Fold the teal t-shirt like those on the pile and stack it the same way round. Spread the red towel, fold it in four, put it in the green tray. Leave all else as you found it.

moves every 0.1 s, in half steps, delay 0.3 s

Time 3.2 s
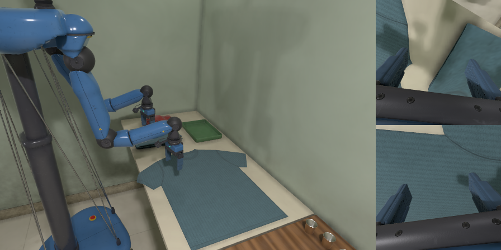C528 R491690499500600500438500578094e413645482 L445674570500600500438500578094e369638565

hold
R498500504 L497500503 B500499500
R495500511 L493500510 B500496498
R490500518500498500500 L488498517500498500500 B500493497
R488500523 L485498520 B500490495
R486500527500498500500 L482500523500498500500 B500488494
R486500529 L478500525 B500487494
R486500529502498501500 L478500525500498500500 B500488495
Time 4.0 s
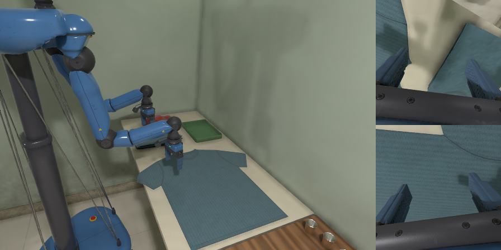C528 R490690499500600500438500578094e414645480 L445674571500600500438500578094e369639564

R486498529 L481500524 B500489495
R488498523500498500500 L485500520500498500500 B500491496
R492500514 L490500513 B500494497
R497500507 L495500507
hold
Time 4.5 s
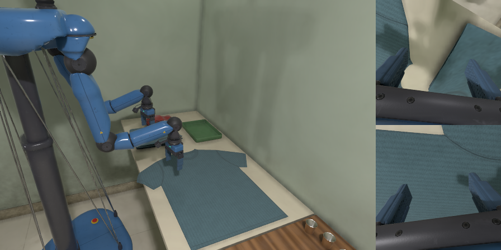C528 R491690499500600500438500578094e416645474 L445674570500600500438501578094e370641560

R499498502
hold
hold
hold
L509508495500516500497
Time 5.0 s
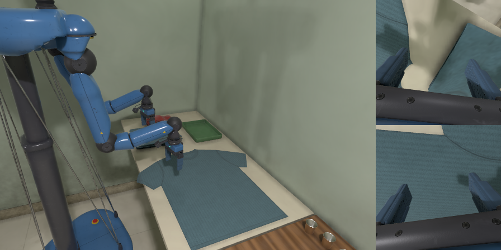C528 R490690499500600500438500578094e416645474 L445674571500600500438500578094e370641560

L518514493500532500493
L521516492500536500500
L523518492500536500497
L522518490500536500500
L522518490500536500497
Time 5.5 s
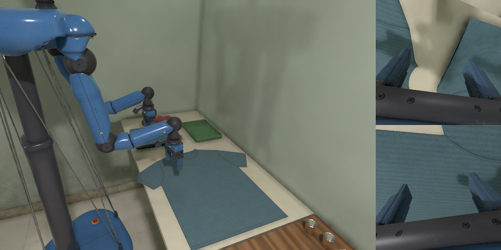C528 R490690499500600500438500578094e416645474 L448676570500600500451500587087e371640560

L522516490501538498500
L521516492501538498496
L519518491500536500500
L521518492500536500497
L521518492500536500500
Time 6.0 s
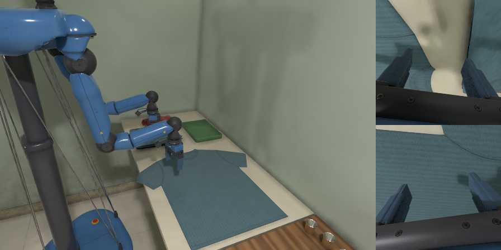C528 R491690499500600500438500578094e416645474 L454682567500600500488500599077e376638559

L522516490500536500497
L522516490501536498500
L521518492500536500496
L521518492500536500500
L521516492500536500497
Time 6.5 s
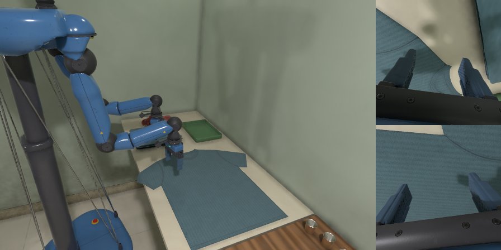C528 R491690499500600500438500578094e416645474 L460686565500600500519500598071e380636559

L521518492500536500500
L524516491499536497496
L522516490501536498500
L522516490500538500497
L519518491500536500500
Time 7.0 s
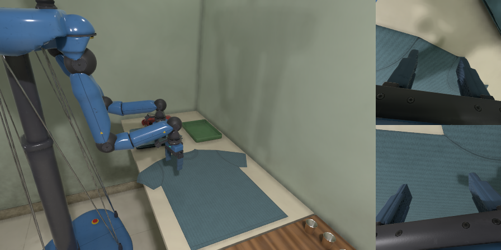C528 R491690499500600500438500578094e416645474 L466692562500600500554500584060e387633558

L521518492500536500497
L521518492500536500500
L523516492501536498496
L521516492501536498500
L519514491500534500500
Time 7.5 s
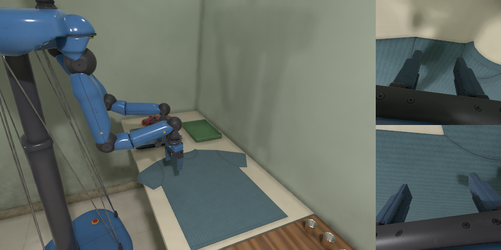C528 R490690499500600500438500578094e416645474 L472697559499600500580500560054e393628557

L511508494500522500500
L503502497
L500500500
hold
hold
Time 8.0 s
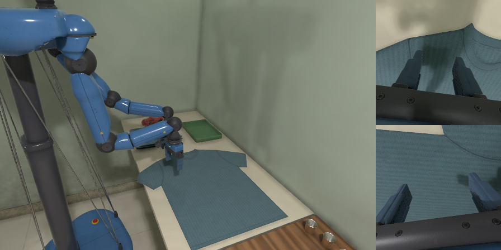C528 R491690499500600500438500578094e416645474 L476700558500600500592500539050e398624556

R499500502 L499500502
R498500504 L497500503 B500499499
R498500506 L496500505 B500498499
R495500507 L495500507 B500497499
R494498508 L494498508500498500500 B500496499
R495498511500498500500 L493498510 B500495498
R494500513 L493500512 B500494497
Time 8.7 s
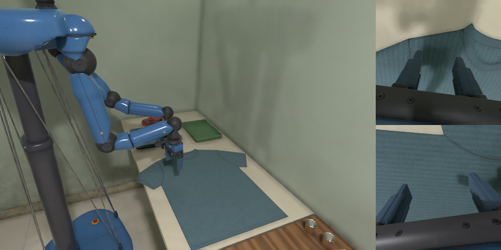C528 R490690499500600500438500578094e416645473 L476700558500600500592500540050e398624556

R492500514 L490500513 B500494497
R491500516 L488500517500498500500 B500493497
R490500518500498500500 L488500519 B500492497
R489500521 L487500520 B500492496
R491498522 L485500520500498500500 B500491496
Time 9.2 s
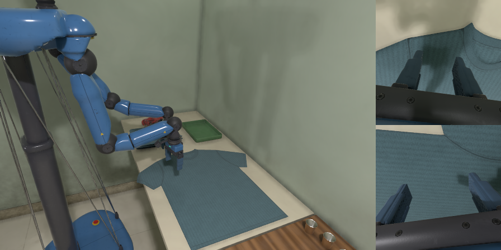C528 R490690499500600500438500578094e417646471 L476700558500600500592500540050e398626555

R490498524500498500500 L484498522 B500490496
R487500525 L483500525500498500500 B500489495
R486500527502498501500 L484500526 B500489494
R486500529502498501500 L482500527500498500500 B500488495
R485500530500498500500 L479500528 B500487495
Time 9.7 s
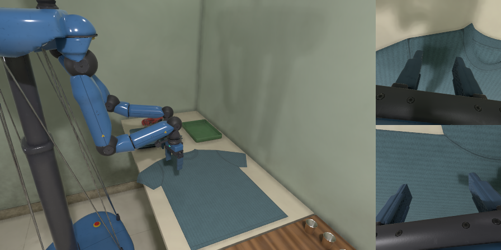C528 R491690499500600500438500578094e419646467 L476700558500600500592500540050e397629553

R485500530500498500500 L478500530500498500500 B500487494
R484498532500496500500 L479500533500496500500 B500487494
R483498534 L479500533 B500486494
R483500534500498500500 L477500534500498500500 B500485493
R482500536502498501500 L477500534502498501500 B499485493
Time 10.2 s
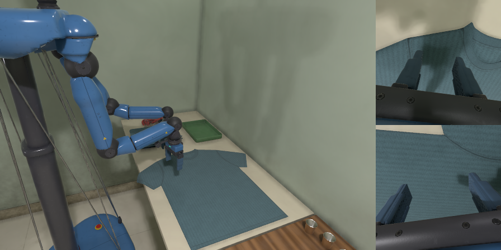C528 R491691499500600500438500579094e422646460 L476700558500600500592500540050e397633549

R482500536502496501500 L476498535502496501500 B499485493
R480498537 L473498536 B500484493
R479498539500498500500 L475500537500498500500 B500483493
R481500540500498500500 L475502537500498500500 B500483493
R481500540500496500500 L475500539500496500500 B500484493
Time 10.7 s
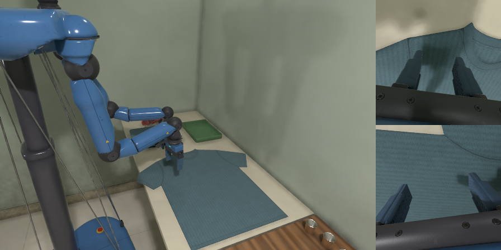C528 R491691499500600500438500578094e425645455 L476700558500600500592500540050e397636545

R481500540 L475498539 B500484492
R480500541502498501500 L473500538500498500500 B500483492
R480498541502496501500 L473500538500496500500 B500482493
R481498540 L475500539 B500483493
R479500539500498500500 L475500539502498501500 B500483492
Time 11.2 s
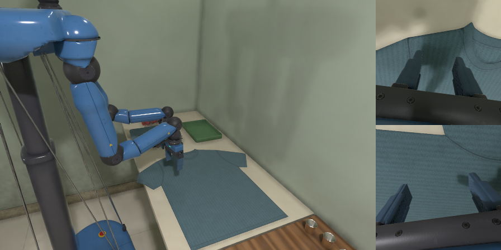C528 R491691498500600500438500579094e431645447 L477700557500600500592500539050e399639538

R478500541500496500500 L474498541502496501500 B500483492
R480500541 L472500540 B500483492
R480498541500498500500 L473500538500498500500 B500483492
R478500541500496500500 L475498539500496500500 B500483493
R481500540 L475500539 B499483493
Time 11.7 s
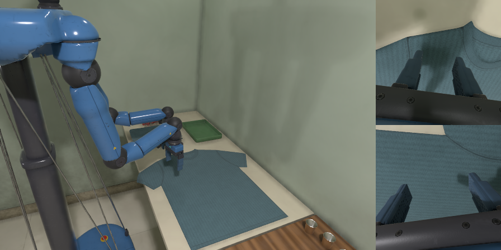C528 R491690498500600500438500578094e436644442 L477700557500600500592500540050e401640532

R481498540502498501500 L475500537500498500500 B499483493
R480498537502498501500 L473500536500498500500 B500483493
R480498537500496500500 L473498536500496500500 B500484493
R482500538500496500500 L476500535 B500485493
R483500539 L478500536500498500500 B500485493
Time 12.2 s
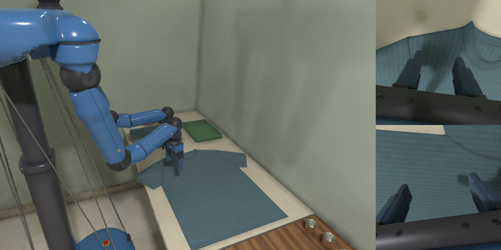C528 R491690498500600500438500579094e440643438 L477700557500600500592500539050e403641526

R482500536500498500500 L476500535502496501500 B500485493
R483498534 L478500532 B500485494
R482500532500498500500 L478498530500498500500 B500486494
R484500532502496501500 L478498530 B500487494
R485500530 L481500529500498500500 B500487494
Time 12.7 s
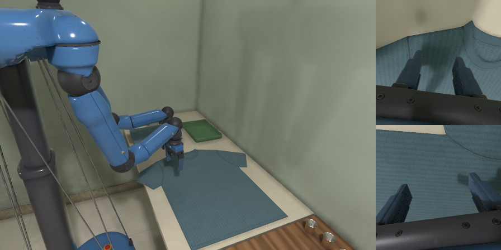C528 R491690498500600500438500579094e445641433 L477700557500600500592500540050e406642519

R485498530500498500500 L481500529 B500488494
R487498529 L482500527500498500500 B500488495
R487498525500498500500 L483500525 B500489495
R488500523 L485500524502498501500 B500490495
R489500521500498500500 L486500522 B500491496
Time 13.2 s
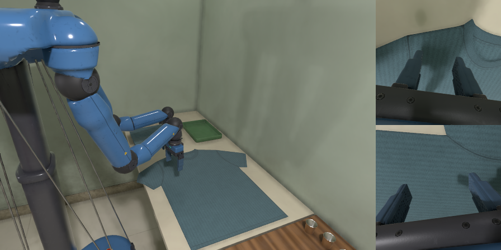C528 R491690498500600500438500579094e448640431 L477700556500600500592500539050e409642515

R489498521 L487500520500498500500 B500491497
R489500519500498500500 L485500520 B500491496
R492500518 L488498517500498500500 B500492496
R493498517 L490498513 B500494497
R492498514 L493498512 B500495498
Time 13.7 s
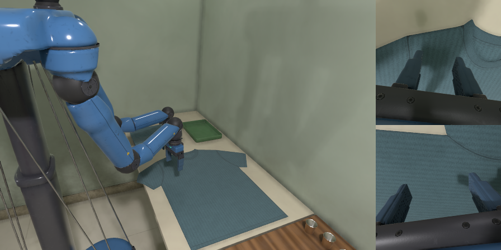C528 R491690497500600499438500579094e450638429 L477700556500600500592500539050e411642511

R493500512500498500500 L493500512 B500495498
R495500511 L493500512 B500496498
R497500507 L494500508500498500500 B500497498
R498500506 L496500505 B500497499
hold
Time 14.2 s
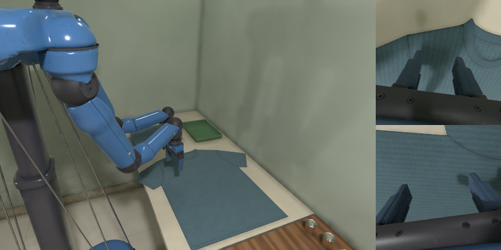C528 R491690497500600499438500579094e452637428 L478700556500600500592500539050e413642509

R499498502 L497500501
hold
hold
hold
hold
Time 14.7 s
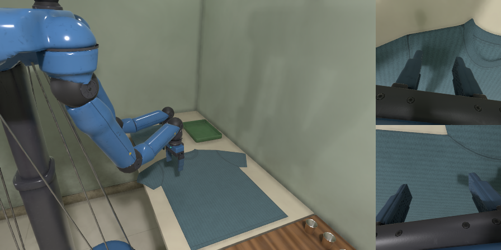C528 R491690497500600500438500579094e452637428 L477700556500600500592500540050e413642509

L501498498
hold
hold
hold
R515498470500500500497
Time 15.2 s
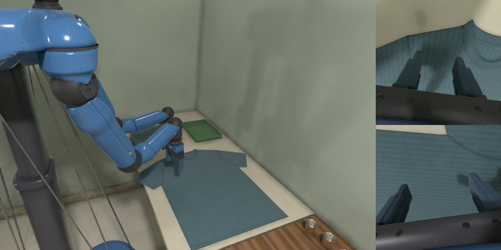C528 R491690497500600500438500579094e452637428 L477700556500600500592500540050e413642509

R533496438
R539498425500500500494
R539498425500500500491
R538498427
R537496429500500500497
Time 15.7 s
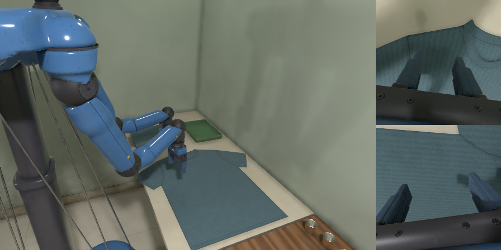C528 R497690487500600500438500579093e452640421 L477700556500600500592500540050e413642509

R537496429
R539496430498500499497
R537498429
R538498427498500499497
R538498427
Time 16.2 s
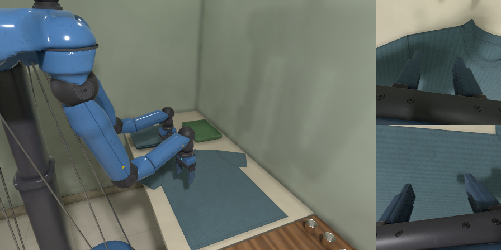C528 R508689467500600500438500579079e451642411 L477700556500600500592500540050e413642509

R537496429500498500497
R537496429
R537496429500500500497
R537496429
R535498433
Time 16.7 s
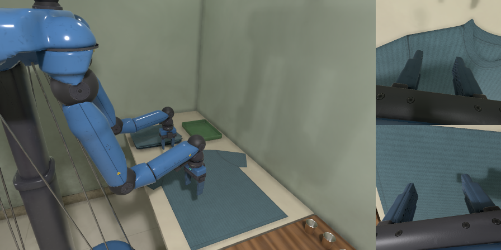C528 R517688449500600500437500578073e451643406 L477700556500600500592500540050e413642509

R522498459
R507498488
hold
hold
hold
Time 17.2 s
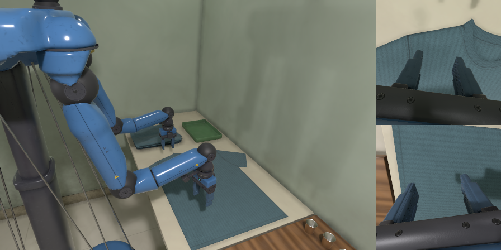C528 R525688434499600501438499578070e453644402 L477700556500600500592500540050e413642509

hold
R511506485500486500497
R518512473500470500495 L498502499
R522516470501466498500 L498504499
R523516473499466497500 L498504499
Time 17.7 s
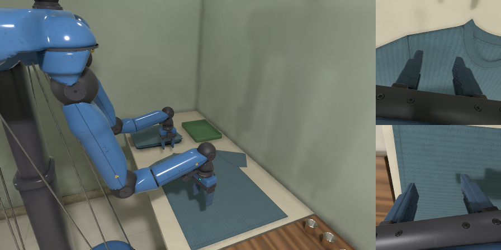C528 R526688433500600500434500575070e454643402 L477700556500600500592500540050e413642509

R520518474498466499500 L500506500
R520518474500466500495 L500508500
R519520476500466500500 L500510500
R517522477500466500500 L500510500
R513522480498466499500 L500512500
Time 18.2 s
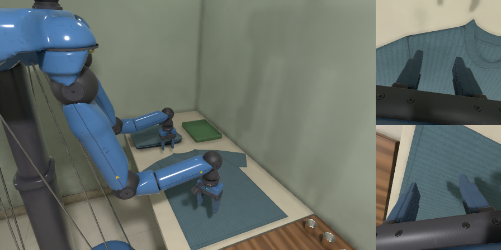C528 R532693425500600500413500550060e456643400 L477702556500600500592500540050e413642509

R514522482499466497495 L498512499
R512524483501466498500 L498512499
R512526483500466500500 L499514502
R511526485500466500500 L500516500
R507526488500466500495 L500516500
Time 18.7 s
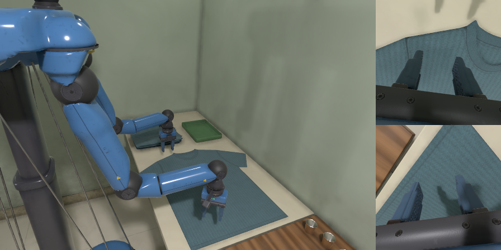C528 R536700420500600500402500519055e458642399 L477705556500600500592500540050e413642509

R507526490500468500500 L500516500
R504528491498468499500 L498516499500498500500
R503530493499470497500 L498518499
R503530493501476498500 L500522500500500500500
R502532494500478500500 L500524500
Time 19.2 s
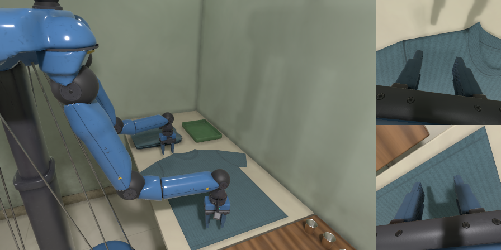C528 R538706417500600500400500491050e460642399 L477710556500600500592500540050e413642509

R502536496500478500500 L500528500
R502538496500478500500 L500530500
R502534496500478500500 L500528500
R501520498 L500518500
R498506499500496500500
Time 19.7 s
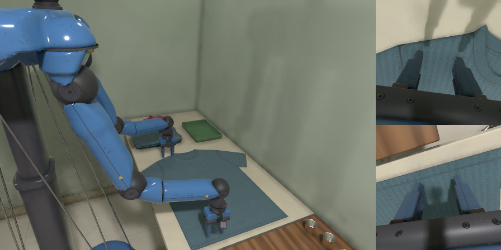C528 R539717415500600500406500465050e462641399 L477717556500600500592500540050e414641510

hold
hold
hold
hold
L500500500
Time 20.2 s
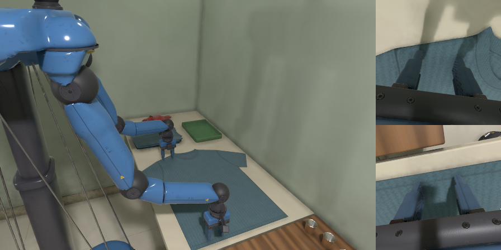C528 R539720415500600500408500460050e463641399 L477720556500600500592500540050e415641510

R500502500 L500504500
R500504500 L500506500
L500506500
L500506500
R500502500 L500506500
L500506500
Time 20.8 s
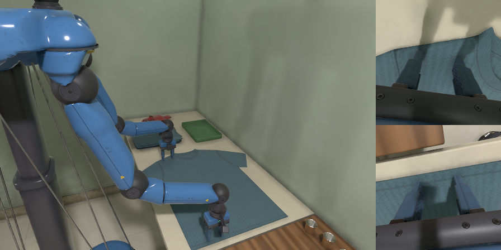C528 R539720415500600500408500460050e463641399 L477721556500600500592500540050e415641510

R500502500 L500506500
L498504499
R500502500 L498506499
hold
R501502503
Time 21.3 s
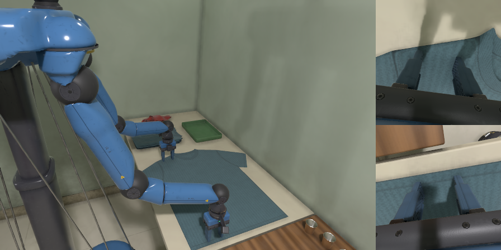C528 R539721415500600500408500460050e463641399 L477722556500600500592500540050e415641511

R501504503
hold
hold
R500502500
R500502500500500500494 L498504499500500500495
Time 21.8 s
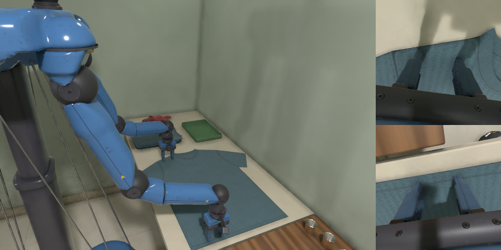C528 R539722415500600500408500460050e464641399 L477722556500600500592500540050e415641511

R500502500
R500504500 L500506500500500500495
hold
L498506499499500502497
R500504500
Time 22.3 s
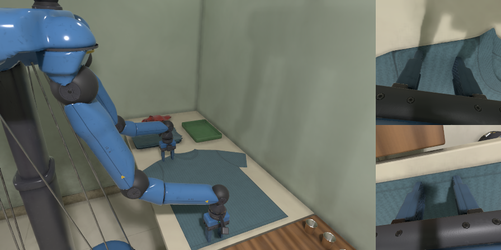C528 R539722415500600500408500460045e464641399 L477722556500600500592500540045e415641511

R500504500500500500495 L498506499500500500496
R500504500
R500504500500500500497
hold
R500506500500500500497 L498506499499500502495
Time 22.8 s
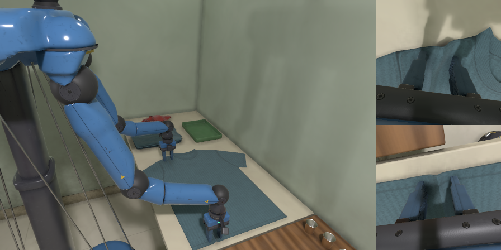C528 R539722415500600500408500460040e464641399 L477722556501600500592499540039e415641511

hold
R500504500500500500497 L498506499500500500497
hold
R500504500500500500496 L498506499500500500496
hold
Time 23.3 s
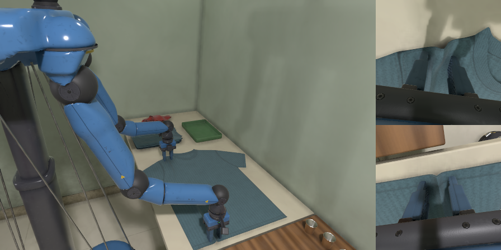C528 R539722415501600500408501460032e464641399 L477722556501600500592500540032e415641511

hold
hold
R500506500500500500494 L498508499501500503494
hold
R500504500
L498506499
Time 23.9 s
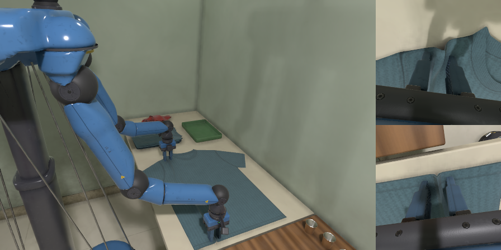C528 R539722415501600500408501460023e464641399 L477722556500600500592500540023e415641511

R500504500500500500494 L498506499500500500494
L498508499
R500506500
hold
R499504502499500502494 L498508499499500502494
hold
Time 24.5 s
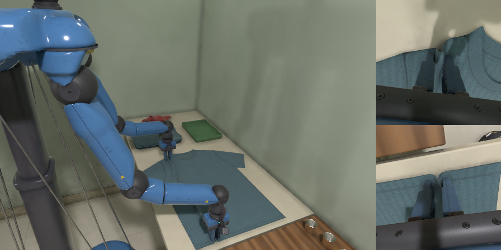C528 R539722415501600500408501460017e463641399 L477722556501600501592499540018e415641511

R500506500500500500500
hold
R500504500500500500496 L498508499500500500496
hold
hold
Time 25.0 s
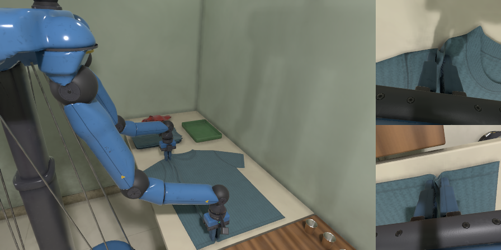C528 R539722415501600500408501460012e464641399 L477722556500600500592500540012e416641511

L498506499
hold
L500508500
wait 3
R500506500 L498506499
hold
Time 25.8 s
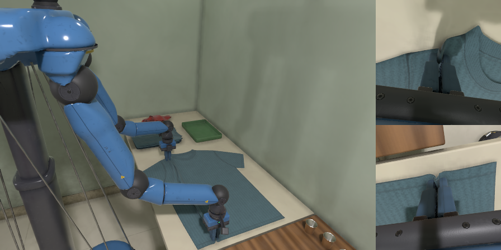C528 R539722415501600500408501460008e464641399 L477722556501600500592499540008e415641511

R500504500
hold
hold
L500508500
hold
L498506499
hold
R500506500
hold
R500504500
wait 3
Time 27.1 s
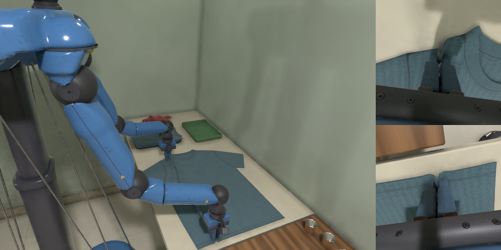C528 R539722415501600500408501460007e464641399 L477722556501600500592499540008e415641511

hold
hold
R500506500
hold
R500504500
L500508500
hold
L498506499
hold
R500506500
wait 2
R500504500
hold
L498508499
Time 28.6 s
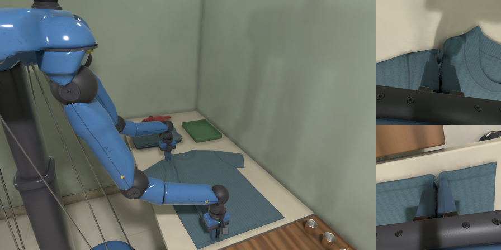C528 R539722415501600500408501460007e464641399 L477722556501600500592499540008e415641511

hold
hold
L500506500
R500506500
hold
R500504500 L498508499
hold
L498506499
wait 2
R500506500 L498508499
hold
R500504500
L500506500
hold
L498508499
hold
L498506499
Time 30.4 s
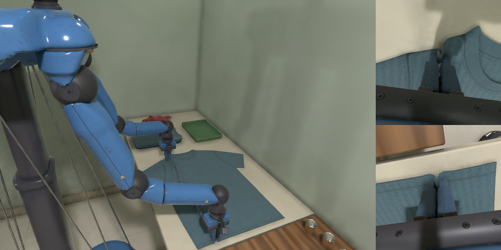C528 R539722415501600500408501460007e464641399 L477722556500600500592499540008e415641511

hold
hold
R500506500
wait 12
R500496500 L500496500
R502486501 L500486500499500502500
R504476502499500502495 L504478502499500502495
R504472502 L503472503
R504468500 L503468503
R506466501 L505466504
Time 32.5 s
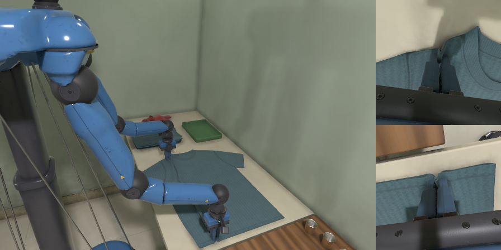C528 R539720415500600500408500460007e463641399 L477720556500600500592500540007e415641510

R507464503 L509462504
R511460505 L511458505
R515454504 L512454507
R517450505 L516452509
R518448508 L519448511
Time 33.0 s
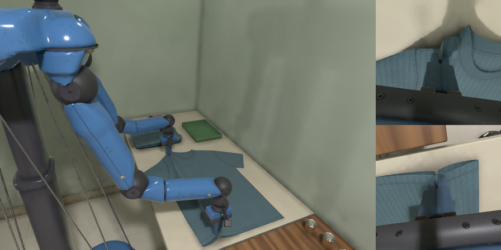C528 R540712416500600500408500460004e463641399 L479712557500600500592500540004e415641510

R520446509 L521444511
R523446508 L522446509
R525446508 L522448509
R522448509 L521450511
R520452509 L519452511
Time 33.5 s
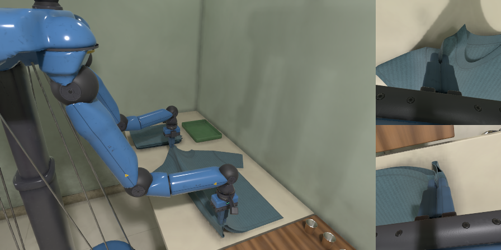C528 R546697418500600500408500460004e469639401 L484697560500600500592500540004e420639513

R521456507501500498500 L519454511
R521456507 L519456511501498498500
R519458506502500496500 L518458508502498496500
R518460508502500496500 L518460508502500496500
R518462508502500496500 L518462510502500496500
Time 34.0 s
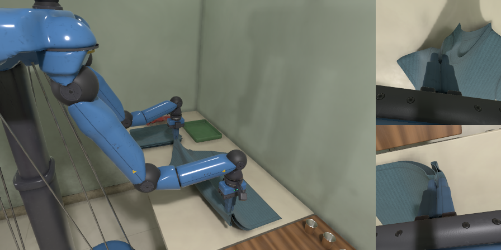C528 R552685420500600500408500460004e474636402 L489685562500600500592500540004e425636516

R521462507502500496500 L519462511502500496500
R521464507502500496500 L519464511502500496500
R520464509502500496500 L519464511503500497500
R520466509502500496500 L520466509503500497500
R519466506500500496500 L520468509502500496500
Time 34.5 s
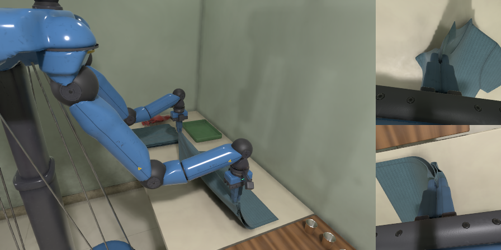C528 R558673422504600502408504460004e480632404 L495673565503600501591496540004e430632520

R519468506500500496500 L520468509502500496500
R518472508502500496500 L516470509502500496500
R511482505 L510480507
hold
R500498500
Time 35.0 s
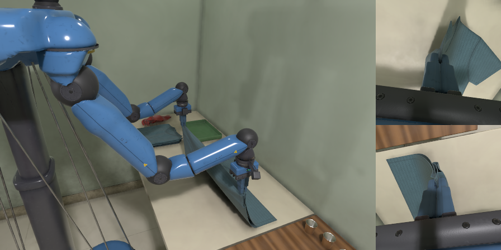C528 R563664425507600503409508460004e485629405 L501664568507600503591493540004e434629523

hold
hold
hold
hold
hold
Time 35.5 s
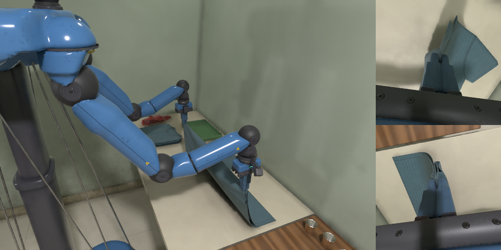C528 R564662425508600503409508460004e485628405 L502663568507600503591492540004e435628523

hold
hold
hold
hold
hold
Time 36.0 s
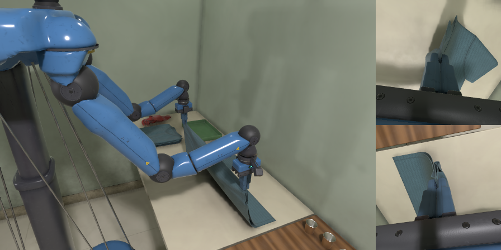C528 R564662425508600503409508460004e485628405 L502663568507600503591492540004e435628523

hold
hold
hold
hold
hold
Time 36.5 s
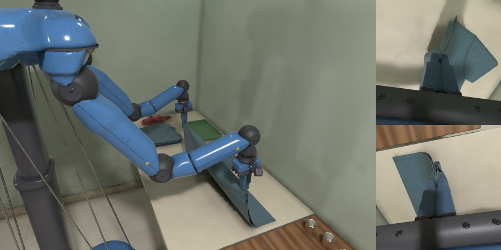C528 R564662425508600503409508460004e485628405 L502663568507600503591492540004e435628523

hold
R487502494 L487502494
R476504490 L476506490
R473508486 L472508488
R473508486 L472508488
R472512488 L471510487
R472514488 L472512488501500498500
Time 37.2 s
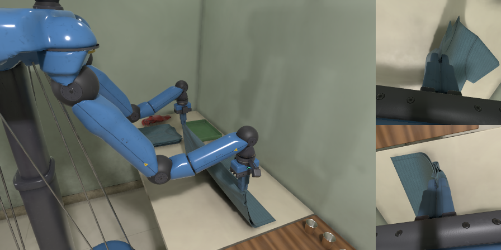C528 R561663424508600503409509460004e482631404 L499664567507600503591492540004e432631521

R473516486 L472514488
R473516486 L472516488
R471516487501500498500 L472518488
R471520487 L471520487503500499500
R471524487501500498500 L469524487
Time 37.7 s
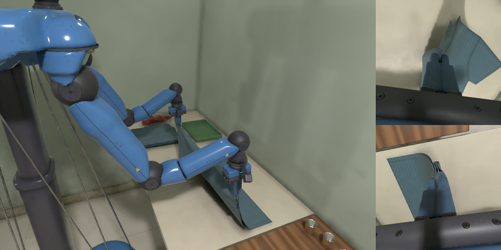C528 R554667421508600503409509460004e475635402 L491667563508600503591491540004e424636517

R471528487 L471528487501500498500
R471532487501500498500 L471532487
R471534487 L471534487501500498500
R470536485501500498500 L471536487
R470536485 L469536487501500498500
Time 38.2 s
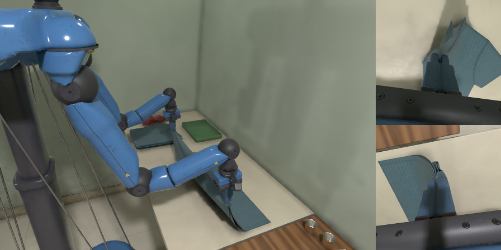C528 R546674417509599504409510460004e465640399 L483674560510599504591490540004e416640511

R469538487499500497500 L469538487
R469538487499500497500 L469538487501500498500
R471538487502500496500 L471538487
R471536487 L471536487503500497500
R471536487501500498500 L471536487
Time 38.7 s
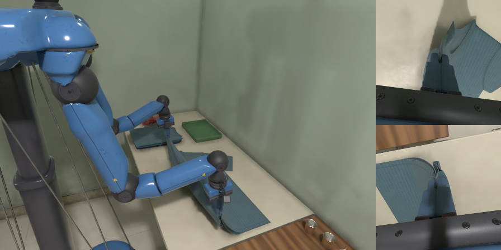C528 R537684414511599504409512460004e453644396 L475684556511599505591488540004e406644505

R473534486501500498500 L470534489501500498500
R473532486501500498500 L472534490501500498500
R472532488502500496500 L472532488502500496500
R472532488 L472532488
R471532487500500496500 L472532488502500496500
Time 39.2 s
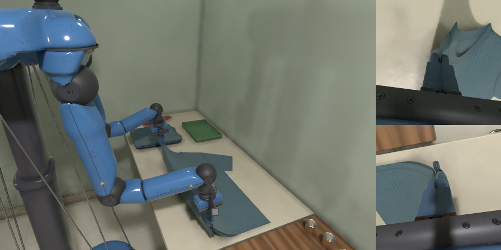C528 R530693410513599506409514460004e445646395 L468693553513599506591486540004e399646500

R472532488 L472532488
R473532486502500496500 L472532488503500497500
R475532487 L472532488
R474530489501500498500 L472530488501500498500
R474528489502500496500 L476528490502498496500
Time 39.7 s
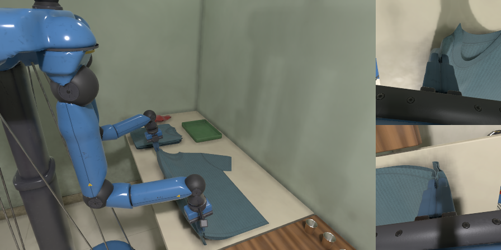C528 R522703407516599506410517461004e433647393 L460704550516599507590483539004e390647492

R474528489 L476528490
R478524491502500496500 L478524491502500496500
R480522491 L478522491
R480520491500500496500 L480520491502500496500
R480518491500500496500 L481518494503500497500
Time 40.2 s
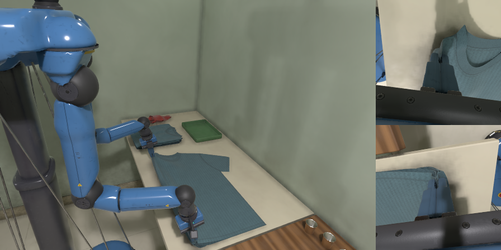C528 R515712404518598508410520461004e425646392 L453712547518598508590480540004e384646486

R482516490502500494500 L481516494504500495500
R484516491502500494500 L482516492
R485514494 L485514494502500496500
R485512494502500496500 L487512494502500496500
L493506497
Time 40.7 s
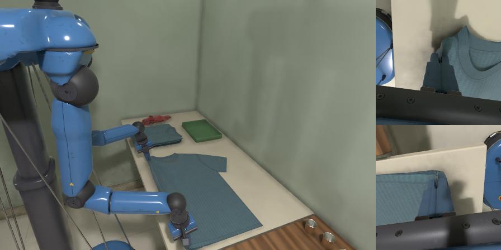C528 R510717401522597510411524461004e418645392 L448717544522597510589476539004e380646482

hold
R500500500
hold
hold
R494500498500500500510 L494500498501500498510
R493500497500500500519 L491500496501500498519
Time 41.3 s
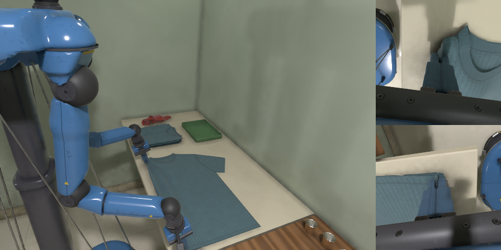C528 R508719401524597510412526461004e416645392 L446719543523597511589474538004e379645480

R493498497 L491498496
R493498497500500500531 L494496499500498500531
R494498498 L496496500
R498496499500500500522 L498496499500500500511
R500492500499500502500 L498492499499500502500
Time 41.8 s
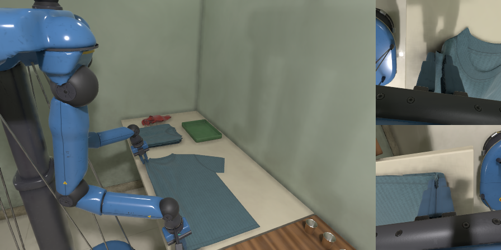C528 R506719400524597511412526461011e415645392 L444719543524596511588474539022e378645478

R498486499498500504505 L498486499498500504505
R500476500498500504500 L500476500498500504500
R502466501498500504505 L502466501498500504505
R502458501498500506500 L502458501496500505500
R502458501 L502458501
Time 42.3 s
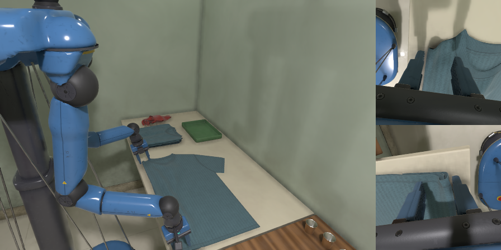C528 R506716400522597510411524461045e414645392 L443716543522597510589475539046e378645478

R502474501499500502500 L502474501499500502500
hold
hold
hold
R528494512498500504500 L528492510498500504500
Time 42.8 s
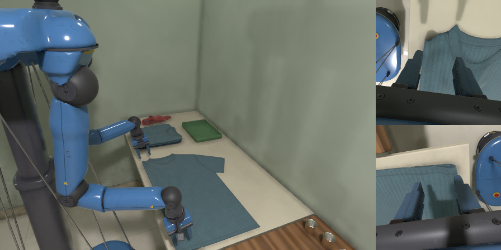C528 R506708400519598508410521461050e415645392 L444708543520598509589478540050e378645479

R554486526497500507500 L558486523497500507500
R569486532496500509500 L571486528496502509500
R569490532497500507500 L571490528496502509500
R567492531497500507500 L568492529497500507500
R564492529497500507500 L564492528497500507500
R564494529497500507500 L562494527497500507500
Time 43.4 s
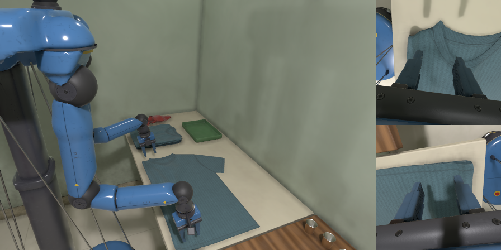C528 R518705405514599506410516460050e432647392 L455705547515599506591484539050e389647491

R564496528497500507500 L564496528497500507500
R566500528498500506500 L568500529498500506500
R568502529498500506500 L570502530498500506500
R568504529498500506500 L568504529498500506500
R568506529498500504500 L566506528498500504500
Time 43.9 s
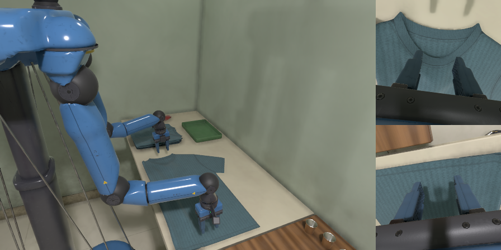C528 R534704412508600503409509460050e451645396 L472704554508600504591491540050e404645503

R568510529498500504500 L568510529498500504500
R566512528498500504500 L566512528498500504500
R561512526498500504500 L561512526498500504500
R555514524498500504500 L555514524498500504500
R542510518 L542510518
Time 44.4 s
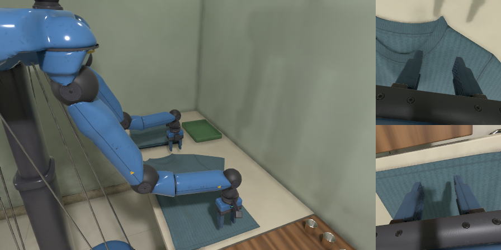C528 R554707421502600501408502460050e479633404 L493707563502600501592498540050e429633519

R520504509 L520504509
R501500503500500500500 L502500501500500500500
hold
hold
hold
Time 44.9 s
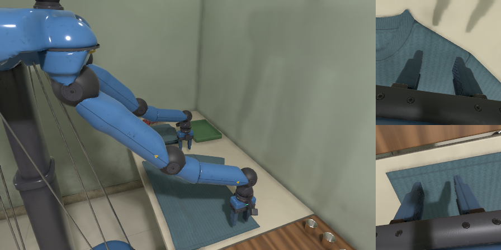C528 R566710426500600500408500460050e493621408 L504710568500600500592500540050e441622526

hold
R501510498e502508501 L502508501e501506503
R501524498e502522501 L500524500e501522503
R500536500e502536501 L500536500e500536500
R500540500e500542500 L500540500e500542500
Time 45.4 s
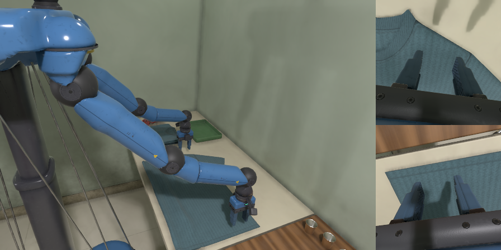C528 R565710426500600500408500460050e493622408 L503709568500600500592500540050e441622526

R500534500e498542499 L500536500e498540499
R500520500e498528499 L500522500e498528499
hold
hold
hold
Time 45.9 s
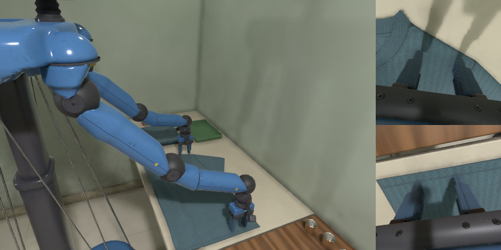C528 R565718426500600500408500460050e493630408 L503718568500600500592500540050e442631526

L498500499
hold
R500502500 L500502500
R500504500 L500504500
L500506500
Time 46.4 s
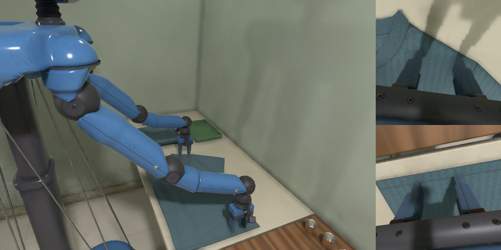C528 R565719426500600500408500460050e493631408 L503719568500600500592500540050e441632526

R498502499 L498506499
R500502500 L498506499
L500506500
R500502500 L500506500
R500504500 L500506500
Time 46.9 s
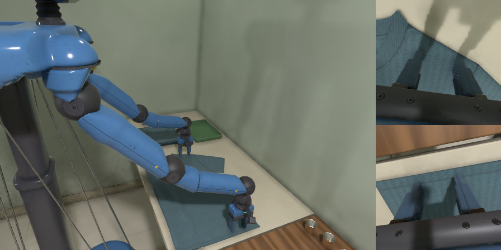C528 R565720426500600500408500460050e494631408 L503721568500600500592500540050e442631527

L500506500
R500502500 L500506500
L500506500
R500502500 L498506499
R500504500500500500494 L498506499500500500493
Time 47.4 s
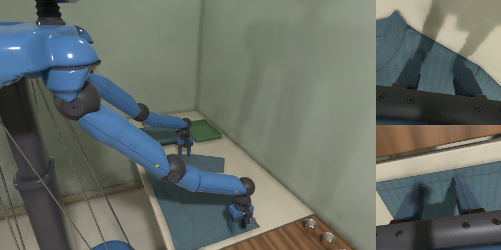C528 R565721426500600500408500460050e494630408 L503722568500600500592500540050e444629528

hold
R501500503500500500493
R501502503 L498506499500500500504
L498508499500500500497
R500504500
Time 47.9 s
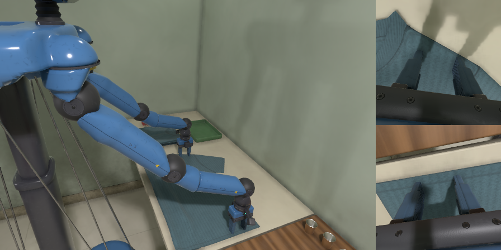C528 R565722426500600500408500460044e494630408 L503722568500600500592500540051e444629528

R500504500500500500494 L498506499500500500494
R500504500
hold
R500504500
R500506500499500502494 L498508499500500500493
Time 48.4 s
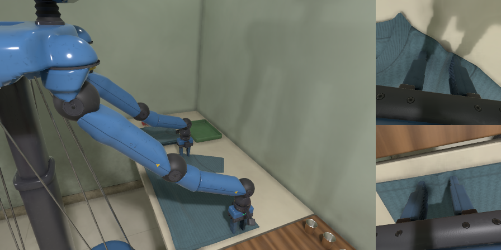C528 R565722426500600500408500460038e495629408 L504722568500600500592500540038e444629528

hold
hold
hold
R500504500500500500493 L498506499499500502494
hold
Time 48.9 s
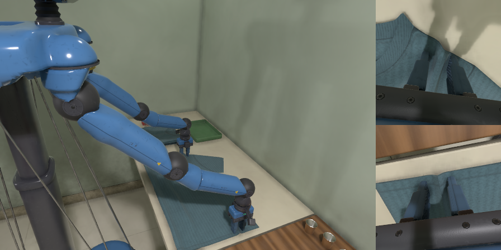C528 R565722426500600500408500460032e496628409 L503722568500600500592500540032e444629528

R498506499 L498508499500500500497
hold
R497506501500500500494 L498506499500500500495
hold
L498508499
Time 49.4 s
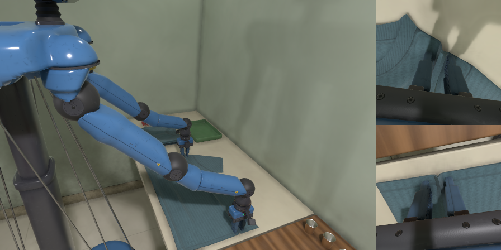C528 R565722426500600500408500460025e496629409 L503722568500600500592500540023e444629528

hold
R500506500499500502493 L498508499500500500493
hold
hold
L498506499
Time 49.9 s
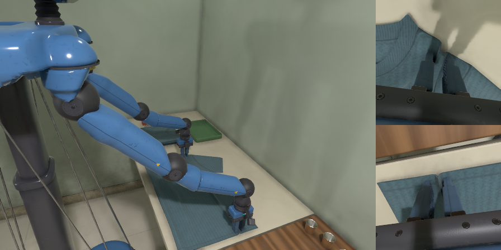C528 R565722426500600500408500460013e496628409 L503722568500600500592500540013e444629528

R498506499500500500495 L498506499499500502495
L498508499
hold
hold
hold
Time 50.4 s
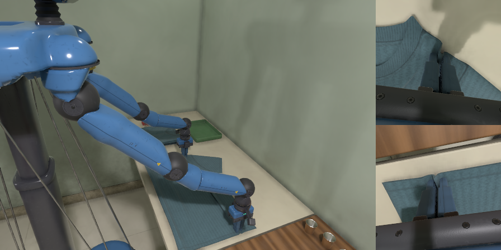C528 R565722426500600500408500460008e496628409 L503722568500600500592500540008e444629528

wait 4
L498506499
hold
hold
L498508499
hold
hold
hold
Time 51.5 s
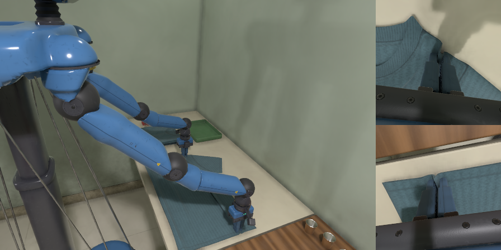C528 R565722426500600500408500460008e496628409 L503722568500600500592500540008e444629528

hold
hold
L498506499
hold
L498508499
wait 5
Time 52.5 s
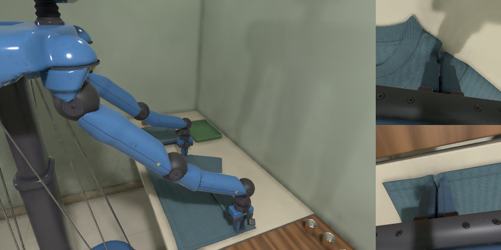C528 R565722426500600500408500460008e496628409 L503722568500600500592500540008e444629528

L498506499
hold
L498508499
hold
hold
hold
hold
hold
hold
L498506499
hold
L498508499
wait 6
L498506499
hold
L498508499
hold
hold
hold
hold
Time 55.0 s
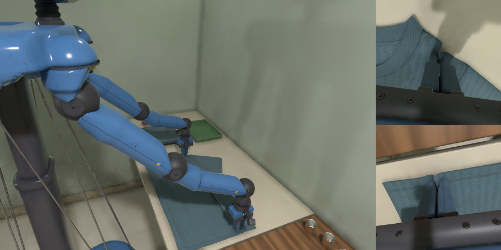C528 R565722426500600500408500460008e496628409 L503722568500600500592500540008e444629528

hold
L498506499
hold
L498508499
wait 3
R496500498 L494500498
R491492496 L488492497
R488484493 L486484496502500501495
R486478492 L485478496
R482476492 L482476492
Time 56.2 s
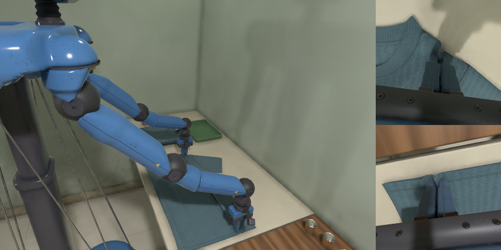C528 R565722426500600500408500460007e495629408 L503722568500600500592501540007e443630528

R482476492500500500495 L482476492
R482476492503500499500 L482476492501500498500
R482474492 L480474491
R478472491501500498500 L476472490501500498500
R475470487 L476468490502500496500
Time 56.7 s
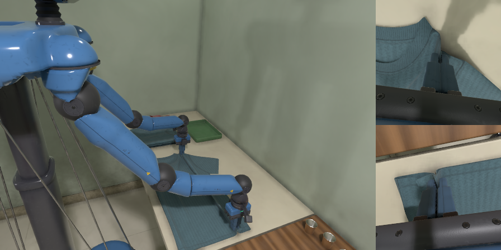C528 R560715424500600500408501460006e484639405 L498715566500600501592499540004e433640521

R471468486501500498500 L472468488
R471464487502500496500 L471466487501500498500
R471464487502500496500 L469466487501500498500
R469464487 L469464487501500498500
R469464487501500498500 L469464487501500498500
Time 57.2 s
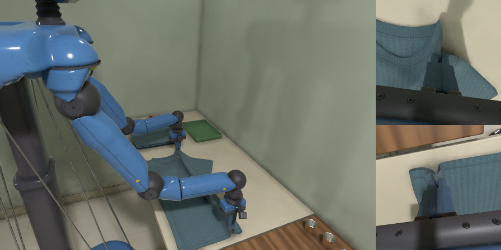C528 R554707421502600501408503460005e476645403 L492707563503600502592497540004e426645517

R467464486502500496500 L467464486502500496500
R468464484 L467464486
R468464484501500498500 L467464486501500498500
R469466487501500498500 L467466486501500498500
R467468486501500498500 L469466487502500496500
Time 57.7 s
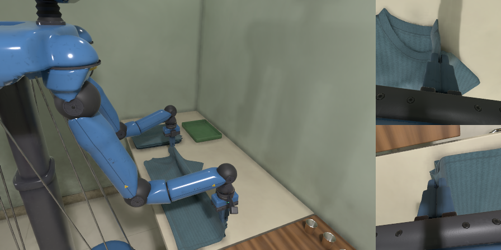C528 R544696417506600503409507460005e464651399 L482696559506600503592493540004e415651510

R469466487502500494500 L469468487502500494500
R469466487503500493500 L469468487502500494500
R467466486503500493500 L467466486503500493500
R467466486503500493500 L467466486503500493500
R467468486503500493500 L467466486503500493500
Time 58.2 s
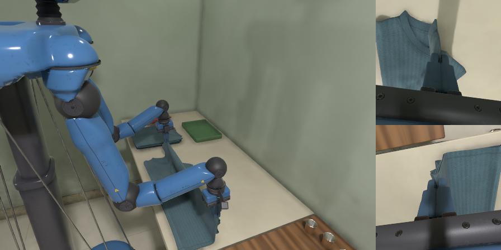C528 R536687413510599505409511460005e455654397 L473687555510599505591489540004e408654506

R469468487504500491500 L469468487504500491500
R470470485504500491500 L469470487503500493500
R470470485503500493500 L469470487503500493500
R471472487503500493500 L471472487504500491500
R472476488503500493500 L471476487503500493500
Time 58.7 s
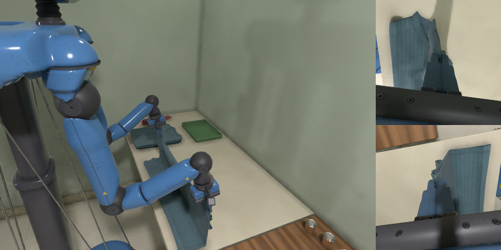C528 R527678409519598508410520461005e445656394 L465678551518598509590480539004e399656500

R474478489503500493500 L472478488502500494500
R474478489502500494500 L474478489502500494500
R474480489502500494500 L476480490502500494500
R476482490502500494500 L478482491502500494500
R478482491502500494500 L478482491502500494500
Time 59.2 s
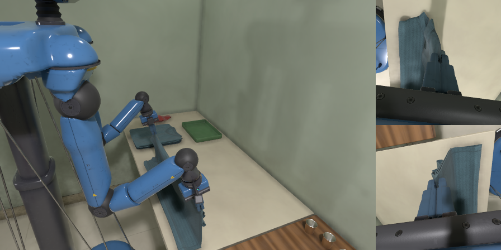C528 R519671406525596511412527462005e437656393 L457671548525596511588473538004e393656494

R479482489502500494500 L478482491503500493500
R479484489502500494500 L478484491503500493500
R480484491503500493500 L480484491502500494500
R482486492503500493500 L480486491502500494500
R483490493502500494500 L483490493502500494500
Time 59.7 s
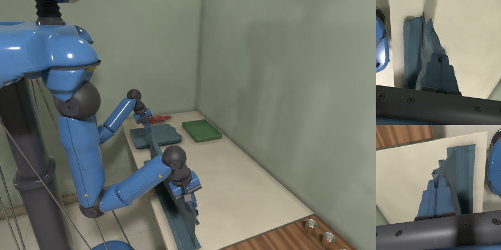C528 R513666403530594513413533462005e430657392 L451666545531594514586466537004e388657489

R489494495 L489494495
hold
hold
R502500501
hold
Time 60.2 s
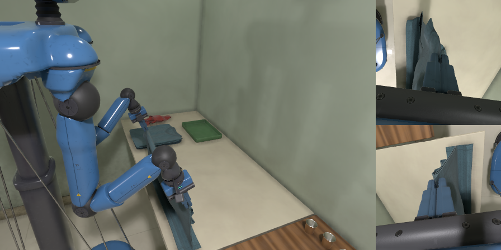C528 R509664401534593515415537463005e425656392 L447664544534593515585463537004e385656486

hold
hold
hold
hold
hold
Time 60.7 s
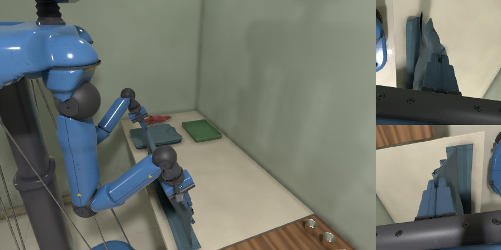C528 R510664402534593515415537463005e425656392 L447664544534593515585463537004e385656486

hold
hold
hold
hold
hold
hold
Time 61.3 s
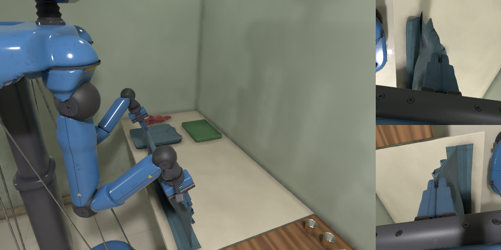C528 R510664402534593515415537463005e425656392 L447664544534593515585463537004e385656486

R511500505499500502500 L511500505499500502500
R520502509498500504500 L521500511498500504500
R526502511497500503500 L527502514498500506500
R528504510497500503500 L527504514498500506500
R527504509498500506500 L525504513498500504500
R524504510 L523504512498498504500
R524506510498500504500 L526506511498498504500
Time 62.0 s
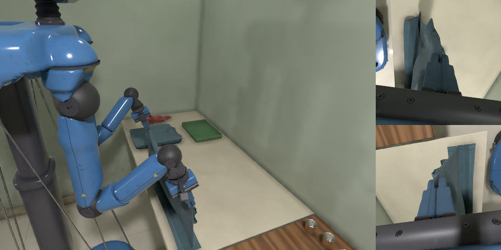C528 R514664403531594513414534462005e432657392 L452664546531594514586466537004e390657492

R526508511498500504500 L524508510498500504500
R528510512498500504500 L514504508
R524512510498500506500
R515508504 L500500500
hold
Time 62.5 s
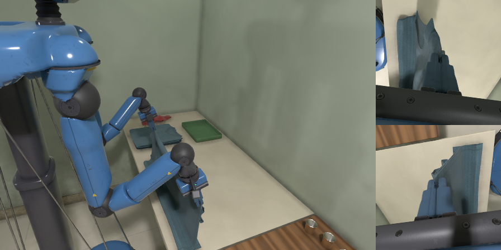C528 R520666406527595512413530462005e439656393 L458666549527595512587470539004e395656496

hold
hold
hold
hold
hold
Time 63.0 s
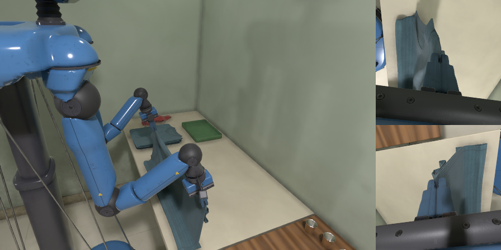C528 R524668407525596511412527462005e443656394 L458666549527595512587470539004e395656497

hold
hold
hold
hold
R476496490499500497500 L482498492501500498500
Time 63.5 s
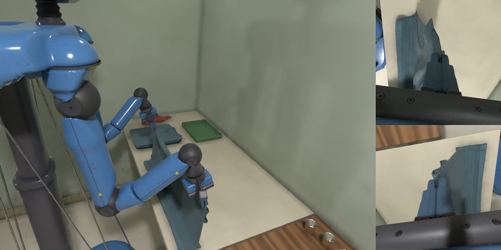C528 R524668408525596511412527461005e443656394 L459667549527595512587470539004e395656497

R454492480500500496500 L463498484502500496500
R447490477502500494500 L456498481502500496500
R450492479502500494500 L460498483502500496500
R460494483502500496500 L467500486502500496500
R469498487502500496500 L476502490502500496500
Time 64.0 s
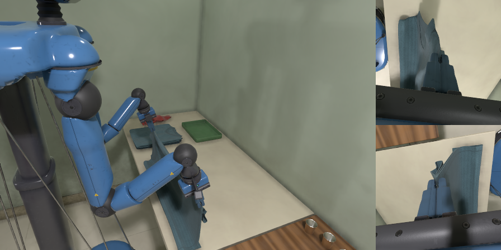C528 R518667405527596511412529462005e435657393 L454666547529595513587469538004e390657492

R480500491502500494500 L485500494502500496500
R489500495 L491500496502500496500
R494502498 L494502498
R496504498 L498506499499500502500
R498508499 L500508500
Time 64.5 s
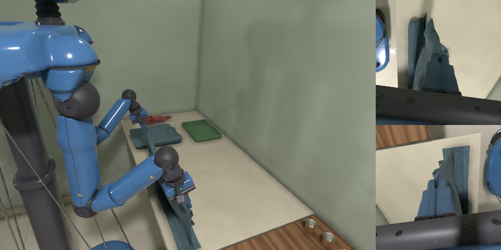C528 R509666401532594513414534462005e424656392 L447666544532594514586465538004e384656485

R502512501499500502500 L500512500499500502500
R504514502498500506500 L504514502498500504500
R508516501498500506500 L507516503498500506500
R515518506498500506500 L515518506497500507500
R520522509497500507500 L519522511497500507500
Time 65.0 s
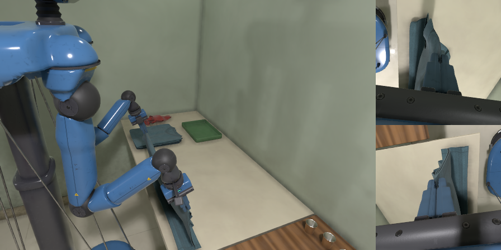C528 R508668401530594513414533462005e424656392 L446669544531594513586466538004e384656485

R526524511497500507500 L525524513498500506500
R531526513498500506500 L531526513498500506500
R533526514498500506500 L533526514499500508500
R531528513498500506500 L533526514498500506500
R531526513498500506500 L531526513498500506500
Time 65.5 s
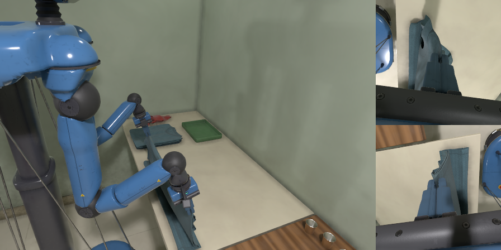C528 R514674403524596510412526461005e431657392 L451675546525596511588473539004e388657490

R532524512498500506500 L529526513498500506500
R529524513498500506500 L528524512498500506500
R528526512496500505500 L527524514498500506500
R526526511496500505500 L528524512498500506500
R526524511498500506500 L528524512498500506500
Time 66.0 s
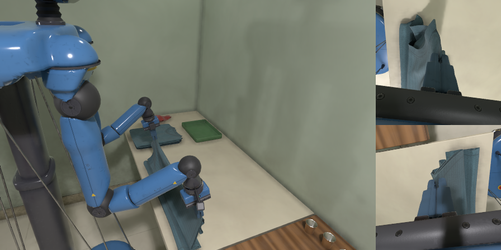C528 R523682407518598508410520461005e440656393 L460683550519598508590479539004e395656496

R528524512498500506500 L528526512498500506500
R528526512498500506500 L528526512498500506500
R529526513498500506500 L529524513498500504500
R529524513498500504500 L527524514498500504500
R528524512498500504500 L527524514498500506500
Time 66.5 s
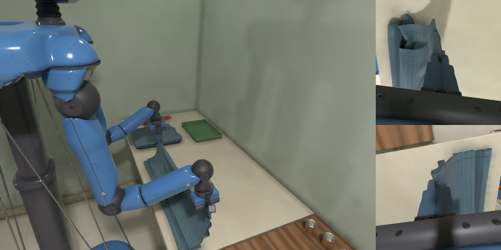C528 R530689410513599505409514460005e448655395 L468690553513599506591485540004e402655502

R528526512498500506500 L528526512498500506500
R526526511498500506500 L528526512499500506500
R527524509498500506500 L528524512499500506500
R528524510 L528524512498500504500
R528526512498500504500 L528524512498500504500
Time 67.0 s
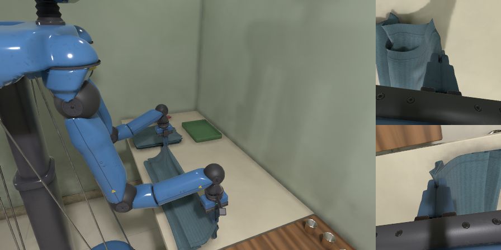C528 R538697414508600503409508460005e457653397 L476697557508600503591491540004e410653507

R528526512 L528524512
R529524513499500502500 L529526513499500502500
R528524512498500504500 L528526512498500504500
R528526512 L528524512498500504500
R526526511498500504500 L528524512499500502500
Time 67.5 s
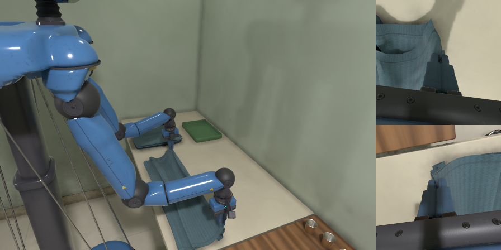C528 R546704417504600502409504460005e466650400 L484704560504600502592495540004e418650512

R524522510 L525524513499500502500
R522520509497500501500 L521522511498500504500
R520520509497500503500 L518520508
R518520508498500504500 L517518507498500504500
R517518507498500504500 L517516507498500506500
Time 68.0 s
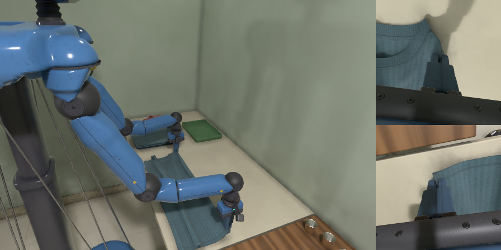C528 R553711420501600500408501460005e476645403 L491712563501600501592499540004e426645518

R515516506498500506500 L515516506498500506500
R513516506498500506500 L513516506498500506500
R509514504498500506500 L511514505498500506500
R507512503498500506500 L509512504498500504500
hold
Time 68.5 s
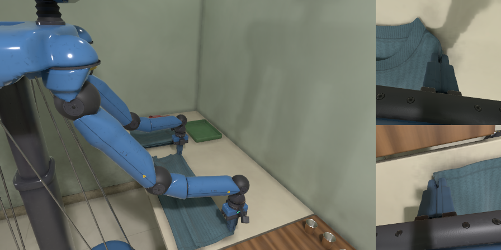C528 R557716422497600498409496460005e483640405 L495716565497600499592503540004e433640522

hold
hold
hold
R500500500
L500500500499500502500
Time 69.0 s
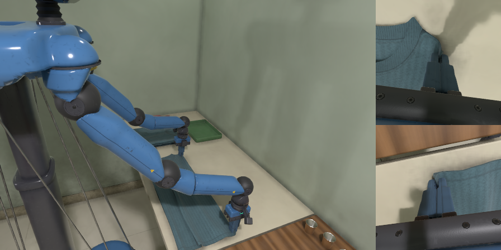C528 R559719423493600497409492460005e489635407 L497719566494600497592506540004e438636525

R504500502 L503500503
R507500503 L508500506
R511500505 L511500505
R514500504 L515498506502500501500
R514500504 L515500506
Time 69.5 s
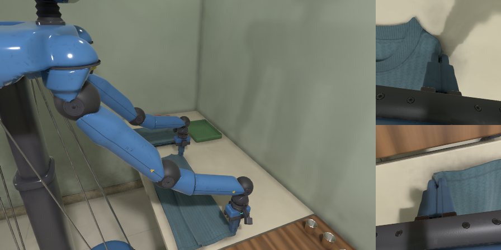C528 R559719423493600497409492460005e490634407 L498719566494600497591507540004e439634526

R515500506 L515498506
R515500506500502500500 L513500506
R513498506 L512500507
R509498504 L508498506
hold
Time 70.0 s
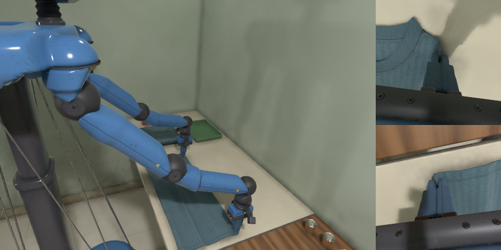C528 R563719425493600497409492460005e497627409 L501719568493600498591507540004e446627529

hold
L500498500
hold
R500500500
hold
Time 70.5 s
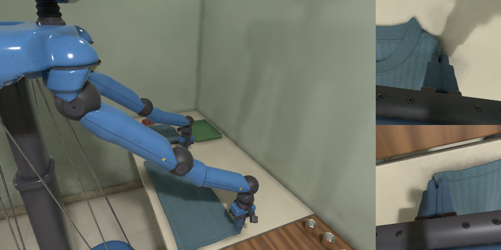C528 R565719425493600497408492461005e500624410 L503719569493600497591507540004e448624531

hold
R500498500501500498510 L500500500500500500510
R502498501501500498519 L502498501500500500520
R502498501501498498500 L502496501501500498500
R504496502501498498527 L502496501501498498531
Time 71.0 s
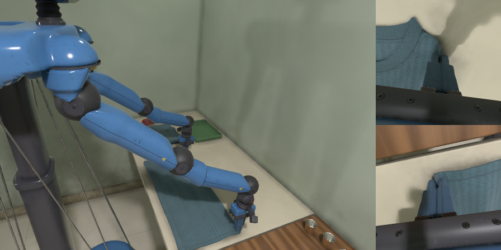C528 R565719426493600497408493461005e499624410 L503719569493600497591507540004e448623531

R500496500501500498500 L500496500
R500492500501500498505 L502492501501500498515
R500490500502500496500 L500490500502500496500
R501484503502500496505 L499486497502500496505
R497476501502500496500 L501476498502500496500
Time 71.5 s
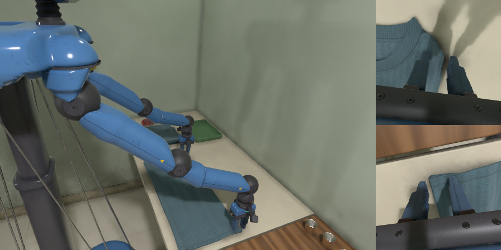C528 R565719426495600498409495460040e497627409 L504718569494600498591506541040e447625530

R497466501502500496505 L499468497502500496505
R495462502502500496500 L499462497502500496500
R495462502502500496500 L498462495502500496500
R496476500 L499476497
hold
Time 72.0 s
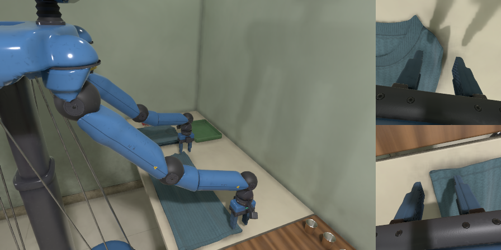C528 R565712426499600499408498460050e490634407 L504712568498600499591502541050e440633525

L500500500
R502500501
hold
hold
R485498524501486498500 L487496475501486498503
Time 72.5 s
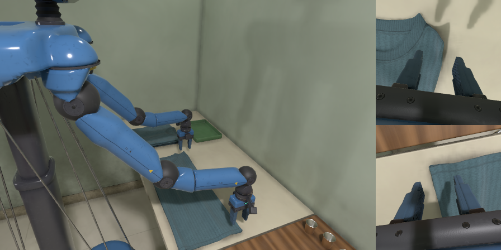C528 R565708426500600500408500460050e488636407 L504708568499600500591501541050e439635524

R472496549501472498503 L473496451499474497500
R467494556500468500500 L466496442498468499500
R469494556500468500504 L469496441500466500500
R469496556502468501500 L472498438500468500500
R473498554502468501500 L472498438500468500503
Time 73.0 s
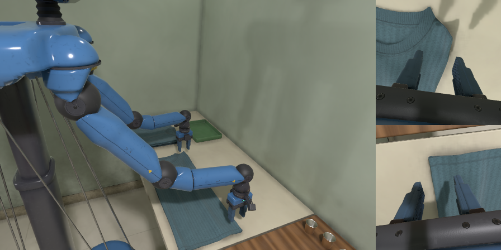C528 R562708432501600500413501451050e486637409 L501708563500600500587500549053e434640520

R473500554500468500500 L475498437499468502500
R471498553500468500503 L475500437497468501500
R472498551500466500500 L475500437498468499500
R474498550500466500500 L475498437500468500503
R474498550500468500500 L477498436500468500500
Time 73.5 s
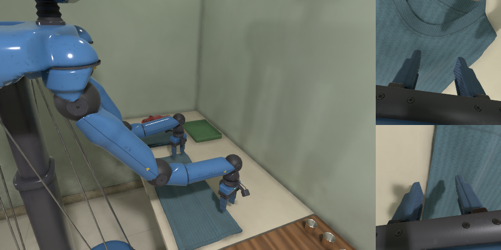C528 R554707447500600500432501427054e481639414 L493707546500600500568500574056e422649509

R475498548500470500503 L480500435500468500500
R475500548502468501500 L480500435498468499500
R475500548502468501500 L483500434498468499500
R476500546500468500500 L484502432500468500500
R478502545500470500500 L484504432499470502500
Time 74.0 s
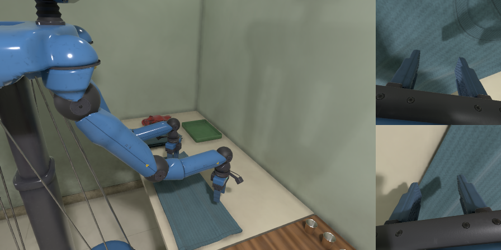C528 R546706462500600500461500408060e478639421 L486706527501600500539499592059e410654499

R478504545500470500500 L484506432497470501500
R479506543500470500500 L486508431498470499500
R479510543500470500500 L487510429498470499500
R477512543502470501500 L488512427500470500500
R480514541503470499500 L488514425500470500500
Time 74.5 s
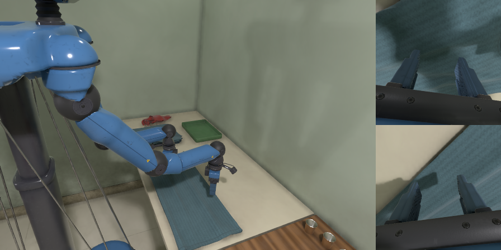C528 R540707473500600500487500401060e477637426 L482707510500600500513500599059e404655494

R481516540501470498500 L491516424498470499500
R481518540500470500500 L491518424497470501500
R481518540500470500500 L492518423497470501500
R482518538500470500500 L494520423498470499500
R485518535500472500500 L494518428498472499500
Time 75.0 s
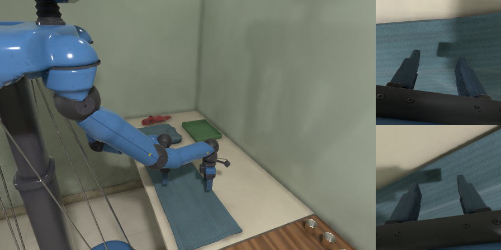C528 R534711486500600500519500402060e477633434 L479711488501600500481500598059e399656491

R491510522500484500500 L497510455498482499500
L500504485
L501500498
hold
hold
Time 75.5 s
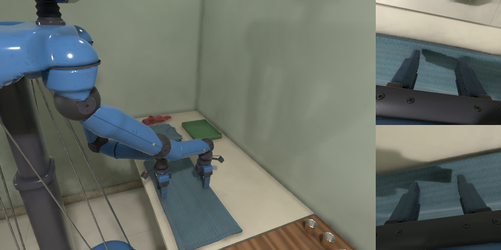C528 R530715494500600500540500408060e479627441 L478716471501600500460500592059e399656489

R498508499e499512497 L500508500e500508500
R500520500e499522497 L500520500e502520501
R500524500500498500500e498526499 L500522500e500524500
R502514501e498516499 L500512500e500514500
R500504500
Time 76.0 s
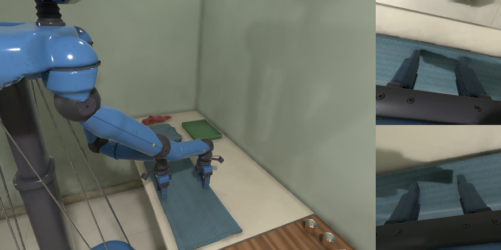C528 R530718494500600500539500408060e479630440 L478718471501600499460501592059e399658489

hold
hold
hold
hold
R500502500 L500502500
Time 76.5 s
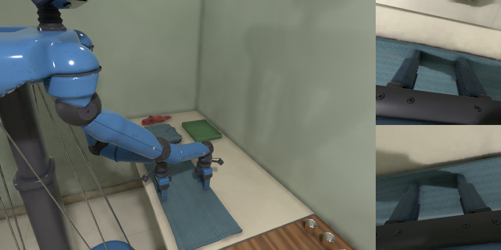C528 R530719494500600500540500408060e479631441 L478719471501600499460501592059e399660489

R500504500 L500506500
R500504500 L500508500
R500504500 L500506500
L500506500
R500502500 L500506500
R499502502
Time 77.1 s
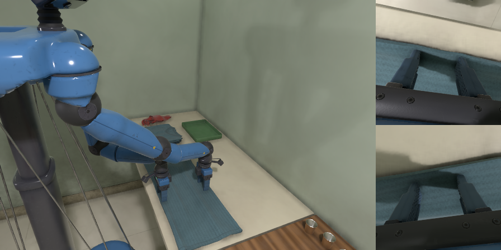C528 R530720494500600500540500408060e479631441 L478721471501600499460501592059e399660489

R500504500 L498504499
hold
R500502500 L497504501
R500504500 L499504502
R500504500500500500493 L500504500502500501495
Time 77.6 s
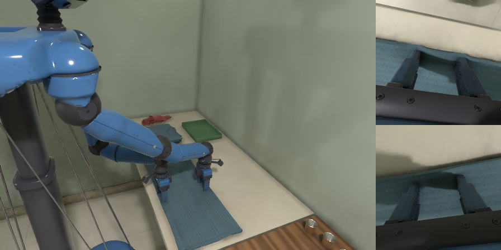C528 R530721494500600500540500408060e479630442 L478721471501600499460501592059e399660489

R498504499 L500504500
hold
R498506499500500500504 L499506502
hold
hold
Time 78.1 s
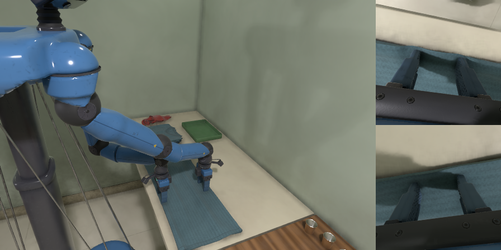C528 R530721494501600500540500408060e480629442 L478722471501600500460500592059e400660489

R498506499499500502493 L500506500500500500493
hold
hold
hold
hold
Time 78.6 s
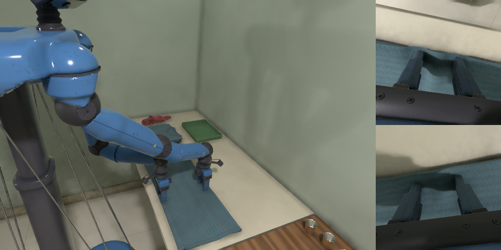C528 R530722494500600500540500408054e480629442 L478722471501600500460500592047e400660489

hold
R499504497500500500493 L499508502499500502493
hold
R499506497 L499506502
hold
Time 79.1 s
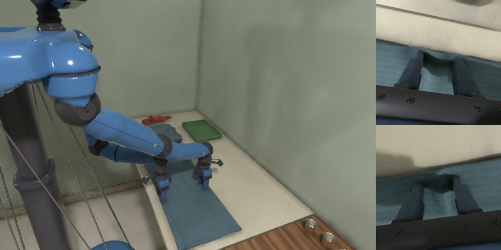C528 R530722495500600500540500408047e480629442 L478722471501600500460500592047e400660489

R499506497499500502493 L500506500500500500492
hold
R499508497500500500493 L499508502499500502493
hold
R498506499499500502492 L500506500500500500493
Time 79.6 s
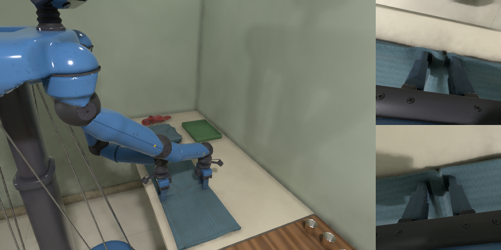C528 R530721494500600501540500408034e480629442 L478722471501600500460500592033e400660489

hold
R499506497500500500492 L499508502499500502492
hold
R498506499499500502494 L500506500500500500493
hold
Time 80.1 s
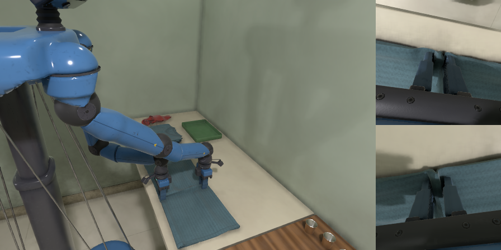C528 R530722494500600501540500408021e480628442 L478722471501600500460500592022e400660489

R498508499500500500495 L499508502499500502495
R498506499500500500495 L499508502499500502495
R499506497
hold
hold
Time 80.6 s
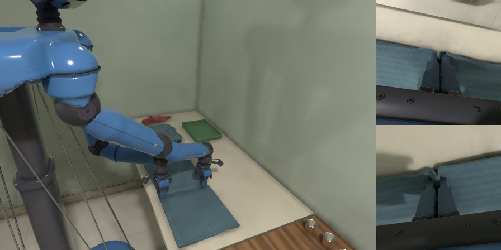C528 R530721495501600501540500408009e480629442 L478722471501600500460501592006e400660489

R499508497
hold
hold
L499506502
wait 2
R499506497
R499498497e502486501 L499496502e498490499
R498482499e503470503 L499482502e498474499
R500464500e500462500 L500464500e500462500
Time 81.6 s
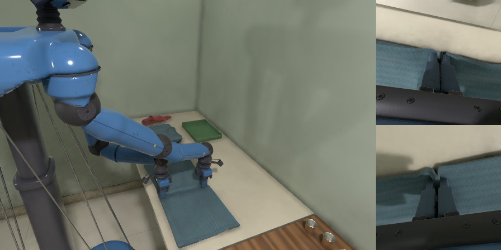C528 R530721494501600501540500408009e480629442 L478722471501600500460501592006e400660489

R500450500e494468493 L501450498e500458500
R498446499e492472492 L499446497e500458500
R498454499e495466496 L498454499e500460500
R500460500e500460500 L500462500e500460500
R500464500e502458501 L500464500e500460500
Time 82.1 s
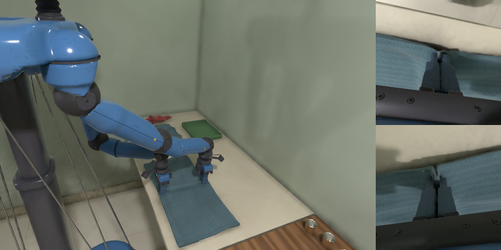C528 R531713494500600500540500408008e480623442 L478713471500600500460500592006e400653489

R500460500e500460500 L500460500e500460500
R500460500e500460500 L500460500e498460499
R498462499e502460501 L500462500e500460500
R498462499e502458501 L500464500e500460500
R500470500e508448508 L500470500e500460500
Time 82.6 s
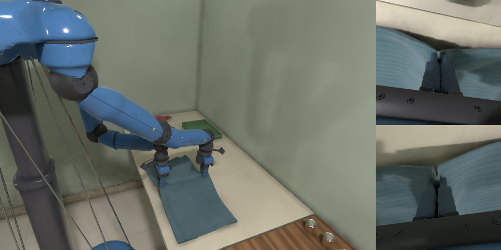C528 R530701494500600500540500408008e479613441 L478702471500600500460500592006e400642489

R500484500e509458508 L500484500e500472500
L500496500
hold
hold
hold
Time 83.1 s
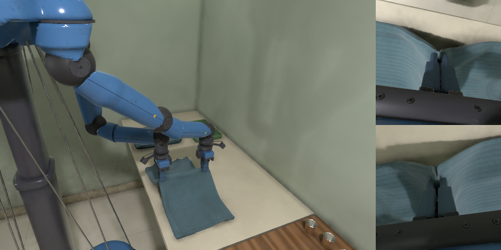C528 R530695494500600500540500408008e480600442 L478695471500600500460500592006e400632489

hold
hold
R500496500 L500496500
R499482506 L498480504497500497500
R499464513 L499464508494500493500
R496456514 L498456510494500493500
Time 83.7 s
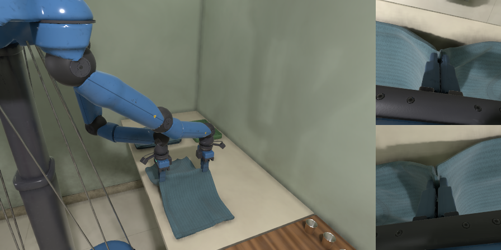C528 R530695494500600500540500408008e480601442 L478695471500600500460500592006e400632489

R496454514 L498454510494500493500
R499456513 L500454511493500491500
R501456513 L500456511492500492500
R501456513 L501456513494500493500
R501456513500502500500 L501456513494500493500
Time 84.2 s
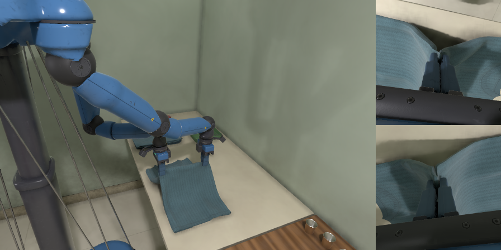C528 R530684498500600501540500408008e477604441 L478684474506600495460508591006e395632491

R501454513 L500454515495500491500
R501452513501504498500 L500454515496502489500
R503452514502506496500 L499454517496504489500
R503454514502504494500 L499454517496504489500
R503454514502504494500 L498452519496502489500
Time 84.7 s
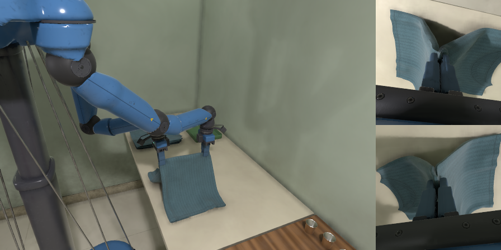C528 R530674501500600501539500408008e477604442 L478673477513599489461515591006e392633491

R503456512502504496500 L500454520496502489500
R507454509502506496500 L503454519496502489500
R506454507502506496500 L503454519496504489500
R507456505502506496500 L503454519496504489500
R507456503502508496500 L503456519498506488500
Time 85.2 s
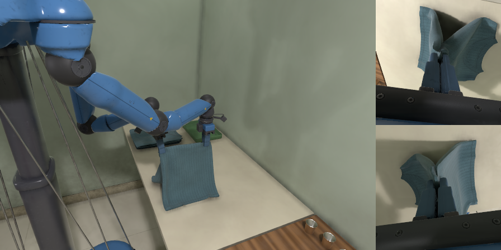C528 R531660505505600503535501406008e476603443 L478659483524596484466523591006e389633492

R507456503502510496500 L503456519501506487500
R507456503503508497500 L503456519501504487500
R508458501503508497500 L505458519501504487500
R510460502502510494500 L504460521501506487500
R508464501502510494500 L505460519501506487500
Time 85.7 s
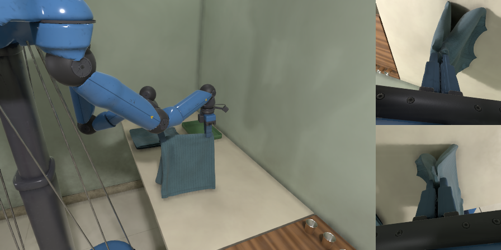C528 R533649506509600504529501404008e476602444 L478648487532593481473528592006e390633492

R506466502502510496500 L505464519501506487500
R506468501503512497500 L506468518505508489500
R507470499503512497500 L507470518511508490500
R509472493503514497500 L507470520513508490500
R510472491503514497500 L507472520513508490500
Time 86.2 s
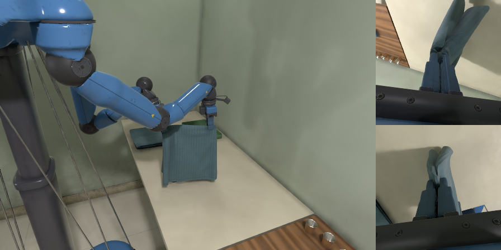C528 R535637507513599506519503402008e477600445 L480637493543588480482530594006e392632492

R511472490503514497500 L507474518513510490500
R512474488506514496500 L509474519512510492500
R513476486506516496500 L509476519512508492500
R511480485503516497500 L509478519513508490500
R509482484503514497500 L511480520511510490500
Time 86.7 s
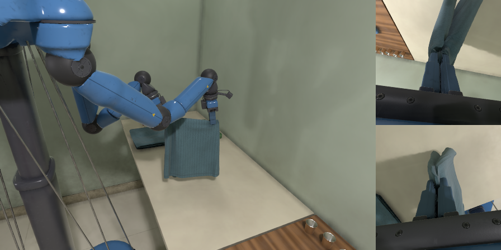C528 R538631505516598507508506400008e478600445 L482630498549586486491521597006e395632493

R509484484503514497500 L511482520513512490500
R507486483505518498500 L511486520516514494500
R506488481508520497500 L511488520518516499500
R507490479508522497500 L513488521519518502500
R507488479508522497500 L514488523522518501500
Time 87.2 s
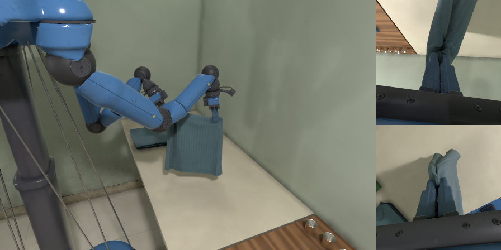C528 R541625501521597509492511401008e479601442 L485624504555583491503509600006e399632494

R506488476507522499500 L516490524522518501500
R505490474507522499500 L516490524519520502500
R505490474508522497500 L516490524519520502500
R502492475508522497500 L517490522520518500500
R502492475507522499500 L519492521520518500500
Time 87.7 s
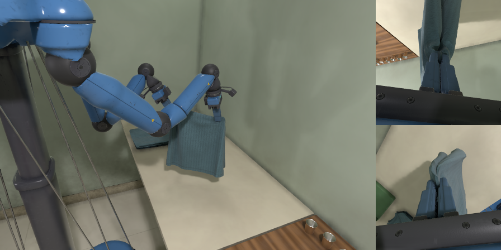C528 R543622495525596512472519406008e479605438 L489621511553585497520490597006e407631497

R502492475507522499500 L522494520521518502500
R503496477508522497500 L523494518521518502500
R502498479508522497500 L523496517520518500500
R501498483509520499500 L524498515516518503500
R498498484509518499500 L523500512515518504500
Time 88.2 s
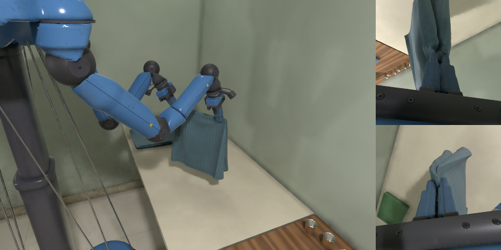C528 R544620489529595513456525414008e478608435 L494619516552585503536475590006e413629499

R500498485509520499500 L526498511515520506500
R501498483509520499500 L525498513515520506500
R501498483509520499500 L527498514515518506500
R500500485509520499500 L528500512515518506500
R499498487509518499500 L528500512517518507500
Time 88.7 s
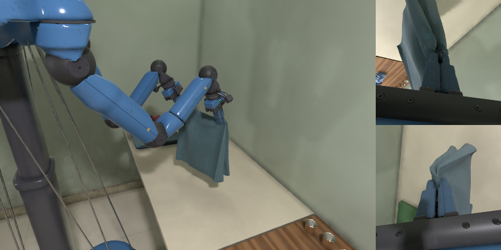C528 R544620483533593515439533428008e476612431 L502619521549587508554463575006e421626501

R497500486509518499500 L528498512517518507500
R497498486509520499500 L529498513515518506500
R497498486509520499500 L529498514515518506500
R497498488509518499500 L530500515515518506500
R497500488508518501500 L531498513515518506500
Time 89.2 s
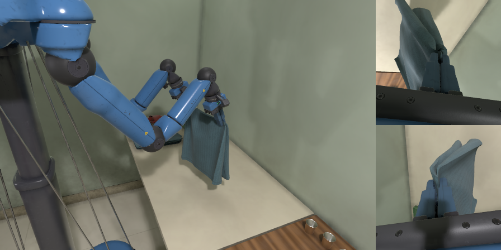C528 R544620479536592517427539444008e474614428 L510619524545589512569457559006e429623502

R498498490508520501500 L532498512514520508500
R498498490509518499500 L530498511512518507500
R498500495505510498500 L518498508507510503500
L506498502
R498498499500502500500
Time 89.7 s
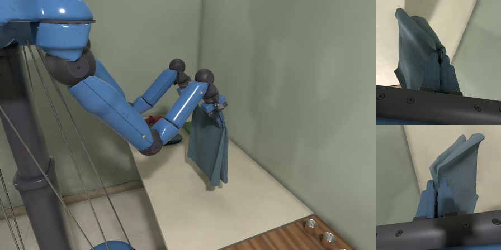C528 R543619476539590517419543459008e472616426 L517620528541590516580456541006e435620503

hold
hold
hold
hold
hold
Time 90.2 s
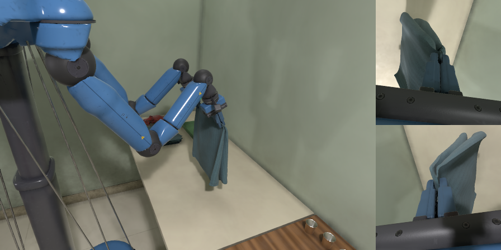C528 R543620476540590517417544465008e472617425 L520619529540590517582456536006e437618504

hold
hold
hold
B500501500
B500504500
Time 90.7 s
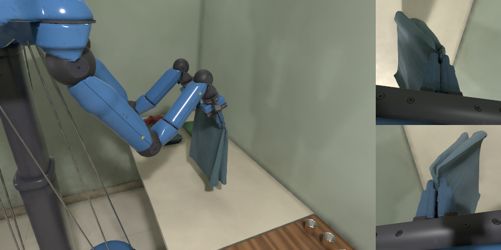C528 R543620476540590517417544465008e472617425 L520619529540590517582456536006e437618504

B500510500
R497498503 B500516500
B500521500
B499526501
B499532501
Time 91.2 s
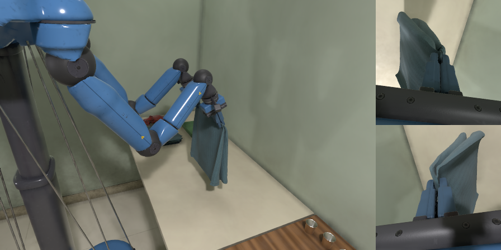C528 R543620477540590518417544465008e470617429 L519619531540590517582456536006e435618507

B499537501
B500541500
B500545500
B499549501
B499553501
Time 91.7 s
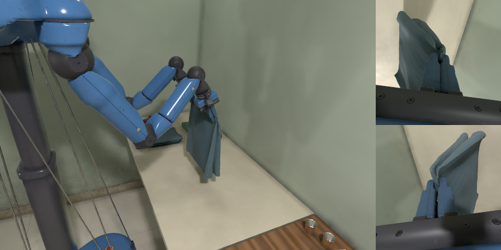C528 R535620494540590517418544464008e462617446 L512619547540590517582456537006e428618524

B499555501
B499558501
B499560501
B499562501
B499562501
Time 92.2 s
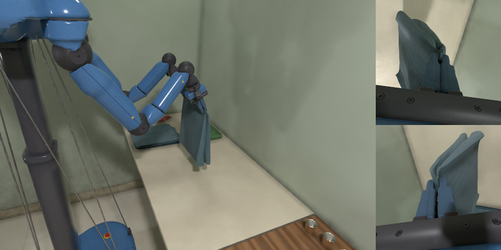C528 R523620520540590517418544464008e450617473 L500619574540590517582456537006e415618551

B499562501
B499562501
B499561501
B500560501
B499558501
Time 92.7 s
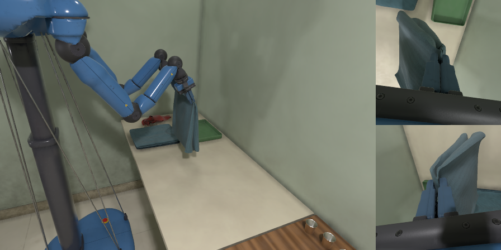C528 R510620549540590518418544464008e439617498 L487619602540590517582456537006e404618576

B499556501
B499553501
B500550501
B499546501
B499542500
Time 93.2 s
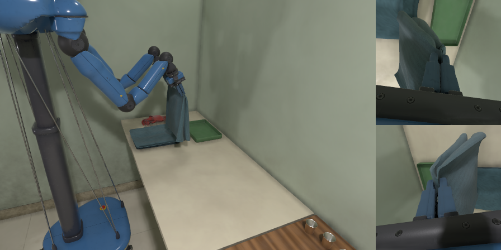C528 R495620582540590518418544463008e423617533 L471619635540590518582456537006e388618611

B499537500
B500533501
B500527501
B500522500
B500516500
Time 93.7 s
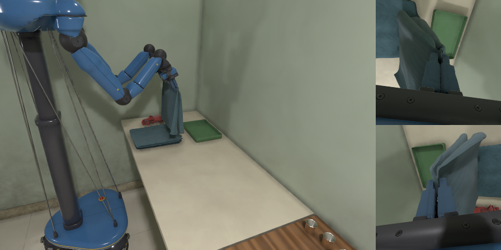C528 R485619604540590518418544463008e414617554 L461619657540590518582456538006e378618631

B500511500
B500505500
hold
hold
hold
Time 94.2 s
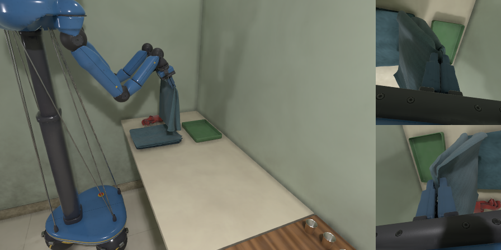C528 R481620613540590518418544463008e411617561 L457620666540590518582456538006e375618638

hold
hold
hold
hold
R520500504 L522500505
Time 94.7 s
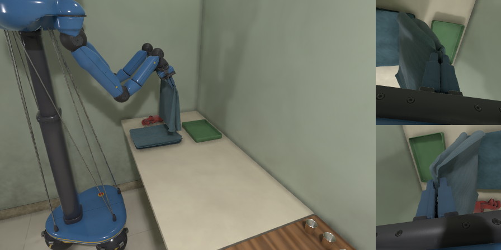C528 R482620612540590518418544463008e411617561 L458619665540590518582456538006e375618639

R541504511499502502500 L543502512499502502500
R546508513 L550508515
R544510514499500502500 L548512516499502502500
R536512513499500502500 L540512513
R528514510 L530512511501502503500
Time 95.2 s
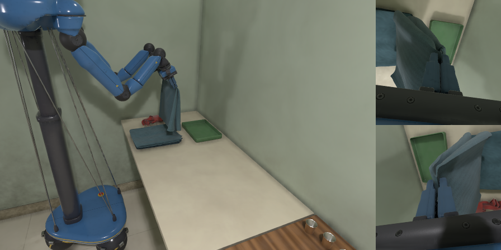C528 R487620614539590517417543464008e415613563 L463620667539590517582457537006e380615640

R519514506501502503500 L521514507
R514514504 L515516504500502500500
R512520503499500502500 L510520502499502502500
R507526503499500502500 L507526503499500502500
R506532502499500502500 L506532502499500502500
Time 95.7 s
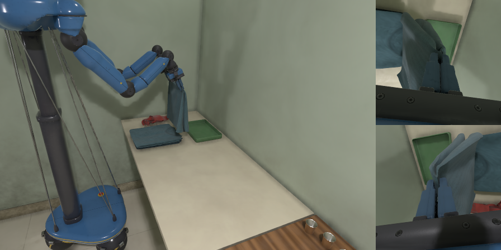C528 R496625617537591516416541464008e419610564 L473624670537591517584459536006e384611642

R504536502499500502500 L503536503498500504500
R502536501499500502500 L502536501
R500534500499500502500 L500534500499500502500
R494532498 L494532498
R487530494 L489528495
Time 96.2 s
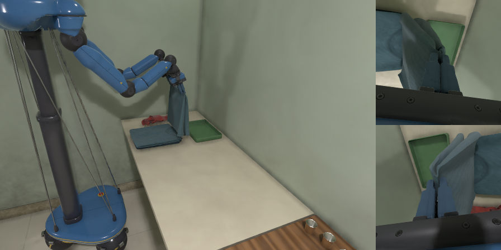C528 R498633618535592515415538463008e419611564 L475633671535592515585462537006e384612642

R480526491 L480526491
R472524488 L472526488
R465526485 L467526486
R463524484 L463524484
R465526485 L463526484
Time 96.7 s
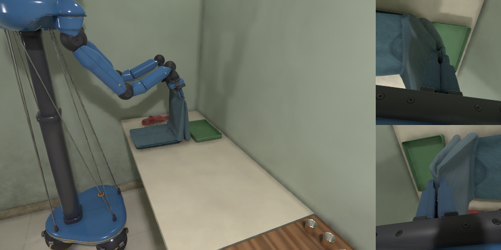C528 R495642616535593515415538463008e414615561 L472642670534593515585462537006e378616640

R467528486 L467528486
R469528487 L469528487
R471528487 L469530487500500500500
R471530487501500498500 L471530487501500498500
R469532487 L471530487
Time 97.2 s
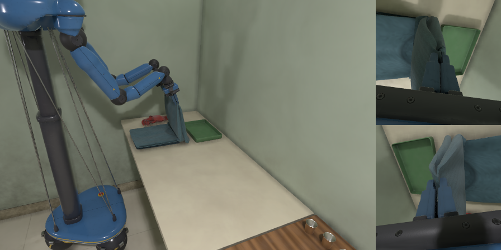C528 R485649613535593515415538463008e406621555 L463649666535593515585462537006e369622637

R469532487501500498500 L469530487501500498500
R469530487 L469532487502500496500
R467532486501502498500 L467534486
R469534487502502496500 L467534486501500498500
R469532487 L469532487501500498500
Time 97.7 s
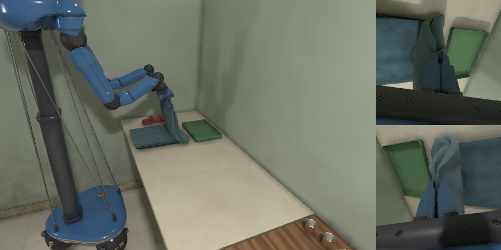C528 R477658609536592516416539463008e397626549 L454658662536592516584461537006e358627634

R467532486501500498500 L469532487501500498500
R469532487 L469532487
R469532487501500498500 L469532487501502498500
R469532487502500496500 L469532487502502496500
R467534486 L467534486
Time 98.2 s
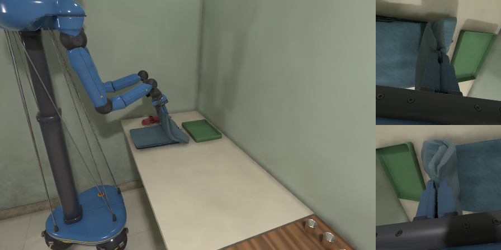C528 R469666606538591516416541464008e389629543 L446666659538591517584459536006e348630631

R469532487 L469532487501500498500
R469530487503500499500 L469530487501500498500
R471530487503500497500 L469530487502500496500
R469532487502500496500 L469532487502500496500
R469532487502500496500 L469532487502500496500
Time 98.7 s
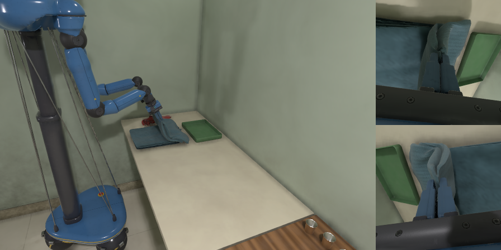C528 R460676602540590517417543464008e379632535 L437676655540590517583457535006e335632627

R470532485502500496500 L469532487502500496500
R469532487502500496500 L469532487502500496500
R467532486502500496500 L469532487502500496500
R467532486502500496500 L469532487502500496500
R469532487502500496500 L469532487502500496500
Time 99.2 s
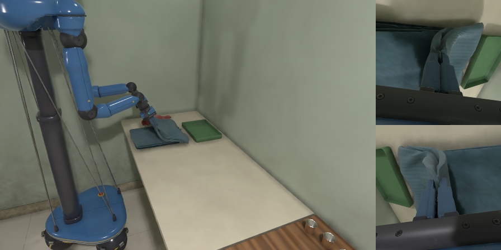C528 R452685598543588519419547465008e372633527 L429685651543588518581453535006e324632625

R471530487502500496500 L469530487502500496500
R471530487502500496500 L471530487502500496500
R472528488502500496500 L472528488502500496500
R472526488502500496500 L472526488502500496500
R474524489503500497500 L474524489502502496500
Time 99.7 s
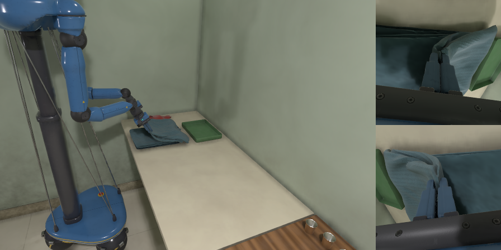C528 R443694594546587520420550466008e366632520 L420694648546587520580450535006e314631624

R476524490503500497500 L476522490502502496500
R478520491502500496500 L478520491502500496500
R478518491 L478520491502500496500
R480518491502500496500 L480518491502500496500
R482518492 L480516491502500496500
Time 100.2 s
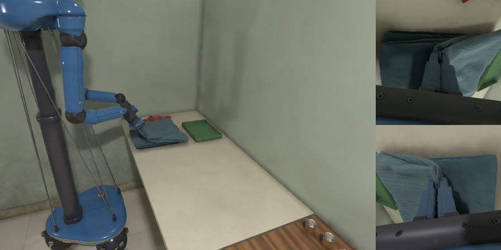C528 R436701591549585521422553467008e363631515 L413701645549585521578447533006e307630624

R482516490502500496500 L482516492
R483512493 L484514491501500498500
R483514493501500498500 L483514493502500496500
R485512494502500496500 L485512494
R491506496
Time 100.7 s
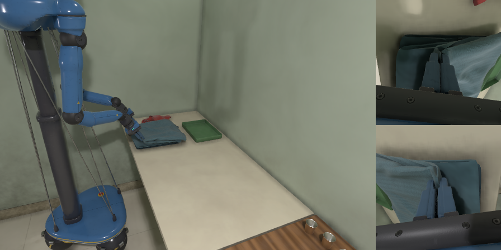C528 R431706589551583522424556467008e362631511 L408706642551583522576444533006e303629624

L496502498
hold
R500500500
hold
hold
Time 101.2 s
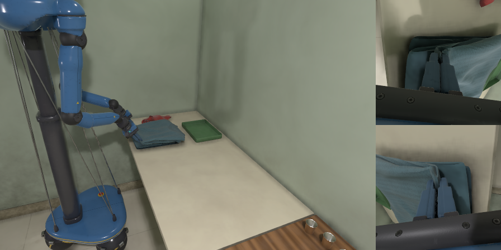C528 R429708588553582523425558468008e362630509 L406708641552582523575443532006e301629625

R509488504499500502500 L509486504
R518476508498500504500 L518474508499500502500
R522470509498500506500 L524470510498500504500
R524470510498500506500 L526470511498500504500
R526468511498500504500 L526468511498500504500
R528466512498500504500 L526468511498500504500
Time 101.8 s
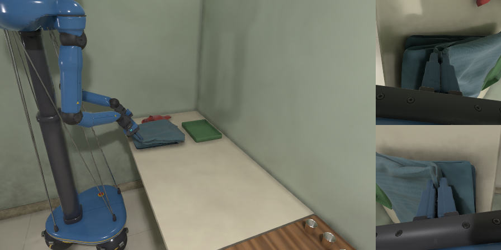C528 R431705589551583522424556467008e362631511 L408704642551583522576444533006e303629624

R528466512498502504500 L528464512498500504500
R529464513498502504500 L528464512498500506500
R529462513498500504500 L531462513
R531460513498500504500 L533462514498500504500
R535460515498500506500 L533458514498500504500
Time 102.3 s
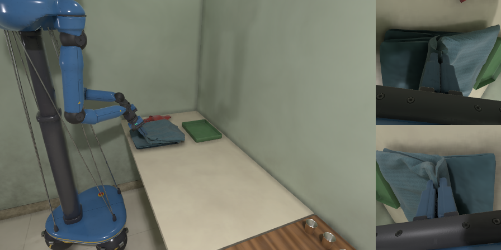C528 R438697592548585521422552467008e364631516 L414696645549585521578447534006e308630623

R538458514 L535458515499500506500
R535458515498500504500 L535458515
R535458515498500504500 L535456515498500504500
R535456515498500504500 L535456515498500504500
R535456515498502506500 L537456516498500504500
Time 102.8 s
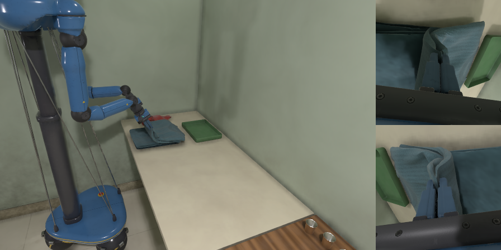C528 R448685596544587519420548465008e370632525 L425684650545587519580451534006e321632625

R535458515498502506500 L535456515498500506500
R535458515498500504500 L535456515
R535456515 L535456515498500504500
R535456515499500502500 L535458515
R535456515498500504500 L535456515499500502500
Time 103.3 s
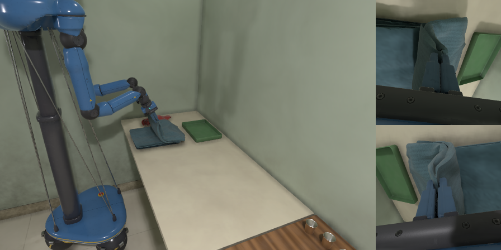C528 R457673600540590518417544465008e379632534 L434672654541589518582455535006e334632627

R537456516 L535456515499500502500
R537456516 L537454516499500502500
R537456516499500502500 L537456516499500502500
R535456515 L535456515499500502500
R535456515499500502500 L533454514499500502500
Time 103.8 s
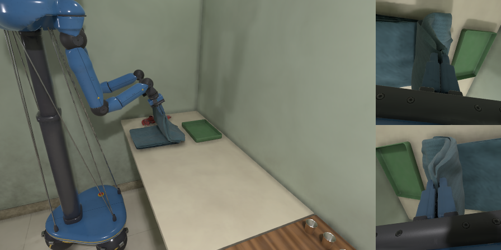C528 R467661605538591517417542464008e389629543 L444661658539590517583457536006e348630631

R531454513499500502500 L531454513499500502500
R529454513499500502500 L529456513499500502500
R527458509 L526456511499500502500
R523458508499502502500 L522456509499500502500
R518458508 L518458508
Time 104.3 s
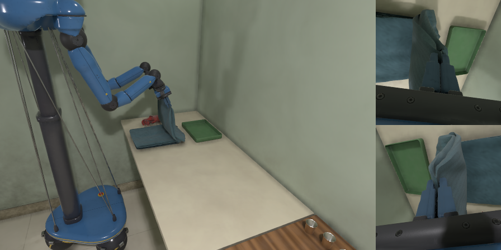C528 R477649609537592516416540464008e400625551 L453649662538591516584459536006e361626634

R518458508500500500500 L517458507
R517458507 L517458507
R515458506501500498500 L517458507501500498500
R515460506 L515460506
R513460506501500498500 L513460506501500498500
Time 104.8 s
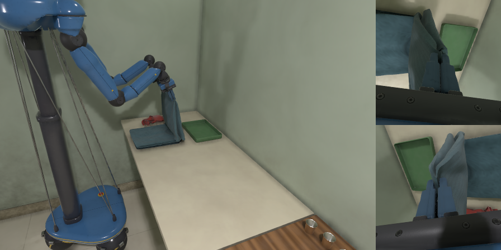C528 R483638611536592516415539464008e408620557 L459637664537592516584460536006e371621637

R511460505501500498500 L511460505501500498500
R511462505501500498500 L509462504501500498500
R509462504501500498500 L507462503501500498500
R506464502501500498500 L506464502
R502478501 L502476501
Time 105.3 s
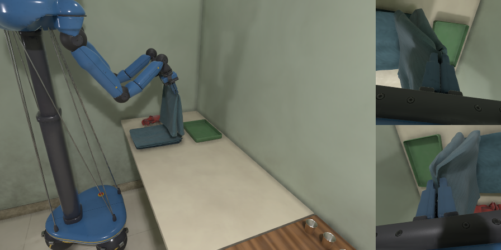C528 R486628613537591517416541464008e412617560 L463627666538591516583459536006e376618639

hold
R500498500
hold
hold
hold
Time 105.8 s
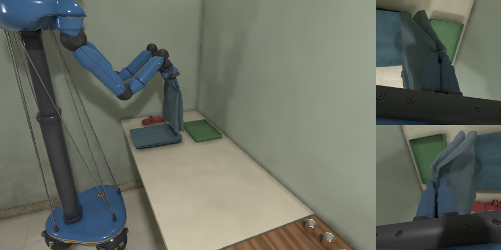C528 R488621613538591517416542464008e415614562 L464620667539591517583458536006e380615640

R498498499
hold
R498498499
hold
hold
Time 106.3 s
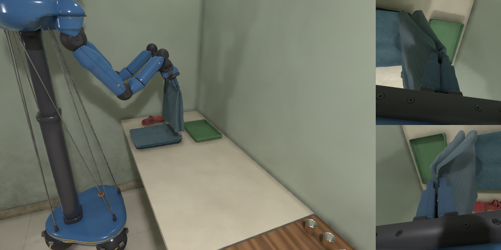C528 R488621613538591517416542464008e415614562 L464621667539591517583458536006e380615640

hold
B500498500
B500493500
B500487500
B500480500
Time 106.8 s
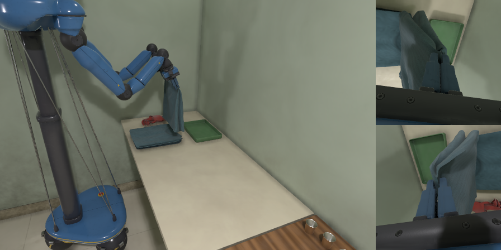C528 R488621613538591517416542464008e415614562 L464621667539591517583458536006e380615640

B500474500
B500468499
B501463499
B501457500
B500453500
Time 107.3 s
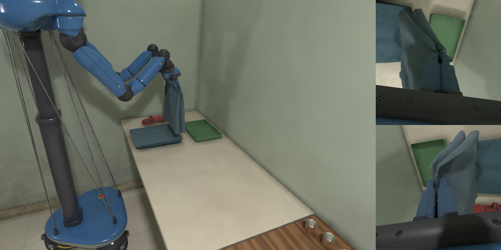C528 R491621606538591517417542464008e418614555 L467621660539591516583458536006e383615632

B500449499
L500498496 B501446499
B501442499
B500439499
B500437500
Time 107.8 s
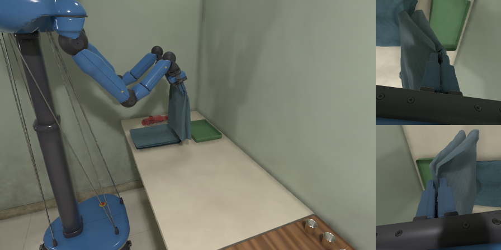C528 R502621581538591517416542464008e431614527 L479621634539591516583458536006e396615605

B501436500
B501436499
B500436499
B500437499
B500438499
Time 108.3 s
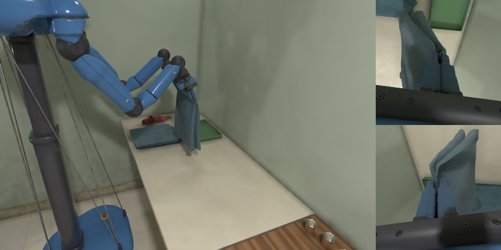C528 R515621552538591517416542465008e442614502 L492621606539591517583458536006e407615579

B501440499
B501442500
B500445500
B500449499
B501454499
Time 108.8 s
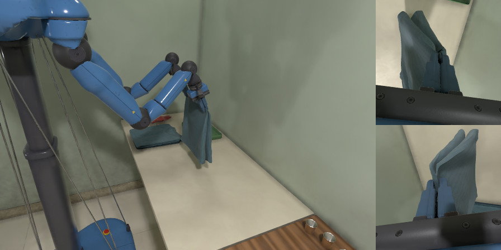C528 R531621517538591517416542465008e459614464 L508621571539591516583458535006e424615542

B501458500
B500463500
B500469500
B500475500
B500481500
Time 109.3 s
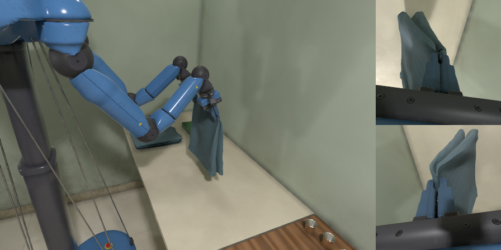C528 R541621495538591517416542465008e467614445 L518621548539591517584458535006e433615523

B500487499
B500494499
hold
hold
hold
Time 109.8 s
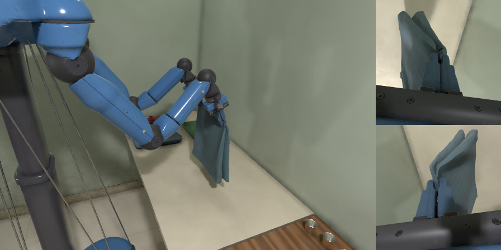C528 R546621482538591517416542465008e472614433 L523621536539591516584458535006e438615511

hold
hold
hold
hold
hold
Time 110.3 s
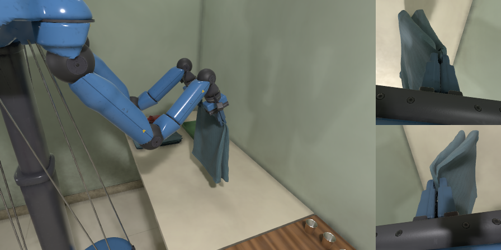C528 R546621483538591516416542465008e472614433 L523621537539591516584458535006e438615511

hold
hold
hold
hold
R518504473 L518504473
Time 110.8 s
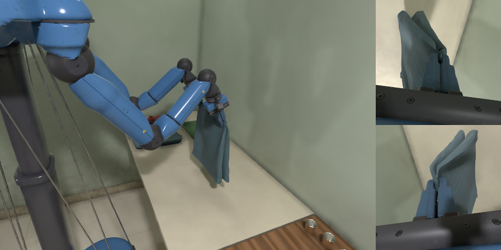C528 R546621483538591517416542465008e472614433 L523621536539591516584458535006e438615511

R537510450 L537510450499500502500
R540514441499500502500 L542514442
R540516443 L540516443
R535516448499500502500 L536516446500500500500
R529516452 L530516450499500502500
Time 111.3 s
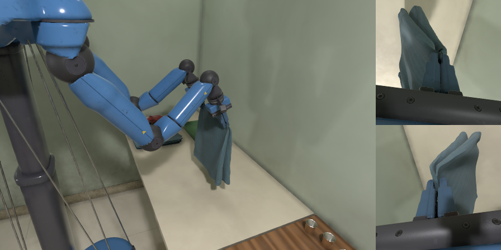C528 R551623477538591516416542465008e475614429 L528622530538591516584459535006e441613507

R527518453 L527518453
R524520454499500502500 L523518456499500502500
R521520457 L520520459
R519520460 L518522458
R517522461497500501500 L517524460499500502500
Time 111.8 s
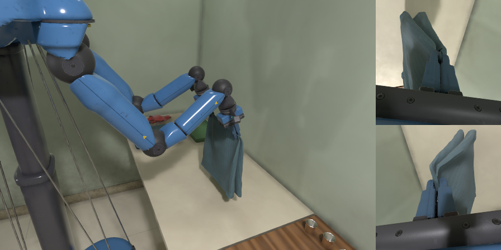C528 R560627464537592516415540465008e477615423 L537627517537592516584460536006e445611502

R515524461 L515524461
R510528461499500502500 L512526462497500501500
R508530462 L507530464
R506530466499500502500 L506530466499500502500
R504532469 L503532468
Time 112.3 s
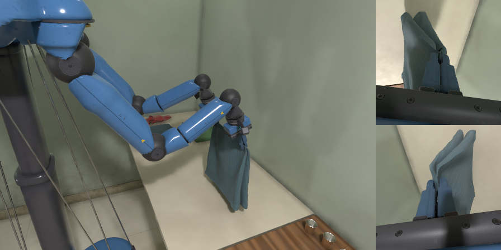C528 R565635451535592515415538464008e478616416 L542634505535592516585462536006e447609496

R502532475499500502500 L499532476499500502500
R495532481 L495532481
R489530484499500502500 L491530485498500504500
R484528487498500504500 L485530489
R478528486 L478528486497500503500
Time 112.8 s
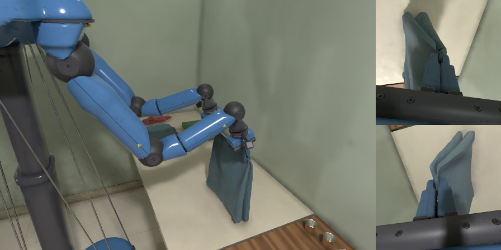C528 R567644443533593515414536464008e475619412 L544643496533593515586464536006e447610493

R471530486497500503500 L472528484
R468528484 L468530484498500504500
R466530483498500504500 L466530483
R466532483 L464530482498500504500
R465532485498500504500 L463532484498500504500
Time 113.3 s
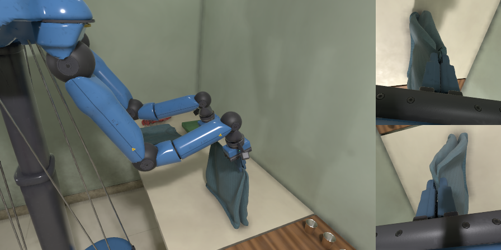C528 R562651439531594513413534463008e471622410 L539651493531594513586466537006e443613492

R465532485498500504500 L465534485498500504500
R465532485 L465534485
R463534484499500502500 L465534485499502502500
R463536484499500502500 L463536484
R461536483499500502500 L461536483499500502500
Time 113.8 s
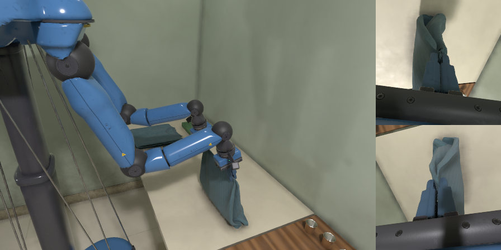C528 R552661435528595512413531463008e460627407 L529661488528595512587469538005e433619491

R460538483 L461538483
R461538483499500502500 L461538485498500504500
R461538485498500504500 L461536485
R461538485 L460536483
R460536483499500502500 L460538483499500502500
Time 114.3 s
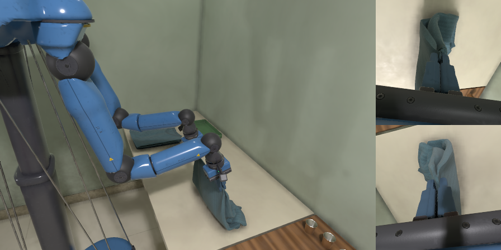C528 R541671430527596512412529462008e448630403 L519671484527596512588471537005e424624491

R460536483 L461538483
R461536483499500502500 L461536483499500502500
R461536483 L461536483
R461536483499502502500 L461536483498500504500
R461536483498502504500 L461536483
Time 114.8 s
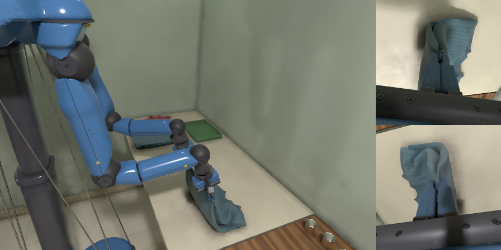C528 R532681426525596511412527462008e439632401 L509681480525596511588473538005e416627491

R461536483 L461538485
R461538483 L461536485497500501500
R461538485499498502500 L461536483
R461536485 L461536483498500504500
R460536483499500502500 L460538483
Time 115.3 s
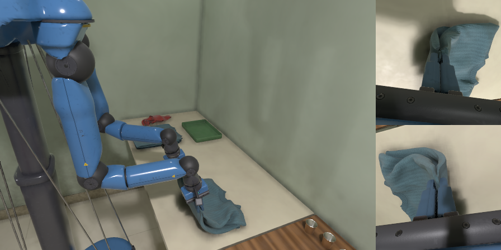C528 R520692421523597510411525463008e427633398 L497692475523597510589475538005e406630491

R461536483498502504500 L461536483
R463534484 L463534484499500502500
R465532485499500502500 L465532485498500504500
R467530486499500502500 L466532488
R469528487499500502500 L471528487
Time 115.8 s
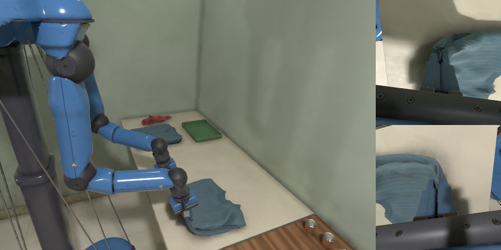C528 R509702417521597509410523462008e419632396 L487702470521597510589477538005e400631492

R472526488499500502500 L472526488499502502500
R476524490498500504500 L474524489498500504500
R478522491 L478522491497500503500
R480520491499500502500 L480518491
R479518493499500502500 L480518491499500502500
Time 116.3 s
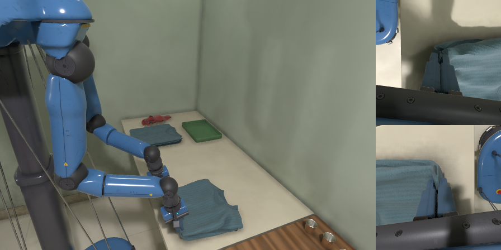C528 R501710413519598509410521462008e414631396 L478710467519598509590479538005e396632493

R481516494 L482516492498500504500
R483514493499500502500 L483516495
R485514494498500504500 L485514494499500502500
R487512494 L487512494499500502500
R493506497 L493506497
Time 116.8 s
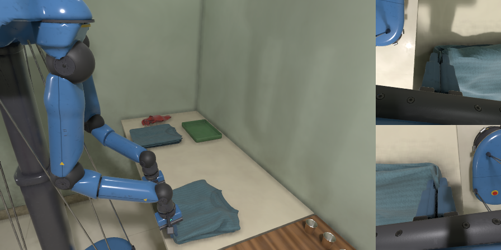C528 R496716411518598508410519462008e411631396 L473715464517598507590481539005e395632493

hold
hold
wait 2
R498500499499500502506 L498500499500500500510
R496500498499500502519 L496500498500500500521
R496498498 L494498498
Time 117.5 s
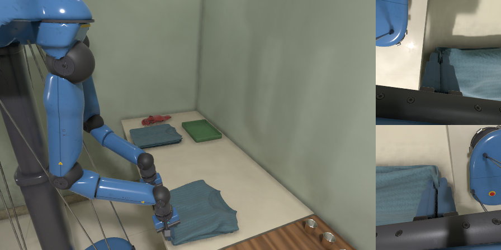C528 R494718410516598507409518462008e410631396 L471718464516598507591482539005e394632493

R494498498500500500533 L496496498501500503535
R496496498 L498496499
R500494500498500499521 L498494499500500500514
R500486500497500501500 L497486501499500502500
R500478500499500502503 L499478502499500502503
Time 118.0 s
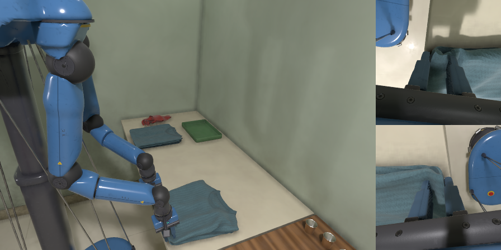C528 R493717410516599507409517461037e410630396 L470717463515599507591483539041e394632493

R501466503499500502500 L501466503499500502500
R503458503498500504503 L500458504498500504504
R503454503 L502454505
R503454503498498504500 L501456507498500504500
R504458506498490504500 L503460508498504504500
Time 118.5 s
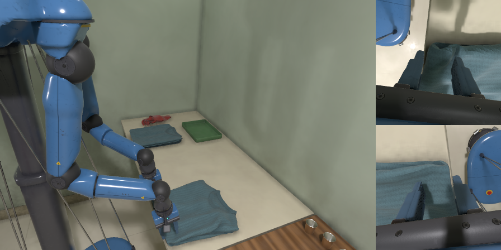C528 R493711410514599506409516461050e409630395 L470711464514599507591484539051e393632494

R508462508498484504500 L507464509498508504500
R509464508498480504500 L512466514500508504500
R512462512497480503500 L516464518500508504500
R515462515497480503500 L520464519499510502500
R519462517498480504500 L523466523499510502500
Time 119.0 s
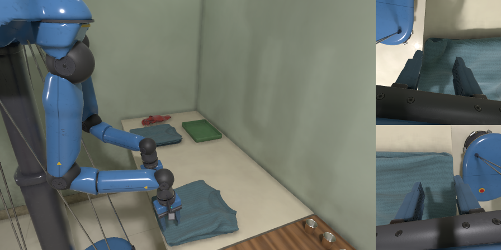C528 R494698412511599505413512451050e410630395 L471699466511599505593488535050e392632495

R523462518498480504500 L528466525500508504500
R524464521497480503500 L533466529500508504500
R527464523497478501500 L538466534500510504500
R531462524499478502500 L541466535498510504500
R533462529498480504500 L543468538498508504500
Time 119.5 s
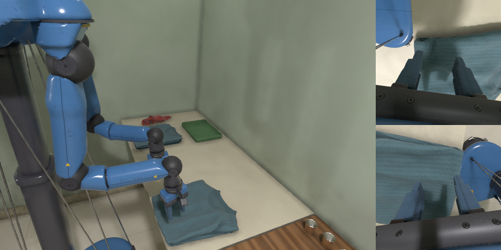C528 R499689416507600504423508437050e416631395 L478690472508600503596491527050e396632494

R537462531497480503500 L545468541501508503500
R539464532497480503500 L553466544501510503500
R540464534498480504500 L555468545500510504500
R543464536498480504500 L557468549498508504500
R547462538497480503500 L560468552499508502500
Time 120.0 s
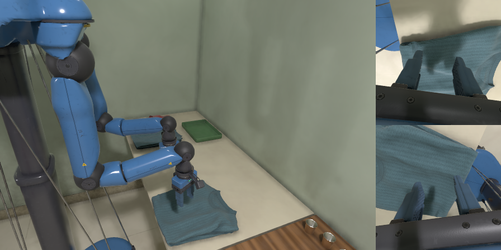C528 R509678424504600503438505421050e431632399 L491680484505600502598495518050e409630494

R548462540497480503500 L563468555501508503500
R549462543499480502500 L567470557500508504500
R552464542499480502500 L571470559500510504500
R550466541497480503500 L567472557499510502500
R530478526 L540482534
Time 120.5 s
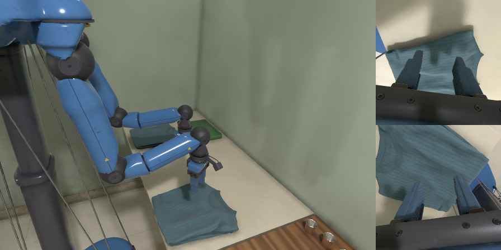C528 R520669434501600501453501412050e446631405 L506673497501600501599498511050e424625497

R509492508500496500500 L512492512
hold
hold
hold
hold
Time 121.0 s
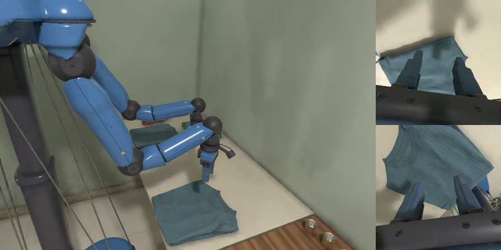C528 R529663441499600499463499407050e458627411 L518668507500600500600500505050e438617501

hold
R502502501
hold
hold
hold
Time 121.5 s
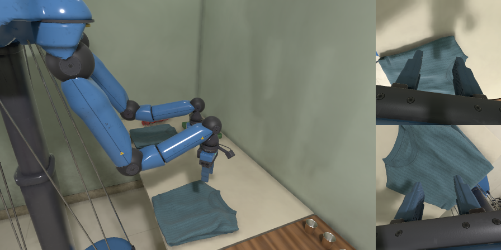C528 R529663441500600500463500407050e458627411 L517668506500600500600500505050e438617501

R500502500 L498502499
R500512500e500512500 L500512500e503510499
R500524500e500526500 L500526500e503526499
R500538500e500538500 L500536500e503536499
R500546500e500540500 L500546500e502540501
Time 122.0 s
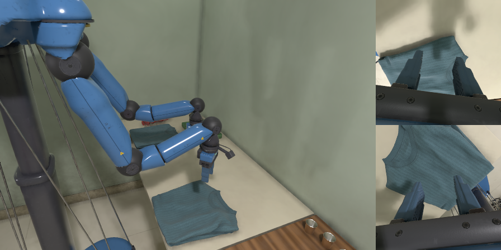C528 R529664441500600500463500407050e458628411 L517669506500600500600500505050e438617501

R500548500e498542499 L500550500e502540501
R500544500e500542500 L500544500e502540501
R500540500e500540500 L500538500500500500500e502540501
R500538500e500540500 L500538500e502540501
R500538500e500540500 L500538500e500540500
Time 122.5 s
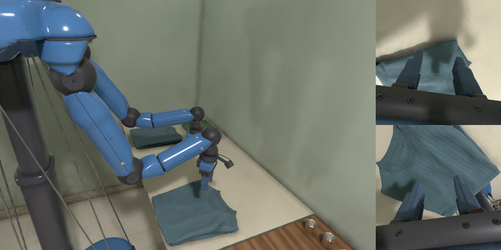C528 R529677441500600500463499407050e458638411 L517681506500600500600500505050e438628501

R500538500e500540500 L500538500e500540500
R500540500e500540500 L500540500e500540500
R500538500e500540500 L498538499e500540500
R498538499e500540500 L498538499e500540500
R498538499e500540500 L500538500e500540500
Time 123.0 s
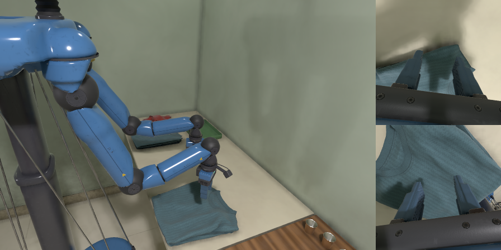C528 R529688441500600500463500407050e458650411 L517692506500600500600500505050e438639501

R500540500e500540500 L500540500e500540500
R500538500e502540501 L500538500e500540500
R500530500e502540501 L500530500e500540500
R499516502e504530502 L500516500e502530501
hold
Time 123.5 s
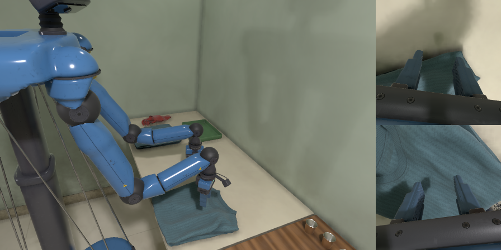C528 R529698441500600500463500407050e458658411 L517702506500600500600500505050e438648501

R498500499
hold
L498502499
hold
L505502498500506500500
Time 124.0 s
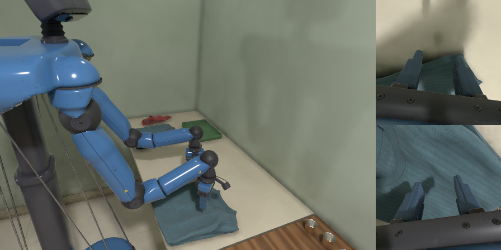C528 R529701441500600500463500407050e458664411 L517705506500600500600500505050e438654501

L519500491500520500500
R500500500 L530500487500532500497
L534502486500536500500
L532502486500534500500
L530502487500534500500
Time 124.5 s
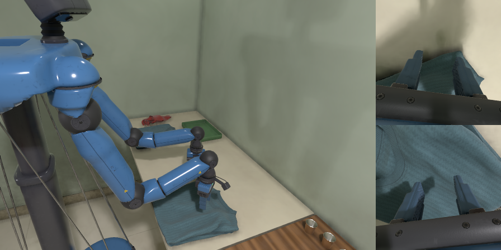C528 R529701441500600500463500407050e458664411 L520705505500600500600500495050e440653501

L527502488501536498497
L526504490501536498500
L524506489500536500500
L522504490500536500500
L519504491498536499497
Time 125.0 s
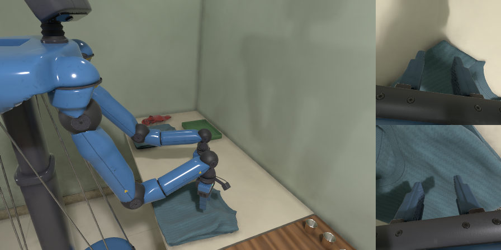C528 R529701441500600500463500407050e458664411 L529707501499600501591501459044e449645499

L517506492498534499500
L514508493501534498500
L510508491501536498500
L508508492500534500500
L507512494500528500500
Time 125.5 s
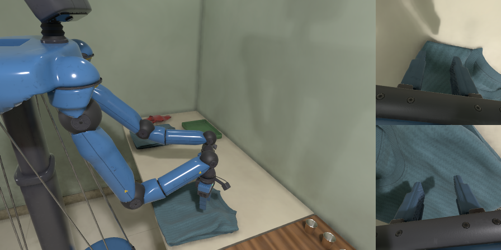C528 R529701441500600500463500407050e458664411 L534709499500600500572500431041e455639498

L507516494500524500500
L506522496500522500500
L503526497500522500500
L503528497500522500500
L503524497500518500500
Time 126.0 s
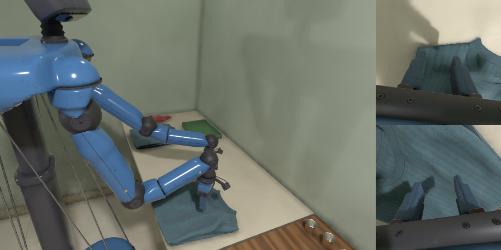C528 R529701441500600500463500407050e458664411 L536713497499600500551501414041e459634497

L501512498500510500500
hold
hold
hold
hold
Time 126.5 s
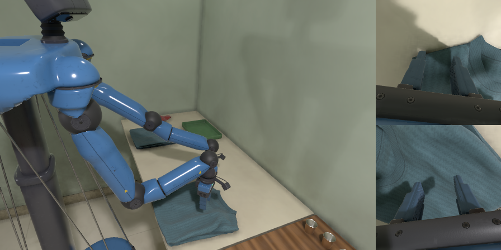C528 R529701441500600500463500407050e458664411 L536718496499600501539501408041e463628497

L499500502
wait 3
R500506500 L498504499e489516500
R500514500e500514500 L498514499e491528501
R500518500e500520500 L500520500e496526500
R500512500 L502512501500500500497
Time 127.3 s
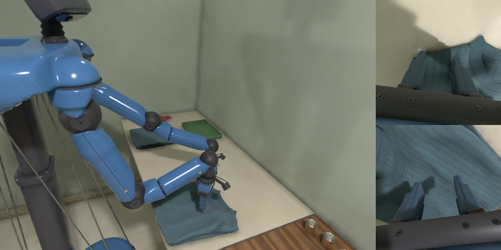C528 R529701441500600500463500407050e458665411 L536718497499600500539501408041e462630497

hold
hold
L498500499500500500496
L498500499500500500509
hold
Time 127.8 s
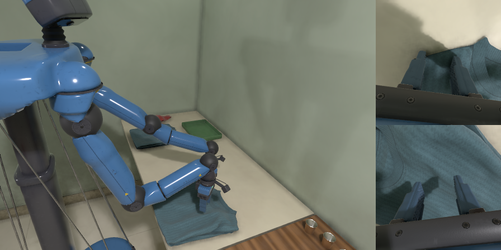C528 R529704441500600500463500407050e459668411 L537721497499600500539501408041e462632497

hold
hold
L500502500
L500504500
L500504500
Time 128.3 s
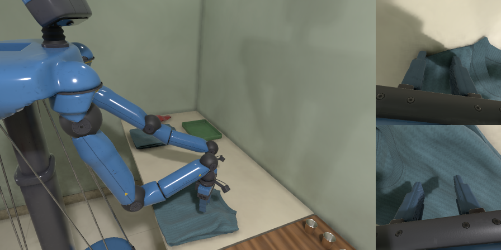C528 R529704441500600500463500407050e458668411 L536721497499600500539501408040e462632497

L500506500
L500506500
L499506502
hold
L497506501500500500494
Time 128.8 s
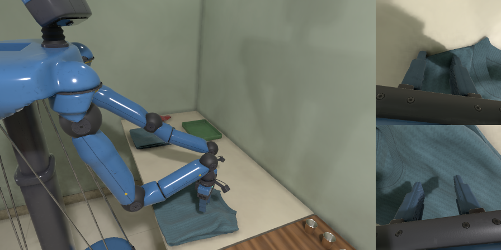C528 R529704441500600500463500407050e458668411 L536722497499600500539500408040e465628497

hold
hold
L497504501
L497504501502500501494
L497506501
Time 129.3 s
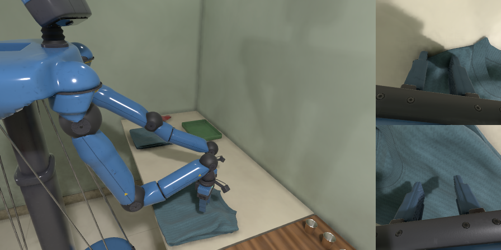C528 R529704441500600500463500407050e458668411 L537722497500600500539500408035e465629497

L497506501501500498494
hold
L497506501502500501494
hold
L497506501502500501494
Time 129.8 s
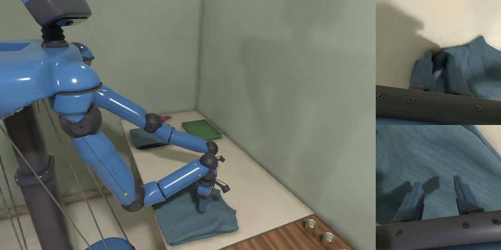C528 R529704441500600500463500407050e458668411 L537722496501600500539499408023e463632497

hold
L497506503500500500495
hold
L497508503
hold
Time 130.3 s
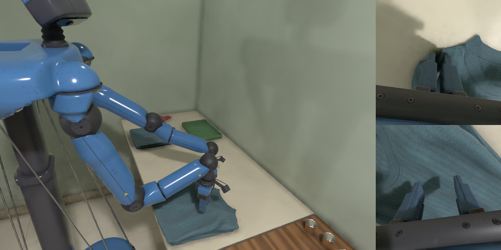C528 R529704441500600500463500407050e458668411 L537722496500600500539500408007e464630497

hold
hold
hold
hold
hold
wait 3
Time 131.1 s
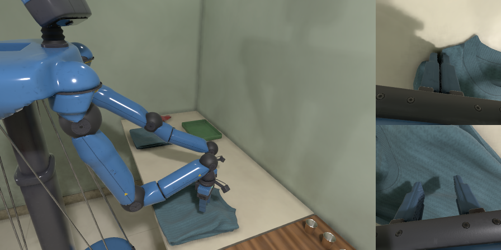C528 R529704441500600500463500407050e458668411 L537722497500600500539500408007e464629497

hold
hold
hold
L496506500
hold
hold
L497508503
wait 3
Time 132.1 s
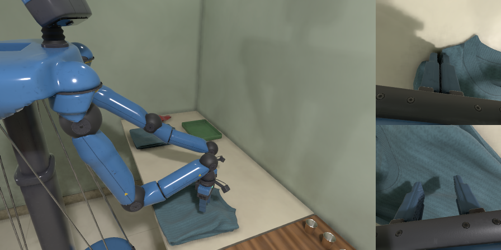C528 R529704441500600500463500407050e458668411 L537722497500600500539500408007e464630497

L497506501
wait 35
L499492502501496498500
L495482502503492499500
L488478502503492499495
L487474501502492496500
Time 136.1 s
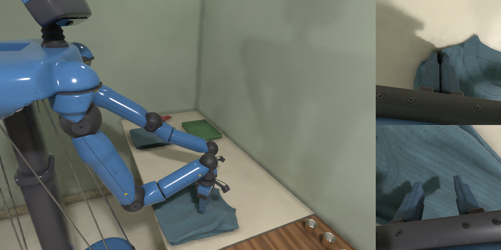C528 R529704441500600500463500407050e458668411 L537721497500600500539500408007e462632497

L485472500502492496500
L482470501502490496500
L480470502502486496500
L477470503501480494500
L471466503501478492500
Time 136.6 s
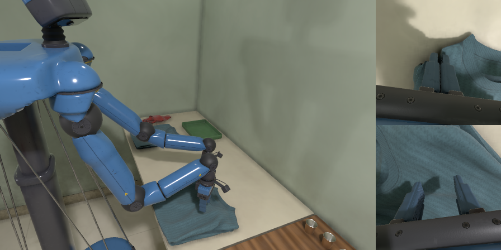C528 R529704441500600500463500407050e458668411 L534715497503600501546500411006e452645497

L461464505501478492500
L456464507501478492500
L451464507501476492500
L449466508501476492500
L448468510501478492500
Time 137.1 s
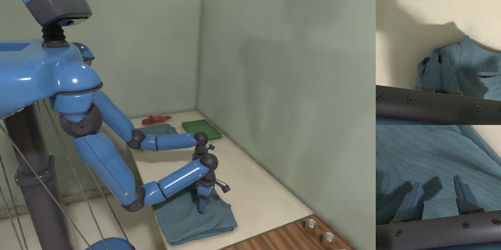C528 R529704441500600500463500407050e458668411 L526705498510599504562497422004e439657497

L450472511501478492500
L450476509501476492500
L452480510500474489500
L454484511498474490500
L453484513496474489500
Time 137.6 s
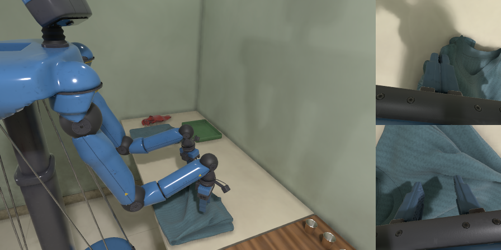C528 R529704441500600500463500407050e458668411 L512697500518598508577491437004e424665497

L453484513496474489500
L453486513496474489500
L452486514497474488500
L452488514497474488500
L451490514496474489500
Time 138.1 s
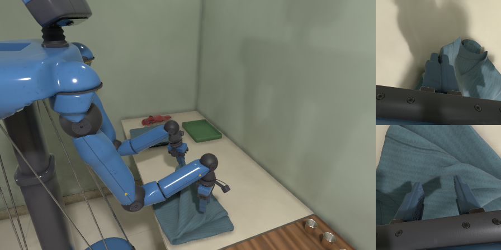C528 R529704441500600500463500407050e458668411 L499692503526596510589481458004e410670497

L450492515496474489500
L454494517498476490500
L471498512498484495500
hold
hold
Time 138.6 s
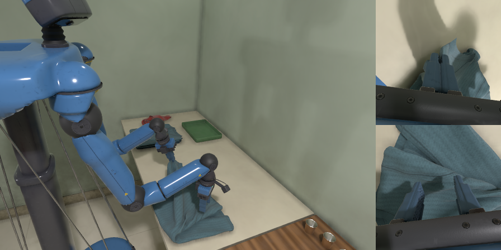C528 R529704441500600500463500407050e458668411 L487689507533594514593470479004e398673498

hold
hold
hold
L499500497
hold
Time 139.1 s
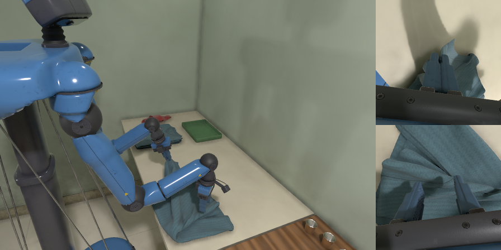C528 R529704441500600500463500407050e458668411 L483689508534593515594468486004e394673498

hold
hold
hold
R508496521500492500500 L493494512499496497500
R519494541500484500500 L486486522498490495500
R524494550500480500500 L483484523498488495500
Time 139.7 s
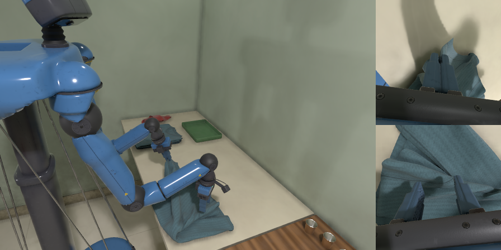C528 R529704441500600500463500407050e458668411 L483689508534593515594468486004e394673498

R523496549500478500497 L483486523498490495500
R519496547500480500500 L486486522498490495500
R518496545503480499500 L487486520498490495500
R517498542503480499500 L486486518496490494500
R514498543500480500500 L486486518497488492500
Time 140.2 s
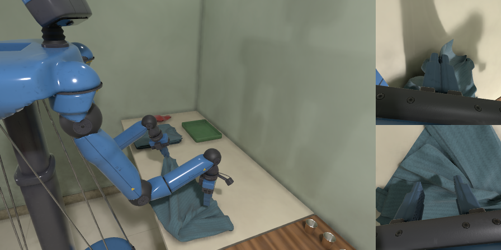C528 R534703451500600499477499403050e465664416 L480686513536592516593464493004e390673498

R512498542500480500500 L488488519499488493500
R513498540501480498500 L489490519498490495500
R509500541501480498500 L491488516498490495500
R506500537500480500497 L492488514498490495500
R504500537500482500500 L492490514497492497500
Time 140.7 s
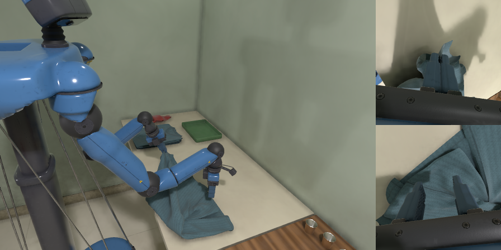C528 R538703463499600500496500400047e471660423 L477683518540590518591459503004e387673497

R504502537502482501496 L490490513497494497500
R502506536502484501500 L491490511499496497500
R500510535500484500500 L493492510499496497500
R501514533501484498500 L493492510499496497500
R501516533501484498500 L493492510499496497500
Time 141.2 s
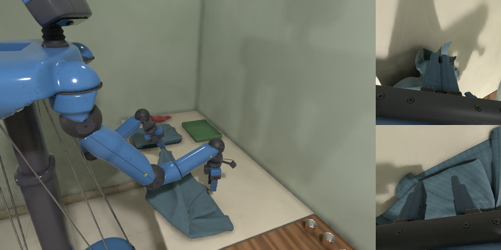C528 R540703474499600500516500401043e475654430 L474680523543589518589455512004e385673497

R499518532500484500500 L493492510499496497500
R497518532500484500497 L494494508499496497500
R496522531500484500500 L494494508499496497500
R494520528501484498500 L495494507499496497500
R496512515
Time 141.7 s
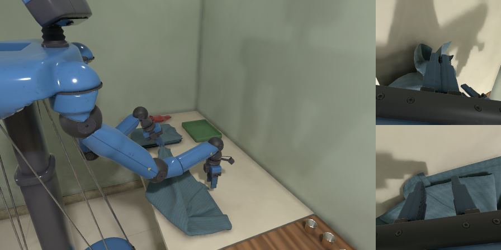C528 R540707482500600500529500404043e476651434 L472678525544588519587453515004e384673497

R498502506502496501500
hold
R501500498500500500500
hold
hold
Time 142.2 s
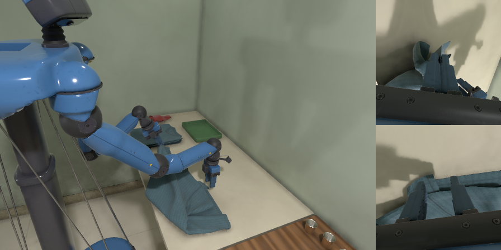C528 R539711488500600500540500408040e477649438 L472677526545587519586452517004e384673497

hold
hold
hold
R500498500
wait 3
R498506504
R498514510500500500496
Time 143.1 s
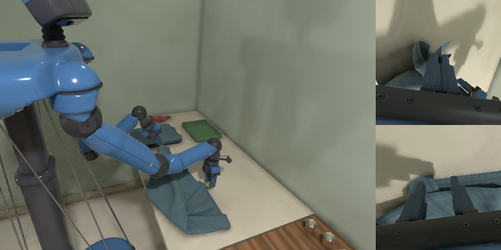C528 R539712488500600500539500408040e477649438 L472677526545587519586452517004e384673497

R499516513
R500516511500500500494
R500518511
R500516511
R500516511
R498516510
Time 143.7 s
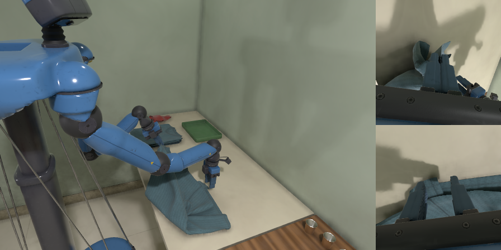C528 R539716490500600500539500408040e478647440 L472677526545587519586452517004e384673497

R499508506
hold
R500500500
hold
R498500499500500500497
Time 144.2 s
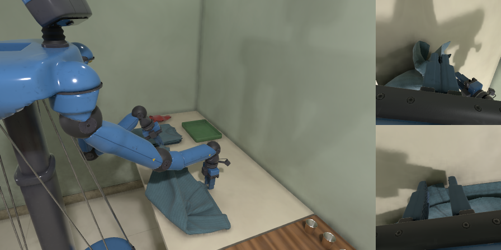C528 R539719493500600500539500408034e480644442 L472677526545587519586452517004e384673497

R498504499
R499508497
R499508497
R499506497
R499504497
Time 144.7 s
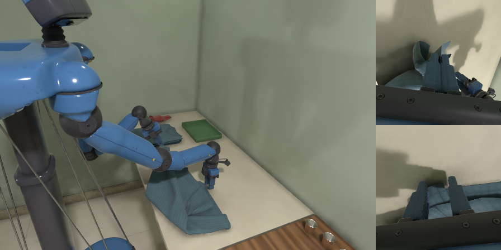C528 R539720493500600500539500408031e480645442 L472677526545587519586452517004e384673497

hold
hold
hold
R500500500
R500502500
hold
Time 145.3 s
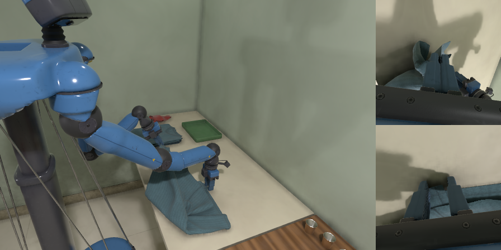C528 R539721492500600500539500408031e479645442 L472677526545587519586452517004e384673497

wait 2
R498502499
hold
R500500500501500498494
R500500500
R500502500500500500500
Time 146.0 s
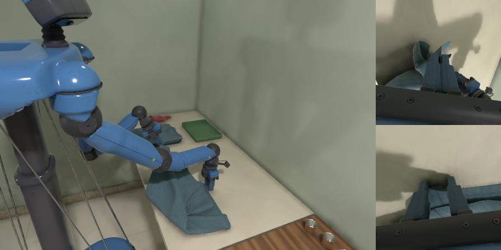C528 R538722492500600500539500408031e480645442 L472677526545587519586452517004e384673497

hold
hold
hold
R500502500500500500495
hold
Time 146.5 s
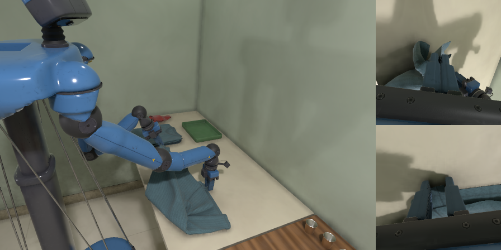C528 R539722492500600500539500408025e479645441 L472677526545587519586452517004e384673497

hold
hold
R500502500500500500495
hold
R498502499500500500495
hold
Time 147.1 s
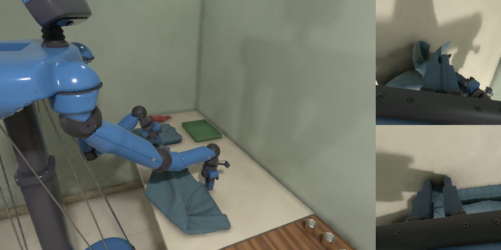C528 R539722492500600500539500408016e480645442 L472677526545587519586452517004e384673497

R500502500500500500497
hold
R501504498500500500497
hold
R499502497
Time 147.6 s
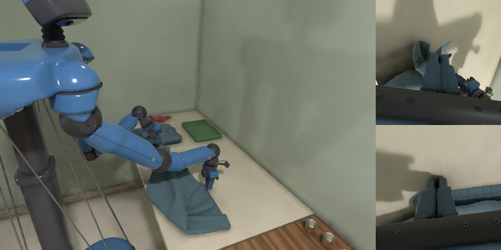C528 R539722493500600501539501408007e480645442 L472677526545587519586452517004e384673497

hold
hold
R500504500
hold
hold
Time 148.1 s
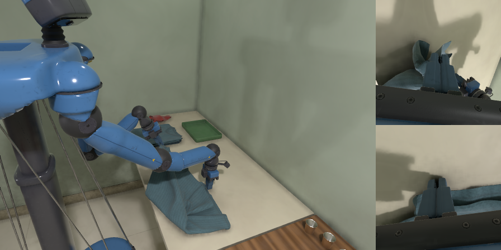C528 R538722492500600501539501408005e479645441 L472677526545587519586452517004e384673497

R502492501498502499500 L500496515498496499500
R502480501498504499500 L499492528496494498500
R504474502500506500500 L497488533496494498500
R502472501500506500500 L497488533498494499500
R502470501500506500500 L497488533498494499500
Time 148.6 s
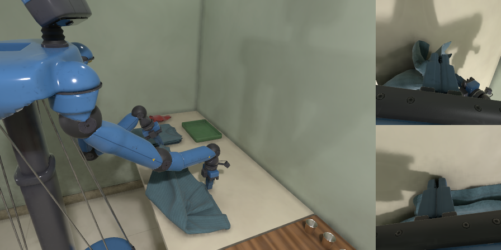C528 R539721492500600500538500408005e479645441 L471676528545587519586452519004e385673497

R502472501500506500500 L497488533498494499500
R502474501498506499500 L498486534498494499500
R502476501498506499500 L500486535498494499500
R502476501501512498500 L500488535498496499500
R501476498503518499500 L498486534498496499500
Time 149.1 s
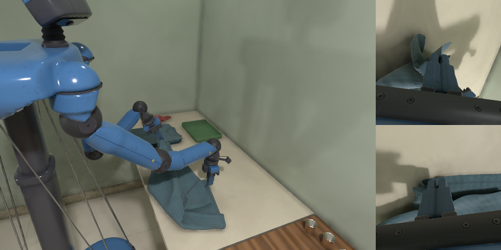C528 R539713493500600500533500406005e479646441 L471673538545587519584452525004e390673499

R500476496501518498500 L498484534498496499500
R502476494502518496500 L500484535499496497500
R502476494502520496500 L500486535
R503476493503520499500 L500484535498498499500
R505476489503520499500 L502484536498496499500
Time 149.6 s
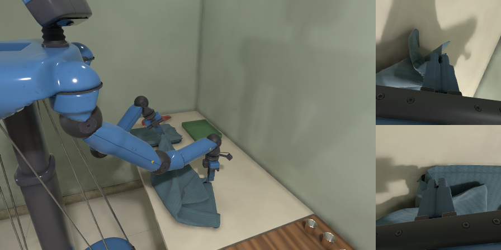C528 R540707492502600501520500402005e478647440 L471669547545587519582451529004e396673504

R506478487502520496500 L502482536
R506478487502520496500 L502482536501496498500
R506476487501520498500 L502482536499496497500
R506476487501520498500 L502482536
R506478485501518498500 L503482538498496499500
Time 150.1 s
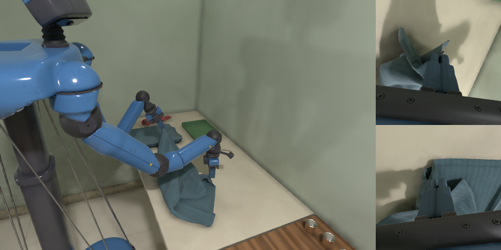C528 R541701490505600502503502400005e477649438 L471666556545587519581451531004e401671509

R505480483503518497500 L503484538
R505480483503518497500 L505484535501496498500
R502488490501512498500 L504490521
hold
hold
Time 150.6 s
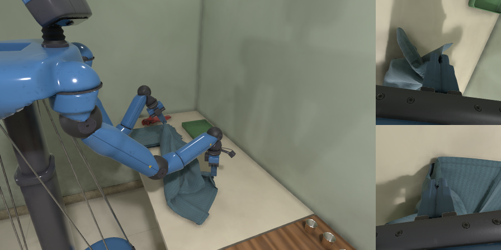C528 R543694486508600503483505402005e476651435 L472661567546587519580450534004e407668518

R500498500 L498498499
hold
hold
hold
hold
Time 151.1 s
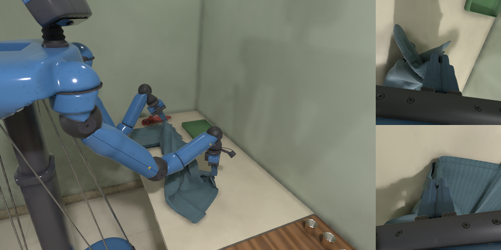C528 R543693485509600503480505402005e476651435 L473660569546586521579450535004e408668519

hold
R500494500 L500494500
R500484500e502484501 L500484500e499484502
R500472500e500468500 L500470500e498470499
R500460500e500458500 L498460499e498460499
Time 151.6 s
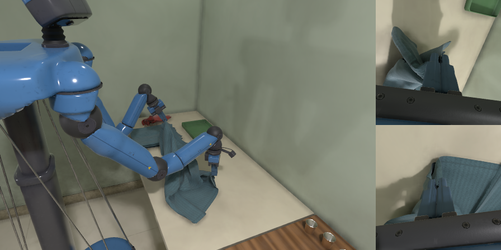C528 R543693485509600503480505402005e476651435 L472660569546586520579450535004e407668519

R498450499e502458501 L498450499e503456503
R498448499e502456501 L498448499e504456506
R498452499e502458501 L500452500e503458503
R500456500e502458501 L500456500498500499500e499458502
R500458500e502456501 L500458500e500458500
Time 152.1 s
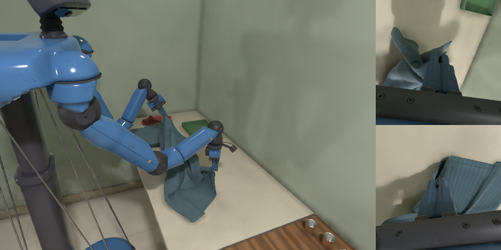C528 R543684485509600503480505402005e476643435 L473651569546586521579449535004e408660519

R500458500e502458501 L498458499e498458499
R500456500e502458501 L498454499e500458500
R501456498e500456500 L498456499e500458500
R499456497e500458500 L500456500e500458500
R498456499e500458500 L500458500e500458500
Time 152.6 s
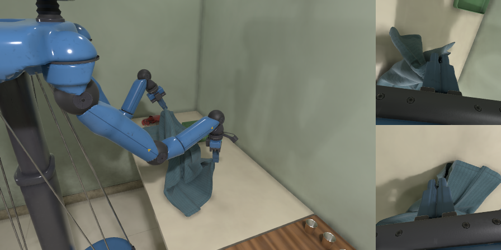C528 R543671485509600503480505402005e476629435 L473638569546586520579449535004e408646520

R500456500e502458501 L501456498e500458500
R500458500e502456501 L499456497e500458500
R500460500e500456500 L498460499e497458497
R498468499e498460499 L498470499e492462492
R498480499e498474499 L500480500e493474495
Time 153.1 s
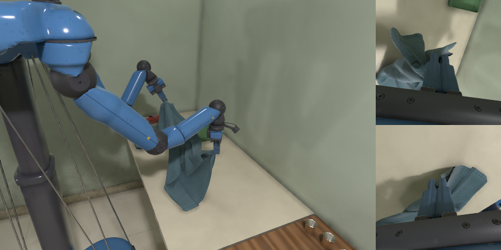C528 R543660485509600503480505402005e476619435 L473627569546586520579449535004e408636520

hold
hold
hold
hold
hold
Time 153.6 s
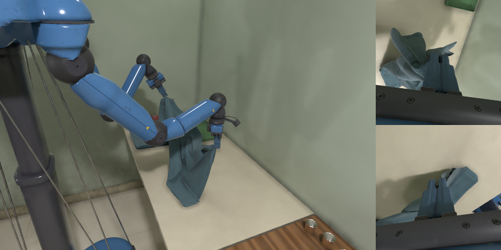C528 R543653485509600503480505402005e476611435 L473620569546586520579450535004e407628519

hold
hold
R507480483504508495500 L506496501501500498500
R517462470508516491500 L514496504502500496500
R519456465511520490500 L516494503502500496500
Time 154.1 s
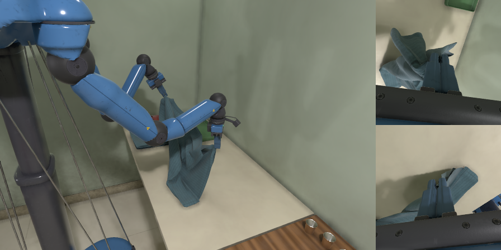C528 R543653485509600503480505402005e476611435 L473620569546586520579450535004e407628519

R518458464511520490500 L517492501502500496500
R517456466511518490500 L518492503502500496500
R519456467511518490500 L518492503502500496500
R518456468511518490500 L518490503502500496500
R516456468509520489500 L519490506502500496500
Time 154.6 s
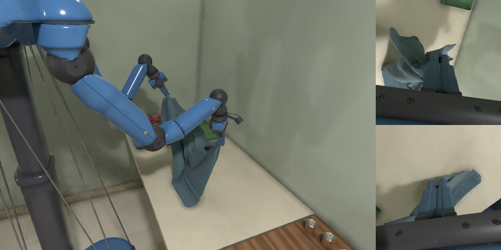C528 R547644477518598510466516407005e475615429 L477619570549585521578447534004e409627520

R518454468509520489500 L519488506502500496500
R518454468511518490500 L520488504502500496500
R517454470511518490500 L520488504502500496500
R515456470511520490500 L520486504502500496500
R515454470511520490500 L520486504502500494500
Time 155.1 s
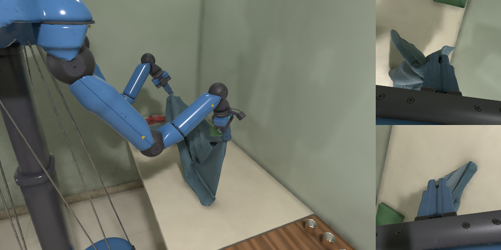C528 R552632469529594515454528416005e475616425 L482617571551583522576444533004e412626521

R516454472511518490500 L520488504
R516454474508514491500 L521486507502500496500
R516452474509512493500 L521482507502500496500
R517452475509510493500 L522482505502500496500
R517452475509508493500 L524480506502500494500
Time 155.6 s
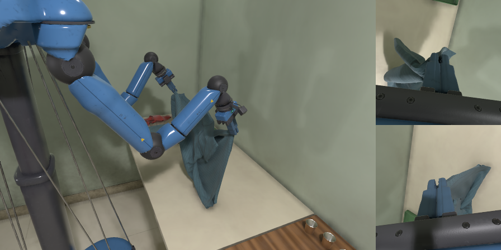C528 R557619460543588519443542430005e476617422 L488614573554581523574441532004e416624523

R517450475509510493500 L525476507
R519450476511510496500 L523476508502500496500
R520450478511508496500 L523476508502500496500
R520450478509510493500 L525474507502498494500
R519450480509510493500 L525472507
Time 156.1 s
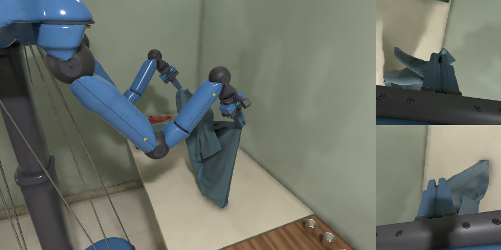C528 R562606454550584522439552440005e482614419 L495608575557579524572438531004e421621526

R519450480509510493500 L525472508502500496500
R521450481509508493500 L525470508502500494500
R520452483509508495500 L525472508
R520454485511510496500 L525472508502500496500
R520454485511510494500 L525472507502500494500
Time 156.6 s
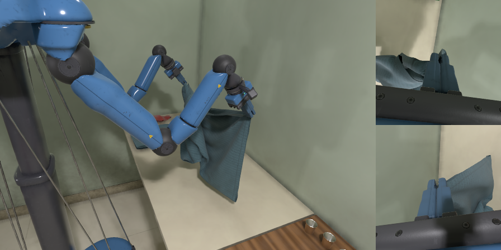C528 R567592448556579525438560450005e488609418 L502601577560576525570435530004e427617530

R521456487509510493500 L525474507
R520458489509510493500 L525474508502500496500
R517460490507506494500 L522476509502500496500
R517460490506504496500 L523476508502500496500
R519462491506504496500 L525476508
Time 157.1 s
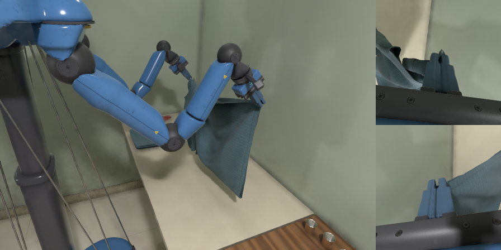C528 R573580444563573527437568462005e494603416 L509594579562574526568432529004e433612533

R520462493 L525476508502498496500
R522464494503502497500 L525478508
R522464494504502495500 L523478508501500498500
R521466496504502495500 L523476508502500496500
R521466496504504495500 L525478508
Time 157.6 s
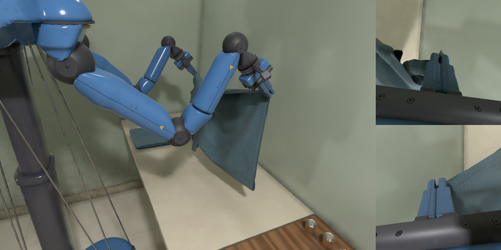C528 R578571442566570528438571467005e499598416 L515589581564572527566431528004e437608535

R522466499506504496500 L525476508
R524468499505502498500 L522478509501500498500
R523468501504502495500 L524478510502500496500
R521472502504504495500 L523480508
R513484501 L514486504
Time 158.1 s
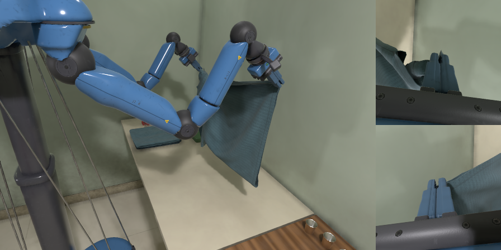C528 R584562442568567529440574472005e504591415 L522583583565571528565429528004e442602537

hold
R498498499
hold
hold
hold
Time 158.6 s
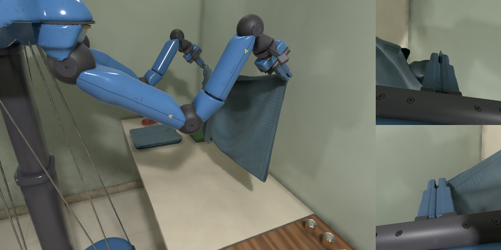C528 R589557442570564530441576475005e507587416 L527579585566570528564428527004e445598538

hold
hold
hold
hold
hold
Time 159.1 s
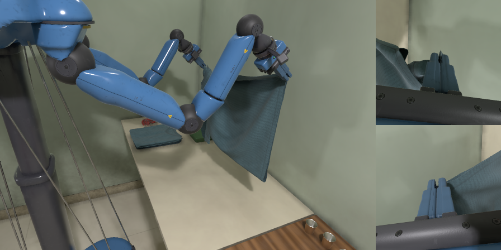C528 R589556442570564530441577475005e507587416 L527579585566570528564428527004e445598538

R514498504501500498500 L513500510503500499500
R529500508 L529502519503500497500
R537502509502500496500 L537504520502500494500
R537502509 L537506520
R535502509502500496500 L536506522502498496500
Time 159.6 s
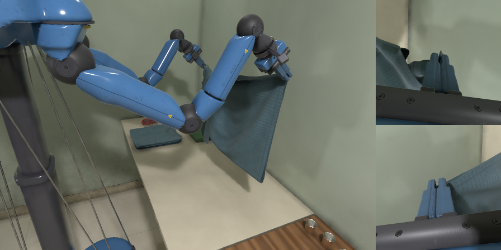C528 R590556442571564530441577475005e507586416 L528579586566569528564428527004e445598539

R533500510502500494500 L534504521502498494500
R533500510 L533504519502500494500
R533500510502500496500 L533502519502500494500
R534500508502500496500 L533502521502500494500
R535500509502500496500 L534506521
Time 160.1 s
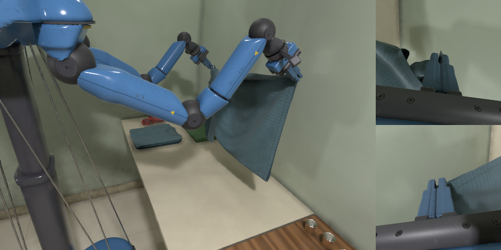C528 R601558446572562531443579476005e509582416 L540581592569566530561425526004e449593540

R535500509502500496500 L534504521502500496500
R535500511502500494500 L535504519502500494500
R533500510 L533504519
R531500509502502496500 L529504519502498496500
R518498503 L517500512
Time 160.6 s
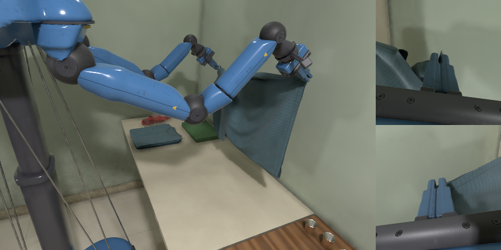C528 R611558449574559532446581476005e511577417 L550583598571563530558423524004e452587542

L505498504
R499498497
hold
hold
hold
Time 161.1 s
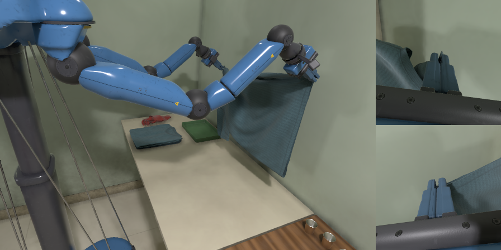C528 R617558450575557532447582477005e512575417 L555584601572562531557421524004e453584543

hold
hold
hold
hold
hold
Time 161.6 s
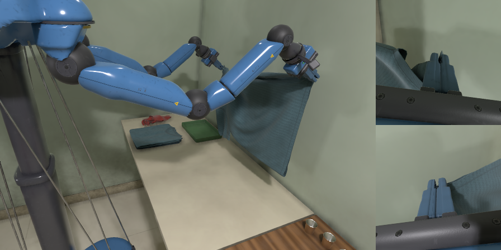C528 R617558450575557532447582478005e512575417 L555583601572562531557421524004e453584543

hold
hold
hold
hold
hold
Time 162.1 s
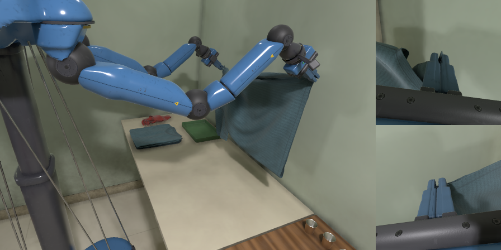C528 R617558450575557532447582478005e512575417 L555583601572562531557421524004e453584543

hold
hold
hold
hold
hold
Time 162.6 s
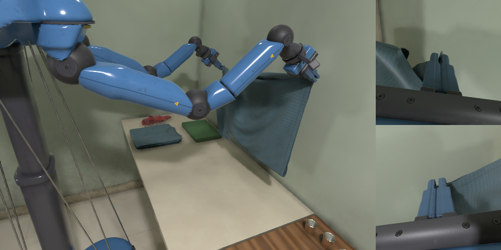C528 R617558450575557532447582478005e512575417 L555584601572562531557421524004e453584543

hold
hold
hold
hold
hold
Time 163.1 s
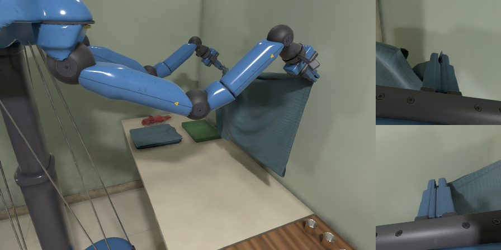C528 R617558450575557532447582478005e512575417 L555583601572562531557421524004e453584543

hold
hold
hold
hold
hold
hold
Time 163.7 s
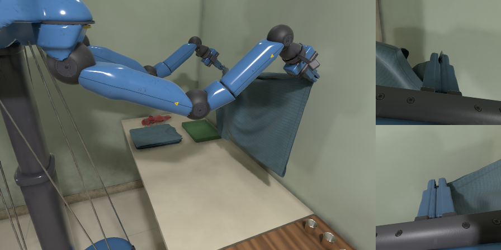C528 R617558450575557532447582478005e512575417 L555583601572562531557421524004e453584543

R499520497499500502500 L498522499499500502500
R497542497498500506500 L496544498498500506500
R497552497498500506500 L496554498496500509500
R496550498498500506500 L496552498496500509500
R491554496497500507500 L490554498496500509500
R483556493496500509500 L483556495496500509500
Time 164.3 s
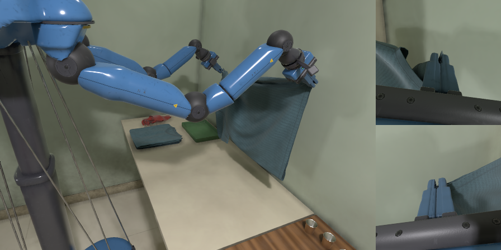C528 R617566450574560532445580476005e511578417 L555591601570565530560424525004e453585542

R475556487495500511500 L472556490496500509500
R466556483495500511500 L462556486495498511500
R458558482495500511500 L457558484497498512500
R454558480495500511500 L454558480497500512500
R452558479495500511500 L454558480495500511500
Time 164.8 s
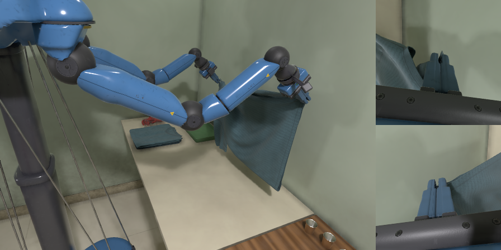C528 R613580448568567530439574474005e508584416 L550606599565571527566430528004e451590541

R454558480495500511500 L456556481495500511500
R454556480495500511500 L456556481495500511500
R454556480496500509500 L453558482496500509500
R454556480496500509500 L451558481496500509500
R452556479496500509500 L452558479496500509500
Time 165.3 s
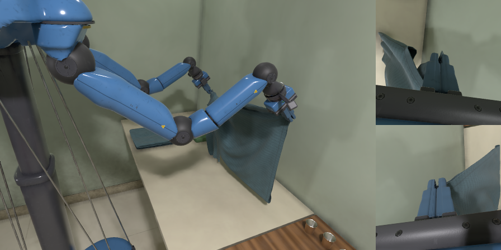C528 R599598442561575526431566470005e499599413 L537623593556579524573439531004e442603536

R451556477496500509500 L450558479495500511500
R447558475496500509500 L448560480495498511500
R447556477496500509500 L446558479496498509500
R447554477496500509500 L446558479496500509500
R447552477496500509500 L446556479495500511500
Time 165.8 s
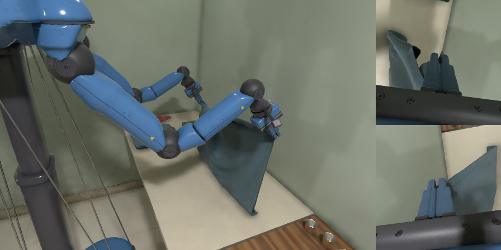C528 R586614437554581523426559468005e489610410 L524640588548585521578447533004e433613531

R447552477496500509500 L447552477495500511500
R447550477495500511500 L447548477496500509500
R449548478495500511500 L449546478496500509500
R451544477496502509500 L450542479495500511500
R451542477496502509500 L450538481495500511500
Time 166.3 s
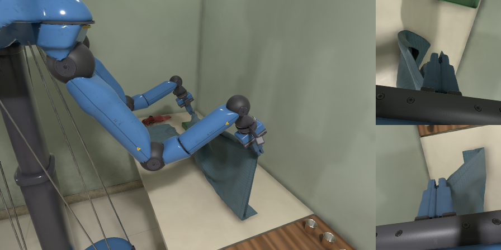C528 R573627431548585521422552466005e479618407 L511653582541589518582455535004e425619526

R452538479497500507500 L451532481497500507500
R454536480498500506500 L455528483498500506500
R456532481498500506500 L456526481498500506500
R458530482497500507500 L456522481
R458528482497500507500 L458520482498500504500
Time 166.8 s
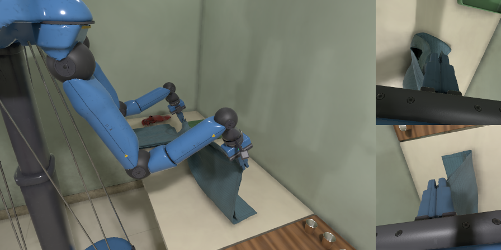C528 R560639425541589518418545465005e468625404 L497664577534593515585463536004e416625521

R460526481498500506500 L461518483498500506500
R477514488 L475510492
R493504497
hold
hold
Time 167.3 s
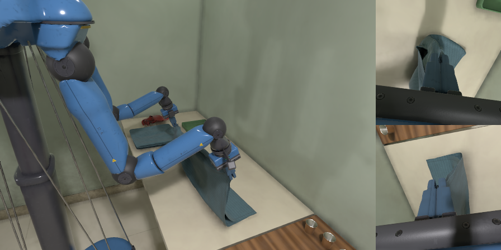C528 R548647420536592516416540464005e456629402 L486670572530594513587467537004e407629515

hold
hold
hold
L498498499
hold
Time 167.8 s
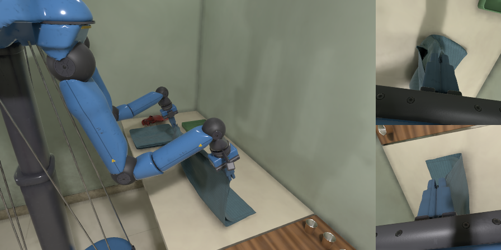C528 R548647421536592516415539464005e456629402 L486670572530594513587467537004e407629515

hold
hold
hold
hold
hold
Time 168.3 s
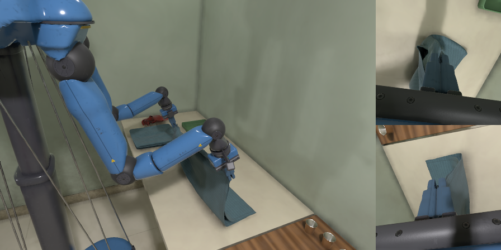C528 R548647421536592516415539464005e456629402 L486670572530594513587467537004e407629515

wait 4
R480518491498500504500 L483516493499498502500
R461536483498500506500 L467532486498498504500
R456542481498500506500 L460538483498500506500
R456540481496500505500 L460534483499500506500
R456542481495500507500 L460536481499500506500
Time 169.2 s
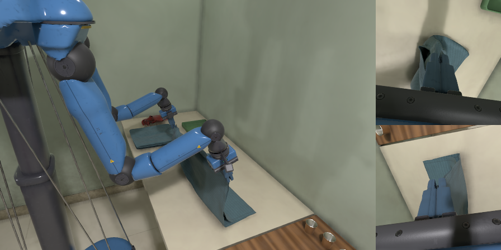C528 R546650420534593515415538464005e455629402 L484673571529595512587468538004e406629514

R458542482497500507500 L464538482498500506500
R460542483497500507500 L465536485498500506500
R460542483497500507500 L465536485498500506500
R460542483497500507500 L465534485498500506500
R460540483498500506500 L465534485498498506500
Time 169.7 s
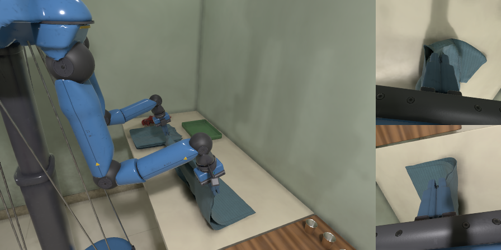C528 R534662415529595512413532463005e443632400 L473683566525596511589473538004e399632508

R460540483498500506500 L467534486498498506500
R460540483497500507500 L467532486498500506500
R462540482497500507500 L467532486498500506500
R462540482497500507500 L469534487498500506500
R460542483495500507490 L469534487
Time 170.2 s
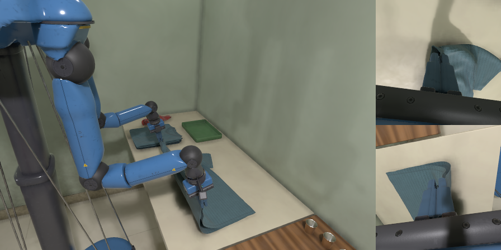C528 R522674409522597510411525462005e430633398 L463693562519598508590479539004e393633503

R461542483495500507500 L466536488500500504500
R461540483497500507500 L468536488499500506500
R461540483497502507500 L469534487498500506500
R463540484497500507500 L471532487498500504500
R463540484497500507500 L471532487498500504500
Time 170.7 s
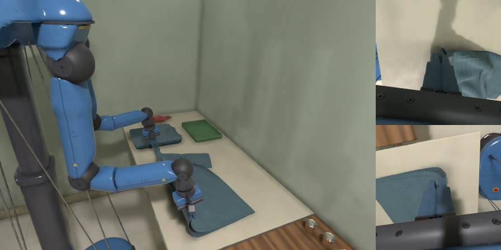C528 R511686405516599507410517461004e422633398 L454703558515599507591484539004e389633499

R463540484497500507500 L472528488498500506500
R463538484497500507500 L476524490498500506500
R466534483497500507500 L479522493498500504500
R467532486495500507500 L481518494498500504500
R467532486495500507500 L483514493
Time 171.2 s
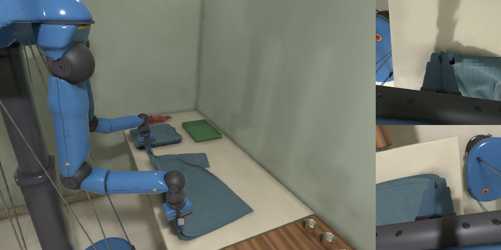C528 R501697401509600504409510461004e416632398 L447711555511599505591488539004e386633497

R469530487498500506500 L487512494501500503500
R470530485498500506500 L487510494
R469528487497500507500 L487508494499500502500
R469528487497500507500 L489508495
R471526487497500507500 L491508496
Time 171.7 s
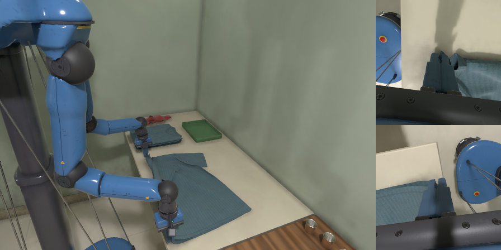C528 R493705397504600502408504461004e413632399 L443715553509600505591490539004e385633496

R472526488497500507500 L493508497
R472524488495500507500 L492506499499500502500
R472522488495500507500 L494504499
R474520489498500506500 L496502498
R486512492498500504500
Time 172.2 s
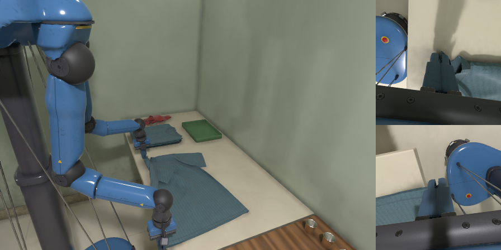C528 R485713394497600499408497461004e411631400 L441718552508600504592491539004e384633495

R495504496
hold
hold
hold
hold
hold
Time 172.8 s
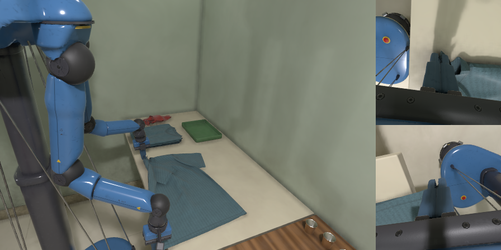C528 R481716392494600497408493461004e410631400 L440718552508600504592491539004e384633494

hold
R502498496499500502510 L499500502500500500510
R505498493499500502523 L499498502500500500523
R505500493 L499498502
R505498493499500502536 L499498502500500500536
R507498494 L499496502
R508496497500500500513 L499494502500500500514
R513488501 L499484502
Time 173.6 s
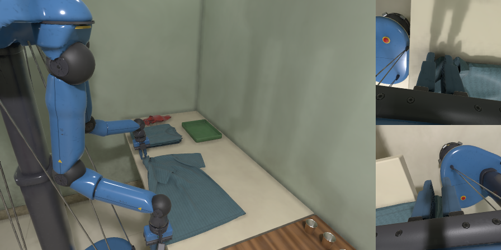C528 R482716390492600497408492461031e411631400 L440718552508600503592491539030e384633494

R521478502500500500503 L501472503500500500503
R530466506 L501458503
R535458511501500498503 L504450502500498500504
R540458513 L504450502
R541462516 L505456504
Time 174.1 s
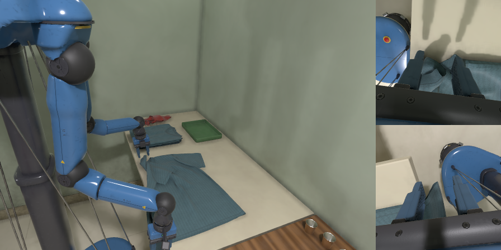C528 R487711391492600496408492461047e414632400 L440712553508600504592491539047e383633493

R540470517 L505464504499498502500
R538476518503498499500 L507472503499496502500
R540476519 L508478501499494502500
R540476519501498498500 L508478501499492502500
R539478521 L510478502499492502500
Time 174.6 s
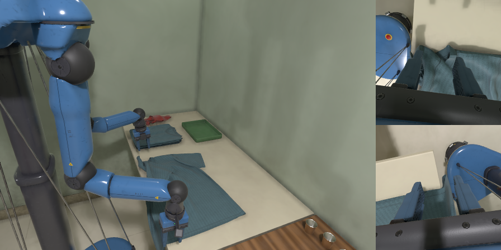C528 R498702395494600497409493460050e422633399 L441701553507600504591492541051e383633493

R540478524501500498500 L512478503499494502500
R539478525 L512480503497494501500
R541480526501498498500 L514480504497492501500
R542480529 L516482503499492502500
R542480529503498499500 L516482503499494502500
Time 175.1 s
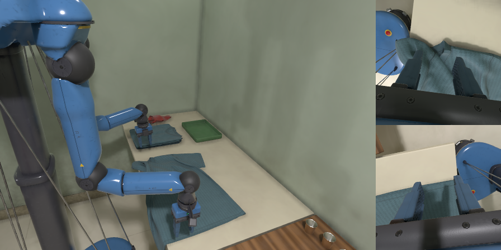C528 R508696400495600498409495459050e430633398 L444695554506600503588494547051e384633495

R541480531 L516482503499494502500
R543482532501498498500 L518482503499494502500
R546482535 L519484502499494502500
R545484537501498498500 L523486503497492501500
R545484537 L523488503497492501500
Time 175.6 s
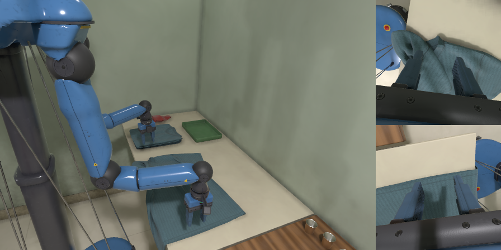C528 R520691409496600498410496458050e443632400 L449690555504600503585496553051e388633499

R546486539501498498500 L523488501499494502500
R545486541 L525488502499494502500
R547488542 L525490502499494502500
R548490545501498498500 L527490503499494502500
R548490547502498496500 L528492501499492502500
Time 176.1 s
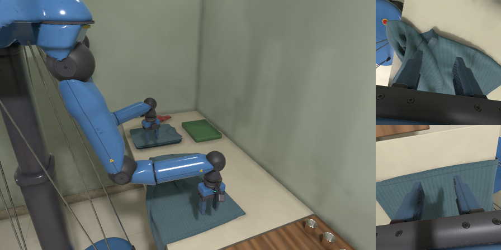C528 R533687420497600499410497456050e456629404 L455686555502600501581498559051e393633503

R549492547 L529494504499492502500
R551494548503498499500 L530496502497494501500
R552494551503498499500 L532496503498494499500
R549496549 L532496503500494500500
R529498530501500498500 L519498502
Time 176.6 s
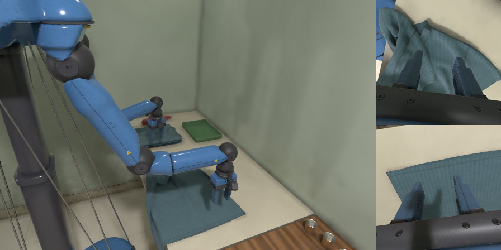C528 R547685433499600499411499455050e471622411 L463684556500600500577500564051e400632507

R509498510
L498498499
hold
hold
hold
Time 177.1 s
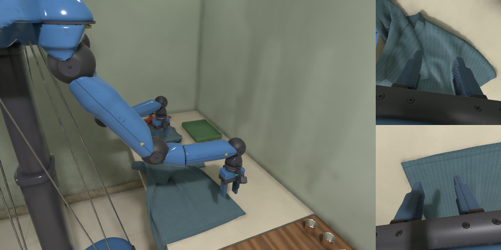C528 R554684440499600500411499455050e478617415 L467684557500600500575500566051e403631509

R500504500 L500504500
R500516500e498516499 L500516500e502516501
R500530500e500534500 L500530500e502532501
R500542500e500542500 L500542500e502542501
R500550500e500542500 L500552500e500542500
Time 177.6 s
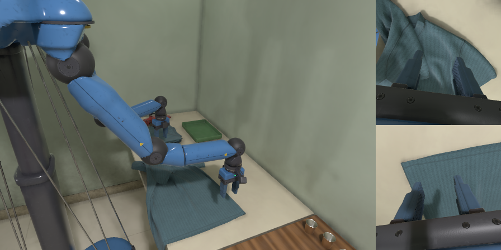C528 R553686440500600500411500455050e478619415 L467686557500600500575500566051e403632509

R500550500e500542500 L500550500e500542500
R500544500e500542500 L500544500e500542500
R500538500e500542500 L500538500e502540501
R498540499e500542500 L498540499e500540500
R500540500e500540500 L498538499e500540500
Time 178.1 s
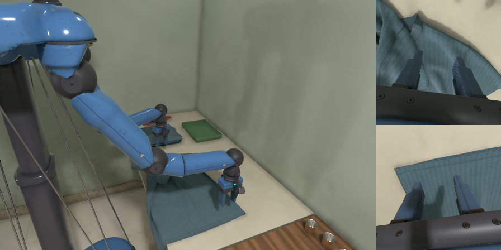C528 R553698440499600500411500455050e478628415 L467698557500600500575500566051e403641509

R500536500e500540500 L500536500e502540501
R500526500e498542499 L500528500e502540501
R500514500e498528499 L500514500e502526501
hold
hold
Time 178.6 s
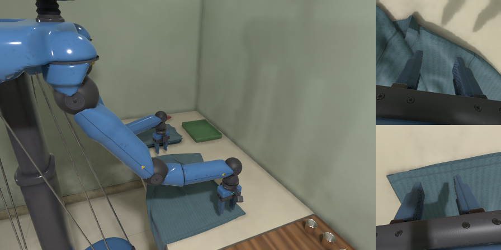C528 R553709440500600500411500455050e478641415 L467709557500600501575500566051e403655509

hold
hold
R497512501 L502512501
R497522503 L504522502
R497526503 L504524500
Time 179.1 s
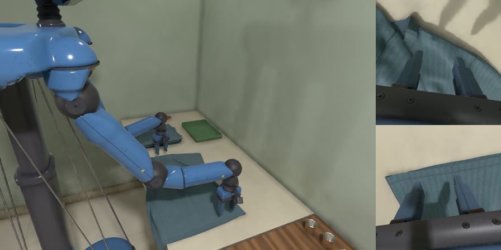C528 R553709440500600500411500455050e478642415 L467709557500600500575500566051e403656509

R497526503 L506524501
R497526503 L504524502
R497524503 L504524502
R497524503 L504524502498498499500
R497524503 L506522502
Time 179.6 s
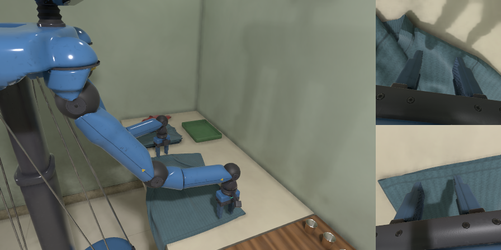C528 R552716441499600500411499455050e478642415 L468716557500600500575500566051e404656510

R497514503 L504512502500500500500
hold
hold
hold
R500500500 L498502499
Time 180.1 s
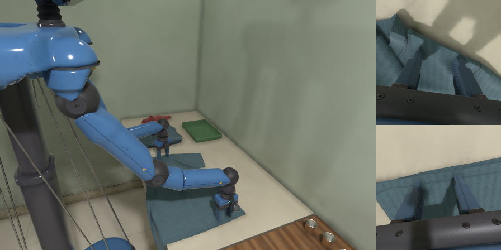C528 R552721441499600500411500455050e479642416 L470720557500600500575500566051e405655511

R500502500 L500504500
R500504500 L500506500
L500506500
R500502500 L500506500
L500504500
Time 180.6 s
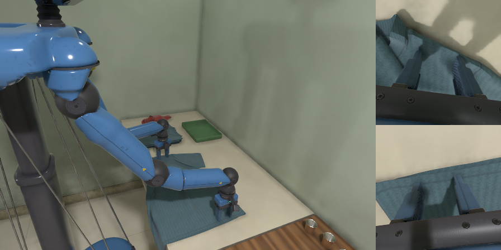C528 R552721441499600500411500455050e479641416 L469721557500600500575500566051e405655511

R500502500 L500504500
R500502500 L500506500
R500502500 L500506500
R500502500 L498506499
R500502500499500497494 L498506499500500500493
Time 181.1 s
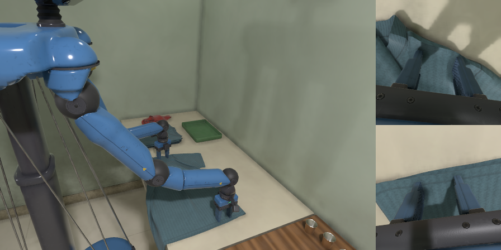C528 R552722441500600500411500455050e479641416 L469722557500600500575500566051e405655511

R500502500
R500504500
L498504499500500500504
hold
R500504500
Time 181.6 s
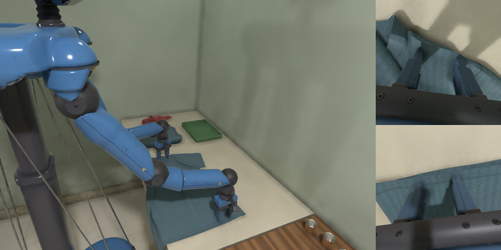C528 R552722441501600500411501455044e479642416 L469722557500600500575500566051e405655511

R500504500499500502494 L500504500499500502494
hold
R500504500500500500497 L500506500500500500493
hold
hold
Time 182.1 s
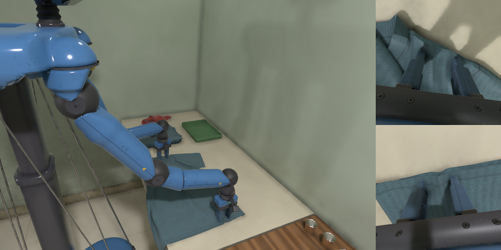C528 R552722441500600499411500455038e479641416 L469722557500600500575500566039e405655511

hold
R500504500500500500496 L498506499499500502494
hold
R500504500500500500497 L498506499500500500497
hold
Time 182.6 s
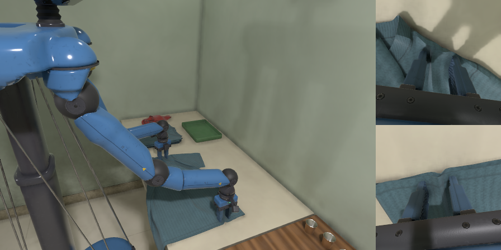C528 R552722441501600500411500455032e479641416 L469722557500600500575500566032e405655511

R498504499499498502496 L498506499500500500496
hold
hold
L500506500499500502500
R500504500500500500493 L500508500499500502493
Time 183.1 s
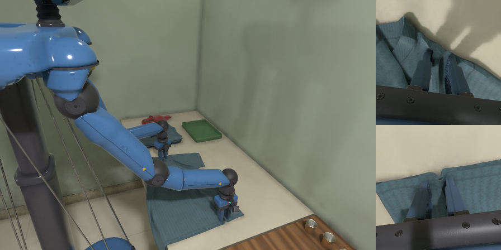C528 R552722441500600500411500454026e479641416 L469722557500600500575500566026e405655511

hold
hold
L498506499
R500504500500500500494 L498506499500500500493
L498508499
hold
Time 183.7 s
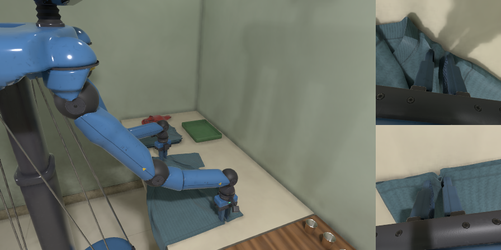C528 R552722441501600500411500454019e479641416 L470722557500600500575500566019e405655511

hold
R499504502499500502495 L498508499499500502495
hold
R498506499500500500497
hold
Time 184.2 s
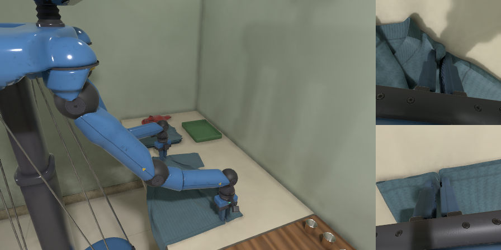C528 R552722441501600500411501454009e479641416 L469722557500600500575500566008e405655511

R498504499
L498506499
hold
R498506499499500502490 L498508499500500500495
hold
R498504499
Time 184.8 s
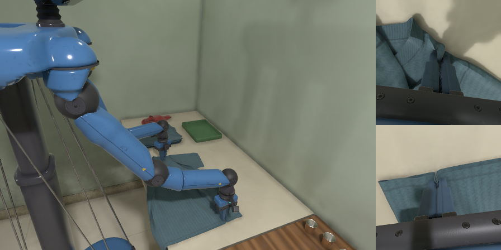C528 R552722441501600500411501454005e479642416 L469722557500600500575500566008e405655511

L498506499
hold
R500506500
L498508499
hold
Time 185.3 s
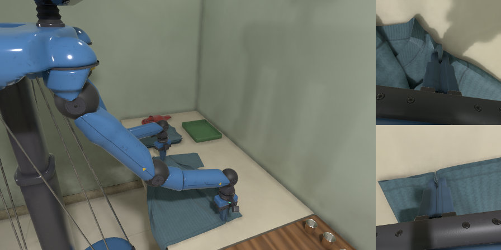C528 R552722441500600500411500454004e479641416 L469722557500600500575500566004e405655511

R500504500
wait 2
R500500500 L498504499
R500490500e498486499 L498492499e500486500
R500472500e500468500 L500476500e502468501
R500456500e498458499 L500458500e502458501
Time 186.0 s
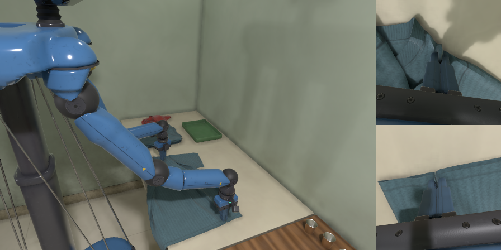C528 R552722441500600500411500454004e479641416 L469722557500600500575500566004e405655511

R498446499e496460498 L498446499e500458500
R498452499e498460499 L499450497e500458500
R500456500e500458500 L498456499e502458501
R500458500e500458500 L500458500e502458501
R500460500e500458500 L502460501e502458501
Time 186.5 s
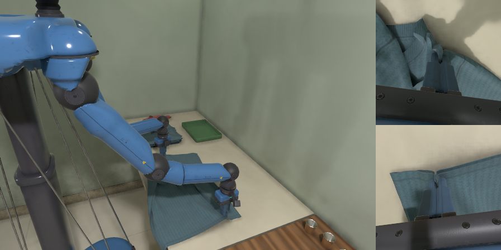C528 R552713441500600500411500454004e479634416 L469714557500600500575500566004e405648511

R500460500e500458500 L500460500e502458501
R500460500e500458500 L500460500e502458501
R500470500e504456502 L498470499e502458501
R500486500e504470502 L500486500e502472501
R500496500
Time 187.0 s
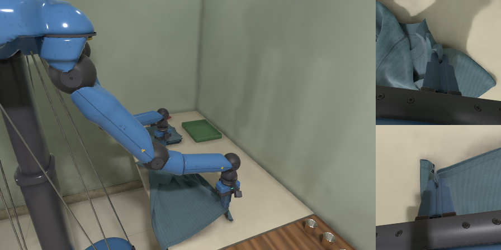C528 R552700441500600500411500454004e479620416 L469701557500600500575500566004e405634511

hold
L500498500
hold
hold
hold
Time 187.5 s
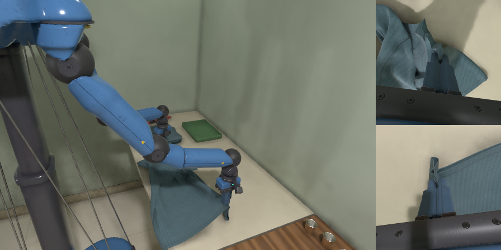C528 R552698441500600500411500454004e479616416 L469698557500600500575500566004e405630511

R499486487502502496500 L508484506501504498500
R499472471502504494500 L519470512502508494500
R499466467505504493500 L522464514503508493500
R500466470505504493500 L519464512503510493500
R499466471503504493500 L520462513503510493500
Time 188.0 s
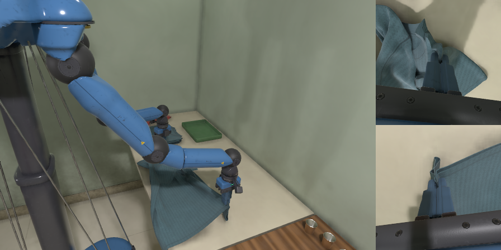C528 R552697440501600500411501454004e478617415 L470697558500600500576500565004e405630511

R498464473502504494500 L520462513505510493500
R499462476502504494500 L519462512504510495500
R501462478503504493500 L518460510502508494500
R498462484503504493500 L516458509503508493500
R499458487503504493500 L514458508503510493500
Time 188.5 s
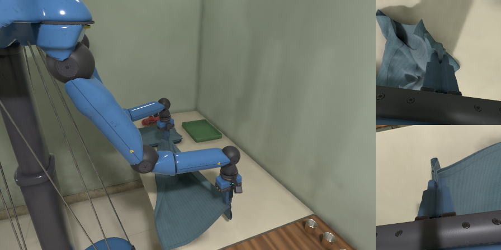C528 R551686431508600504409509458004e469623409 L476686562508600504582491557004e407629513

R500456489503502493500 L515456506506508492500
R501454494504502491500 L515454506507506490500
R500454496505500489500 L513452506507506490500
R500452496503500488500 L510450507507504490500
R501448494503500488500 L510448507507504490500
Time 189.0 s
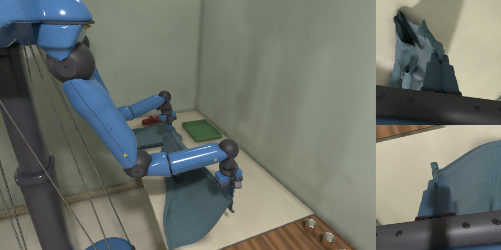C528 R552675428515599507409517462004e464626406 L481675564515599507585483550004e408629513

R501448494505500489500 L511448505505506489500
R500446496505500489500 L511446505505506489500
R500446496505500489500 L510446507507504488500
R502444496506500487500 L510444507507504488500
R502444496506500487500 L509444504507504490500
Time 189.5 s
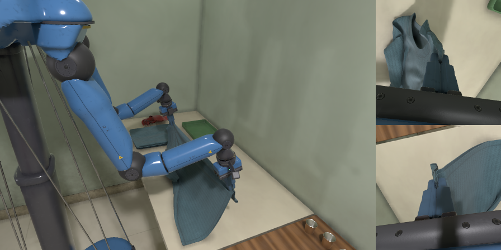C528 R551661427526596511412528463004e461627405 L484661565525596511585472545004e408629514

R501444498505500489500 L511444505507504490500
R503444499505500489500 L511444505507506490500
R503444499505500489500 L510444507507506490500
R503444499503500488500 L510444507507504490500
R503444499503500488500 L512444507505502489500
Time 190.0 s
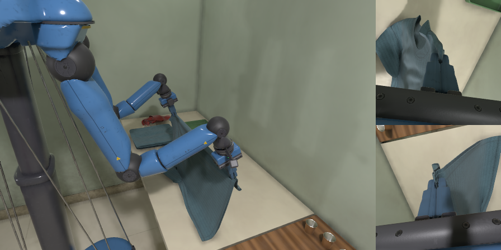C528 R552645426536592516415540464004e460628404 L487645567536592516583461539004e410628515

R504446502505502489500 L512444507505500489500
R506446501504502491500 L511446505505500489500
R506444501504500491500 L513446506505500489500
R508444501504500491500 L513444506504500491500
R509444504505500489500 L512444507504500491500
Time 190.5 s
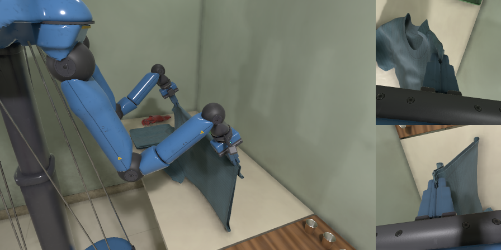C528 R552632426545587519420549466004e462627404 L490632568544588519580452535004e413627518

R509444504505500489500 L512444507505500489500
R510444502504500491500 L512444507505500489500
R512442503504500491500 L513442506504500491500
R511442505503500488500 L513442506504500491500
R513444506503500488500 L513444506507500490500
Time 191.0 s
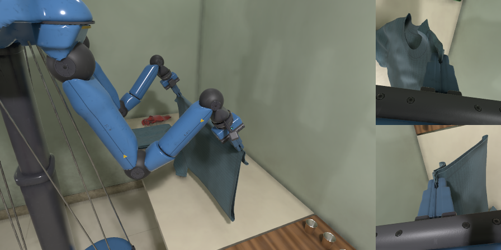C528 R555615427553581523425558468004e469624405 L494615570553582522575442532004e419624522

R514444504504500491500 L512444507507500490500
R514442504504500491500 L515442506504500491500
R515442504505502489500 L515442506504500491500
R517442507505502489500 L515442506505500489500
R515442506505500489500 L512442507505500489500
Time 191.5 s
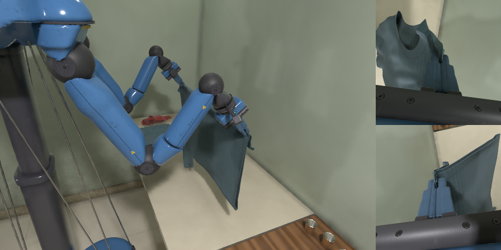C528 R558600428560575526431566470004e477619406 L498600571560575526569434529004e425619528

R515442506504500491500 L512442507505500489500
R515446504504500491500 L512446507504500491500
R510466502 L507466503502498494500
L502488501
L500498500501500498500
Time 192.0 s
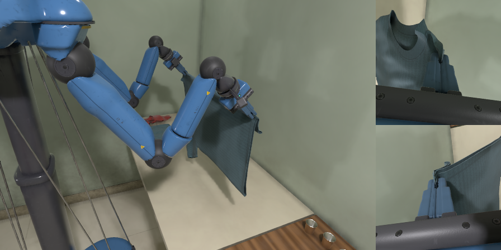C528 R562586430567569528436572474004e484615407 L502586573567569528564428527004e431614532

hold
hold
hold
R500498500
hold
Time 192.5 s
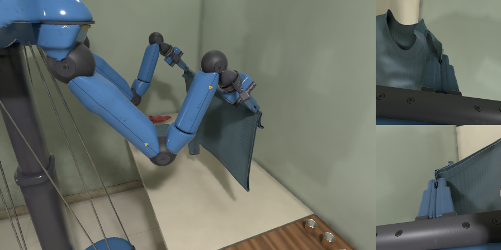C528 R563582431568567529438574474004e486613407 L503582573568567529562426526004e432612533

hold
hold
hold
hold
hold
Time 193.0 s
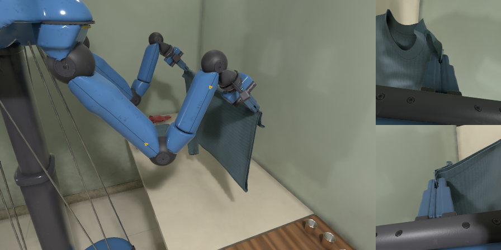C528 R563581431568567529438574474004e486613407 L503582573568567529562426527004e432612533

R498516499497500501500 L497516501499500502500
R498534499497500503500 L496532500498500506500
R496540498498500504500 L496538498499500506500
R496536498498500504500 L494538498499498506500
R497534497496500505500 L494536498498498504500
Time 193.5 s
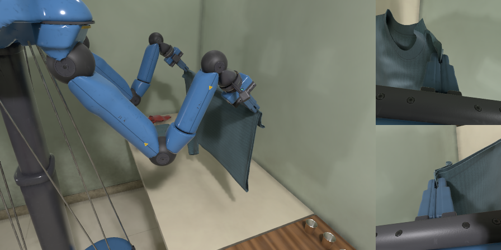C528 R563584431567568529437573473004e484614407 L503584573568568528563427527004e431614532

R494534498496500505500 L493534497498500504500
R493532497498500504500 L490530498498500506500
R489530495498500504500 L486528496
R484526491498502504500 L483528495498500504500
R479526489498502504500 L477526492498500504500
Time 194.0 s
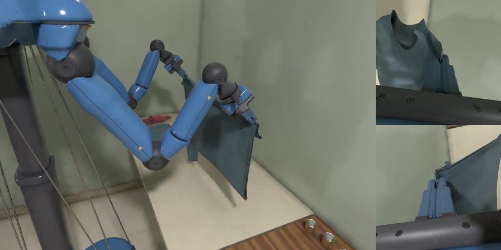C528 R562594431564572527434570471004e479618407 L501594573564572527566431528004e427618528

R475524487497500503500 L474524489498500504500
R471524487496500505500 L472524488498500504500
R471524487498500506500 L471524487498500504500
R471526487498500504500 L469526487498500506500
R471526486498500504500 L471524487499500506500
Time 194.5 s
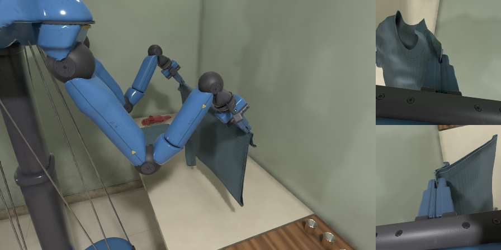C528 R557602428562575526432567470004e472622405 L496602570561575526569434530004e421622525

R471524486498500504500 L472524490
R473526486498500506500 L472526490498500504500
R472526488498500506500 L472526488498500506500
R472526488498500506500 L472526488498500506500
R472526488 L472526490498500506500
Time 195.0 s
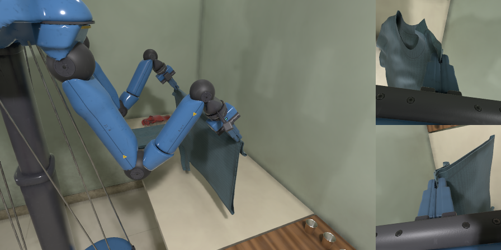C528 R550608425559577525429564469004e466625403 L489608567558577525571437530004e416625521

R473524486497502503500 L472526490498500506500
R471526486496502505500 L471524487
R471526487498500506500 L471524487498500504500
R471524487498500506500 L471526487498500506500
R473526486498500506500 L471526487498498506500
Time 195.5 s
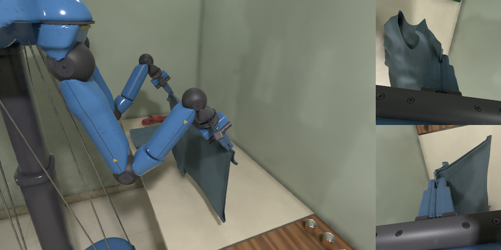C528 R542616421555580523426560468004e456629402 L481617564554581523574441532004e407629515

R473526486498500506500 L472524490498498506500
R472524488498500504500 L472524490498500506500
R471526487498500504500 L472526488498500506500
R471526487498500506500 L471526487500500504500
R472526488496500505500 L470526489500500504500
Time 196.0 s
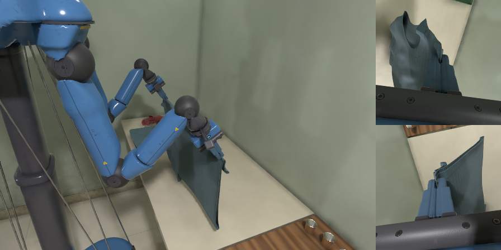C528 R534624418551583522423555467004e447632400 L473624561550584522577445533004e400631510

R473526486496500505500 L472526490498500506500
R473526486498500506500 L472526488498500506500
R475526487498500506500 L472526488497500507500
R472526488497500507500 L472526488497500507500
R472526488496502509500 L473526491496500509500
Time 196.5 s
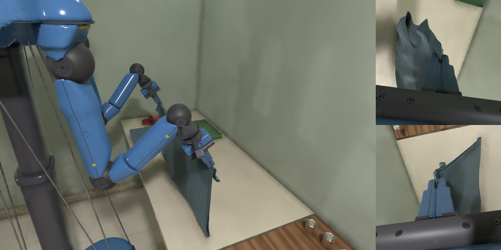C528 R527630415547586520421552466004e439633399 L466630558547586520579449534004e394633505

R473528486494502508500 L472528490496500509500
R473528486494500508500 L472528488496500509500
R472528488496500509500 L472526488498500510500
R472528488496500509500 L472526490498500510500
R475526487497500507500 L472528488497500507500
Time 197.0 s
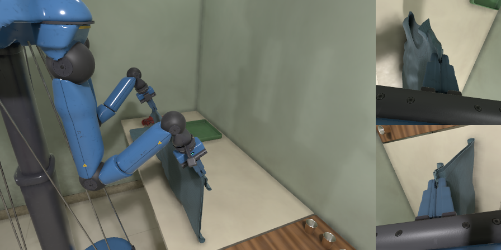C528 R519639412541590517418544465004e430633398 L458639554540590517583456535004e388633499

R475526487497500507500 L474526489497498507500
R474528489496500509500 L474526489496498509500
R474528489494500508500 L473528491496500509500
R474526489494500508500 L473528491496500509500
R474526489496500509500 L474528489496500509500
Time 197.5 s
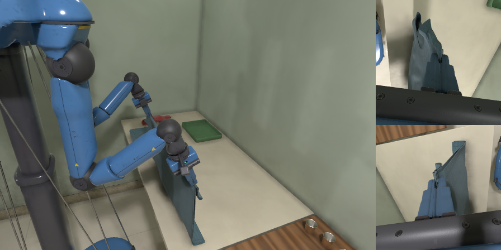C528 R512647409534593514414537463004e423633398 L450646551533593514586464537004e383633494

R475528487496500509500 L474528489496500509500
R475528487496500509500 L473526491497500507500
R474526489497500507500 L475524492499500508500
R485516494 L483516493499500506500
R495504496497502501500
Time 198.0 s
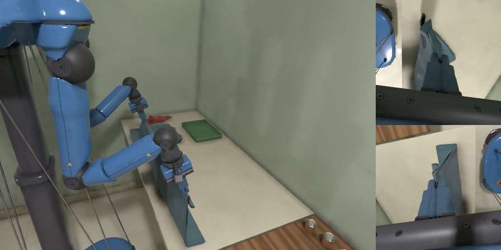C528 R506654406526596511412529462004e418633398 L444654548526596511588472538004e379633490

hold
R502498501500500500500
hold
hold
hold
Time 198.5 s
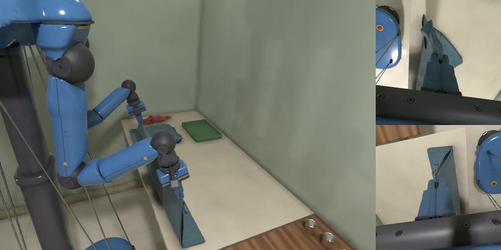C528 R502657404523597509411525462004e415632398 L441657547522597510589476538004e377632488

hold
hold
hold
hold
hold
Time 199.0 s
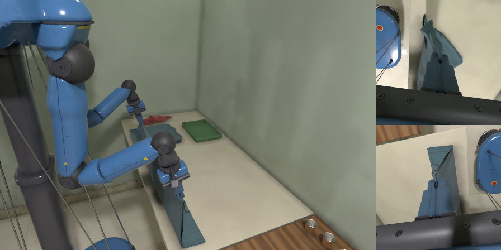C528 R502657404523597510411525462004e415632398 L441657547522597510589476538004e377632488

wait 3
R501502498 L500502500
R502514501499500502500 L504512502499500502500
R506526502498500506500 L507524503498500504500
R509530504498500506500 L510530507498500504500
R511530505498500506500 L512530507498500504500
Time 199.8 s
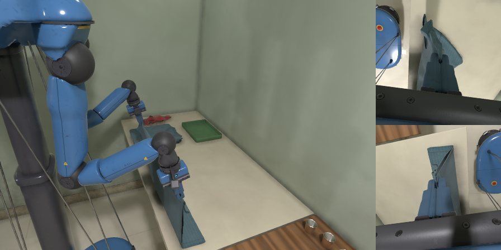C528 R502658405523597510411524462004e415632398 L441658547522597509589476538004e377632488

R511528505 L515528506498500504500
R514526504497500503500 L515526506498500504500
R515526504498500504500 L517526507498500504500
R518528508498500504500 L518526508498500504500
R522526509498500504500 L522526509498500504500
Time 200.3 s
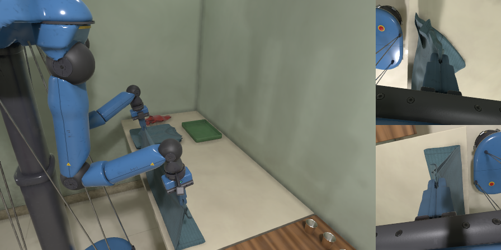C528 R505667406518598507410519461004e418633398 L445667548518598507590480539004e379633490

R524524510498500504500 L524526510498500504500
R527524509498500504500 L527524514498500504500
R528524510497500503500 L527524514
R529526513 L529524513501500503500
R529524513499500502500 L528524512500500504500
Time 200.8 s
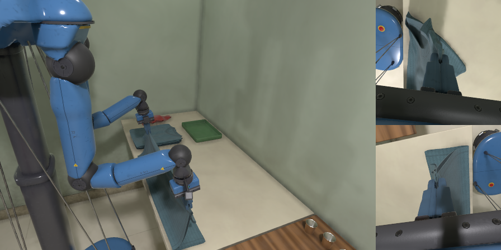C528 R511673408514599507409516461004e424633398 L450673551515599506591484539004e383633494

R528524510498500504500 L528522512498500504500
R528524510498500504500 L528524512498500504500
R528524512498500504500 L528524512498500504500
R528524512 L527522514
R526524511498500504500 L525524513498500504500
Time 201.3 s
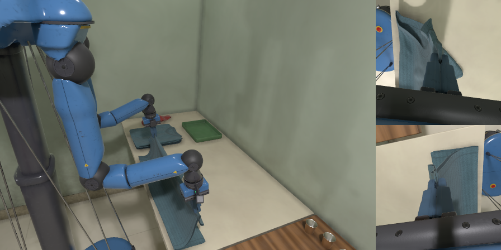C528 R519681412511599505409512461004e434633399 L459681554511599505591488539004e391633501

R527522509 L526524511
R527522509497500503500 L526522511498500504500
R526524511 L526522511
R528524512499500502500 L528524512499500502500
R527522509498500504500 L526524511500500504500
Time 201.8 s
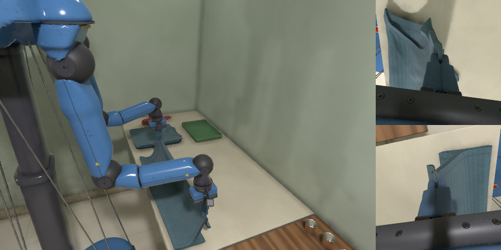C528 R527688415508600503408508461004e443632401 L466688558508600503592491539004e398632507

R527522509498500504500 L525522513500500504500
R527522509498500504500 L525522513498500504500
R526522511 L526522511
R524520510497500501500 L526520511499500502500
R515512506497500501500 L515512506
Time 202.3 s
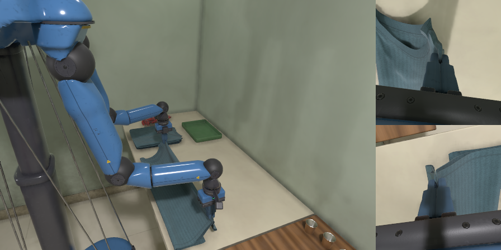C528 R534695418504600502408505461004e453630403 L474695561505600502592495539004e407630512

hold
hold
hold
hold
L499498502
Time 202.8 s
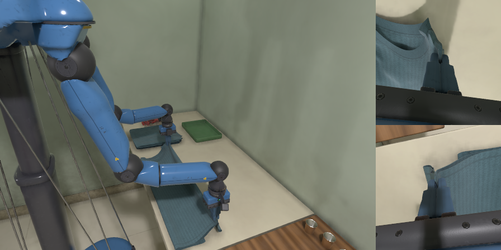C528 R538698420503600501408503461004e458628404 L477698562504600501592496539004e411628515

Re502506501 Le502506501
Re500514500 Le502514501
R501498498e500522500 L500498500e502520501
Re500526500 Le500526500
Re500530500 Le500530500
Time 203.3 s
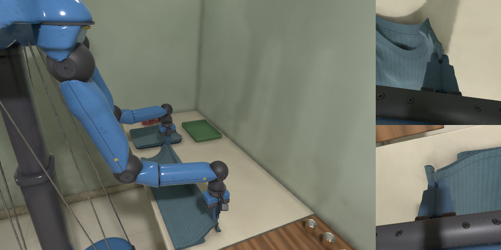C528 R538698420503600501408504461004e458630404 L477698562504600501592496539004e410630515

Re500534500 Le503534499
Re500538500 L500498500499500502500e502536501
R500498500e502540501 Le504538502
Re504540502 Le504540502
Re504540500 Le504540502
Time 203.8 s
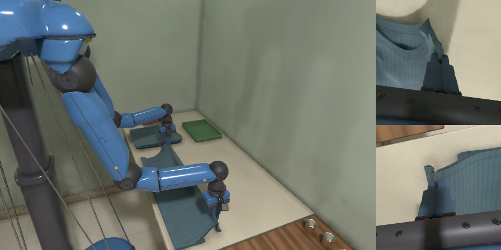C528 R538698420504600501408504461004e457639404 L477697562504600501592496539004e410638515

Re506540501 Le504540502
Re506538501 L499500502e505540504
R500500500e508538501 Le505538504
Re508534501 Le505534504
Re508530501 Le505530504
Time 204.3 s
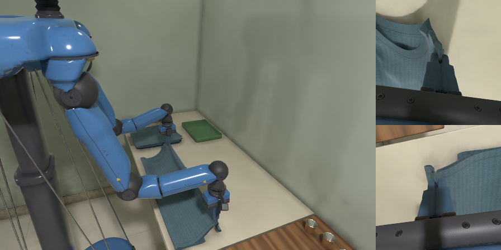C528 R538698420504600501408504461004e458650404 L477697562504600501592496539004e411649515

R501500498e508526501 L500500500e506526502
Re506520501 Le504522502
Re506514501 Le504516502
hold
hold
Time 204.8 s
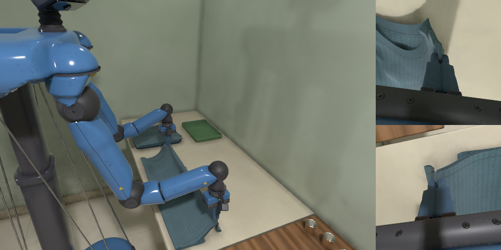C528 R538698420503600501408504461004e459657404 L477697562504600501592496539004e412656516

hold
hold
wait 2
R515514506 L515514506
R529526513499500502500 L529526513
R535528515 L534530517501500503500
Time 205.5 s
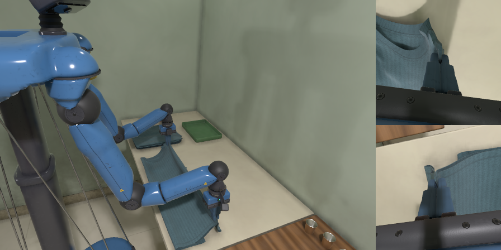C528 R538698420503600501408504461004e460659404 L477697562504600501592496539004e412658516

R535526515 L534528517
R533526514500502500500 L533526514
R529524513499502502500 L529524513500500500500
R528522512 L526522511499500502500
R528520510 L528520512
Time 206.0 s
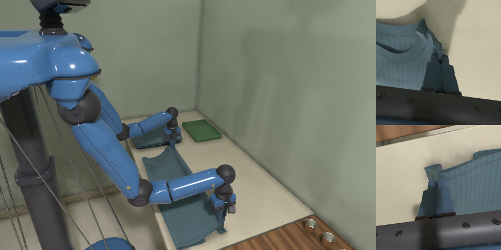C528 R546705423502600501408502461004e466656406 L485705566502600501592498539004e418656519

R528520510 L527520514
R528518512499500502500 L525520513499498502500
R524518510 L524518510
R522516509 L522516509
R520516509499500502500 L519516511501500503500
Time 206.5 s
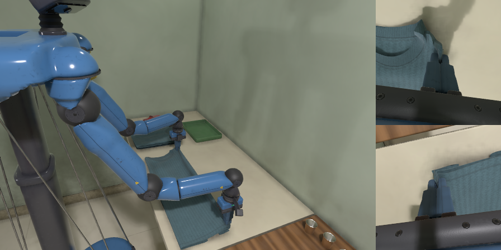C528 R553711426501600500408501461004e474652408 L493711569501600500592499539004e425651524

R521512507 L518514510
R519512506499500502500 L518512508499500502500
R517512507498500504500 L518512508498500504500
R517512507 L516510509
R517510505497500501500 L514510508499500502500
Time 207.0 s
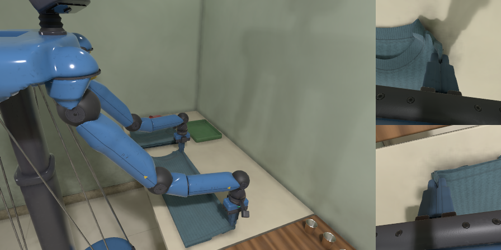C528 R560716429498600500408498461004e484645411 L499716572498600499592502540004e434644529

R515508504497500503500 L513508506498500504500
R511506505 L513506506
R506504502
hold
hold
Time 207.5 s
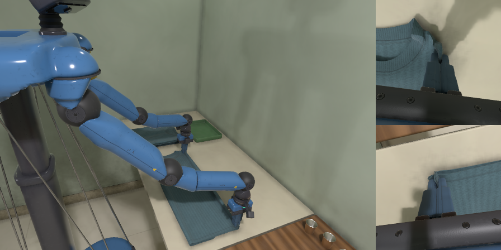C528 R564718431495600498408495461004e491638414 L503718573495600498592505540004e440637532

hold
hold
hold
R507492503502500496500 L509492504502500496500
R513482506504500491500 L517484507504500491500
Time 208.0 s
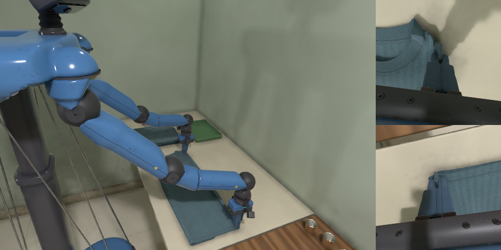C528 R564719431496600498408495461004e493636414 L503719574496600498592505540004e442635533

R515480504505498489500 L518480508505502489500
R514484504505498489500 L515484506505502489500
R515486506505500489500 L515488506505500489500
R515492506505500489500 L517492507505500489500
R515494504506500487500 L518494508507500490500
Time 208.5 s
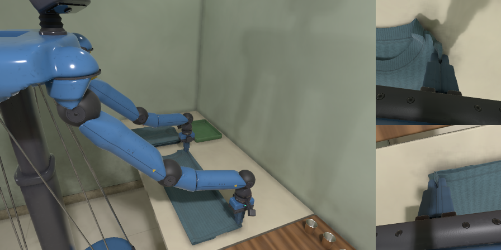C528 R567715432503600502408503460004e490639413 L507715575503600501592497539004e440638532

R514496504506500487500 L517496507507500490500
R513500506505500489500 L515498506505500489500
R513502506502500490500 L513502506504500491500
R511506505501500492500 L514506508504500491500
R511510505504500491500 L514510508504500491500
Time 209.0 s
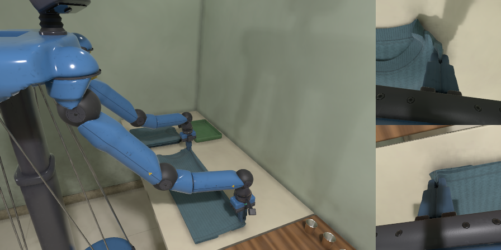C528 R571714434513599506409515461004e487642412 L512714577513599506591486539004e438640531

R511514505504500491500 L513514506504500491500
R510514502503500493500 L511514505504500491500
R506508501502500494500 L507508503
hold
R500500500
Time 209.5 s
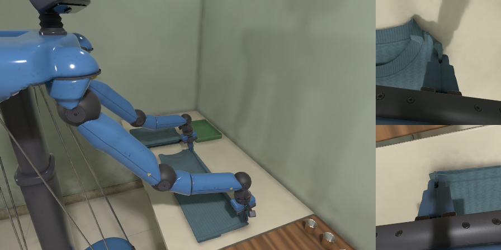C528 R574717436521597509411523461004e486643412 L515717578521597509590477538004e438640531

hold
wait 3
R501492498 L500494500
R501478498e500484500 L500480500e498486499
R500462500e500466500 L497462501e498468499
R498450499e500458500 L497450501e498458499
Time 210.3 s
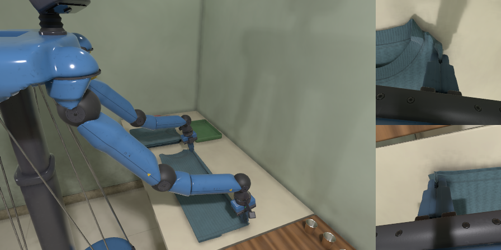C528 R575717436522597510411524462004e486643412 L516717579522597509589476538004e438640531

R498450499e498458499 L498450499e498460499
R499454497e500460500 L500454500e498460499
R501458498e500460500 L500460500e500460500
R500466500e502458501 L500466500e500458500
R500480500e504462502 L500478500e502464501
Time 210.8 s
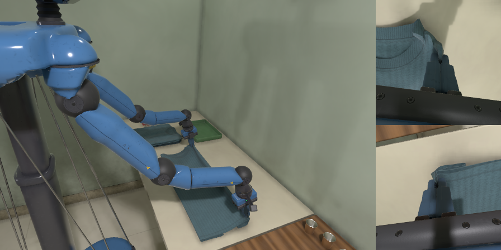C528 R575706436522597510411524462004e485633412 L516706579522597509589476538004e437630531

hold
hold
hold
hold
L499498502
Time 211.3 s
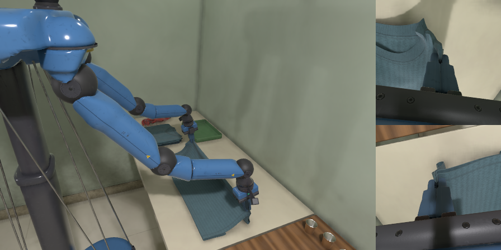C528 R575700436522597510411524462004e486626412 L516700578522597509589476538004e438623531

hold
hold
R491478496499500502500 L489478495
R480458491 L476460490499500502500
R475452487498500504500 L468454488498500504500
R471454486 L466454488498500504500
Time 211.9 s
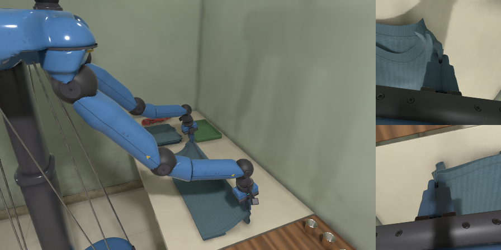C528 R574699435521597510411523462004e485627412 L515698578522597509589476538004e436625530

R472454488498500504500 L466456488498500504500
R472458488497500503500 L468458488498500504500
R471460487497500503500 L468460488498500504500
R471462487498500504500 L467462486498500504500
R470464485498502504500 L467462486498500504500
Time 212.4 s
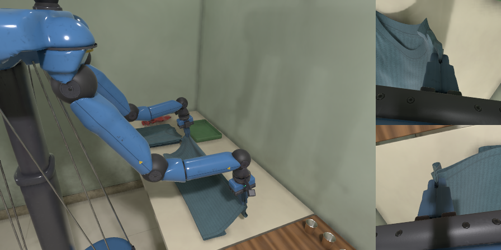C528 R568687433519598509410521461004e479631410 L507687575519598508590479538004e430630526

R468464484498502504500 L464462487498500504500
R467464486499500502500 L464464487
R467464486 L465466485500500500500
R465468485501500498500 L463466484501500498500
R463468484502500496500 L463466484502500496500
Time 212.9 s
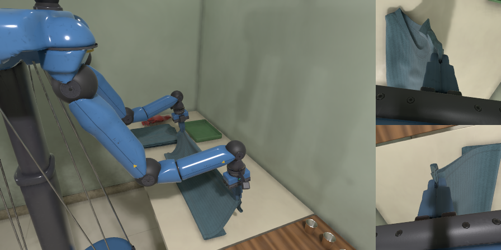C528 R559677429517598507409518462004e473635408 L498677572517598507591482538004e424635523

R461468483502500496500 L461466483
R461468483 L461468485501500498500
R461472483501500498500 L461470485502498496500
R460476483502500496500 L461474485
R460478483502500496500 L460476483501500498500
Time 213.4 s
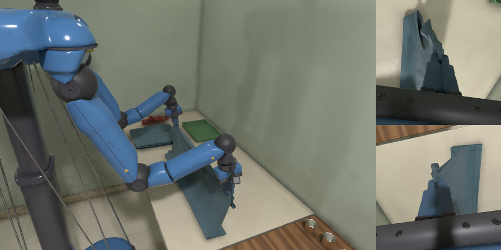C528 R549667425520598508410521462004e464640405 L488667567520598508590479538004e416639519

R460480483502500496500 L460480483502500496500
R460484483 L460484483502500496500
R458486482501500498500 L457484484
R458488482502500496500 L457486484501500498500
R458490482 L456488481502500496500
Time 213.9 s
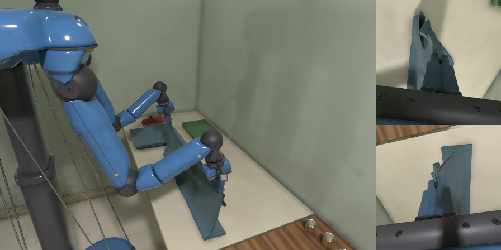C528 R539662420523597510411525462004e457643403 L478662563523597510589475538004e410642515

R456490481499500497500 L456488481
R456492481500500496500 L457490484503500497500
R460494481502500496500 L459492484
R462494482 L461492483501500498500
R465494485501500498500 L463494484502500496500
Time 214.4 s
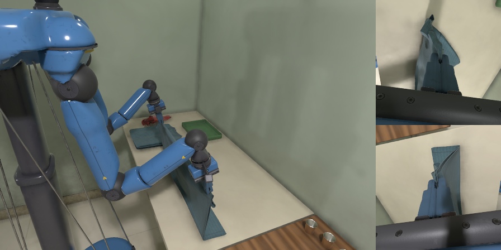C528 R526659415526596511412528462004e444646400 L465658557526596511588472538004e399646508

R467496486502500496500 L464494487502500496500
R467496486502500496500 L466494488502500496500
R467496486502500496500 L467494486502500496500
R467496486500500496500 L467496486502500496500
R467498486500500496500 L469496487
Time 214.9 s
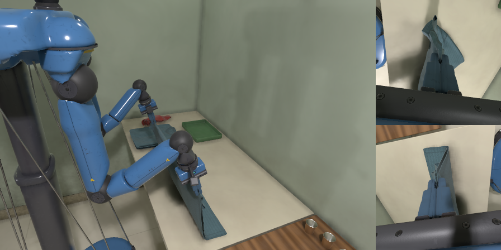C528 R516658411528595512412531463004e434647399 L455656553529595512587469537004e391647501

R470498485502500496500 L471496487502500496500
R471498486502500496500 L470496489502500496500
R472496488502500496500 L472496490502500496500
R472498488502500496500 L472496488502500496500
R474500489502500496500 L474498489502500496500
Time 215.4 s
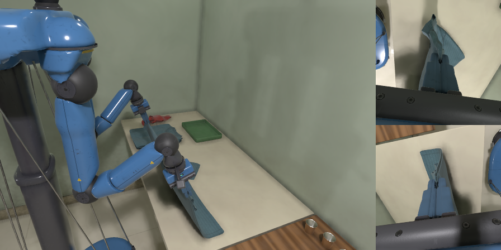C528 R508657407532594514414535463004e423647398 L447655549532594513586465537004e384647494

R478498491 L475500492
R488498493 L485500496
hold
hold
hold
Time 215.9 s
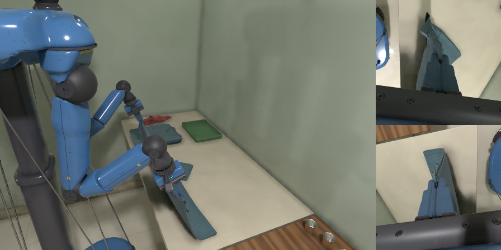C528 R501657405534593515415537463004e415646399 L440655547534593514585463536004e379646488

hold
L500498500
hold
hold
hold
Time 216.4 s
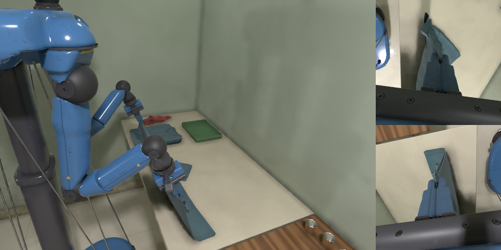C528 R502657405534593515415537463004e415646399 L441655547534593514586463536004e379646488

hold
hold
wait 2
R509498504 L511500505
R522496509 L522500509
R528496512 L528498512
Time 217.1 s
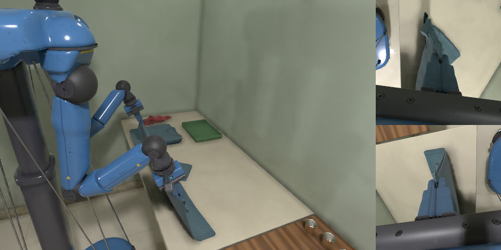C528 R502657405534593515415537463004e415646399 L441655547534593514586463536004e379646488

R528496510 L528500512
R527496509 L528500512
R526496511 L526500511
R526498511 L524500510
R527498509498500499500 L525500513
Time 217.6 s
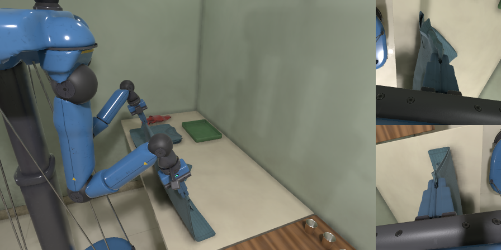C528 R508656407534593515414537463004e423647398 L447655549534593514586463537004e383647494

R527498509 L526500511502500501500
R526498511 L526500511
R526498511 L526500511
R524500510500500500500 L526502511500500500500
R525502508498500504500 L523504512498500504500
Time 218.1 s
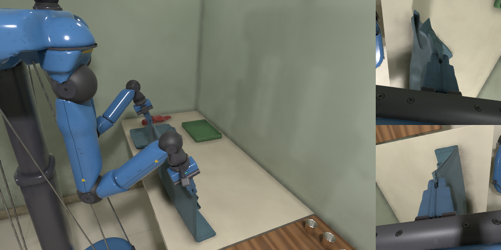C528 R514656410534593514414536463004e429647398 L454655552534593514586463536004e387647498

R525506508498500506500 L523508512498500506500
R525514508498502506500 L524516510498500506500
R524522510498502506500 L524520510498500506500
R522526509496500505500 L522524509498498506500
R523528508496500505500 L521528511498498506500
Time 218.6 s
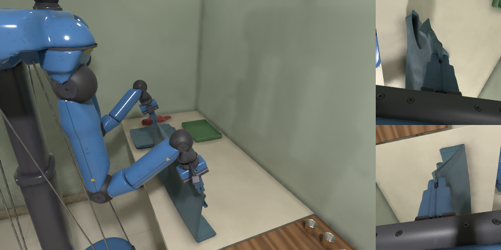C528 R522657413531594513413533463004e439647399 L461657555531594513587467537004e394646504

R523530508497500507500 L521530511497500507500
R524532510497500507500 L524530510497500507500
R524530510498500506500 L524530510499500506500
R525530508498500506500 L523530512499500506500
R525528508498500504500 L524528510498500504500
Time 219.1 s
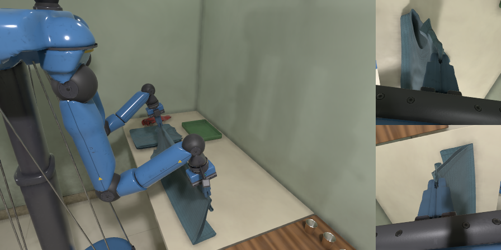C528 R528665416524596510411526462004e445646401 L468665558524596510589474538004e399645508

R524526510498500504500 L524526510498500504500
R526524511497500503500 L524524510498500504500
R527526509 L525526513
R527528509499500502500 L525526513499500502500
R527526509498500504500 L526526511498500504500
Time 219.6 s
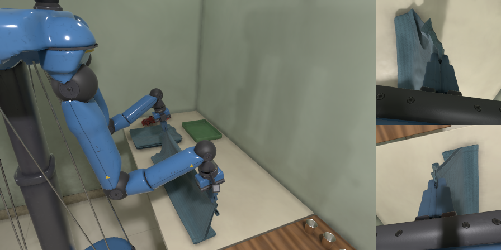C528 R535673419519598508410521462004e451644402 L475673561519598509590479538004e404644511

R527526509 L526526511498500504500
R527526509498500504500 L526528511
R526528511 L526526511501500503500
R526526511499500502500 L525526513500500504500
R524526510497500503500 L525526513498500504500
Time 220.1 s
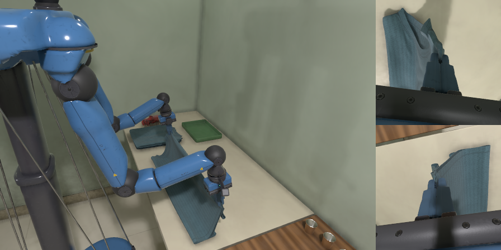C528 R543681422516598507409518461004e458642404 L482681564516598507590482539004e410642515

R525528508 L524528510498500504500
R527526509 L526526511
R527526509 L525526513
R526526511500500500500 L523526512
R524526510 L526526511
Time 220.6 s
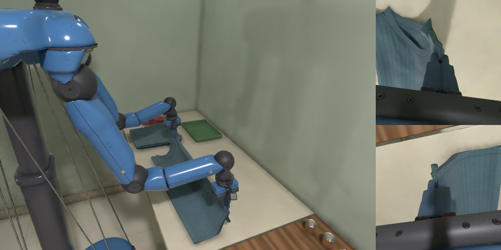C528 R550689425514599505409514461004e465640406 L489689567513599506591486539004e417639519

R527526509 L526526511
R527528509 L526526511
R526526511 L526526511
R524524510 L523524512
R514514504 L512514507
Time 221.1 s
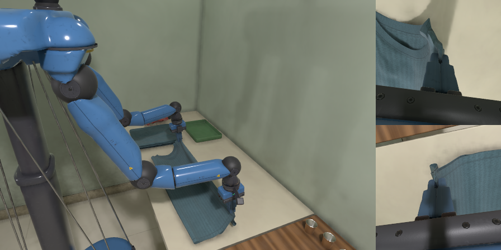C528 R556696427513599505409514461004e470637407 L496696570513599506591486539004e422636522

R504504500
hold
hold
hold
hold
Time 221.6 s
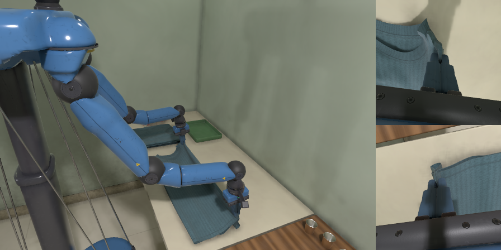C528 R561701430513599505409514461004e476634409 L500701572513599506591486539004e427633524

hold
hold
hold
L500498500
hold
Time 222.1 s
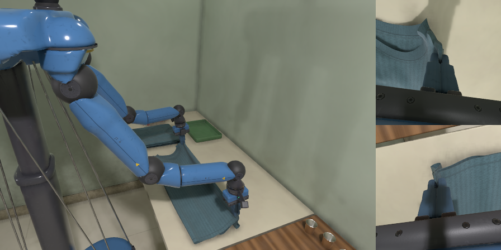C528 R561701429513599505409514461004e476634409 L500701572513599506591486539004e426633524

R500498500e500508500 Le500508500
Re498518499 Le498518499
Re498524499 L499498502e498524499
R501496498e498528499 Le498528499
Re500532500 Le498532499
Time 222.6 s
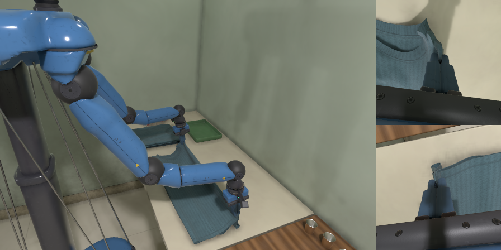C528 R561701430513599505409515461004e475635409 L500701572513599506591486539004e426635524

Re500534500 Le500536500
Re500538500 Le500538500
Re502540501 Le502540501
Re504540502 Le502540501
Re504538502 Le504538502
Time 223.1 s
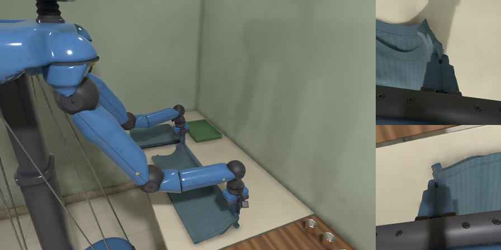C528 R561701429514599505409515461004e475642409 L500701572513599506591486539004e426642524

Re506536502 Le505536504
Re506534502 Le505534504
R500498500e506532502 Le505532504
R500500500e506528502 L500500500e505528504
Re506522501 Le503524503
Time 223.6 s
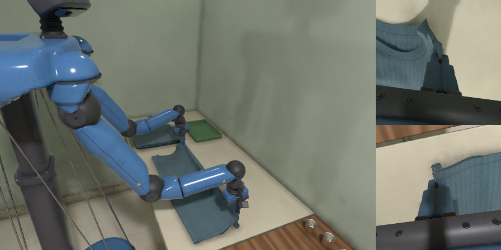C528 R561701429514599505409515461004e476655409 L500701572513599506591485539004e427655525

Re506516501 Le504518502
hold
Re502506501 Le502508501
hold
hold
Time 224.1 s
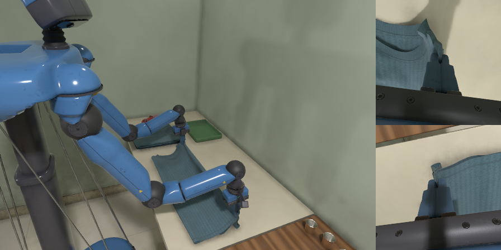C528 R561701430513599505409514461004e477661409 L500701572513599506591486539004e428660525

hold
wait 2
R501502498 L500502500
R507510503499500502500 L507512503499500502500
R517520507498500504500 L517520507498500504500
R522524509498500504500 L521522511498500504500
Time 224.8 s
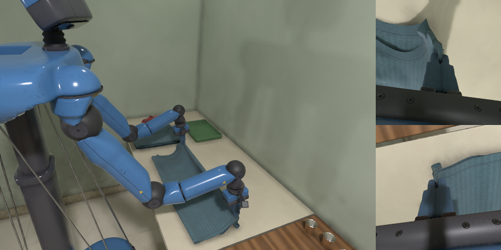C528 R561701430513599505409514461004e477661409 L500701572513599506591486539004e428661525

R522522509498500504500 L520524509498500504500
R518520508498500504500 L518522508498500504500
R517520507498500506500 L517520507498500504500
R517520507 L515518506498500504500
R515520504497500503500 L515520506498500506500
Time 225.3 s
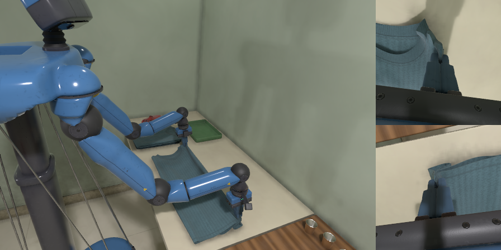C528 R566707432510599504409511461004e483657411 L505707574510599504591490539004e433656528

R514520504497500503500 L513520506
R513518506498500504500 L513518506498500504500
R511518505498500504500 L511518505498500504500
R511516505498500504500 L510516507498500504500
R511516505498500504500 L510518507498500504500
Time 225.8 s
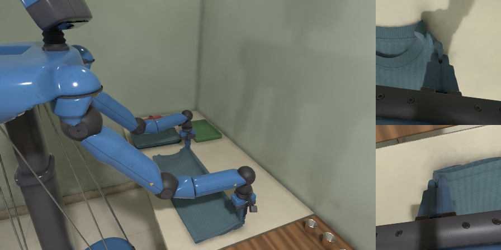C528 R570712433506600502408506461004e490651413 L509713576506600502592494539004e439651532

R511516505498500504500 L511518505500500504500
R510516502498500504500 L509516504500500504500
R506514501498500504500 L507514503498500504500
R502508501
R500502500497500501500
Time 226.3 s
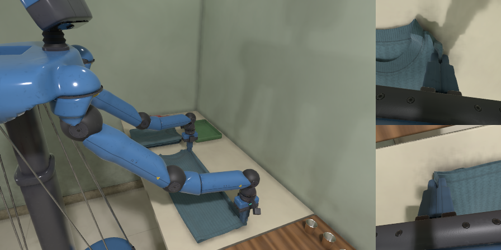C528 R573717435502600501408502461004e495645415 L512717577502600501592498539004e444644534

hold
hold
hold
hold
R504500502500500500510 L502500501500500500510
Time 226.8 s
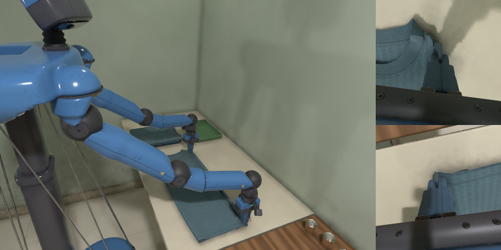C528 R574719435500600500408500461004e498641416 L513719578501600500592500539004e447640536

R506498502501500498523 L506498502500500500523
R507496503 L507496505
R506498502501500498532 L506496502502498501536
R504496502 L504496502
R502496501501500498507 L502494501501500498529
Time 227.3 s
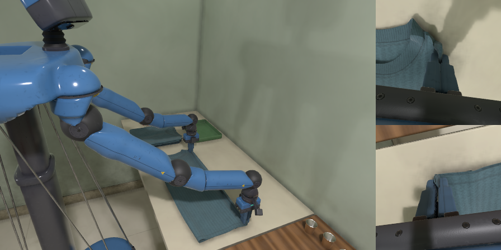C528 R575719436501600500408501461022e499640416 L514719578501600500592500539004e449638537

R499490502 L500490500
R497484501501500498503 L499484497501500498503
R497476501 L501474498
R499468502501500498503 L501470498501500498504
R497462503 L500462496
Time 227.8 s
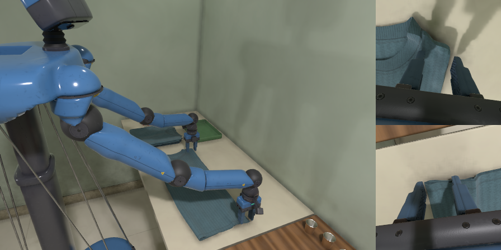C528 R575717436502600501408502461047e498642416 L515716578502600501592498540047e448640536

R497462503 L498462495
R497474501 L499476497
hold
hold
hold
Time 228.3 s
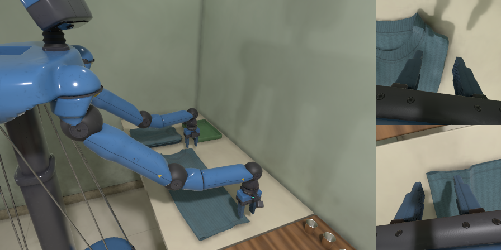C528 R575708437503600501408504461050e496645416 L514708577503600501592497540051e445643534

R484500528500486500503 L484498476500486496500
R467498556500470500500 L467494449499474491503
R459498565500464500500 L460496437499468491500
R460498563500464500503 L461496438498468490504
R462500562499464502500 L466498437498468490500
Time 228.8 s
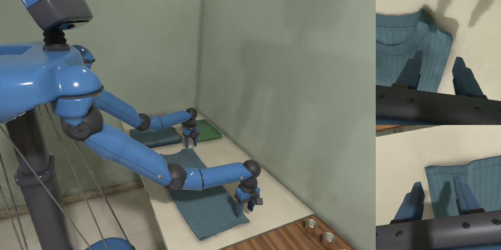C528 R573708441503600501411503454050e495646417 L513708574504600501589495546051e443646533

R465500561499464502500 L470498437499468491500
R464500559499464502500 L473500436498468490500
R466500555499464502503 L475500437497468492503
R468498554500464500500 L475500437497468492500
R469498552500466500500 L477498438498468490500
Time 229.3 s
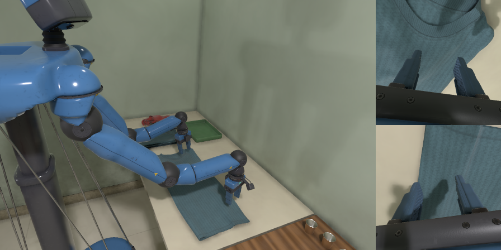C528 R561708460501600501435502424055e487649425 L503707555514599504568488573055e425665517

R470498550499466502500 L481498437498468490500
R471498548499464502503 L484500436499468491503
R472500545500464500500 L486502437499468491500
R473500543500466500500 L488500436498468490500
R474500541500468500500 L490500437495470491500
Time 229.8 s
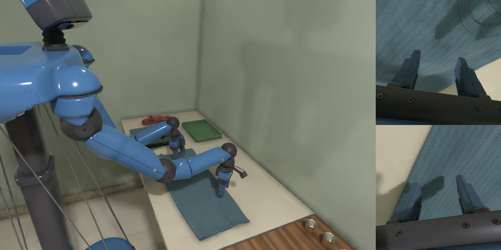C528 R553708472500600501461501408061e485649431 L497706540521598507544484588061e415671509

R476502540500472500500 L493502436492472492500
R477506538500474500500 L493506434492472492500
R478508536500474500500 L496510433493472491500
R479510534500474500500 L497512431493472491500
R479512534500474500500 L499512432492472492500
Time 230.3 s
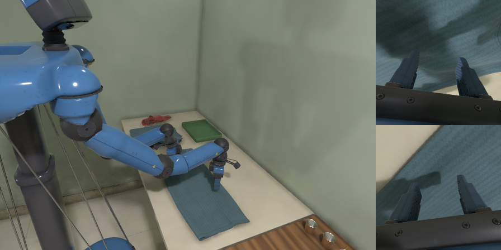C528 R546708484500600500490500400061e482649436 L495707522526596511515485598061e405674501

R479514533500474500500 L500516428491472492500
R480516531500474500500 L502518429491472492500
R481518529500474500500 L505518428493472491500
R484520528502474501500 L507518429493472491500
R484520526502474501500 L509520428492472492500
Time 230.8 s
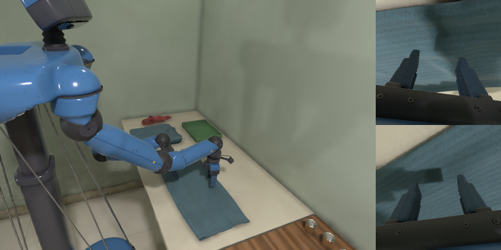C528 R540712494500600500518500402061e480647442 L494711501531594512484493598061e399675497

R486518522501476498500 L511520433492472492500
R492510514501484498500 L507512457
L502502486496496498500
hold
hold
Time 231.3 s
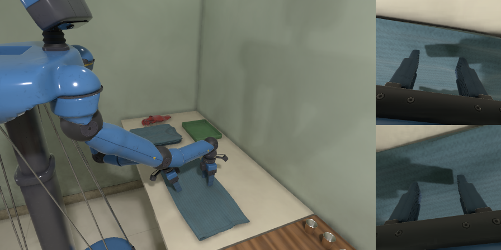C528 R536717500500600500539500408061e479645446 L497716484534593515461499592061e400675494

R499504502 L503504503500500500500
R498510504 L506510507
R498512506499500502500 L509510510
R498510506 L507510509
R500504504 L504506506
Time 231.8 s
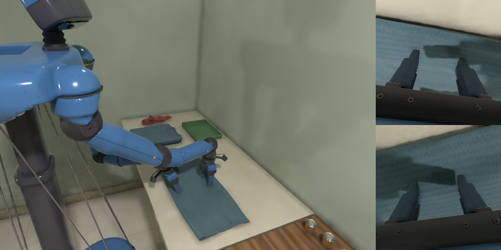C528 R536718501500600501539500408061e479644446 L497717484534593515461500592061e400675494

R499502502
hold
hold
hold
R500502500 L500502500
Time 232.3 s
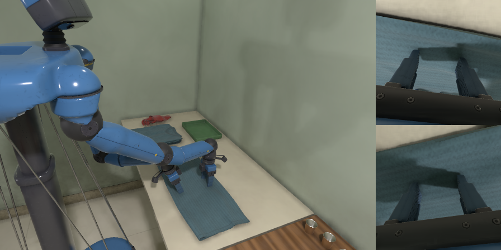C528 R536720502500600500539500408061e480642448 L498718486534593515461500592061e401675494

L502506501
R500502500 L502506501
R500502500 L502506501
R498502499 L502506501
R500502500 L502506501
R500504500 L502506501
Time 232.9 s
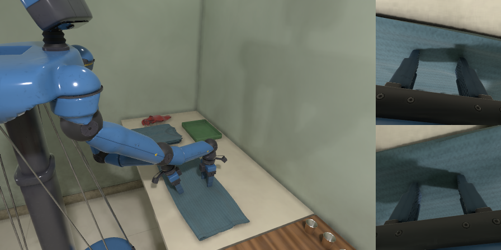C528 R536720502500600500539500408061e480641448 L499720486534593515461500592061e401675494

L502506501
R500502500 L501506503
R500504500 L501506503
hold
R500504500500500500493 L502508501500500500493
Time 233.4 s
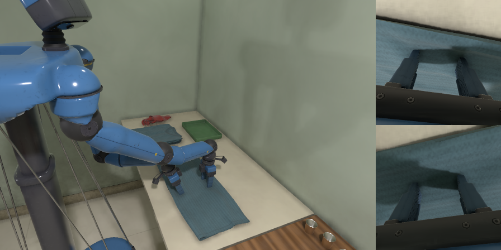C528 R536721502500600500539500408061e481641448 L499721486535593515461500592060e401675494

R500504500
R500506500
L499508502500500500504
L499508502500500500497
R500506500 L499508502499500502490
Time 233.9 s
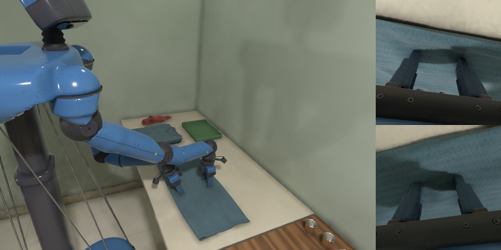C528 R536722502500600500539500408054e481641448 L500721486535593515461500592055e401674494

L499508502501500503490
L499510502502500501497
R501508498
L499510502499500502509
hold
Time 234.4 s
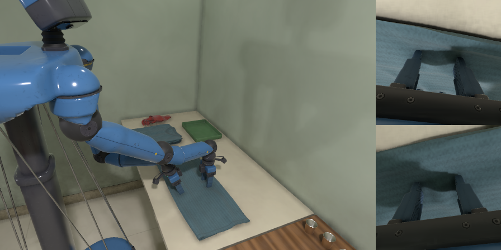C528 R536722502500600500539500408054e481641448 L500721486535592515461500592046e402674494

R500506500
hold
R500508500
R501508498500500500493 L499510502500500500494
hold
hold
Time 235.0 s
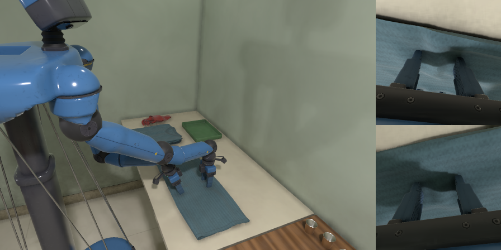C528 R536722502500600500539500408054e481640449 L500721486535592515461500592053e402675494

R500508500499500502504
R500508500499500502507 L499510502499500502497
hold
R501506498500500500492 L499510502501500503495
hold
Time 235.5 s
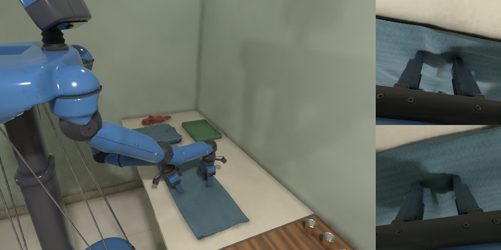C528 R536722502500600500539500408047e481640449 L500721486536592515461500592045e401675494

R499508497
R498508499
R498508499499500502493 L499510502499500502493
hold
hold
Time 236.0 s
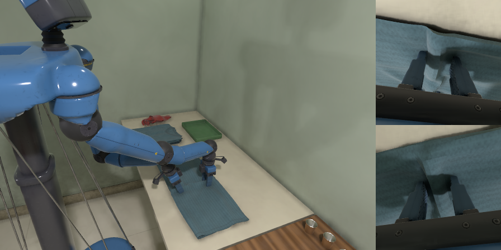C528 R536722502500600500539500408040e481640449 L500721486535592515461500592041e402675494

hold
R499508497500500500493 L499510502500500500493
hold
hold
hold
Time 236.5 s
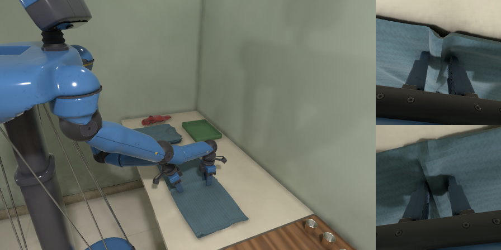C528 R536721502500600500539500408028e481640449 L500721486535592515461500592029e402674494

R500508500499500502493 L499512502501500503492
hold
R499510497500500500490 L497510501499500502492
hold
R499508497499500502494 L499512502499500502492
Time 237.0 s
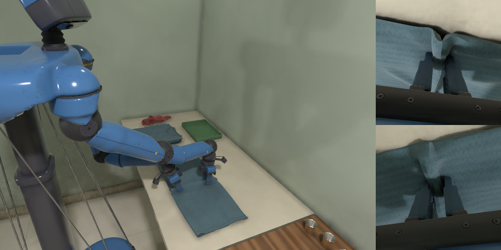C528 R536721502500600500539500408022e481640449 L500721486535592515461500592022e402674494

hold
R499510497499500502494
R499508497497500501494
R499508497497500501495
R499510497500500500495 L499510502
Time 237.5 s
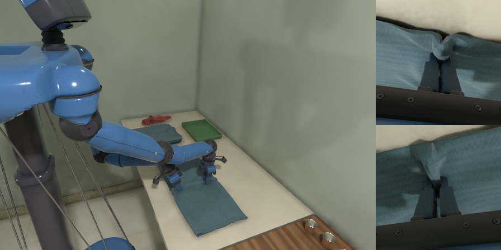C528 R536721502500600501539501408010e481640449 L500721486535592514461501592009e401675494

R499508497500500500495
hold
hold
hold
hold
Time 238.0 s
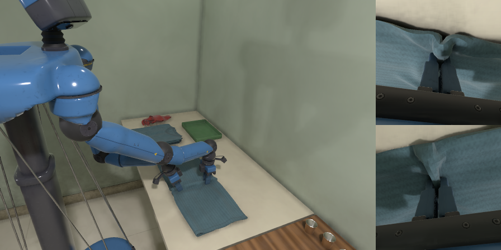C528 R536721502500600501539500408010e481641448 L500721486535592514461501592009e402675494

hold
hold
hold
hold
L497510501
hold
hold
hold
R499506497 L499510502
hold
R499508497
hold
hold
hold
hold
hold
R499510497 L499512502
hold
R499508497 L499510502
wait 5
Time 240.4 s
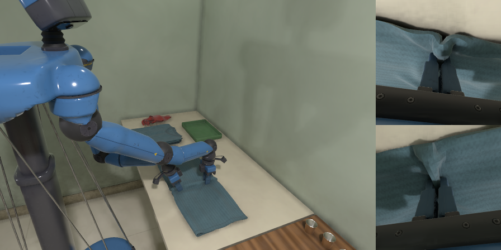C528 R536721502500600501539500408009e481641448 L500721486535592514461501592009e402674494

hold
R499508497
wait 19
R499504497 L499508502
R499496497e504484502 L499500502e498490499
R501484498e503470503 L499486502e498476499
R501470498e504460502 L499470502e498464499
R499456497e500460500 L498456499e500458500
R498444499e497460497 L498446499e500456500
R498446499e498460499 L498448499e500456500
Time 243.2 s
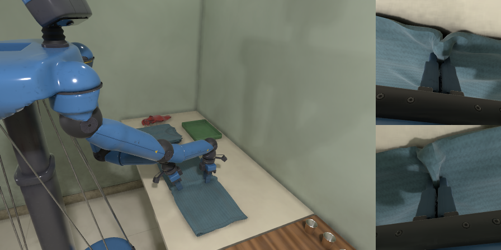C528 R536717502500600500539500408008e481636448 L500717487535593514461500592008e401670494

R498454499e500458500 L500452500e500458500
R500458500e502456501 L500456500e500458500
R500458500e502456501 L500458500e500458500
R500458500e502456501 L500458500e500458500
R498458499e502456501 L500458500e500458500
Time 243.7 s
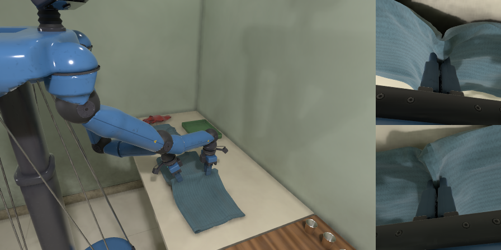C528 R536705502500600500539500408008e480627448 L500704487535593514461500592008e401660494

R498456499e500456500 L500456500e500458500
R500456500e502456501 L500458500e500458500
R500458500e502458501 L500458500e500458500
R500458500e502458501 L500458500e500458500
R500458500e502456501 L500458500e500458500
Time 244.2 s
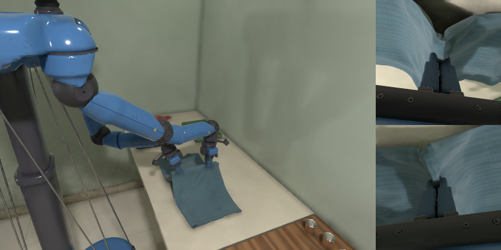C528 R536692502500600500539500408008e480613448 L500692487535593514461500592008e401646494

R498458499e502456501 L498460499e500458500
R498462499e504454502 L498464499e500458500
R500474500e505454504 L498474499e500462500
R500486500e503472503 L500486500e500478500
Re502494501
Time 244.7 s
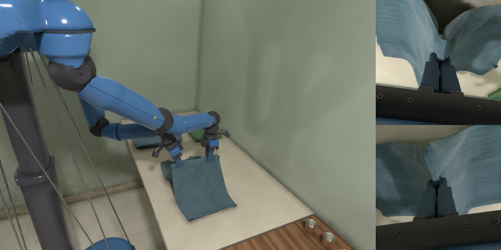C528 R536682502500600500539500408008e480604448 L500682487535593514461500592008e401637494

hold
hold
hold
hold
hold
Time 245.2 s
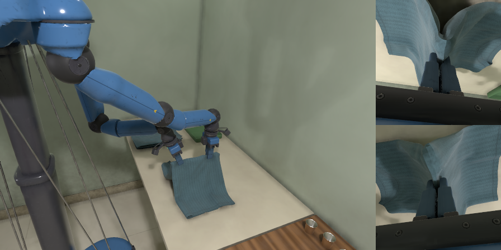C528 R536679502500600500539500408008e481598448 L500679487535593514461500592008e401631494

L498498499
R500498500
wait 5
R497476507500502500500 L495476507494500498500
R494452515500504500500 L493452512489502495500
R493444517 L491446516487502494500
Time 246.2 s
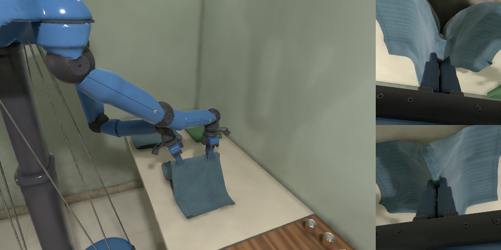C528 R536679502500600500539500408008e481598448 L500679487535593514461500592008e401631494

R492448514500502500500 L491448516487502494500
R493452510499504502500 L492450514485504494500
R496454509499504502500 L494454513487504494500
R499456508502504501500 L496456514491504496500
R498458506506506502500 L496458514495504496500
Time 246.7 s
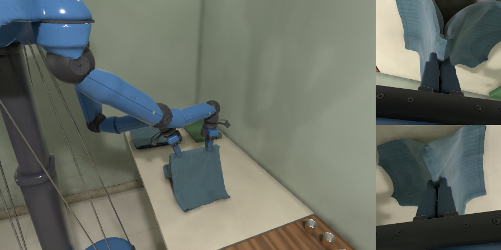C528 R535668505500600500537500407008e479599448 L498668490538592505463510592008e398632496

R498460504507506503500 L494460513497506497500
R498462504506508502500 L493460512497506497500
R497462503506508502500 L495462511495506496500
R498462504508506501500 L497464512495506496500
R498466504508506501500 L498464510497506497500
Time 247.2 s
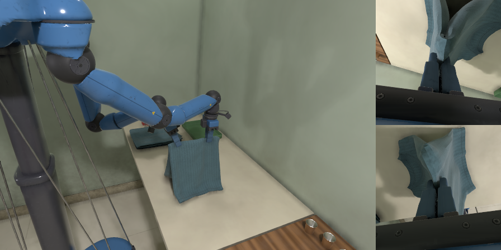C528 R534657507499600503533504406008e478600448 L496657493542590496467519593008e397632497

R499468502506508502500 L498466510499508497500
R500468500507510503500 L498468510501508498500
R502466501510510502500 L497468512505510498500
R501468498512510503500 L497468512508510497500
R502470496512512503500 L500468511508510497500
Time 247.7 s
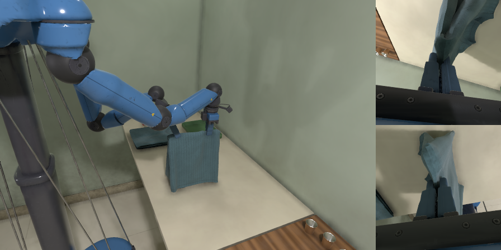C528 R534646508497599510525511404008e479601446 L495646497545589490475523594008e399632498

R502470496510512502500 L500470511508510497500
R503470497510512502500 L500472511508510497500
R504472495512512503500 L502474512506510496500
R503474493512512503500 L502474512508512497500
R503476493511512500500 L502474512512514497500
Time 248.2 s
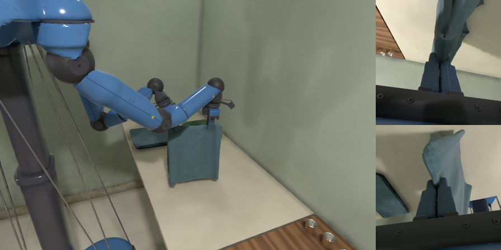C528 R534638508497598520515520403008e479603444 L495638500547588492484518597008e402631499

R505478493509514499500 L502476510517514496500
R506478492509516499500 L504478511519516497500
R505478489509518499500 L504478511519516497500
R506478487509518499500 L505478513519516497500
R506478487507516499500 L506480511519516497500
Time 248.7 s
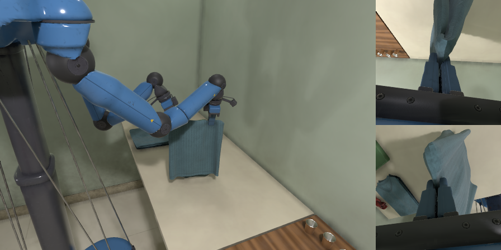C528 R536631506499595531502531405008e479606440 L496631503549587496497506600008e406630499

R506480487507516499500 L508480512519516497500
R506484487509516499500 L508482512519516497500
R505486489509516499500 L508484512519516497500
R505486489508516501500 L508486512517516496500
R503488488504518500500 L510488513514518497500
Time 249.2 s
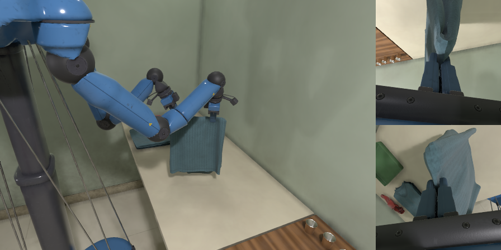C528 R537626502506592538487538408008e478609436 L498625507551586503513488598008e410630499

R504490486503520499500 L510490511512518498500
R504490486503520499500 L510492511511518500500
R506490487501520498500 L510492511509518499500
R504492486500520500500 L512490512509518499500
R502494486502520501500 L514490513510518498500
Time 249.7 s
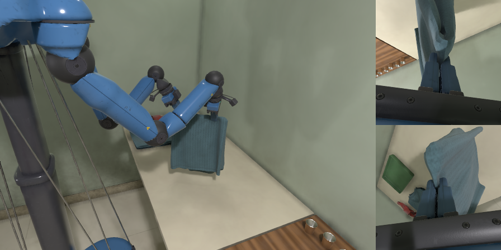C528 R538623499513590541472543414008e476611434 L501622510554584506529475592008e413629500

R502492486503520499500 L514492513512518498500
R502492486501520498500 L514494513511518500500
R502494486501520498500 L515494511509518499500
R501496487500520500500 L515494511510520498500
R503496488502520501500 L515496511512518498500
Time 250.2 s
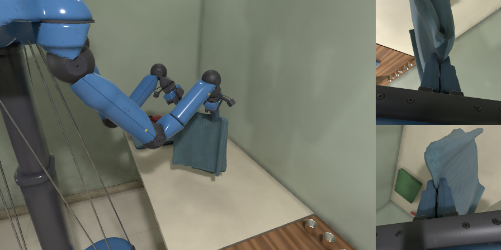C528 R540621495521590539457544421008e474613432 L504620513555583505544466583008e416627502

R502496490503520499500 L518498510509518499500
R500498489501520498500 L518498510506518501500
R499498491500518500500 L516498509504518500500
R499500491500518500500 L517498507503518499500
R499500491500518500500 L517498507503516499500
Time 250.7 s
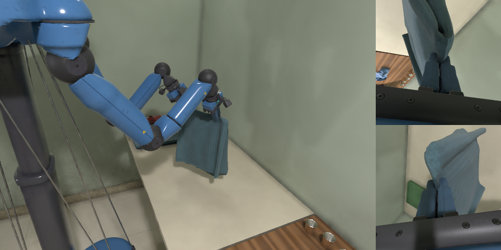C528 R540620492529589535443546431007e472615432 L509620516556583502557459571008e420626504

R499498491500518500500 L517498507503516499500
R500498489500518500500 L517498505503518499500
R498500490500518500500 L518498508503518499500
R499500491500520500500 L518498508503518499500
R499498493500520500500 L519500506503518499500
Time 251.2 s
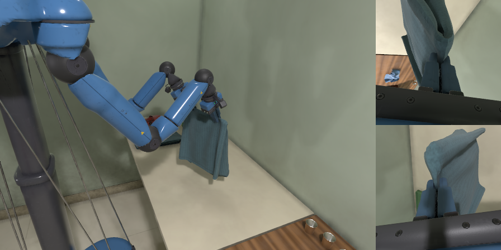C528 R540620489534589530432546442007e470616432 L514619518556583495568457559007e424624507

R499498493500518500500 L518500508503516499500
R497498492498518499500 L518498508503516499500
R497498492500518500500 L519498506503518499500
R498500495500518500500 L521498507504518500500
R498500495500518500500 L518498508504516500500
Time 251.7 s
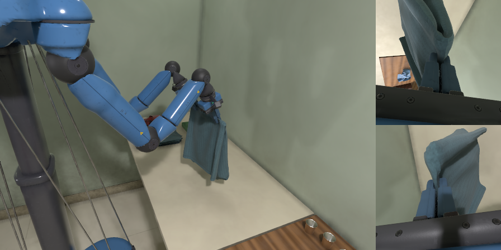C528 R540620487539589523423545455007e469616433 L519620521555582488577455546007e428622510

L511498505
hold
hold
hold
hold
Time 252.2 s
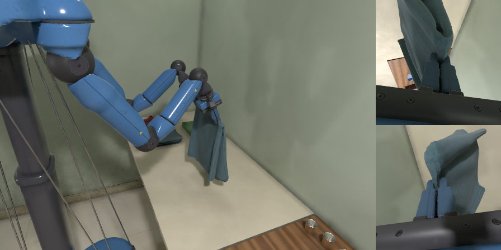C528 R540620486542589518418545465007e468616433 L524620522554583483582454535007e432619512

L498498499500502500500
hold
hold
L500500500
hold
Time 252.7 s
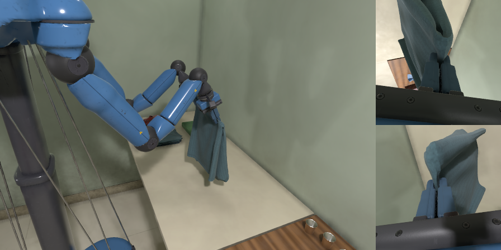C528 R540620486542589518418545465007e468616433 L524619522554583483582454535007e432619512

B500502500
B500506500
B500513500
B500519500
B500525500
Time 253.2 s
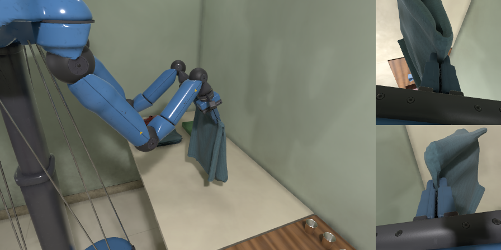C528 R540620486542589518418545465007e468616434 L524619522554583483582454535007e431619513

B500530500
B500535500
B501540500
B501544500
B500548500
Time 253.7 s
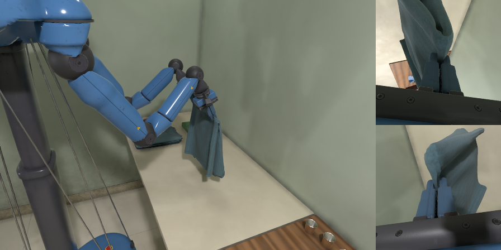C528 R535620498542589518418545465007e462616448 L519620534554583483582454535007e426619527

B500552501
B500556501
B500558500
B500560500
B501561500
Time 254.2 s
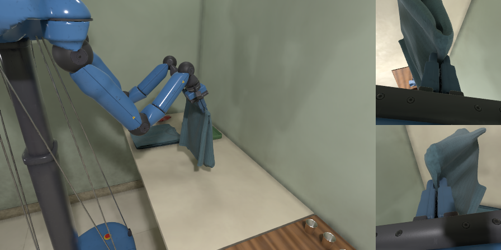C528 R524620522542589518418545465007e451616473 L508620558554583483582454535007e415619552

B501562500
B500562501
B500562501
B501561500
B501560500
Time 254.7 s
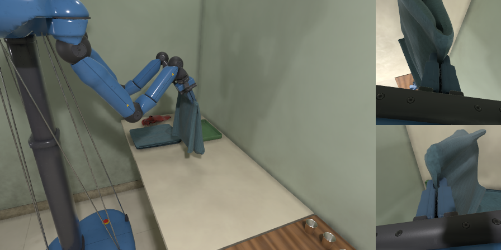C528 R511620554542589518418545465007e438616504 L495620590554583483582454535007e401619583

B500558500
B500556500
B500552500
B500548501
B500544501
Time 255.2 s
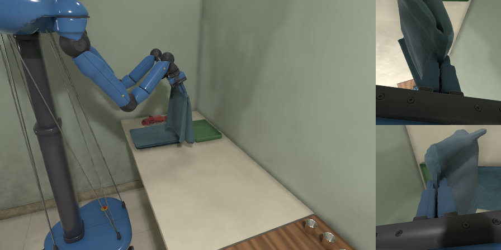C528 R499620582542589518418545465007e428616528 L483620618554583483582454535007e391619607

B500540500
B500535500
B500530500
B501524500
B501518500
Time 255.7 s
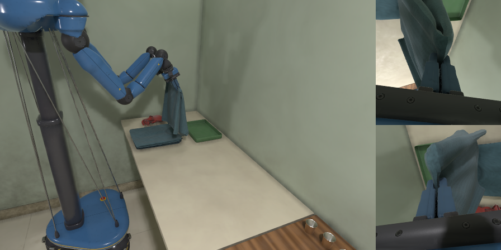C528 R488620607542589518418545465007e416616556 L472620643554583483582454535007e379619634

B500512500
B500507500
hold
hold
hold
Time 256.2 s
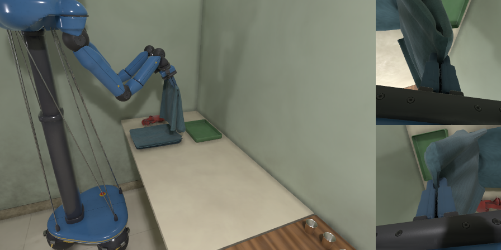C528 R484620617542589518418545465007e413616563 L468620653554583483582454535007e376619642

hold
hold
hold
hold
hold
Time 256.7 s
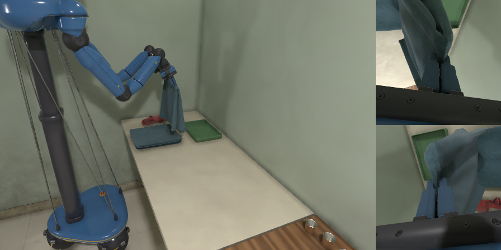C528 R484620617542589518418545465007e412616564 L468620653554583483582454535007e376619643

hold
hold
hold
hold
hold
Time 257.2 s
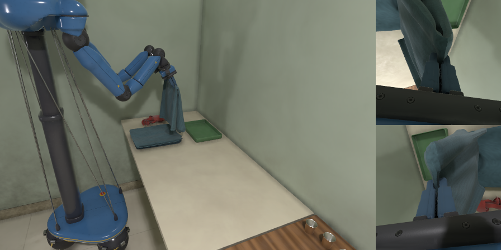C528 R484620617542589518418545465007e412616564 L468620653554583483582454535007e376619643

R501500503 L501500503
R510502511 L512502512
R521502522499500502500 L523504523499500502500
R524506525 L528506527
R524510525499502502500 L525510528499500502500
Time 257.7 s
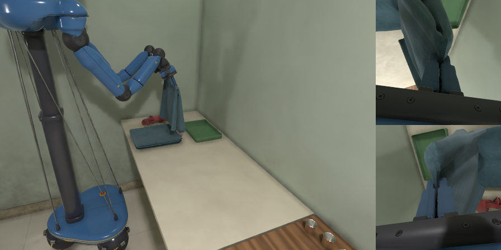C528 R484620618542589518418545465007e413616565 L468620654554583483582454535007e376619643

R521512522499502502500 L522514525499502502500
R516514518499500502500 L518514519498502504500
R512514512499500502500 L512514512
R508516506 L509516508499500502500
R507520503499502502500 L507522505
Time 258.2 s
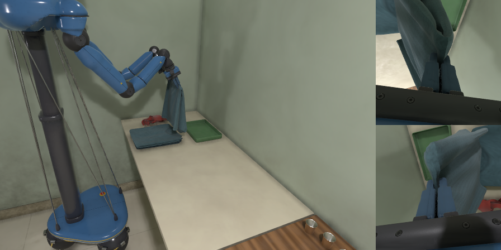C528 R491623624540590517417543465007e417611568 L475623661551584481583457535007e381615647

R506526502 L507524503499500502500
R506530502499500502500 L506530502
R504534502 L504534502499500502500
R502534501501500503500 L502536501498500504500
R498534499500500504500 L498534499
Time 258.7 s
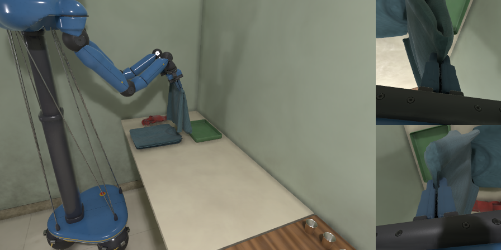C528 R493628626538591516416542465007e418611569 L478628662550585480584459535007e382614648

R494530498 L494530498
R489528495 L487528494499500502500
R480526491500500500500 L480524491
R472526488499500502500 L473524491
R469524487 L469526487
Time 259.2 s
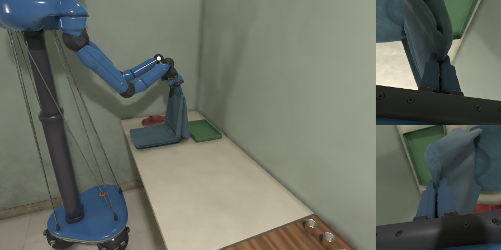C528 R493638626536592515415539464007e417612567 L478638662548585479585461536007e380616647

R465526485 L465526485499500502500
R465526485 L465526485
R467528486499500502500 L467528486
R469528487 L469528487
R469530487500500500500 L469530487
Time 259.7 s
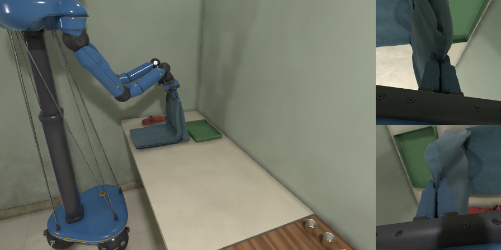C528 R485646623535592515415538464007e409619562 L470646659547586479585462536007e371622644

R471530487 L471530487501500498500
R471530487501500498500 L469530487
R469530487 L469532487501500498500
R467532486501500498500 L469532487
R469532487 L469532487501500498500
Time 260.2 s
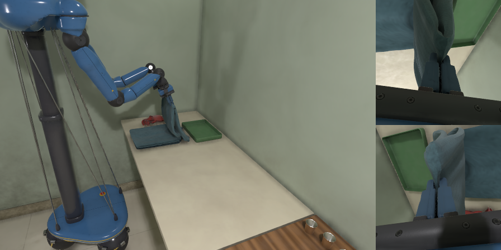C528 R478654619535593515415538464007e403623557 L462653656547586479585462536007e363626640

R469534487501502498500 L467534486
R469534487 L467534486501500498500
R467532486501500498500 L469532487
R467532486 L469532487501500498500
R467534486501500498500 L467532486
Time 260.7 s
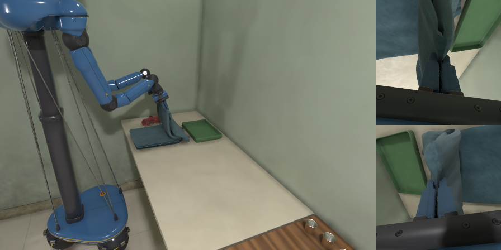C528 R469663616537592516415540464007e394628550 L454662652548585480585460536007e352630636

R469534487 L467534486501500498500
R469532487501500498500 L469534487
R469532487 L469532487501500498500
R469532487501500498500 L469530487
R469530487 L469532487501500498500
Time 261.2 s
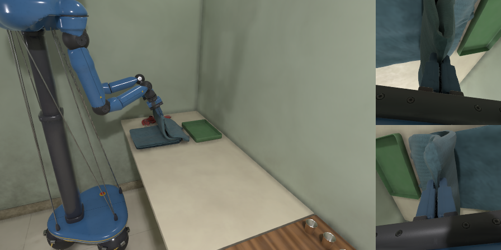C528 R460673612538591516416541465007e385631542 L444673648550584480584459536007e339632631

R469530487501500498500 L469532487
R469532487 L469532487501500498500
R469534487501500498500 L469532487
R469532487 L469532487501500498500
R469532487501500498500 L469532487501500498500
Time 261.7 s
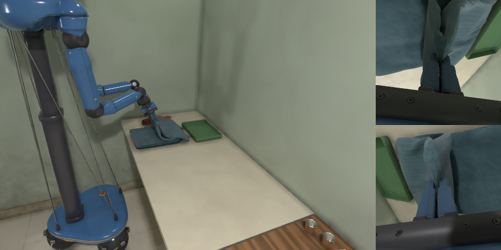C528 R451682608540590517417543465007e378632535 L436681645551584481583457535007e330633627

R471530487 L469532487501500498500
R469530487 L469530487501500498500
R469530487501500498500 L471530487501500498500
R471530487 L471530487
R472530488501500498500 L471528487501500498500
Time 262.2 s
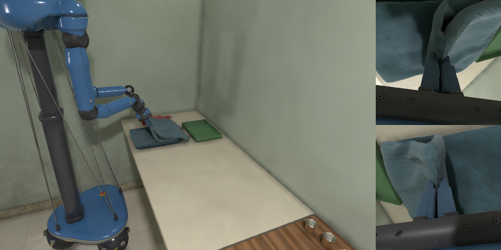C528 R443691605541590517418545465007e373633528 L427691641553583481582456535007e321632624

R472526488 L472526488501500498500
R472524488503500499500 L474524489501500498500
R474524489 L473524491501500498500
R476522490 L475522492
R476520490 L476520490
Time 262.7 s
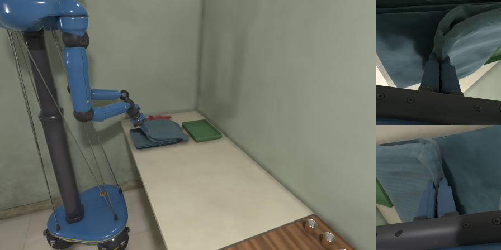C528 R435699601543589518418546465007e370632522 L419698638554582482582454535007e314631622

R478518491 L476520490
R478518491 L478518491
R478518491 L478516491
R478516491 L480516491
R480514491 L480516491
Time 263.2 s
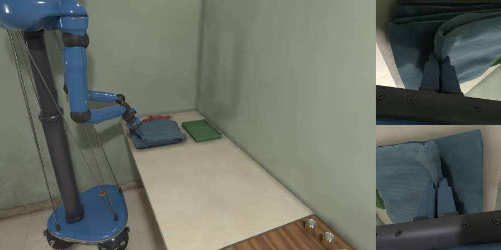C528 R429704598543588519419547465007e368632518 L413704635555582482581453535007e309630620

R482514492 L482514492
R489508495 L489508495
hold
L498500499
hold
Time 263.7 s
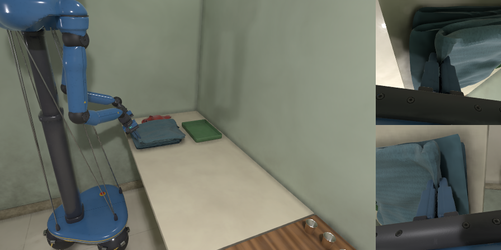C528 R423709596543588519419547465008e368632516 L408708633555582482581453535008e306629619

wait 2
R494504498 L496504498
R491506496 L493506495
R492508494498502499500 L490508493
R492508494 L489508495
R490510493 L489508495
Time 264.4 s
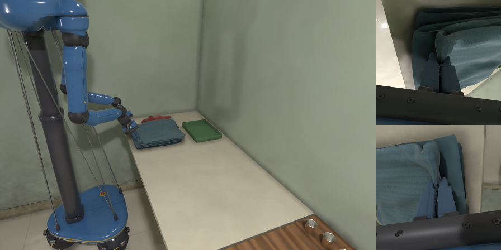C528 R423709596543588519419547466008e368631515 L407709633555582482581453535008e305629619

R489512491 L488510493501502503500
R489512491 L488512493
R489512491 L487512494499500502500
R492512492 L489510495499500502495
L491510496498500504500
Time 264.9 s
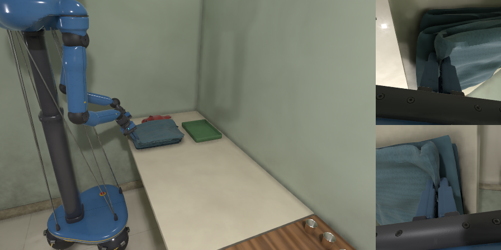C528 R421710595544588518419548466009e368631514 L406710631555582483581452534009e304628619

L493510497498500506495
hold
hold
hold
hold
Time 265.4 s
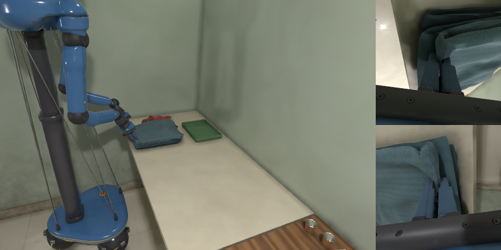C528 R420711595545587519419549466009e368631514 L405710631556581483581451534008e303628619

R498504495 L493506497
R498500495498500504510 L493502497498500504510
R496498494498500504503 L493500497498500504504
R497498497497500503515 L498496499499500502506
R500496500 L500494500499500502500
R502494501500500500516 L502494501499500502517
R500492500 L502494501
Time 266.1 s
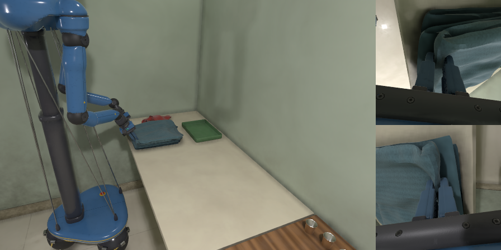C528 R419710594544588518419548466016e368631513 L404710631555582483581452534018e303628619

R500490500500500500508 L498492499499500502505
R501486498498500504500 L498484504502496505500
R502480496496500509503 L499480506506492511504
R504468495498500510500 L499472508507490514500
R507460494496500509504 L499462513506490516504
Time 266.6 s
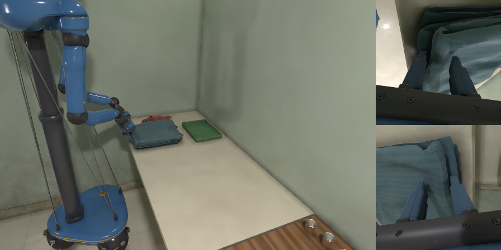C528 R419708594543588518419547465039e368631513 L404708631554583483582454534039e302628619

R508452491496500509500 L497452516506490516500
R510444491496500509504 L500444520507490514503
R512440488495500511500 L500440520507492514500
R512440488496500509500 L500440520505492513500
R508462492 L501462513502494510500
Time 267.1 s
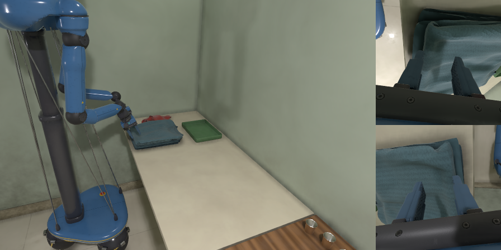C528 R421697592535592515415538464050e366631513 L403697634543590493584463539050e302628621

R503488499 L500488504
hold
hold
R500500500 L506498516497486501500
L511496531496472505500
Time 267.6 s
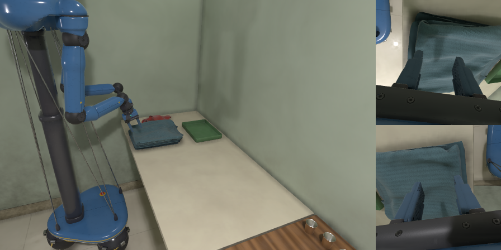C528 R423687590530594513413533463050e365631514 L403687638536593497585469543050e304629622

L515496537493466506500
L515496535493466506500
L515496535493466506500
L513496536495466507500
L513496536496466505500
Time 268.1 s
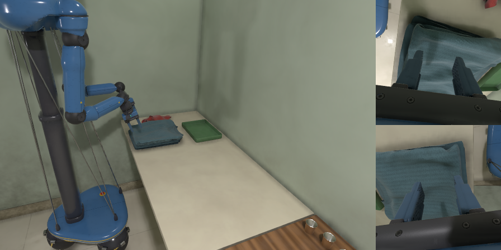C528 R423687590530594513413533463050e365631514 L405687643534594500577472557050e308630622

L513496536494466504500
L513496536493468506500
R500500500499500502500 L513496536493468506500
L514496534493466506500
L514496534493466506500
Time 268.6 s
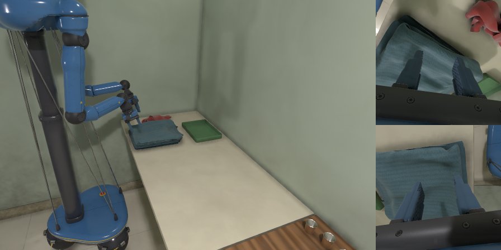C528 R423687590531594513413533463050e365631514 L409686654528596505553481582050e319632623

L515494535495466507500
L513494536495466507500
L512494533494466504500
L512496533494466504500
L513496536493468506500
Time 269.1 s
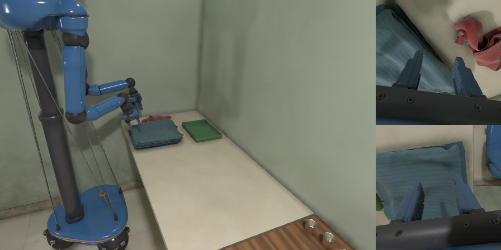C528 R423687590530595512413532463050e365631514 L413685663520598506525489596050e330633627

L513496536493468506500
L514496534495466507500
L514494532495466507500
L514494534493466506500
L511496531494470504500
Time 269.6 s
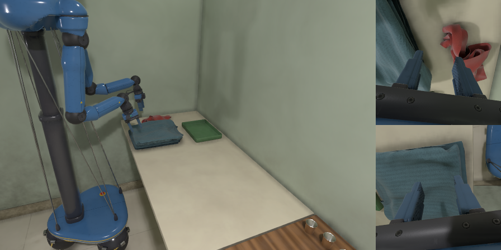C528 R423687590530595512413532463050e365631514 L417684673514599505494495600050e340632633

L507498518497482503500
hold
L500498500
hold
hold
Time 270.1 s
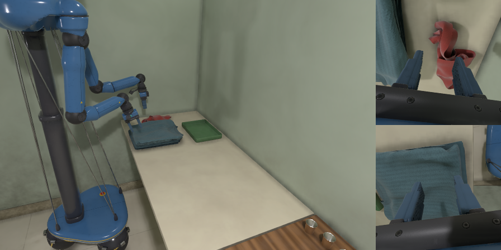C528 R423687590530595512413532463050e365631514 L420683680508600504470499595050e346631637

hold
R512486498511504505503 L515494515504490495500
R523472497520506509500 L530490530508480492497
R528466497524504510500 L534488537508478491500
R528466497523504512505 L533488536508478491500
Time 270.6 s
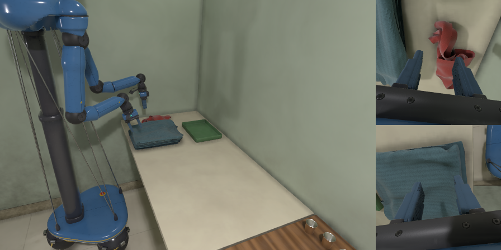C528 R423687590529595513413532463050e364631514 L420683680508600504469499595050e347631638

R526464496523506512500 L534486537508478491500
R525464498524506510500 L534486537508478491497
R527466498524504510500 L534486537508478491500
R528466497524504510504 L533486536510478491500
R528464497523506512500 L534486537510478491500
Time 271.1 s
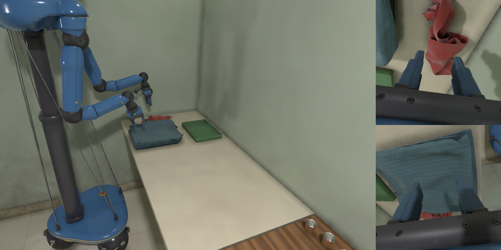C528 R431678589520592533408529475055e360631517 L430679690515598514449495586045e353629641

R528464497523506512500 L534486537508478491500
R528464497524506510500 L534486537508478491500
R528464497524506510504 L533486536508478492496
R526464496523504512500 L533486536508478492500
R526464496523504512500 L533486536508478491495
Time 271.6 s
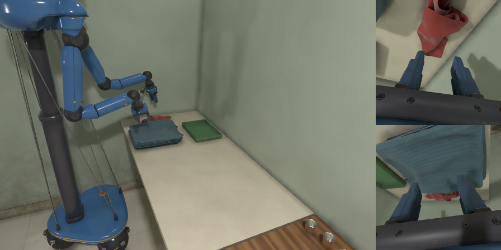C528 R437669589513585551404524485059e360631521 L438676700518595525433494574045e359627644

R528464495524506510500 L531486535508478491500
R528462495524506510503 L533486536510478491500
R528462495526504511500 L532486538510478491500
R528464497525504513500 L531486535508478491500
R528462497523504512500 L531486535508478491497
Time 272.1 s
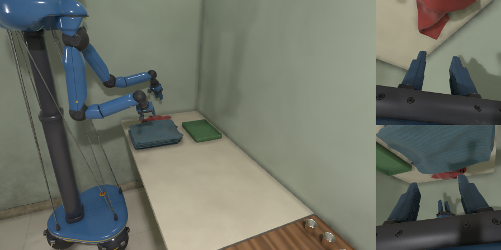C528 R445659587508573568401516494063e365632526 L447673710519591536419495558040e366623649

R528462495523506512504 L533484536508478491496
R528462495524506510500 L533484536508478491500
R527464494522504509500 L530486532508480492500
R517478496513502506500 L517492520504488495500
L506496507
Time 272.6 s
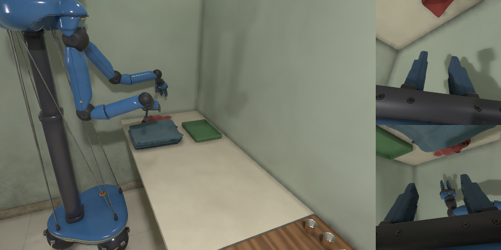C528 R454648586504554584400504502070e374633529 L457668721518586548407499537036e378615654

R497498501502500501500
hold
R498500499
hold
hold
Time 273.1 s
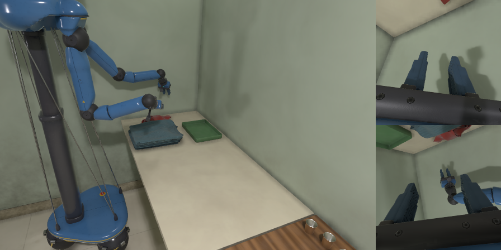C528 R457644586503547588400500504070e376633529 L460667724516584552404500530036e381612655

hold
R502500501
R500500500
hold
hold
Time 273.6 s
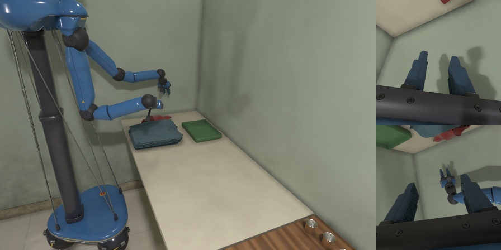C528 R457644585503547588400500504070e376633529 L460667724516584552405500530036e381612655

R500500500
R500504500 L500502500
R500512500e500512500 L500510500e499512497
R500522500e500526500 L500522500e499526497
R500534500e500538500 L498534499e499538497
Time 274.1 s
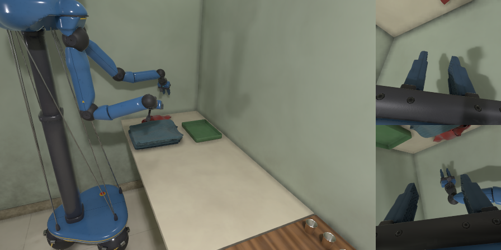C528 R457644585503547588400500504070e376633529 L460667724516584552405500530036e381612655

R500542500e498540499 L500544500e501542498
R500552500e496542500 L500554500e500542500
R500548500e498542499 L500548500e500540500
R500544500e498540499 L500544500e500542500
R500542500e500540500 L500540500e500542500
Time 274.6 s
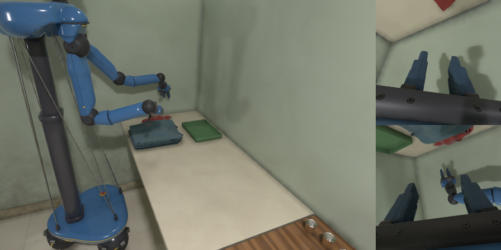C528 R457653585503547588400500504070e376640529 L460676724516584552405500530036e380620655

R498538499e500542500 L500536500e500542500
R498540499e498542499 L500540500e500542500
R500542500e498542499 L500542500e500542500
R500540500e500542500 L500540500e500542500
R500540500e500542500 L500540500e501542498
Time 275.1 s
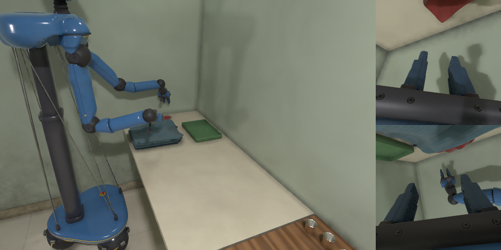C528 R456667585503547588400500504070e376654529 L460690724516584552405500530036e381633655

R500542500e500542500 L500542500e501542498
R500540500e500542500 L500540500e498542499
R500538500e500542500 L500538500e498542499
R500538500e500542500 L498538499e498542499
R500532500e500540500 L498532499e499542497
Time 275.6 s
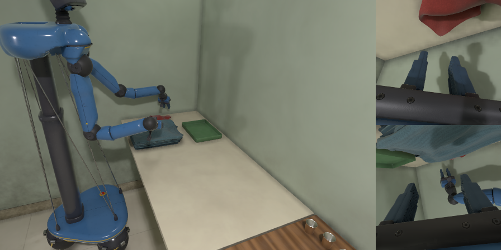C528 R457678586503547588400500504070e376665529 L460701724516584552405500530036e381645655

R500520500e500532500 L500520500e499534497
L500508500
hold
hold
R498502499
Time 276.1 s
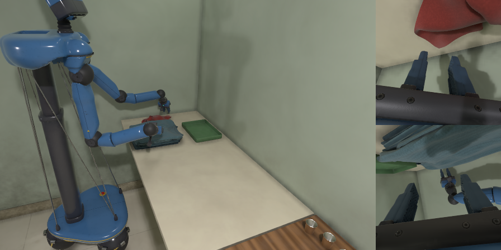C528 R457685586503547588400500504070e376674529 L460708724516584552405500530036e380654655

hold
L500502500
L503510503
L503518508
L504524511502498501500
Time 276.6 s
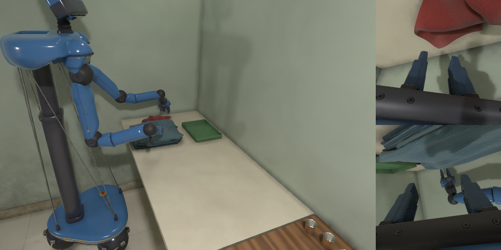C528 R457685586503547588400500504070e376674529 L460708724516584552405500530036e380654655

L504524511
L504524511
L504522511
L505522509
L503520508
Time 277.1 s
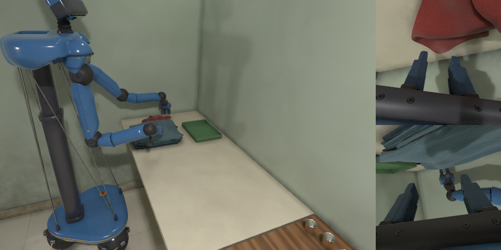C528 R457685586503547588400500504070e376674529 L461714727515584552404500529036e384650658

L502512505
hold
L500500500
hold
hold
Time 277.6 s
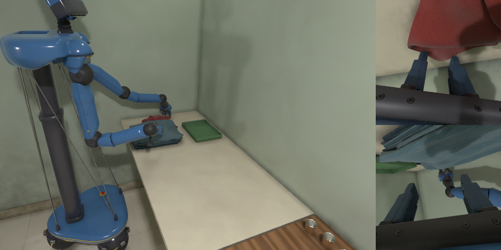C528 R457685586503547588400500504070e376674529 L462719729516584552404500529036e386647660

L500502500
L500506500
L500506500
L500506500
L500506500
L498508499
L498508499
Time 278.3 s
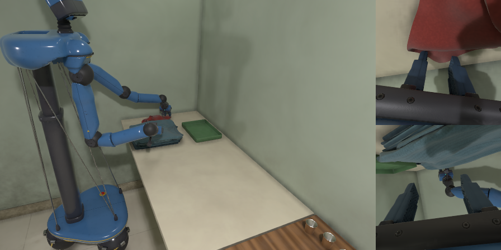C528 R457685586503547588400500504070e376674529 L462720729516584552404500529036e387647660

L498510499
hold
hold
hold
L498510499500500500496
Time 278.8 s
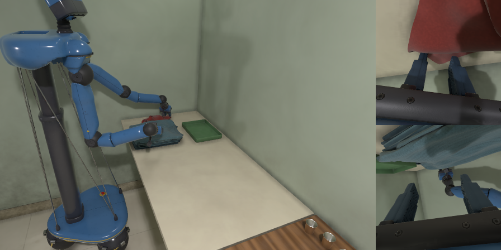C528 R456685585503546588400500504070e376674529 L462721729516583553404500529036e387646660

hold
hold
hold
L498510499497500501497
L498508499
L498508499499500502497
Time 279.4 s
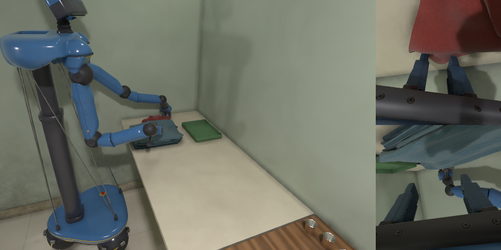C528 R456685585503546588400500504070e376674529 L462721729516583553404500529032e387646660

hold
L498510499498500499496
hold
L496508500499500502495
L496508500499500502500
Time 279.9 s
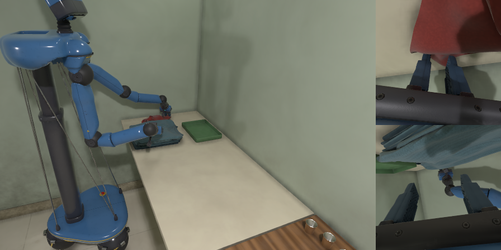C528 R456685585503547588400500504070e376674529 L462721729516583553404500529023e387646660

L498510499
hold
L498510499500500500496
hold
L496510498497500501497
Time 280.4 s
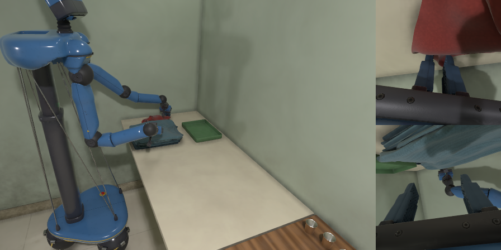C528 R456685585503546588400500504070e376674529 L462721729516583553404500529018e387646660

hold
L496510500499500502497
hold
L498510499499500502497
hold
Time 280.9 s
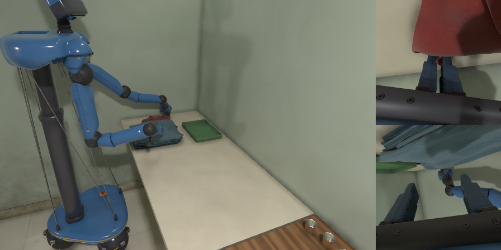C528 R456685585503547588400500504070e376674529 L462721729516583553404500529008e387646660

hold
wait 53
R502498501 L496506498
R502490501e500490500 L496498498e496492498
R501476503e498476499 L497484501e499476502
R500464500e498464499 L499466502e499464502
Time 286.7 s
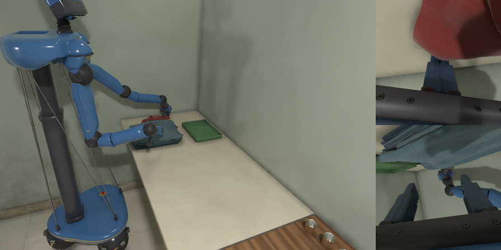C528 R456685585503547588400500504070e376674529 L462721729516583553404500529003e388646660

R498454499e500460500 L498452499e496464498
R498450499e500458500 L499448497e494466498
R498454499e500460500 L501454498e496464498
R500460500e500460500 L500460500e498462499
R500462500e500460500 L500460500e498462499
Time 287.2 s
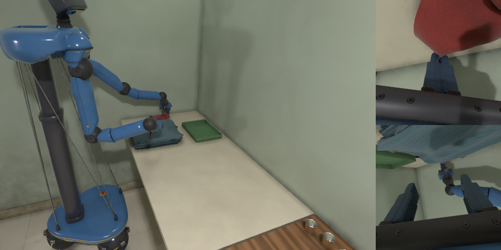C528 R457676586504547588400500504070e377667529 L462712729516583553404500529003e387640660

R500462500e498460499 L500462500e500460500
R500460500e498460499 L500462500e500460500
R498462499e498460499 L500462500e500460500
R498462499e498460499 L500462500e500462500
R500462500e498460499 L500460500e498462499
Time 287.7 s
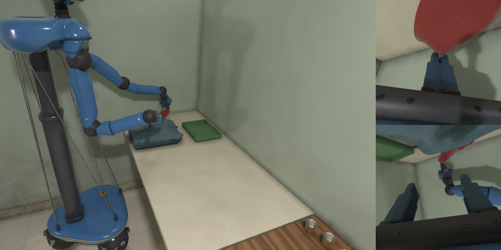C528 R457663586503547588400500504070e377654529 L462700729516584553404500529003e387627660

R500462500e500460500 L500460500e498462499
R500462500e500460500 L498462499e498462499
R500462500e498460499 L498462499e500460500
R500460500e500460500 L500460500e500458500
R500460500e498460499 L500460500e500460500
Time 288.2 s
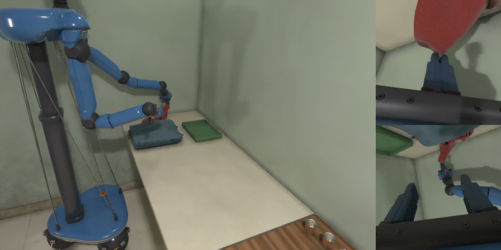C528 R457654586503547588400500504070e377646529 L462690729516584553404500529003e387619660

R500468500e497460501 L500468500e503458503
R500480500e496468500 L500480500e505462504
Re496484500 Le503480503
hold
hold
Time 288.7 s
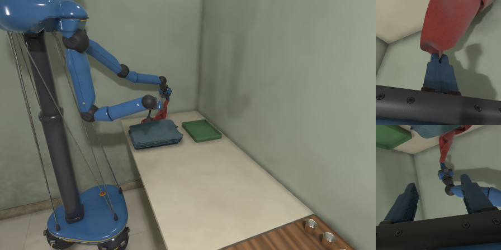C528 R457644586503547588400500504070e377635529 L462681729516584553404500529003e387607660

hold
hold
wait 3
L499466493503504499500
L498434484503508497500
L496422479503510497500
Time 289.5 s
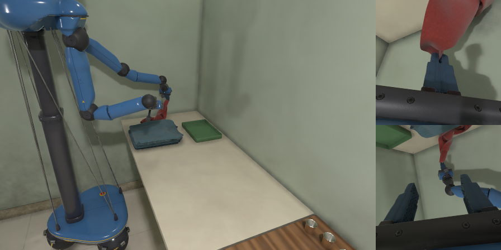C528 R457644586503547588400500504070e376633529 L462681729516584553404500529003e387605660

L496422479505510498500
L498424480505510498500
L497424481505510498500
R500500500 L498426484505510498500
L498426484505510498500
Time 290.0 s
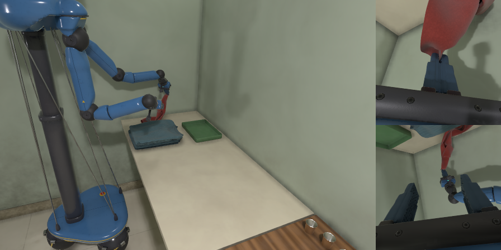C528 R457644586503547588400500504070e376633529 L461663724522581554407501536003e378615654

L496426483505510498500
L496426483505510498500
L496426483505510498500
L496426483505510498500
L497428486505510498500
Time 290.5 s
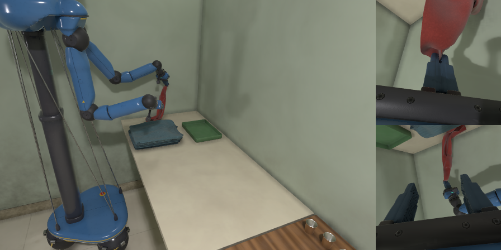C528 R457644586503547588400500504070e376633529 L461645720528578555410501544003e375617651

L497428488505510498500
L497428488506508496500
L496428485506508496500
L496428485506508496500
L496428485506510496500
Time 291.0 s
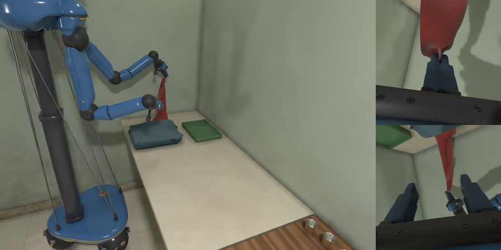C528 R457644586503547588400500504070e376633529 L460623715536574556416500554003e376617651

L495430487506510496500
L495430487506508496500
L495430487506508496500
L494432489506508496500
L496434489506510496500
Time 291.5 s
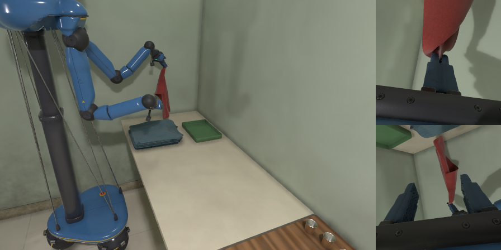C528 R457644585503547588400500504070e376633529 L458603711544569557421500561003e379615651

L495434491505510493500
L494434493505506493500
L494434493507504494500
L496436494509504493500
L495436496508504492500
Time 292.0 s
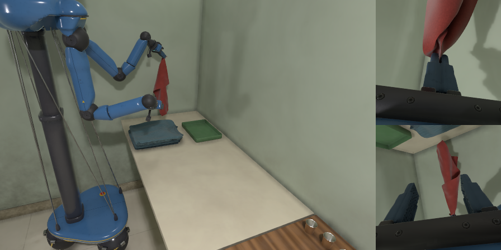C528 R457644585503547588400500504070e376633529 L457585708552564557426501567003e384610654

L495436496508504492500
L495438496508506492500
L498438495508506491500
L497440497508504492500
L497440497508504492500
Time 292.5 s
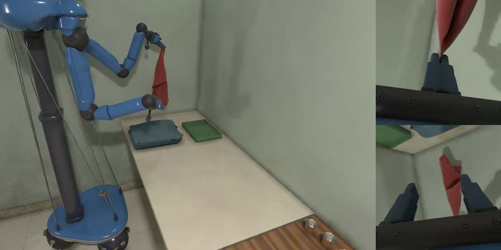C528 R457644585503547588400500504070e376633529 L456567707558556559429500570003e389605657

L496446498508504492500
L496468498
L498488499
hold
hold
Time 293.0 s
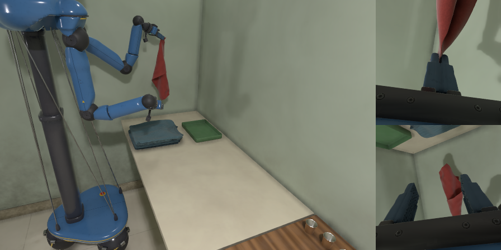C528 R457644586503547588400500504070e376633529 L455552706565547560432500573003e394599659

hold
hold
hold
hold
hold
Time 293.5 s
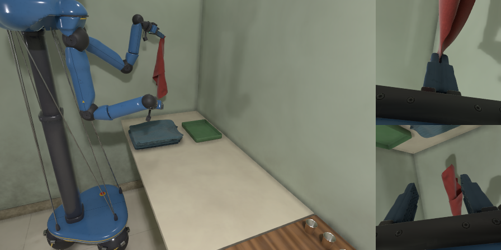C528 R457644586503547588400500504070e376633529 L455551706565547560432500573003e394599659

hold
hold
hold
hold
hold
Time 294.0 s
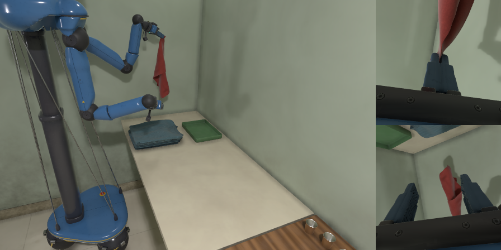C528 R457644586503547588400500504070e376633529 L455551706565547560432500573003e394599659

hold
hold
hold
hold
hold
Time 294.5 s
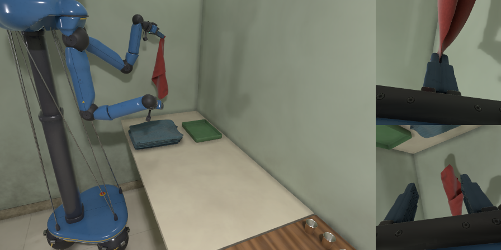C528 R457644586503547588400500504070e376633529 L455551706565547560432500573003e394599659

hold
hold
hold
hold
hold
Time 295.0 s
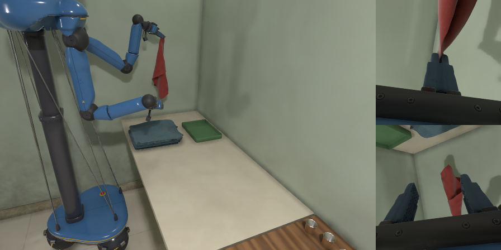C528 R457644586503547588400500504070e376633529 L455551706565547560432500573003e394599659

hold
hold
hold
hold
hold
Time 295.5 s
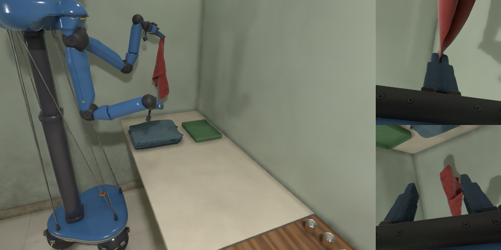C528 R457644586503547588400500504070e376633529 L455551706565547560432500573003e394599659

hold
hold
hold
hold
hold
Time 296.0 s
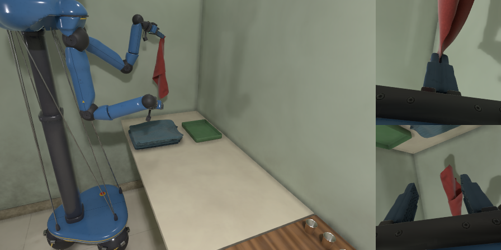C528 R457644586503547588400500504070e376633529 L455551706565547560432500573003e394599659

hold
hold
hold
hold
hold
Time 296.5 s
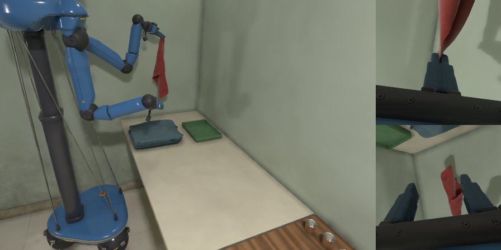C528 R457644586503547588400500504070e376633529 L455551706565547560432500573003e394599659

B500498500
B500493500
B500486500
B500479499
B500473499
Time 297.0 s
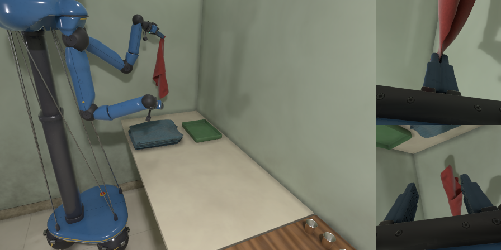C528 R457644585503547588400500504070e376633529 L455551706565547560432500573003e394599659

B500468499
B500462499
B500457499
B500453499
B500449499
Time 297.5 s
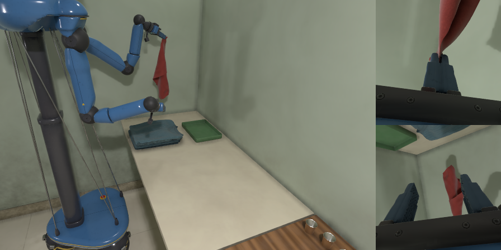C528 R462644574504547588400500504070e381633518 L460551695565547560432500573003e399599648

B500445499
B499442499
B499441499
B500440499
B500439498
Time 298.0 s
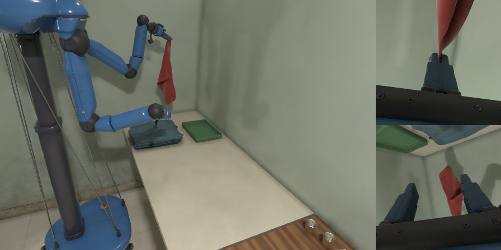C528 R473644546504547588400500504070e394633487 L473551667565547559432500574003e412599617

B500439498
B500440499
B500442499
B499444499
B500447498
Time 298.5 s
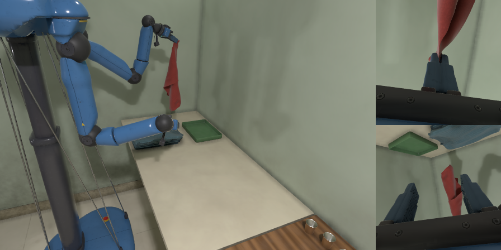C528 R487644514504547588400500505070e407633456 L486551635565547559433500574003e426599586

B500451499
B500455499
B499460499
B500465499
B500471499
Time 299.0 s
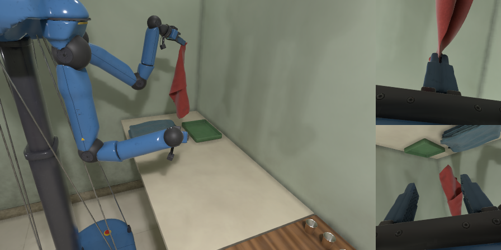C528 R497644489505546588400500505070e416633434 L497551609566547559433500574003e435599564

B500476500
B500483500
B500489500
hold
hold
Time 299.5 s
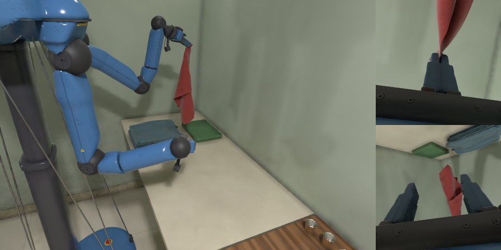C528 R504644471505546588400500506070e423633416 L505551591566547559433500574003e443599545

hold
hold
hold
hold
hold
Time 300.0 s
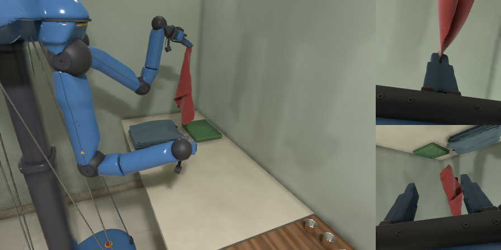C528 R505644470505547588400500506070e424633415 L505551591566547559433500574003e443599544

hold
hold
hold
hold
hold
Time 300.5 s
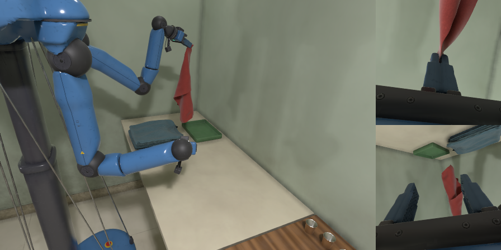C528 R505644469505547588400500506070e424633415 L506551590566547559433500575003e444599544

hold
hold
hold
hold
hold
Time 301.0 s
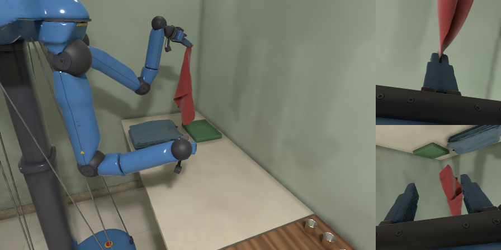C528 R505644470505547588400500506070e424633415 L506551590566547559433500574003e443599544

hold
hold
hold
hold
hold
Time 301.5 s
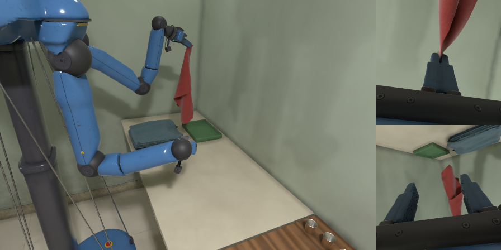C528 R505644470505547588400500506070e424633415 L506551590566547559433500574003e443599544

hold
hold
hold
hold
hold
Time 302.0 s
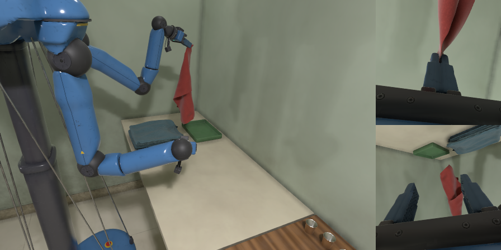C528 R505644470505547588400500506070e424633415 L506551590566547559433500574003e443599544

hold
hold
hold
hold
hold
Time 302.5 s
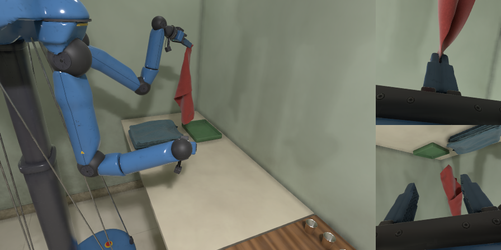C528 R505644470505547588400500506070e424633415 L506551590566547559433500574003e443599544

hold
hold
hold
hold
hold
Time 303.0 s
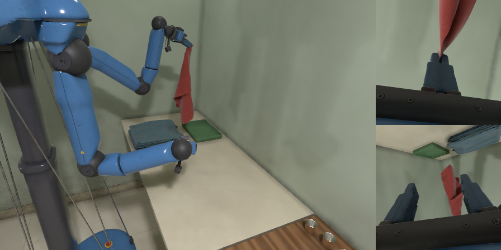C528 R505644470505547588400500506070e424633415 L506551590566547559433500574003e443599544

hold
hold
hold
hold
hold
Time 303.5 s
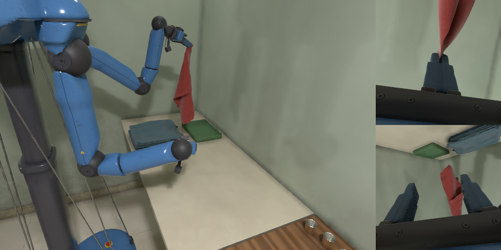C528 R505644470505547588400500506070e424633415 L506551590566547559433500574003e443599544

hold
hold
hold
hold
hold
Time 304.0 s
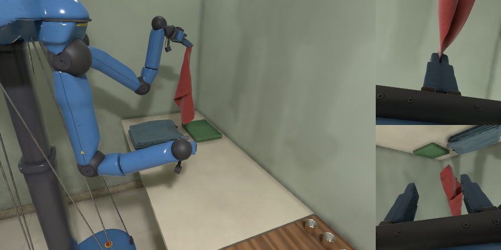C528 R505644470505547588400500506070e424633415 L506551590566547559433500574003e443599544

hold
hold
hold
hold
hold
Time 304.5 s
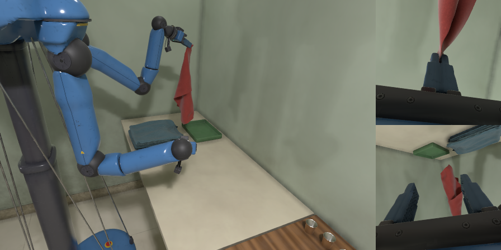C528 R505644470505547588400500506070e424633415 L506551590566547559433500574003e443599544

hold
hold
hold
hold
hold
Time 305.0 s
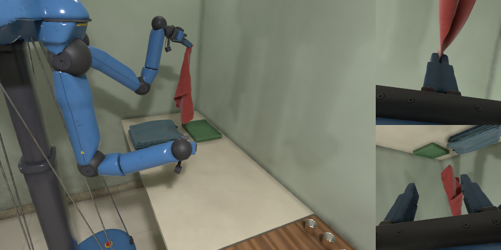C528 R505644470505547588400500506070e424633415 L506551590566547559433500574003e443599544

hold
hold
hold
hold
hold
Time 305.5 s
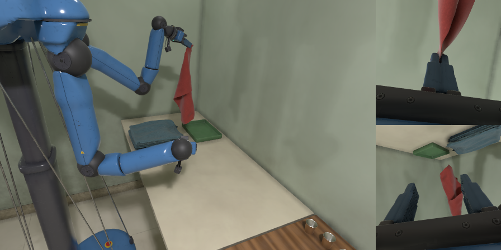C528 R505644470505547588400500506070e424633415 L506551590566547559433500574003e443599544

hold
hold
hold
hold
hold
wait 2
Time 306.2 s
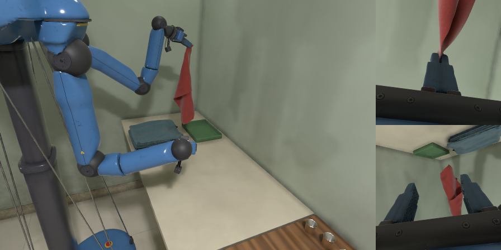C528 R505644470505547588400500506070e424633415 L506551590566547559433500574003e443599544

hold
hold
hold
hold
hold
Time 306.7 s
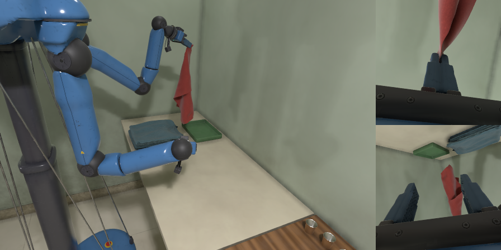C528 R505644470505547588400500506070e424633415 L506551590566547559433500574003e443599544

hold
R499500502500502500500 L502500496500498500500
R498502506500504500500 L503500493
R497502507500506500500 L505502489500498500500
R499502508497506501500 L503502488500496500500
R499502508497508501500 L502500490500496500500
R498504510500508500500 L505500489500496500500
R498504510500508500500 L506502487500494500500
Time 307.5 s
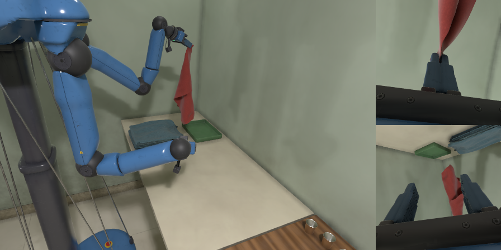C528 R505644471508547588400500509070e422633415 L507552588565547560432500573003e444599542

R498502510497508501500 L506502485500494500500
R497504512497510501500 L506502485500496500500
R496504514498510499500 L507502483500494500500
R497504516497512501500 L508504482500494500500
R497506516497514501497 L509504480500494500500
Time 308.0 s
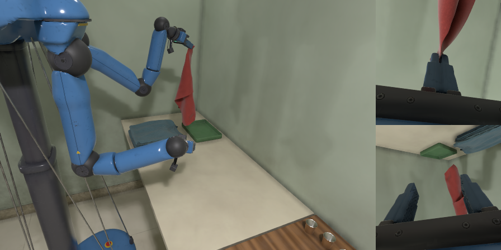C528 R504645474514549586401500517070e417633414 L508552585562547563429500570003e446599538

R497506518497514501500 L507504479500492500500
R497506518497514501500 L508504477500490500500
R496508520497516501500 L510504476500490500500
R495506522497518501500 L513504475500490500500
R496506524497518501500 L512504472500490500500
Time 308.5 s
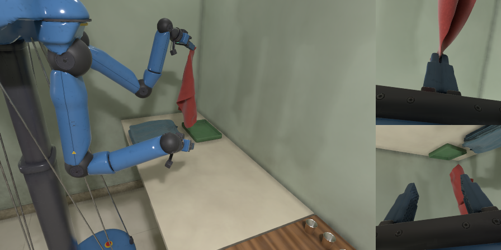C528 R504647478523551583404499527069e413632413 L510553581558547566425500566003e447600533

R496508524497518501500 L513504471500490500500
R496508524497520501500 L513504469500488500500
R495508526497520501500 L513506469500488500500
R494508528496520500500 L514506467500488500500
R494508528495522502497 L514506467500488500500
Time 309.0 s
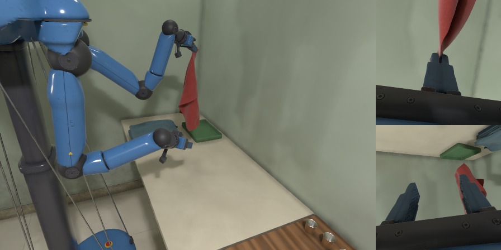C528 R503650485537554576410499544067e408632409 L514555573551547572418500557003e450599524

R494506528497522503500 L514506467500488500500
R494506530497522501500 L515506465500488500500
R496506531502522496500 L515506465500488500500
R497504532506520492500 L514508467500488500500
R496504531507520488500 L514508467500488500500
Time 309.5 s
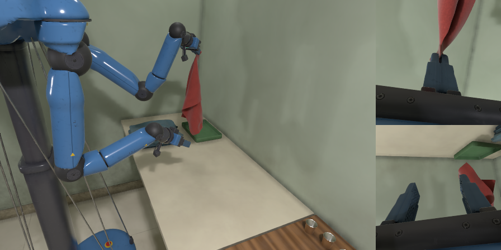C528 R502652492549557566420500560066e409632406 L517557564543547577412500548003e452598517

R496504531507520488500 L515506465500488500500
R496502531507518488500 L514504467500488500500
R497502532507518488500 L513506469500488500500
R498502530507518490500 L513506469500488500500
R496502529507518490497 L514506471500490500500
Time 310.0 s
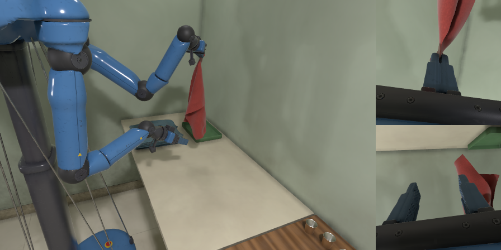C528 R500653501566550557434503575064e413632404 L522559555533547582407500538003e454594510

R497500527507516490497 L512506472500490500500
R498500525507516490500 L511504474500490500500
R497502523506516492500 L511504474500492500500
R497502523505514493500 L510504476500492500500
R497500523505512493500 L509502480500492500500
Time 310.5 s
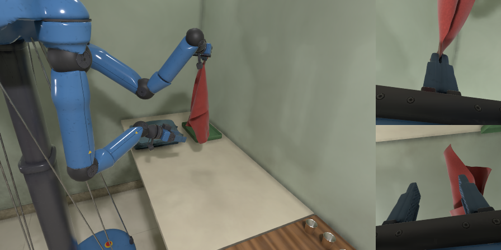C528 R500654510580538546449504586064e419633411 L526561546523547585403500526003e457589503

R498500521505512493500 L509504480500494500500
R497500518505510493500 L506504481500494500500
R497500516505510493500 L505502483500494500500
R498500514502510494500 L506502485498494499500
R498500514502508494500 L506502485498494499500
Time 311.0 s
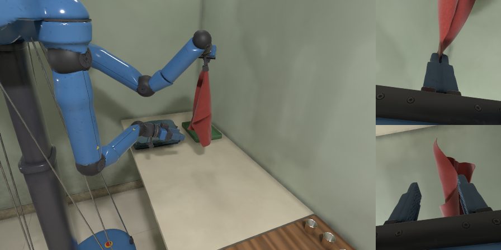C528 R499654516588530537460502592061e422633418 L529562540517547587402500519003e458585500

R497500512503506497500 L506502487500496500500
R497500512503506497500 L506502487500496500500
R498500510502506496500 L505502489500496500500
R498498510502506496500 L502500490500496500500
R499500508502506496500 L502500490
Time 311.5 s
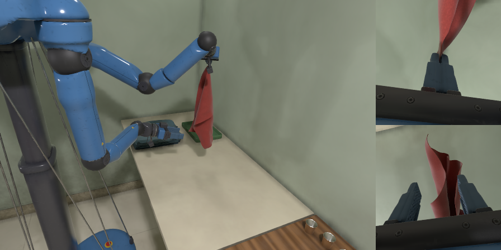C528 R498654519592524531468501595061e424632425 L530563536512547587401500514003e460582498

R499500508502504496500 L503500493500498500500
L502500496500498500500
R499500502
hold
hold
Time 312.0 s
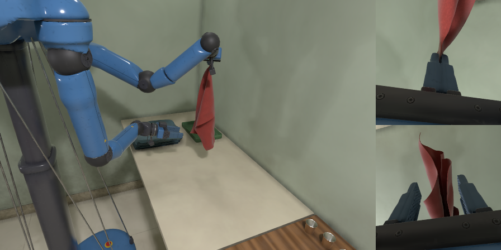C528 R498654522594521527472501596061e424632429 L531563534510547588401500511003e461580496

hold
hold
L500500500
R498498499
hold
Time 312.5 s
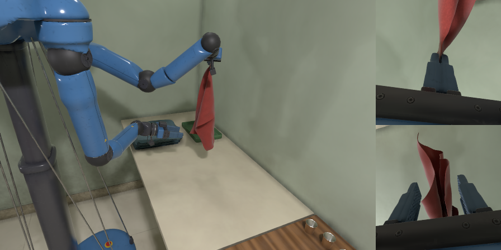C528 R498654522594521527472501596061e424632429 L531563534510547588401500511003e461579496

hold
hold
hold
hold
hold
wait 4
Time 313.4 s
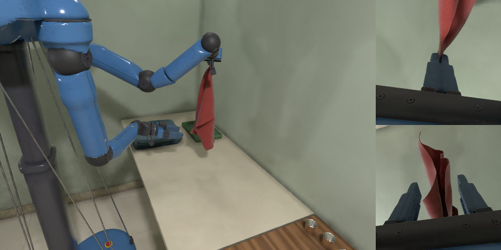C528 R498654522594521527472501596061e424632429 L531563534510547588401500511003e461579496

hold
R505500504500500500496
R513500510502498501490
R520500515502494501500
R523500517499492502480
R528500521499490502500
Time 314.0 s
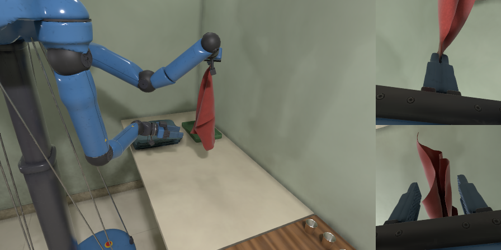C528 R499654523594521527472500596061e425631429 L531563534510547588401500511003e461579496

R534500523499488502494
R538502523499490502500
R539502521500492500500
R536504518
R531506513
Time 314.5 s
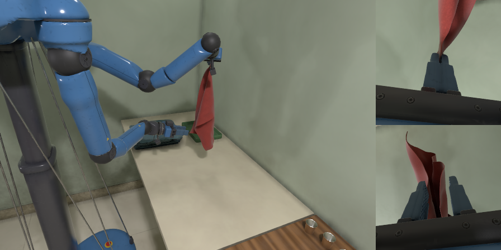C528 R508655529591522536463500593036e428631433 L531563534510547588401500511003e461579496

R526504511
R518506508
R515504506
R509504504
R504502502
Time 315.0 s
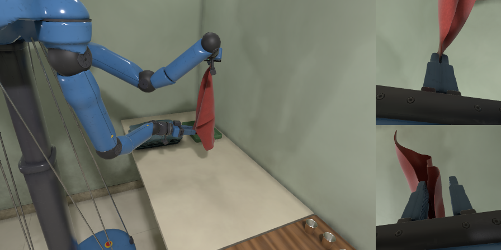C528 R516656532590522538461500592036e431629438 L531563534510547588401500511003e461579496

hold
hold
hold
R500500500500500500487
hold
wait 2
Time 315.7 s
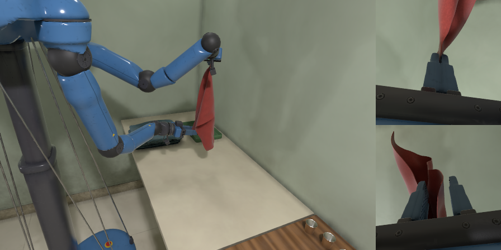C528 R517657533590522538461500592036e432629439 L531563534510547588401500511003e461579496

R498498499500500500489
hold
hold
R500500500500500500494
R500500500500500500494
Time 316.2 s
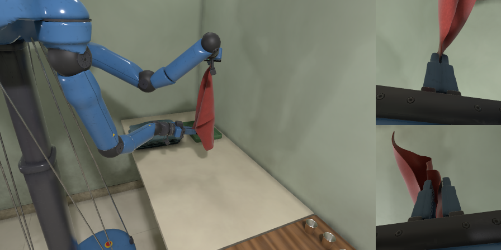C528 R518657533590522538461500592012e432629439 L531563534510547588401500511003e461579496

hold
hold
hold
hold
hold
hold
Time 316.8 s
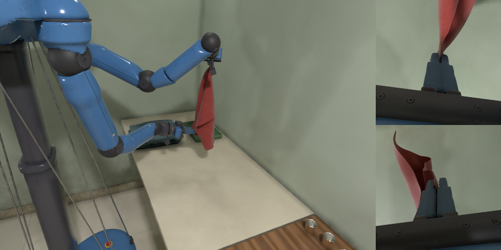C528 R518657533590522538461500592007e432629439 L531563534510547588401500511003e461579496

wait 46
R503500493497498501500 L496502505
R506502485493494501500 L493504510
R506504481490492502500 L493506512497500501500
R506504481490494502500 L493506512
R506504481490494502500 L493506512
R507504479490492502500 L493508512498500499500
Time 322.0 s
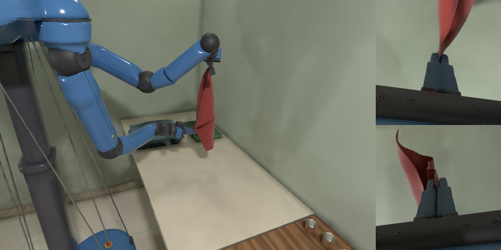C528 R519657530588525540458504591007e432629436 L530564535510548587401500511003e460581497

R509502478488490502500 L492510514496500500500
R510502476488490502500 L491510516
R509502473487490501500 L490512518497498501500
R509502473487490501500 L490514518
R513502471484488502500 L489516519497500501500
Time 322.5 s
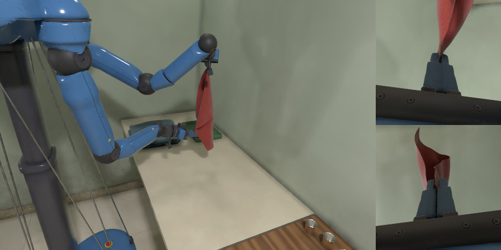C528 R521658525585530543452511587007e431631432 L529566539510550586401500511003e459583499

R514502467483488504500 L488518519496500500500
R514500467483488504500 L487520520496500500500
R513500464481486503500 L486524522496500500500
R515498465479484504500 L486526522496500500500
R516498463477484503500 L486530522496500500500
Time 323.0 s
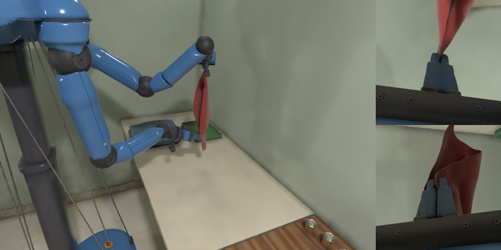C528 R524659516578540548441523578007e429632425 L526572545509553584401500511003e457589504

R517498461477484503500 L485532524496500500500
R517496461477482503500 L483536523496500500500
R517494461476482505500 L484538522496498500500
R517494461474482504500 L484542522495498502500
R518494462474480504500 L485544520495500502500
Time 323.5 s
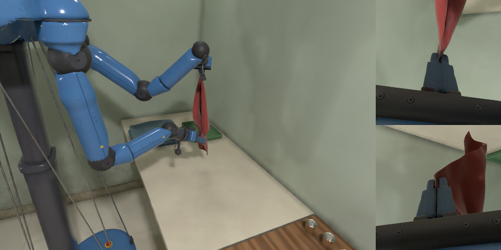C528 R529659506569552550429535562007e430632422 L522580551509556582401500511003e453595508

R518492462474480504500 L483546519494500499500
R518490464474480504500 L483548519492494499500
R515490465474482504500 L484550517491490501500
R517490466474482504500 L485552515491488501500
R516490468476482505500 L485554515492488499500
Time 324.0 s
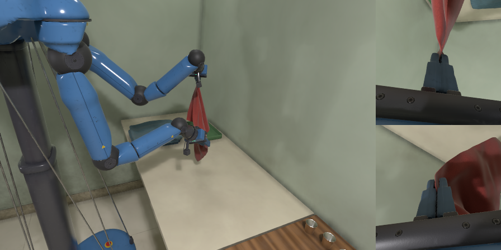C528 R533657496559565548419543540007e433632423 L518591556508561579400500509003e448601511

R517488470476482505500 L486554513492490499500
R514488471477482503500 L486554512491490501500
R513488475477482503500 L487552510491490501500
R512488477477484503500 L488550508492490499500
R511488479479486504500 L489550506492490499500
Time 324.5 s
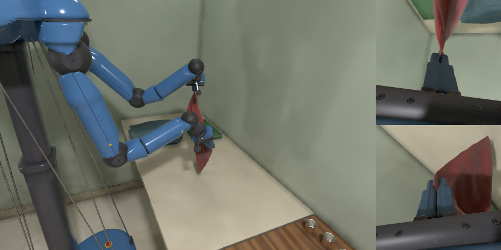C528 R538654487547579540412546512007e443629426 L513608560499567574400501498003e444606516

R511488481481486505500 L489550504492490499500
R510488482481486503500 L490546502494492499500
R509490484483488504500 L491542501494492499500
R508490486484488502500 L491542501494494499500
R507490488484488502500 L493540501494494499500
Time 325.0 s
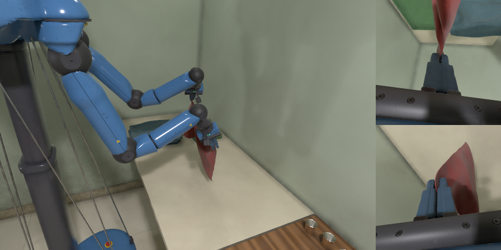C528 R541651481539587530411544490007e451626430 L511622562493572569401501489003e441609518

R507490490486490503500 L494536499494494499500
R504490491488492503500 L494532499496494500500
R504490491488492502500 L496530498496494498500
R505492493488492502500 L496528498496496498500
R504492495490492502500 L494526498496496500500
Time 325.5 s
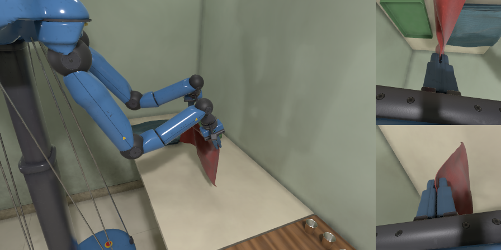C528 R543648478534591521411539476007e456624432 L509632562489576564402500483003e439611519

R504492495490492502500 L494526498496496500500
R502494494491494501500 L496524498496496498500
R502492496493494501500 L497522497498496499500
L499514497
R501498498
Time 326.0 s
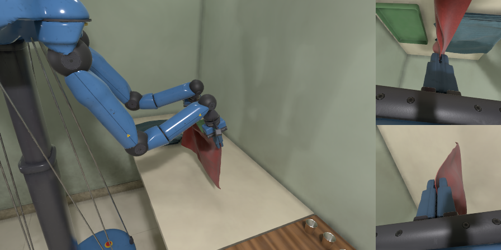C528 R544646477532594515413535466007e459622434 L508639562487578561402500479003e438611519

R501500498498500499500 L498498499498500499500
hold
hold
hold
hold
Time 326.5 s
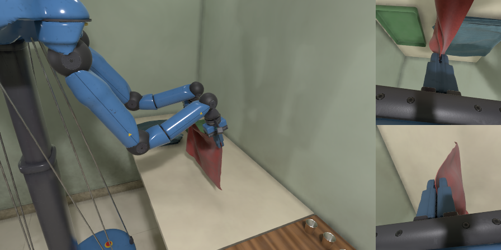C528 R545646476531594513413534463007e461621435 L508642561486579560403500477003e438612519

hold
R498500499
hold
L500500500
R502502501 L504504502
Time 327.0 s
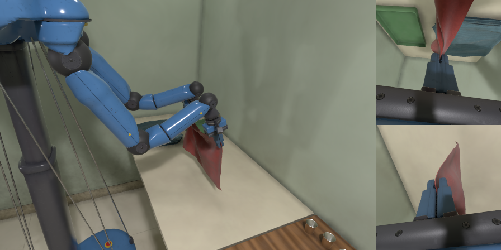C528 R545646476531594513413534463007e461621435 L508642561486579560403500477003e438612519

R506506502 L509508504500498500500
R508510501 L510510507
R508510501 L510510507
R508512501 L508512506498500499500
R506512502 L508512506496498498500
R504512502 L507516505
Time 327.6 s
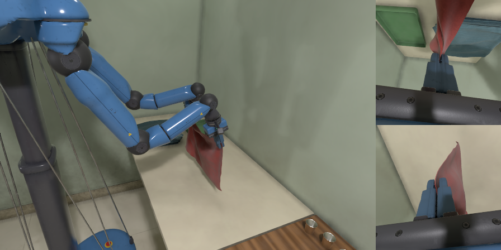C528 R546648477531594513413534463007e461621435 L509644563486579560403500477003e439610520

R504514502 L507516505498498499500
R504518500 L506518502
R503520499 L506520502498498499500
R499522497 L502524501496496498500
R496526498 L496526498496496498500
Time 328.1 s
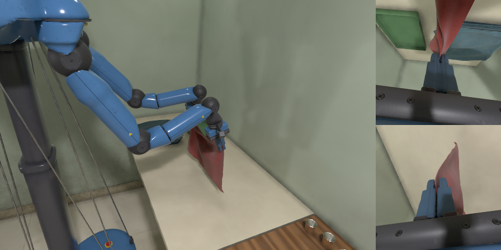C528 R548651477531594513413534463007e461621435 L512648564485580558403500475003e441608521

R491530496 L491530496496494498500
R487532494 L485534494494494498500
R483534493501500498500 L482536492494492498500
R479536493 L479536493494492498500
R475536492501500498500 L474538489494492499500
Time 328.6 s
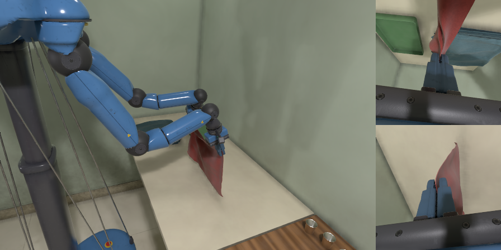C528 R547658477531594513413534463007e459622434 L511655564484582555404500471003e441608522

R472536488502500496500 L471538487494490498500
R467538486502500494500 L467538486494488498500
R461538483 L459538484494488498500
R458538482502500496500 L455540483494488498500
R456540481502500494500 L454542480494488498500
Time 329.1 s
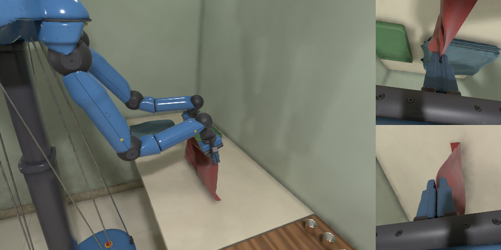C528 R541668474533593514414536464007e452626430 L505665561481585549407500464003e437612522

R453542482502500494500 L452542479494488498500
R455544483502500494500 L452544479494486498500
R456546481 L453546482496486498500
R456548481502500496500 L456546481496486498500
R458548482502500494500 L456546481496486498500
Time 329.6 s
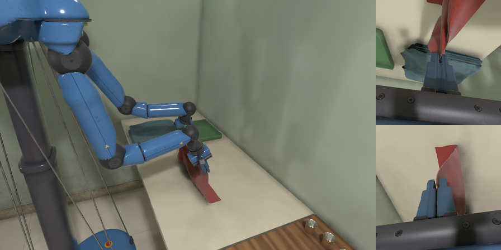C528 R530679469537592516416540464007e437631423 L493676556478588542411500453003e427619521

R458546482502500494500 L456546481497484497500
R458546482502500494500 L456546481497484497500
R458546482502500494500 L456544481496486498500
R460542483502500494500 L458544482496488498500
R461540483 L460542483497488497500
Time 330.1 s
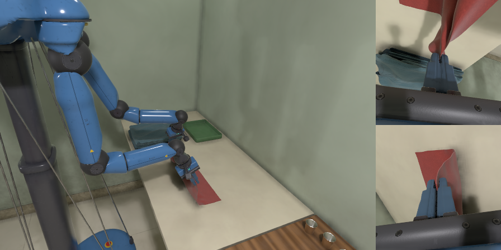C528 R518692464541590517417544465007e424633416 L481689551474590536419500441003e418624519

R462536486502500496500 L460542483497488497500
R462534486502500496500 L461540483496488498500
R463532484502500496500 L463540484496488498500
R468530484502500496500 L465538485499490497500
R469526487502500496500 L467534486499492497500
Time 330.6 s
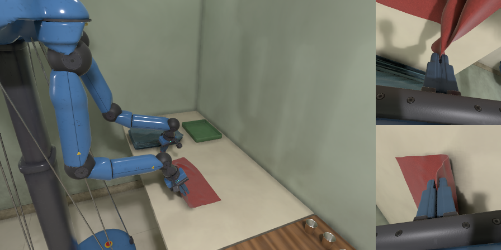C528 R507704460545587519419549466007e414632410 L469702546472591530427500432003e409628518

R471524487 L469532487498492499500
R472522488501500498500 L472528488498492499500
R474520489502500496500 L476524490498492499500
R478516491 L478520491498494499500
R480514491 L480516491501496498500
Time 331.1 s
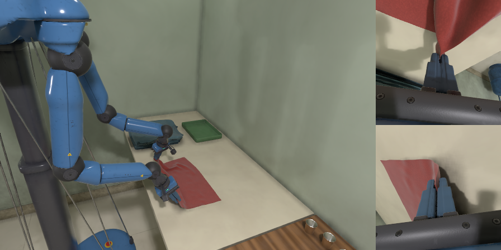C528 R498712456547586520421551467007e407631406 L460712542471592526434500425003e403630517

R482512492501500498500 L480514491501496498500
R483512493 L482512492
R485510494 L485510494500498500500
R485510494 L485510494500498500500
R485508496501500498500 L485508494500498500500
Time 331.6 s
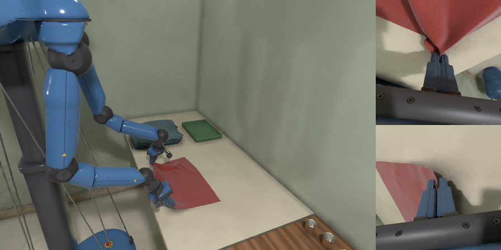C528 R492717453549584521422554467007e403630403 L453718539471593524438500421003e398631516

R486508496 L489506495500498500500
L493504497
L496502498
R500500500
hold
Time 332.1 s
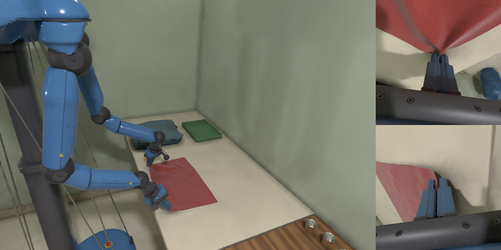C528 R488719452550584521423555468007e401629401 L450720538470593523439500420003e395631516

hold
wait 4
L500500500500498500507
hold
hold
hold
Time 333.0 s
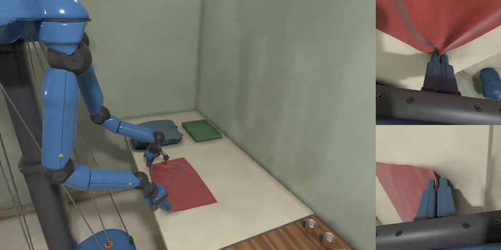C528 R488719452550584521423555468007e401629401 L450720538470593523440500420003e395631516

R498498499500500500506 L500500500500500500509
hold
R500500500
L500500500
hold
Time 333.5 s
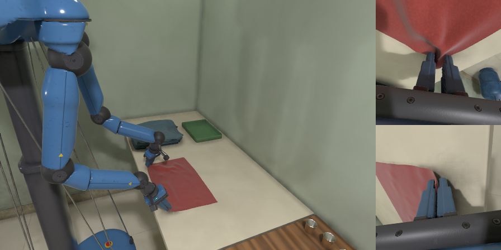C528 R488719452550584521423555468007e401629401 L450720538470593523440500420018e396631516

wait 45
R500500500500500500506 L500500500500500500509
hold
hold
hold
hold
hold
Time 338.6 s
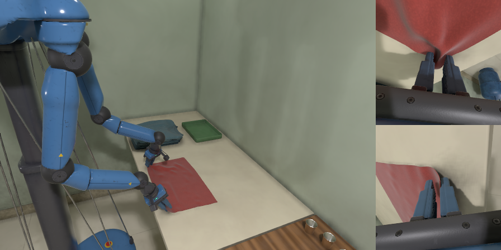C528 R488719452550584521423554468013e401629401 L450720538470593523440500420026e396631516

R500498500500500500506 L500500500500500500509
hold
L500502500
hold
hold
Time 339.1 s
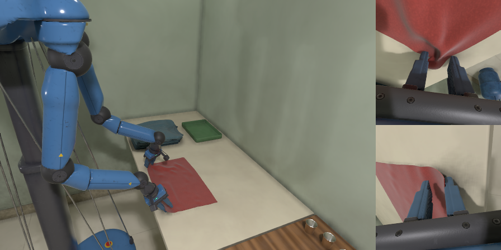C528 R488719452550584521423554468025e401629401 L450720538470593523440500420036e396631516

hold
R496498498 L500494500
R494494498 L500488500
R493492497 L498486499
R493490497 L498488499500502500500
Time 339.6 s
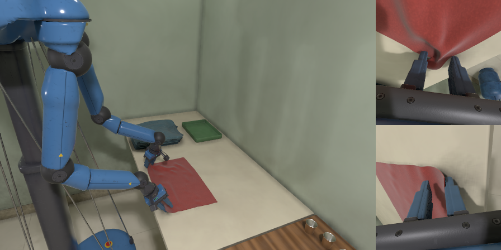C528 R488719452550584521423554468025e401629401 L450720538470593523440500420036e396631516

R493490497 L500488500
R494490498 L501486498
R494490498 L501484498
R493490497500500500503 L503484499
R491490496 L503484499
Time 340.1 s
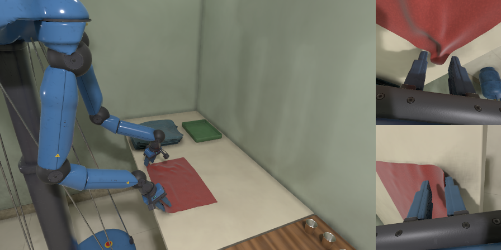C528 R486717451550584521423555468025e398629399 L450717537470593523439500420036e394632516

R493488497 L503482499
R493486497 L501480498
R494486498500500500504 L503482497500502500500
R496488498502504501500 L503484497498506499500
R497486501505508504500 L505482498498512499500
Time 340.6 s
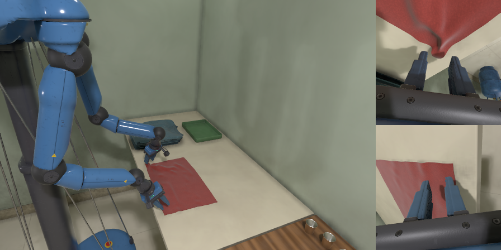C528 R484714450550584521423555468028e396627397 L450712537470593523439500420036e393632515

R499484502507512505500 L510482498496520498500
R498484504507514505500 L515482496496524498500
R499484506506516507500 L519482495495526496500
R499484508506516507503 L526482496495528496500
R498482510508518508500 L530482496494530498500
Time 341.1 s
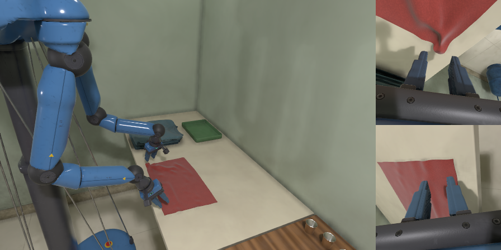C528 R483710450549585521419553476029e395627396 L453707536475594525429499430036e390632515

R497482512509518508500 L535480493494532498500
R498480514509520508500 L540480493495532496500
R497480518508520508500 L544480493495534496500
R496480520508520508500 L548480490493534495500
R495482522509522508503 L552482490493534495500
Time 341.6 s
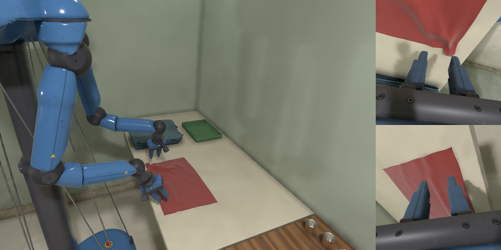C528 R482705453546587519412548495032e397627395 L462702535485595526412499453036e391632515

R494482524511522509500 L554484491493536495500
R494484524510522511500 L553486488493538495500
R494486524509522510500 L554486486493536495500
R493486525509522508500 L553488488495536496500
R493488525509522508500 L549492486495536496500
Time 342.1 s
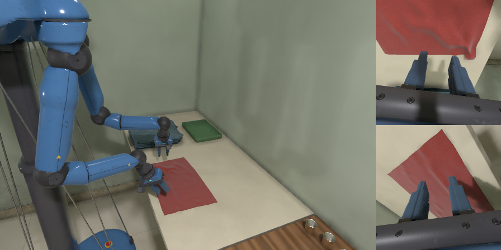C528 R481700459542589517410540518035e401628395 L476697532498597523401501486036e397631515

R493490525509522508500 L546494485494536498500
R493492525509524508500 L543494486496538498500
R493492525509526508500 L540494487497538501500
R493492527509526508500 L539496486497536503500
R490494528509526508500 L537496485498534504500
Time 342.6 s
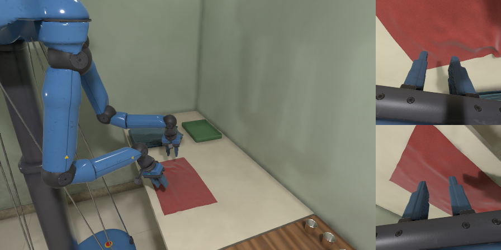C528 R479697466539591516414530540035e406630396 L489695528508598517402504521036e405629515

R491494527508524506500 L537496485499532502500
R492494529508524506500 L537496485499532502500
R492494529508522506500 L532496486498530504500
R492494529508522506500 L530496485498530504500
R491496527508520508500 L530498485497528501500
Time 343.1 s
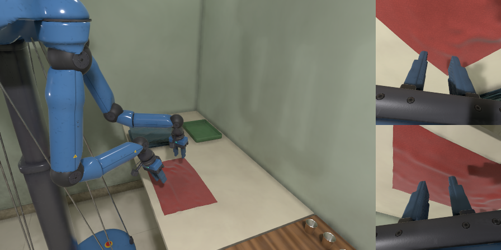C528 R477695474537592515425520562035e411631400 L500694524510599513414502551036e414626515

R491496527506520507500 L528498486497526501500
R493496527507518505500 L525498487499524502500
R492498525507516505500 L525498487499524502500
R492498523507516505500 L523498488499522502500
R493496521505516504500 L522498490499520502500
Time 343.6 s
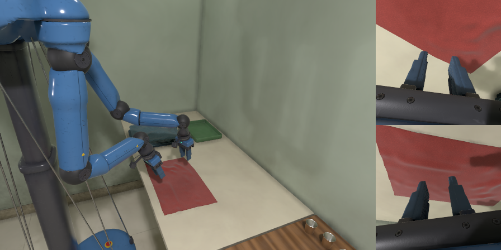C528 R475694481535593514436513576035e414632403 L507694521510599509429501570036e421623515

R493498521505514504500 L519498491499518502500
R493498521506512502500 L519498491499516502500
R495498517504510502500 L517498492499516502500
R496498515503510503500 L515498491500514500500
R494500515503510503500 L513498490500512500500
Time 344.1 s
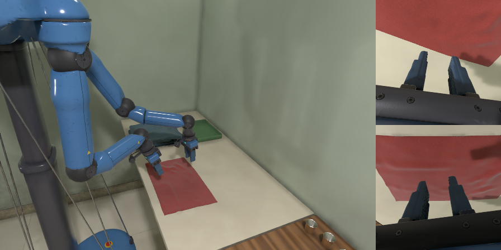C528 R473694487533593514448506585035e417632407 L513693518510599507444500583036e428619514

R494500515503508503500 L512500492499512502500
R496500514504508502500 L511500494497512501500
R496498514504508502500 L511498494498510499500
R495498511504508502500 L509500495500510500500
R495500511501506503500 L509498495500510500500
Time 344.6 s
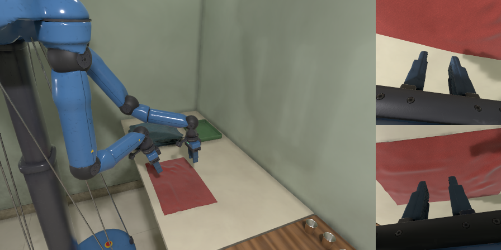C528 R472693491532594514457502590035e419633411 L517693515510599504456500590036e434614514

L506498496
R499500502500502500500
L500500500
hold
hold
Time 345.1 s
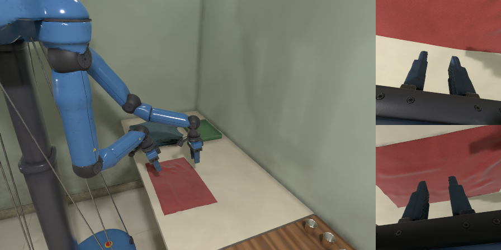C528 R471693494532594513461500592035e420633413 L519693514510599504461501592036e436613513

R500508500e499510497 L500510500e503508499
R500524500e499526497 L500526500e503524499
R500540500e498538499 L500540500e503536499
R500550500e500542500 L500548500e504538500
R500548500e500540500 L500548500e504536500
R500540500e500538500 L500540500500500500500e503536499
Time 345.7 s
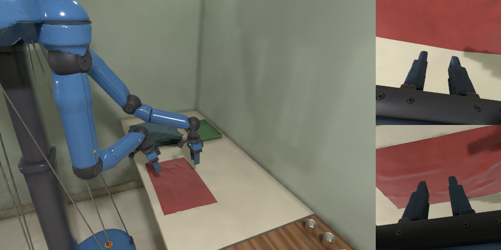C528 R471696494532594513461500592035e420635413 L519696514510599504461500592036e437615513

R500536500e498538499 L500534500e502538501
R500530500e499540497 L500530500e498542499
R500518500e499534497 L500518500e496538500
hold
hold
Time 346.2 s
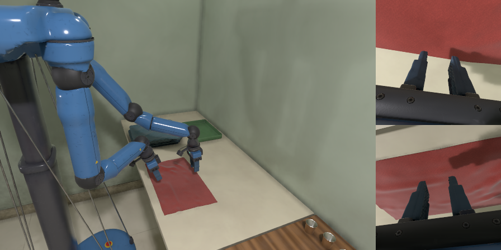C528 R471709494532594513461500592035e420648413 L519709514510599504461500592036e437628513

hold
hold
R500502500 L500502500
R501508503 L500510500
R502516505501502503500 L500518500501502503500
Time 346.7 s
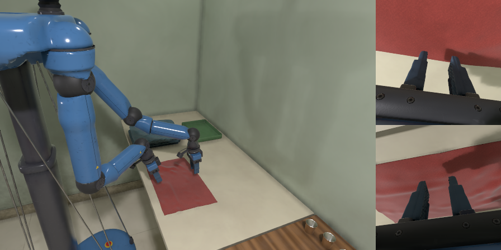C528 R471711494532594513461500592035e420650413 L519711514510599504461500592036e437630513

R501520507 L500520500
R501520507501502503500 L500520500500502500500
R501518507499502502500 L499522502500502500500
R501518507499502502500 L499520502500502500500
R501520507500502504500 L500520500499502502500
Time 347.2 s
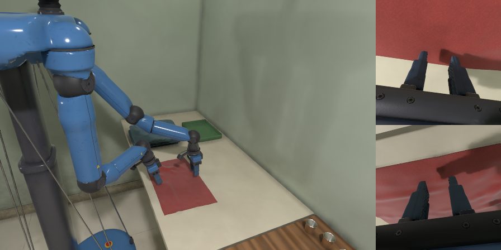C528 R471715495530594513462499593035e421650415 L519715514509600504462500593036e440628513

R501518507 L500520500499502502500
R500510504 L502510501
hold
hold
hold
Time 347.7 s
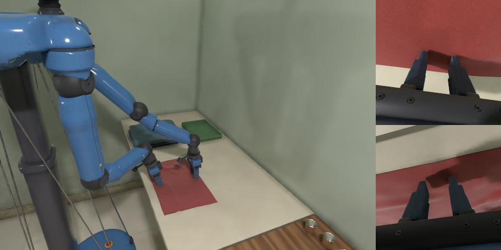C528 R472719497528595513464498593035e422650417 L519720514508600503464500593036e445623513

hold
hold
R502502501 L500502500
L500504500
L500506500
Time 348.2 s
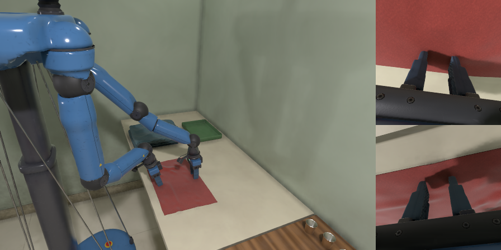C528 R472720497528595513464498593035e422650418 L519720514508600503464500593036e445623513

R500502500 L500506500
L500506500
L500506500
R500502500 L502504501
L500504500
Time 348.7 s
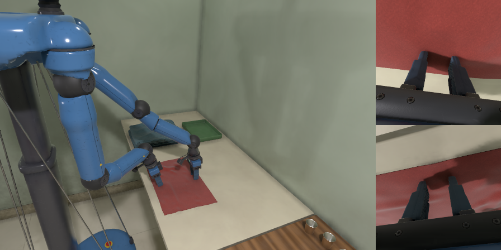C528 R472720497528595513464498593035e423650418 L519722515508600503464500593036e448620513

hold
hold
hold
hold
hold
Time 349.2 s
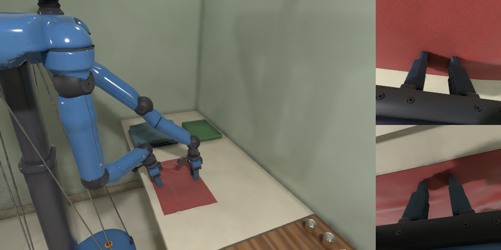C528 R472720497528595513464498593035e423650418 L520722515508600503464500593036e451615513

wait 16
R502502501
L496504500
hold
R500502500
hold
hold
hold
R500490500 L498494499
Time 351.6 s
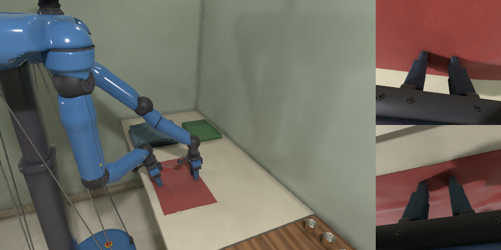C528 R472721497528595513464498593035e423650418 L520722515508600503464500593036e451616513

R500480500500502500500 L498482499
R498474499 L498474499
R498476499 L498472499
R499486497498500499500 L496484498
L498496499500502500500
hold
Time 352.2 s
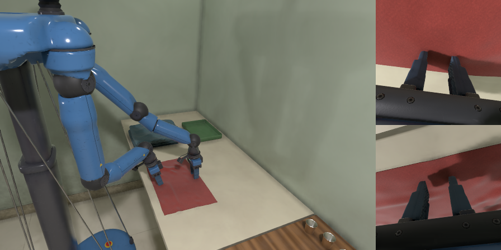C528 R472717497528595513464498593035e422650417 L520719515508600503464500593036e444624513

hold
hold
R499498502 L500498500
hold
L501496498
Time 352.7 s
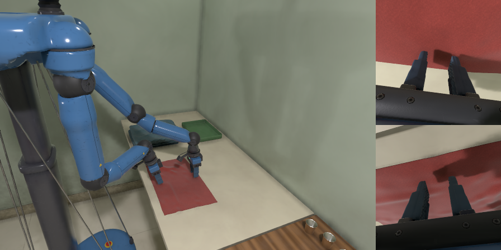C528 R472716497529595512464499593035e422650417 L519717514508600503465500594036e441626513

hold
hold
hold
R500504500 L500504500e498506499
R500514500e500516500 L500514500e498516499
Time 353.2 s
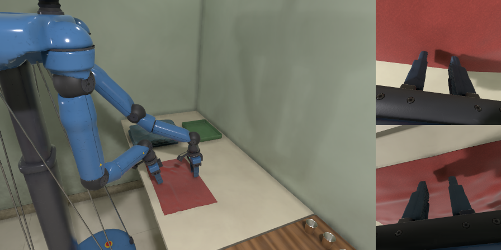C528 R472716497529595512464499593035e422650418 L519717514508600503465500594036e441626513

R500524500e500524500 L500524500e500524500
R500522500e500522500 L500522500e500524500
R500512500 L500512500e498514499
L500502500e500502500
hold
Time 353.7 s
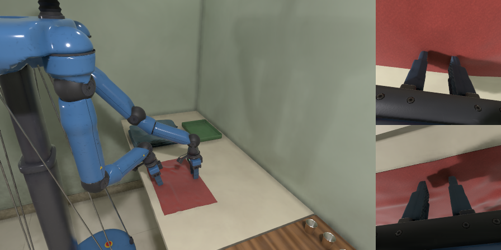C528 R472720497529595512464499593035e422654418 L519721514508600503465500594036e441630513

hold
hold
hold
L500504500
R500502500 L500506500
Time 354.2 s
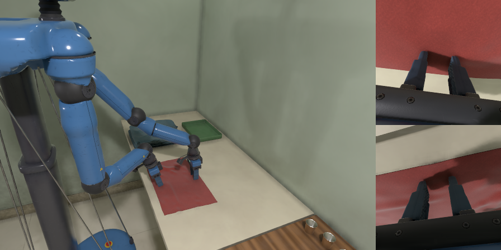C528 R472720497529595512464499593035e422655418 L519721514508600503465500594036e441631513

L500506500
L500506500
R500500500 L500508500
R500502500
hold
R502502501
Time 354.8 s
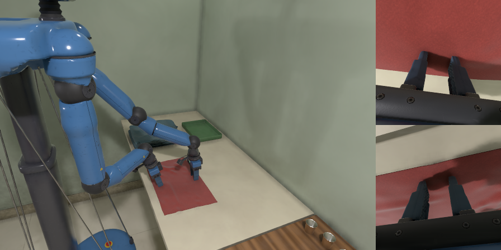C528 R472720497529595512464499593035e422655418 L520722514508600503465500594036e443629513

hold
R502502501500500500496 L497506501502500501495
hold
hold
R502500501
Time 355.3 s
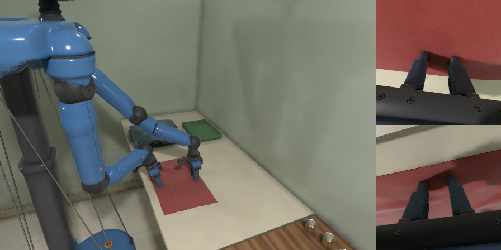C528 R472721497529595512464499593035e422655418 L520722514508600503465500594036e444629513

R502502501 L497506501500500500497
L497506501500500500490
R502502501500500500495 L497508501502500501497
hold
hold
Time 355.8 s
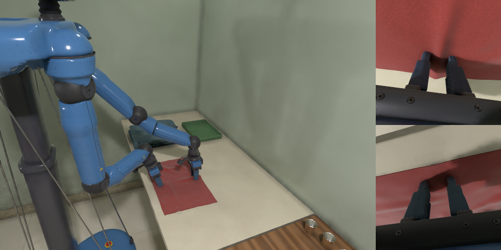C528 R472721497529595512464499593031e423655418 L520722514508600503465500594029e444629513

hold
hold
hold
R502504501500500500495 L497508501500500500495
hold
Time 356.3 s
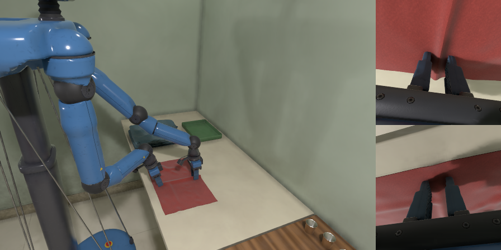C528 R472721497529595512464499593026e423655418 L520722514508600504465499594025e444628513

L497510501
hold
hold
L495508502
R500502500501500503494 L495510502500500500495
hold
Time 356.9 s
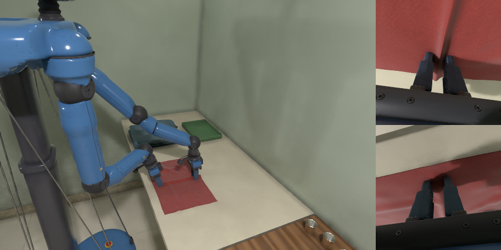C528 R472721497529595512464499593021e423655418 L520722514508600503465500594021e444628513

R502504501500500500500
L497510501502500501497
R502504501500500500495 L497510501502500501494
hold
R501504498500500500497 L495508502500500500497
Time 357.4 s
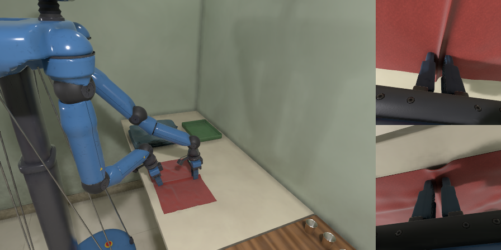C528 R472721497529595512464499593015e423655418 L520722514508600504465500594013e444628513

hold
R501504498499500502495 L497510503499500502495
hold
L497508501502500501500
R502506501498500499500
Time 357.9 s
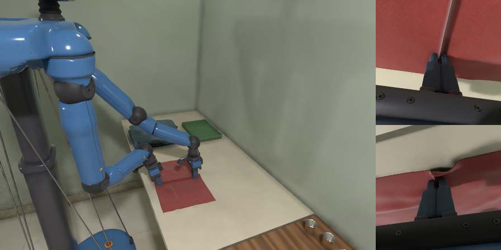C528 R472721497529595512464499593003e423655418 L520722514508600503465500594003e443629513

hold
hold
R501498498 L497500501
R502492496500500500500 L497492501
R502484496501500498500 L498484499500498500500
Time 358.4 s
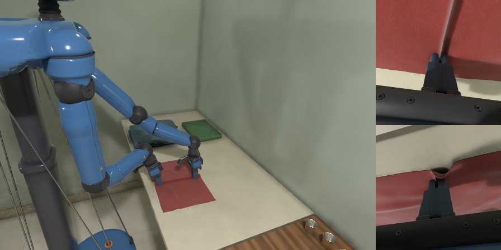C528 R472721497529595512464499593002e423655418 L520722514508600504465499594003e444628513

R500480496 L499478497
R500474496502500496500 L500474496
R502472494 L501472494
R503468493502500496500 L503468493
R505464489 L506462492
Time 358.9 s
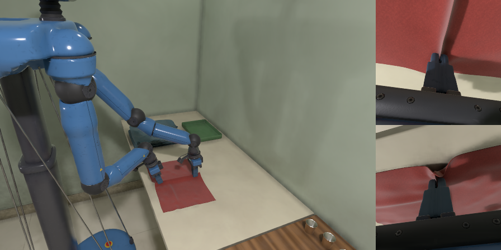C528 R473717496530595512464499593002e422655416 L520718514508600504464499593003e440632513

R506460485502500496500 L505458489
R507454483502500496500 L504454485
R509450478502500496500 L507448479500498500500
R512448472502500496500 L511446474
R514444467502498496500 L513444469
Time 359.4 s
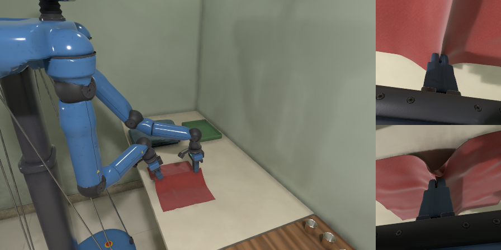C528 R474706493533593514464499593002e420655413 L521707511508600504464499593003e438634512

R517442461500498496500 L516442463501498498500
R518444458500500496500 L517444461
R519446456500500496500 L517444460
R517448455 L517446460499500497500
R517450460502500496500 L517450461
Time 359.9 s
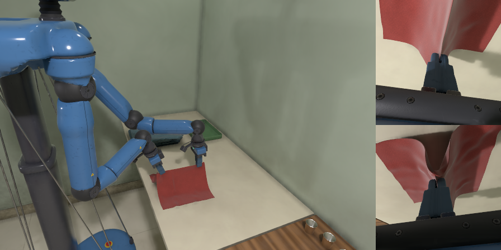C528 R478691483536592516463499593002e417654407 L525692502509599504462499593003e440632508

R517454461 L516454463501498498500
R517458461499498497500 L516458463502498496500
R515462465499498497500 L515462465
R513466469 L513466469502498496500
R513472471499500497500 L511472474
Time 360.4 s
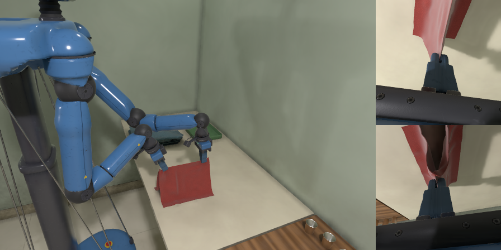C528 R483679473538591517462499593002e414654405 L529679492511599505462500592003e444628504

R511476474 L509476478501500498500
R508480477 L509478480
R508482482501500498500 L508482482501500498500
R506486485 L507486483
R506488487 L506486485
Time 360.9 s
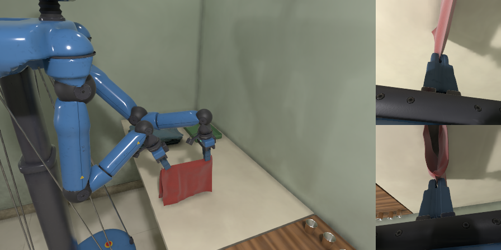C528 R486670464540590517462500592002e411654406 L532671484513599506461500592003e447623499

R504492491 L503492493
hold
hold
hold
hold
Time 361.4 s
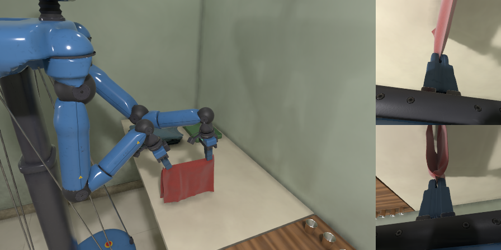C528 R488668461540590517462500592002e411654406 L534668481514599506461500592003e449621497

hold
hold
hold
hold
hold
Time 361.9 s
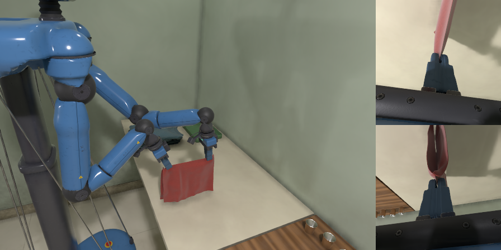C528 R488668461540590517462500592002e411654406 L534668481514599506461500592003e449621497

hold
L500500500
hold
L500500500
hold
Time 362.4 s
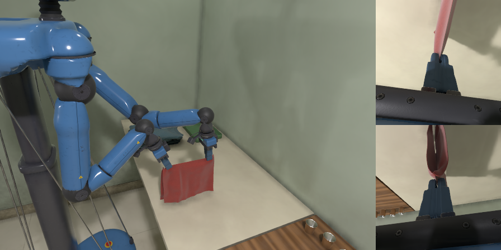C528 R488668461540590517462500592002e411654406 L534668481514599506461500592003e449621497

hold
hold
hold
hold
hold
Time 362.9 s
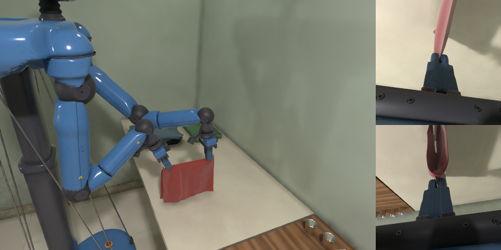C528 R488668461540590517462500592002e411654406 L534668481514599506461500592003e449621497

R496500505 L498502506
R493502510 L495504511
R492506514 L494506513
R494506515500498500500 L494506513
R493506517 L494506515
R490506518 L494506515
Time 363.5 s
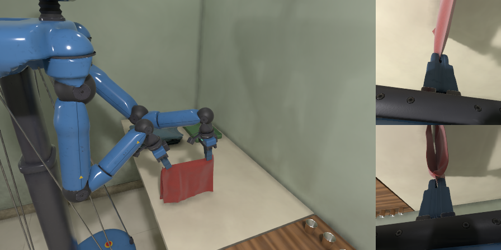C528 R487668462540590517462500592002e411654406 L533669483514599506461500592003e448621498

R489508519 L493508517
R489508519 L491510520499500502500
R490510524 L490512524
R488512528502500501500 L489514526
R487516529504500502500 L487516529502498501500
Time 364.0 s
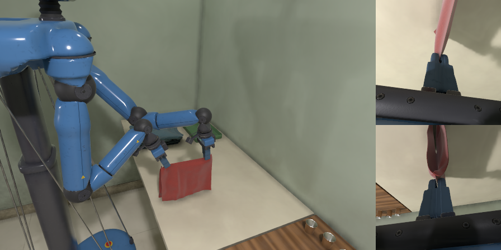C528 R485670467540590517461500592002e413654405 L531671487514599506461500592003e446625500

R485518530 L487518531503498503500
R484520532503498503500 L486522533503500503500
R485524535505498504500 L485524535503500503500
R484528537505500504500 L486526538503500503500
R482530538503500503500 L483530539504500502500
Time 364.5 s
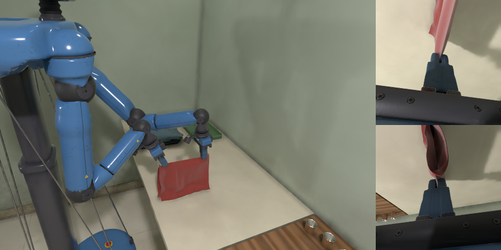C528 R481675475539590518461498592002e415654406 L528676495511599507460498592003e443629504

R483532539503500503500 L483534540504500502500
R483534540503500503500 L483536540504500502500
R481538540505498504500 L483538540506500502500
R481540540505498504500 L483540540506500502500
R483540540504500506500 L483542540503500503500
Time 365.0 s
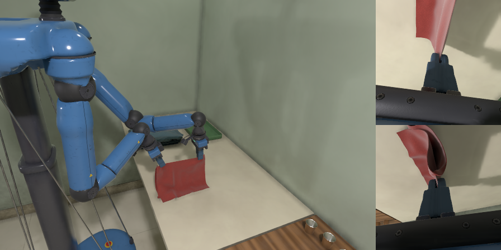C528 R477683486536591521461494592002e417654408 L524684505509599510461495592003e439633508

R483540540504500506500 L483540540503500503500
R483540539505500504500 L483540539506500502500
R482538538505498504500 L483540539506500502500
R482536536504498506500 L484536537506500502500
R483536534504500506500 L485536535506500502500
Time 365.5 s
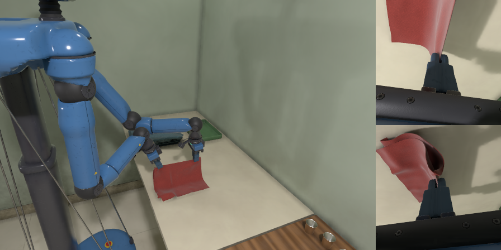C528 R472694497532592524461490592002e420655412 L519695517506599513461490592003e435636512

R486534533504500506500 L486536533506500502500
R487534531504498506500 L487534531505500504500
R487532529505498504500 L487532529505498504500
R489528526505500504500 L491528527504498502500
R489526521505500504500 L491526522504500502500
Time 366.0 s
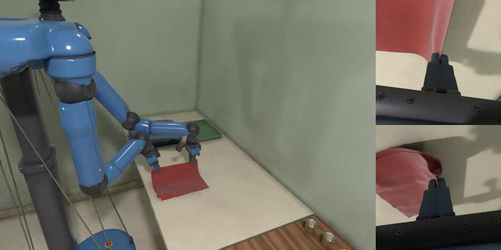C528 R468705507528592527461485591002e422655417 L515706526503598518461484591003e434637515

R489524519505500504500 L491524520504500502500
R490522518502498505500 L492522518504500502500
R491520516502498505500 L493518517504500502500
R494516515503500503500 L494516515504500500500
R494514513503500503500 L494516513504500500500
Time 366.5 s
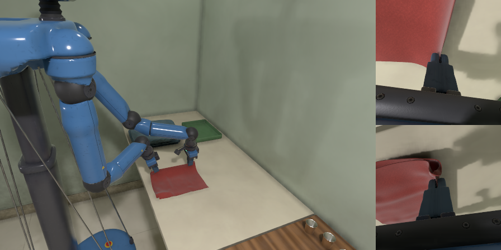C528 R465713513524592531462480590002e423654421 L512714533500598521461481590003e434636517

R495514511 L495514511
R495512511501500503500 L496512509502500501500
R494512508503500503500 L496512509504500502500
R495510507 L496510509
R498506504
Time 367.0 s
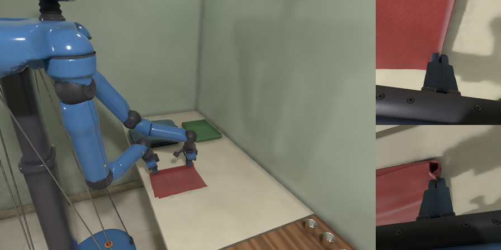C528 R464717517521592532462477590002e424654423 L510718536500597524461478589003e435636518

hold
R500502500
L500502500
R500502500500500500510 L500502500500500500510
R497502503500500500508 L500500504500500500508
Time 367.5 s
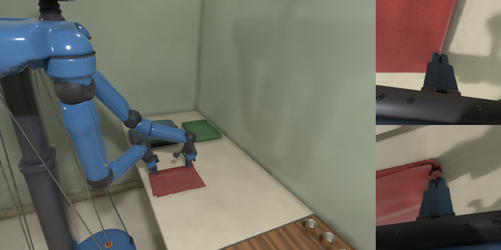C528 R463719518520592534462476589002e424654424 L510720538499597526461476589003e435636518

R496502505500500500518 L498500506500500500518
R497500507 L497500507
R499498508500498500520 L496500509500500500528
R497498507 L499498508
R497500507499500502530 L498498506500500500526
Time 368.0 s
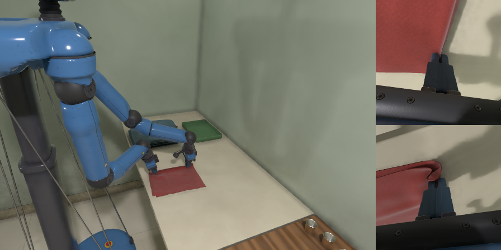C528 R462719519520592534462476589010e425654425 L509720539499597526461476589006e435636518

R497498507 L498498506
R496498505 L495498507
hold
R499500502
hold
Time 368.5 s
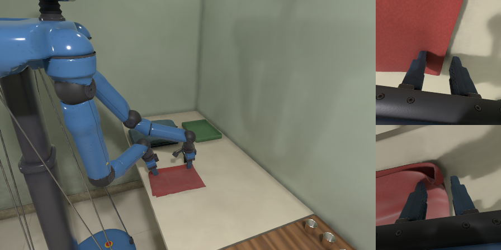C528 R462719521519592533462476589040e425654426 L509720541499597525461476589040e434637519

hold
R500494500 L502496501499502502500
R500492500501500498500 L502490501497502501500
R500490500 L501488498496502498500
R501490498 L501488498496502498500
R499490497498498499500 L500486500496502500500
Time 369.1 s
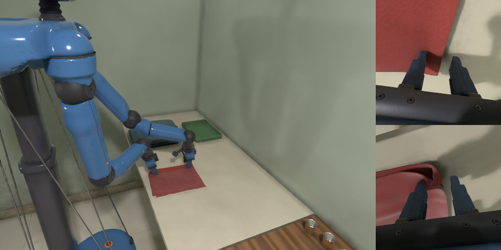C528 R461718522519592534462476589040e425654426 L509719541499597525462476590040e434637519

R499490497 L502484501496504500500
R500488500 L500486500496504500500
R501488498500498500500 L501486498496504500500
R502486496 L501484498496504500500
R502486496500498500500 L499482497494504499500
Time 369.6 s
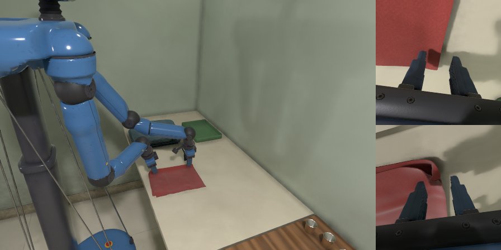C528 R461716521520592533461476589040e425654426 L509716541500598522464480591040e432638520

R502486496499496497500 L499484497494506499500
R502488496497490497500 L501486498493510501500
R503488493494484498500 L500486500493516501500
R508488486494478498500 L498486499496520500500
R513488480493474497500 L494488498496524500500
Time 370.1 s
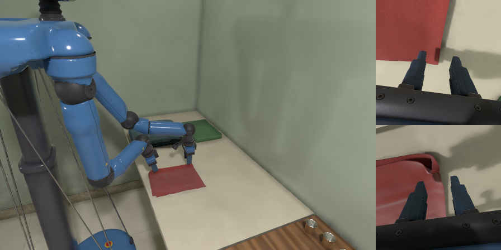C528 R462712520520592533459477588040e425654425 L509712540501599516468485594040e430639521

R517488475492472494500 L493486495494526499500
R520488469492470494500 L492486494494526499500
R525488463491470496500 L490488493495528502500
R530488461491468496500 L490488493493530501500
R531490459492468494500 L485490494493530501500
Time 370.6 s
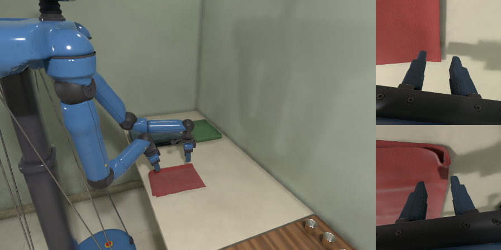C528 R465709516516594532440484578040e425654424 L508708540503599510488490599040e428641522

R533492458490468493500 L483492493493530501500
R534492460489466495500 L484492491494530499500
R532492466489466495500 L484494491494530499500
R528494471492466494500 L482496490493532501500
R528494475493466497500 L482496490494534499500
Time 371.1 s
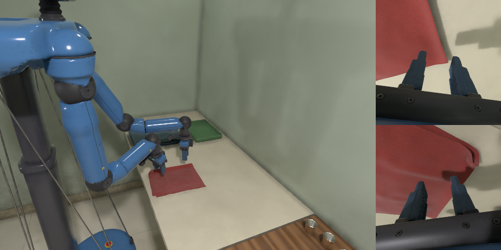C528 R473706505511595528418493557040e425654420 L505705538504600503516496599040e424643522

R527496479494466498500 L482498490496534498500
R525496482494466498500 L481498488499532497500
R525496482494468499500 L480498487499532497500
R526496485494470499500 L478500486497532497500
R525496487496472498500 L478500486496530498500
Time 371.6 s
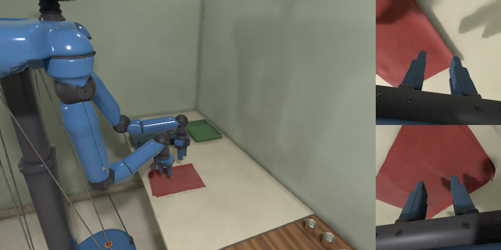C528 R481704497505597524403499525040e427654422 L500704535505600496548501588040e418646522

R523498488496474498500 L478498484498528499500
R522498490496474500500 L480498485499526497500
R521498492496476500500 L480500485499524497500
R520498493496478498500 L480500485498522499500
R518498494496480498500 L482498486496522498500
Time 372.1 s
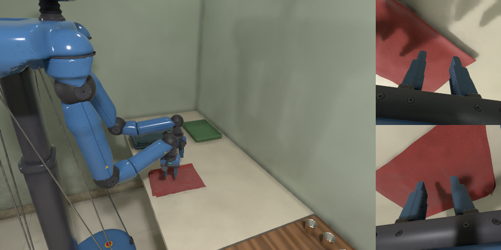C528 R488704493500598520400501497040e432653426 L494703531506600493571501570040e411649520

R516498494496482498500 L484498487496520498500
R515498496496484498500 L483500488498516499500
R514498497498484499500 L485500489500516500500
R512500497498486499500 L487498490500514500500
R512498497498488499500 L489500491498512499500
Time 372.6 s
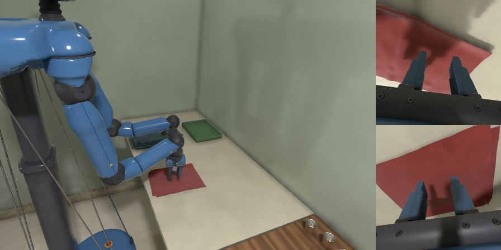C528 R493703492497599517402501479040e436653428 L489703528506599489583501556040e407650519

R510498498498490499500 L488500493499512497500
R509500499497490501500 L490500493499510497500
R509500499497490501500 L491500492498510499500
R507498499498492499500 L492500494500508500500
R504500500 L494500498500504500500
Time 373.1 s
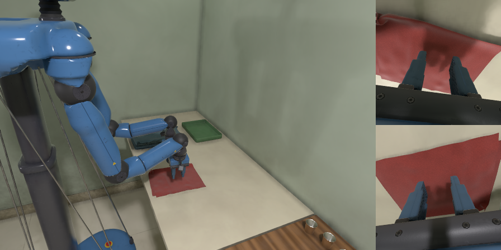C528 R497703491496599514406501466040e439651430 L485703525506599488590500543040e403652518

R500500500500498500500
hold
hold
R500512500500502500500 L502510501500502500500
R499524502500504500500 L503522503500504500500
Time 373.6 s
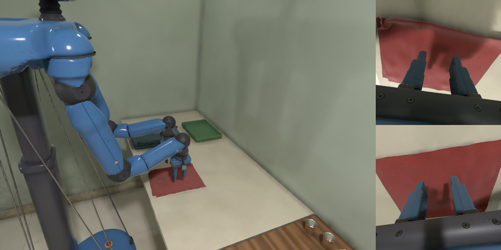C528 R498703491495599513408500461040e440651431 L484703524505599487592500539040e402652518

R499528502500504500500 L502528505500504500500
R499528502500504500500 L502528505500504500500
R498528504500504500500 L503528503500504500500
R497528503500504500500 L501528503500504500500
R497528501501504498500 L500528504
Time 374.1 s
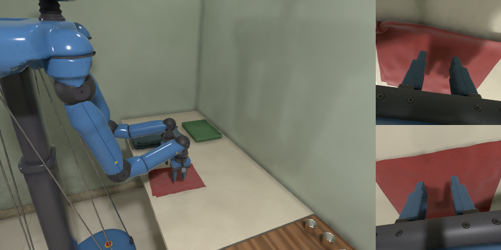C528 R498708491495599513407500463040e440651431 L485708525505599487593500536040e403652518

R497528501501504498500 L502526505501504498500
R499528502500504500500 L503526503
R499526502500504500500 L503526503500504500500
R499516502 L501516503
hold
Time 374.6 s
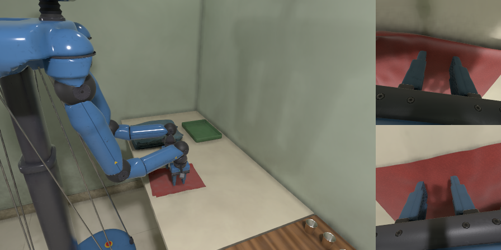C528 R497715492496599513406500467040e440651431 L485715526504599487594500533040e404651519

hold
hold
hold
hold
R500502500 L500502500
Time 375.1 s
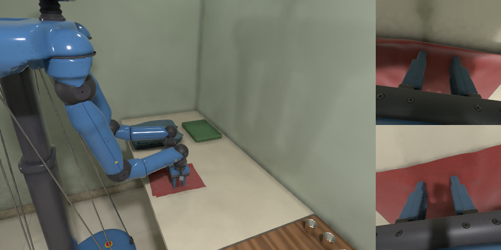C528 R497719492496599513405500468040e440651431 L485719526504599487595500532040e405651519

L500504500
R500502500 L500504500
L501504498
R500502500 L501506498
L500506500
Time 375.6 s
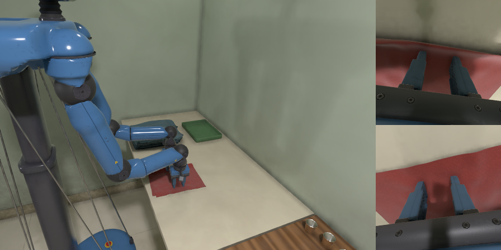C528 R497720492496599513405500468040e440651431 L485720526504599487595500532040e405651519

R500502500 L500506500
R497502501 L501506498
R497502501 L501506498
R500502500 L500506500
L500506500
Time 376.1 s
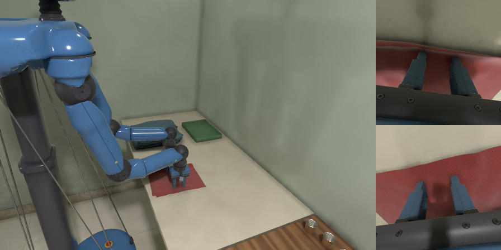C528 R497720492496599513405500468040e440651432 L486722526504599487595500532040e406651519

R500502500500500500494 L498506499500500500495
hold
hold
R502502501
R500504500 L498508499500500500497
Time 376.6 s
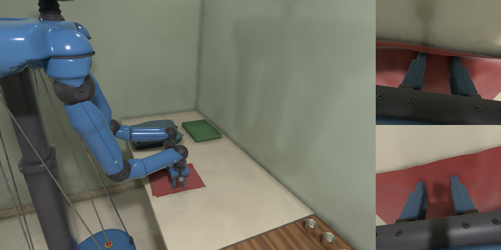C528 R497721492496599513405500468040e440651432 L486722526504599487595500532036e406651519

hold
R499502502500500500494 L498506499500500500496
R501502503
R502502501500500500495 L500506500500500500494
R500504500
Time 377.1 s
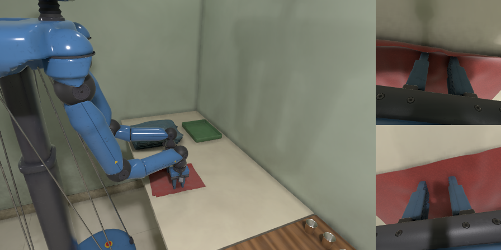C528 R497721492496599513405501468028e440651432 L486722526504599487595500532029e406651519

R500504500
hold
R500504500
hold
R500506500
hold
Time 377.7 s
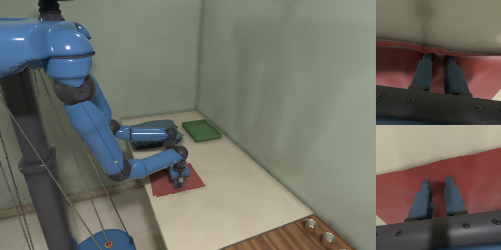C528 R497722492496599513405501468024e440651432 L486722526505599488595500532024e406651519

R500506500499500502497
R500504500499500502490
R500504500500500500490
R500506500500500500490 L498508499
L498508499498500499493
R500506500500500500503 L500506500
R500504500
L500506500499500502504
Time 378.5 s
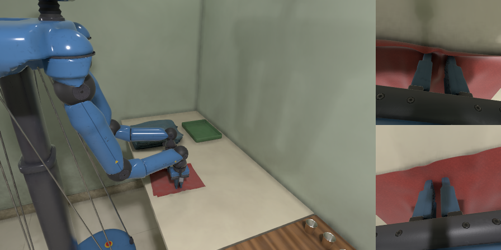C528 R497722492496599513405500468014e441651432 L486722526505599487595500532024e406651519

R500506500
L498508499
R500506500502500501495 L498506499500500500494
R500504500
R500504500499500502495 L500506500500500500493
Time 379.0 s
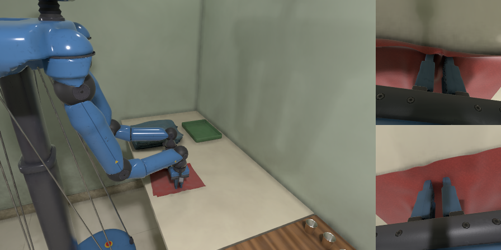C528 R497722492496599513405501468017e441651432 L486722526504599487595500532018e406651519

R500506500 L498508499500500500504
L498506499
R498506499500500500497
R498504499500500500495 L498506499499500502497
R500504500500500500504
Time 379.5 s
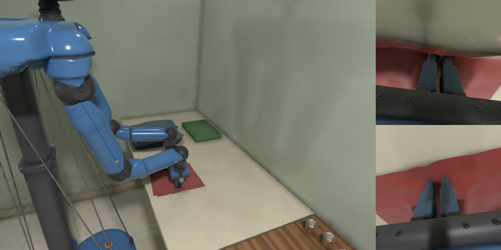C528 R497722492496599513405500468013e441651432 L486722526505599487595500532012e406651519

R500506500 L498506499498500499496
hold
hold
R500504500500500500497
L500508500
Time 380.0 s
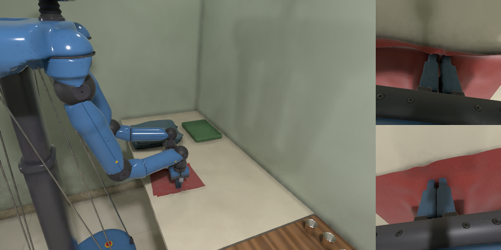C528 R497722492496599513405501468006e441651432 L486722526505599487595500532007e406651519

R498506499
R498506499499500502509 L498506499
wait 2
L500508500
R500504500500500500495 L500508500499500502495
hold
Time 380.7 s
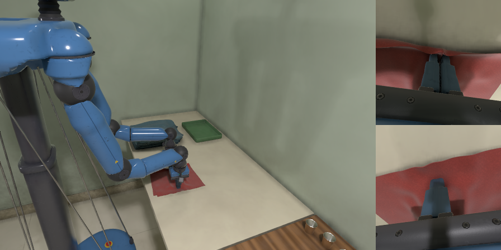C528 R497722492496599513405500468000e441651432 L486722526505599487595499532007e406651519

hold
R500506500 L498506499
hold
hold
L498508499
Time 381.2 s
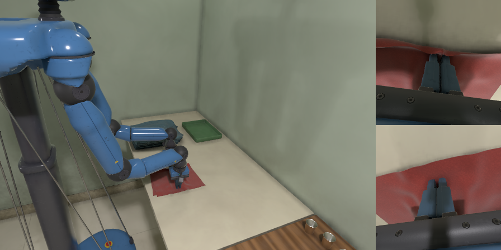C528 R497722492496599513405501468000e441651432 L486722526504599487595500532002e406651519

R501504498
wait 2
R502498501
R501496498
R503496499
R502496501500500500511
hold
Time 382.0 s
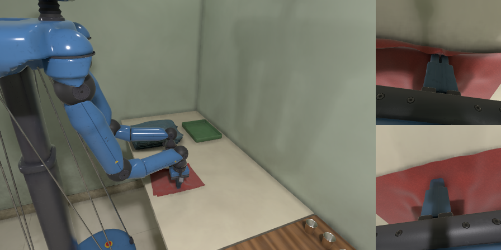C528 R497721492496599513405500468000e441651432 L486722526504599487595500532002e406651519

hold
hold
R502500501500500500510
hold
R502500501500500500510
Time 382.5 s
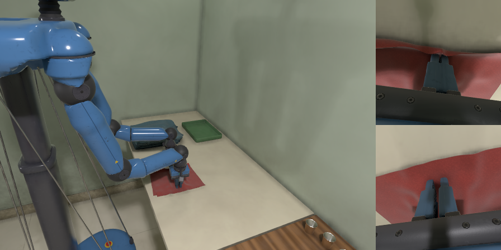C528 R497721492496599513405500468011e441651432 L486722526504599487595500532002e406651519

hold
R502500501500500500511
hold
hold
hold
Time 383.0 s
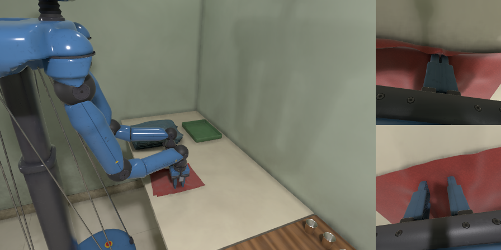C528 R497721492496599513405500468038e441651432 L486722526504599487595500532002e406651519

hold
hold
R501500503
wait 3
R502502501
R502506501
R499508502
R499508502
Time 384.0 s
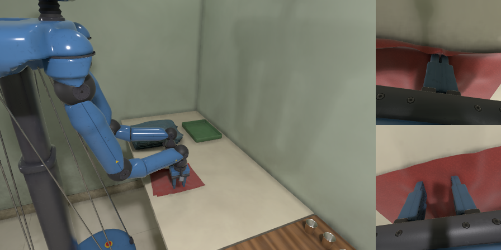C528 R498721493496599513405500468043e441651432 L486722526504599487595500532002e406651519

R501506503
R500508500
R500508500
hold
hold
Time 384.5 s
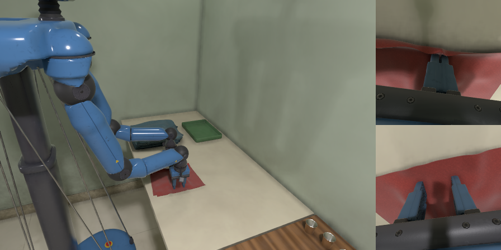C528 R498722493496599513405501468043e441651433 L486722526504599487595500532002e406651519

hold
hold
hold
hold
R500506500
hold
hold
hold
R500508500
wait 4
R500508500502500501495
hold
R500506500
hold
R500508500
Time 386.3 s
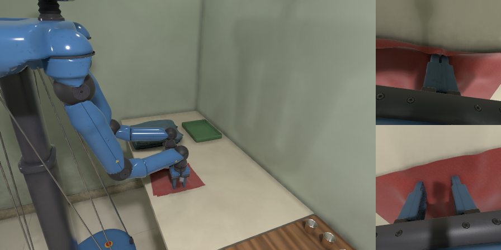C528 R498722493496599513405500468043e441651433 L486722526505599487595500532002e406651519

R500508500
R500508500500500500496
hold
R500508500500500500497
hold
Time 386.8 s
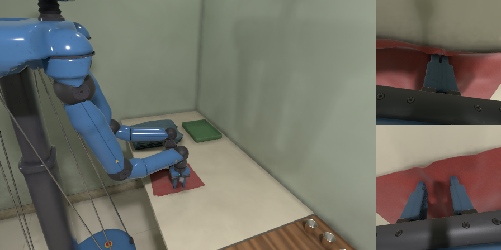C528 R498722493496599514405501468035e441651433 L486722526505599487595500532002e406651519

R500508500499500502497
hold
R500506500500500500500
hold
R500508500500500500496
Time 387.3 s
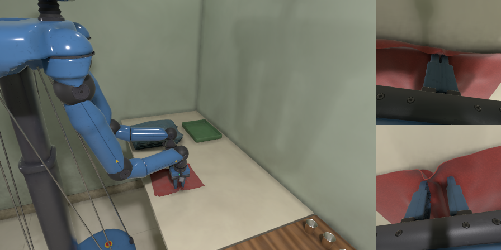C528 R498722493496599513405500468030e442650433 L486722526505599487595500532002e406651519

hold
hold
hold
R498508499500500500495
hold
hold
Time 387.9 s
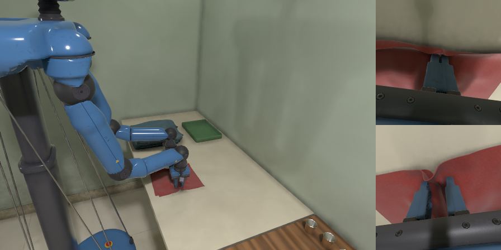C528 R498722493496599513405501468026e441651433 L486722526505599487595500532002e406651519

hold
R498508499501500503495
hold
R501508498
hold
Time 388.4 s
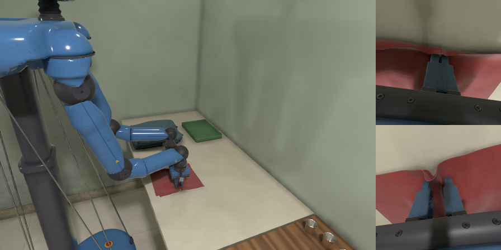C528 R498722493496599513405501468017e441651433 L486722526505599487595500532002e406651519

R500508500500500500496
hold
R499508497499500502497
hold
R498510499500500500497
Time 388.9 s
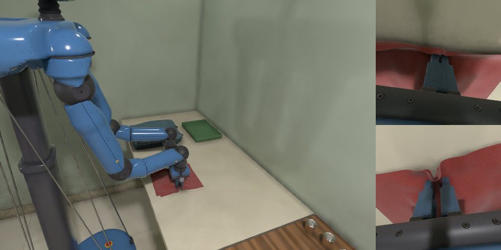C528 R498722493496599514405501468014e441651433 L486722526505599487595500532002e406651519

hold
R497508497
hold
R498508499499500502497
hold
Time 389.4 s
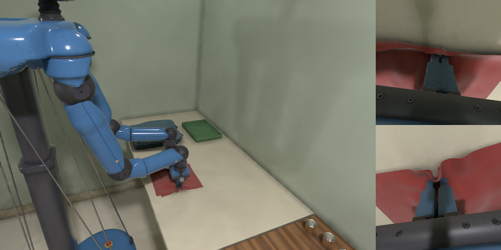C528 R498722493497599514405501468009e441651433 L486722526505599487595500532002e406651519

R498508499499500502503
hold
R498508499499500502495
hold
hold
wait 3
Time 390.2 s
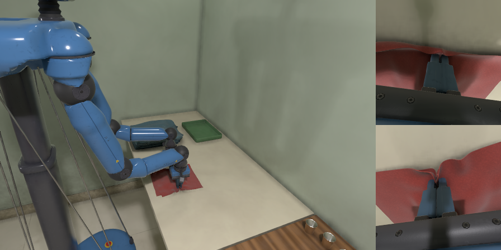C528 R498722493496599513405501468005e442650433 L486722526505599487595500532002e406651519

hold
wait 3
R499500497 L498500499
R499494497 L498492499
R500484500500498500500 L502484501500500500500
R500476500 L502476501
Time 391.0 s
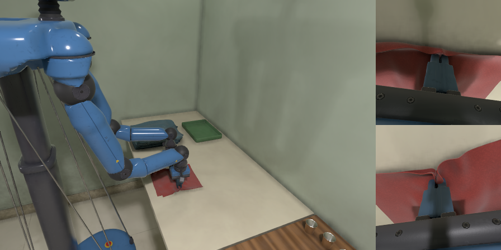C528 R498722493496599513405500468003e441651433 L486722526504599487595500532002e406651519

R500470500 L502468501
R502464501500498500500 L502464501500498500500
R506458502 L506458502
R507454503499498502500 L507454503500498500500
R512450503500498500500 L511450505501498498500
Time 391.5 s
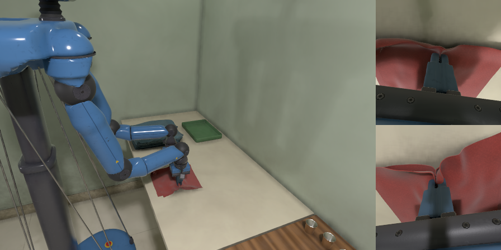C528 R498715493496599513406500467003e441651432 L486715526505599487595500533002e405651519

R514448504502496496500 L513450506501496498500
R515448506502496494500 L515448506502496496500
R518450508502496494500 L517448507502496494500
R522454509502496494500 L518452508502498494500
R524456510502498494500 L520456509502498494500
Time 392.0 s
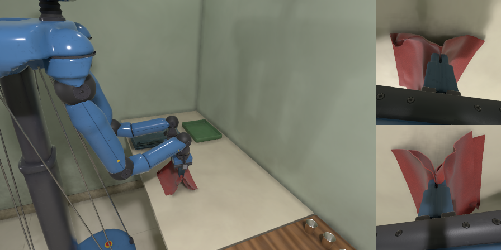C528 R501701494497599514407503464003e443650433 L489701527507599488594498535002e407650519

R524462510502498494500 L520462509502498494500
R522468509502498496500 L518468508502498494500
R520474509502498496500 L517474507502498496500
R517478507502498496500 L513480506501498498500
R513484506 L509484504501498498500
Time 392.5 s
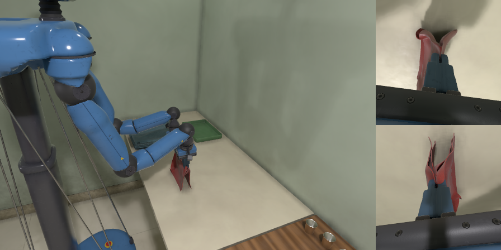C528 R508690497502599516408508462003e447648437 L495690530513599490593492537002e411649520

R509486504501498498500 L509486504
R506492502 L506492502501498498500
hold
hold
hold
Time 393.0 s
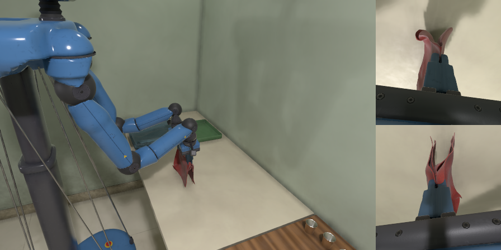C528 R511686498503598517409510461003e449647438 L497686531514599491592490539002e413648521

hold
hold
R498500499
hold
hold
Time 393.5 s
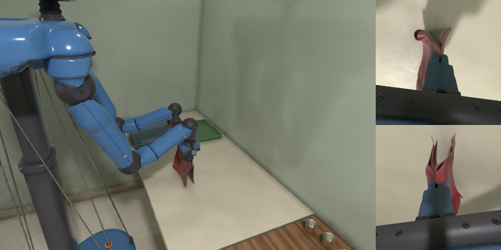C528 R511686498503598517409510461003e449647438 L497686531515599491592490539002e413648521

hold
hold
hold
R500502500500500496500 L500502500501500498500
R500506500501502494500 L500506500502500494500
R498508499502502494500 L498508499503500493500
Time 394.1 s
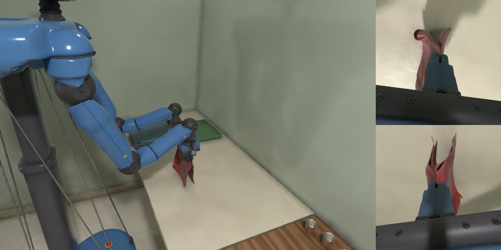C528 R511686498503598517409510461003e449647438 L497686531515599491592490539002e413648521

R498508499503500493500 L498508499503500493500
R500508500504500491500 L498510499503500493500
R500510500504500491500 L500512500502500490500
R500514500504500491500 L500512500503500488500
R498516499505500489500 L498514499505500489500
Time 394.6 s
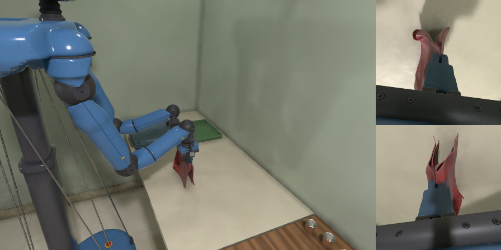C528 R511688498510598519409517462003e446649436 L497688531520598494591484538002e409650520

R496514498506500487500 L494514498505500489500
R493514497506500487500 L491514496505500489500
R483514493505500489500 L482514492505500489500
R472514490505500489500 L472514488505500489500
R462514486505500489500 L461516485505500489500
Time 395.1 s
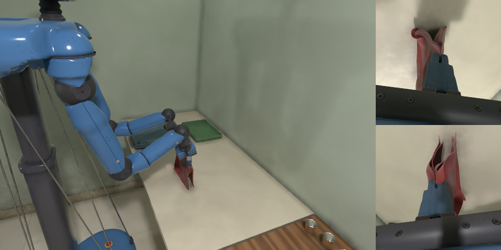C528 R510692498520595523411528463003e440651432 L496692530530595497589473538002e401652518

R456516481505500489500 L455516483505500489500
R454518480504500491500 L454518480505500489500
R456522481504500491500 L456522481504500491500
R460526483 L460526483502500494500
R461530483502500496500 L461528483
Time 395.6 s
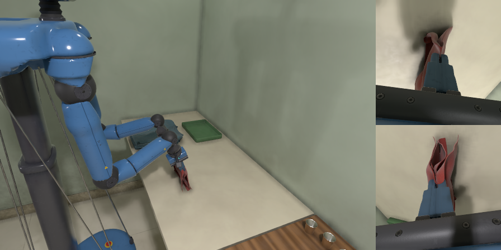C528 R501696494528592527414537464003e430654424 L487696527539592501586463536002e388654515

R463530484 L463532484501500498500
R463532484501500498500 L465532485502500496500
R465530485501500498500 L465530485
R467530486501500498500 L467528486
R471528487 L470528489
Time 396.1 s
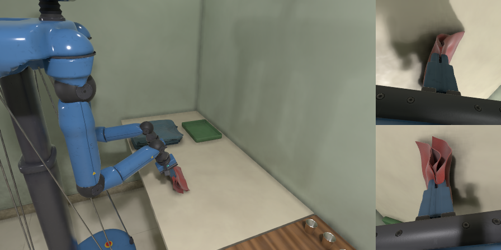C528 R489705489532590528416541465003e418655411 L475705522543590503584459535002e370654513

R474526489 L474526489
R478524491 L476524490
R480522491 L478522491
R480520491 L482520492499500497500
R483516493 L483516493
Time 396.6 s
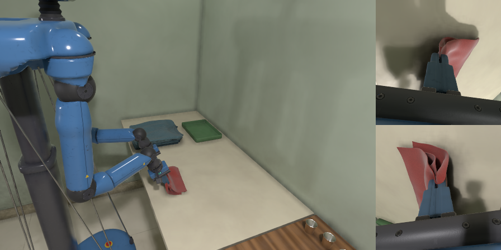C528 R481712486533590529416542465003e414654405 L468712518543590503584458535002e362653514

R485514494 L485514494
R487514494 L489514495
R491512496 L491512496
R493510497 L491510496
R494506498 L494506498
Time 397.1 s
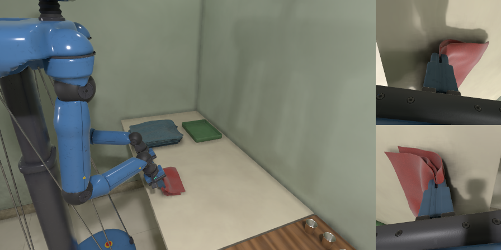C528 R477717484533590529416542465003e412653402 L463717517545589503583457535002e358652514

hold
hold
hold
R504490502 L504490502
R506482502 L506482502501500503500
R507478503 L507480503
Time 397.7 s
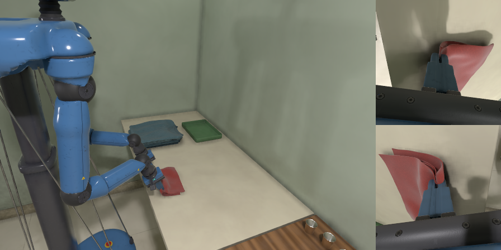C528 R476718484533590529416542465003e412653401 L462718516544590503583458535002e357652514

R509478504499500502500 L509480504499500502500
R509476504 L509476504
R511474505499500502500 L509476504499500502500
R510474507 L511474505
R512472507499500502500 L515472506499500502500
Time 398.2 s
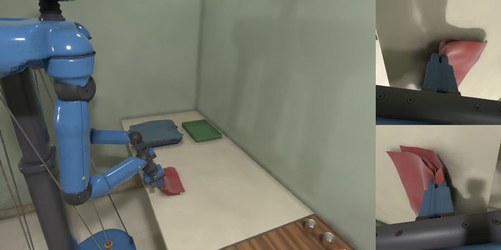C528 R478713484532590528416541465003e413654403 L464713517543590503584459535002e359652514

R515470506 L515470506498500504500
R517468505499500502500 L517466507
R518464508498500504500 L520464509501500503500
R520462509 L523462508500500504500
R526460511 L527460509499500502500
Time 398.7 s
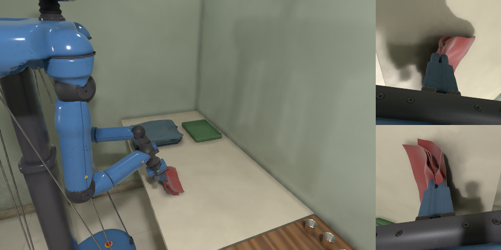C528 R481706486531591528415540464003e415654406 L467706518541591502585461536002e364653513

R528458512501500498500 L528458512501500498500
R533454514502500496500 L531456513502500496500
R537452516502500494500 L537452516502500494500
R540450517501500494500 L540450517502500494500
R544448519501500494500 L546448520502500494500
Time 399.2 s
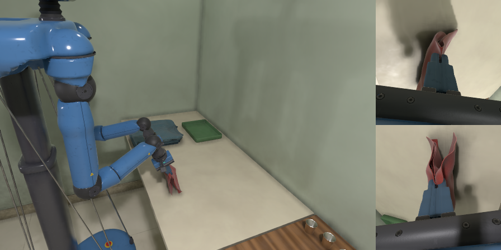C528 R488695489530591528415539464003e420655413 L474695521540591502585462536002e373654514

R550446521502500494500 L552446520502500494500
R555444524502500494500 L556446522502500494500
R560444523503500493500 L557444524502500494500
R561442524503500493500 L559442525503500493500
R561442526503500493500 L562442527503500493500
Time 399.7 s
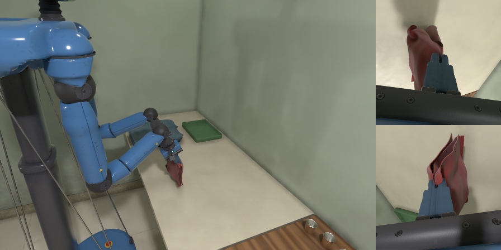C528 R500681494535589530417544465003e429654423 L487681526545589504583457535002e387654515

R562442527503500493500 L564442528503500493500
R566442528503500493500 L567442527503500493500
R566442528504502491500 L567442527504498491500
R568442529505500489500 L568442529505498489500
R568442529505500489500 L568442529506500487500
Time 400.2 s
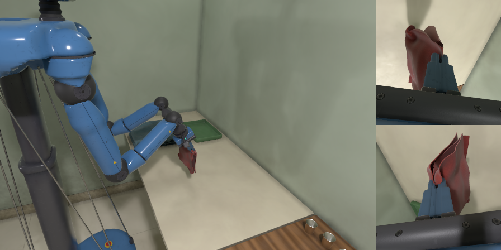C528 R515666500540586532420549466003e440651432 L502667533550587506581451533002e402652518

R570442530506500487500 L571444528506500487500
R570444530506500487500 L571446528505500489500
R569446527505500489500 L570446530505500489500
R569448527505500489500 L568450529505500489500
R566452528505500489500 L566454528505500489500
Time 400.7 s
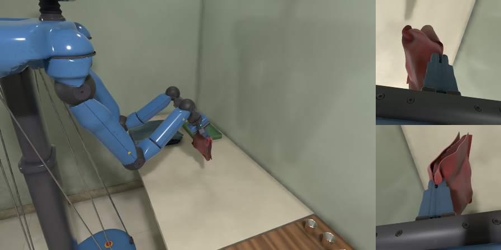C528 R536649509548580536426559468003e457642445 L523650541559580510575442532002e424643523

R562456527505500489500 L564456528505500489500
R561460526505500489500 L561460526505500489500
R557462524505500489500 L558462523505500489500
R553466523505500489500 L554466521505500489500
R552468520505500489500 L551468522505500489500
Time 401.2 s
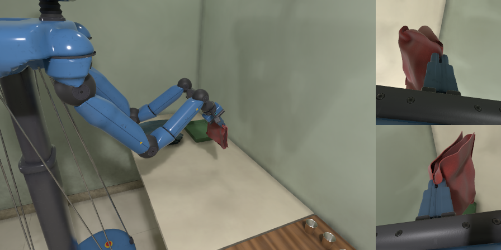C528 R555636517556574539432567471003e469632452 L542637549566574513569434529002e437633527

R549472519504500491500 L548472521504500491500
R544474519504500491500 L544474519504500491500
R540476517504500491500 L540478517504500491500
R539478517503502493500 L539480517503500493500
R535480515503500493500 L535480515503500493500
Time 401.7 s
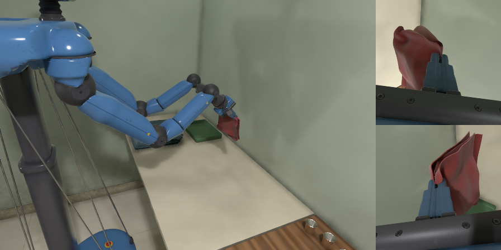C528 R570628523562567541438574473003e476623456 L557629555572567516563427526002e446625530

R533484514503500493500 L533482514503500493500
R529486513502500494500 L530486511502500494500
R526484511502500494500 L527486509502500494500
R524488510502500494500 L524486510502500494500
R523488508 L522488509
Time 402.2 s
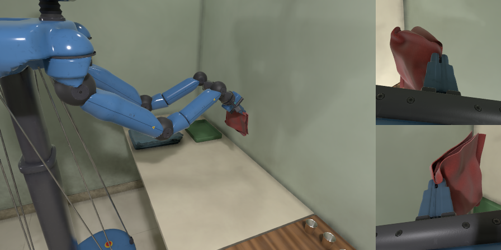C528 R579624527566562543443578475003e480617458 L566624560576563517558422524002e450619532

R521488507502500496500 L520488509502500496500
R518490508502500496500 L518490508502500494500
R518492508502500496500 L518492508
R517490507502500496500 L517492507502500496500
R509494504 L509494504
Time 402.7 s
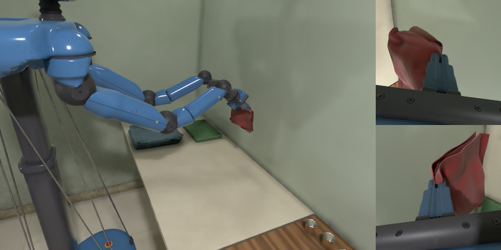C528 R586620530568558544446581477003e485610460 L574621563579559518555419522002e454612533

R502496501501500498500
hold
hold
hold
B500501500
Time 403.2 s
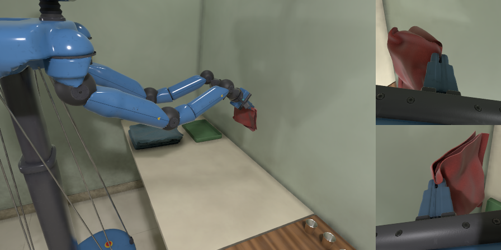C528 R589619532570557544448582477003e486608461 L577620564580557519553418522002e456610534

R500500500 B500505500
B501512500
B502521500
L497500507498500499500 B502529500
B502536500
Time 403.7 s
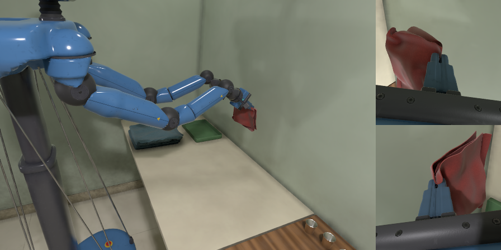C528 R589619532569556545448582478003e486608462 L576620564580557519553418522002e455610534

B502542500
B503548499
B503553499
B504558499
B504561500
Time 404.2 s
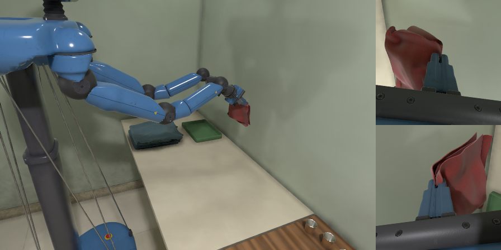C528 R583619551570556544448582477003e478608483 L570620583580557519553418522002e448610556

B504564500
B504566500
B504567499
B504567499
B504566499
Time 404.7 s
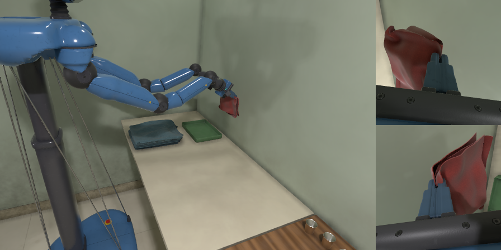C528 R573619578570556544448582478003e470608508 L561620610580557519553418522002e440610581

B504564500
B504561500
B504558500
B503553499
B503548499
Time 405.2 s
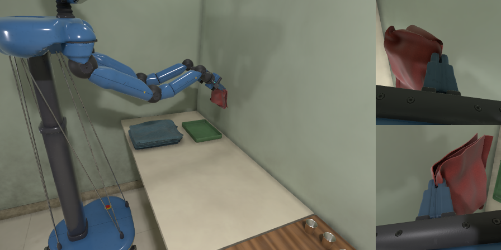C528 R560619616570557544448582478003e456608549 L548620648580557518553418522002e426610621

B503542500
B502535500
B501528500
B501521500
B501513500
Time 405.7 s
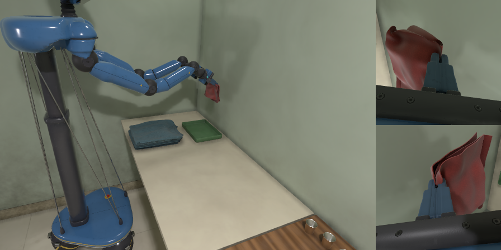C528 R552619641570557544448582478003e448608572 L539620674580557518553418522002e418610645

hold
hold
hold
hold
hold
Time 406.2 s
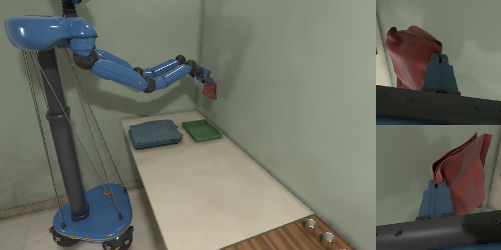C528 R549619649570557544448582478003e446608578 L537620681580557518553418522002e416610651

hold
hold
hold
hold
R505498498 L504498500
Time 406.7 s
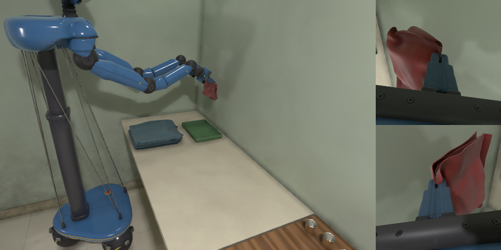C528 R550619648570556544448582478003e446608578 L537620680580557518553418522002e416610651

R510498502501500498500 L509498504501500498500
R518500510502500496500 L513498510502500496500
R522500514502500496500 L518498514502500494500
R524498515502500496500 L522496514501500494500
R523500512502500494500 L520496513500500496500
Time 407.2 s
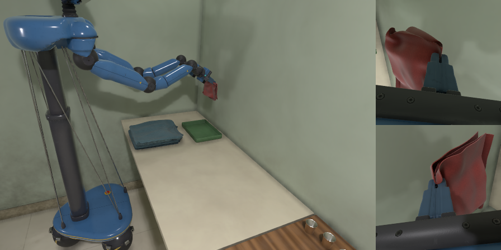C528 R551619649570556544448583478003e447605578 L539620681581556518553418521002e417608651

R518498508 L516498509502500496500
R512496503 L511496505
R504498502 L504498502
R500498500501500498500
hold
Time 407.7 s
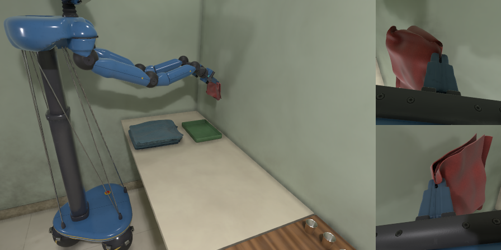C528 R557619652572553545451585479003e450598580 L544619684583553519549416521002e419603653

hold
L500498500
hold
hold
hold
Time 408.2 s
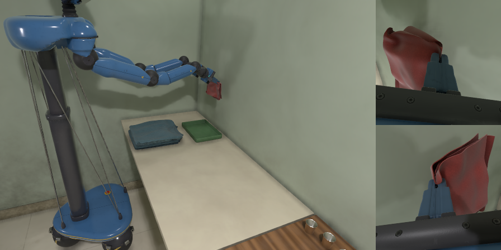C528 R558619652572552545451585479003e450598580 L544619685583553519549415520002e419602653

hold
R500498500
R501500498 L500502500
R501506498e501508498 L500508500e498512499
R498518499e500520500 L498516499e498522499
R498528499e500528500 L498526499e498530499
R500534500e500532500 L500534500e500534500
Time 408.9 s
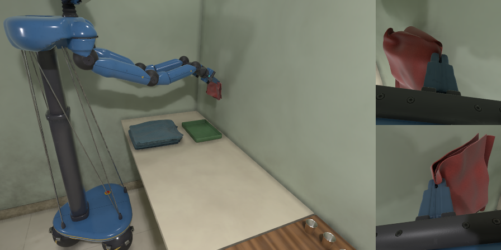C528 R558619652572552545451585479003e450597580 L544620685583553519549415520002e420602653

R500540500e500538500 L500542500e500540500
R500548500e500542500 L500548500e498544499
R500546500e500542500 L500546500e498544499
R498542499e500542500 L500542500e500544500
R498538499e500542500 L498538499e500542500
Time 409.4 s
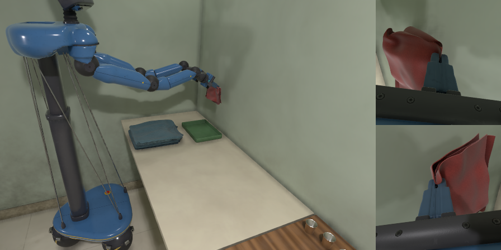C528 R558630652572552545451585479003e450608580 L544631684583553519549415520002e419613653

R498540499e500540500 L498538499e498542499
R498536499e500538500 L498536499e500540500
R500534500e500536500 L500536500e500538500
R500538500e500538500 L500538500e500540500
R500538500e500540500 L500538500e500542500
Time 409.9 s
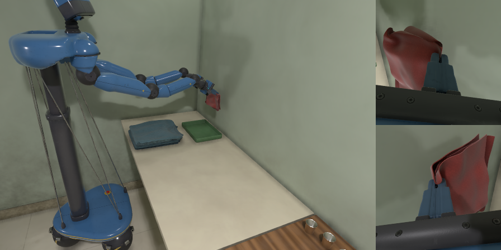C528 R558642652572552545451585479003e450619580 L544642684583553519549415520002e419624653

R498540499e500542500 L500540500e500544500
R498540499e500542500 L500542500e498544499
R498540499e500540500 L498540499e498544499
R500538500e500538500 L498536499e500542500
R500538500e500540500 L500538500e500542500
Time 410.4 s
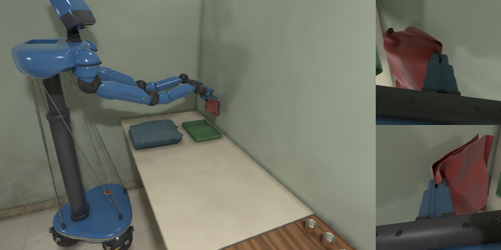C528 R558652652572552545451585479003e450628580 L544652685583553519549415520002e419633653

R498540499e500542500 L500540500e500544500
R498540499e500542500 L500540500e498544499
R500540500e500540500 L500540500e500542500
R500542500e500542500 L498542499e500544500
R498542499e500542500 L498542499e498544499
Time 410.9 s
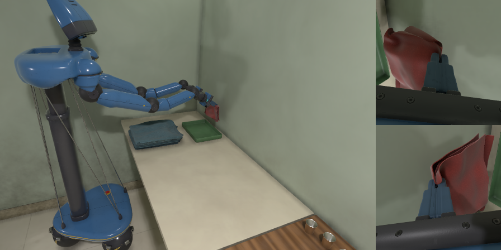C528 R558664652572552545451585479003e450642580 L544665684583553519549415520002e419647653

R498538499e500540500 L500538500e500540500
R500536500e500538500 L500536500e500540500
R500538500e500540500 L500538500e500542500
R498540499e500542500 L500540500e500544500
R498538499e500542500 L500536500e500542500
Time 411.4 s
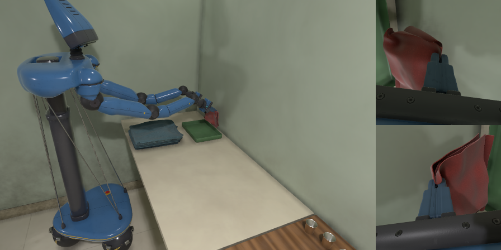C528 R558676652572552545451585479003e450653580 L544676684583553519549415520002e419658653

R500530500e502538501 L498528499e500540500
R500520500e502528501 L498520499e500530500
R498510499e500514500 L500510500e500516500
R498502499 L500502500
hold
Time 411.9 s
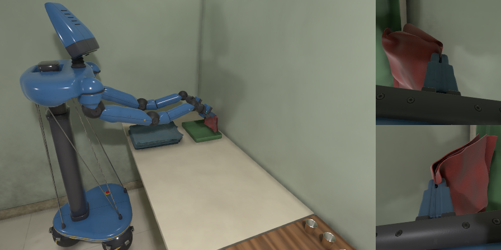C528 R558685652572552545451585479003e450663580 L544685684583553519549415520002e419669653

hold
hold
hold
hold
hold
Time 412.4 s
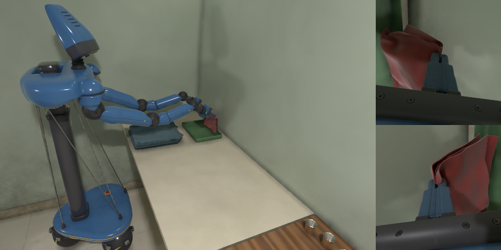C528 R558685652572552545451585479003e450664580 L544685685583553519549415520002e420669653

hold
hold
hold
hold
hold
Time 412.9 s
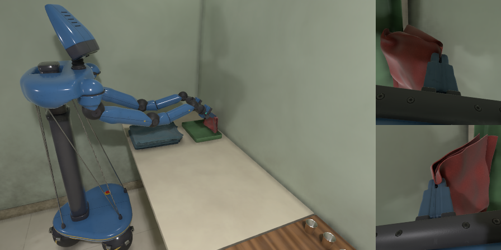C528 R558685652572552545451585479003e450664580 L544686685583553519549415520002e420669653

hold
R498504499 L498504499
R499510497 L498510499
R501512498 L499512497501498498500
R501512498 L499512497
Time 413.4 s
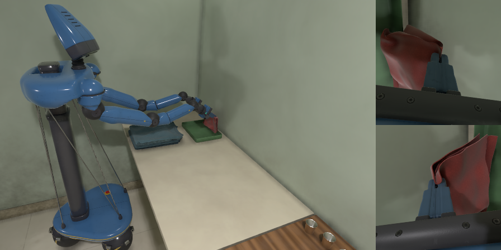C528 R558686652572552545451585479003e450664580 L544686684583553519549415520002e419669653

R498512499 L499512497
R496514498 L498514499
R496516498 L497516497
R497518497 L497518497
R495518496499500502500 L494518498
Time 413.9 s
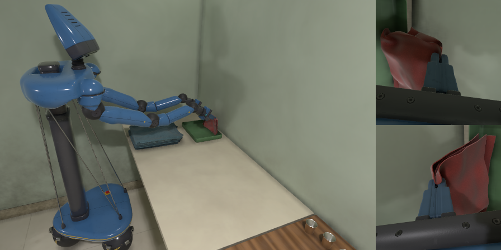C528 R558690651572552545451585479003e450666580 L544690684583552520548415521002e419671652

R493516497 L493516497499500502500
R487514494501500503500 L487514494
R480514491498500504500 L480514491498500504500
R471514487498500506500 L471514487498500506500
R462512486498500506500 L465512485498500506500
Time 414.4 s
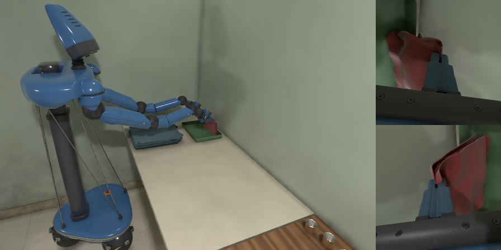C528 R556694651571553545450584479003e448669579 L542694683583553520549416521002e417674652

R461514483498500506500 L461514483498500506500
R461514483498500506500 L461516483498500506500
R463516484496500509500 L463518484496500509500
R465518485494500513500 L465518485494500515500
R467520486494500515500 L467518486493500517500
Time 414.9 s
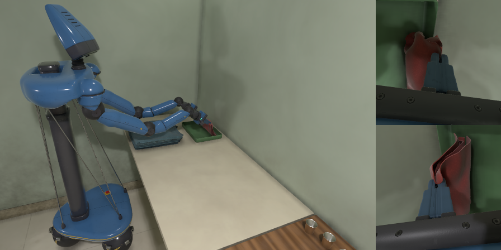C528 R546698647569558544446581477003e442681576 L533699679580558519553419523002e411684650

R467522486493500517500 L467520486494500515500
R469520487493500517500 L470522485494500515500
R471518487494500515500 L471522486493500517500
R474520489493500517500 L474520489493500517500
R476522490492500518500 L476518490493500517500
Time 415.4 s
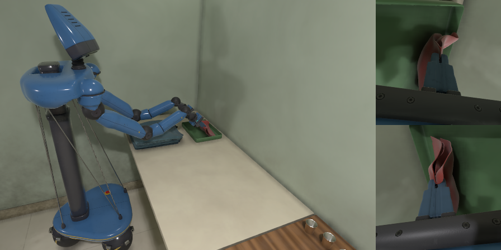C528 R537704643560569540435571473003e440685574 L524704675571569515564428528002e408688648

R480520491493500517500 L480518491493500517500
R482518492493500517500 L482518492493500517500
R483516493495500517500 L483518493493500517500
R485514494496500515500 L485516494494500515500
R487514494494500513500 L486514496494502513500
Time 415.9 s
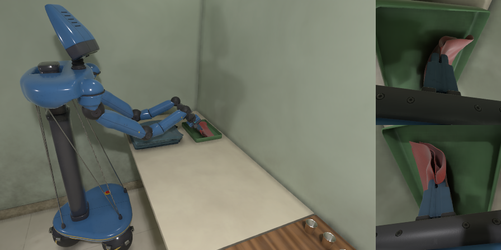C528 R531710640548580535425558469003e440684575 L518710672560580510574441532002e409687649

R489514495495500511500 L488514497494502513500
R491512496495500511500 L491512496495500511500
R491510496496500509500 L491510496496500509500
R493508497497500507500 L493508497497500507500
R493508497497500507500 L494508498497500507500
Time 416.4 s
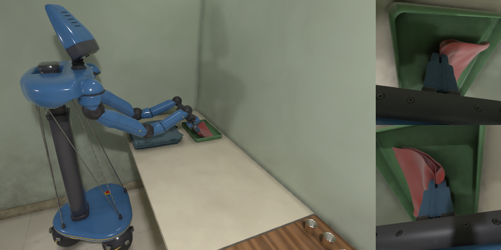C528 R528714639538587531419547466003e442681575 L514714671549587505581452534002e411685650

R494508498497500507500 L494508498497500507500
R496508498498500506500 L494506498498500506500
R498502499 L496504498
R498500499499500502500
hold
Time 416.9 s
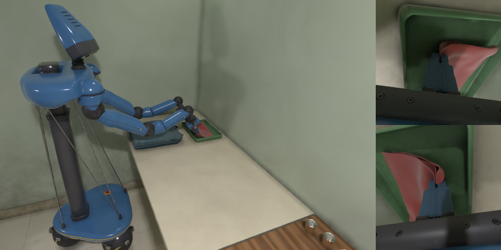C528 R526716638532590529416541465003e443679576 L513716670543590503584459536002e412683650

hold
R498502499 L498504499500500504500
R498506499499498502500 L497508501499500506500
R497508501497498503500 L497506501
R498504499497500503510 L498504499498500504510
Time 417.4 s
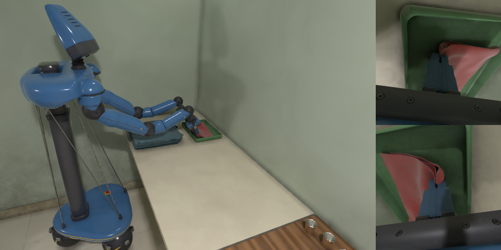C528 R526717638531591528415540465003e443679576 L512717670542591503584460536002e412682650

R496502498499500502507 L496500498498500504507
R496500498499500502515 L496498498499500502515
hold
R498498499500500500513 L498500499500500500518
R496498498 L498498499
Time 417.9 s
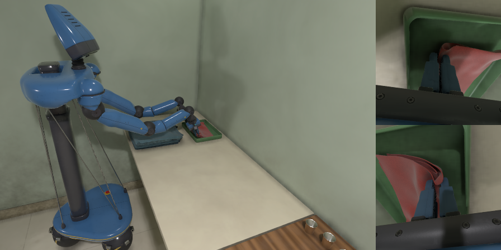C528 R525718638529592527415538464013e444678576 L512718670539592502586463536012e413681650

hold
L498498499
hold
R500498500 L500498500
R500496500 L500496500
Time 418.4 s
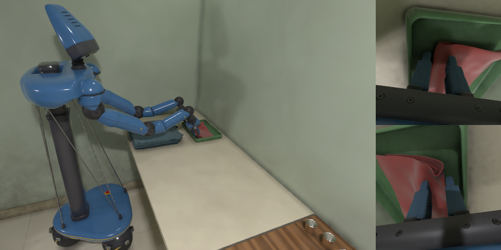C528 R525718638529592527415538464026e443679576 L511718670539592502586463536026e413682650

R498492499 L498492499
R496486498500500500503 L496486498
R494480498 L494480498
R493472497 L493472497
R491464496 L491464496
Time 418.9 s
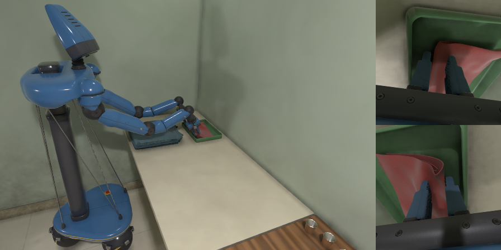C528 R525716637529592527415538464026e443679576 L511716670539592502586463536026e413682650

R487458494 L489458495500500500503
R485452494 L485450494
R485450494 L485450494
R491466496 L492468494
hold
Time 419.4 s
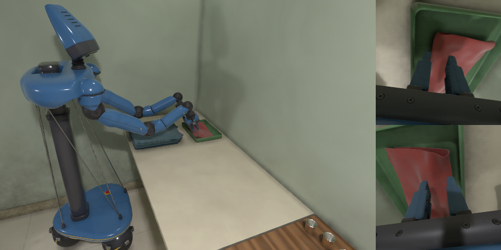C528 R522706636529592527415538464029e443679577 L508706669539592502586463536029e413681650

L500500500
hold
hold
hold
R500498500
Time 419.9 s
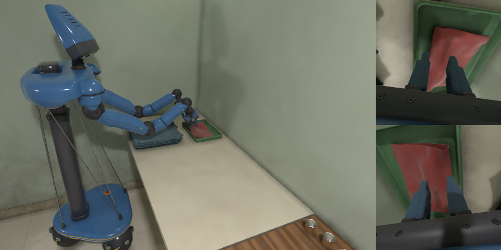C528 R521702636529592527415538464029e443678577 L507702668539592502586463536029e413681650

R500494500 L500494500
R500488500e500490500 L500488500e500488500
R500480500e498480499 L500480500e498480499
R498472499e498472499 L498472499e498472499
R498464499e498466499 L498464499e498466499
R500456500e500460500 L498456499e500460500
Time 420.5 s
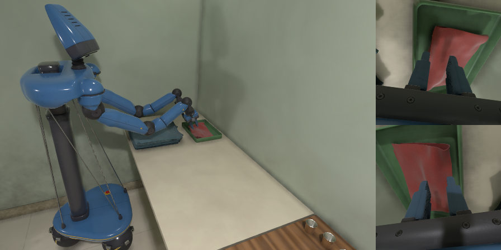C528 R521700636529592527415538464029e444676577 L507700668539592502586463536029e413678650

R500450500e502456501 L500450500e502456501
R500450500e502456501 L500450500e503456499
R500456500e500460500 L500456500e500458500
R498460499e498462499 L500460500e500460500
R498460499e498462499 L500460500e500460500
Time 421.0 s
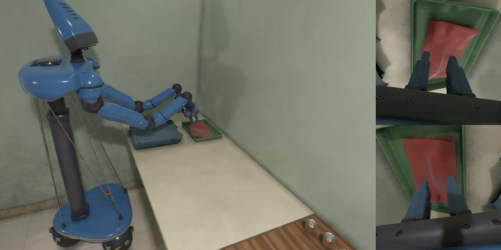C528 R521689636529592527415538464029e444665577 L507689668539592502586463536029e414667650

R500458500e500460500 L500458500e500460500
R500462500e500462500 L498460499e500462500
R500462500e498462499 L498462499e498462499
R500460500e498460499 L500460500e500460500
R500458500e500460500 L500460500e500460500
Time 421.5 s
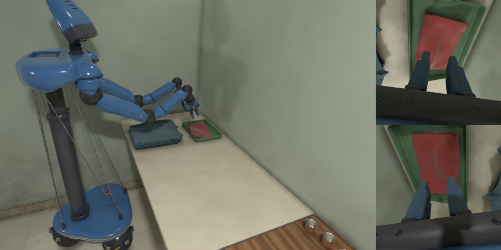C528 R521679636529592527415538464029e444656577 L507679668539592502586463536029e414658650

R498462499e498464499 L500462500e500462500
R498462499e498464499 L500462500e500462500
R500462500e500462500 L500460500e500462500
R500460500e500462500 L498462499e500462500
R500460500e500462500 L498462499e498462499
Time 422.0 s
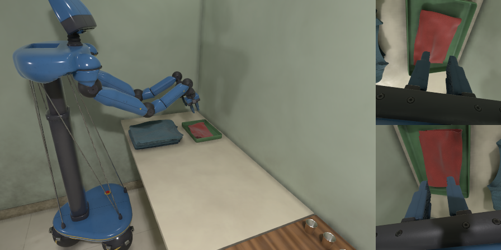C528 R521668636529592527415538464029e444645577 L507668668539592502586463536029e414648650

R500458500e500460500 L500458500e500460500
R498460499e500462500 L500458500e500460500
R498462499e498464499 L498462499e500462500
R500464500e498462499 L498464499e498462499
R500458500e500460500 L500458500e500458500
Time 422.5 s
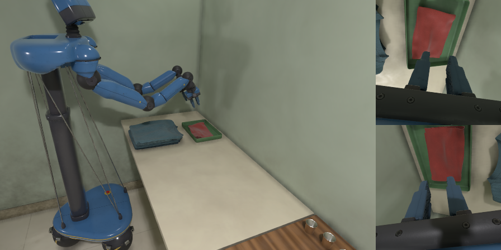C528 R521656636529592527415538464029e444633577 L507656668539592502586463536029e414635650

R500458500e500460500 L500458500e500460500
R500460500e500462500 L500460500e500462500
R498462499e498464499 L498462499e500462500
R498460499e498462499 L500460500e500460500
R500460500e500460500 L500460500e500460500
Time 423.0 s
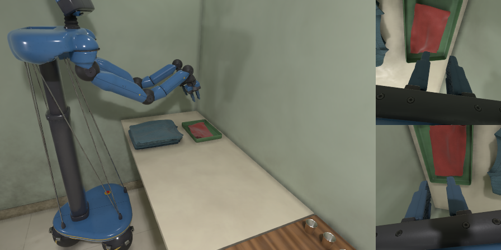C528 R521645636529592527415538464029e444622577 L507646668539592502586463536029e414624650

R500460500e500462500 L498460499e500462500
R500462500e500464500 L498462499e500462500
R500462500e498464499 L500464500e498462499
R498466499e498464499 L500466500e498462499
R498472499e497466497 L498470499e496464498
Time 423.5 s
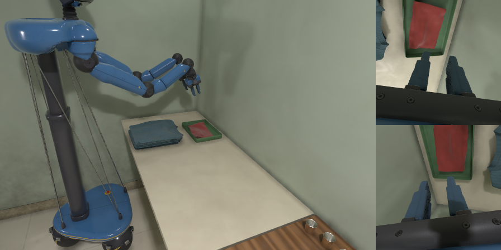C528 R521635636529592527415538464029e444611577 L507635668539592502586463536029e414614650

R500478500e496474498 L498478499e496474498
R500488500e498486499 L500488500e498486499
R500496500 L500496500
hold
hold
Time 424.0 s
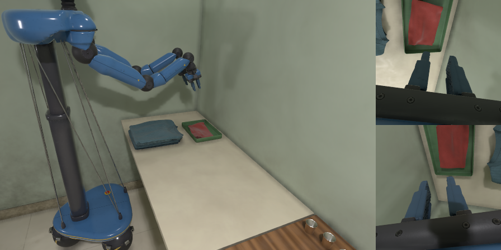C528 R521627636529592527415538464029e443603577 L507627668539592502586463536029e413606650

hold
hold
R493500491 L489500500
R486502481501500498505 L480504500503500499504
R484506476499502497500 L473506502
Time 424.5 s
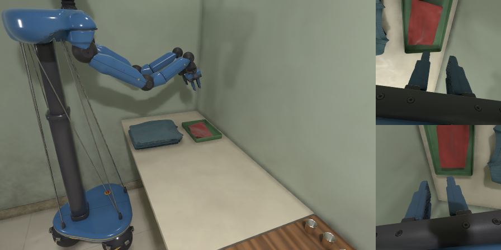C528 R521627636529592527415537464029e443603577 L507627668539592502586463536029e413606650

R481506472499502497509 L470504500503500499509
R479508467499500497500 L464506502503498497500
R475510461500500496506 L458510502503498497505
R469512456500502496500 L451512503503498497500
R466514448500502496507 L442514503505498498508
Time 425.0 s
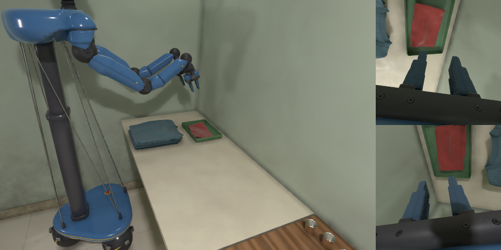C528 R518628631531591527415539464038e440609574 L502628669540592503585462535038e410611649

R462514442498502495500 L435516505505498498500
R458518436498502495508 L430518505505498498508
R456520431498502495500 L426518505505500498500
R453520427499502493508 L420520503506500496508
R453520427499502493500 L420520503506498496500
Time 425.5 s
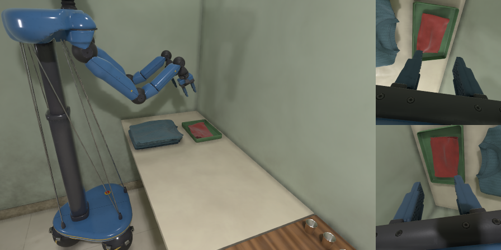C528 R508632616536590526417543465057e430625564 L486633670543590508583457535057e395626647

R454520426496502494507 L421520505506496496507
R455518428496502494500 L423518506505498498500
R457518434498504495507 L429518504505498498506
R461518440498502495500 L435518505505498498500
R466516446498502495504 L441516505505498498505
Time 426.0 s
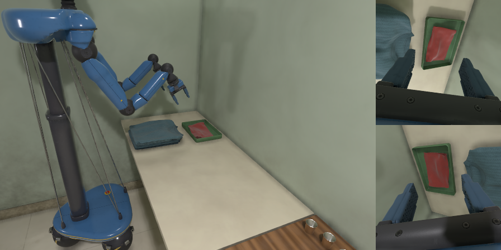C528 R497637598542588524419548466074e418635553 L467637671546588514581452534074e380636644

R470514452500502496500 L448512504
R474512458499502497503 L455510503503500499503
R477510466499502497500 L462510501503500497500
R481508472 L469510502503498499500
R486506477499500497500 L475506502503498499500
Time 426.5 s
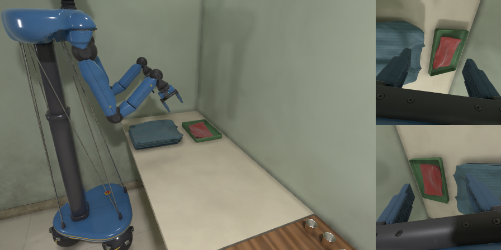C528 R485642581547585522421552467088e401643542 L448642672548586518579449533088e361643640

R488504482 L480504502
R492504488
R497500497500500500503 L496500500500500500503
R500500500
hold
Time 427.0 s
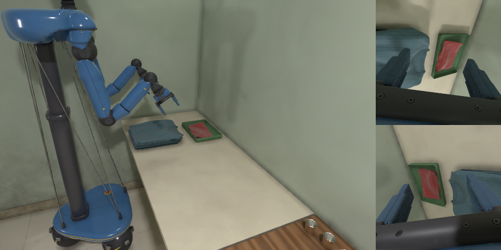C528 R481644574549585521422553467088e395645538 L440644672549585520578447533088e354645638

hold
hold
hold
hold
hold
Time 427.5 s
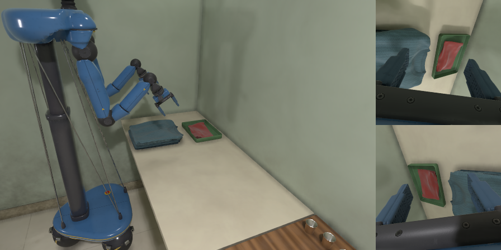C528 R481644574549585521422553467091e395645538 L440644672549585520578447533091e354645637

hold
hold
hold
hold
hold
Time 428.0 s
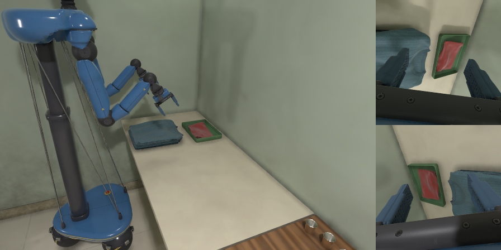C528 R481644574549585521422553467091e395645538 L440644672549585520578447533091e354645637

hold
hold
hold
hold
hold
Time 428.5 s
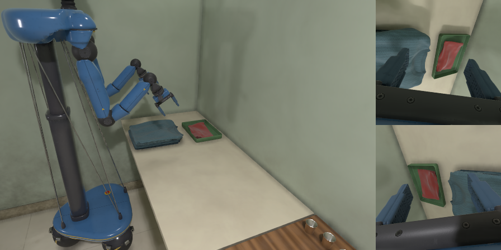C528 R481644574549585521422553467091e395645538 L440644672549585520578447533091e354645637

done
